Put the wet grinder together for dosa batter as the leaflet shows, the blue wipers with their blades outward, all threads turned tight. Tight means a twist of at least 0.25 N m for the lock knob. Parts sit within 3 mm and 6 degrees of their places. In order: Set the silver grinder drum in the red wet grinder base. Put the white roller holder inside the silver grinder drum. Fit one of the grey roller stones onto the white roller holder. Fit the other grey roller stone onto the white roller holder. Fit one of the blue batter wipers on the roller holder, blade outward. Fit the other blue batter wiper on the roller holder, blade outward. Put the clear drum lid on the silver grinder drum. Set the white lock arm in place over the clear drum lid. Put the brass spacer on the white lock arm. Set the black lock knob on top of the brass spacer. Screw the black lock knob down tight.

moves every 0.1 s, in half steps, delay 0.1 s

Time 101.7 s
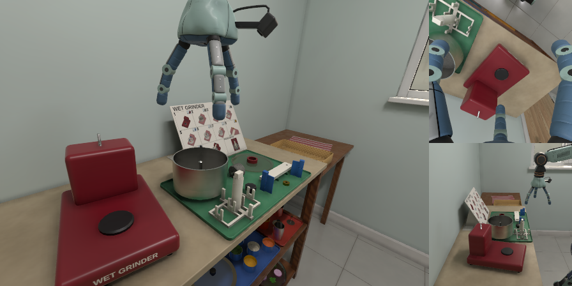C520 R500513334500600500430500429142t500418647i571541647m429541647e556439271

hold
R500492500
R498476502e500480500
R498460502e500460500
R496452504502500502500e502450500
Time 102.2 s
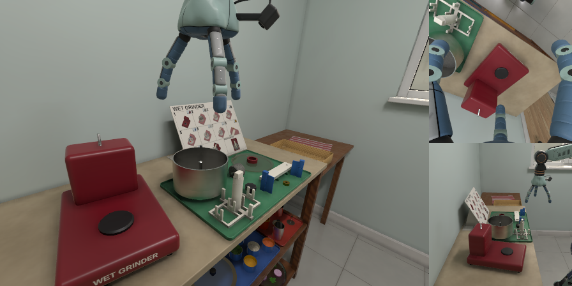C520 R500509334500600500430500429142t500418647i571541647m429541647e556438271

R496460504500500500500e502454500
R502468498e498456502
R504486496e498468502
R502500498
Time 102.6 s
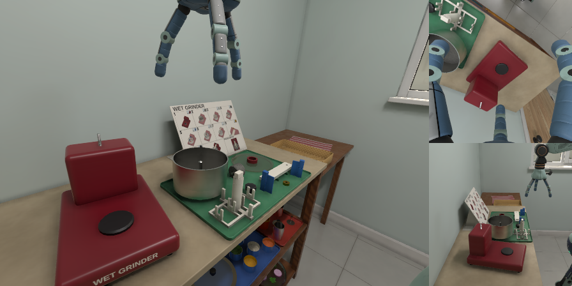C520 R499500334499600501430500429142t500418647i571541647m429541647e556427271

R502506498498500498500
hold
hold
R498500504t500501500i499500500m501500500
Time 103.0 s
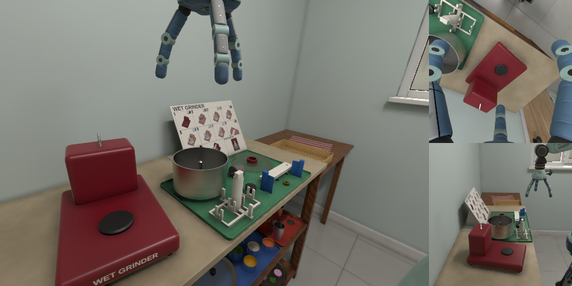C520 R500501334500600500430500429142t500418647i571541647m429541647e556426271

R496514522t500512500i490494500m510494500
R495530539500502500500
R495546559502504500500t500510499i491495499m509495499
R495556577502506500500t500507499i491495499m509495499
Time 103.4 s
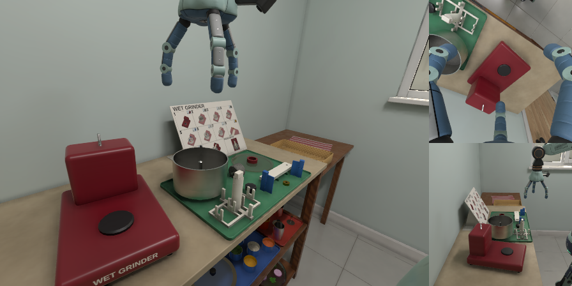C520 R499506340500600499429500430125t500429647i561535647m439535647e553426274

R494568589500506500500t500506500i490494500m510494500
R492574595500506500500t500505500i490494500m510494500
R492574597502506500500t500506500i489494500m511494500
R492576597502506502500t500507500i490494500m510494500
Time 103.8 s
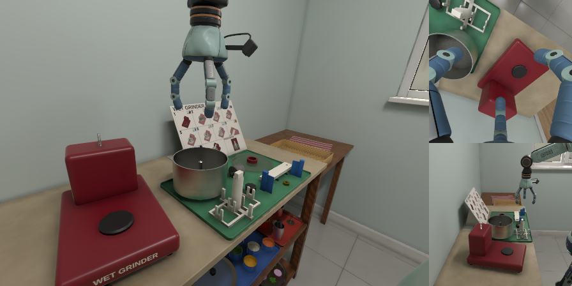C520 R498520359501600499426500433103t500437647i550529647m450529647e543429289

R492576597502506502500t500508500i490494500m510494500
R492574597504508500500t500509500i490494500m510494500
R491576599504508500500t500509500i490494500m510494500
R490576597502506502500t500509500i490494500m510494500
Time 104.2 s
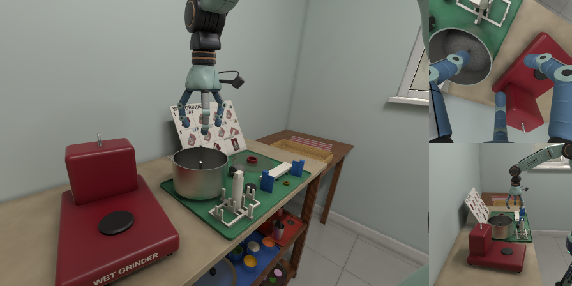C520 R497537380500600499422500437077t500447646i538522647m462522647e534437308

R492574595502506502500t500511500i490494500m510494500
R492574595502506500500t500512500i491495500m509495500
R492568587502506500500t500512500i495498500m505498500
R492560575t500512500i497498500m503498500
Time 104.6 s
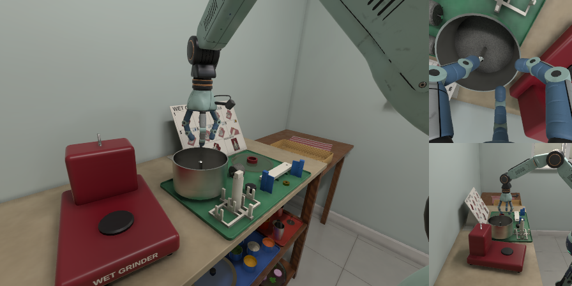C520 R495552401500600499420500440051t500461647i526515647m474515647e528452327

R495546559502504502500t500502500i495497499m505497499
R496532543t500509497i486491494m514491494
R498516522t500504499i496498499m504498499
R499504506502502500500t500511497i491495496m509495496
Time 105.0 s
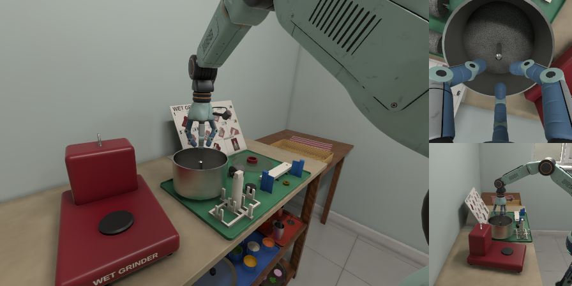C520 R494562412500600499419500442030t500471645i517510644m483510644e525465339

Rt500500502i508505503m492505503
Rt500498502
R500504500
R500518500
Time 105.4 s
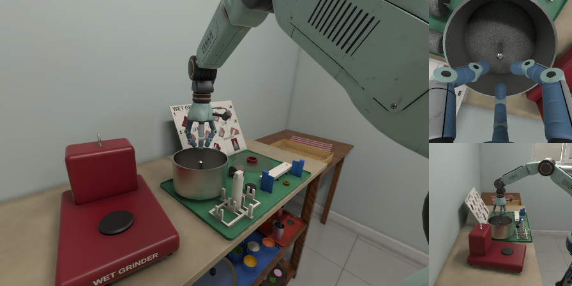C520 R494562412500600500418500443036t500473646i522513646m478513646e525465339

R500536500
R502550500
R502558500
R502556500
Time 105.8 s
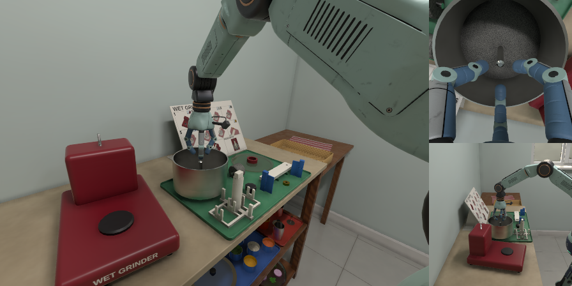C520 R494570412500600500418500443040t500472647i524514646m476514646e524468341

R500552498
R500546498
R500542500
R500536500
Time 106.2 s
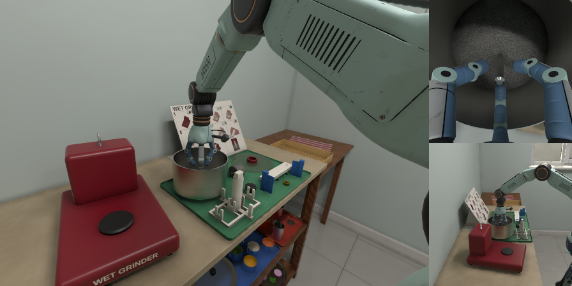C520 R494581412500600500418500443040t500472647i524514646m476514646e523473344

R500526500
R500514500
hold
hold
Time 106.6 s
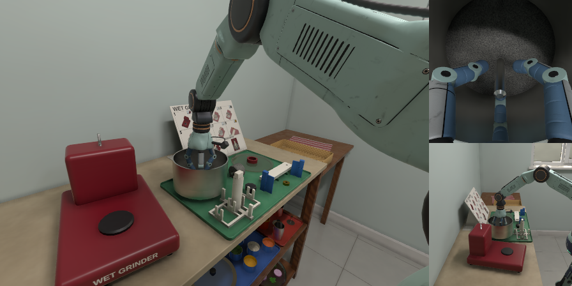C520 R494586412500600500418500443040t500472647i524514646m476514646e522476345

hold
Rt500505500i496498500m504498500
hold
Rt500505500i496498500m504498500
Rt500505500i496498500m504498500
Rt500505500i496498500m504498500
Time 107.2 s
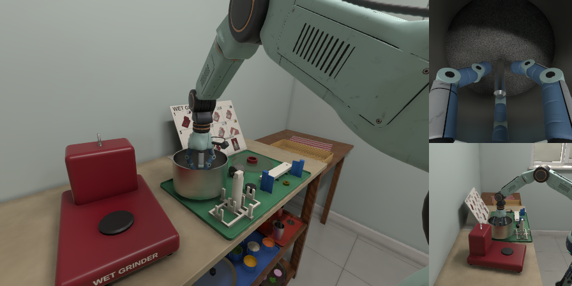C520 R494586412500600500418500443031t500477647i521512646m479512646e522476345

Rt500505500i496497500m504497500
Rt500505500i496497500m504497500
Rt500505500i496497500m504497500
Rt500505500i496498500m504498500
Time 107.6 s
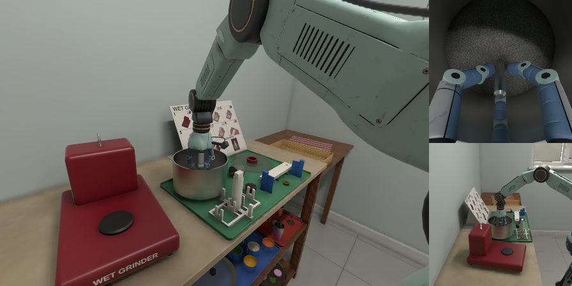C520 R494586412500600500418500443020t500483647i516509647m484509647e522476345

Rt500505500i496498500m505498500
Rt500500499i495498500m505498500
Rt500499499i495497500m505497500
Rt500506497i495497497m505497497
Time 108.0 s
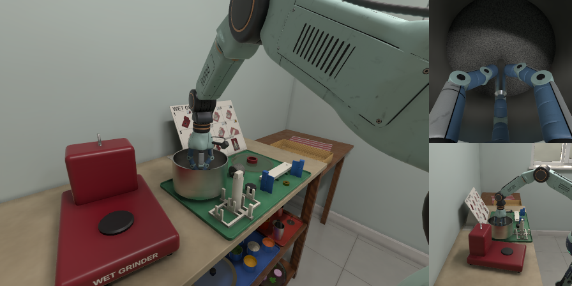C520 R495586412500600500418500443012t500487647i512507647m488507647e522476345

Rt500516493i484491490m516491490
Rt500524487i475486480m526486480
Rt500523487i474486480m526485480
Rt500517491i480488486m521487485
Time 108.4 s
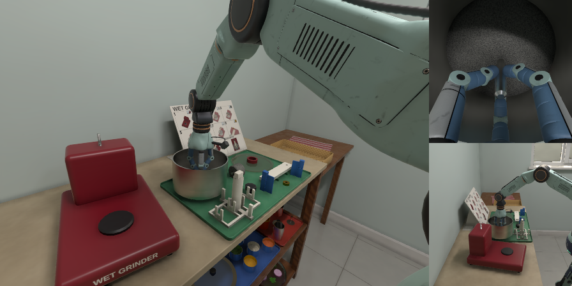C520 R495586412500600500418500443008t500489646i510506646m489507646e522476345

R498496500
R500494500
R500492500t500518490i479487484m522487484
Rt500520488i476486482m525485481
R500490500t500522486i474484479m527484478
R500488500t500523485i472484477m528483476
R500486500
R500484500
R500480500
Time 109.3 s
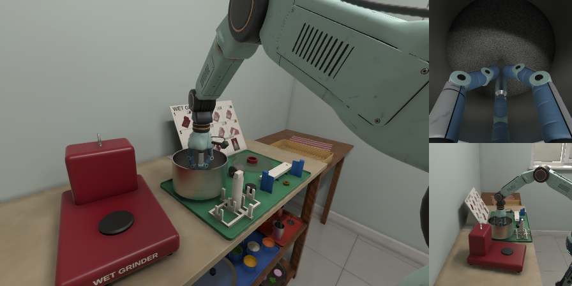C520 R494586412500600500418500443007t500489646i510506646m489506646e522476345

R500478500
R502478498
R502478498
R502466498
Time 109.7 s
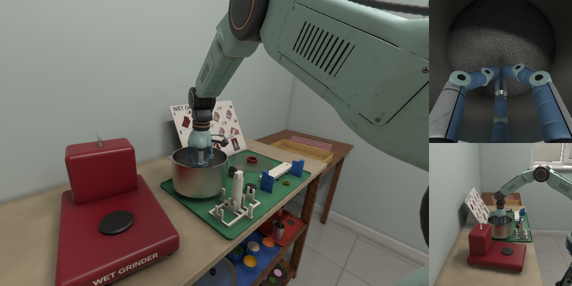C520 R494584412500600500418500443007t500489646i510506646m489506646e523475345

hold
R500480498
hold
Rt500518488m528491480
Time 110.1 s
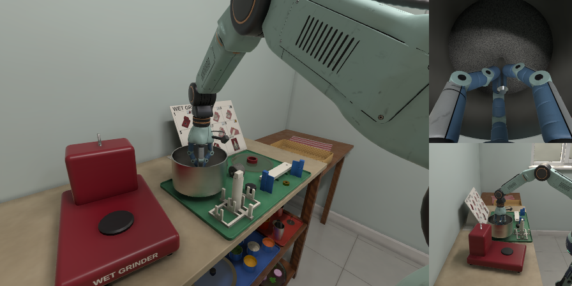C520 R494581412500600500418500443002t500494644i511504646m489499644e523474344

R502512496t500515490i477488481
Rt500496505i500500503m502504503
hold
Rt500499504i498500502m504503502
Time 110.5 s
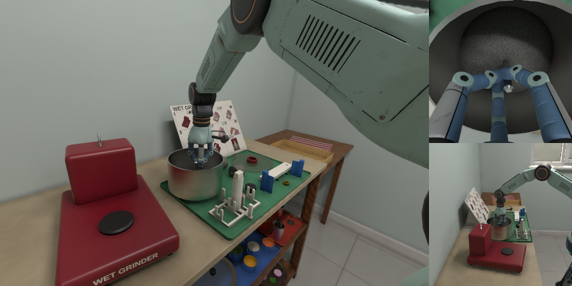C520 R494581412500600500418500443000t500496643i508504645m490501645e523474344

R500488498t500483501i510507499m491509500
R500466500t500476501i515510499m486511499
R496442500t500482499m485512499
R490424499t500492499m489509499
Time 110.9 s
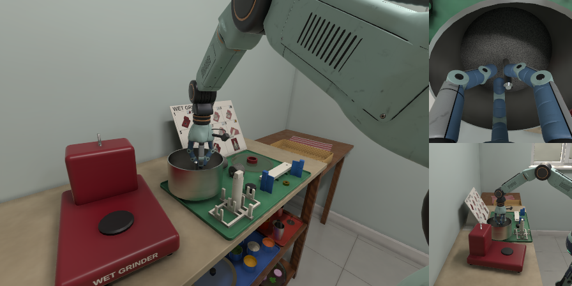C520 R495578412500600500418500443021t500480647i516509647m483508647e523472343

R484426495m496503500
R478440496
R482466498m502499500
R490486499
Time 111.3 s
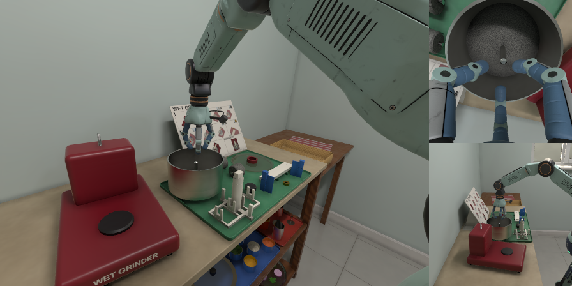C520 R491563412500600501418500443041t500472646i524514647m474515646e524466339

Rm501499500
hold
hold
R502526500
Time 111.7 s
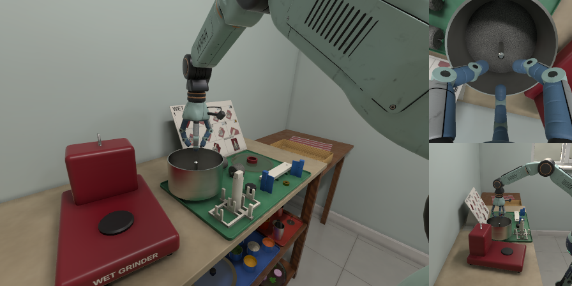C520 R490561411500600500418500443040t500472646i524514647m476514646e523466338

R502552498
R502568498
R502570498
R502568498
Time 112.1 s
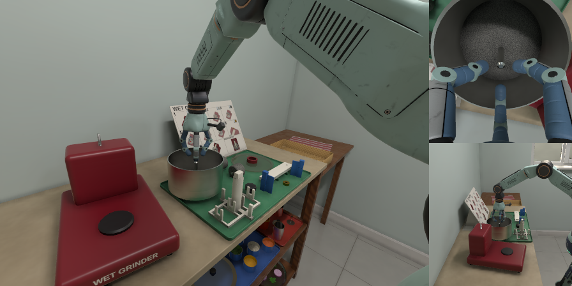C520 R491572411500600500418500443040t500472646i524514647m476514646e522469341

R500560500
R500550500
R500538500
R500520500
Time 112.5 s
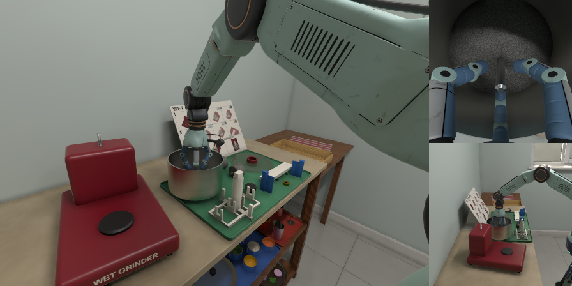C520 R491584411500600500418500443040t500472646i524514647m476514646e521476344

hold
hold
hold
Rt500505500i495497499m504498500
hold
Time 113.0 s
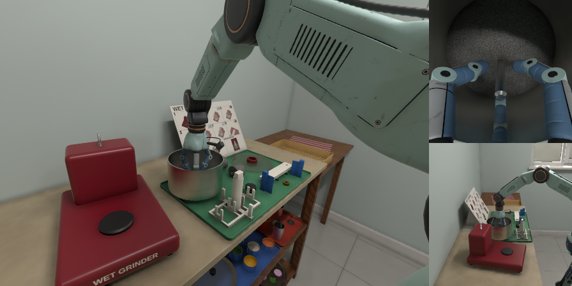C520 R491586411500600500418500443040t500473646i524514647m476514646e520477345

Rt500505500i495497500m504498500
Rt500505500i496498500m504498500
Rt500505500i496498500m504498500
Rt500505500i496498500m504497500
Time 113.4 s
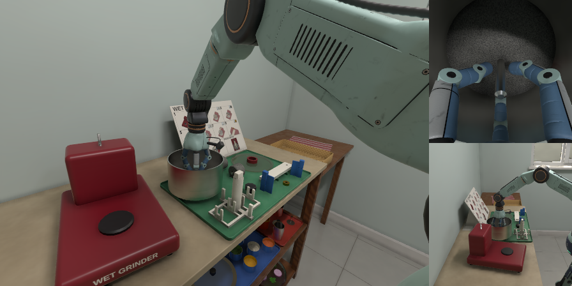C520 R491586411500600500418500443027t500480646i518511647m481512646e520477344

Rt500505500i496498500m504497500
Rt500505500i496498500m504497500
Rt500505500i496497500m504498500
Rt500505500i496497500m504498500
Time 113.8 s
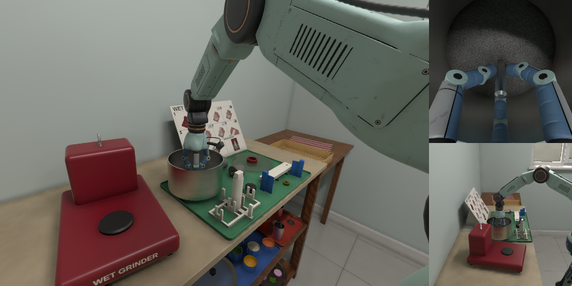C520 R491586411500600500418500443015t500486646i514508647m485508647e520477344

Rt500501500i496497500m504498500
Rt500499500i499500500m504497500
Rt500506497i493496496m506496496
Rt500516492i482490488m517490489
Rt500519490i478488485m521489485
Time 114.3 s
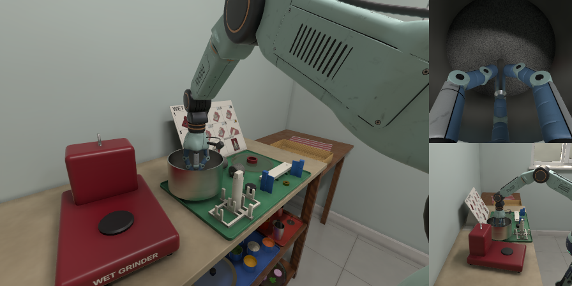C520 R491586411500600500418500443010t500488647i511506647m488506647e520477344

Ri479488486
Rm520489486
hold
R500496500
hold
R498494500t500518490i479487485m521488485
Rt500520488i476485482m524487482
R500494500t500522486i474484479m526485480
R500492500t500523485i472483477m527485478
hold
R500490498
hold
R500488500
R500488500
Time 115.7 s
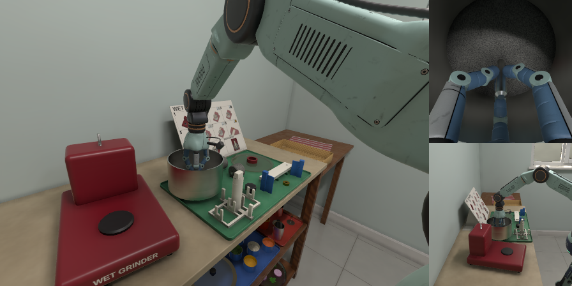C520 R491586411500600500418500443007t500489646i510506646m489506646e520477344

R500486500
hold
hold
R502484498
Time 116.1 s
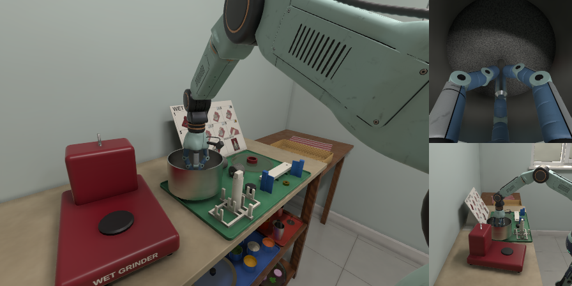C520 R490586411500600500418500443007t500489646i510506646m489506646e520477344

R502482498
R502480498
R500480498
R500478498
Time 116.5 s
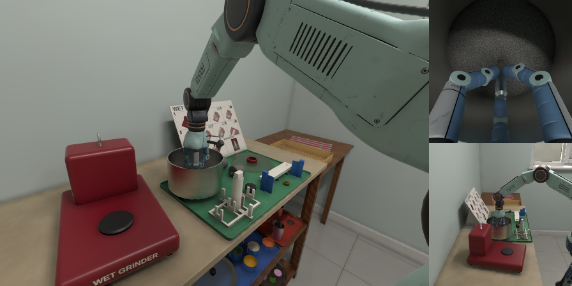C520 R491584411500600500418500443007t500489646i510506646m489506646e521476344

R500466498
R502468498
hold
hold
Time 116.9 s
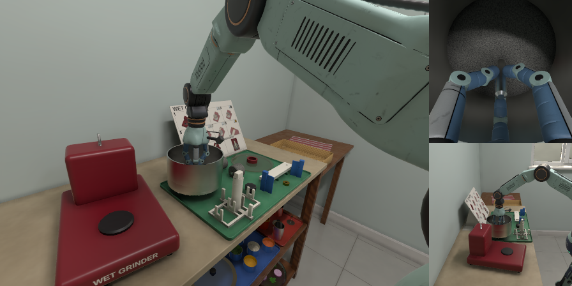C520 R490581411500600500418500443007t500489646i510506646m489506646e521474343

hold
hold
hold
hold
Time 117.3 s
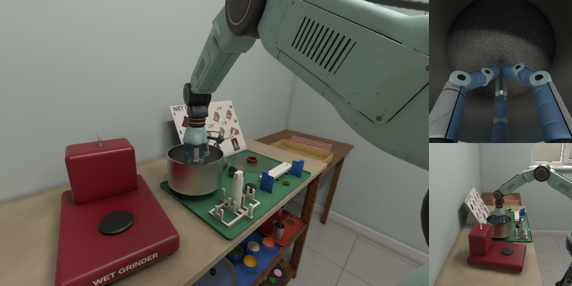C520 R490581411500600500418500443007t500489646i510506646m489506646e521474343

R502488498
hold
hold
R502480496
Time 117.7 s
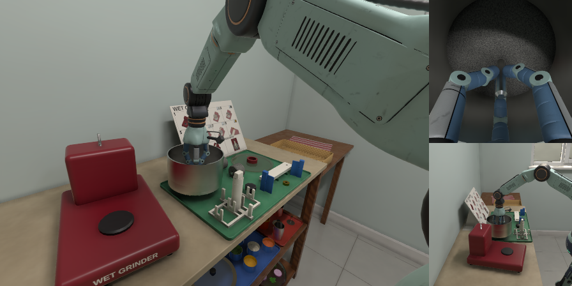C520 R491581411500600500418500443007t500489646i510506646m489506646e521474343

R502470496
R500460498
R500454500
R500442500
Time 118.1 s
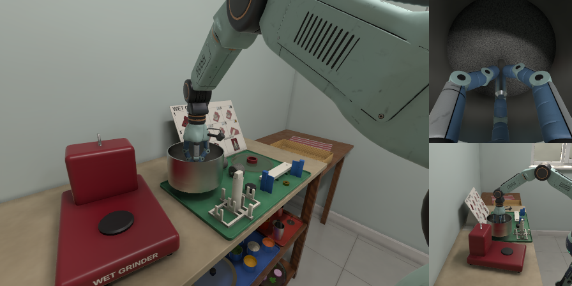C520 R491578411500600500418500443007t500489646i510506646m489506646e521472342

R502430498
R502418498
R502406498
R500398496
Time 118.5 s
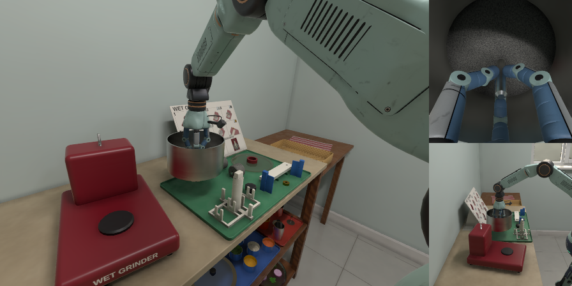C520 R491566411500600500418500443007t500489646i510506646m489506646e523467339

R497398492500498500500
R493402487
R488408479500496500500
R481418468500494500500
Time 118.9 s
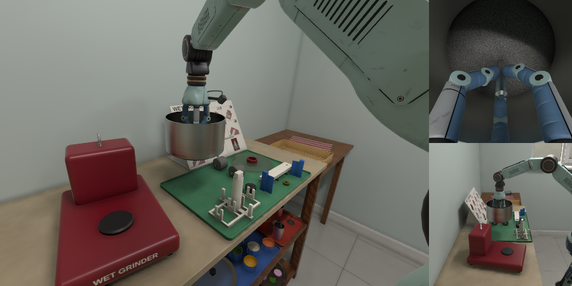C520 R490546410500600500419500442007t500489646i510506646m489506646e525460334

R474430456500494500500
R465444447500492500500
R460454437500492500500
R456464430500490502500
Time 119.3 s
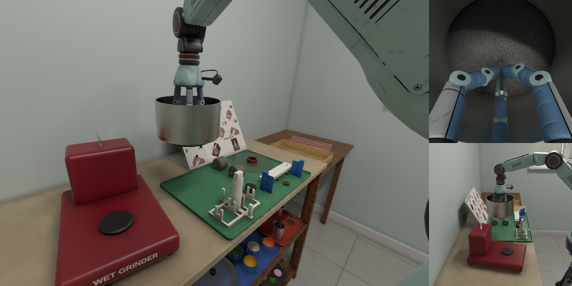C520 R484533401500600501421501438007t500489646i511506646m489506646e524453326

R453474426500488502500
R451480422500488500500
R451484420500488500500
R451484422500488500500
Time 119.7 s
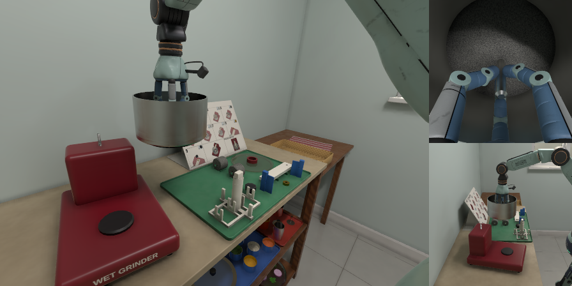C520 R474529386500600501427501432007t500490646i511506646m489506646e522446316

R451484422500488500500
R451484422498488502500
R453488422498488502500
R453496426500488500500
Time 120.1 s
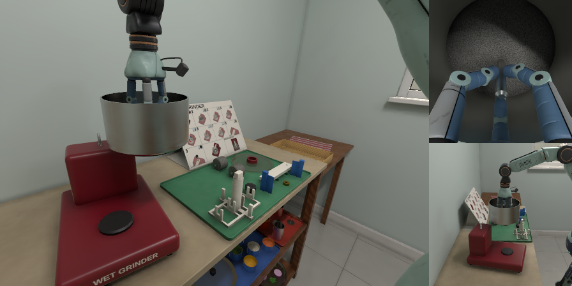C520 R462529369500600501433501425007t500489646i511506646m489506646e520443308

R456506430500490500500
R463518439500492500500
R470528450500492502500
R479542462498494502500
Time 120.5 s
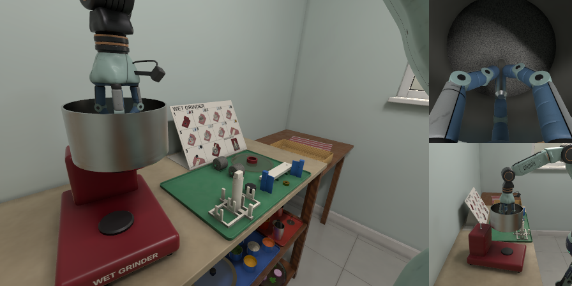C520 R452532354500600502439501421007t500490646i511506646m489506646e517442302

R483552469498496500500
R488558479500496500500
R493560487
R499550492
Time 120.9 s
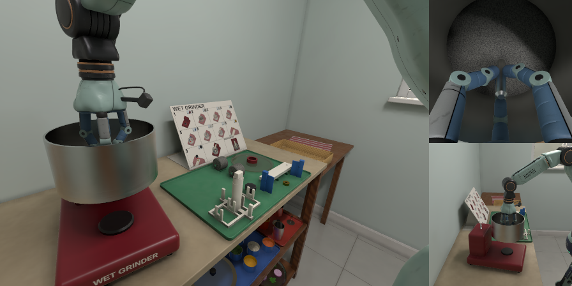C520 R448546348500600501443501418007t500489646i511506646m489506646e512445303

R502542496
R502530500
R502524500
R502514500
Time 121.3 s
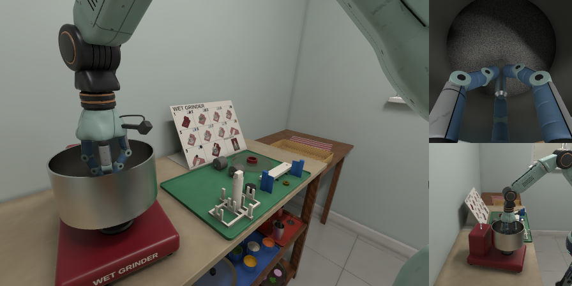C520 R447558347500600501443501418007t500489646i511506646m489506646e508448305

R502510498
R502500498
hold
hold
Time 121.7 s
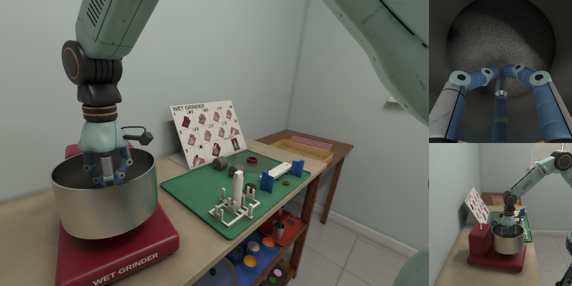C520 R447563347500600501443501418007t500489646i511506646m489506646e506450306

hold
hold
hold
R502488500
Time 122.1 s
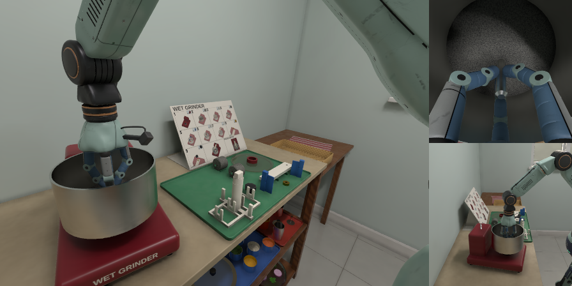C520 R447562347500600501443501418007t500489646i511506646m489506646e506450306

hold
hold
hold
R502498500
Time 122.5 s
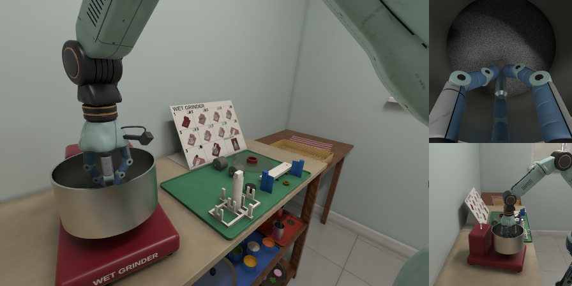C520 R447562347500600501443501418007t500489646i511506646m489506646e506450306

R502508502
R502514502500500498500
R502512502
R502508500
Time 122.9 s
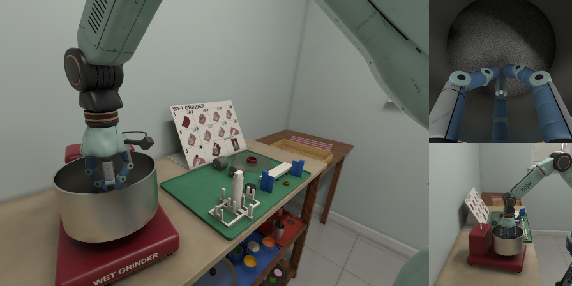C520 R448566348500600501443501418007t500489646i511506646m489506646e505452307

R502506500
R502504500
R502504500
hold
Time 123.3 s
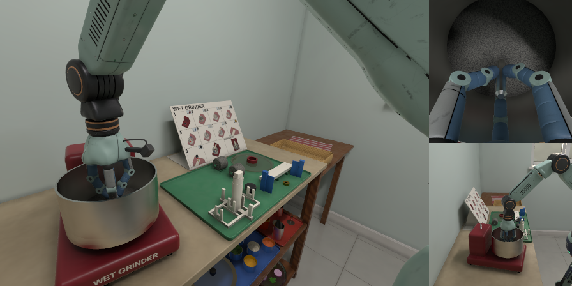C520 R448570348501600501443501418007t500489646i511506646m489506646e503454308

hold
R502488498
hold
R502498500t500518490i478487485m521488485
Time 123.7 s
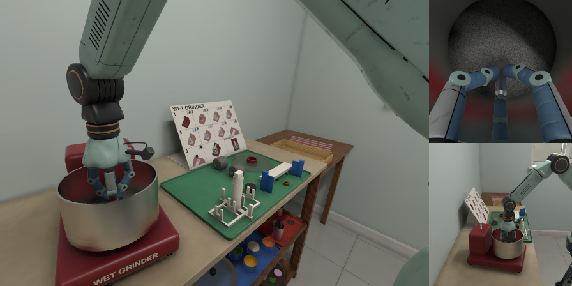C520 R448571348501600501443501418007t500489646i511506646m489506646e503454309

Rt500506497i492495496m508495496
Rt500499500i501500500m499500500
Rt500497500i503501500m497501500
Rt500495500i504502499m496502499
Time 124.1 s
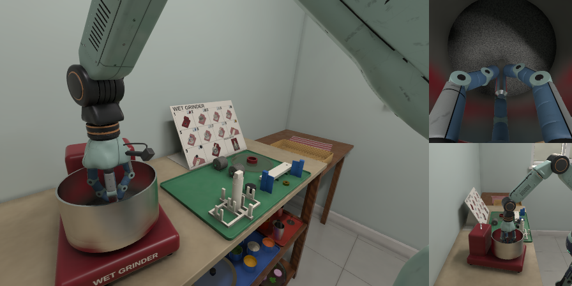C520 R448572348500600501443501418010t500489646i512507647m488507647e502454309

Rt500482500i514508499m486508499
Rt500478500i518510500m480512499
Ri514509500m486508500
hold
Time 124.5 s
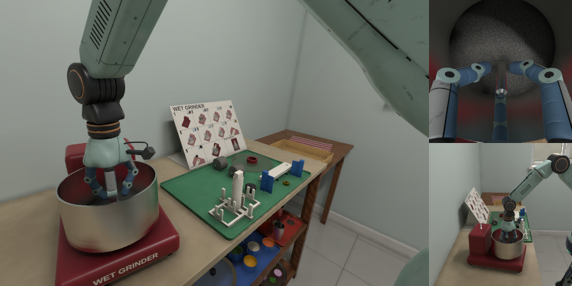C520 R448571348500600501443501418039t500472647i523513646m476514646e503454309

Rm499501501
hold
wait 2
R500498500
R500494500
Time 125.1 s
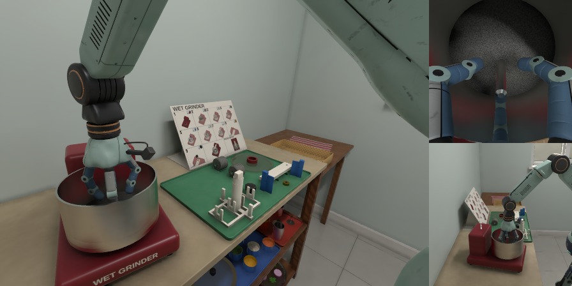C520 R448571348500600501443501418055t500464646i531518646m469518647e503454309

R500476500
R500450500
R502422502
R508404503500502500500
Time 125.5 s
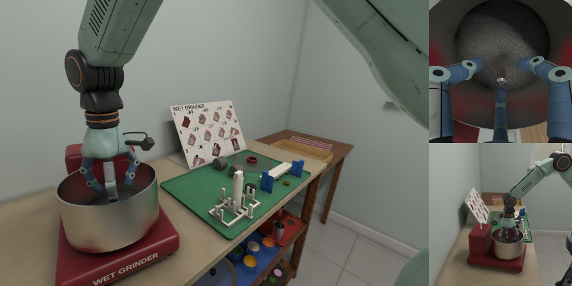C520 R448564348500600501443501418055t500464646i531518646m469518647e505452307

R525406512498508500500
R544418520498512500500
R567446532500516500500
R586472541500522498500
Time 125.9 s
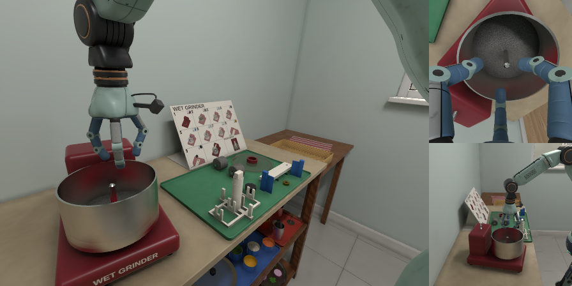C520 R455545351499600501438500422055t500464646i531518646m469518647e514444303

R601498547500528498500
R607518551500528500500
R609528551500528500500
R609532551500528500500
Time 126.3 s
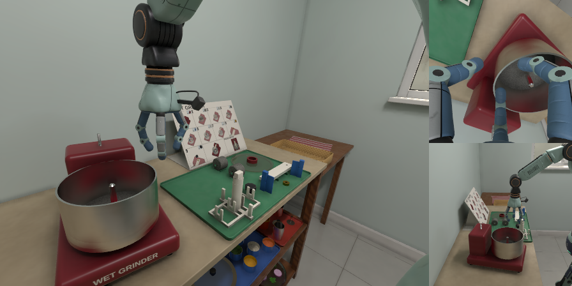C520 R477546361499600501423500436055t500464646i531518646m469518647e525439304

R607532551500528498500
R607530549500528498500
R609532549502530498500
R605530549502528500500
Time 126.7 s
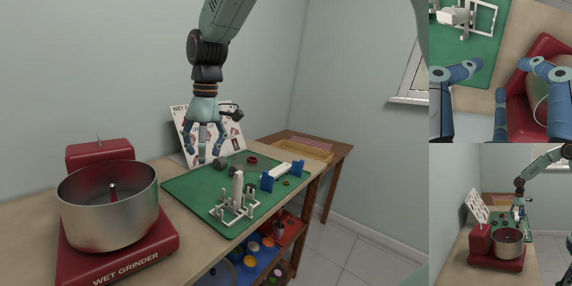C520 R501553371500600500411500454055t500464646i531518646m469518647e533438309

R594528546500526500500
R584526539500522498500
R567520530502518498500
R548514522502512500500
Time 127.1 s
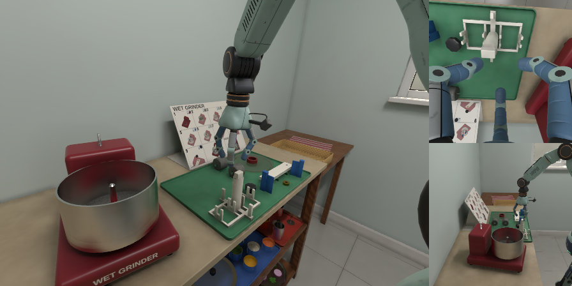C520 R521559380499600500404500471055t500464646i531518646m469518647e539440316

R525506510500506500500
hold
R498500500
hold
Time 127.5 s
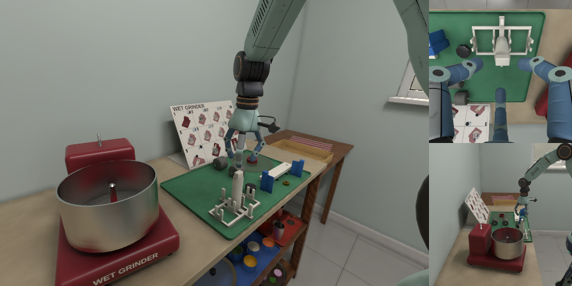C520 R526560382499600500403499475055t500464646i531518646m469518647e541441318

hold
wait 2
R498502502
hold
hold
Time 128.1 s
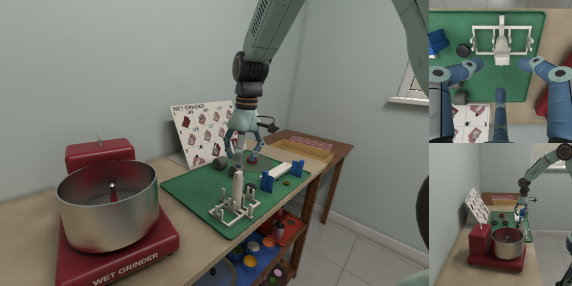C520 R525560382499600500403500475055t500464646i531518646m469518647e541441318

hold
R500516496
R499536494
R499548494
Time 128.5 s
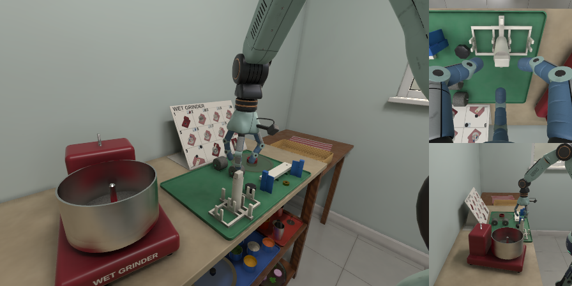C520 R525562382499600500403500475055t500464646i531518646m469518647e541442319

R498552496
R498548498
R500542498
R502536498
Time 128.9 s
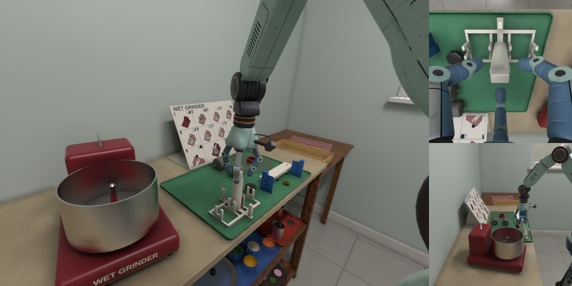C520 R525573381500600500403500475055t500464646i531518646m469518647e539446324

R500526500
R500514500
hold
hold
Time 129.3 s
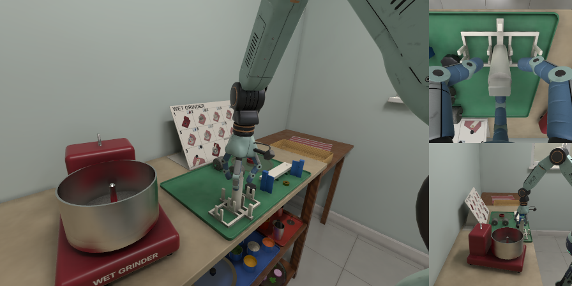C520 R525578381499600500403500475055t500464646i531518646m469518647e538448328

hold
Rt500504500i496498500m505497499
Rm505497499
Rt500504500i497498500m504497500
Rt500504500i497498500m504498500
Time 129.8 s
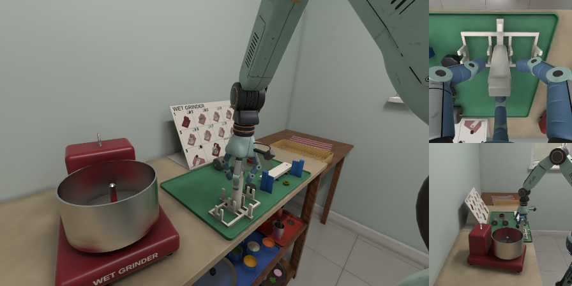C520 R525578381499600500403500475048t500468646i528516646m473516646e538448328

Rt500504500i497498500m503498500
Rt500504500i497498500m504498500
Rt500504500i497498500m504498500
Rt500504500i497498500m504498500
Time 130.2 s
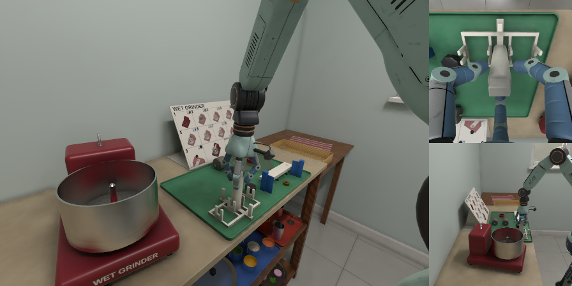C520 R525578381499600500403500475039t500473646i524514646m477514646e538448328

Rt500504500i497498500m504498500
Rt500504500i497498500m504498500
Rt500504500i497498500m499500500
Rt500499500i497498500m499500500
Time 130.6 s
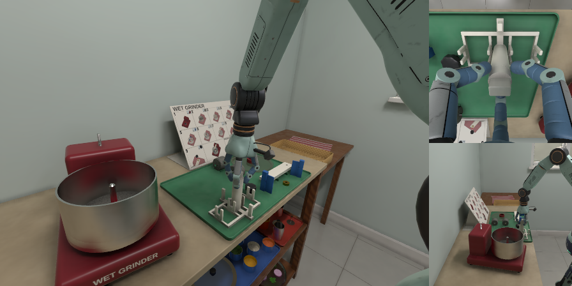C520 R525578381499600500403500475031t500477647i521512646m480512647e538448328

Rt500501500i500499500m502498499
Rt500506498i493496497m511493496
Rt500512495i487493493m516490492
Rt500510496i489494495m513492494
R500496500t500511495i488493494m514492493
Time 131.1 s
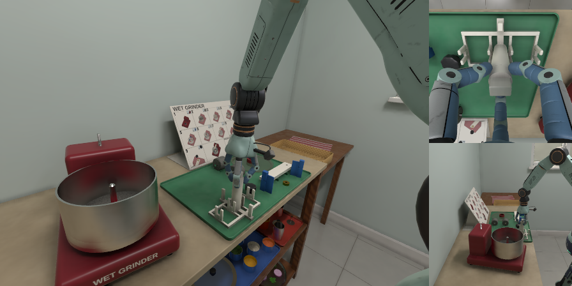C520 R525578381499600500403500475027t500479646i519510645m481511646e538448328

R500488500
R500480500
R500474500
R500470500
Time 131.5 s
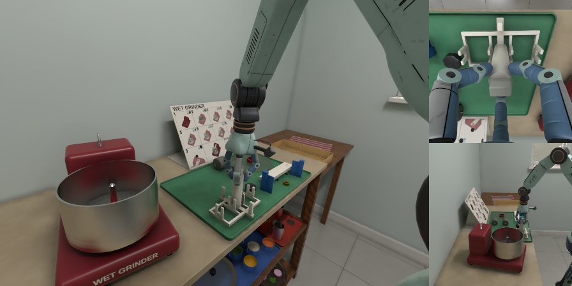C520 R525575381499600500403500475027t500479646i519510645m482512646e538447326

R500466500t500512495i486493493m515489492
R500472502t500513494i484492492m517488491
R500486500t500515493i482491490m519487489
Ri483491491m519488489
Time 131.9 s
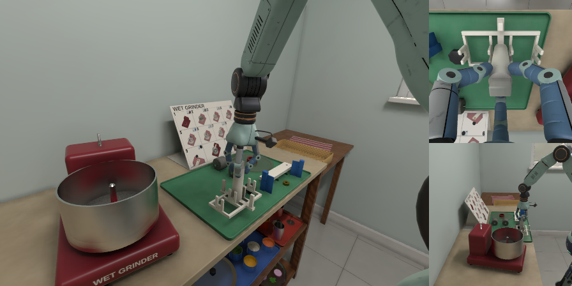C520 R525569381499600500403500475026t500479646i518510645m481511646e539444323

hold
hold
R500476500
R500448500
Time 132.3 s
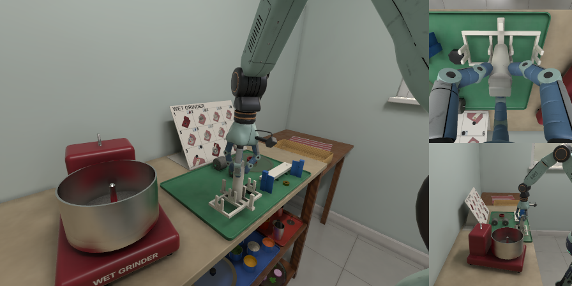C520 R525569381500600500403500475026t500479646i518510645m481511646e539444323

R494420497
R485404493500502500500
R467394485
R448398476500504498500
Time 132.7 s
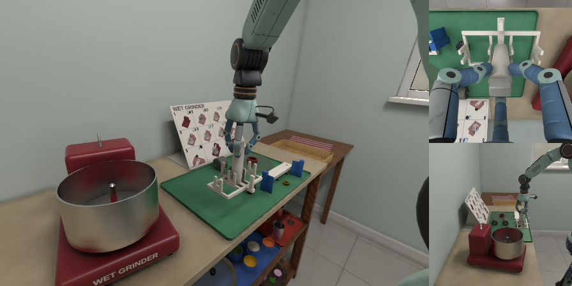C520 R523551380499600501403500476026t500479646i518510645m482511646e541438314

R425410468500506500500
R410428462500506500500
R400444457500506500500
R394454453500508502500
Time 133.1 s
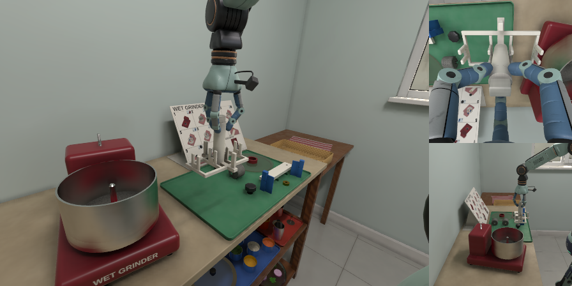C520 R506532373500600502402501480026t500479646i518510645m482511646e540433302

R393462451500508502500
R394462453500508502500
R392462453500506502500
R389462451500506502500
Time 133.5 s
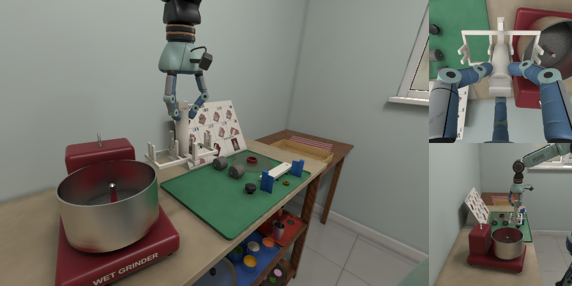C520 R482523363500600503401501486026t500479646i518510645m482511646e535433298

R389466451500508502500
R393474451500508502500
R408498458500506502500
R423522467500506502500
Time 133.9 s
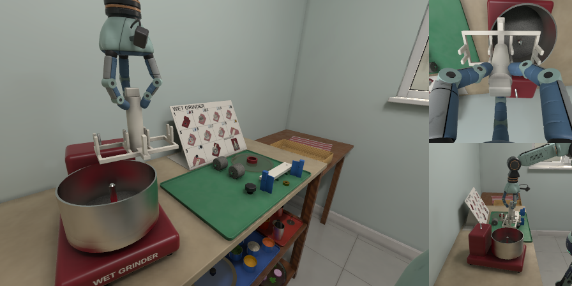C520 R459517353500600504400500491026t500479646i518510645m482511646e525436297

R444548475
R462566483
R481566492500502500500
R494552499
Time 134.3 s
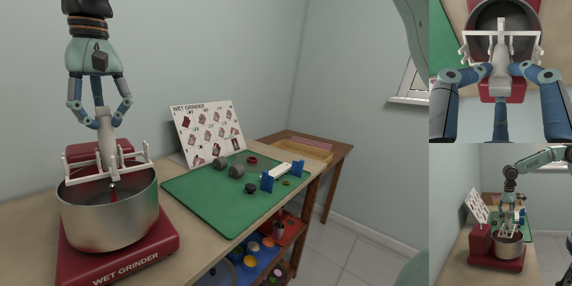C520 R448528348500600504400500494026t500479646i518510645m482511646e516440299

R500528500500500502500
hold
hold
hold
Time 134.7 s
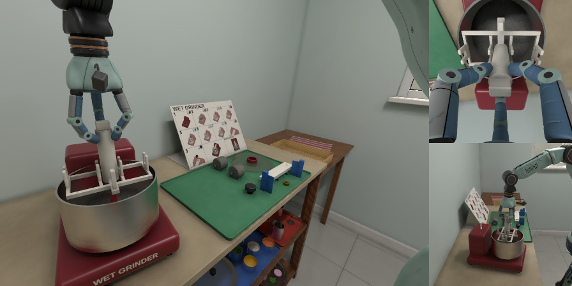C520 R447534348500600504400500494026t500479646i518510645m482511646e514442300

R500510498
R502520496
R502524498498498500500
R502524498
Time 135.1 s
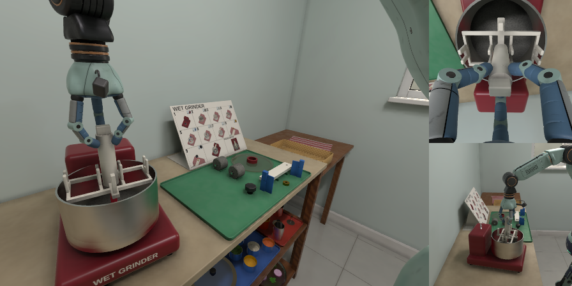C520 R447537347500600503400500494026t500479646i518510645m482511646e514442300

R500532500500500500500
R500542500
R500548500
R500548500
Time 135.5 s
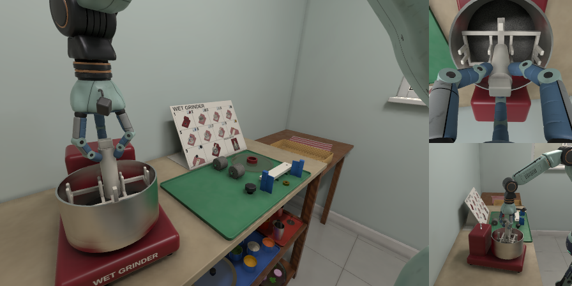C520 R447545347500600503400500493026t500479646i518510645m482511646e512444301

R502546500
R502542500i484491492m519487489
R500532500
R500522498
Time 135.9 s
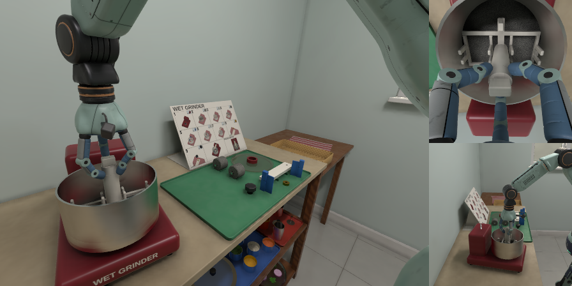C520 R448554347500600503400500494026t500479646i518510645m482511646e509447304

R500510498
hold
hold
Rt500512495i488493494m515490492
Rt500504499i496497499m505496498
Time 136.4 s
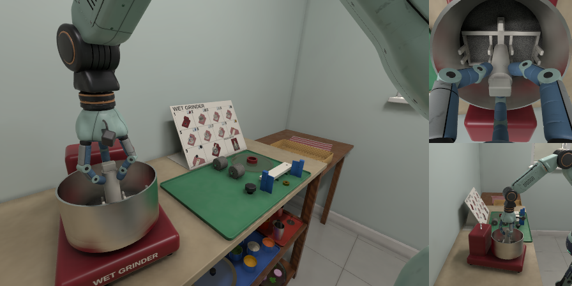C520 R447557347500600503400500493026t500479646i518510645m481511646e508448304

Rt500499500i501501500m499500500
Rt500497500i502502500m497502500
Rt500495500i504503500m496502500
Rt500483499i515509500m485509499
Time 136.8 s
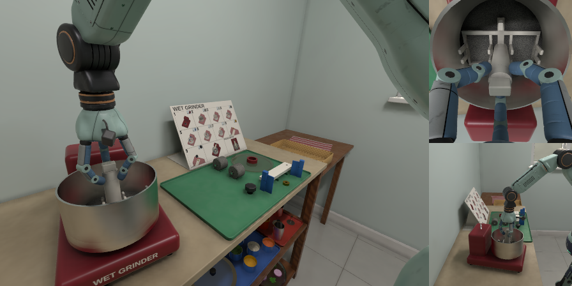C520 R447557347500600503400500493031t500477646i520511646m479512647e508448304

Rt500475500i522513501m478513500
hold
Rm489506500
Ri505503500m496502500
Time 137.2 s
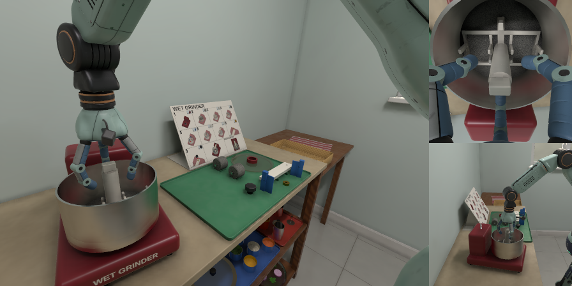C520 R447556347500600503400500493075t500454646i538522647m461523647e508448304

hold
hold
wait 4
R500496500
R500476500
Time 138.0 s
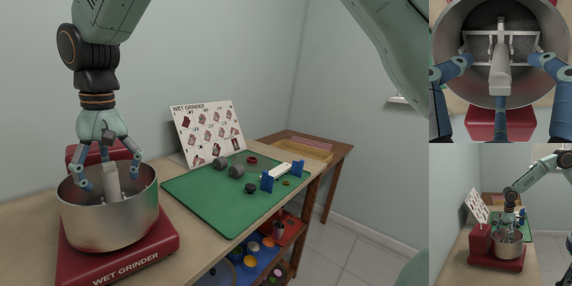C520 R447556347500600503400500493083t500450646i543525647m457525647e508448304

R500452502
R502428504500502500500
R507416507500506500500
R518428517500516500500
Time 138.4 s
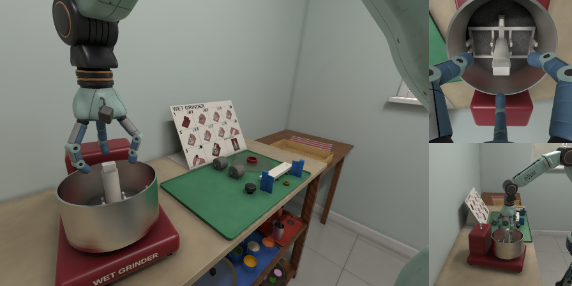C520 R448544348499600503400500495083t500450646i543525647m457525647e511445302

R529450532500526500500
R544480548498538502500
R556508563498550502500
R569530576498560500500
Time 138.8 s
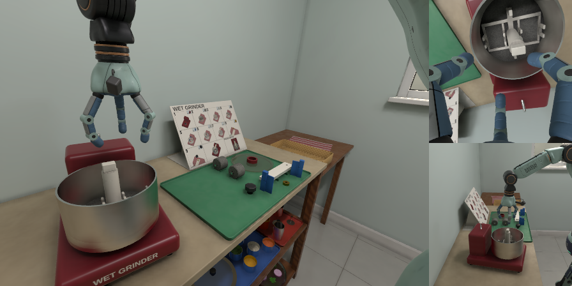C520 R456536355499600503402499518083t500450646i543525647m457525647e517441302

R575542582500566500500
R578546584500568502500
R576544584500568502500
R577546582500568500500
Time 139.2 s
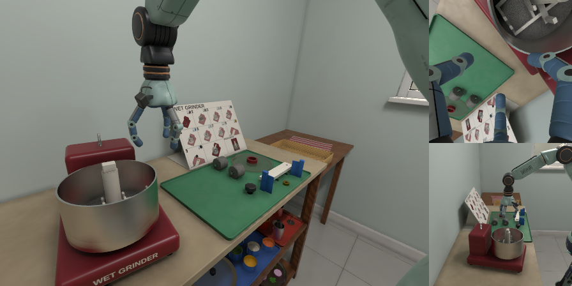C520 R472545373499600502422498563083t500450646i543525647m457525647e521443310

R578546584500568500500
R576546584500566500500
R578548584500568500500
R580548583500568502500
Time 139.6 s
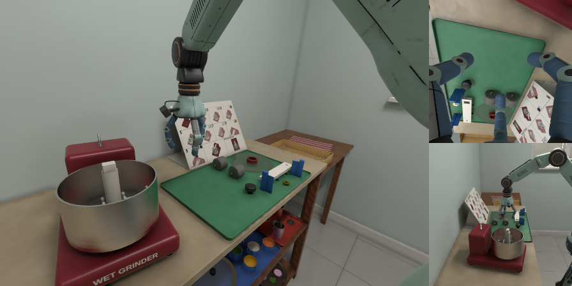C520 R489555391500600501463499593083t500450646i543525647m457525647e525449322

R577546582500566502500
R575546582500566500500
R578546584500568500500
R575546582500568500500
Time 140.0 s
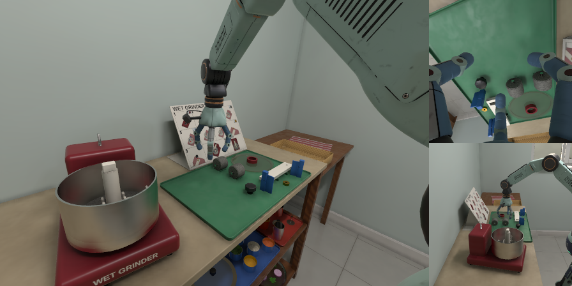C520 R506565409499600500513500599083t500450646i543525647m457525647e530459335

R575546580502566500500
R567540572502558500500
R560534563500552500500
R545528550500542500500
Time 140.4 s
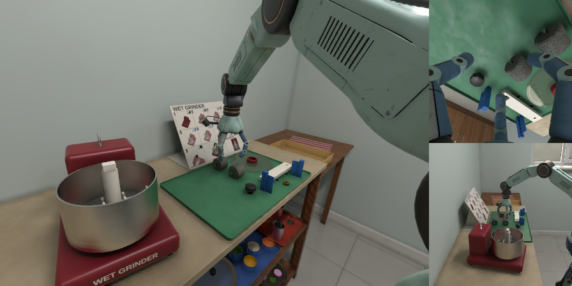C520 R522574425499600500557500582083t500450646i543525647m457525647e537472348

R533522537502530500500
R518510519502514498500
hold
hold
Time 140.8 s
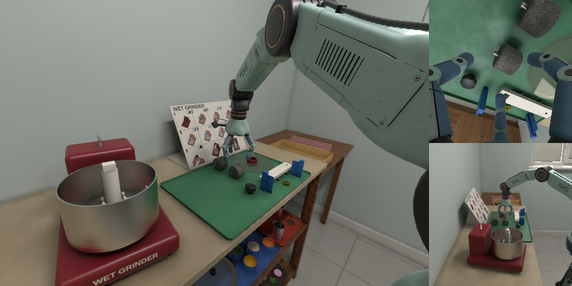C520 R528578431500600500572500570083t500450646i543525647m457525647e540480353

hold
R500526498
R499550494
R497562494
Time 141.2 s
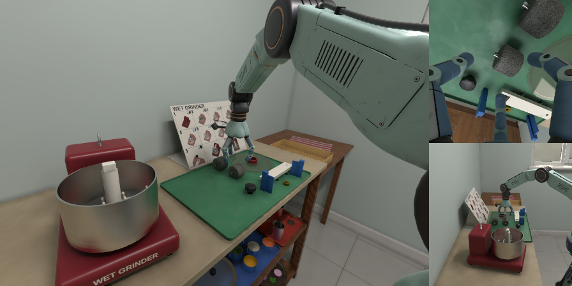C520 R528581431500600500571500570083t500450646i543525647m457525647e540481353

R498560498
R500552500
R500538500
R500522498
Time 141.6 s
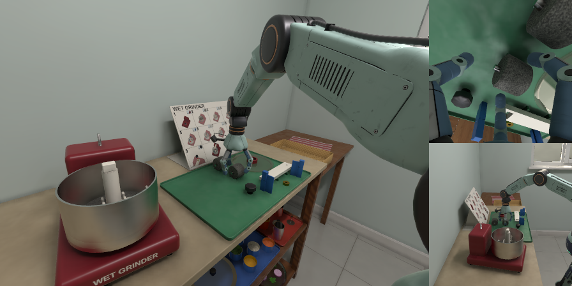C520 R528593431500600500571500570083t500450646i543525647m457525647e539488356

hold
hold
hold
Ri489494500m511494500
Ri490494501m510494501
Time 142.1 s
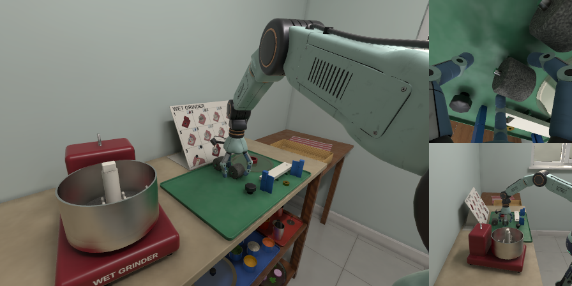C520 R527595430500600500571500570083t500450646i543525647m457525647e539489356

Ri491494501m509494501
Ri491495501m509495501
Ri490495500m510495500
Ri489495499m511495499
R500502500i488496499m511496499
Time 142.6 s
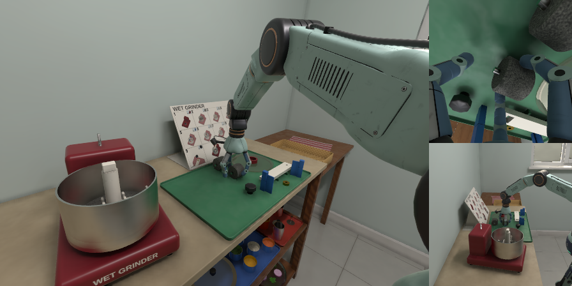C520 R528595431500600501571499570069t500450646i535519649m465519649e539489356

hold
Ri489498499m511498499
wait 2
R500496500
R500486500
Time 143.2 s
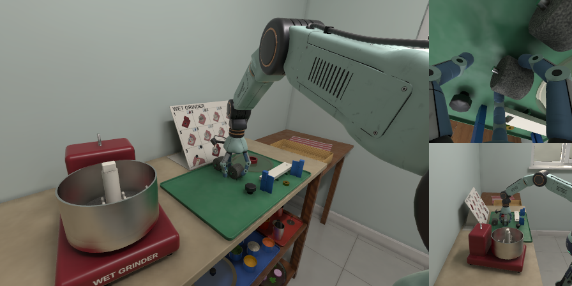C520 R528595431500600501571499570068t500450646i534517649m466517649e539489356

R500478500
R500470500
R500464500
R500464500
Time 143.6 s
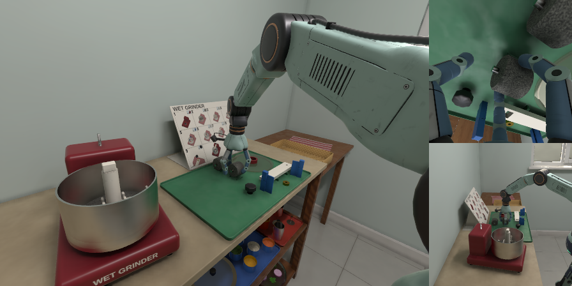C520 R528591430500600500571500570068t500450646i534517650m466517650e539486356

R500476502
hold
R500498500
hold
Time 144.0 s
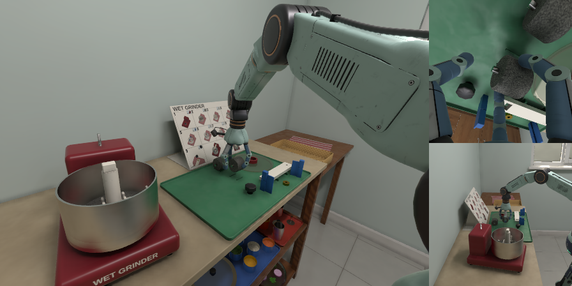C520 R528586431500600500571500570068t500450646i534517650m466517650e540484355

R498496496
R487488485
R469476471502502500500
R452464452
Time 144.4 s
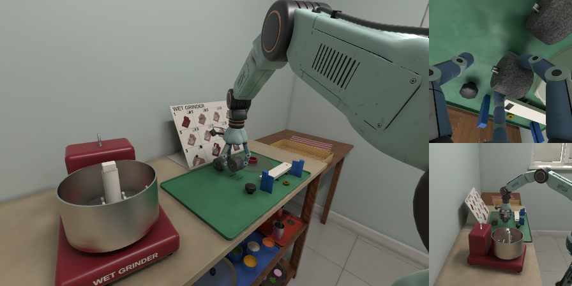C520 R526585429500600500571500570068t500450646i534517650m466517650e539482354

R438456437500504500500
R430450430
R423446424500504498500
R421444421500504498500
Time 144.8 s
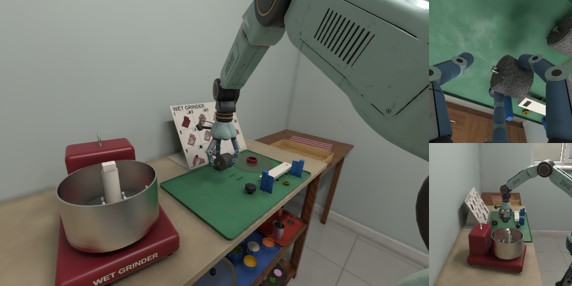C520 R512575415500600501573499568068t500450646i534517650m466517650e533470345

R423446422500504500500
R421444423500504500500
R423444424498504500500
R423446422498504500500
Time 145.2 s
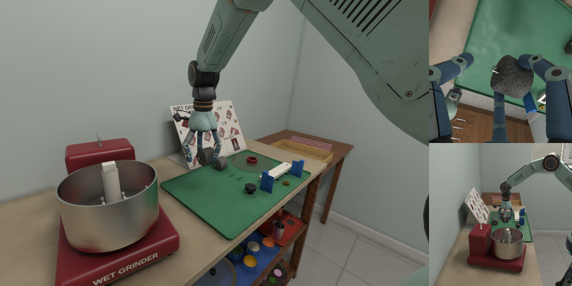C520 R494564398501600502575498566068t500450646i534517650m466517650e526457332

R421446421500506500500
R421444423
R423444424500504500500
R423444422498504498500
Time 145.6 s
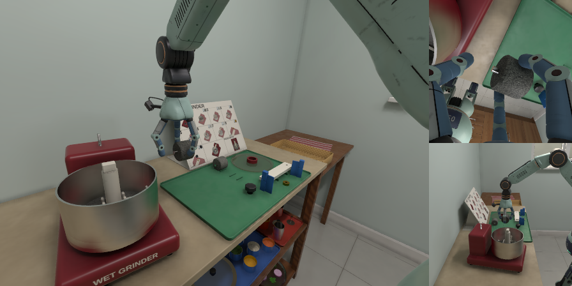C520 R477552382501600502577498563068t500450646i534517650m466517650e521449320

R423446420498504498500
R421446423500504500500
R421446423500504500500
R423446424500504500500
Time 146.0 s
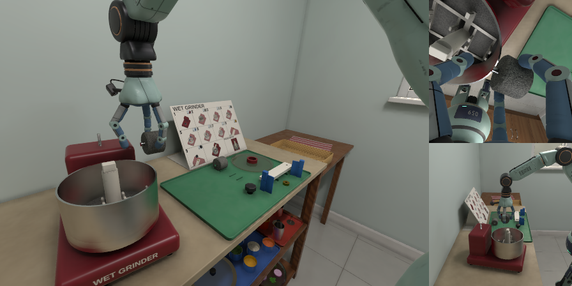C520 R460541365502600502579497561068t500450646i534517650m466517650e517445310

R423448422500506500500
R423456422
R425470424500504500500
R436496437500504500500
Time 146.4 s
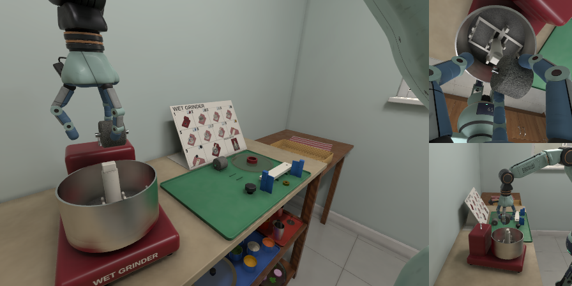C520 R443531348503600503581496558068t500450646i534517650m466517650e511444302

R449526448
R463562463498502500500
R476588476
R489596489
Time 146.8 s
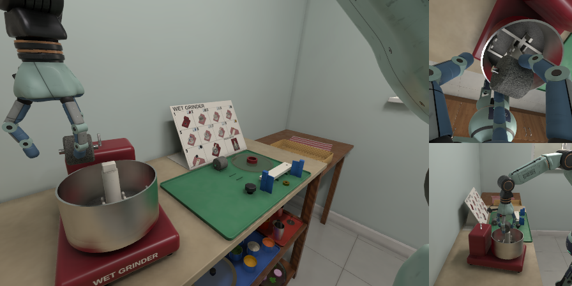C520 R433540338503600502583496556068t500450646i534517650m466517650e504448299

R498588498
R502570500
R502550500
R500524500
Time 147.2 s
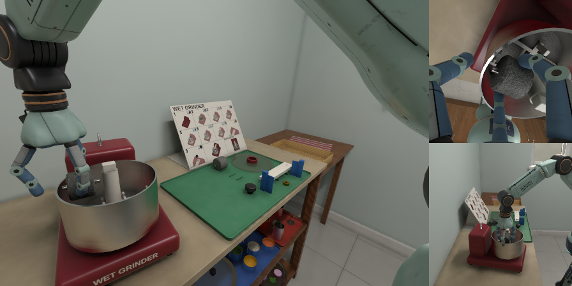C520 R432557338503600502583496556068t500450646i534517650m466517650e498454301

hold
hold
hold
R506506501502500498500
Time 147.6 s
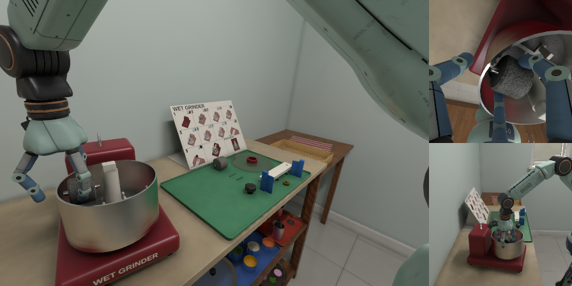C520 R432560338503600502583497556068t500450646i534517650m466517650e497456302

R508516501
R506518501
R502516502
R500522500
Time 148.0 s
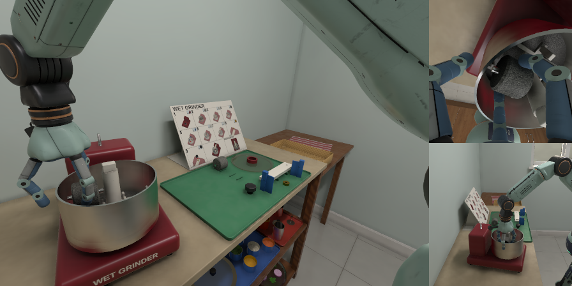C520 R433563338504600503583496556068t500450646i534517650m466517650e497456302

R500530500
R500536500502500500500
R500532500
R500524498
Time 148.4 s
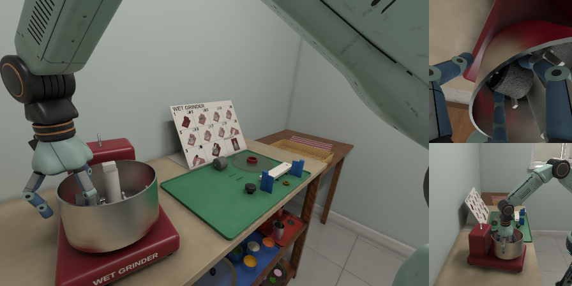C520 R433570338504600503583495556068t500450646i534517650m466517650e494459303

R502516498
R500506500
hold
R500498500
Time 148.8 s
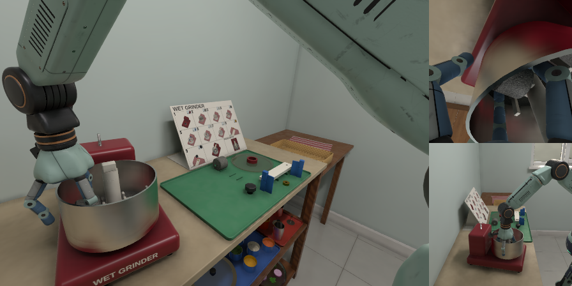C520 R433573338504600503583495556068t500450646i534517650m466517650e493461304

hold
R502500500i492499499m508499499
Ri497500500m503500500
R500498500t500499500i501501500m499501500
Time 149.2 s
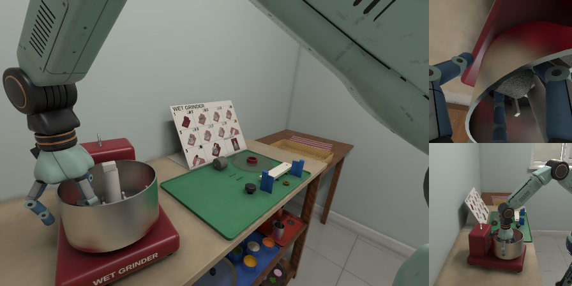C520 R433573338504600503583495556069t500450646i535517650m465517650e493461304

Rt500496500i503502499m497502499
R500496500t500494500i504503499m496503499
R500484500t500492500i513509497m487509497
R500468500t500498500i509507498m491507498
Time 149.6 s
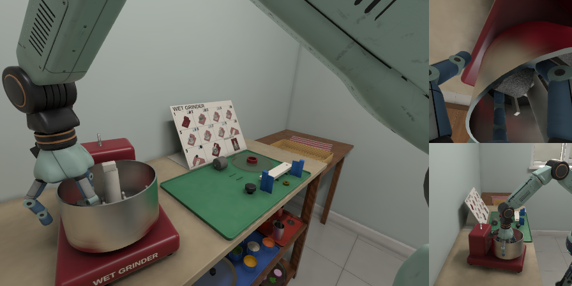C520 R433573338504600503583495556078t500446646i538520649m462520649e493461304

R500452500t500503500i505504498m495504498
R500438500t500507500i499501499m501501499
R500428500
R500422500
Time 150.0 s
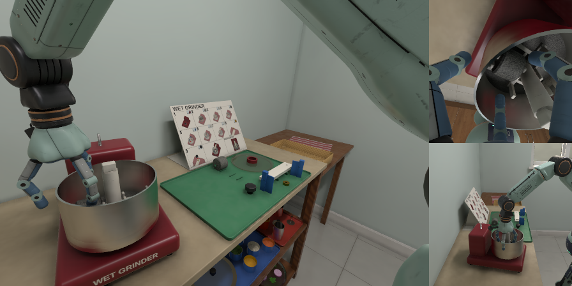C520 R433561338503600504583495556087t500448646i545525647m455525647e496456302

R500418500m501500500
R500422500
R500438500
R500456500
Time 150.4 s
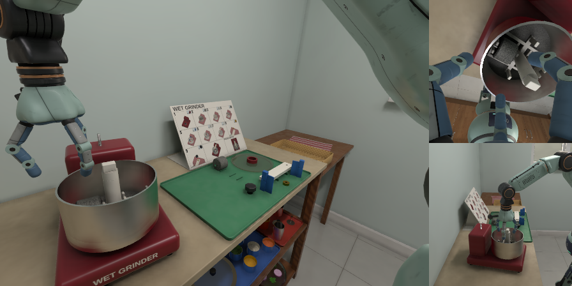C520 R433544338503600504583495556085t500450646i544525647m456525647e502450299

R500476500
hold
hold
hold
B501498500
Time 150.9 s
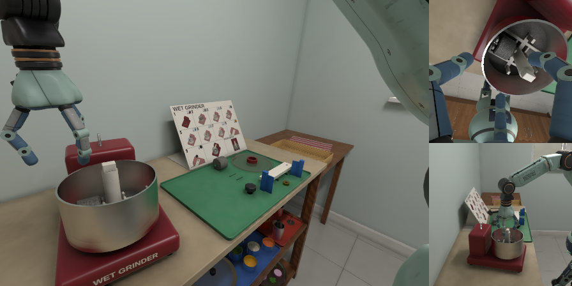C520 R433540338504600503583495556085t500450646i544525647m456525647e503449299

B503493500
R500500502 B506486499
B509478499
B511472499
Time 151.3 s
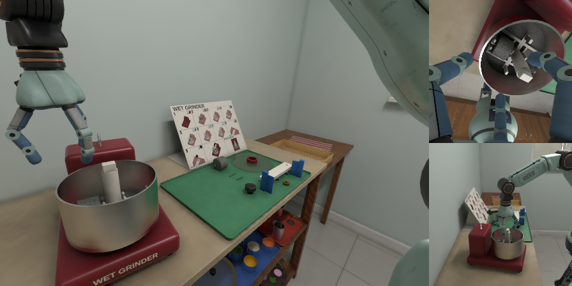C520 R434540340504600504583495556085t500450646i544525647m456525647e504449302

B512469498
B513468498
B513469498
B512471499
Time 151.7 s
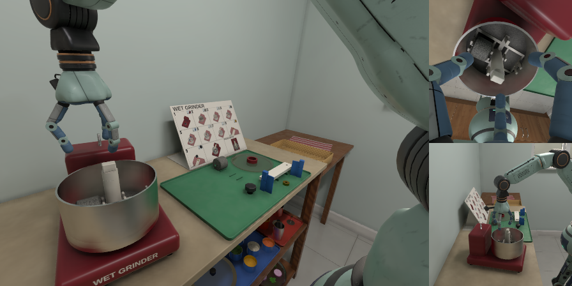C520 R440540354504600503583495556085t500450646i544525647m456525647e510449315

B510475499
B508480499
B505487499
hold
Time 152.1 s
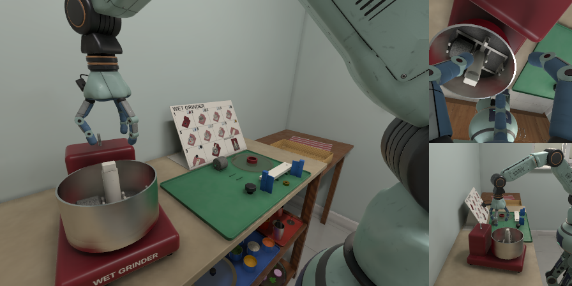C520 R445540366504600503583495555085t500450646i544525647m456525647e515449326

hold
hold
R513504515 B500499500
R529510538500498500500
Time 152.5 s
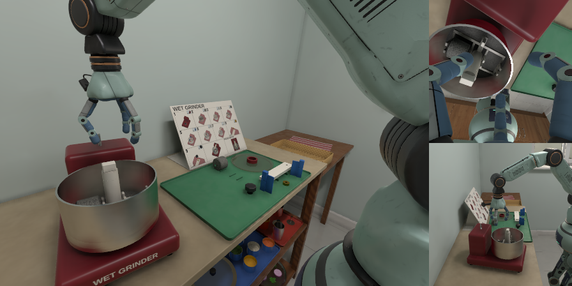C520 R445540367504600503583495555085t500450646i544525647m456525647e515449327

R543518556498496500500
R552522568498496500500
R561524577500494502500
R567526582500494502500
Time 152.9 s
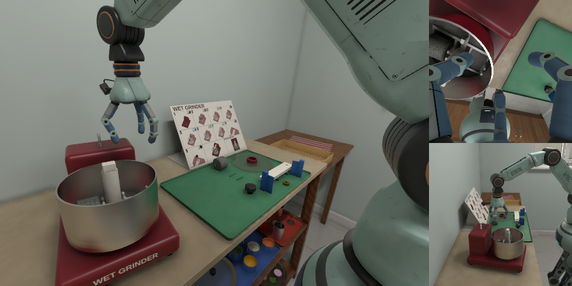C520 R454543378503600503582496557085t500450646i544525647m456525647e519449332

R570528586500494500500
R570528588500494500500
R570528588500494500500
R570526586500496500500
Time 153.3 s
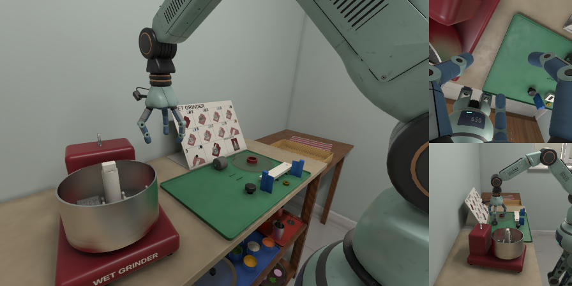C520 R469549396502600502579497561085t500450646i544525647m456525647e524450341

R570528584500496500500
R570528586500494500500
R568528586500494502500
R570528586500494502500
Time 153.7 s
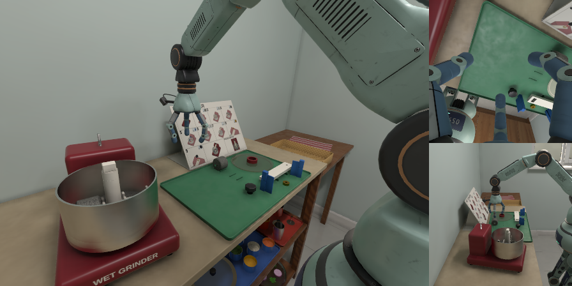C520 R485555415502600501577498564085t500450646i544525647m456525647e529454352

R570528586500494500500
R568528586500494500500
R565532583500494500500
R559540573
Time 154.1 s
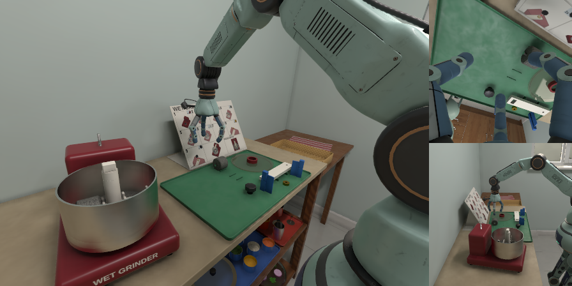C520 R500561434500600500574500568085t500450646i544525647m456525647e534462363

R545552554500496500500
R529560536
R516556521
R507544507
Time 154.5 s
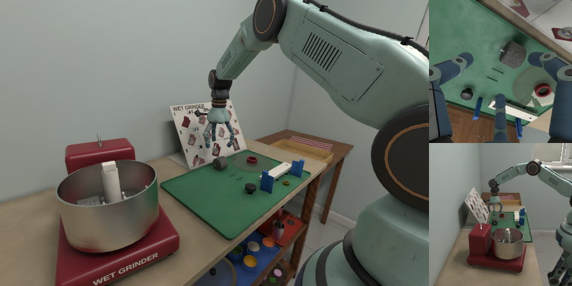C520 R510572446500600499572500570085t500450646i544525647m456525647e538473373

R502524502
R500508500
hold
hold
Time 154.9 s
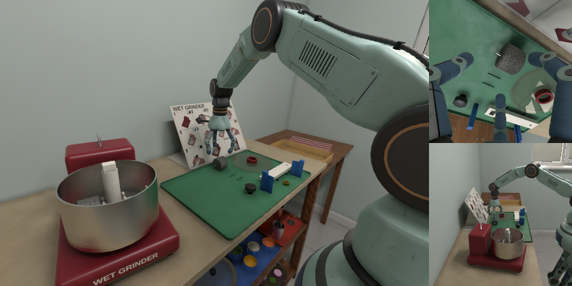C520 R511578447500600500572500570085t500450646i544525647m456525647e538477375

R500526500
R500550502
R500562502500498500500
R500560500
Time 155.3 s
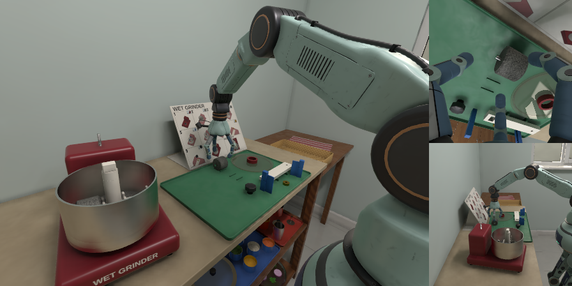C520 R511585448500600500572500570085t500450646i544525647m456525647e537480376

R500552500
R500538500
R500522500
R500506500
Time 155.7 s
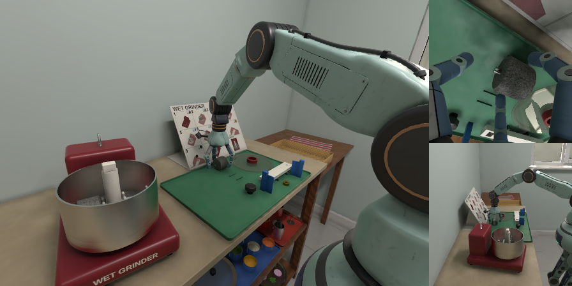C520 R511595448500600500571500570085t500450646i544525647m456525647e536486379

hold
hold
Ri492495500m508495500
Ri490494501m510494501
Ri490494501m510494501
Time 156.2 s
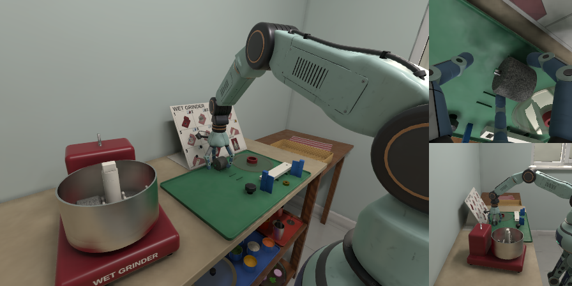C520 R511595448500600500571500570079t500450646i540523647m460523647e536486379

Ri490494500m510494500
Ri489494500m510494500
Ri489495499m511494499
Rm511496499
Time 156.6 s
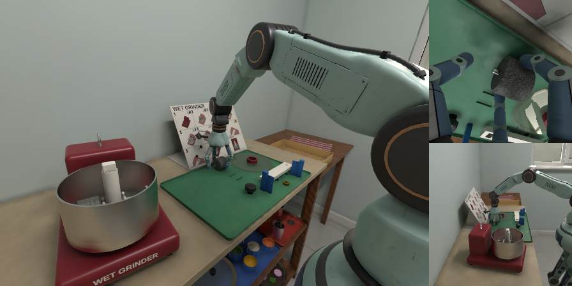C520 R511595448500600500571500570069t500450646i535518649m466518649e536486379

Ri490498499m511498499
hold
hold
R500494500i489498498
R500486500
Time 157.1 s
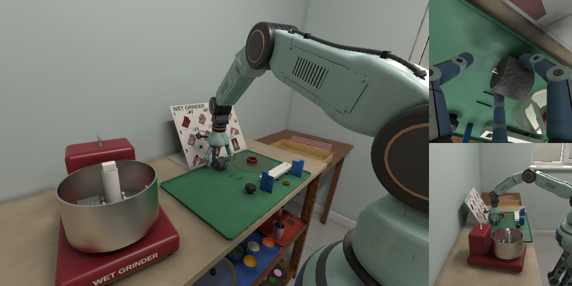C520 R511595448500600500571500570068t500450646i535517649m466516649e536486379

R500478500
R500470500
R500464500
R500464500
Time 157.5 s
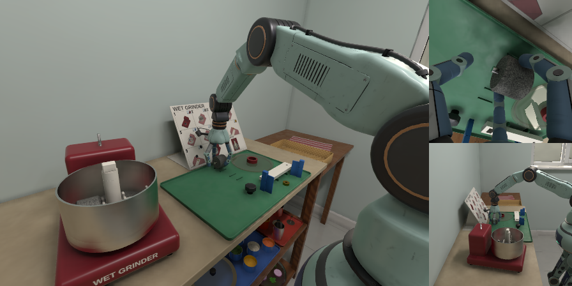C520 R511591448500600500571500570069t500450646i535517649m466517649e536484378

R500476502
hold
hold
hold
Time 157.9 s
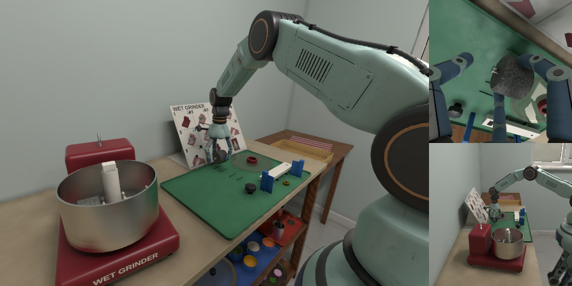C520 R511587448500600500571500570069t500450646i535517649m466517649e537481377

R493490487500488500500
R485480471500474500500
R478472458502464500500
R474466450500454500500
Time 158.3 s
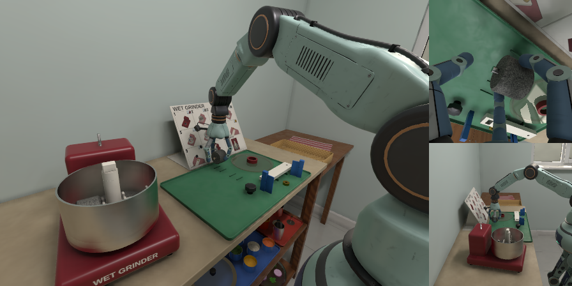C520 R510585445500600500564500577069t500450646i535517649m466517649e536478375

R469460440500444500500
R464456433500436500500
R462452427500432500500
R461452425500432500500
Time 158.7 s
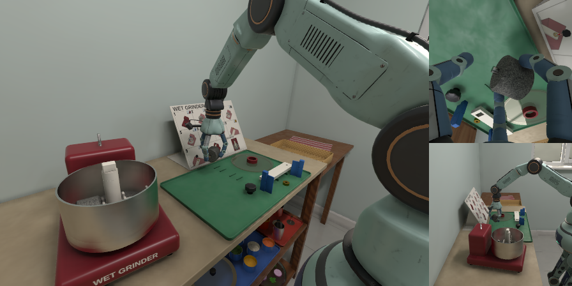C520 R503577433500600501529500596069t500450646i535517649m466517649e534467367

R462454429498434500500
R462454429498432500500
R462452427500432500500
R462452427500432500500
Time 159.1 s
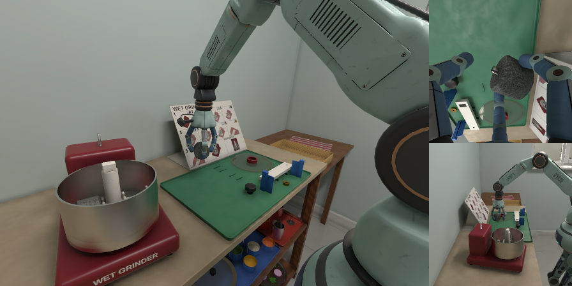C520 R494567417499600500478500597069t500450646i535517649m466517649e532456356

R462452427498432500500
R464454429498434500500
R462454429500432500500
R462452427500432500500
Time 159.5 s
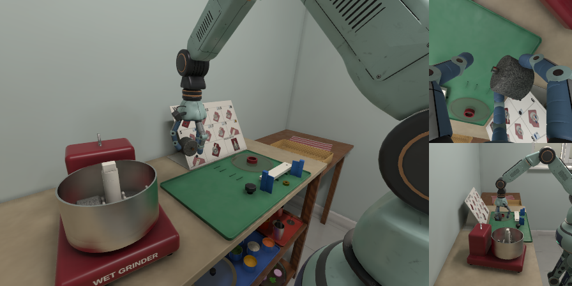C520 R486558401499600500433500574069t500450646i535517649m466517649e531448345

R462454427500434502500
R462454429500432502500
R462452427500430500500
R462454427500432500500
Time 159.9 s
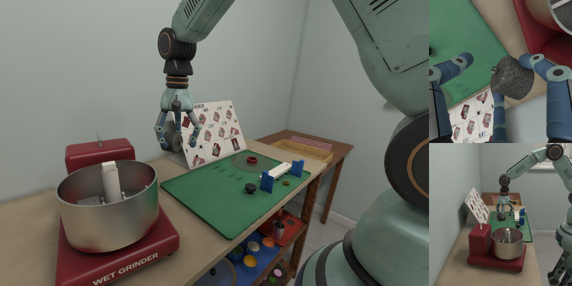C520 R477548385499600500405499531069t500450646i535517649m466517650e532442334

R462458427500432502500
R464468431498436502500
R466482437498442502500
R471500448500450502500
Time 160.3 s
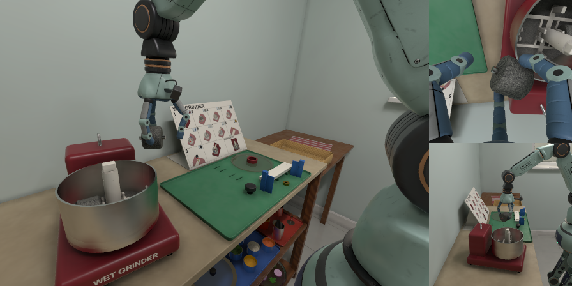C520 R469539370498600499402498480069t500450646i535517649m466517650e532438326

R476524456500456502500
R478548460500462500500
R485568471500474500500
R493580485500486502500
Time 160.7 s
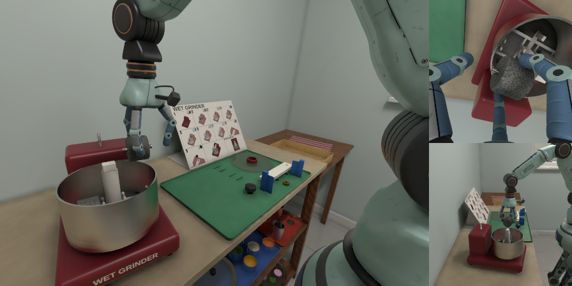C520 R463544360498600499414498449069t500450646i535517649m466517650e529439323

R497570494
R500552498
R500526500498500500500
hold
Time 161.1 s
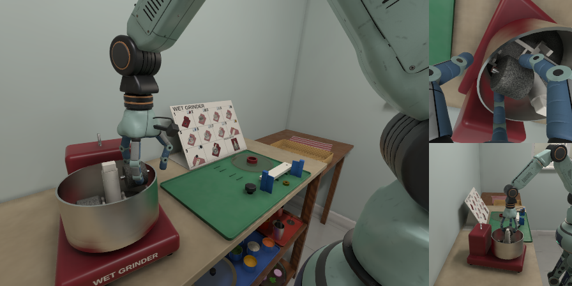C520 R462559358498600499418498443069t500450646i535517649m466517650e523443326

hold
R502496500
hold
hold
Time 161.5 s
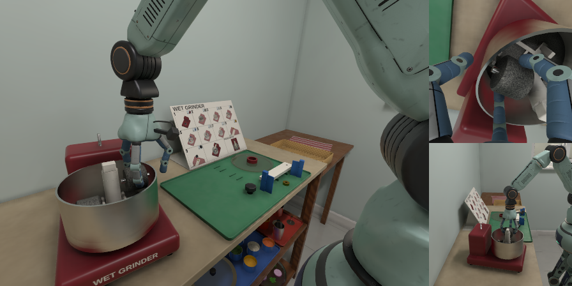C520 R462561357498600498418497443069t500450646i535517649m466517650e522444326

R500508498500502502500
R498516496
R500518498
R500516500
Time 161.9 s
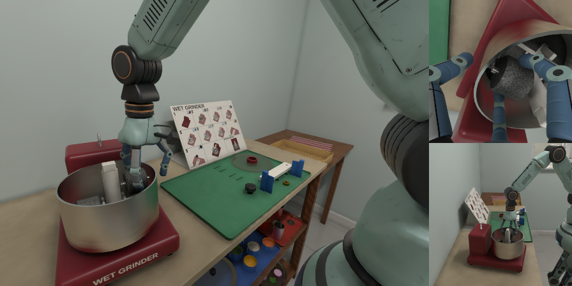C520 R462563357497600499417497444069t500450646i535517649m466517650e521444326

R500524500
R500530498
R498534498
R498534500
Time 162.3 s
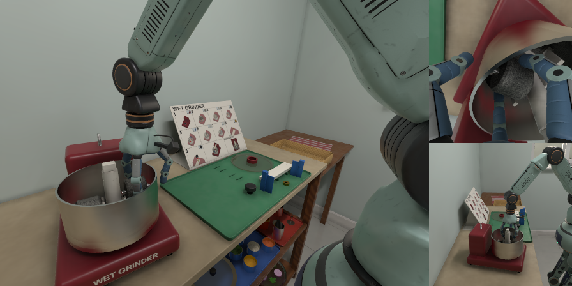C520 R462569357497600499417497444069t500450646i535517649m466517650e519447328

R500526500
R502516500
hold
R500500500
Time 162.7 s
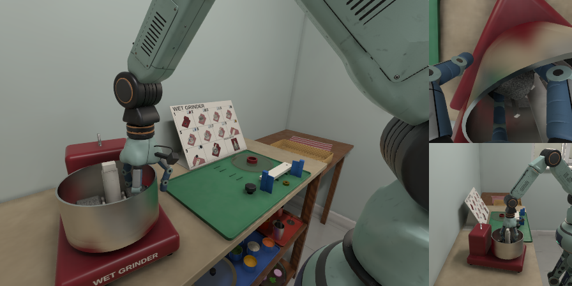C520 R461574357497600499417497444069t500450646i535517649m466517649e516450329

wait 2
R500498500
R500496500500502500500
R498496500
hold
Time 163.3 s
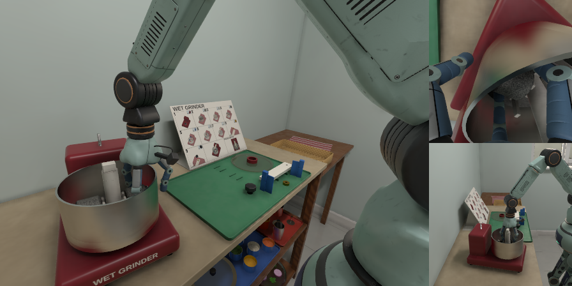C520 R461574357497600499417497444069t500450646i535517649m466517650e516450329

R498500500
hold
R500500500
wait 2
R500502500i492499499m508499499
Ri497500500m503500500
R500500500t500499500i501501500m499501500
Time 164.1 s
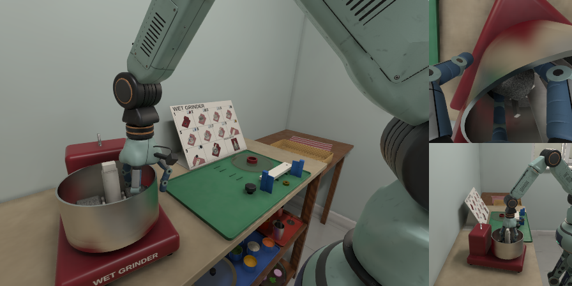C520 R461574357497600499417497444069t500450646i535517649m466517650e515450329

R500496500t500496500i503502500m497502500
R500478500t500494500i504503499m496503499
R500456502t500494500i512508498m486510497
R506434503t500499500i508507498m490508497
R515418509500498500500t500504500i504504498m495505498
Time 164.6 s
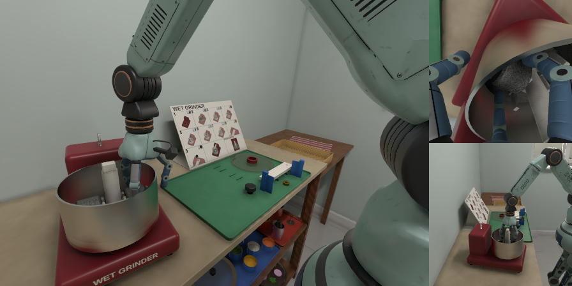C520 R461570357497600499417497444082t500444647i541521648m460521649e518448328

R530422517498498498500t500506500i499501499m501501499
R547436528498498498500
R566458540498496496500
R581482549500494496500
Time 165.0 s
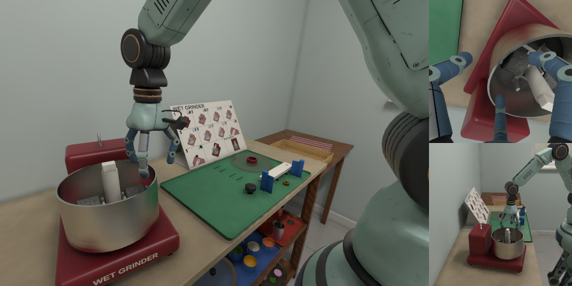C520 R467554361497600498418497443086t500449647i544525647m455526647e528440325

R589504554500494496500
R595520558498494496500
R597528558497494494500
R595528558
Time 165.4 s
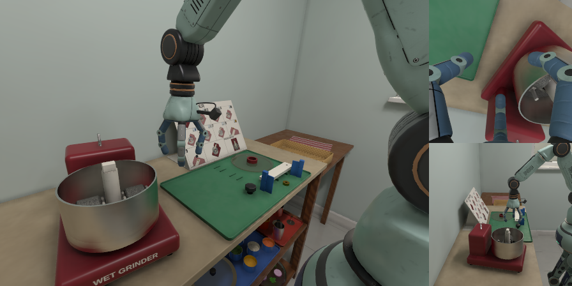C520 R487553372499600496420497440086t500450647i544525647m456526647e537437328

R593528558500496496500
R597530558497494494500
R595528558497494494500
R595528558500494496500
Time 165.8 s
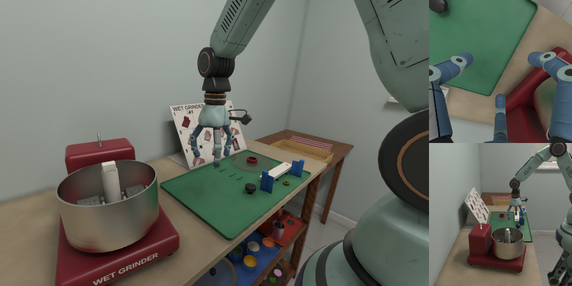C520 R508559384502600494423498437085t500450647i544525647m456526647e542438335

R597530558500494496500
R597528556500494496500
R593528556499494494500
R591528556499494494500
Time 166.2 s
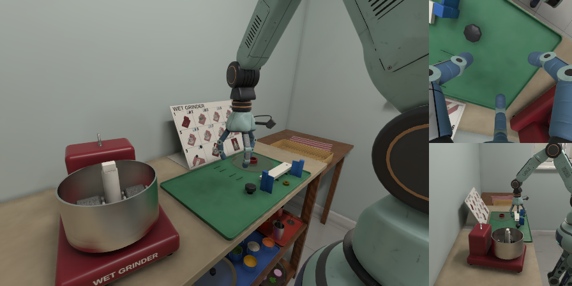C520 R529565396505600493425499433085t500450647i544525647m456526647e548441344

R583526551500496496500
R572522542500496496500
R555516533
R540512525500498498500
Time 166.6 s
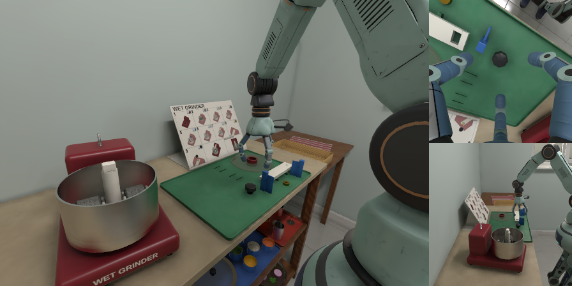C520 R547571406507599492428500431085t500450647i544525647m456526647e553446354

R521506512
hold
hold
hold
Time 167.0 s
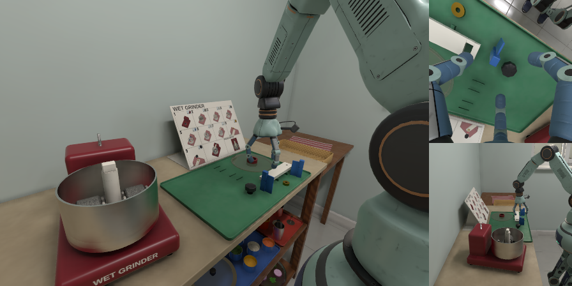C520 R553572410508599491428500430085t500450647i544525647m456526647e556447356

hold
Rt500511500i492495500m509495500
Rt500517501i491495502m509495502
Rt500517500i492496502
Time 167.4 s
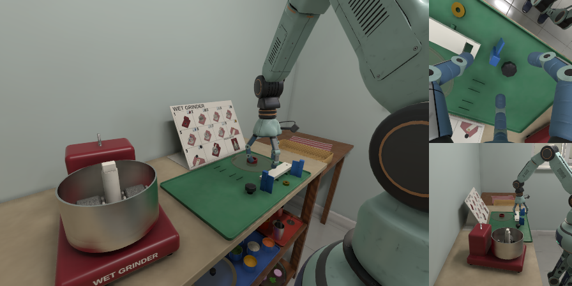C520 R553572409508599492428500430081t500452647i542524647m457525647e556447356

Ri492495502m508495502
Ri490494500m510494500
Rt500502500i489494500m510494500
Ri489494499m511494499
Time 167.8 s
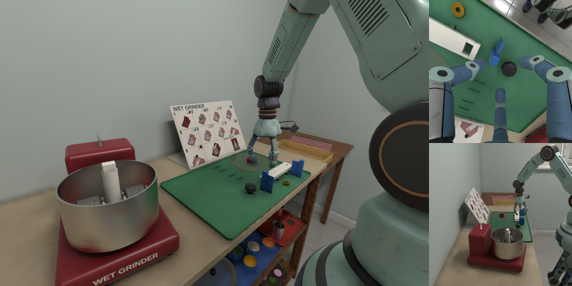C520 R553572409508599492428500430053t500469647i532518649m468518649e556447356

Ri489494499m510494499
Ri490494498m511494498
hold
hold
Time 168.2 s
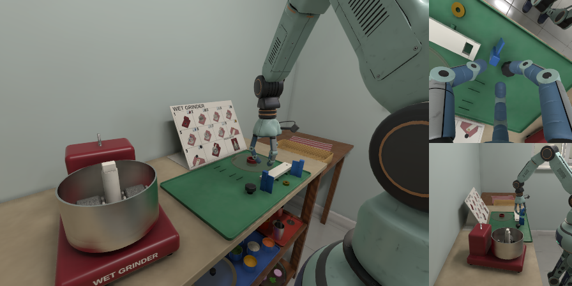C520 R553572409508599492428500430033t500470647i519511648m481511648e556447356

hold
R500516500
R498534500
R498546500
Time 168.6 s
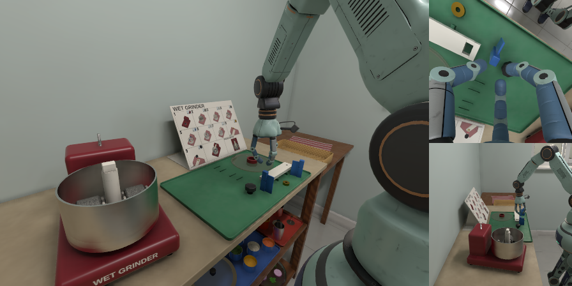C520 R553574409508599492428500430027t500470647i515509647m485509647e555448357

R498548500
R500540500
R500528500
R500514500
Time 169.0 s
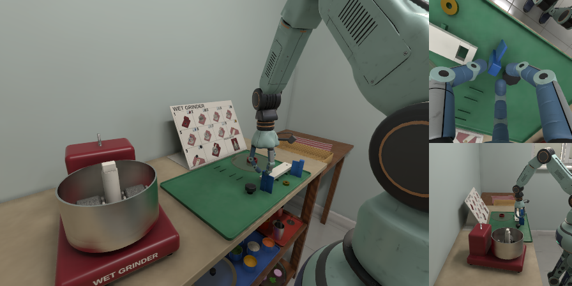C520 R552583410508599491428500430027t500470647i515509647m485509647e554453362

hold
hold
hold
Rt500509500i493496501m506496501
hold
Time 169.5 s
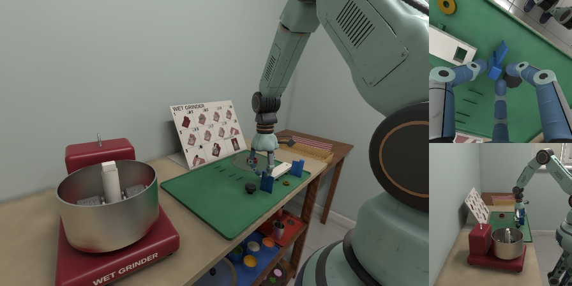C520 R552585410508599492428500430027t500470647i515509647m485509647e554454363

Ri493496500m507496500
Ri496498499
Rt500504499i495497497m507496497
Rt500506498i494496496m508494496
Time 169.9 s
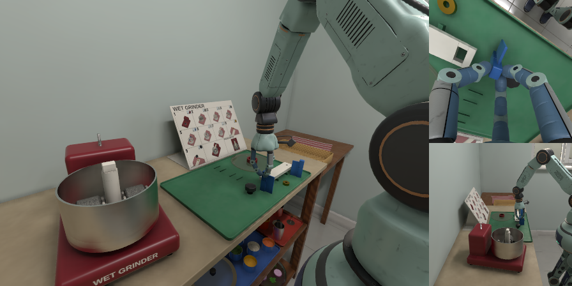C520 R552585410508599492428500430013t500477647i508505648m491506648e554454363

Rt500508497i494495495m509493494
Rt500510496i494495495m509491493
Rt500511495i495496496m508491493
Rt500512494i495496497m508490493
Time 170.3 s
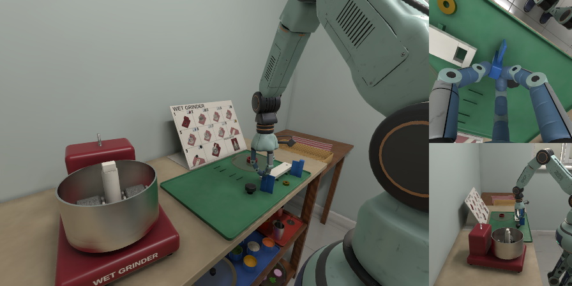C520 R552585410508599492428500430010t500477647i507504646m493505647e554454363

hold
hold
R500492500
R500484500
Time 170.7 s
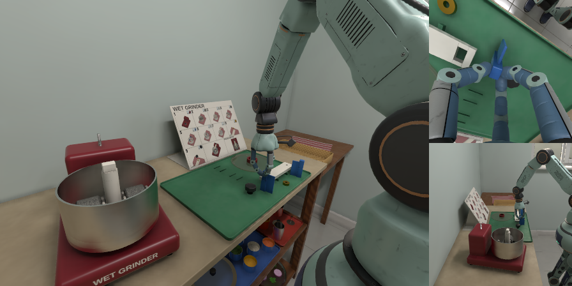C520 R552585410508599492428500430009t500478646i507504646m493505646e554454363

R500476500
R500472500
R500470500
R500470500
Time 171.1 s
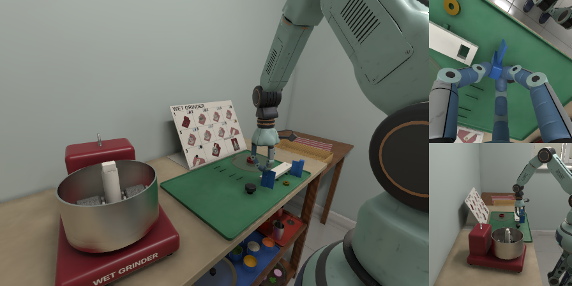C520 R552580410508599492428500430009t500478646i507504646m493505646e555451361

R500480500
hold
hold
hold
R483490487
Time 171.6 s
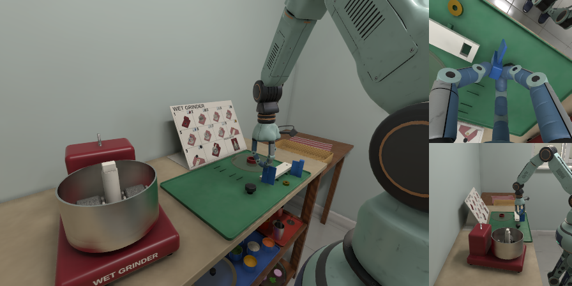C520 R552576410508599492428500430009t500478646i507504646m493505646e555449358

R463480471500502500500
R442468455500506500500
R427462446500508500500
R414456437500508500500
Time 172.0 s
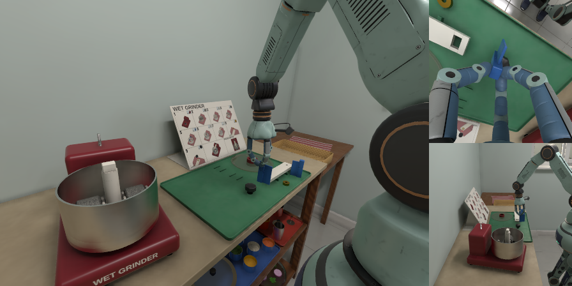C520 R545572404508599492427500432009t500478646i507504646m493505646e552446353

R410452434500508500500
R410450432500508500500
R410450430500508500500
R408452430500508500500
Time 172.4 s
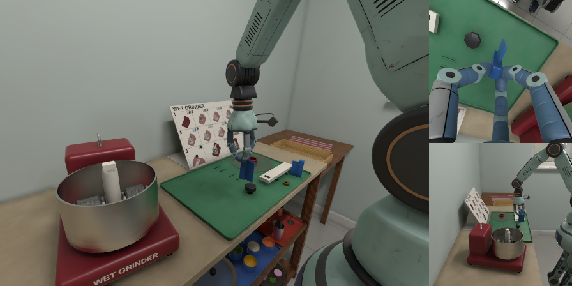C520 R526562390509599492423502436009t500478646i507504646m493505646e547439340

R408452432500508500500
R408452432500510500500
R406450430498510502500
R406450430498508502500
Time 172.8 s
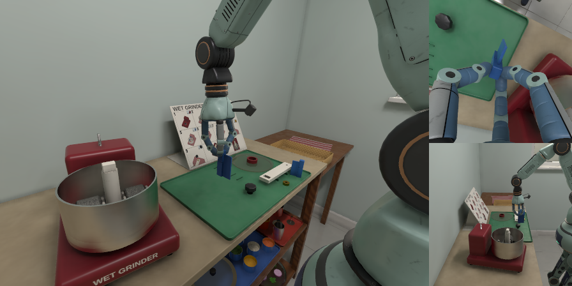C520 R506552376509599493419504441009t500478646i507504646m493505646e543435329

R408450432500508500500
R408452432500508500500
R408452432498508500500
R406452430498510500500
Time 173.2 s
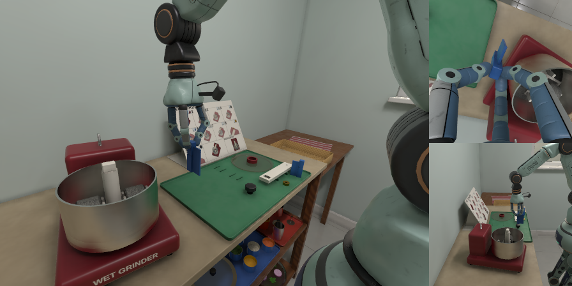C520 R486541361509599494416504446009t500478646i507504646m493505646e540434321

R406454430500510502500
R408464432500508502500
R414480435500508500500
R427510446498506500500
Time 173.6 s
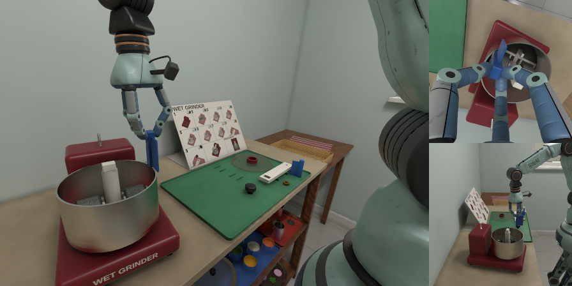C520 R466531346508599494412504452009t500478646i507504646m493505646e533435317

R442540457498506502500
R464564473
R479578484
R489572493
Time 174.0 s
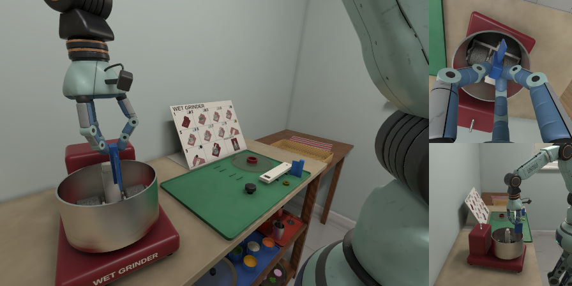C520 R453538337508599493410504456009t500478646i507504646m493505646e522441316

R498554498
R500528500
hold
R502500500
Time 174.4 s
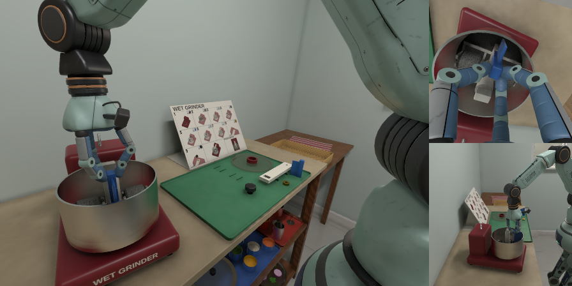C520 R451550336508599493410504456009t500478646i507504646m493505646e517444318

hold
R500502500
R502510502
R506520501500500498500
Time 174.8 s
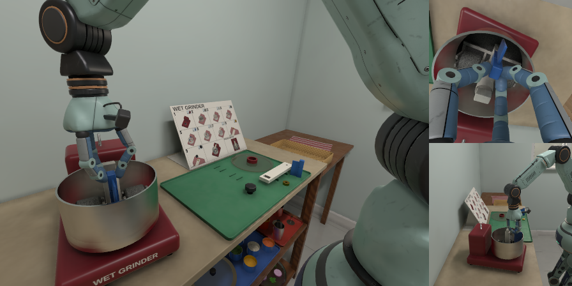C520 R451550336508599493410504456009t500478646i507504646m493505646e517444318

R506524499
R502526500
R500534500
R500542500
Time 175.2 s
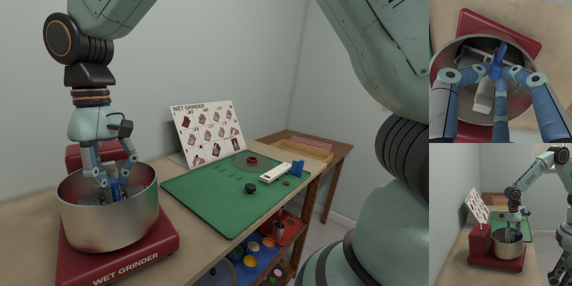C520 R452555336509599493410504456009t500478646i507504646m493505646e516446318

R500534500
R500522500
R500510500
R500504500
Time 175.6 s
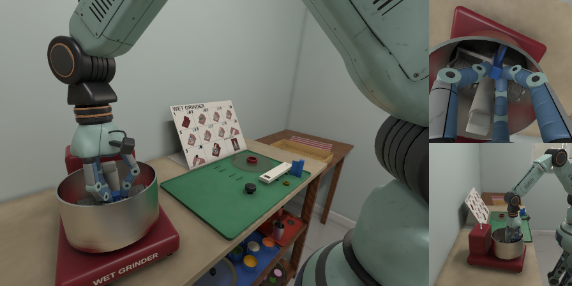C520 R452562336509599493410505456009t500478646i507504646m493505646e513448319

hold
hold
R498500500
R498498500
hold
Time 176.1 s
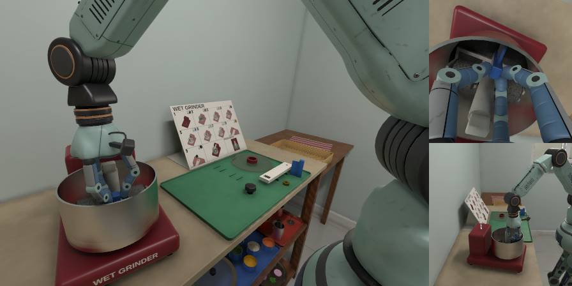C520 R452562336509599493410504456009t500478646i507504646m493505646e512448319

R498500500
R498502500
hold
hold
R500504500t500487500i506504500m494504500
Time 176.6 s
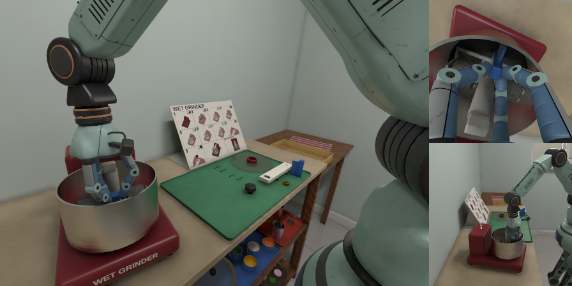C520 R452562336509599493410504456009t500478646i507504646m493505646e512449319

Rt500489499
Rt500489499i506504500m494504500
Rt500496500i507504500m492504500
Rt500501501i504502501m496501501
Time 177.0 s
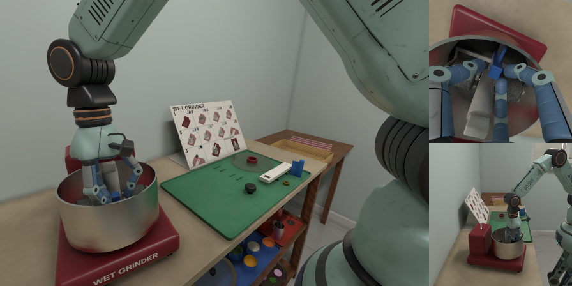C520 R452563336509599493410504456026t500466645i512507645m488508646e512449319

Rt500503501i502501501
Rt500503501
Rm501499500
Rt500501500
hold
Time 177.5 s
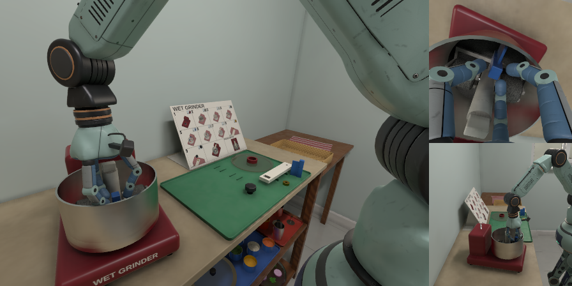C520 R452563336509599493410504456028t500469647i515509646m485509647e512449319

hold
R500476500
R500452500
R502428502
R506416505500504500500
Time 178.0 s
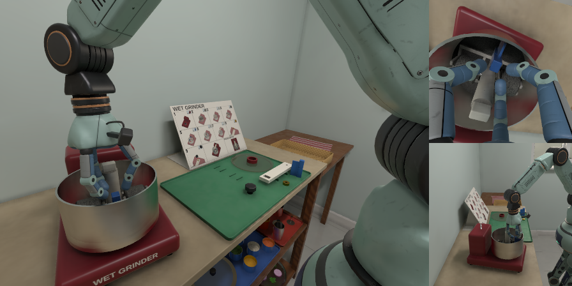C520 R452556336508599493410504456028t500470646i515509646m485509647e514447319

R519420516500510500500
R536436527502518500500
R558462541502528500500
R573488554504536500500
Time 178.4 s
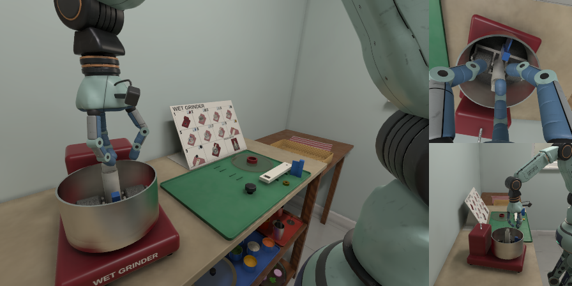C520 R458540340507599493406504465028t500470646i515509646m485509647e524440317

R584508563506540499500
R590518566506544499500
R594520568504546500500
R594520568504544500500
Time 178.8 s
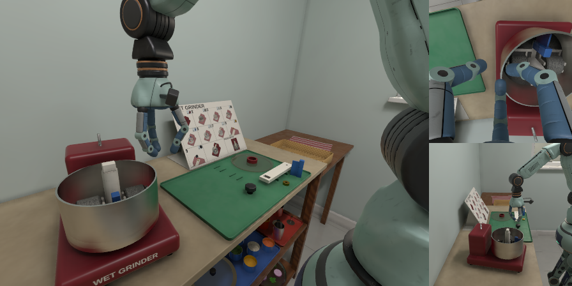C520 R477542353505600494400504496027t500470646i515509646m485509647e535435319

R596522570506546499500
R596524570506546499500
R594524568504546500500
R596522570504546502500
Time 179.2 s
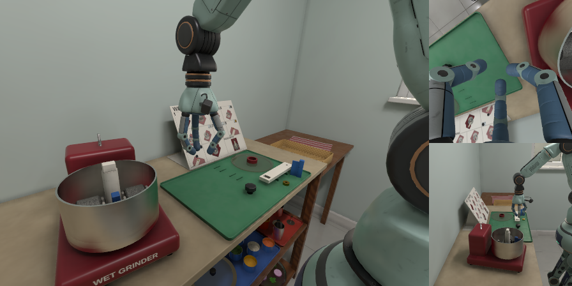C520 R498547368502600496405503530027t500470646i515509646m485509647e544433322

R596522570504546502500
R596522570504546500500
R596524570504546500500
R592524568504546502500
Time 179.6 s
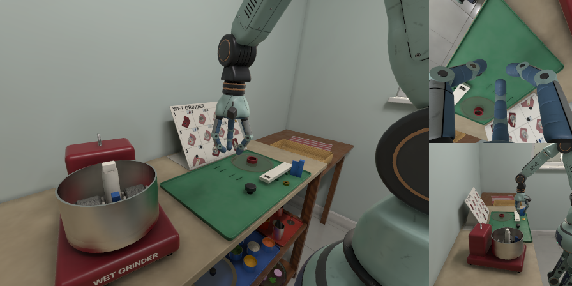C520 R519552383499600497421501561027t500470646i515509646m485509647e550432327

R596524570504546502500
R594522570502546502500
R594522568502546502500
R594524570502546502500
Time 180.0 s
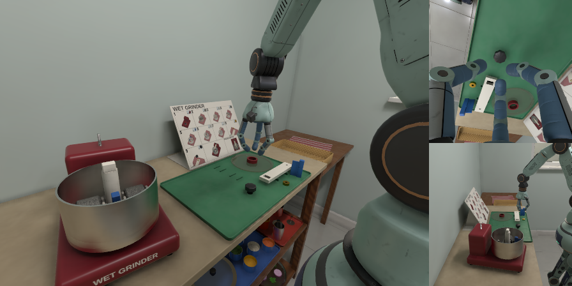C520 R539557397497600499447499585027t500470646i515509646m485509647e555435336

R596524570502546502500
R594524570502546504500
R596524570502546504500
R594524568500546502500
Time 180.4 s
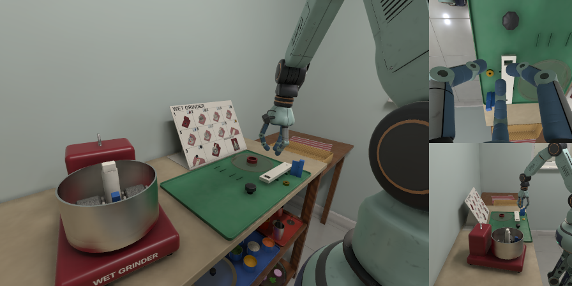C520 R560562412494600502480497598027t500470646i515509646m485509647e563440347

R594524568500546502500
R594524570500546504500
R594522568500546504500
R594522566500544504500
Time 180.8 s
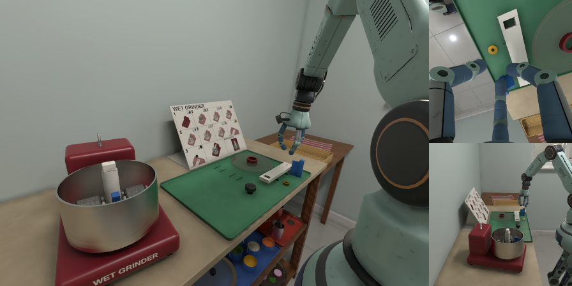C520 R581567427492600503514498599027t500470646i515509646m485509647e572448358

R581520559500538504500
R569518552500534504500
R554514539500528502500
R541512529500520502500
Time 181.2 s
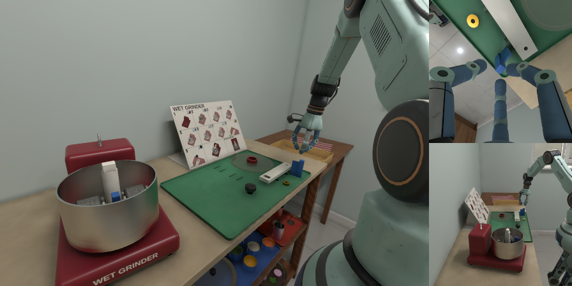C520 R598571439489599505541500591027t500470646i515509646m485509647e583458368

R521506516
hold
hold
R500500498500502500500
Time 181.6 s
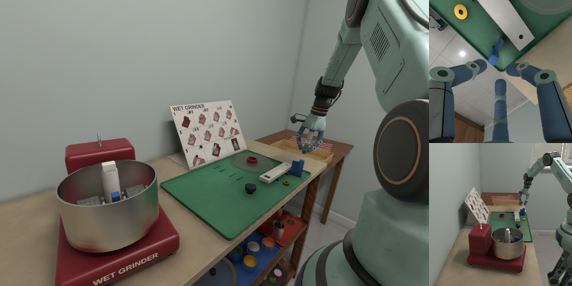C520 R602572442489599506547500588027t500470646i515509646m485509647e586462370

hold
R500500500500500500500
R498502500
R498516500
R498534498
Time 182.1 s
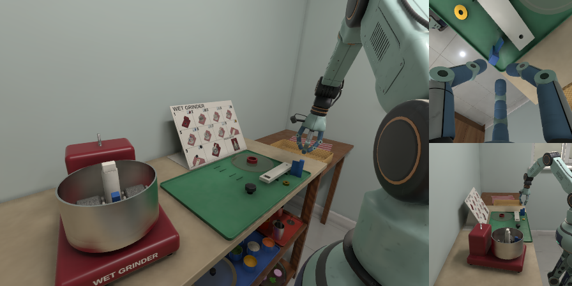C520 R602572442489599506548500588027t500470646i515509646m485509647e586462370

R498546498
R498546498
R498538498
R500526500
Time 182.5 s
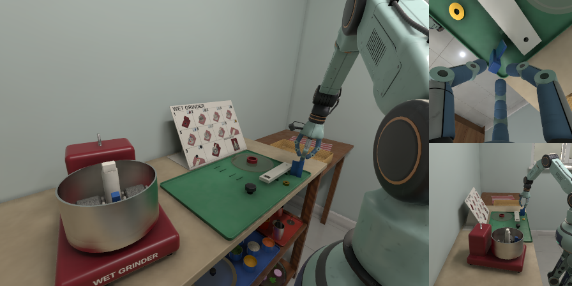C520 R602581441489599506548500588027t500470646i515509646m485509647e587466373

R500514500
R500504500
hold
hold
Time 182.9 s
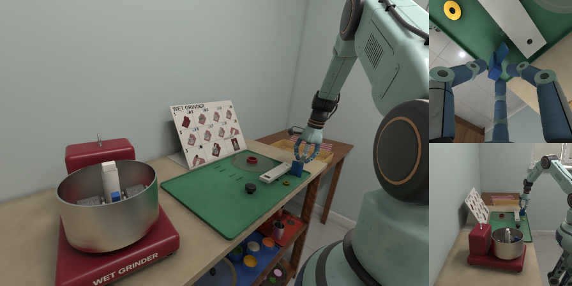C520 R602585441489599506548500588027t500470646i515509646m485509647e587468374

Rt500509500i494496500m506496500
hold
Ri494496500m507496500
Rt500503500i495497500
Rt500504500i494496500m506496499
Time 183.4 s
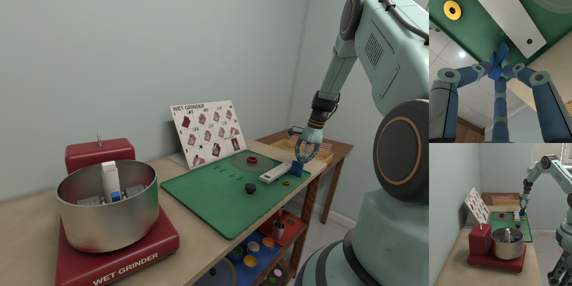C520 R602585441489599506548500588015t500477647i510506647m490506647e587468374

Rt500506499i493496499m508495497
Rt500508498i492495498m508494496
Rt500509497i492494496m508493495
Rt500510496i493493494m507493494
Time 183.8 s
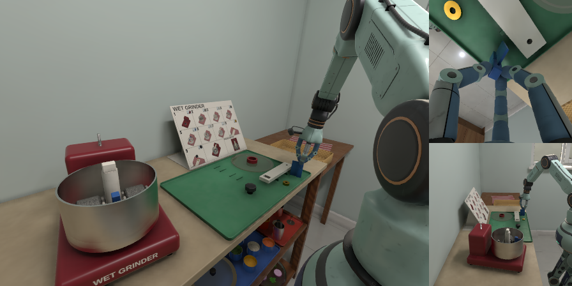C520 R602585441489599506548500588010t500478648i507505648m493505648e587468374

Rt500511495i497494496m505493495
hold
hold
R500492500
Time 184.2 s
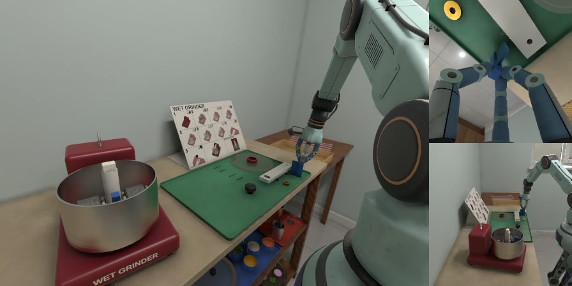C520 R602585441489599506548500588010t500478647i507505647m493505647e587468374

R500484500
R500478500
R500474500
R500470500
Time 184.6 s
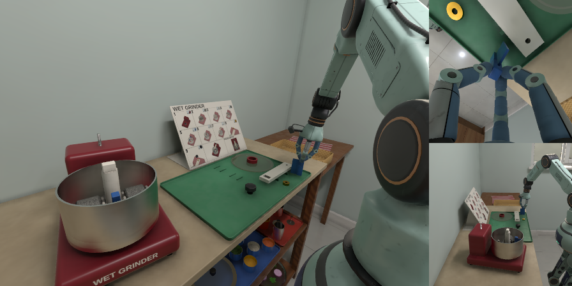C520 R602582441489599506548500588010t500478647i507505647m493505647e587466373

R500468500
R500480500
hold
hold
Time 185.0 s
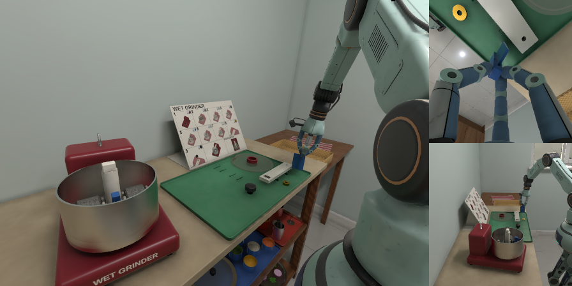C520 R602576441489599506548500588010t500478647i507505647m493505647e586463371

R481494490500502500500
R458486478500504500500
R435480466500506500500
R420476457500506500500
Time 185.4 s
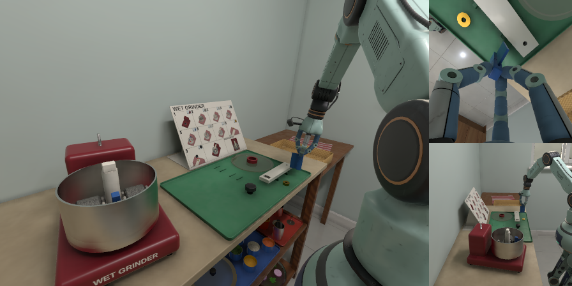C520 R597575439489599506549500587010t500478647i507505647m493505647e584460369

R409470452500508500500
R401468448498508500500
R399468447498508502500
R397468445498510502500
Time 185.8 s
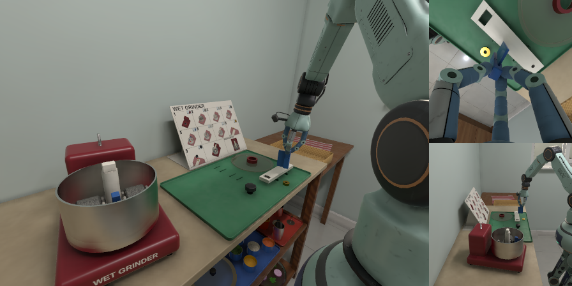C520 R578569429490599507554499584010t500478647i507505647m493505647e573450361

R397468445500510502500
R397468445500508502500
R399468447498508502500
R397468447498508502500
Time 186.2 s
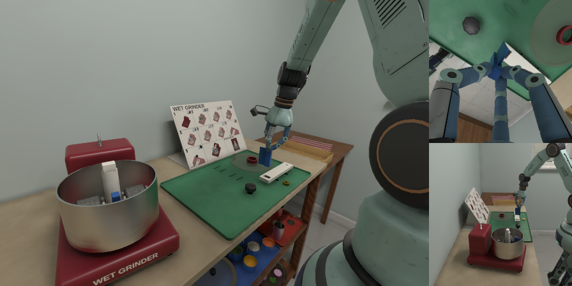C520 R555562417490599508560499580010t500478647i507505647m493505647e563441349

R399470447498508502500
R397468445498510502500
R395468445498510500500
R397468447500508502500
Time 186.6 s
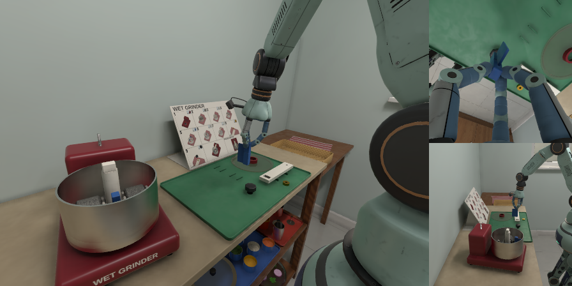C520 R533555405490599508565500576010t500478647i507505647m493505647e555436338

R397468447500508502500
R397468445498510502500
R397468445498510502500
R397470447498508502500
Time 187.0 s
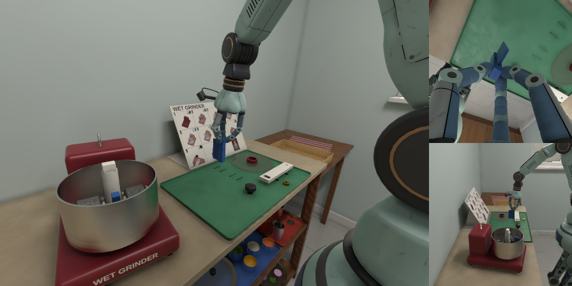C520 R510548394491599509570500571010t500478647i507505647m493505647e550433329

R395468445498508502500
R397468445498510502500
R397468443498510502500
R397470445498508502500
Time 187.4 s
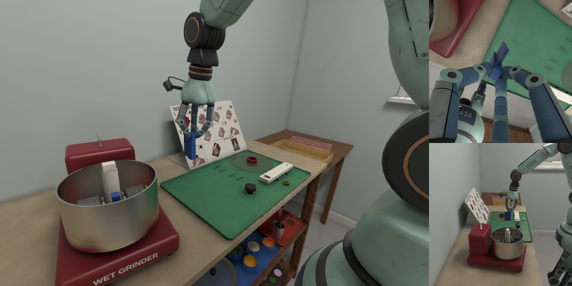C520 R488541382491599509575500566010t500478647i507505647m493505647e544433324

R397470447500508502500
R397470445500510502500
R399476445498510502500
R401484446498508502500
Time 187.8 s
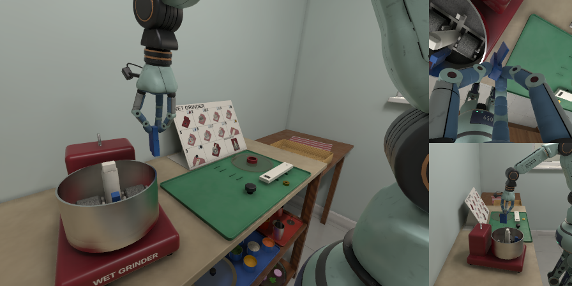C520 R465534371491599510579501561010t500478647i507505647m493505647e536435322

R411506452500506502500
R428532460500506502500
R450554474
R468570483498502502500
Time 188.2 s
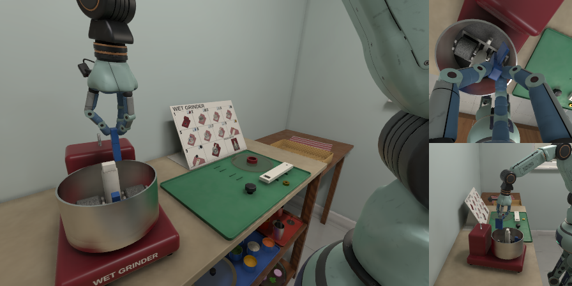C520 R446535361491599511583501556010t500478647i507505647m493505647e524441321

R485564491500502502500
R496550496
R500526500
R500510500
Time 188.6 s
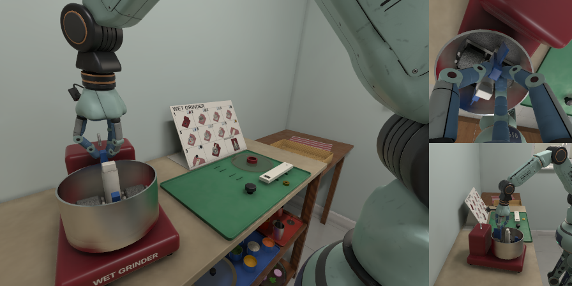C520 R442549358491599511583502555010t500478647i507505647m493505647e517446322

hold
hold
R501506508500502500500
R501514514
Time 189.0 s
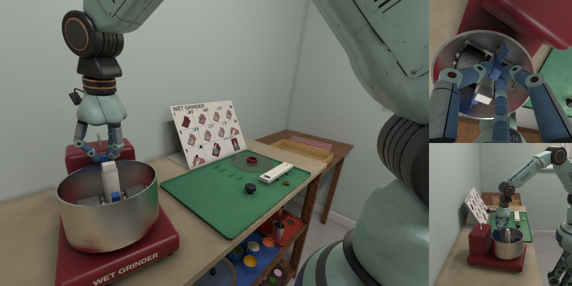C520 R441550358491599511583502555010t500478647i507505647m493505647e517446322

R501518512
R500516504
R500522500
R498528500
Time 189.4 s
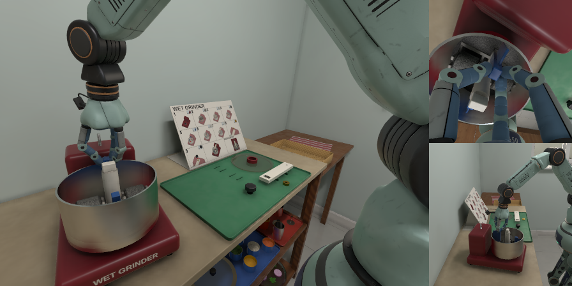C520 R442553360491599511584502554010t500478647i507505647m493505647e515448324

R498534500
R500532500
R500526500
R500518500
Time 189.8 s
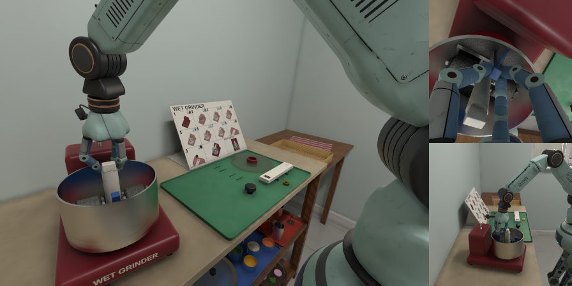C520 R441560360491599511584502554010t500478647i507505647m493505647e513450325

hold
hold
R502486500
R502470500
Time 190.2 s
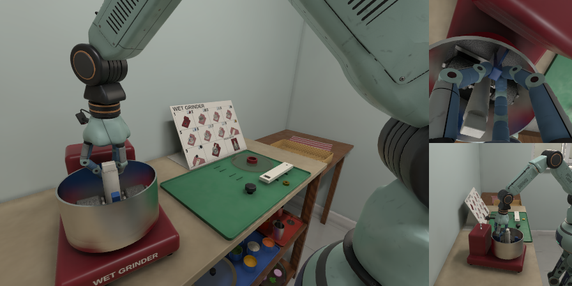C520 R441562360491599511584502554009t500479647i507505647m493505647e512451325

R500460500
R500458498
R500460500
R500464500
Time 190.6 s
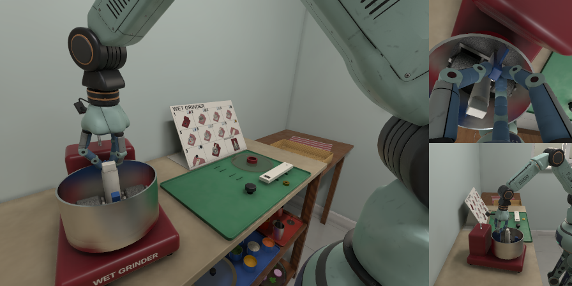C520 R442554360491599511584502554010t500479647i507505647m493505647e515448324

R500478500
R500494500
hold
hold
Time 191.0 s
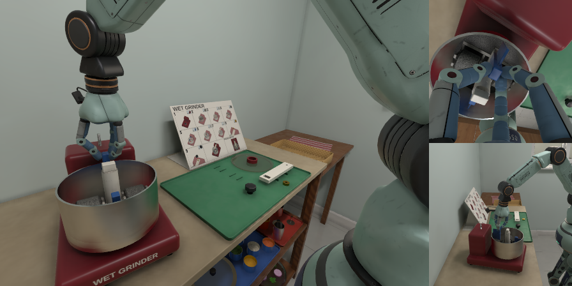C520 R442550360491599511584502554010t500478647i507505647m493505647e517446323

R500510500
R500520500502500500500
R498524500
R498526500
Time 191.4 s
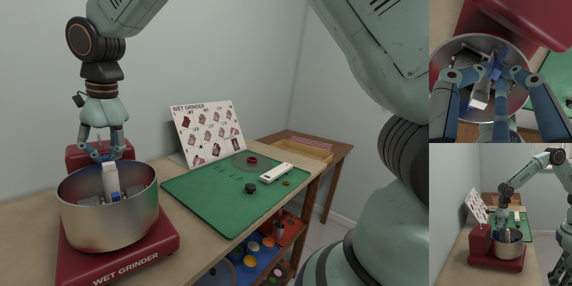C520 R442552360491599512584501554010t500478647i507505647m493505647e516447323

R500534500
R500540500
R500534500
R500522500
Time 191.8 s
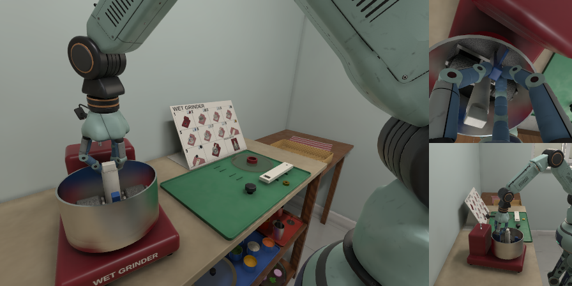C520 R441560360491599512584501554010t500478647i507505647m493505647e513450325

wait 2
R500500500
hold
R500498500
R500484500
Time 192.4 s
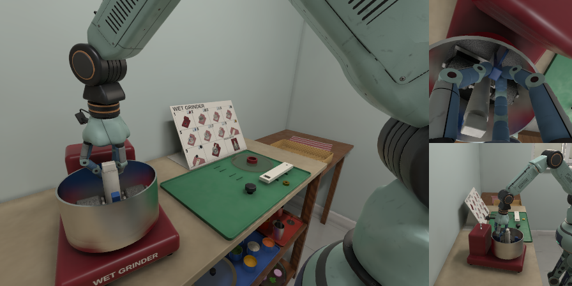C520 R441562360491599512584501554010t500479647i507505647m493505647e512451325

R500468500
R500460500
R500458500
R500462500
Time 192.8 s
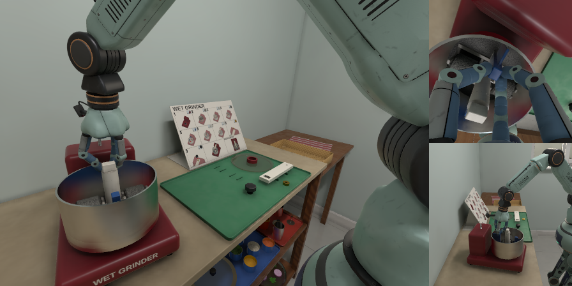C520 R441556360491599512584501554010t500479647i507505647m493505647e514449324

R500466500
R500480500
hold
R500500500
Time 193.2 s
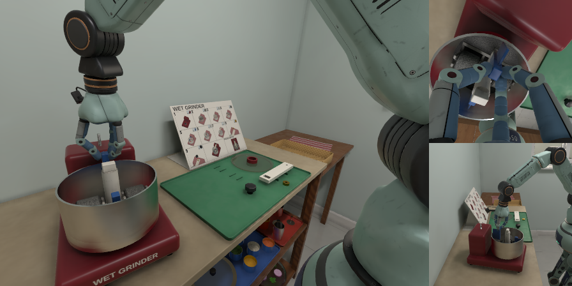C520 R441549360491599512584501554010t500478647i507505647m493505647e517446323

hold
hold
R502510500
R502522500
R500526500
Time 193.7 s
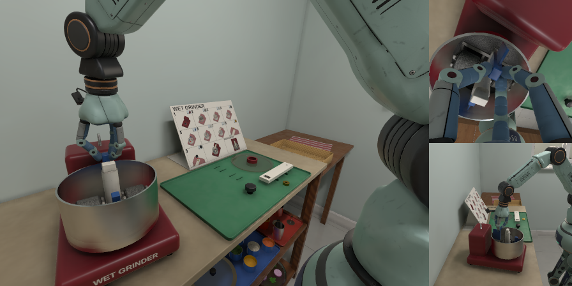C520 R442551360491599512584501554010t500478647i507505647m493505647e517446323

R500526500
R500534500
R500542502
R500536502
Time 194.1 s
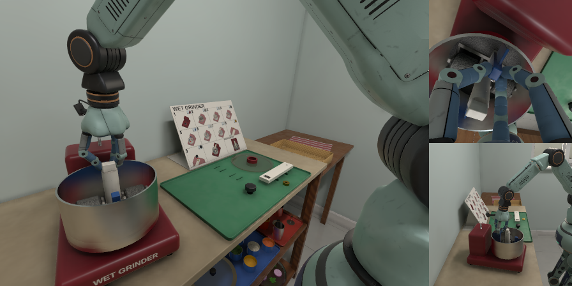C520 R442558360491599512584501554010t500478647i507505647m493505647e514449324

R500524500
R500512498
hold
hold
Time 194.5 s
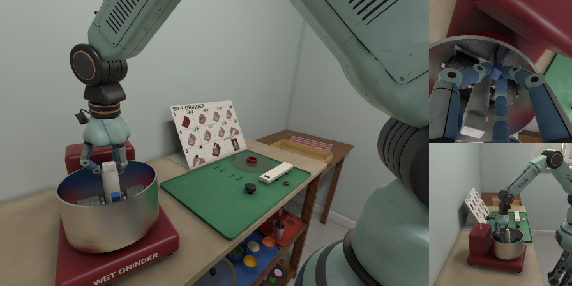C520 R442562360491599512584501554009t500479647i507505647m493505647e512451325

hold
Rt500488500i507504500m493504500
R500502500t500490498
Rt500491498i506504500m494504500
Rt500494499i506503500m494503500
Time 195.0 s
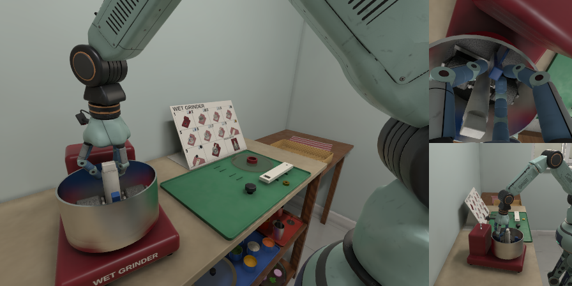C520 R441562360491599512584501554023t500470646i512508647m489508646e512451325

Rt500499501i503501500m497501500
Rt500502502i501500500
Rt500503501
hold
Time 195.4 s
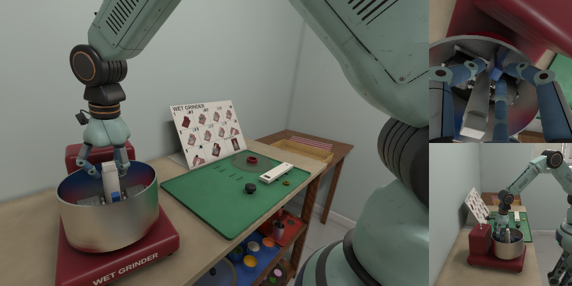C520 R441562360491599512584501554028t500468647i515509647m485509646e512451325

hold
hold
R500476500
R502452502498502500500
R511436509
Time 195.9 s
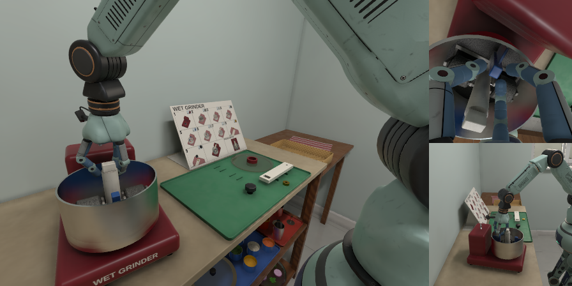C520 R441559360491599512584501554028t500469646i515509647m485509646e513450325

R520434522498506500500
R536452539498510500500
R553476554498514500500
R568504568496518498500
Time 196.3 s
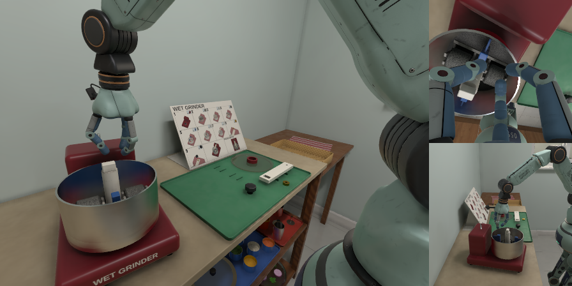C520 R448547366491599511587503550028t500469646i515509647m485509646e520445325

R579520581496520498500
R586530587496522500500
R586530585498522500500
R586530583498522498500
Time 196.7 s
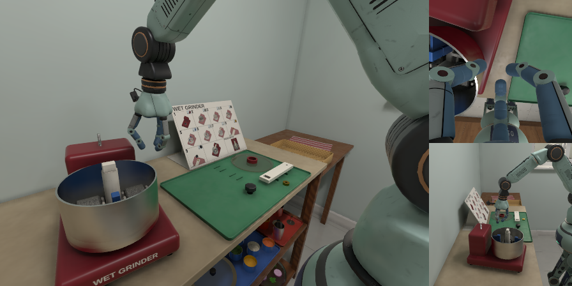C520 R465552383492599508593504535028t500469646i515509647m485509646e526443331

R586530585496522498500
R586530587496522498500
R586530585498522498500
R584530583498522498500
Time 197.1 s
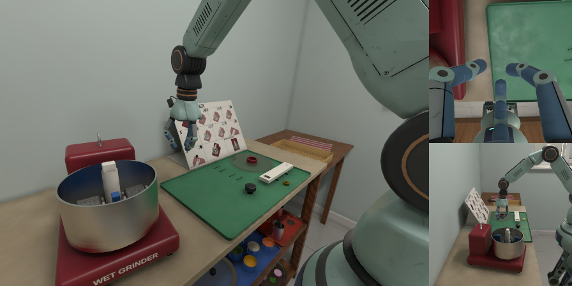C520 R484558401494600506598505519028t500469646i515509647m485509646e531446341

R582530583498522498500
R586530585498522498500
R584530583498522498500
R586530585498522498500
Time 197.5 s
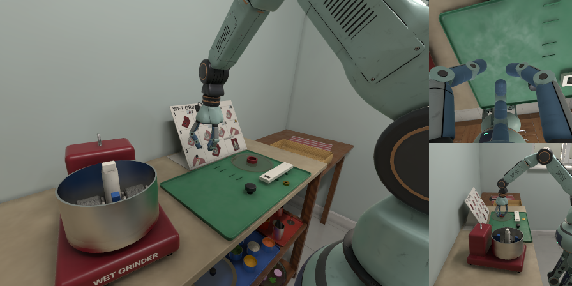C520 R502564419496600505600504503028t500469646i515509647m485509646e537451353

R586530585498522498500
R584530585500522498500
R586530585500522498500
R586530583498522498500
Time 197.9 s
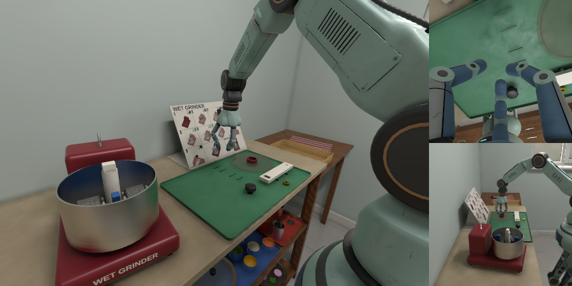C520 R521571437497600503599503486028t500469646i515509647m485509646e543460365

R584530583498522498500
R581530581500520498500
R581530581500520498500
R575528574500520498500
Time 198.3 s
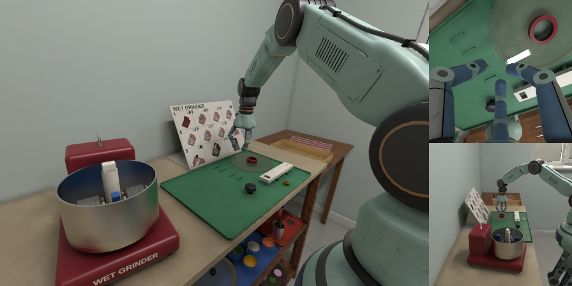C520 R540577455499600501595502470028t500469646i515509647m485509646e551473377

R564524563500518498500
R548518548500512498500
R535512535500508498500
R520506520
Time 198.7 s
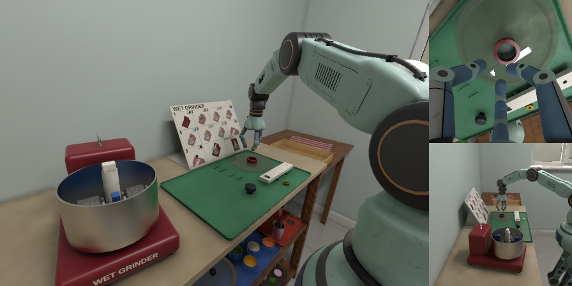C520 R553582468500600500591500459028t500469646i515509647m485509646e559489386

R507502507502502500500
hold
hold
hold
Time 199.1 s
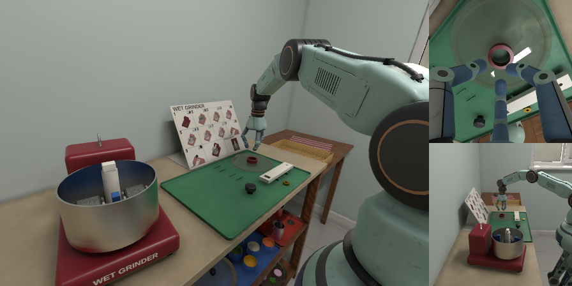C520 R554582469500600501591500458028t500469646i515509647m485509646e560492387

R500510500i511506500m489506501
R500520500t500489500i522512500m478512501
R500530500t500486500i522513500m478512500
R500536500t500488500
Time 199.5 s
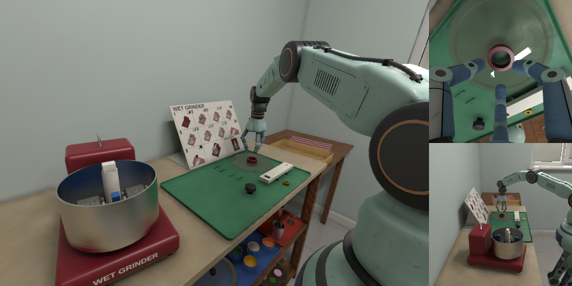C520 R554585469500600501591500458052t500464647i528516647m472517647e560493388

R500538500
R500536500
R500530502500500500500
R500526500
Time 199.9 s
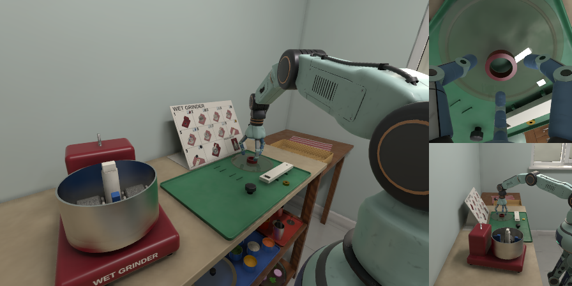C520 R554593469500600500591500458073t500455647i538523647m461522647e560498389

R500520500
R500514500
R500508500
hold
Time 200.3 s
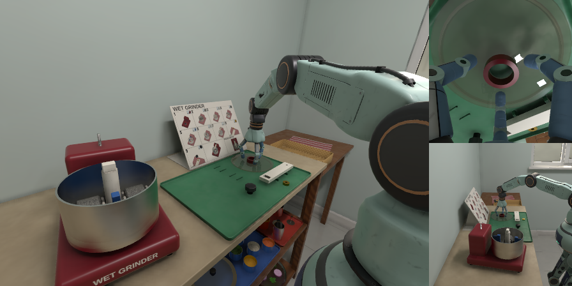C520 R554597470500600500591500458074t500455647i539523647m461522647e560501390

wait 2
Rt500505500i496497500m504498500
hold
Rt500505500i495497500m504498500
Rt500505500i495497500m504498500
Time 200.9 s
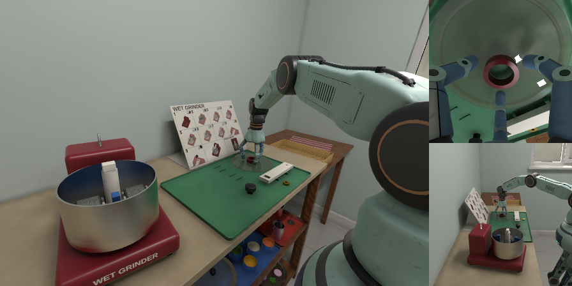C520 R554597470500600500591500458068t500459647i536521647m464521647e560501390

Rt500505500i495497500m504497500
Rt500505500i495497500m504497500
Rt500505500i495497500m504497500
Rt500505500i495497500m505498500
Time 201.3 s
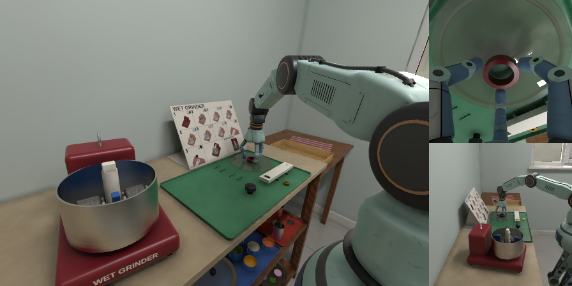C520 R554597470500600500591500458056t500465647i531518647m468518647e560501390

Rt500505500i495497500m505498500
Rt500502500i500500499m504498500
Ri498498499m501499500
Rt500506498i491495497m507496498
Rt500511496i484491494m513492495
Rt500515495i481489492m517490493
R500496500t500514495
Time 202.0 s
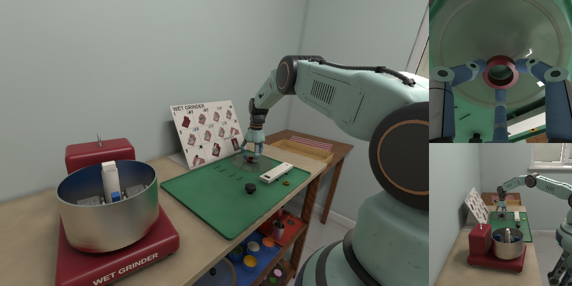C520 R555597470500600500591500458046t500469646i526516647m473516647e560501390

R500488500
R500480500i483489493
R500474500
R500470500
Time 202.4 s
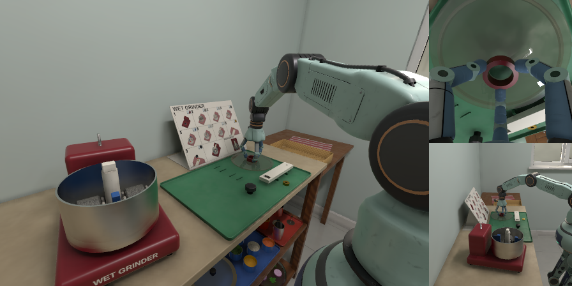C520 R554595470500600501591500458045t500470646i526515646m473515646e560500389

R500466500
R500474500
R500486500
hold
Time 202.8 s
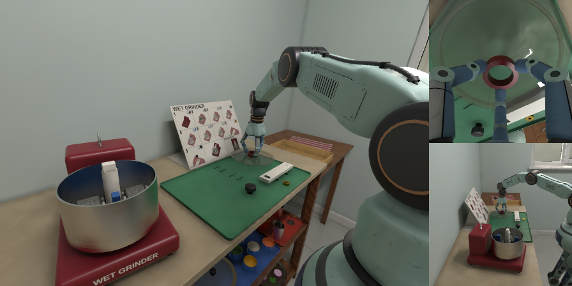C520 R554589469500600500591500458045t500470646i526515646m473515646e560496388

hold
hold
R486492483500488500500
R471482466500472500500
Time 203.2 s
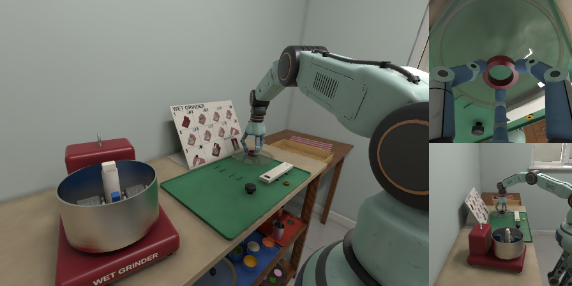C520 R554588469500600500591500459045t500470646i526515646m473515646e560496388

R455472448500458500500
R444466435500448500500
R435460425500440500500
R431456418498434498500
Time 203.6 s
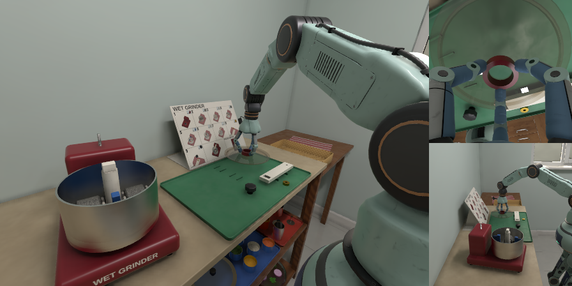C520 R544582457500600501600500492045t500470646i526515646m473515646e555481382

R428456416498432498500
R426456416498432500500
R426456416498432500500
R428458416498432500500
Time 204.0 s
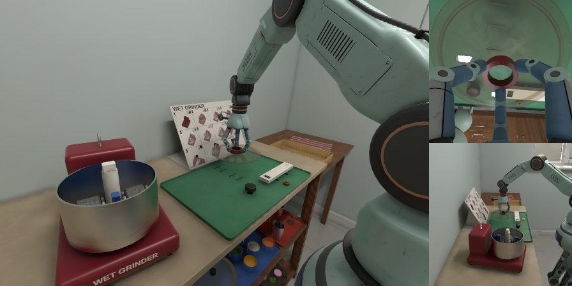C520 R528573439500600501591499542045t500470646i526515646m473515646e547464371

R429458418498432500500
R426456416498432500500
R424456416498432500500
R429458418498434500500
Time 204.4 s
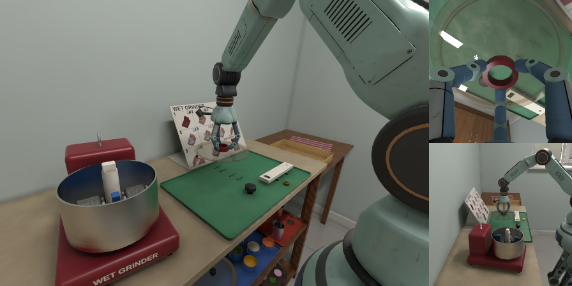C520 R512564421500600501558499582045t500470646i526515646m473515646e541453357

R429458418498432500500
R428456416498432500500
R426456414498432500500
R426456416500432500500
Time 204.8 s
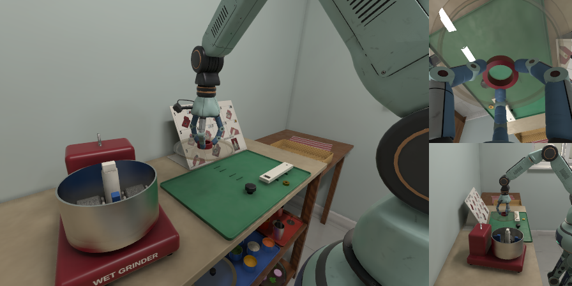C520 R496555403500600501510499600045t500470646i526515646m473515646e537445345

R429458418500432500500
R429458418498434500500
R426456416498432500500
R426456416498432500500
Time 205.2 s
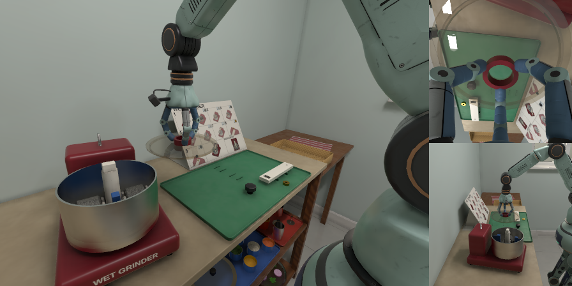C520 R480546384500600501459499591045t500470646i526515646m473515646e534440333

R428458416498434500500
R428458416498432500500
R426458416498432500500
R429460418498434500500
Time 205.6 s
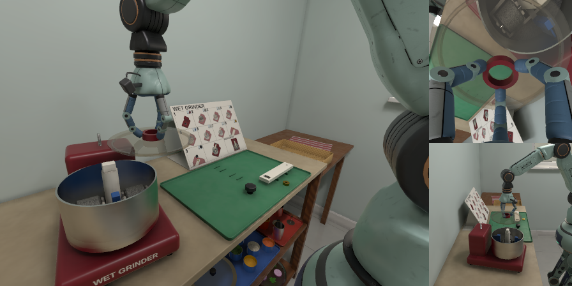C520 R464536366500600501420500559045t500470646i526515646m473515646e531438325

R435470421500438500500
R444488433500446500500
R455514450498458500500
R467538465498470502500
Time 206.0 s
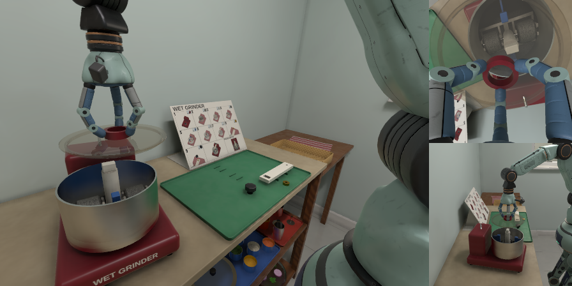C520 R451532351501600501402501519045t500470646i526515646m473516646e526439319

R482548479498484502500
R495544490500494500500
R500528498500498500500
hold
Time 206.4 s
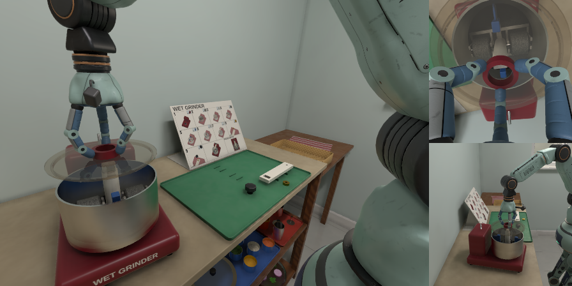C520 R447541347501600500400501508045t500470646i526515646m473516646e520443319

hold
hold
R500510502m517491493
R500522502
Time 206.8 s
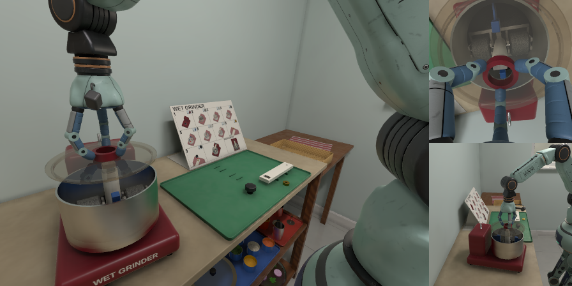C520 R447542347500600500400500508045t500470646i526515646m473516646e520443319

R500526502
R502524504
R500520502498500500500
R500518500
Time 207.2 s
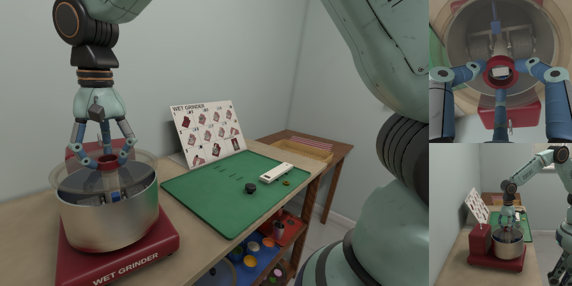C520 R447547348500600500400500508045t500470646i526515646m474516646e518444320

R500524500
R500530500
R500526500
R502518500
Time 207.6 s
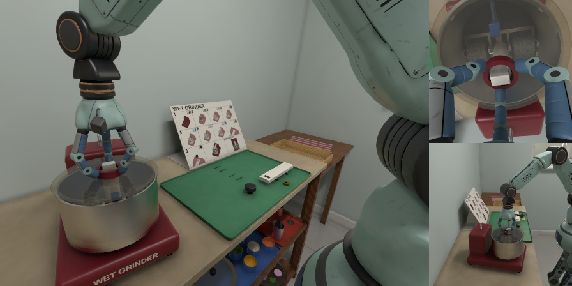C520 R447553348500600499400500508045t500470646i526515646m474516646e516446321

R500508500
R500502500
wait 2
Rt500507498i491495497m508495497
Rt500501500i499500500m501500500
Rt500498500i502501500m498501500
Rt500496500i503502500m497502500
Rt500489500i509505500m491505500
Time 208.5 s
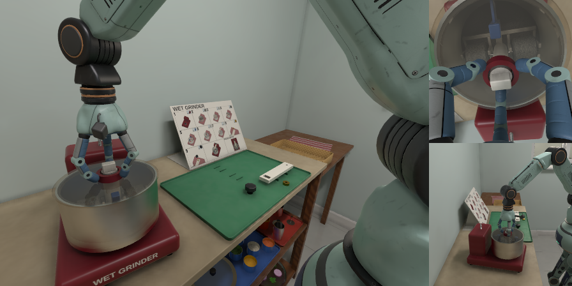C520 R447554348500600499400500508048t500469647i528516647m472517646e516447322

Rt500484500i514508500m486508500
Ri511506500m489506500
hold
Rt500498500
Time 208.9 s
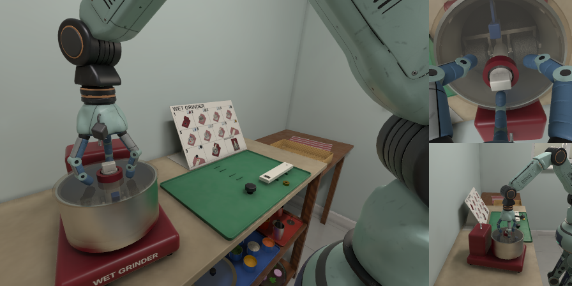C520 R447555348500600499400500508076t500454647i539523647m461523647e515447322

Rm499500500
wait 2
R500488500
R500464500
R504442504
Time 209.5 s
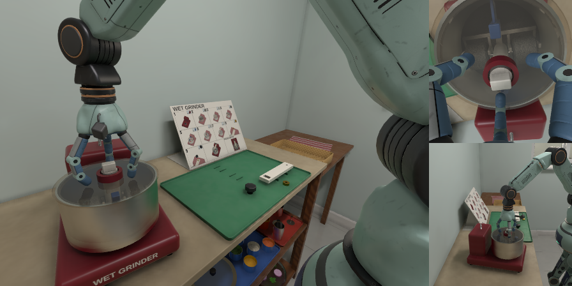C520 R447554348500600499400500508080t500452647i541524647m459524646e516446321

R513428511500502500500
R528434522500504498500
R543454532500508498500
R560484547500510500500
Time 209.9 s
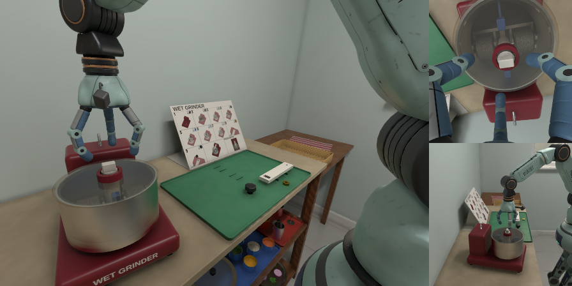C520 R450540350500600499401500510080t500452647i541524647m459524646e522442320

R580510561502514500500
R590528568502516500500
R594534570500516500500
R594534570500516498500
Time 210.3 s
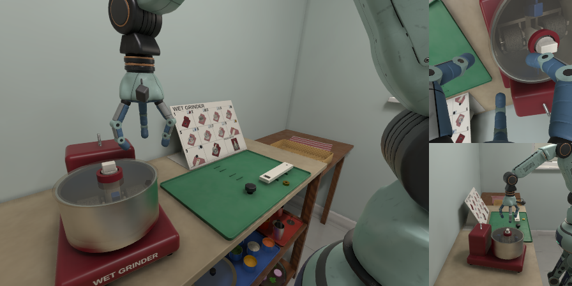C520 R467541362500600500402500520080t500452647i541524647m459524646e532437323

R595536572502516498500
R593536572502516498500
R594536570502516500500
R594536570502514500500
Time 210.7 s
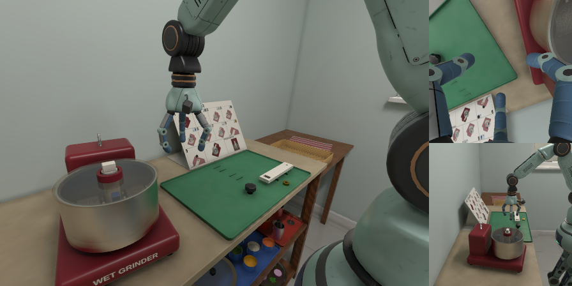C520 R487548377500600499405500531080t500452647i541524647m459524646e538437328

R595536572500514498500
R595536572500516498500
R595536572502516498500
R594536570502516500500
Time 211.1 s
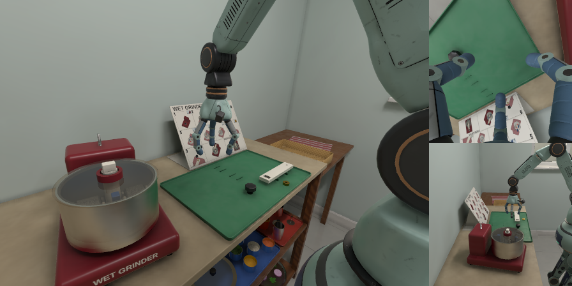C520 R508556392500600499409500542080t500452647i541524647m459524646e543438337

R594538570502516500500
R595536572502516498500
R595536572502516498500
R595536572502516498500
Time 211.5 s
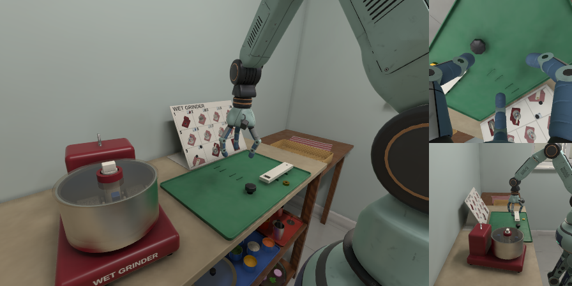C520 R529564407500600499415500553080t500452647i541524647m459524646e549443348

R593536572502516500500
R595536572502516500500
R594536570502516498500
R586534565502514498500
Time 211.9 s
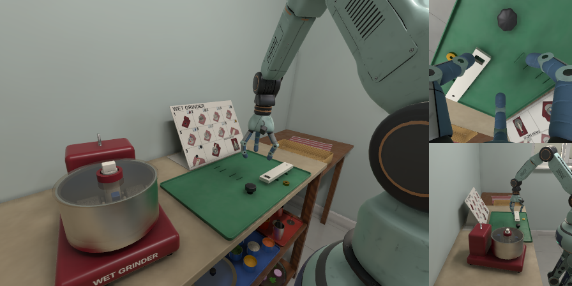C520 R549572422499600500422500563080t500452647i541524647m459524646e557450360

R577532559502512500500
R562524549502510500500
R549518536502508498500
R532512523500506498500
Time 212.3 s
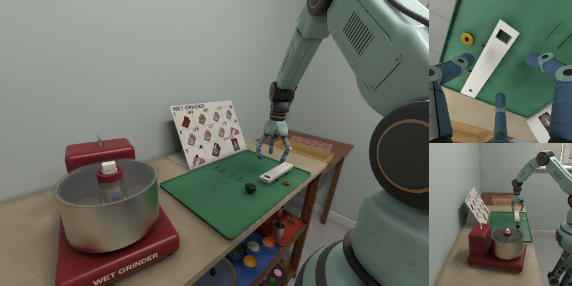C520 R566578435499600500428500569080t500452647i541524647m459524646e565459370

hold
hold
R498500498502500500500
R500500500
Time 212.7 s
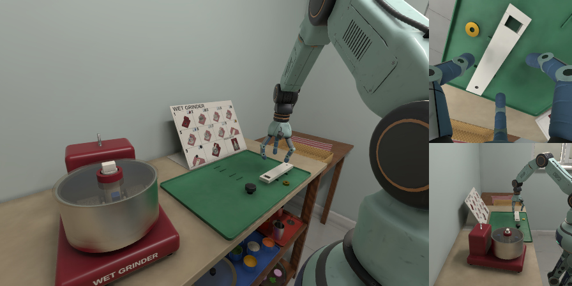C520 R571580438500600500430500571080t500452647i541524647m459524646e567462372

hold
R500512500
R500534498
R500554500
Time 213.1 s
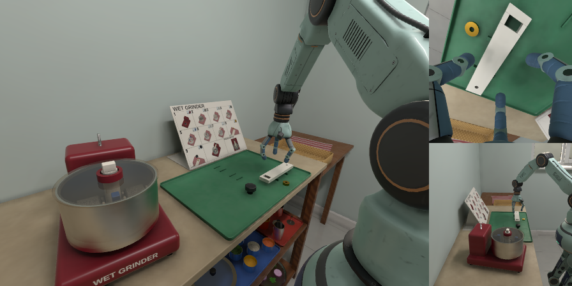C520 R571581438500600500430500571080t500452647i541524647m459524646e567462372

R500566500
R500562500
R500546498
R500530498
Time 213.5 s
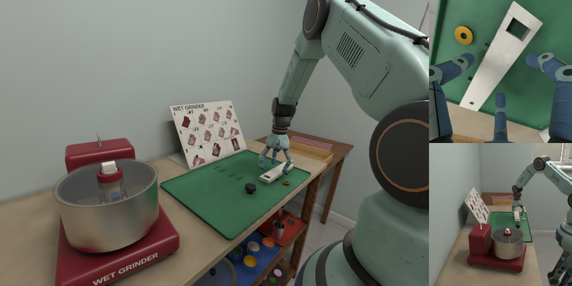C520 R571594438500600500430500571080t500452647i541524647m459524646e567469377

hold
hold
hold
hold
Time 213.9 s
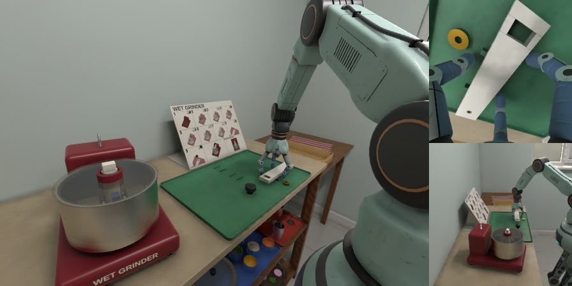C520 R571597438500600500430500571080t500452647i541524647m459524646e567472379

Rt500512500i490494500m510494500
hold
Rt500512500i489494500m510494500
Rt500503499i496498499m504498499
Rt500509497i489493496m511493496
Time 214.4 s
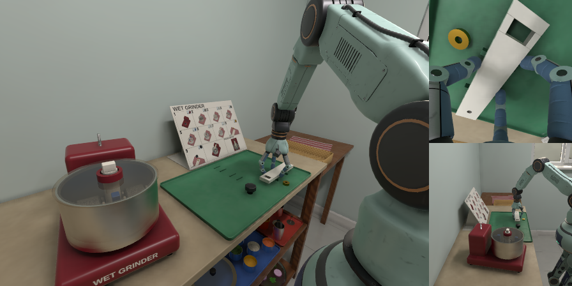C520 R571597438500600500430500571060t500462647i533519647m467520647e567472379

Rt500517494i481488492m520487492
Rt500520493i479486491m521486491
Rt500523493i482485493m518485493
R500496500t500524492i488485494m511485495
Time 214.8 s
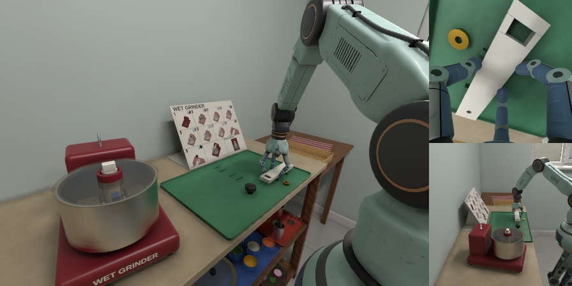C520 R571597438500600500430500571047t500463646i523517644m477518644e567472379

R500488500t500521494i487487494m512488495
R500480500t500519495i489488495m510489495
R500474500t500518496i492489496m508490496
R500470500t500516496i495490497m505491497
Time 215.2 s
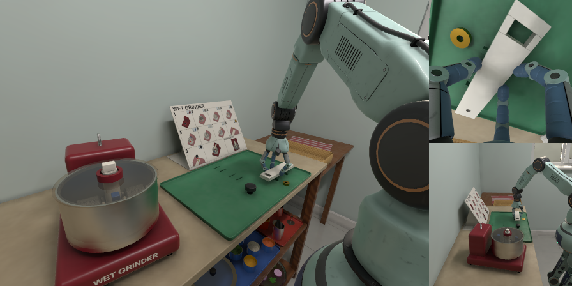C520 R571595438500600500430500571044t500463646i520517644m480517644e567470378

R500468500t500515496i497491498m503492498
R500474500t500513497i499492499m501493499
Rt500512497i501493499m499494499
R500496502t500511497i502493499m498494499
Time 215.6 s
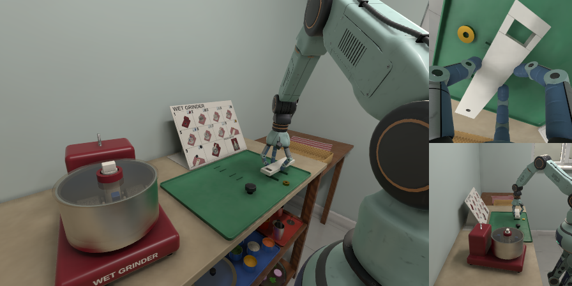C520 R571589437500600500430500571045t500462647i521517644m480517644e567466375

Rt500510498
hold
R489496493500496500500t500512497i499492499m500493499
R472488482500490500500
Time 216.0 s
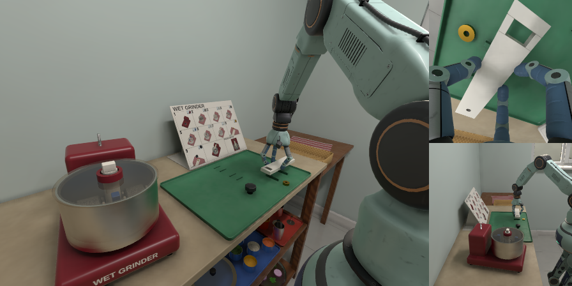C520 R571589438500600500430500571046t500462647i522517644m479517644e567466375

R449478468500484500500
R426470456502478498500i500492499
R413466447502472498500
R405462442500470500500
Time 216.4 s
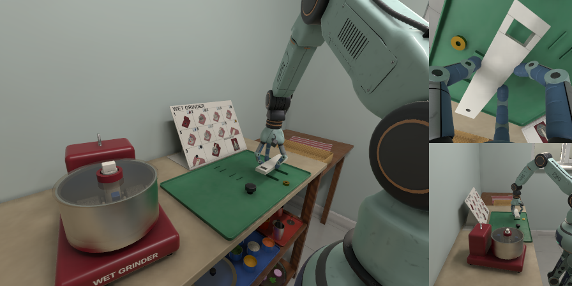C520 R560584432500600501422500563046t500462647i521517644m479517644e561460370

R400460440500468500500
R398460439500468500500
R400460438500468500500
R400460440500468498500
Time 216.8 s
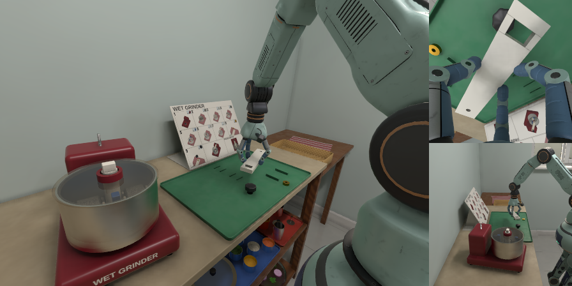C520 R539576419501600502410500543046t500462647i521517644m479517644e551451359

R398460439500468498500
R398460439502468500500
R398460439500468500500
R400460438500468500500i501492500m499493500
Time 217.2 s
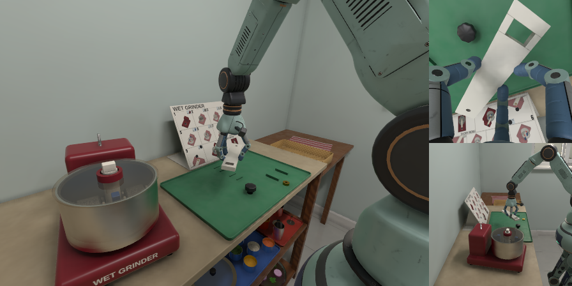C520 R517568406502600504402501520046t500462647i521517644m479517644e542445348

R398460441500468500500
R400460438500468498500
R400460438500468498500
R400462440500470500500t500511497i503493499m497494499
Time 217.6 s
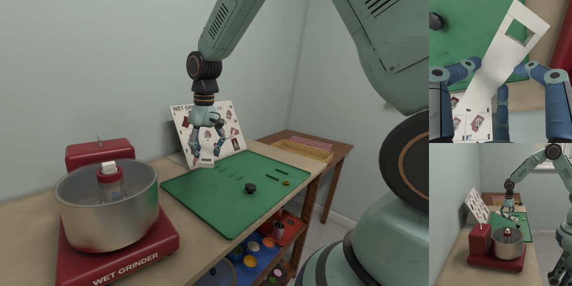C520 R495559393502600505400502496046t500462647i522517645m479517645e536442338

R400462440500470500500t500510498i504494500m496495500
R400460440502468498500t500509498i505494500m495495500
R400462438502468498500t500511497i503493500m496494500
R400462438500468498500t500512497i501493499m498493499
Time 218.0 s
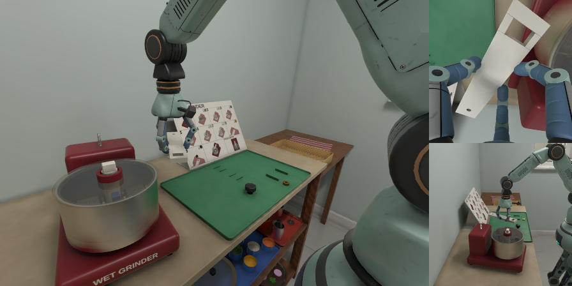C520 R473550380503600506404504472047t500462647i523517645m478517645e529442331

R407464444500470498500t500513497i499492499m500492499
R415468449500474500500m501492498
R432474460500478500500
R449480468500482500500
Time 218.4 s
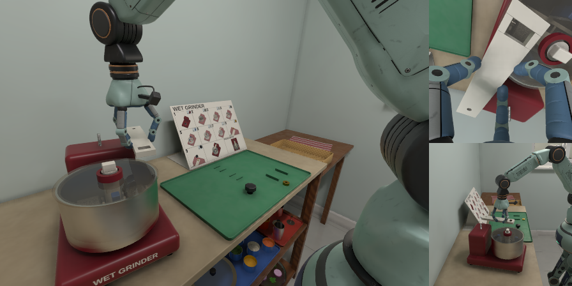C520 R452543368503600507413506452046t500462647i522516645m478517645e520445326

R466486479500490500500m500492499
hold
hold
Ri501493499m499493499
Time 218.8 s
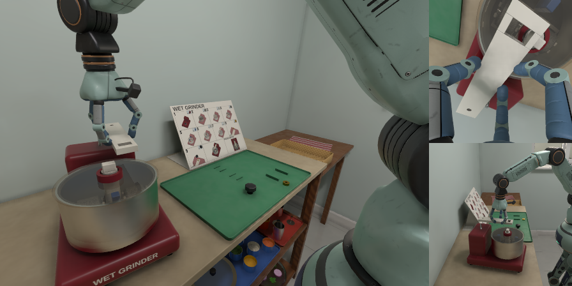C520 R444540363503600508417507445046t500462647i522516645m478517644e516447325

Rt500512497
R492500495
R475502484500500502500
R464504479498500502500t500513497i500493499m499492499
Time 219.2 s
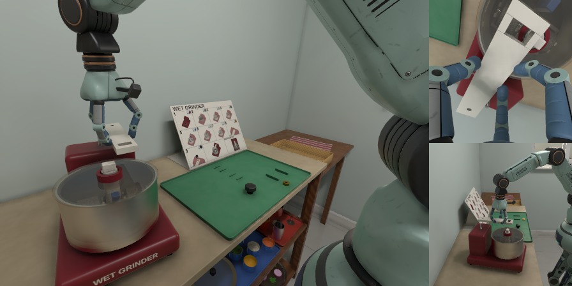C520 R444540363503600508417506445047t500462647i522516645m478517644e516448325

R464506479
R475512486
R487516493
R498526498500502502500i497495499m502495499
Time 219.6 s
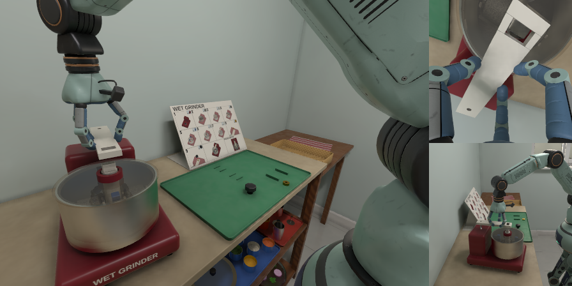C520 R437541359502600507417505445047t500462647i522516645m478516644e511451324

R500536500
R502536500
R502528500
R500516500t500511497i499495499m501495499
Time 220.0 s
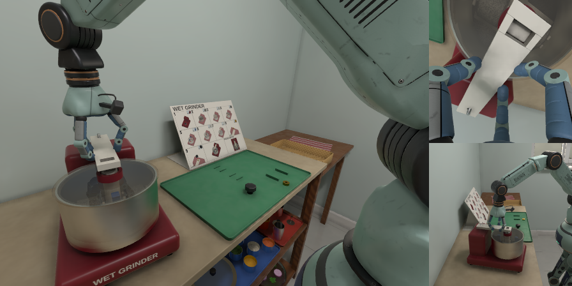C520 R437548359501600507416505445046t500462647i521517645m478517645e510453324

R500506500t500510497i500495499m500495499
Rt500509498m499496500
Ri501495500
Rt500511497i499494499m501494499
Rt500506499i499497500m501497500
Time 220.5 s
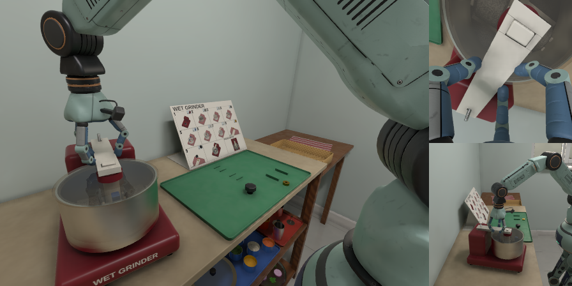C520 R437550359501600507416505445047t500462647i521518645m478518645e509453325

Rt500500499i499500500m501500500
Rt500498500i502501500m498501500
Rt500496500i504502500m496502500
Rt500490500i514506501m486506501
Rt500489500i517506502m483506502
Rt500496499i514504501m487504501
Rt500501500i508501501m493501501
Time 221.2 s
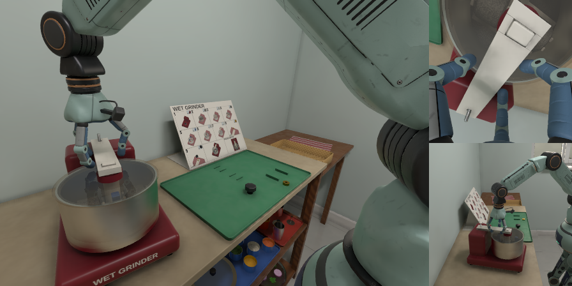C520 R437550359501600507416505445069t500452647i533523646m467523646e509453325

hold
Rt500501500
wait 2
R500492500
R500480500
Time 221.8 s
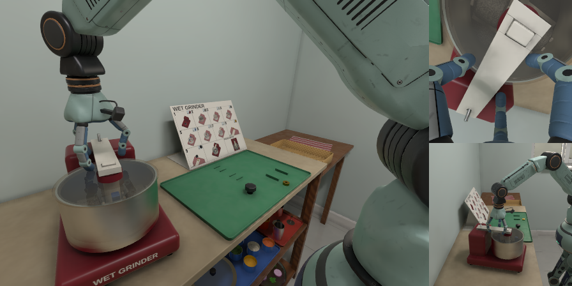C520 R437550359501600507416505445078t500453647i540524647m460524647e509453325

R500478500
R500488500
hold
hold
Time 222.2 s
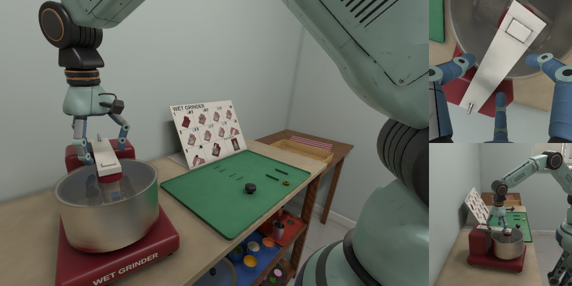C520 R437547359501600507416505445078t500453647i540524647m460524647e510452324

Rm499500500
Rt500495501i505502501m495502501
Rt500484503i514508502m485508502
Rt500472501i522512501m478512501
Rt500472499i522513499m478513499
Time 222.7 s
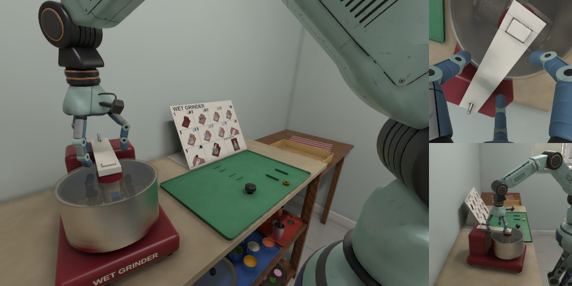C520 R437547359501600507416505445099t500442649i550529649m450529649e510452324

Rt500484498i517510497m483510497
Rt500491498i510506498
hold
Rm498501500
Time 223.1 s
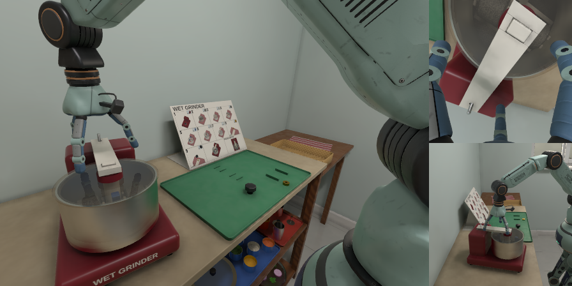C520 R437547359501600507416505445142t500419647i570541647m430540646e510452324

R500496500t500506500i494497500m506497500
R500478500t500514500i489494500m511493500
R504456502500502500500i490494500m510494500
R517438507500508500500t500509500i491494500m510494500
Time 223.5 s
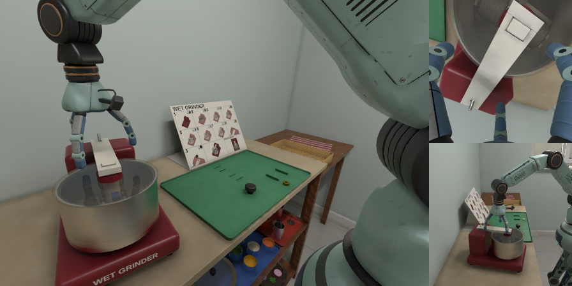C520 R437544359501600507416505446129t500427647i563537647m438536647e510452324

R529434514500518500500t500506500i490494500m510494500
R548448524500528500500t500505500i490494500m510494500
R565474532498538500500t500505500i490495500m510494500
R582506539498548500500t500507500i490494500m510494500
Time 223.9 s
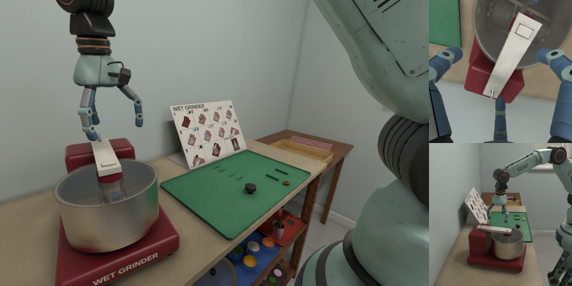C520 R445532363502600507408504460105t500436647i551530647m449529647e518446323

R594530544500556500500t500508500i490494500m510494500
R600542545500558500500t500509500i490494498m510494497
R600546545500558500500t500509500i490494494m510494493
R601548547500558500500t500509500i490494490m511494488
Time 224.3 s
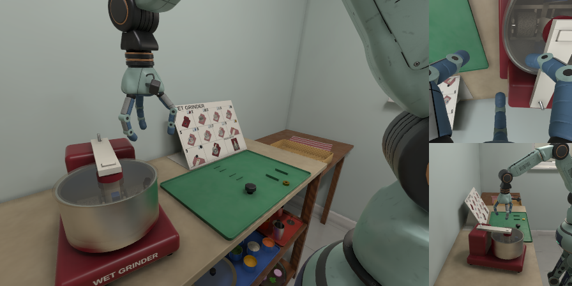C520 R466538372503600505400503500079t500446647i539522646m462522645e528440325

R601548547500558500500t500508500i489494488m511494489
R598548546502556500500t500511493i490494491m509495493
R598548546502558500500t500512489i497498495m503498497
R601548547502558500500t500512488i498499499m503498499
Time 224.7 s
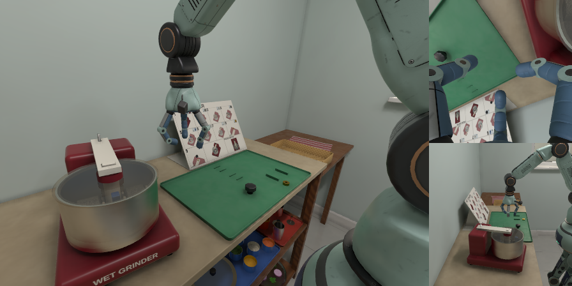C520 R487549381504600503410502543051t500459643i526515633m475514633e535438329

R601548547502558500500t500511492i498499500m502499500
R601548547502558498500t500507499i494497498m506497497
R598548546502558498500t500495504i498499500m501500500
R600550545502558498500t500498500
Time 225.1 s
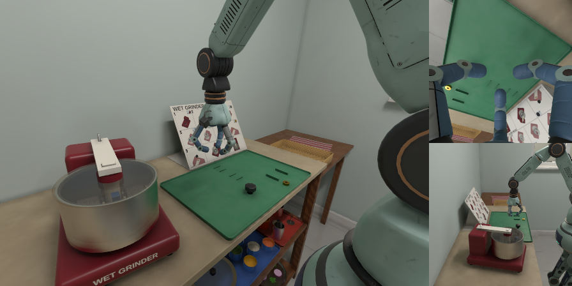C520 R509560391506600502437502578037t500471635i522513632m478512631e541439336

R600548545502556498500t500501496
R598546546504556498500t500505496
R600548545504558498500
R598548546504558498500t500503500
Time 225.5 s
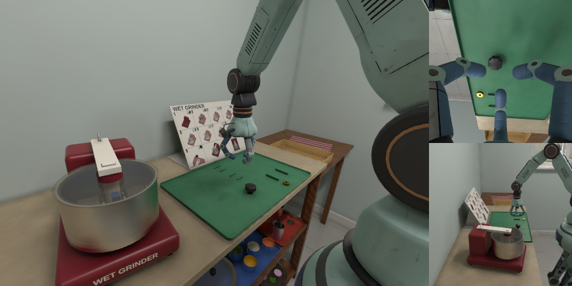C520 R531570401507600501476501597039t500471633i523513632m477513633e546442346

R600550545504558498500
R598548546504556498500
R598546546504556498500
R598548546504558496500
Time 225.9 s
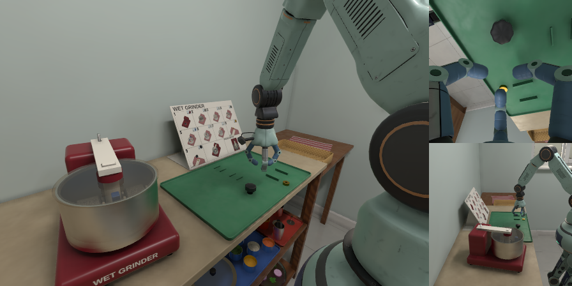C520 R553581410508600499519499598037t500473633i523513632m477513633e554449358

R596548546504556496500
R586542541506550497500
R577536535506544497500
R559528527504534496500
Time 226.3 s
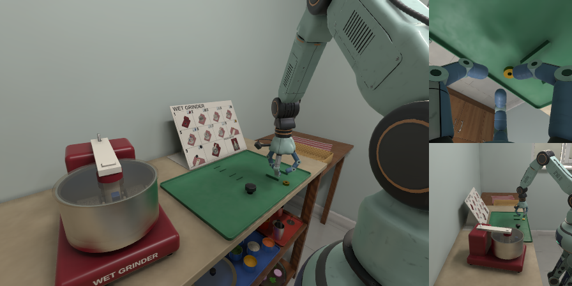C520 R573590419509600498557497582037t500473633i523513632m477513633e564458368

R542522518502524498500
R523512510502512498500
hold
hold
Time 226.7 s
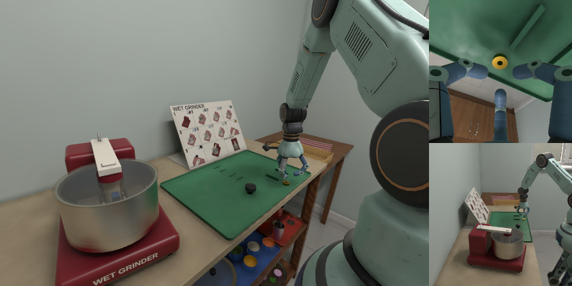C520 R581594423510599498568495573037t500473633i523513632m477513633e569463373

R498500500500500500500
hold
R500504500
R500524498500492498500t500502499i497498499m503498499
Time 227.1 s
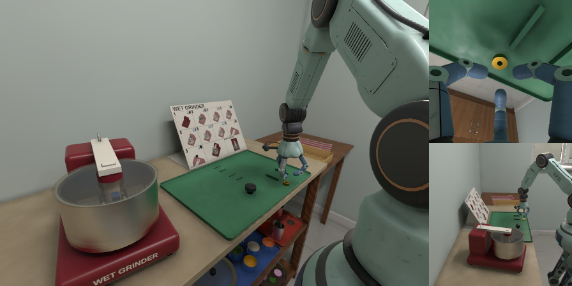C520 R581594423510599498568495573037t500473633i523513632m477513633e569463373

R498542498500486498500t500500499i500499500m500499500
R498546498500490498500t500502499i497498499m503498499
R498538498t500500501i501500500m500500501
R500522500
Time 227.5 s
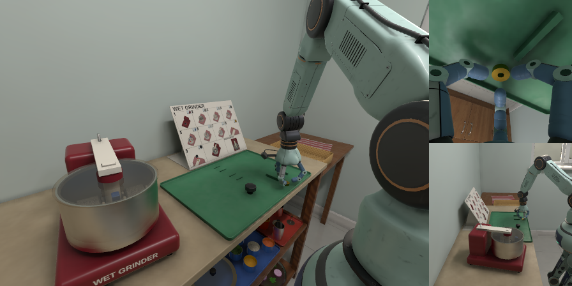C520 R581602422512599498563494577033t500474632i521512632m479512632e568467376

Ri501501501
R500500500m499501500
hold
Rt500506500i496498500m505497500
Rm505497500
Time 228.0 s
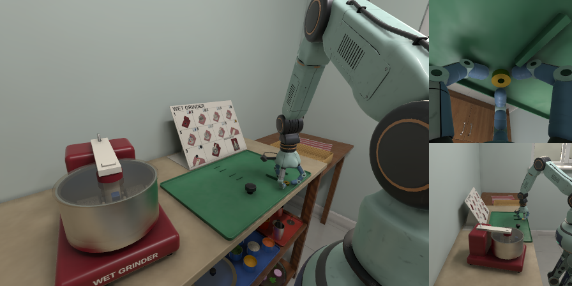C520 R581604422512599498563494577035t500474633i522513633m478513633e568469377

Ri495497500m505497500
Rt500503500i496497500m505497500
Rt500503500i496497500m505497500
Rt500504500i499500500m501500500
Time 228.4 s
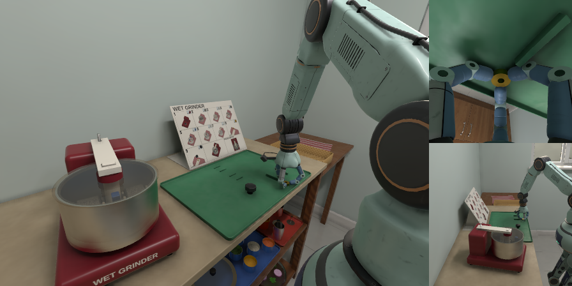C520 R581604422512599498563494577023t500480633i517509633m484509633e568469377

Rt500500498i497499498m503499498
Rt500502497i494497496m505497496
R500500500
R500492500
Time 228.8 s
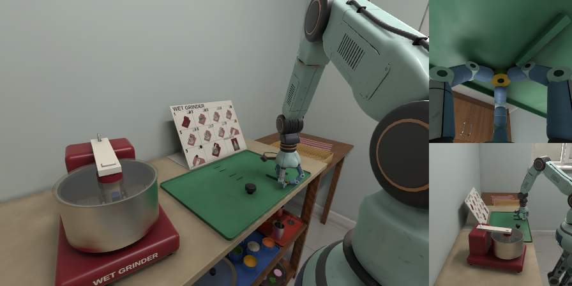C520 R581604422512599498563494577021t500481632i516509632m485508633e568469377

R500484500t500502499i496498498
R500478500m505498497
R500474500
R500470500
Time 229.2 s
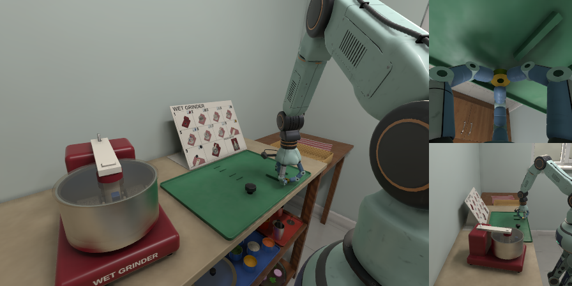C520 R581601422512599498563494577021t500481632i516509632m485508633e568467376

R500468500
R500480500
hold
hold
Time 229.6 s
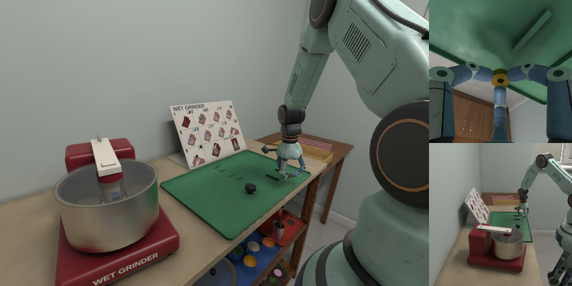C520 R581595422512599498563494577021t500481632i516509632m485508632e568463373

R498476500500498500500
R490452497500494500500
R471438490498488500500
R451436486498478502500
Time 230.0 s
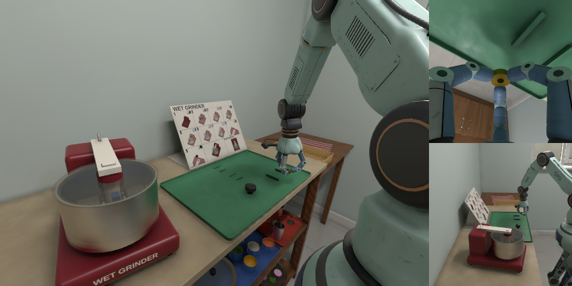C520 R579589422512599499561494579021t500481632i516509632m485508632e568460371

R424444481496466504500
R401456474496454504500
R391466471496450504500
R389470470496450504500
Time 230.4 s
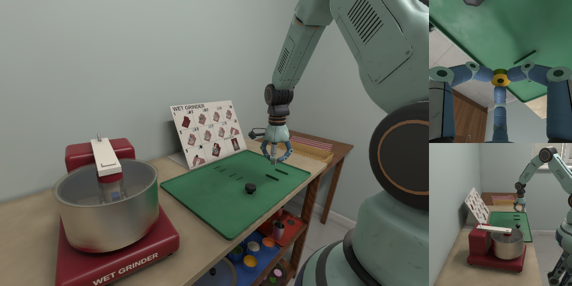C520 R561578417510600500536496593021t500481632i516509632m485508632e560451362

R385470468496448504500
R385468470499446506500
R385468470499446506500
R387470470498448504500
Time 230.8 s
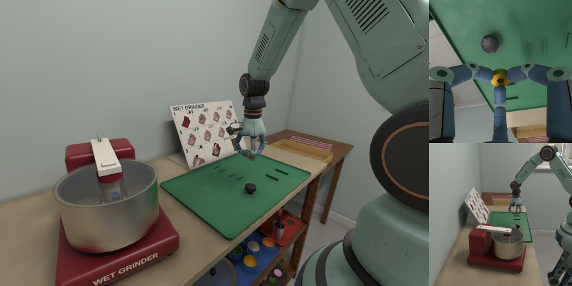C520 R536571411506600502497498600021t500481632i516509632m485508632e550447354

R387470470498448504500
R387470470500448504500
R385470470500448504500
R385468470500448504500
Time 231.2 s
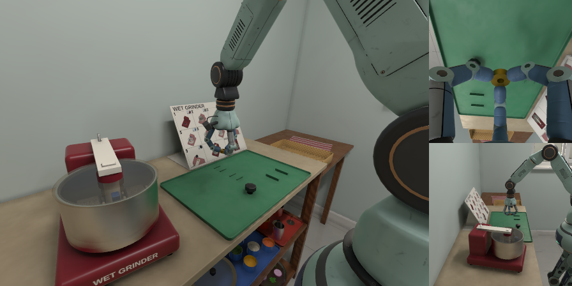C520 R511564405503600504459498591021t500481632i516509632m485508632e541444347

R387468470500448504500
R387470468502448504500
R387470470502448504500i496497497m505499497
R385470468502446504500
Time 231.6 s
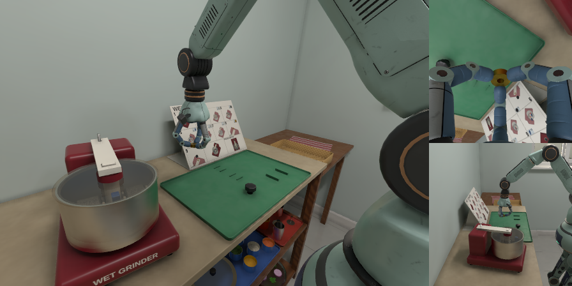C520 R487557398500600505427496568021t500481632i516509632m485508632e533445342

R385470468502446502500
R385470470504448502500
R387470470504448504500t500501500i497499499m503499499
R387470470504448504500
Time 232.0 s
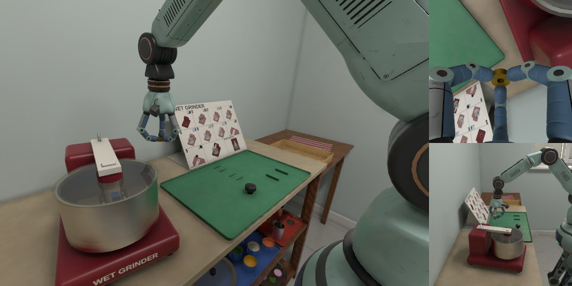C520 R461551392496600507406494534021t500481632i517508632m485509632e524449338

R389470470506448501500i496498498
R389472470506450501500t500502499m504498498
R401474472506454501500t500501499m503499498
R414478477504460502500m503498498
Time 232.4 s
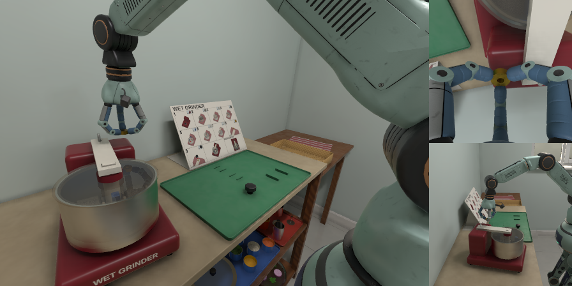C520 R437544386493599509400493496021t500480633i517508632m485509633e513456336

R432482482504468502500m503499498
R453488486504478502500i496499498
R475492492502488502500
hold
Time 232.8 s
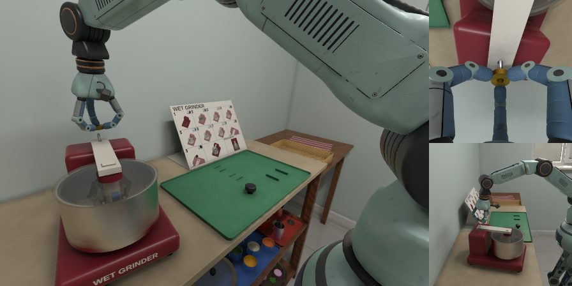C520 R424541382490599510403493475021t500480633i517508632m485508632e504463335

hold
hold
R500512504
R501524506500500498500
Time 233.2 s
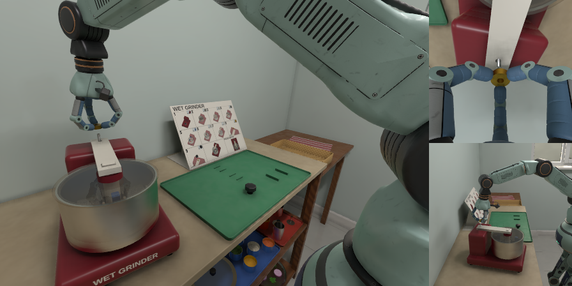C520 R423541383490599510404493474021t500480632i517509632m485508632e504464335

R501526506
R500520504
hold
R500504500
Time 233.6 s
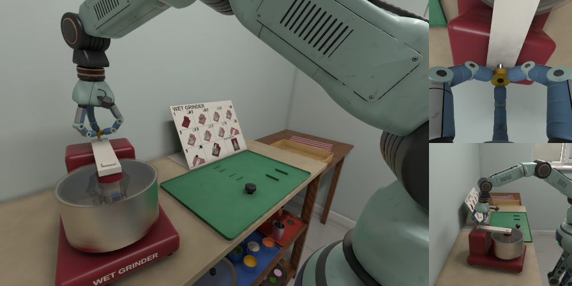C520 R424546384491599510404494474021t500480632i517509632m485508632e503466336

hold
Ri497498498m503499499
hold
R500510500
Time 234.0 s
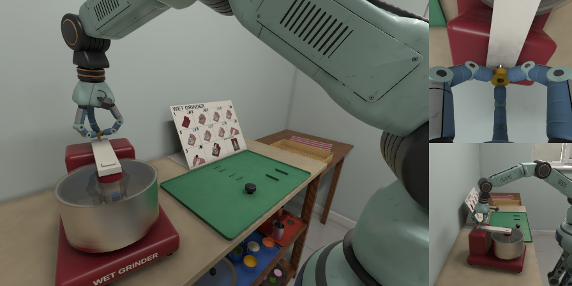C520 R423546384491599510404494474021t500480632i517508632m485508633e503466336

R500520500
R500520500
R500516500
hold
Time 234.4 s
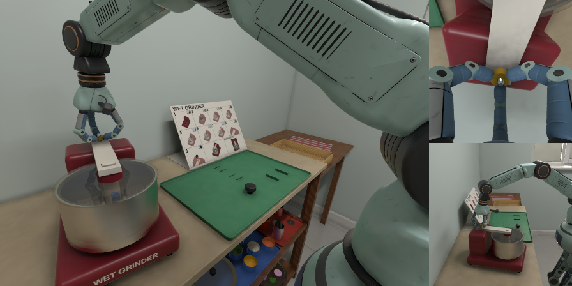C520 R423549384491599510404494474021t500480632i517508632m485508633e502467336

hold
hold
Ri498499499m501499499
Rt500501500i499500500m501500500
Rt500498500i502501500m498501500
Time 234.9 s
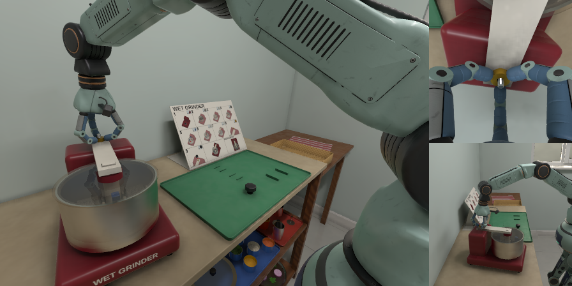C520 R423550384491599510404494474021t500480632i517508632m485508633e502467336

Rt500495500i504502500m496502500
Rt500491501i507504499m492505499
Rt500494500i505504500
Rt500498500m496503500
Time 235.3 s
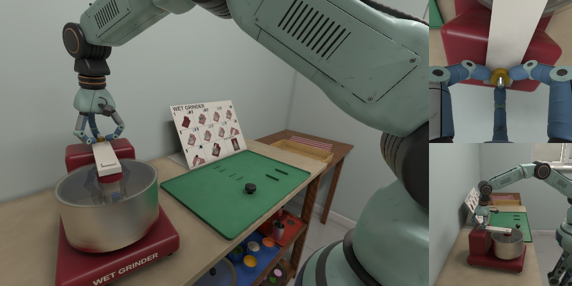C520 R423550384491599510404494474031t500475633i520510632m481510633e502467336

hold
hold
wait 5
R500494500
R500484500
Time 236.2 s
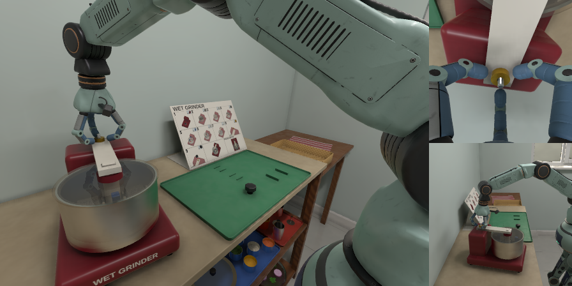C520 R423550384491599510404494474038t500473633i523513632m477513633e502467336

R500478500
R502478500
R502484500
R500492500
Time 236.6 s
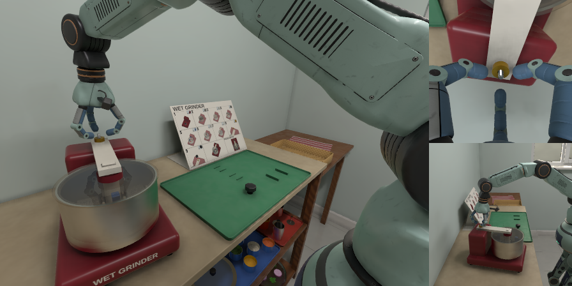C520 R424545384491599510404494474038t500473633i523513632m477513633e503466336

hold
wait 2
Rt500494506i506504506m494504506
Rt500478513i520512514m480512514
Rt500458514i532519515m468519514
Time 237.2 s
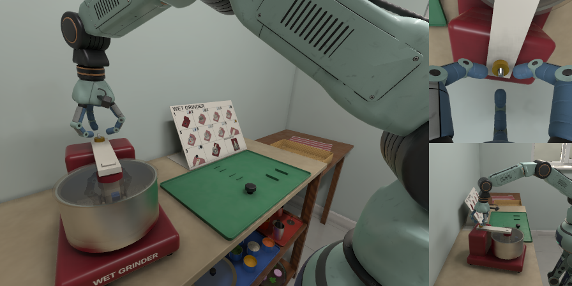C520 R424545384491599510404494474041t500472635i525514634m475514634e503466336

Rt500456507i536521508m464521508
Rt500472501
Rt500485498i517510498m483509498
Ri508505498
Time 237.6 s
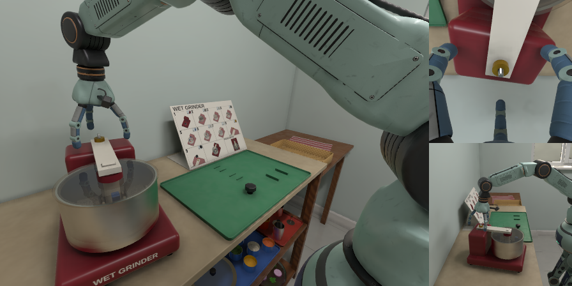C520 R424545384491599510404494474131t500424648i563536648m437537649e503466336

hold
hold
R502476500500502498500t500506500i495497500m505498500
R504452502t500513500i490494500m510495500
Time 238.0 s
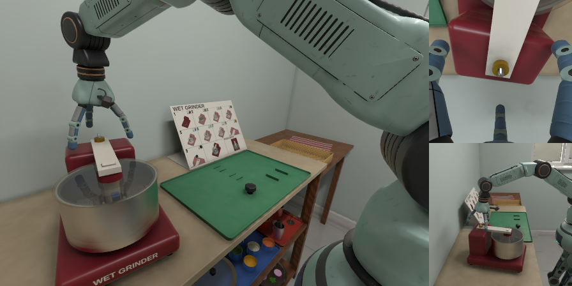C520 R424545384491599510404494474142t500418647i571541647m429540647e503466336

R516438503498506500500i490494500m510495500
R531436507498512500500t500509499i491494499m509495499
R551454510498520500500t500506499i491494499m509495499
R569482514496528500500t500505500i490494500m509495500
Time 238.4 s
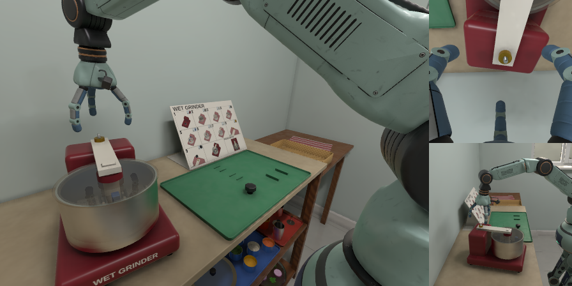C520 R427533384492599509402494479120t500432647i559534647m441534647e507461335

R590512518496534500500t500505500i489494500m510494500
R602536521496538498500t500506500i489494500m510494500
R606550523496542498500t500508500i489494500m510494500
R604554521496542498500t500509500i489494500m510494500
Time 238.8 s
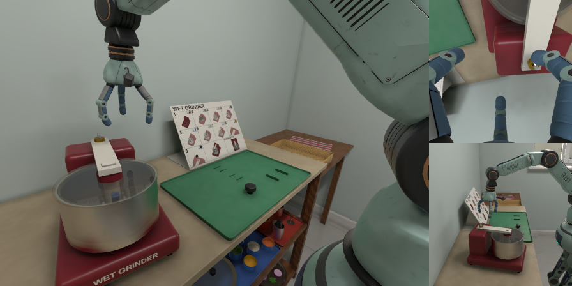C520 R446534388493599509400493503097t500439646i546526646m453527647e518450334

R604554521498540498500t500509500i490494500m510494500
R606556521498540498500t500508500i495497500m510494500
R606556521498542498500t500508500i496498500m504497500
R606556523498542498500t500512500i496498500m504497500
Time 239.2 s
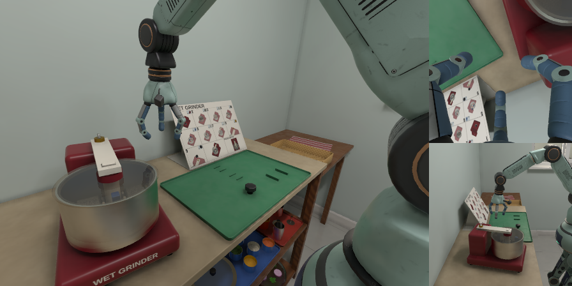C520 R469546392496600508406494534072t500450647i535520646m464521647e528444336

R606554523498540498500t500512500
R604554521498540498500t500505499i491495498m510494498
R606556521498542498500t500503500i499499500m501500500
R604556521500542498500t500507499i492495498m508496498
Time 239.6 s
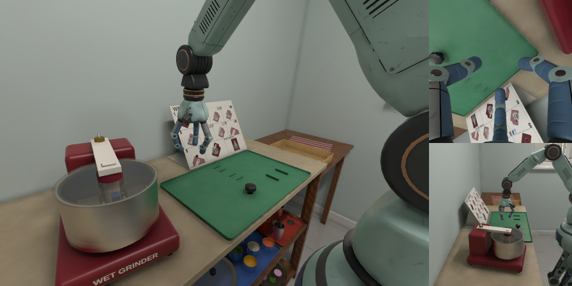C520 R492558396499600507421495561056t500462646i530517646m470517646e535443339

R604554521500540498500t500502501i503502501m497502501
R604554521500540498500
R604556521500540498500
R602554521500540498500t500499500
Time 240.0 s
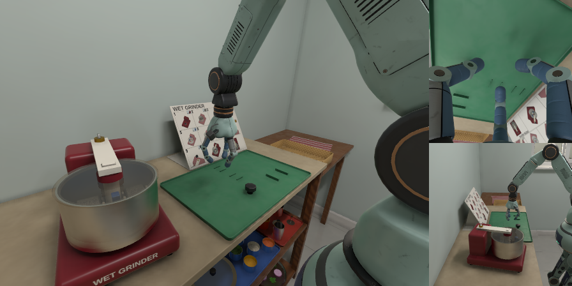C520 R515571400502600506444496583052t500465647i529517646m471517647e541444346

R590548518502536498500
R580542515502530498500
R563532513500524498500
R545522508500518498500
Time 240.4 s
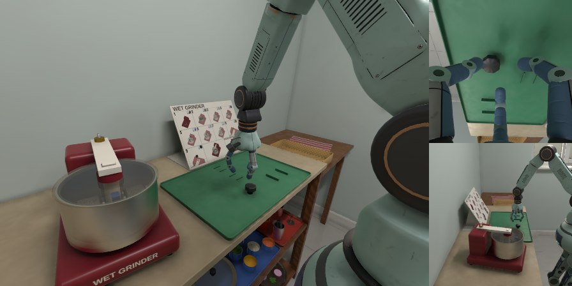C520 R535581404504600505468496595055t500464647i531518647m469518647e547448354

R522512504
R506504501
R500500500502500500500
hold
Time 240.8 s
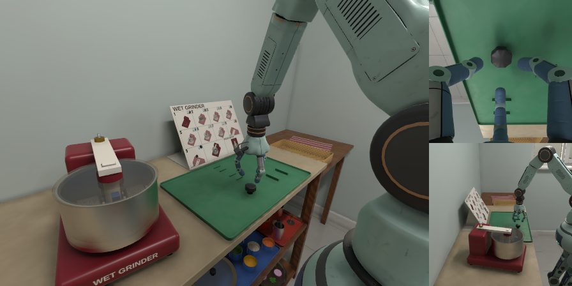C520 R541585405505600505476497597055t500464647i531518647m469518647e549450357

R498500500500500500500
hold
R500502500
R500516502
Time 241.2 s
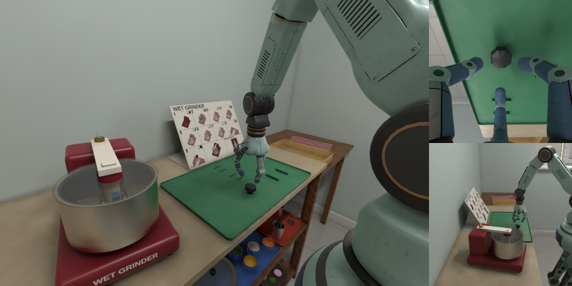C520 R541585405505600505476496597055t500464647i531518647m469518647e549449357

R498534502
R498546500
R498548500
R500540500
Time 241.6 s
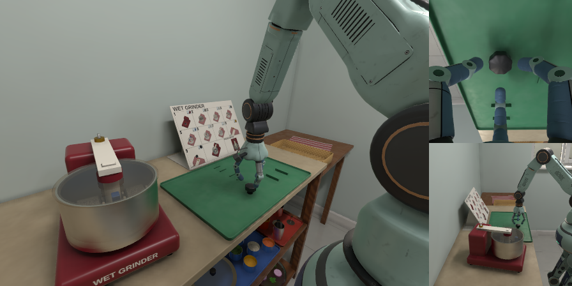C520 R541591405505600505476496597055t500464647i531518647m469518647e548453361

R500528500
R500516498
hold
hold
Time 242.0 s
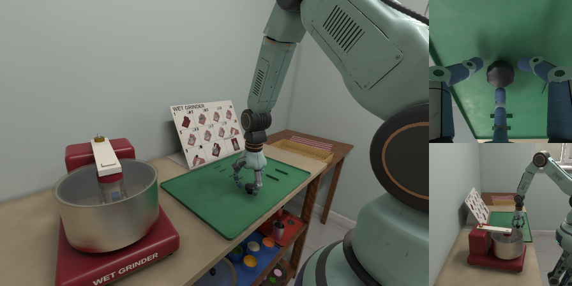C520 R541598405505600505476496597055t500464647i531518647m469518647e546458365

hold
Rt500505500i496497500m505497500
hold
Rt500505500i496497500m505497500
Rt500506500i496498500m505497500
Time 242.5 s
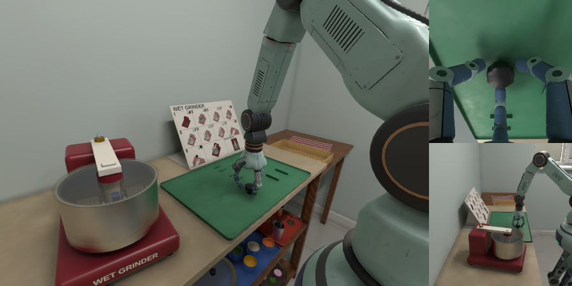C520 R541598405505600505476496597047t500468647i528516647m473515647e546458365

Rt500505500i496498500m505497500
Rt500505500i496498500m505497500
Rt500501500i496498500m501499500
Rt500503499i497498499m504498498
Rt500506497i493496497m508495496
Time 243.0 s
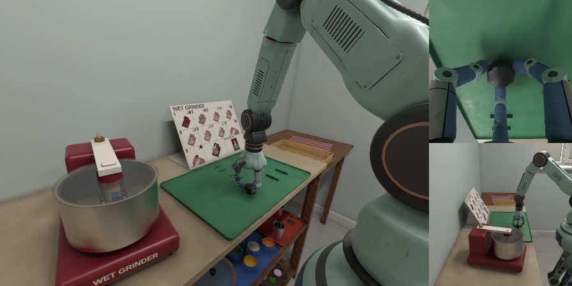C520 R541598405505600505476496597039t500473647i524514647m477513648e546458365

Rt500509497i491495496m511494495
R500496500t500507498i492496497m509495497
R500488502m508495497
R502480500
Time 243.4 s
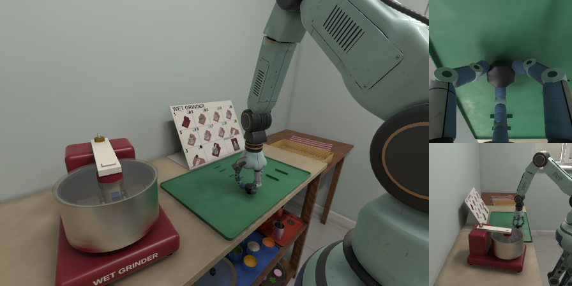C520 R541597405505600505476496597037t500474647i523513646m478513646e546458365

R500476500i493496497
R500472500
R500468500
R500474500
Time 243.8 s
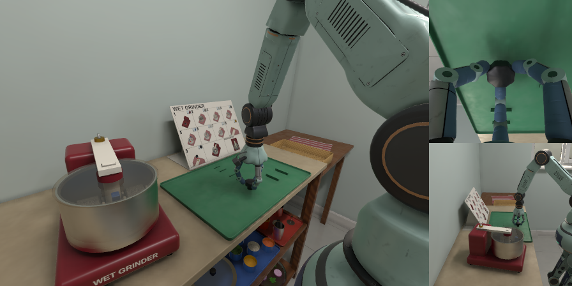C520 R541592405505600505476496597037t500474647i523514646m478513647e547454362

R500488500
hold
hold
R498476500
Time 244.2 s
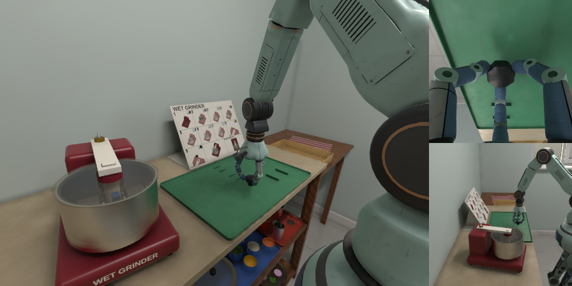C520 R541589405505600505476496597037t500474647i523514646m478513647e548452360

R494450499500498500500
R479428494500492500500
R461420491498484500500
R433422488498474500500
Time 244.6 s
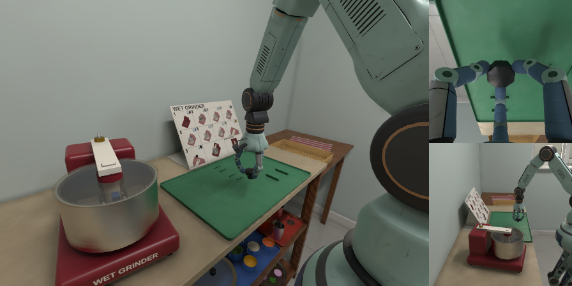C520 R539580405505600505474496596037t500474647i523514646m478513647e549447353

R410434482498466500500t500508497i491495496m510494496
R394446479498460500500t500509497i490494496m511493496
R390458478498456500500t500509496m511493495
R388464478498456500500i490494496
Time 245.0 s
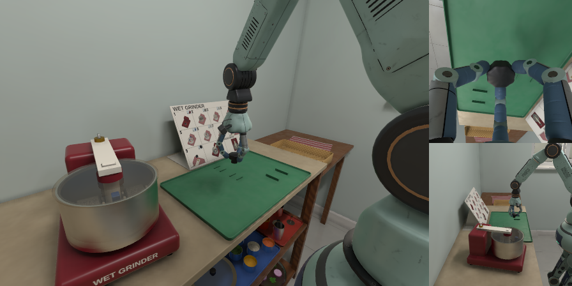C520 R521565401504600505451497587036t500474647i523513646m478513647e545441343

R385464476498456502500
R385464476498456502500t500509497
R385464476498456502500
R385464476498456502500
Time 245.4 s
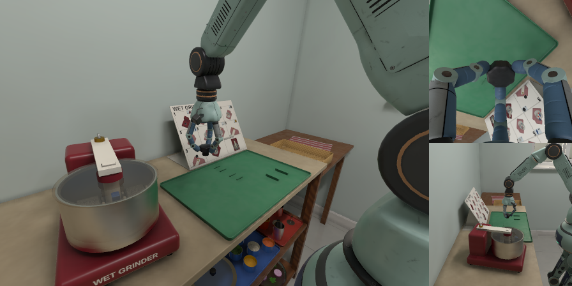C520 R496556397502600505425498566036t500474646i523513646m478513646e537442339

R385464476500456502500
R385464476500454500500
R388464478500456500500
R388464478500456502500
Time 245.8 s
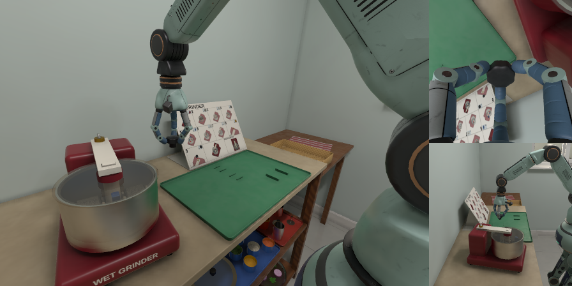C520 R471548392500600505407498538036t500474646i523513646m478513646e527446337

R387464476500456502500
R387464476500456502500
R392466477500458502500
R402468478500460502500
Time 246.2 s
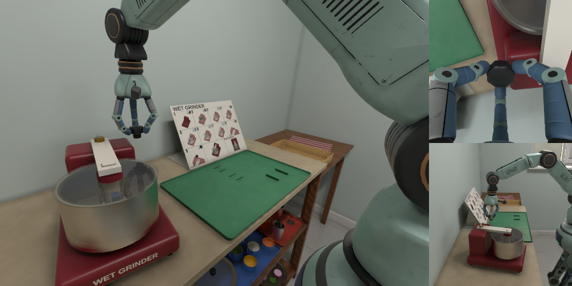C520 R446540387498600505400498505036t500474646i523513646m478513646e515454337

R414472481502466502500
R433478486502474502500
R451486490500482502500
R474492496500490502500
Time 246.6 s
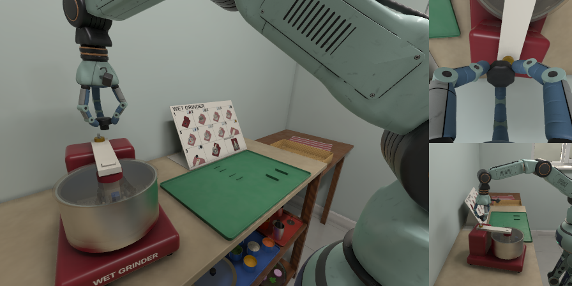C520 R427534383497600505402498479036t500474646i523513646m478513646e504465337

hold
hold
R502500500
R500502500
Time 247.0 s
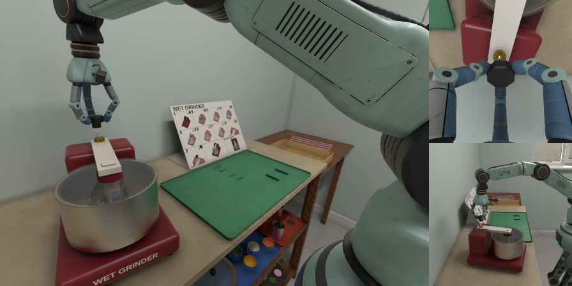C520 R424533383496600505403497475036t500474646i523513646m478513646e501468337

R500512502
R500520504
R500522504
R500522502
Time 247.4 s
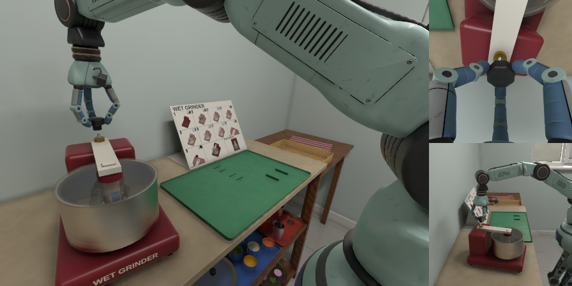C520 R424535383496600505403497475036t500474646i523513646m478513646e501469337

R500520500
R500516500
R500510500
R500504500
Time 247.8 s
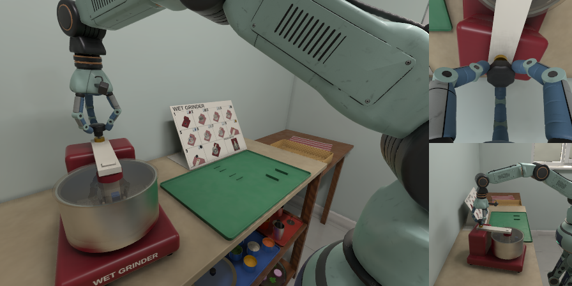C520 R424539383496600505403497475036t500474646i523513646m478513646e501469337

hold
hold
R500502500498544504500
R500502500497590506500
R500502500494608505500
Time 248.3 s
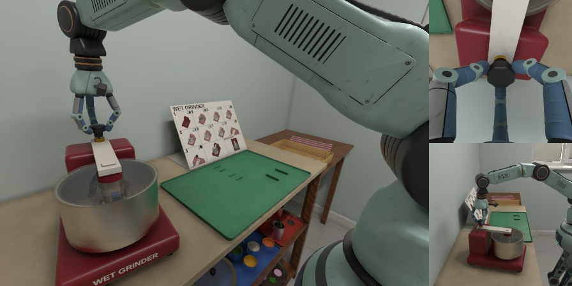C520 R424540383495600505401496487036t500474646i524513646m478513646e501469337

R500502500494608505500
R500502500495608506500
R498500500495610506500
R498500500495610506500i488494495m509492496
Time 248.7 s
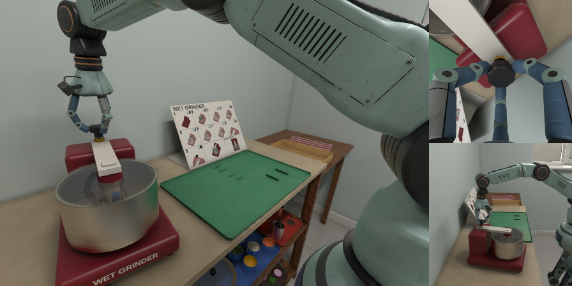C520 R424540383496600505423493563036t500474646i524513646m478513646e501469337

R498502500495610506500
R498500500495608506500
R498500502495608506500
R498502502495610506500
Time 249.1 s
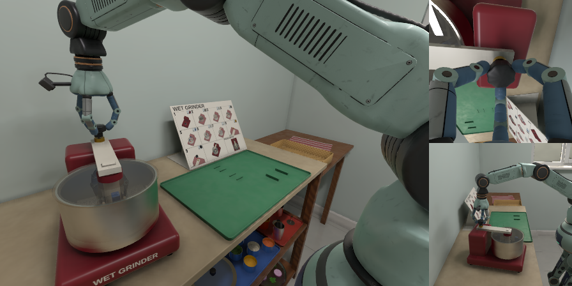C520 R424540383496600505494495600036t500474646i524513646m478513646e501469337

R498502502497610506500
R498500502497608506500
R498500502495608506500
R498500502495610506500
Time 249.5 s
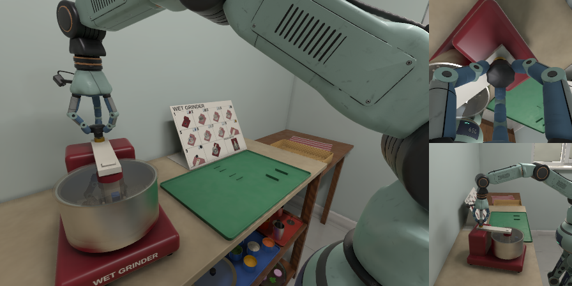C520 R424540383496600505569499573036t500474647i524513646m478512646e501469337

R498500502497612506500
R498500502497610506500t500510496i489495495m509494497
R498500502497600506500
R498500504499564506500
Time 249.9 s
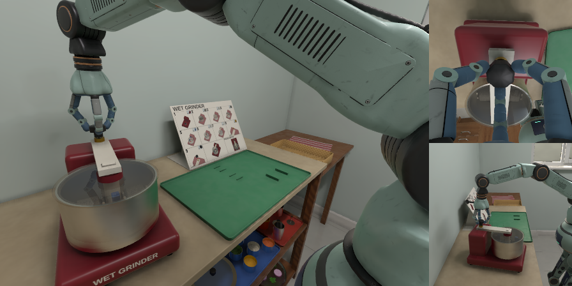C520 R424540383496600504600504499036t500473647i523513646m478512646e501470337

hold
R500500502
R500500502502500500500
hold
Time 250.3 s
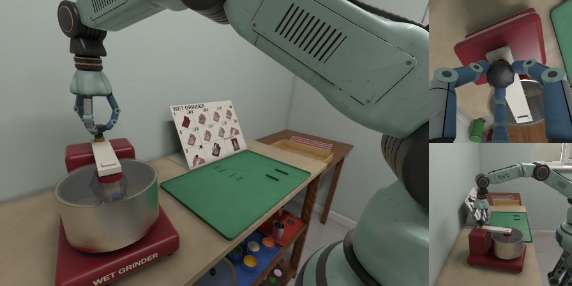C520 R424540383495600504596506471036t500474647i523513646m478512646e501469337

hold
R500500504500498500500t500508497i492496497m507495498
R500500504500496500500t500503499i497499499m502498499
R500500504502494500500t500499500i501501500m499501500
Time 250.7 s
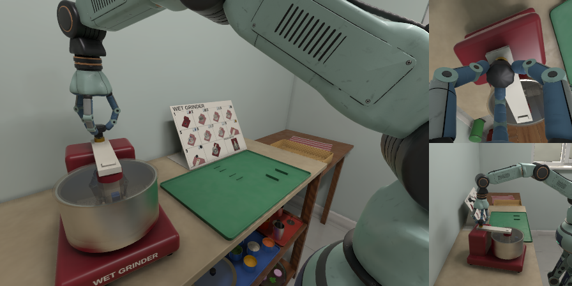C520 R424540383496600504596505471036t500474647i523513646m477512646e501469338

R500500504502488500500t500497500i503501500m498502500
R500500502504452500500t500495500i505502500m497502500
R500500502506414497500t500494499i505503500m496504500
R500500500506398495500t500496500m496504501
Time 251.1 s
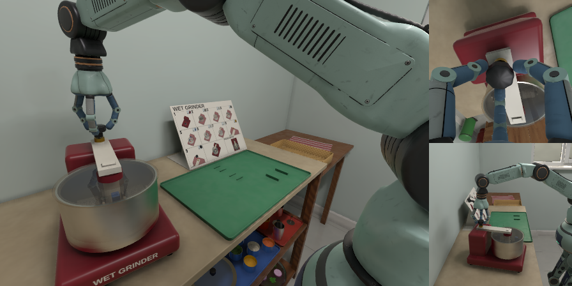C520 R424540384495600505599505488043t500470647i525514646m474514646e501469338

R500500500505398494500i502501501m498502501
R500500500505394494500
R500500500506394495500
R500500500504394496500
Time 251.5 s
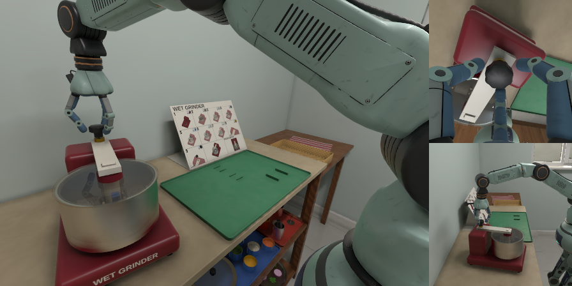C520 R424540384496600505580500560051t500466647i529517647m471517647e501469337

R500500500505394494500
R500502500505396494500
R500500498506396495500
R500500500504396496500
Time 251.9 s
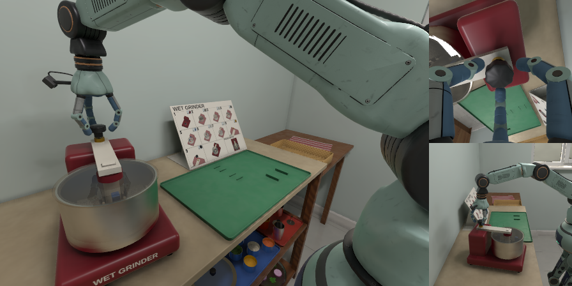C520 R424540384496600505513495599051t500466647i529517647m471517647e501469337

R500500500505396494500
R500500500505394494500
R500500500506394495500
R500500500506394495500
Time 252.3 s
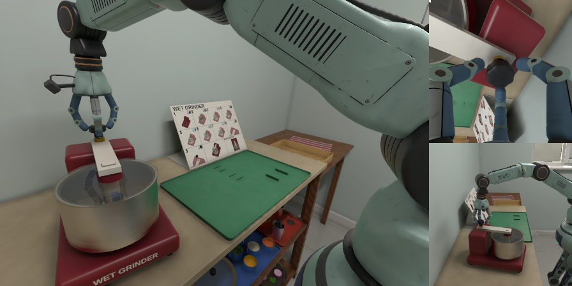C520 R424540383496600505439493579051t500466647i529517647m471517647e501469337

R502500500505396494500
R500500500505396494500
R500500500505398494500
R500500500505396494500
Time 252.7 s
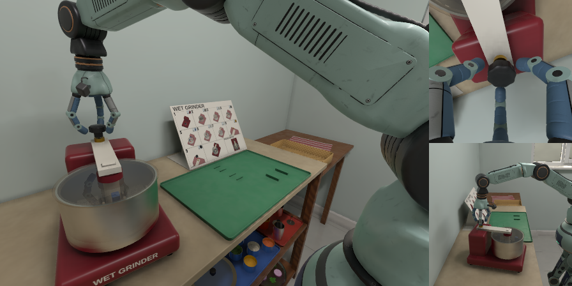C520 R424540384495600505401495511051t500466647i529517647m471517647e501469337

R500500500504394496500
R500500500504394496500
R500500500506394495500
R500500500505396494500
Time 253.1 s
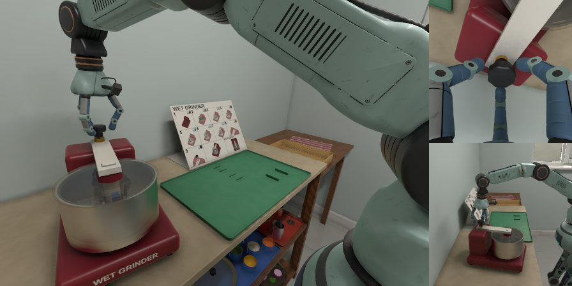C520 R424540384495600505422499438051t500466647i529517647m471517647e501469338

R500500500505402494500
R500500500504440498500
R500500500502478500500
hold
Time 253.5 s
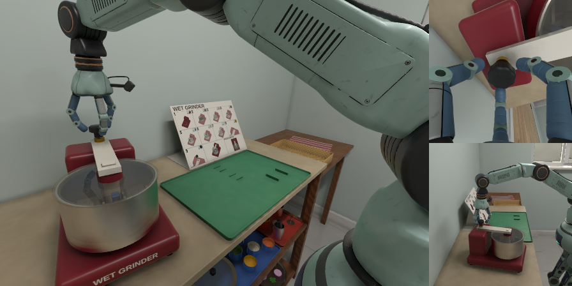C520 R424540384495600505475504403051t500466647i529517647m471517647e501469337

hold
Rt500505500i495497500m505497500
hold
Rt500505500i495497500m505497500
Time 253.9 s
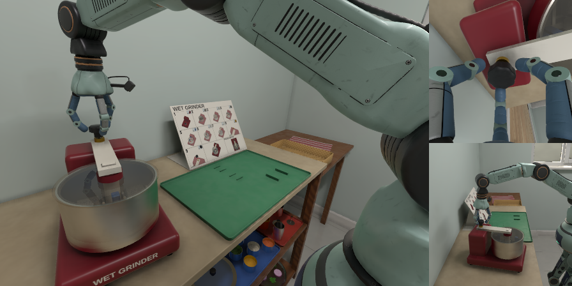C520 R424540384495600505477504403046t500469647i527515647m473515647e501469337

Rt500505500i495497500m505497500
Rt500505500i499500500m501500500
Rt500505500
Rt500501500i496498499m504498499
Rt500504498i491495497m509495497
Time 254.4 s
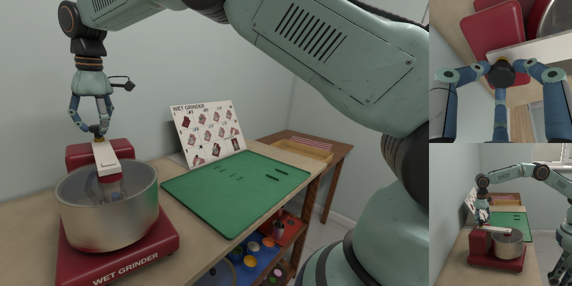C520 R424540384495600505477504403039t500475647i525514647m475515647e501469337

Rt500507497i487493495m513492495
Rt500509496i486492494m514492494
R500500500500508500500
R500500500498544502500i487493495
R500500500496584504500t500508497i487494495
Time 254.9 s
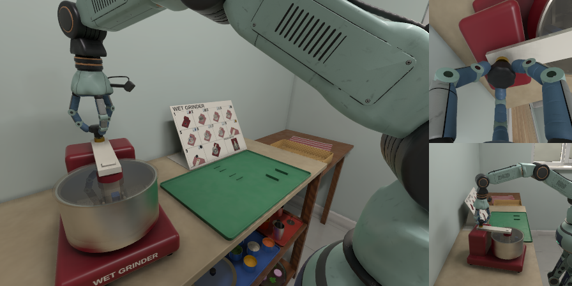C520 R424540383496600505471504405036t500476646i524512647m477514647e501469337

R500498500495602506500
R500498500495604506500
R498498502495604506500
R498498502495608506500
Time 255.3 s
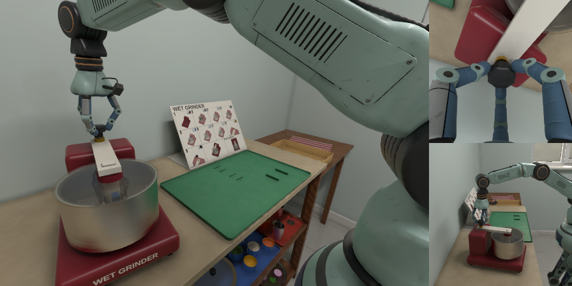C520 R424540383495600505414499450036t500476646i524512647m477514647e502469337

R498500502495608506500i485495495m512492495
R498500502495606506500
R498498502495606506500
R498498502495606506500i484496494m511491495
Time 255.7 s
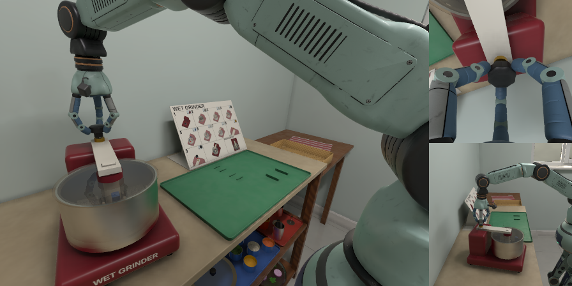C520 R424540383496600505404495527036t500476646i525512648m478514647e501469337

R498500502495608506500
R498500502495606506500
R498500504497606506500
R498500504497604506500
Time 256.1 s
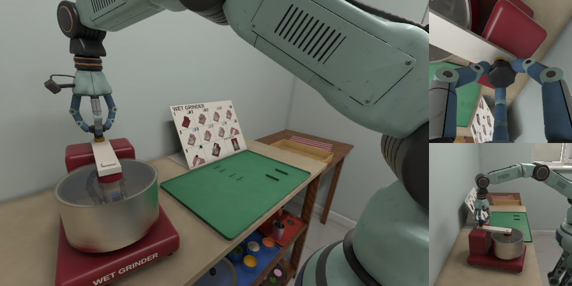C520 R424540383496600504452494588036t500475646i524512648m477513647e501469337

R500500504497606506500
R500500504497606506500
R500500504497608506500
R500500504497604506500
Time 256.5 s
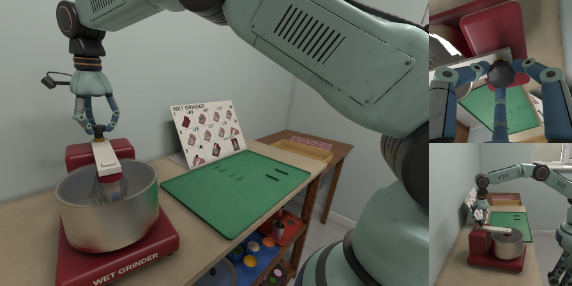C520 R424540383496600505530497595036t500475646i524512648m477513647e501469337

R500500504497606506500
R500500504497606506500
R502498504497606506500
R502498504497606506500i485497494m512494496
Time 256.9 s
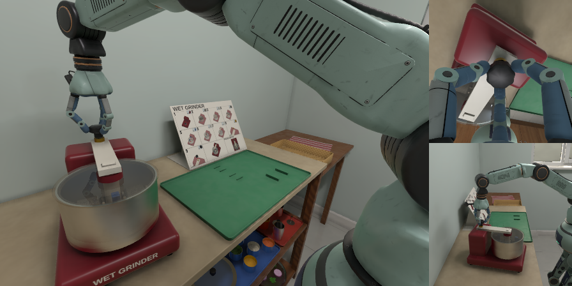C520 R424540383496600504589501545036t500474647i523512647m477512647e501470338

R500500502497604506500
R500500502497598506500
R502498502498564504500t500510496i487496494m513495495
hold
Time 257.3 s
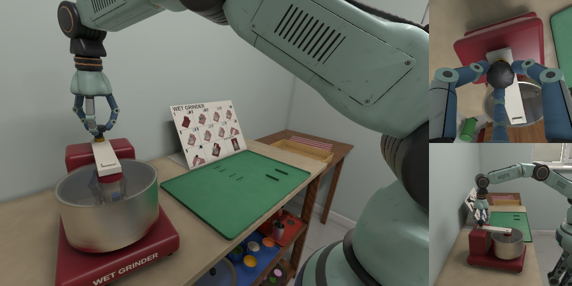C520 R424540383495600505596506474036t500474647i522513647m476512647e501469338

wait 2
Rt500505498i494497498m507497498
R502498500500496500500t500500501i500500501m500500501
R502498500500494500500t500498500i502501500m498501500
R502500500502488500500t500496500i503502500m497502500
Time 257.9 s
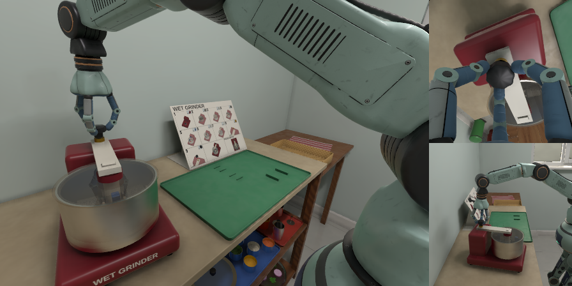C520 R424540383496600505596506471038t500473647i523513647m475512647e501469338

R500502500504454498500t500493499i506504499m495505499
R500500498504416496500
R500500500506398495500t500497500m498503500
R500500500506396495500m500501500
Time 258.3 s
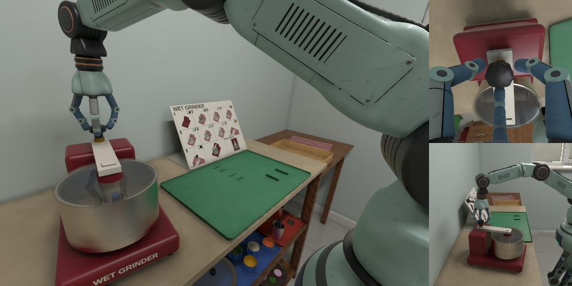C520 R424540383496600505600504505050t500467647i528516647m471516646e501469337

R500500500506396495500
R500500500505394494500m501500500
R500500500505396494500
R500500500506396495500
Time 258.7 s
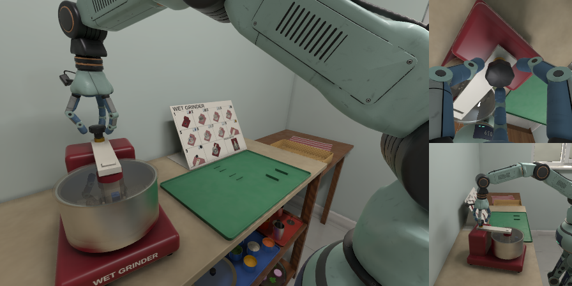C520 R424540383496600505567499575052t500466647i529517646m470517647e502469337

R500500500504394496500
R500498500503394494500
R500500500505396494500
R500500500506396495500
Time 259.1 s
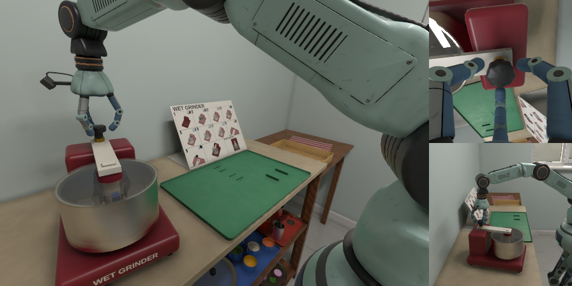C520 R424540383496600505494495600052t500466647i529517646m471517647e501469337

R500500500506398495500
R500500500506396495500
R500500500505396494500
R500500500505396494500
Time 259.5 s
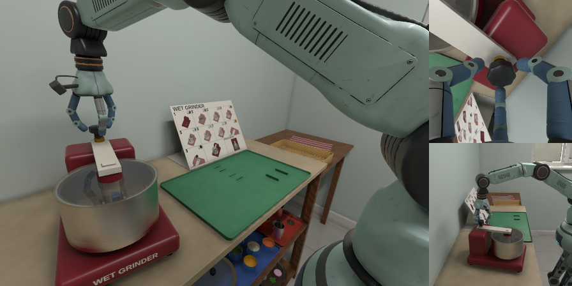C520 R424540383495600505425493566052t500466647i529517646m471517647e502468337

R498500500505394494500
R500500500506394495500
R500500500504394496500
R500500500505394494500
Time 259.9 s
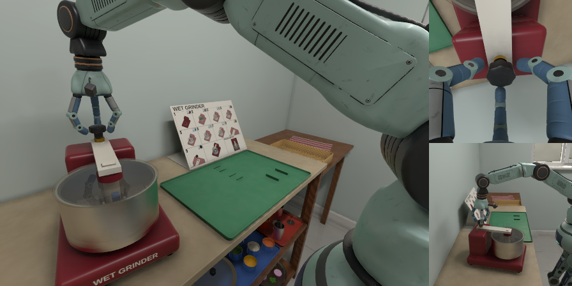C520 R424540383495600505400496494052t500466647i529517646m471517647e502468337

R500500500505396494500
R500500500505394494500
R500500500506394495500
R500502500506402495500
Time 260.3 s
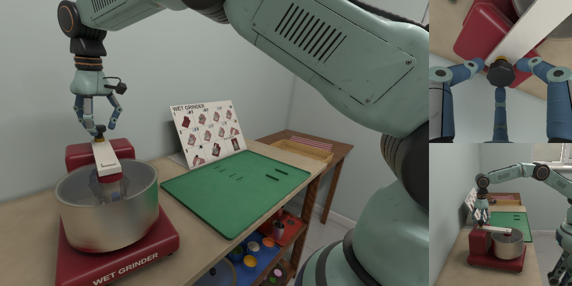C520 R424540383496600505434501425052t500466647i529517646m471517647e501469337

R500500500504440498500
R500500500500480498500
hold
R500500500500500500500
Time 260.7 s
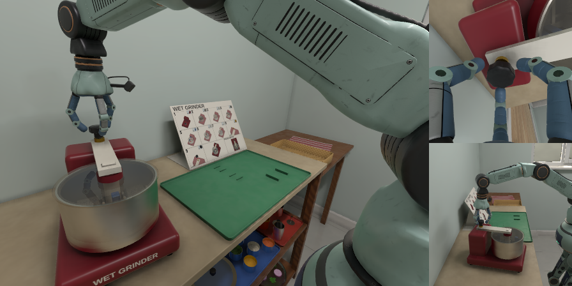C520 R424540383495600505476504403052t500466647i529517646m471517647e501469337

R500500500
hold
Rt500506499i496497500m504498500
hold
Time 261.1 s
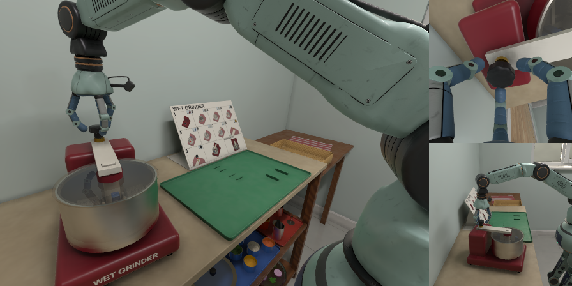C520 R424540383495600505476504403051t500466647i529517646m471517647e501469337

Rt500506500m504498500
Rt500504500i496498500m504498500
Rt500504500i496498500m504498500
Rt500505500i496498500m501499500
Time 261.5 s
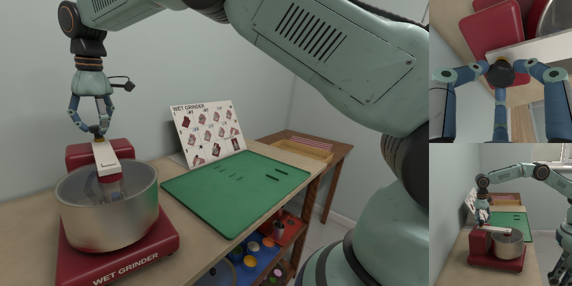C520 R424540383495600505476504403040t500473647i524514646m475514647e501469337

Rt500501500i499499500m502499500
Rt500504498i495497498m506496498
Rt500507497i491495496m511494496
Rt500509496i489494495m512493494
R500500500500508500500m511493495
R500500500498544502500t500508497
R500498500496584504500
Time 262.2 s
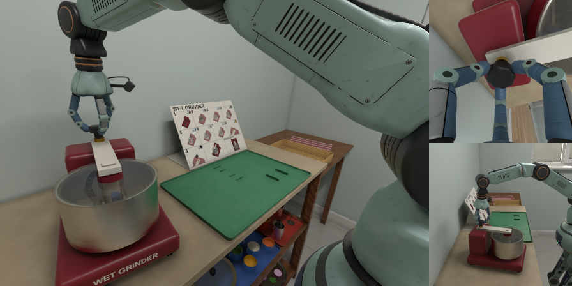C520 R424540383496600505474504404036t500475646i523513646m477514646e501469337

R500498500495602506500
R500500500495604506500
R500498500494606505500
R500498500494606505500
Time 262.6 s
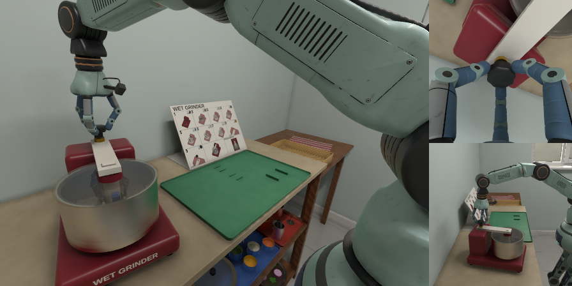C520 R424540383495600505418499443036t500475646i523513646m477514646e502469337

R500500500495604506500
R500498502495604506500
R500498502495606506500
R498498502495606506500i487496495
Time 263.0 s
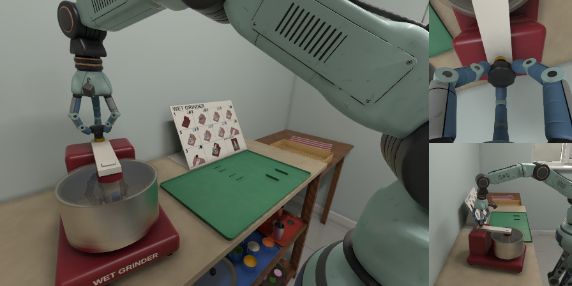C520 R424540383496600505402495518036t500476646i524513646m478514646e501469337

R500498502495606506500
R500500502497608506500
R500500502497606506500m509491496
R500498502495606506500
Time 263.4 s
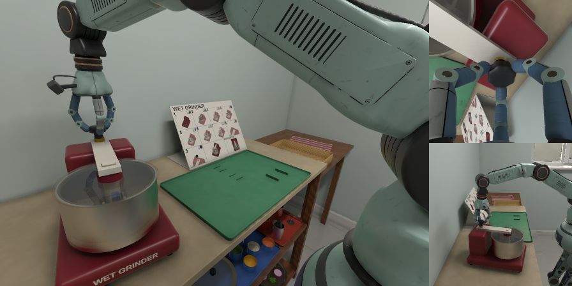C520 R424540383496600505445494583036t500475646i524513647m478514646e501469337

R500500504495606506500
R500500504497604506500
R502500502497604506500
R502500502497608506500
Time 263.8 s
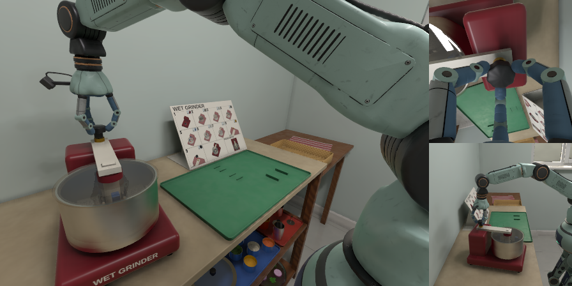C520 R424540383496600505519496598036t500475646i523513646m477513646e501469337

R502500502495606506500
R502500502495606506500
R502500502494606505500
R502500502496604504500
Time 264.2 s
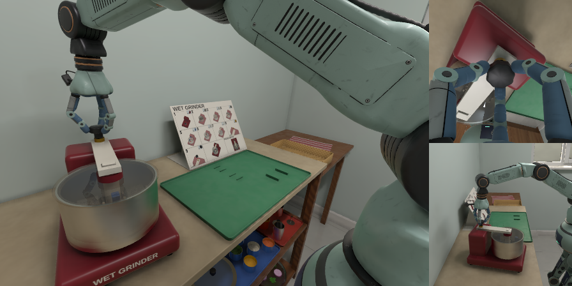C520 R424540383495600505584502554036t500474647i523512646m477512646e501469337

R502500500496606504500i489497496m509494497
R502498500497598506500
R500500500498564504500
hold
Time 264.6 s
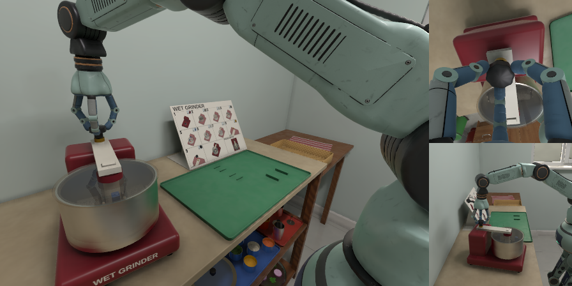C520 R424540383495600505598505480036t500474647i522512646m477512646e501469337

hold
R500498500500500500500
hold
hold
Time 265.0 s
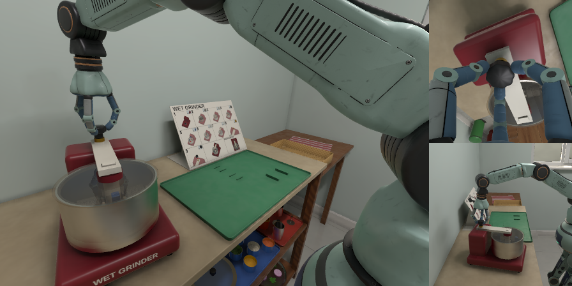C520 R424540383496600505595505471036t500474647i522512646m477512646e501469337

hold
Rt500510496i490496496m510495496
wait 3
R502498500500498500500t500505498i495498498m505497498
R502498500500496500500t500499500i499500500m500500501
R500500498500496502500t500498500i502501500m498501500
R500500498502488502500t500496500i504502500m497502500
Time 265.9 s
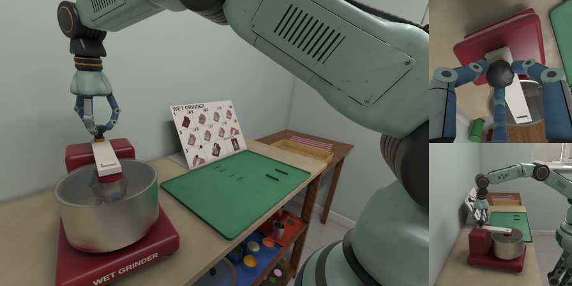C520 R424540383496600504596505472037t500473647i522513646m476512646e501469337

R500500498504454498500t500494500i506503500m495504500
R500500500504416496500i505503500
R500500500506398495500m498502500
R500500502506396495500
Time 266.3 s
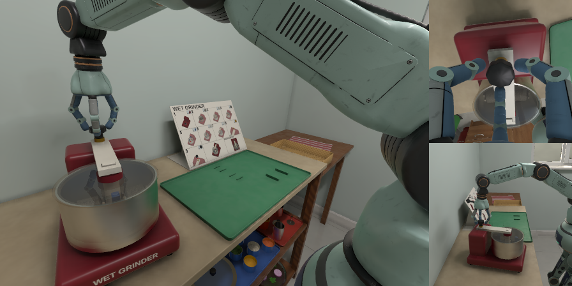C520 R424540383495600505600504506049t500467647i528515646m471515647e501469337

R500500500505396494500m500501500
R500502500505396494500
R500500500506394495500
R500500500506396495500
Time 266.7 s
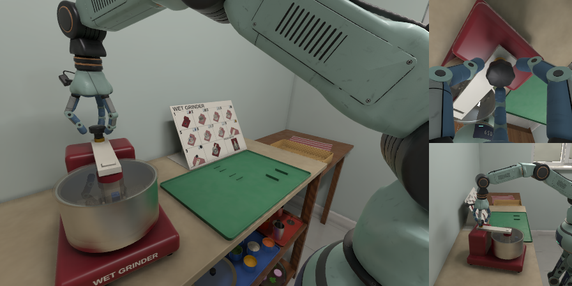C520 R424540383496600505566499575051t500466647i529516646m471517646e501469337

R500500500505396494500
R500500500505398494500
R500500500504396496500
R500500500504394496500
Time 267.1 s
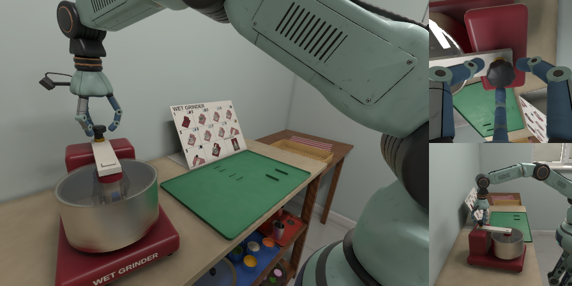C520 R424540383496600505495494600051t500466647i529516646m471517646e501469337

R500500500505396494500
R500500500505394494500
R500500500506394495500
R500500500506398495500
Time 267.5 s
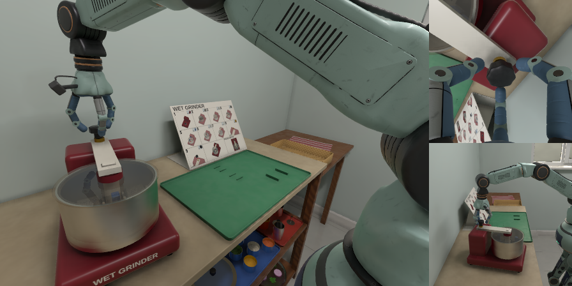C520 R424540383496600505425493565051t500466647i529516646m471517646e501469337

R500498500505396494500
R500500500505394494500
R500500500506396495500
R500500500506396495500
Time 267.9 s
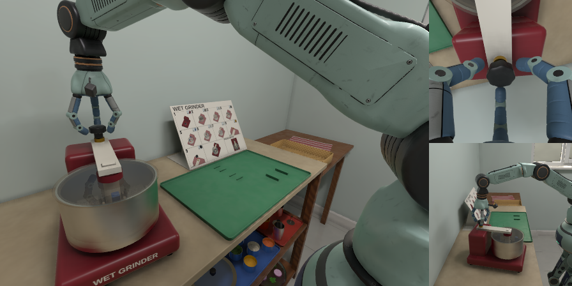C520 R424540383495600505400496493051t500466647i529516646m471517646e501469337

R500500500505394494500
R500500500505396494500
R500500500506398495500
R500500500504404496500
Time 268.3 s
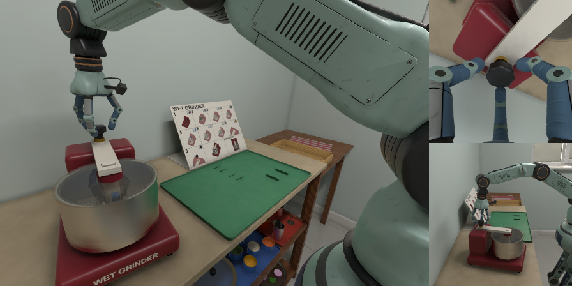C520 R424540383495600505435501424051t500466647i529516646m471517646e501469337

R500500500504438496500
hold
hold
hold
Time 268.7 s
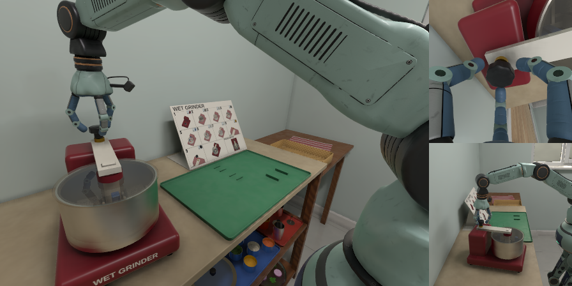C520 R424540383496600505476504403051t500466647i529516646m471517646e501469337

hold
hold
hold
R500502500
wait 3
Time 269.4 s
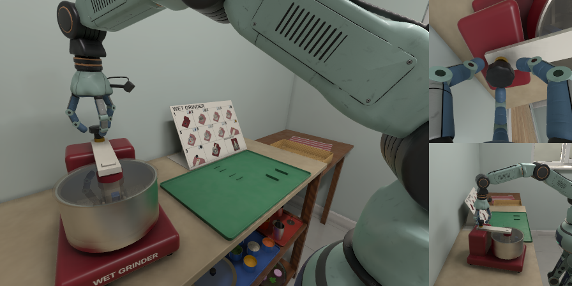C520 R424540383496600505475504403051t500466647i529516646m471517646e501469337

Rt500506500i496498500m504498500
hold
Rt500506500i496498500m504497500
Rt500506500i496498500m504497500
Rt500506500i496498500m504497500
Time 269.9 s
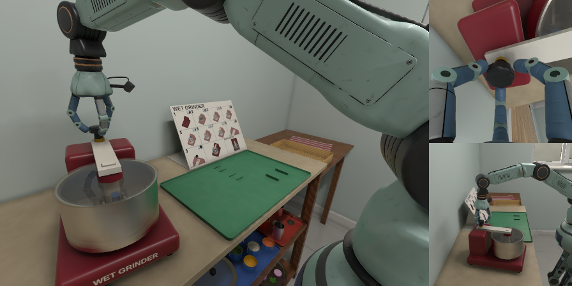C520 R424540383496600505475504403041t500472647i525514646m475514647e501469337

Rt500500499i496498500m501500500
R500500500t500503499i499500500m502499499
Rt500507498i496498499m506496498
Rt500510497i492495497m510494496
Rm509495497
R500500500498522502500t500508497
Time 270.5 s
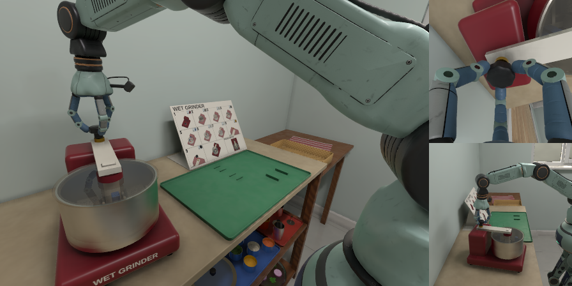C520 R424540383496600505475504403037t500475647i523513647m477514647e501469337

R500500500496564504500i493496497
R500500498494594505500m507494497
R500500498494606505500
R500500500495606506500t500508497i491496496m508492496
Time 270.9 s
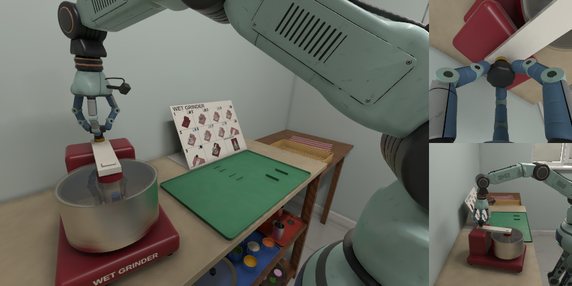C520 R424540383496600505431501428037t500475647i523513646m477515647e501469337

R500500500495606506500t500509497i490495496m510491496
R500500500495606506500i488495495m511491495
R498500500494606505500t500509497
R498500500495604506500
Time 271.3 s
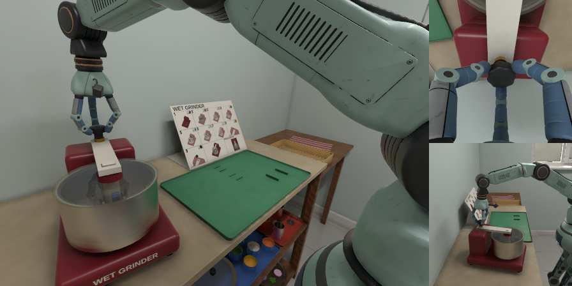C520 R424540383496600505400496498036t500475647i523513646m477514647e502469337

R500500500495606506500t500506498i492496497m507492497
R500500502495606506500t500507497i490496496m508492496
R500500502495604506500t500508497i489495495m509491495
R500500502495606506500t500507498i490496496m508492496
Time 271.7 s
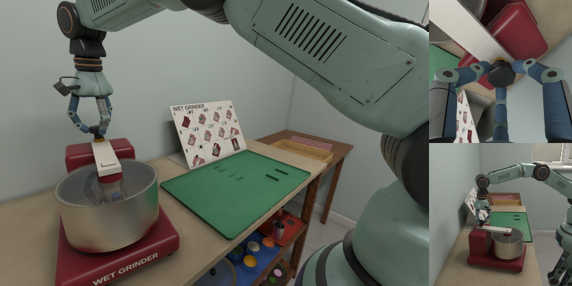C520 R424540383496600505429494570036t500475646i523513647m477514647e501469337

R500500502495604506500t500508498i489495495m508491496
R500500502497604506500t500509497i487495494m509491495
R500500502497606506500i487495495
R502500502495606506500t500510497m509491496
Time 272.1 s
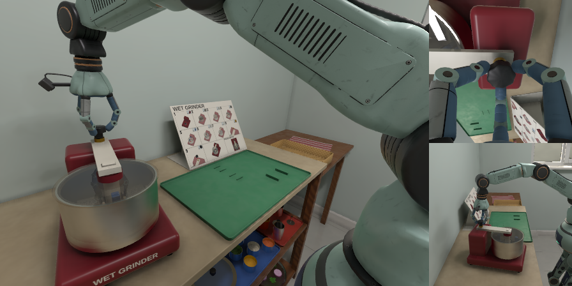C520 R424540383496600505500495600036t500475647i523513646m478514646e501469337

R502500502495604506500i488495495
R502500502496606504500
R502500500496606504500
R502500500497606506500
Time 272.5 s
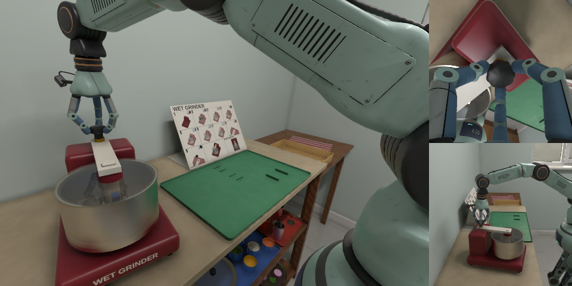C520 R424540383496600505571500570036t500474647i523513646m478513646e501469337

R502500500495606506500
R502500500495604506500
R500500500496606504500m508493497
R500498500496580504500
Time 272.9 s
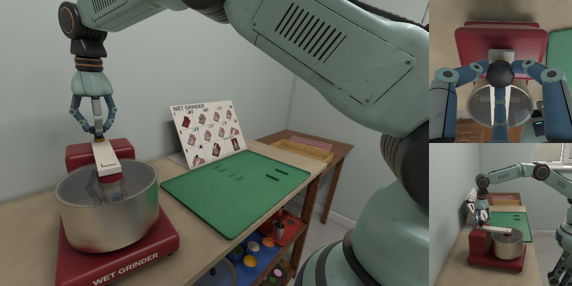C520 R424540383495600505600505499036t500473647i523512646m477512646e502469337

R500498500498540502500
hold
hold
hold
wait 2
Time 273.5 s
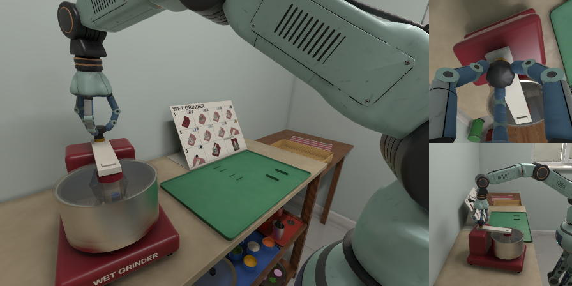C520 R424540383496600504596505472036t500474647i522513646m477512646e501469337

hold
Ri490495496
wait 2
Rt500506498i495497498m505497498
R502498498502498500500t500501500i499500500m501500500
R502498498502496500500t500498500i502501500m498501500
R502500500500488500500t500496500i503502500m496502500
R500500500502454498500t500492499i506504500m493504500
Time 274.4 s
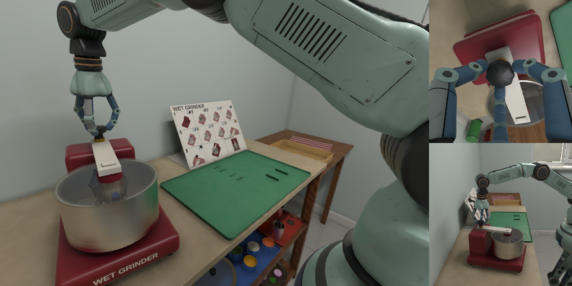C520 R424540383496600505597505475040t500471648i524513646m476513646e501469337

R500500500504416496500t500494499m496503500
R500500500506398495500t500497499i503502500
R500502500506396495500t500501499m500501500
R500500500506396495500t500501500
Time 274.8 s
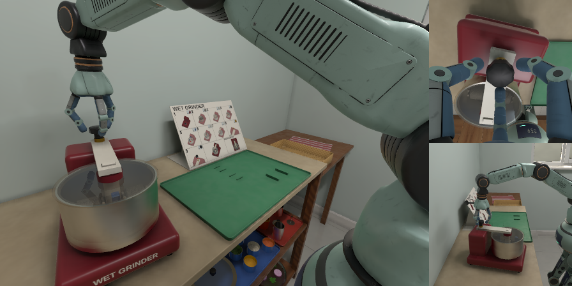C520 R424540383496600505593502536052t500465647i529516646m471516646e501469337

R500500500506396495500t500501500
R500500500506396495500
R500500500505396494500
R500500500505396494500
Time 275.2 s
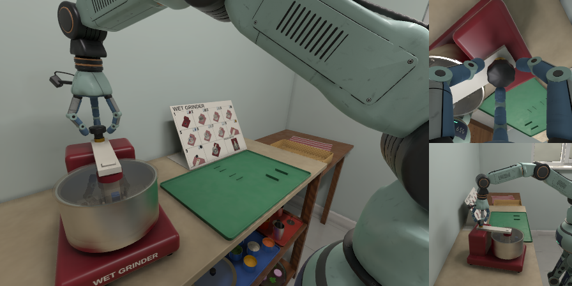C520 R424540383495600505542497591051t500466647i529516646m471516646e502468337

R500500500503394494500
R500500500504394496500
R500500502506394495500
R500498500506394495500
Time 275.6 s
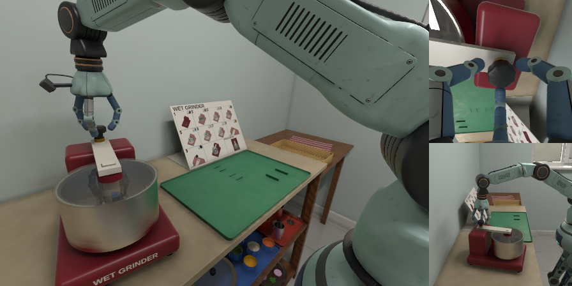C520 R424540383495600505465494594051t500466647i529516646m471516646e502468337

R500500500505396494500
R500500500505396494500
R500500500505396494500
R500500500506394495500
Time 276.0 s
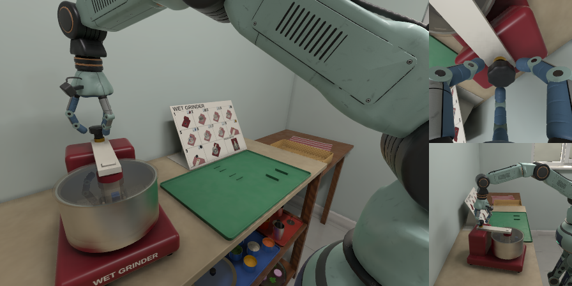C520 R424540383496600505409494541051t500466647i529516646m471516646e502468337

R500500500504396496500
R500500500505398494500
R500500500505394494500
R500500498506394495500
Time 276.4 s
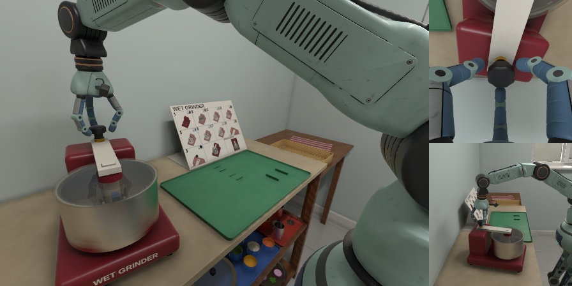C520 R424540383496600505406498465051t500466647i529516646m471516646e502468337

R500500500506396495500
R500500500506396495500
R500500500505402494500
R500500500504438496500
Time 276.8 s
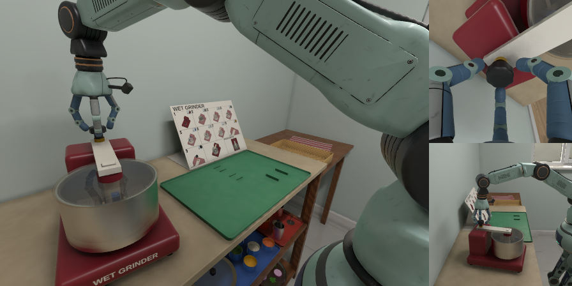C520 R424540383495600505458502409051t500466647i529516646m471516646e502468337

hold
R500500500500498500500
hold
Rt500505500i496498500m504498500
hold
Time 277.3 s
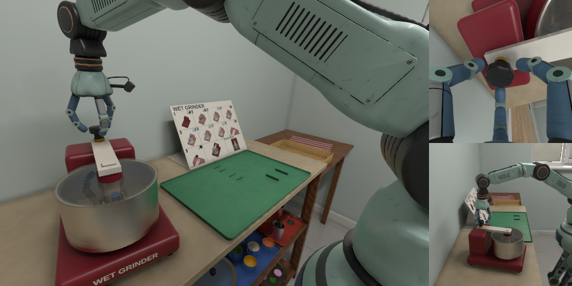C520 R424540383496600505475504403050t500467647i529516646m471516646e502468337

Rt500505500i496498500
Rt500505500i496498500m504498500
Rt500505500i496498500m504498500
Rt500500499i496498500m499500500
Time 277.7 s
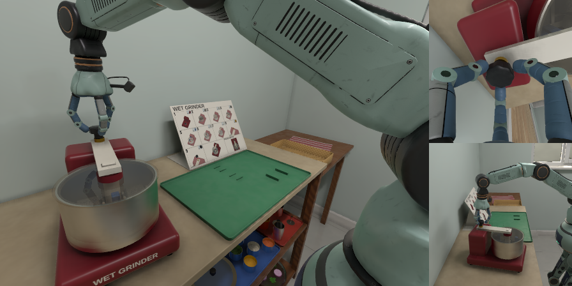C520 R424540383496600505475504403040t500473647i524514646m475514646e501468337

Rt500499499i496498500m499500500
Rt500505499i497498499m504498499
Rt500509498i494496497m509495497
Ri495497497m508496497
R500500500500506500500i494496497m508495497
R500500500498542502500
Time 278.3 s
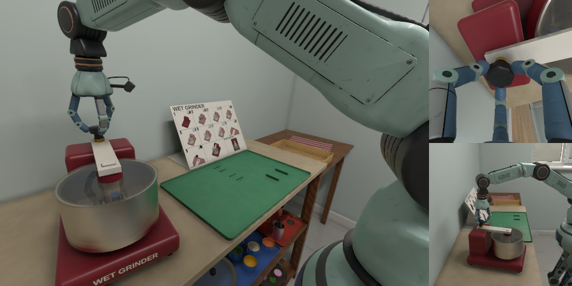C520 R424540383496600505475504403037t500474647i522513646m476514646e502468337

R500500500494582505500
R500500500495602506500i493497497m507494497
R500500500495604506500t500508497i492497497m507493497
R500500500494606505500t500507498m507492497
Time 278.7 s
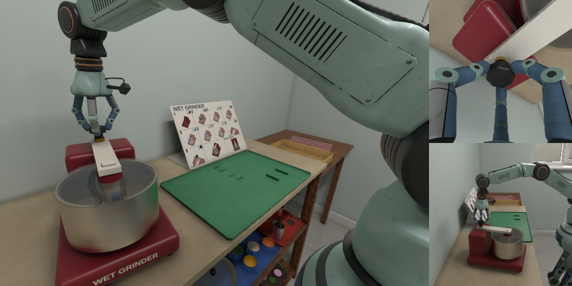C520 R424540383495600505431500428037t500474646i523512646m477515646e502468337

R500500500494604505500t500508497i491495496m508491496
R500500500495606506500t500506498i492496497m507492497
R500500500495608506500t500507498i490495496m508491496
R500500502495606506500t500508498i489494496m509490496
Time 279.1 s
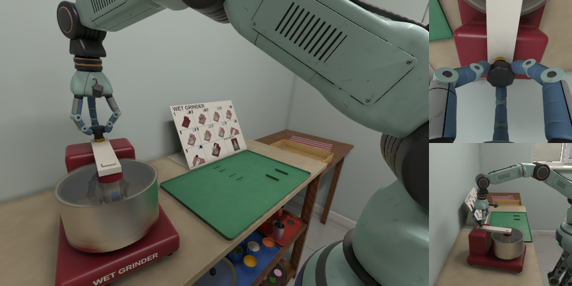C520 R424540383496600505400496498036t500475646i522513646m477515646e501468337

R500500502495606506500i488494495m510490495
R500500502495606506500
R500500502495606506500t500508497
R502500502495604506500
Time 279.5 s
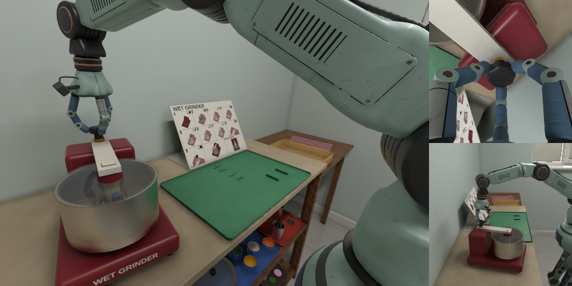C520 R424540383496600505430494571036t500475646i523513647m477515646e501469337

R502500502495604506500
R502500502495606506500m508490496
R502500500497606506500
R502500500496606504500
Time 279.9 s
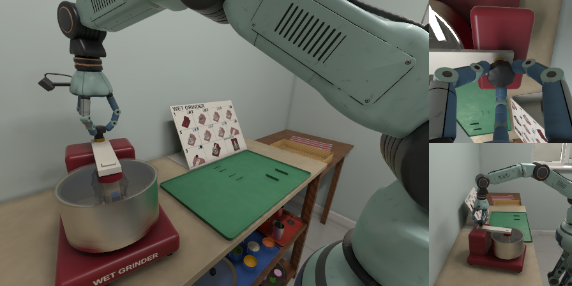C520 R424540383495600504500496600036t500475646i523513647m478514646e501469337

R502500500494606505500
R502500500495608506500
R502500500497604506500
R502500500497606506500
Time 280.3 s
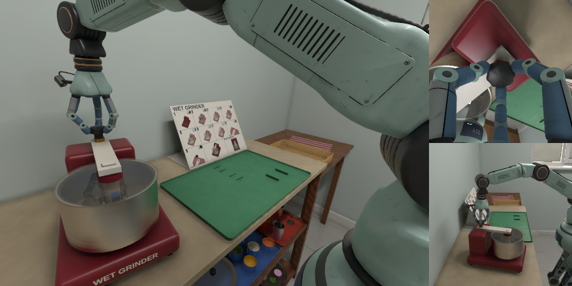C520 R424540383496600505571500570036t500474646i523512647m478514646e501469337

R502500500495606506500m507491497
R502500498495606506500
R502500498496598504500
R500498498498562502500
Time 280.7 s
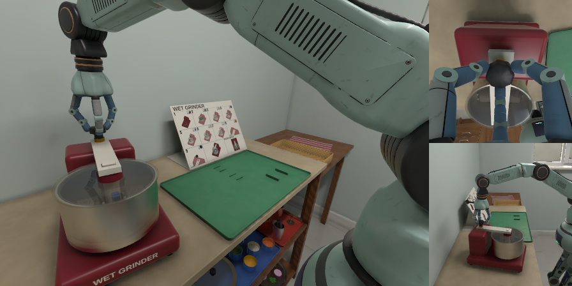C520 R424540383495600505600505498036t500473647i522512646m477512645e502469337

hold
hold
R500500498500500502500
hold
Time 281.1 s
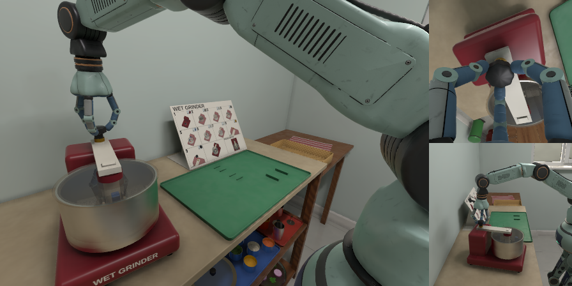C520 R424540383496600505596505471036t500473647i522512646m477512646e501469337

hold
R500500498500498500500t500508498i491497497m505495498
R500500498500496500500t500503499i497499499m502498499
R498502498502496500500t500499500i501501500m499501500
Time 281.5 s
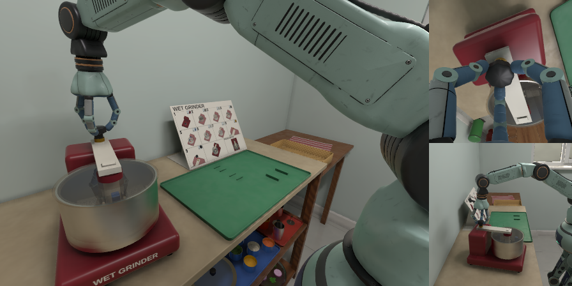C520 R424540383495600504596506472036t500473647i522512646m477512646e501469337

R498502498502488500500t500497500i503502500m497502500
R500502498502452498500t500495500i504502500m496502500
R500500500504416496500t500494500i506503500m495503501
R500500502506400495500t500497499i505503500m497503501
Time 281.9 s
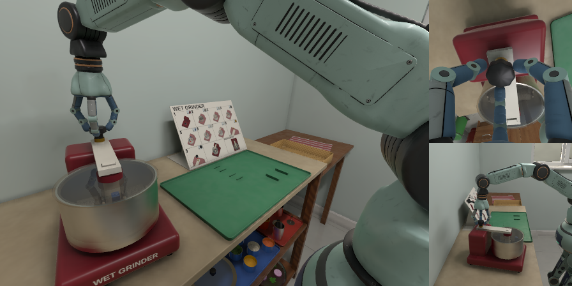C520 R424541383495600505600505497045t500469647i526514646m473514646e501469337

R500500500506394495500i503502500
R500500500506394495500i500501500
R500500500506394495500
R500500500505394494500
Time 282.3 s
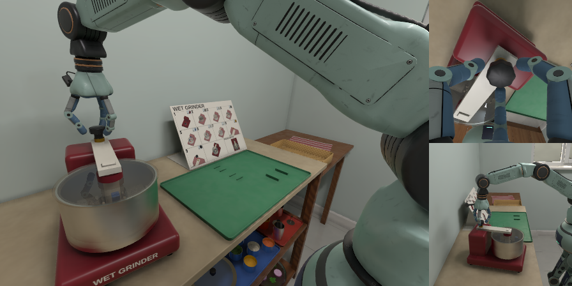C520 R424541383495600505573500569051t500467646i529517646m471516647e501469337

R500500500505394494500
R500500500506396495500
R500500500506396495500
R500500500505394494500
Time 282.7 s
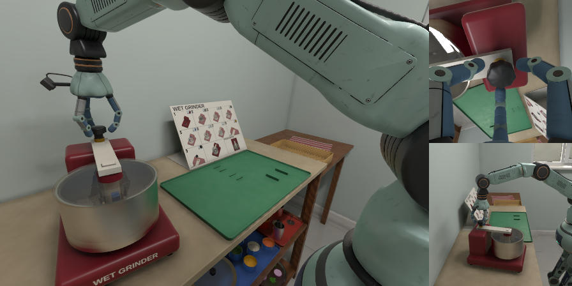C520 R424541383495600505502495600051t500467646i529517646m471516647e501468337

R500500500505396494500
R500500500504394496500
R500500500504396496500
R500500502505394494500
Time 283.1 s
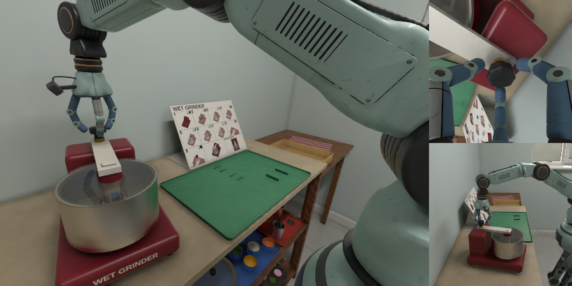C520 R424541383495600505430493572051t500467646i529517646m471516647e502468337

R500500500505394494500
R500500500506396495500
R500500500506394495500
R500500500505394494500
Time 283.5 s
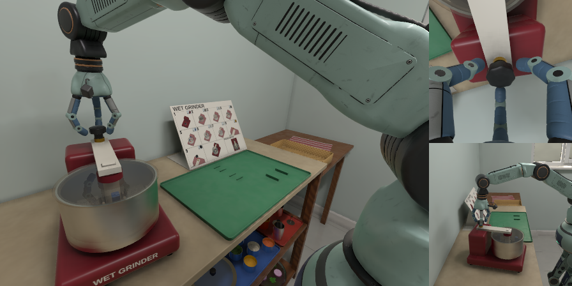C520 R424541383495600505400495501051t500467646i529517646m471516647e502469337

R500500500505394494500
R500500500506396495500
R500500500506394495500
R500500500505396494500
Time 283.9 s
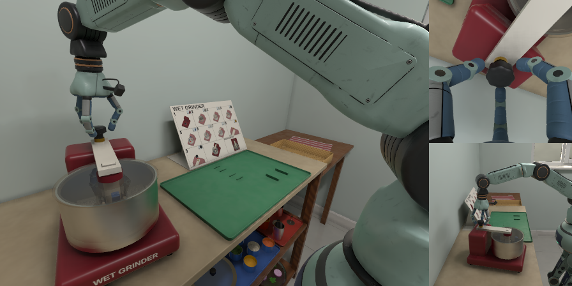C520 R424541383495600505429500429051t500467646i529517646m471516647e502469337

R500500500505402494500
R500500500504438498500
R500500500
hold
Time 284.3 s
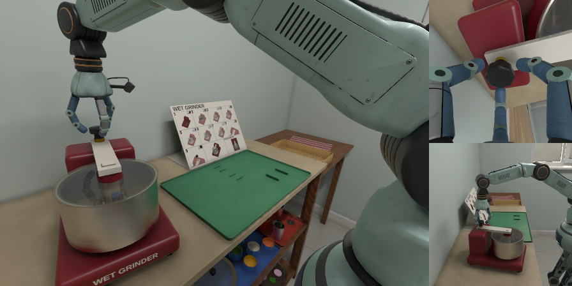C520 R424541383495600505479504402051t500467646i529517646m471516647e501469337

hold
hold
hold
R500502500
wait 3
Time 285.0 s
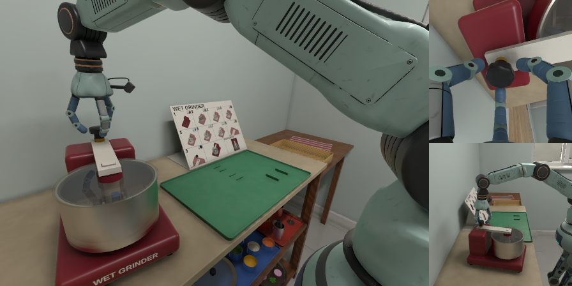C520 R424541383495600505478504402051t500467646i529517646m471516647e501468337

Rt500504500i496498500m504498500
hold
Rt500504500i496498500m504498500
Rt500504500i496498500m504498500
Rt500504500i496498500m504498500
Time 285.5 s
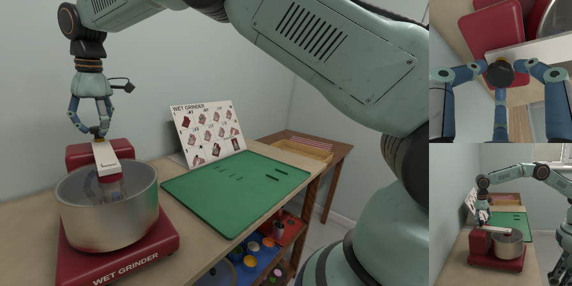C520 R424541383495600505478504402042t500471646i525515646m475514647e501468337

Rt500504500i496498500m504497500
Rt500501500i499499500m502499500
Rt500507497i491495496m510494496
Rt500513494i483490491m518490491
Rt500517492i478487488m523487487
R500500500498524500500i479488489m522487488
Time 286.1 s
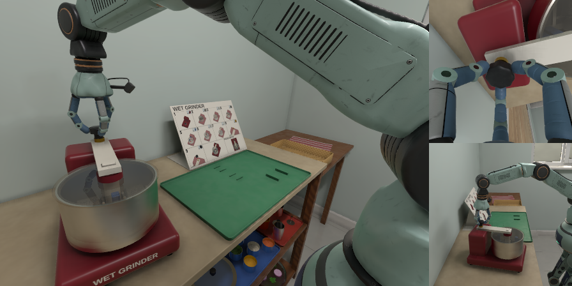C520 R424541383495600505478504402036t500474646i522513646m478513646e501469337

R500498500496566502500i480488490m521487489
R500498500494596505500t500516494
R500498500495608506500t500513495i483490492m517488491
R500498500495608506500t500515494i480489490m519487489
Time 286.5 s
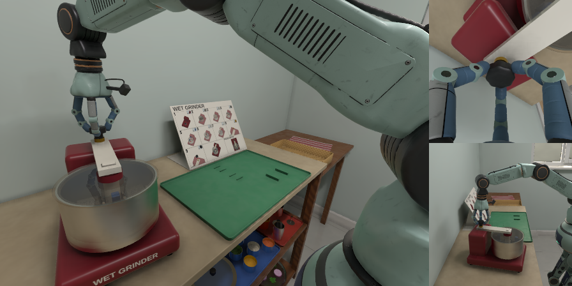C520 R424541383496600505433501426035t500475646i522513646m478514646e501469337

R500498500495608506500t500516494m520486489
R500498500495608506500
R500498500495608506500t500510496i485492493m514490493
R500498500495608506500t500511496i484491493m515489492
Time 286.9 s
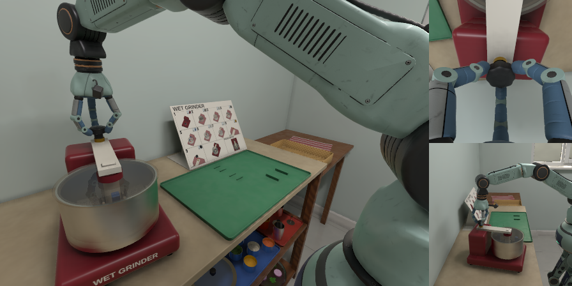C520 R424541383496600505400496498035t500475645i522513646m478514646e501469337

R500498500495608506500i483490492m516488492
R500498500495606506500t500513495i480489490m518487490
R500500500495606508500t500515494i478488488m520485488
R500498500495610508500
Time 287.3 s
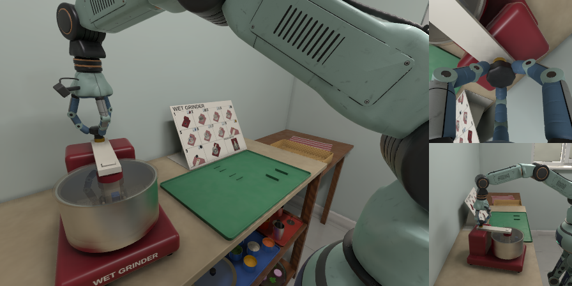C520 R424541383496600505430494571035t500475645i522513647m478514646e501470337

R500498500495608506500
R500498500497608506500m520485489
R500498500497608506500
R500498500497610508500
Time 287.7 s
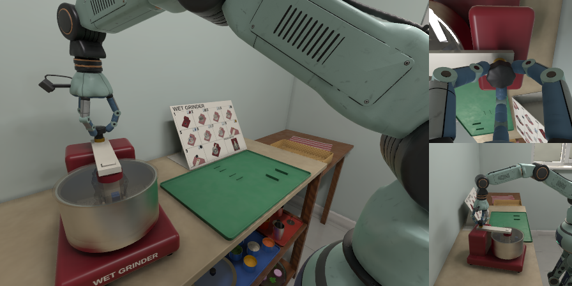C520 R424541383496600505503496600035t500475645i523513647m479514646e501470337

R500498500497606506500
R500498500497596506500
R498498500497580506500i475490487m517484490
R498498500498568504500
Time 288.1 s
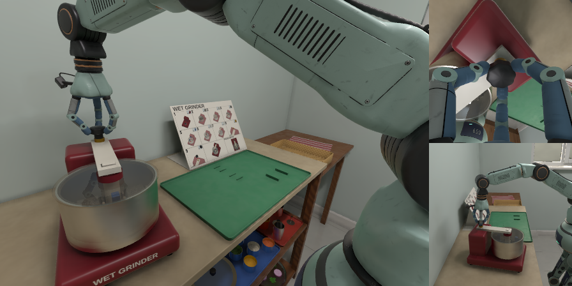C520 R424541383496600504570500571035t500475646i524511647m481515645e501469337

R498498500498562504500i474492487m515482490
R498498502500548504500
R498498502500524502500i473494487m514481491
Ri472497487m513479491
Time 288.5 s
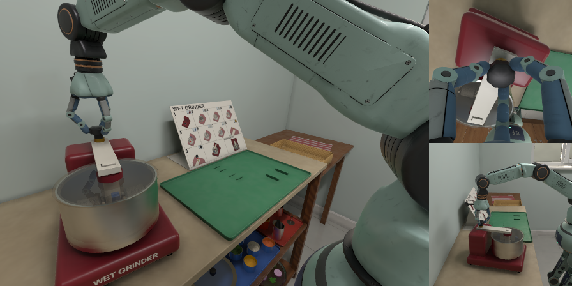C520 R424541383496600505591502541035t500475646i525508647m482517645e501469337

Rm512478491
R500498500i471498487m512477490
hold
Rt501515494i471499486m511476490
hold
Rt501515494i470500486m511475490
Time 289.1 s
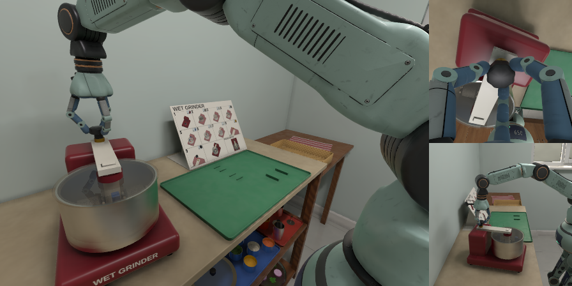C520 R424541383496600504592502540035t500475646i525509647m481516645e501469337

R500496500
Rt501516494i470501487m511474490
hold
hold
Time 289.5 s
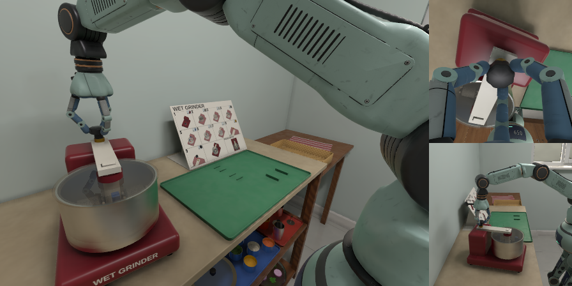C520 R424541383496600504591502540035t500474646i523510646m480515646e501469338

Rt500508497i486498494m508488495
Rt500500499i501499500m501500500
Rt500498500i503500500m499501500
Rt500496500i503502500m497502500
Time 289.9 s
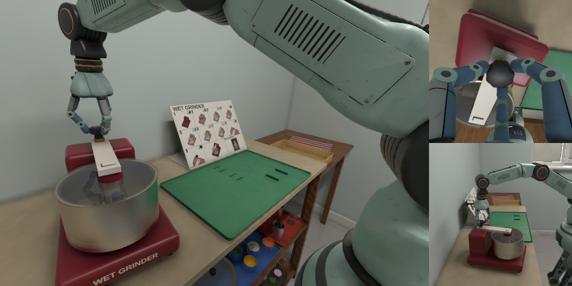C520 R424541383496600504592502540037t500473646i524511647m480516646e501469337

Rt500490500i509507500m490504500
Ri508508499m489503500
Rt500494500m491501500
Ri502503500
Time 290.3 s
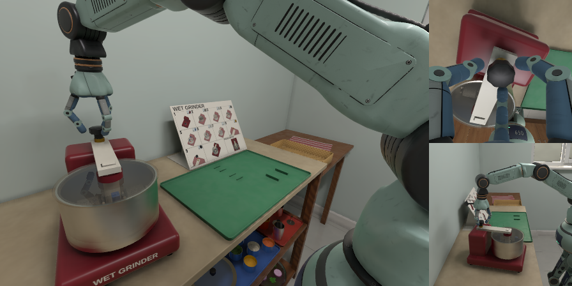C520 R424541383495600505592502539054t500464646i531516647m472519646e501469337

hold
hold
R500486500i499500500
R502464498
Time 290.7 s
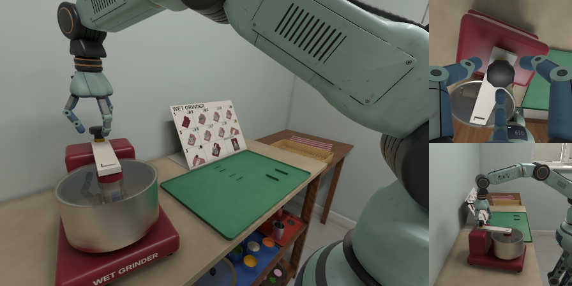C520 R424540383496600505592502539060t500462646i534519647m467519646e501469337

R515444491
R536434479
R563434464
R586444450
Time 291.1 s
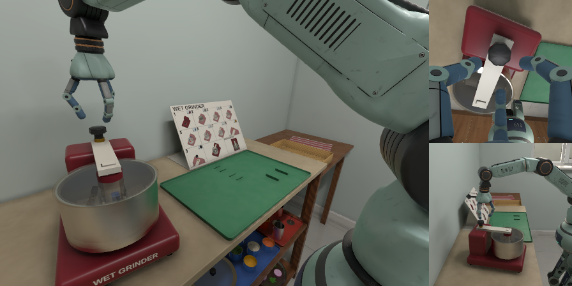C520 R429528380495600505592502539060t500462646i533519647m467519646e505462335

R598454445
R598456445
R584464454
R561474467
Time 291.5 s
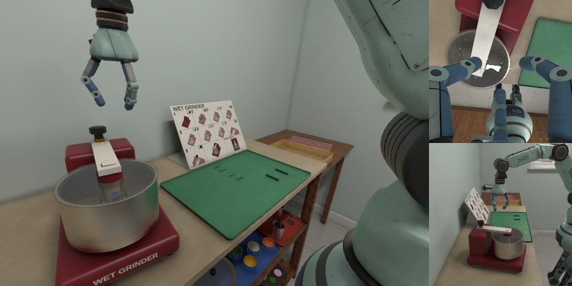C520 R450518368495600505592503539060t500462646i533519647m467519646e525442325

R536484481
hold
hold
hold
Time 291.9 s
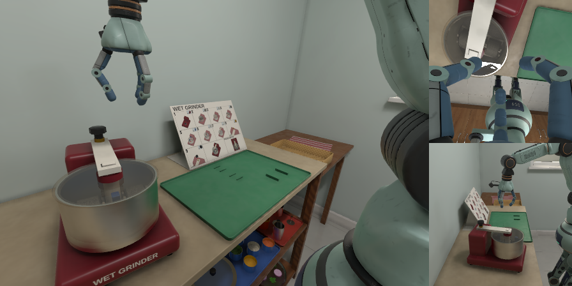C520 R456516364495600505592503539060t500462646i533519647m467519646e533436320

R500500500
hold
hold
hold
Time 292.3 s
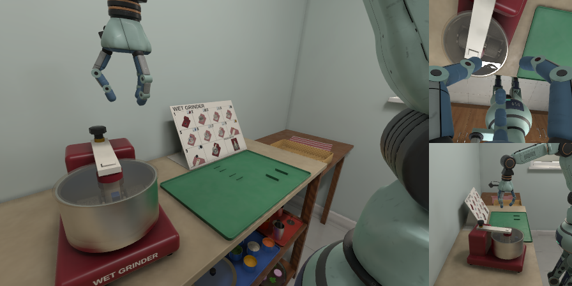C520 R456516364495600505592502539060t500462646i533519647m467519646e533436320

hold
hold
hold
hold
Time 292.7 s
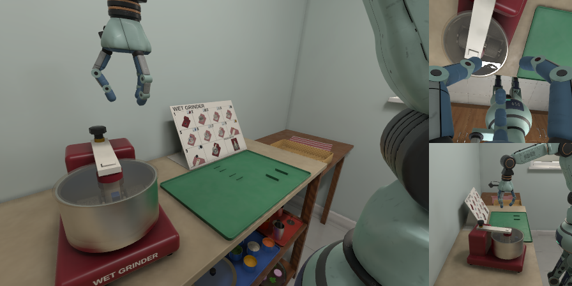C520 R456516364496600505592502539060t500462646i533519647m467519646e533436320

done
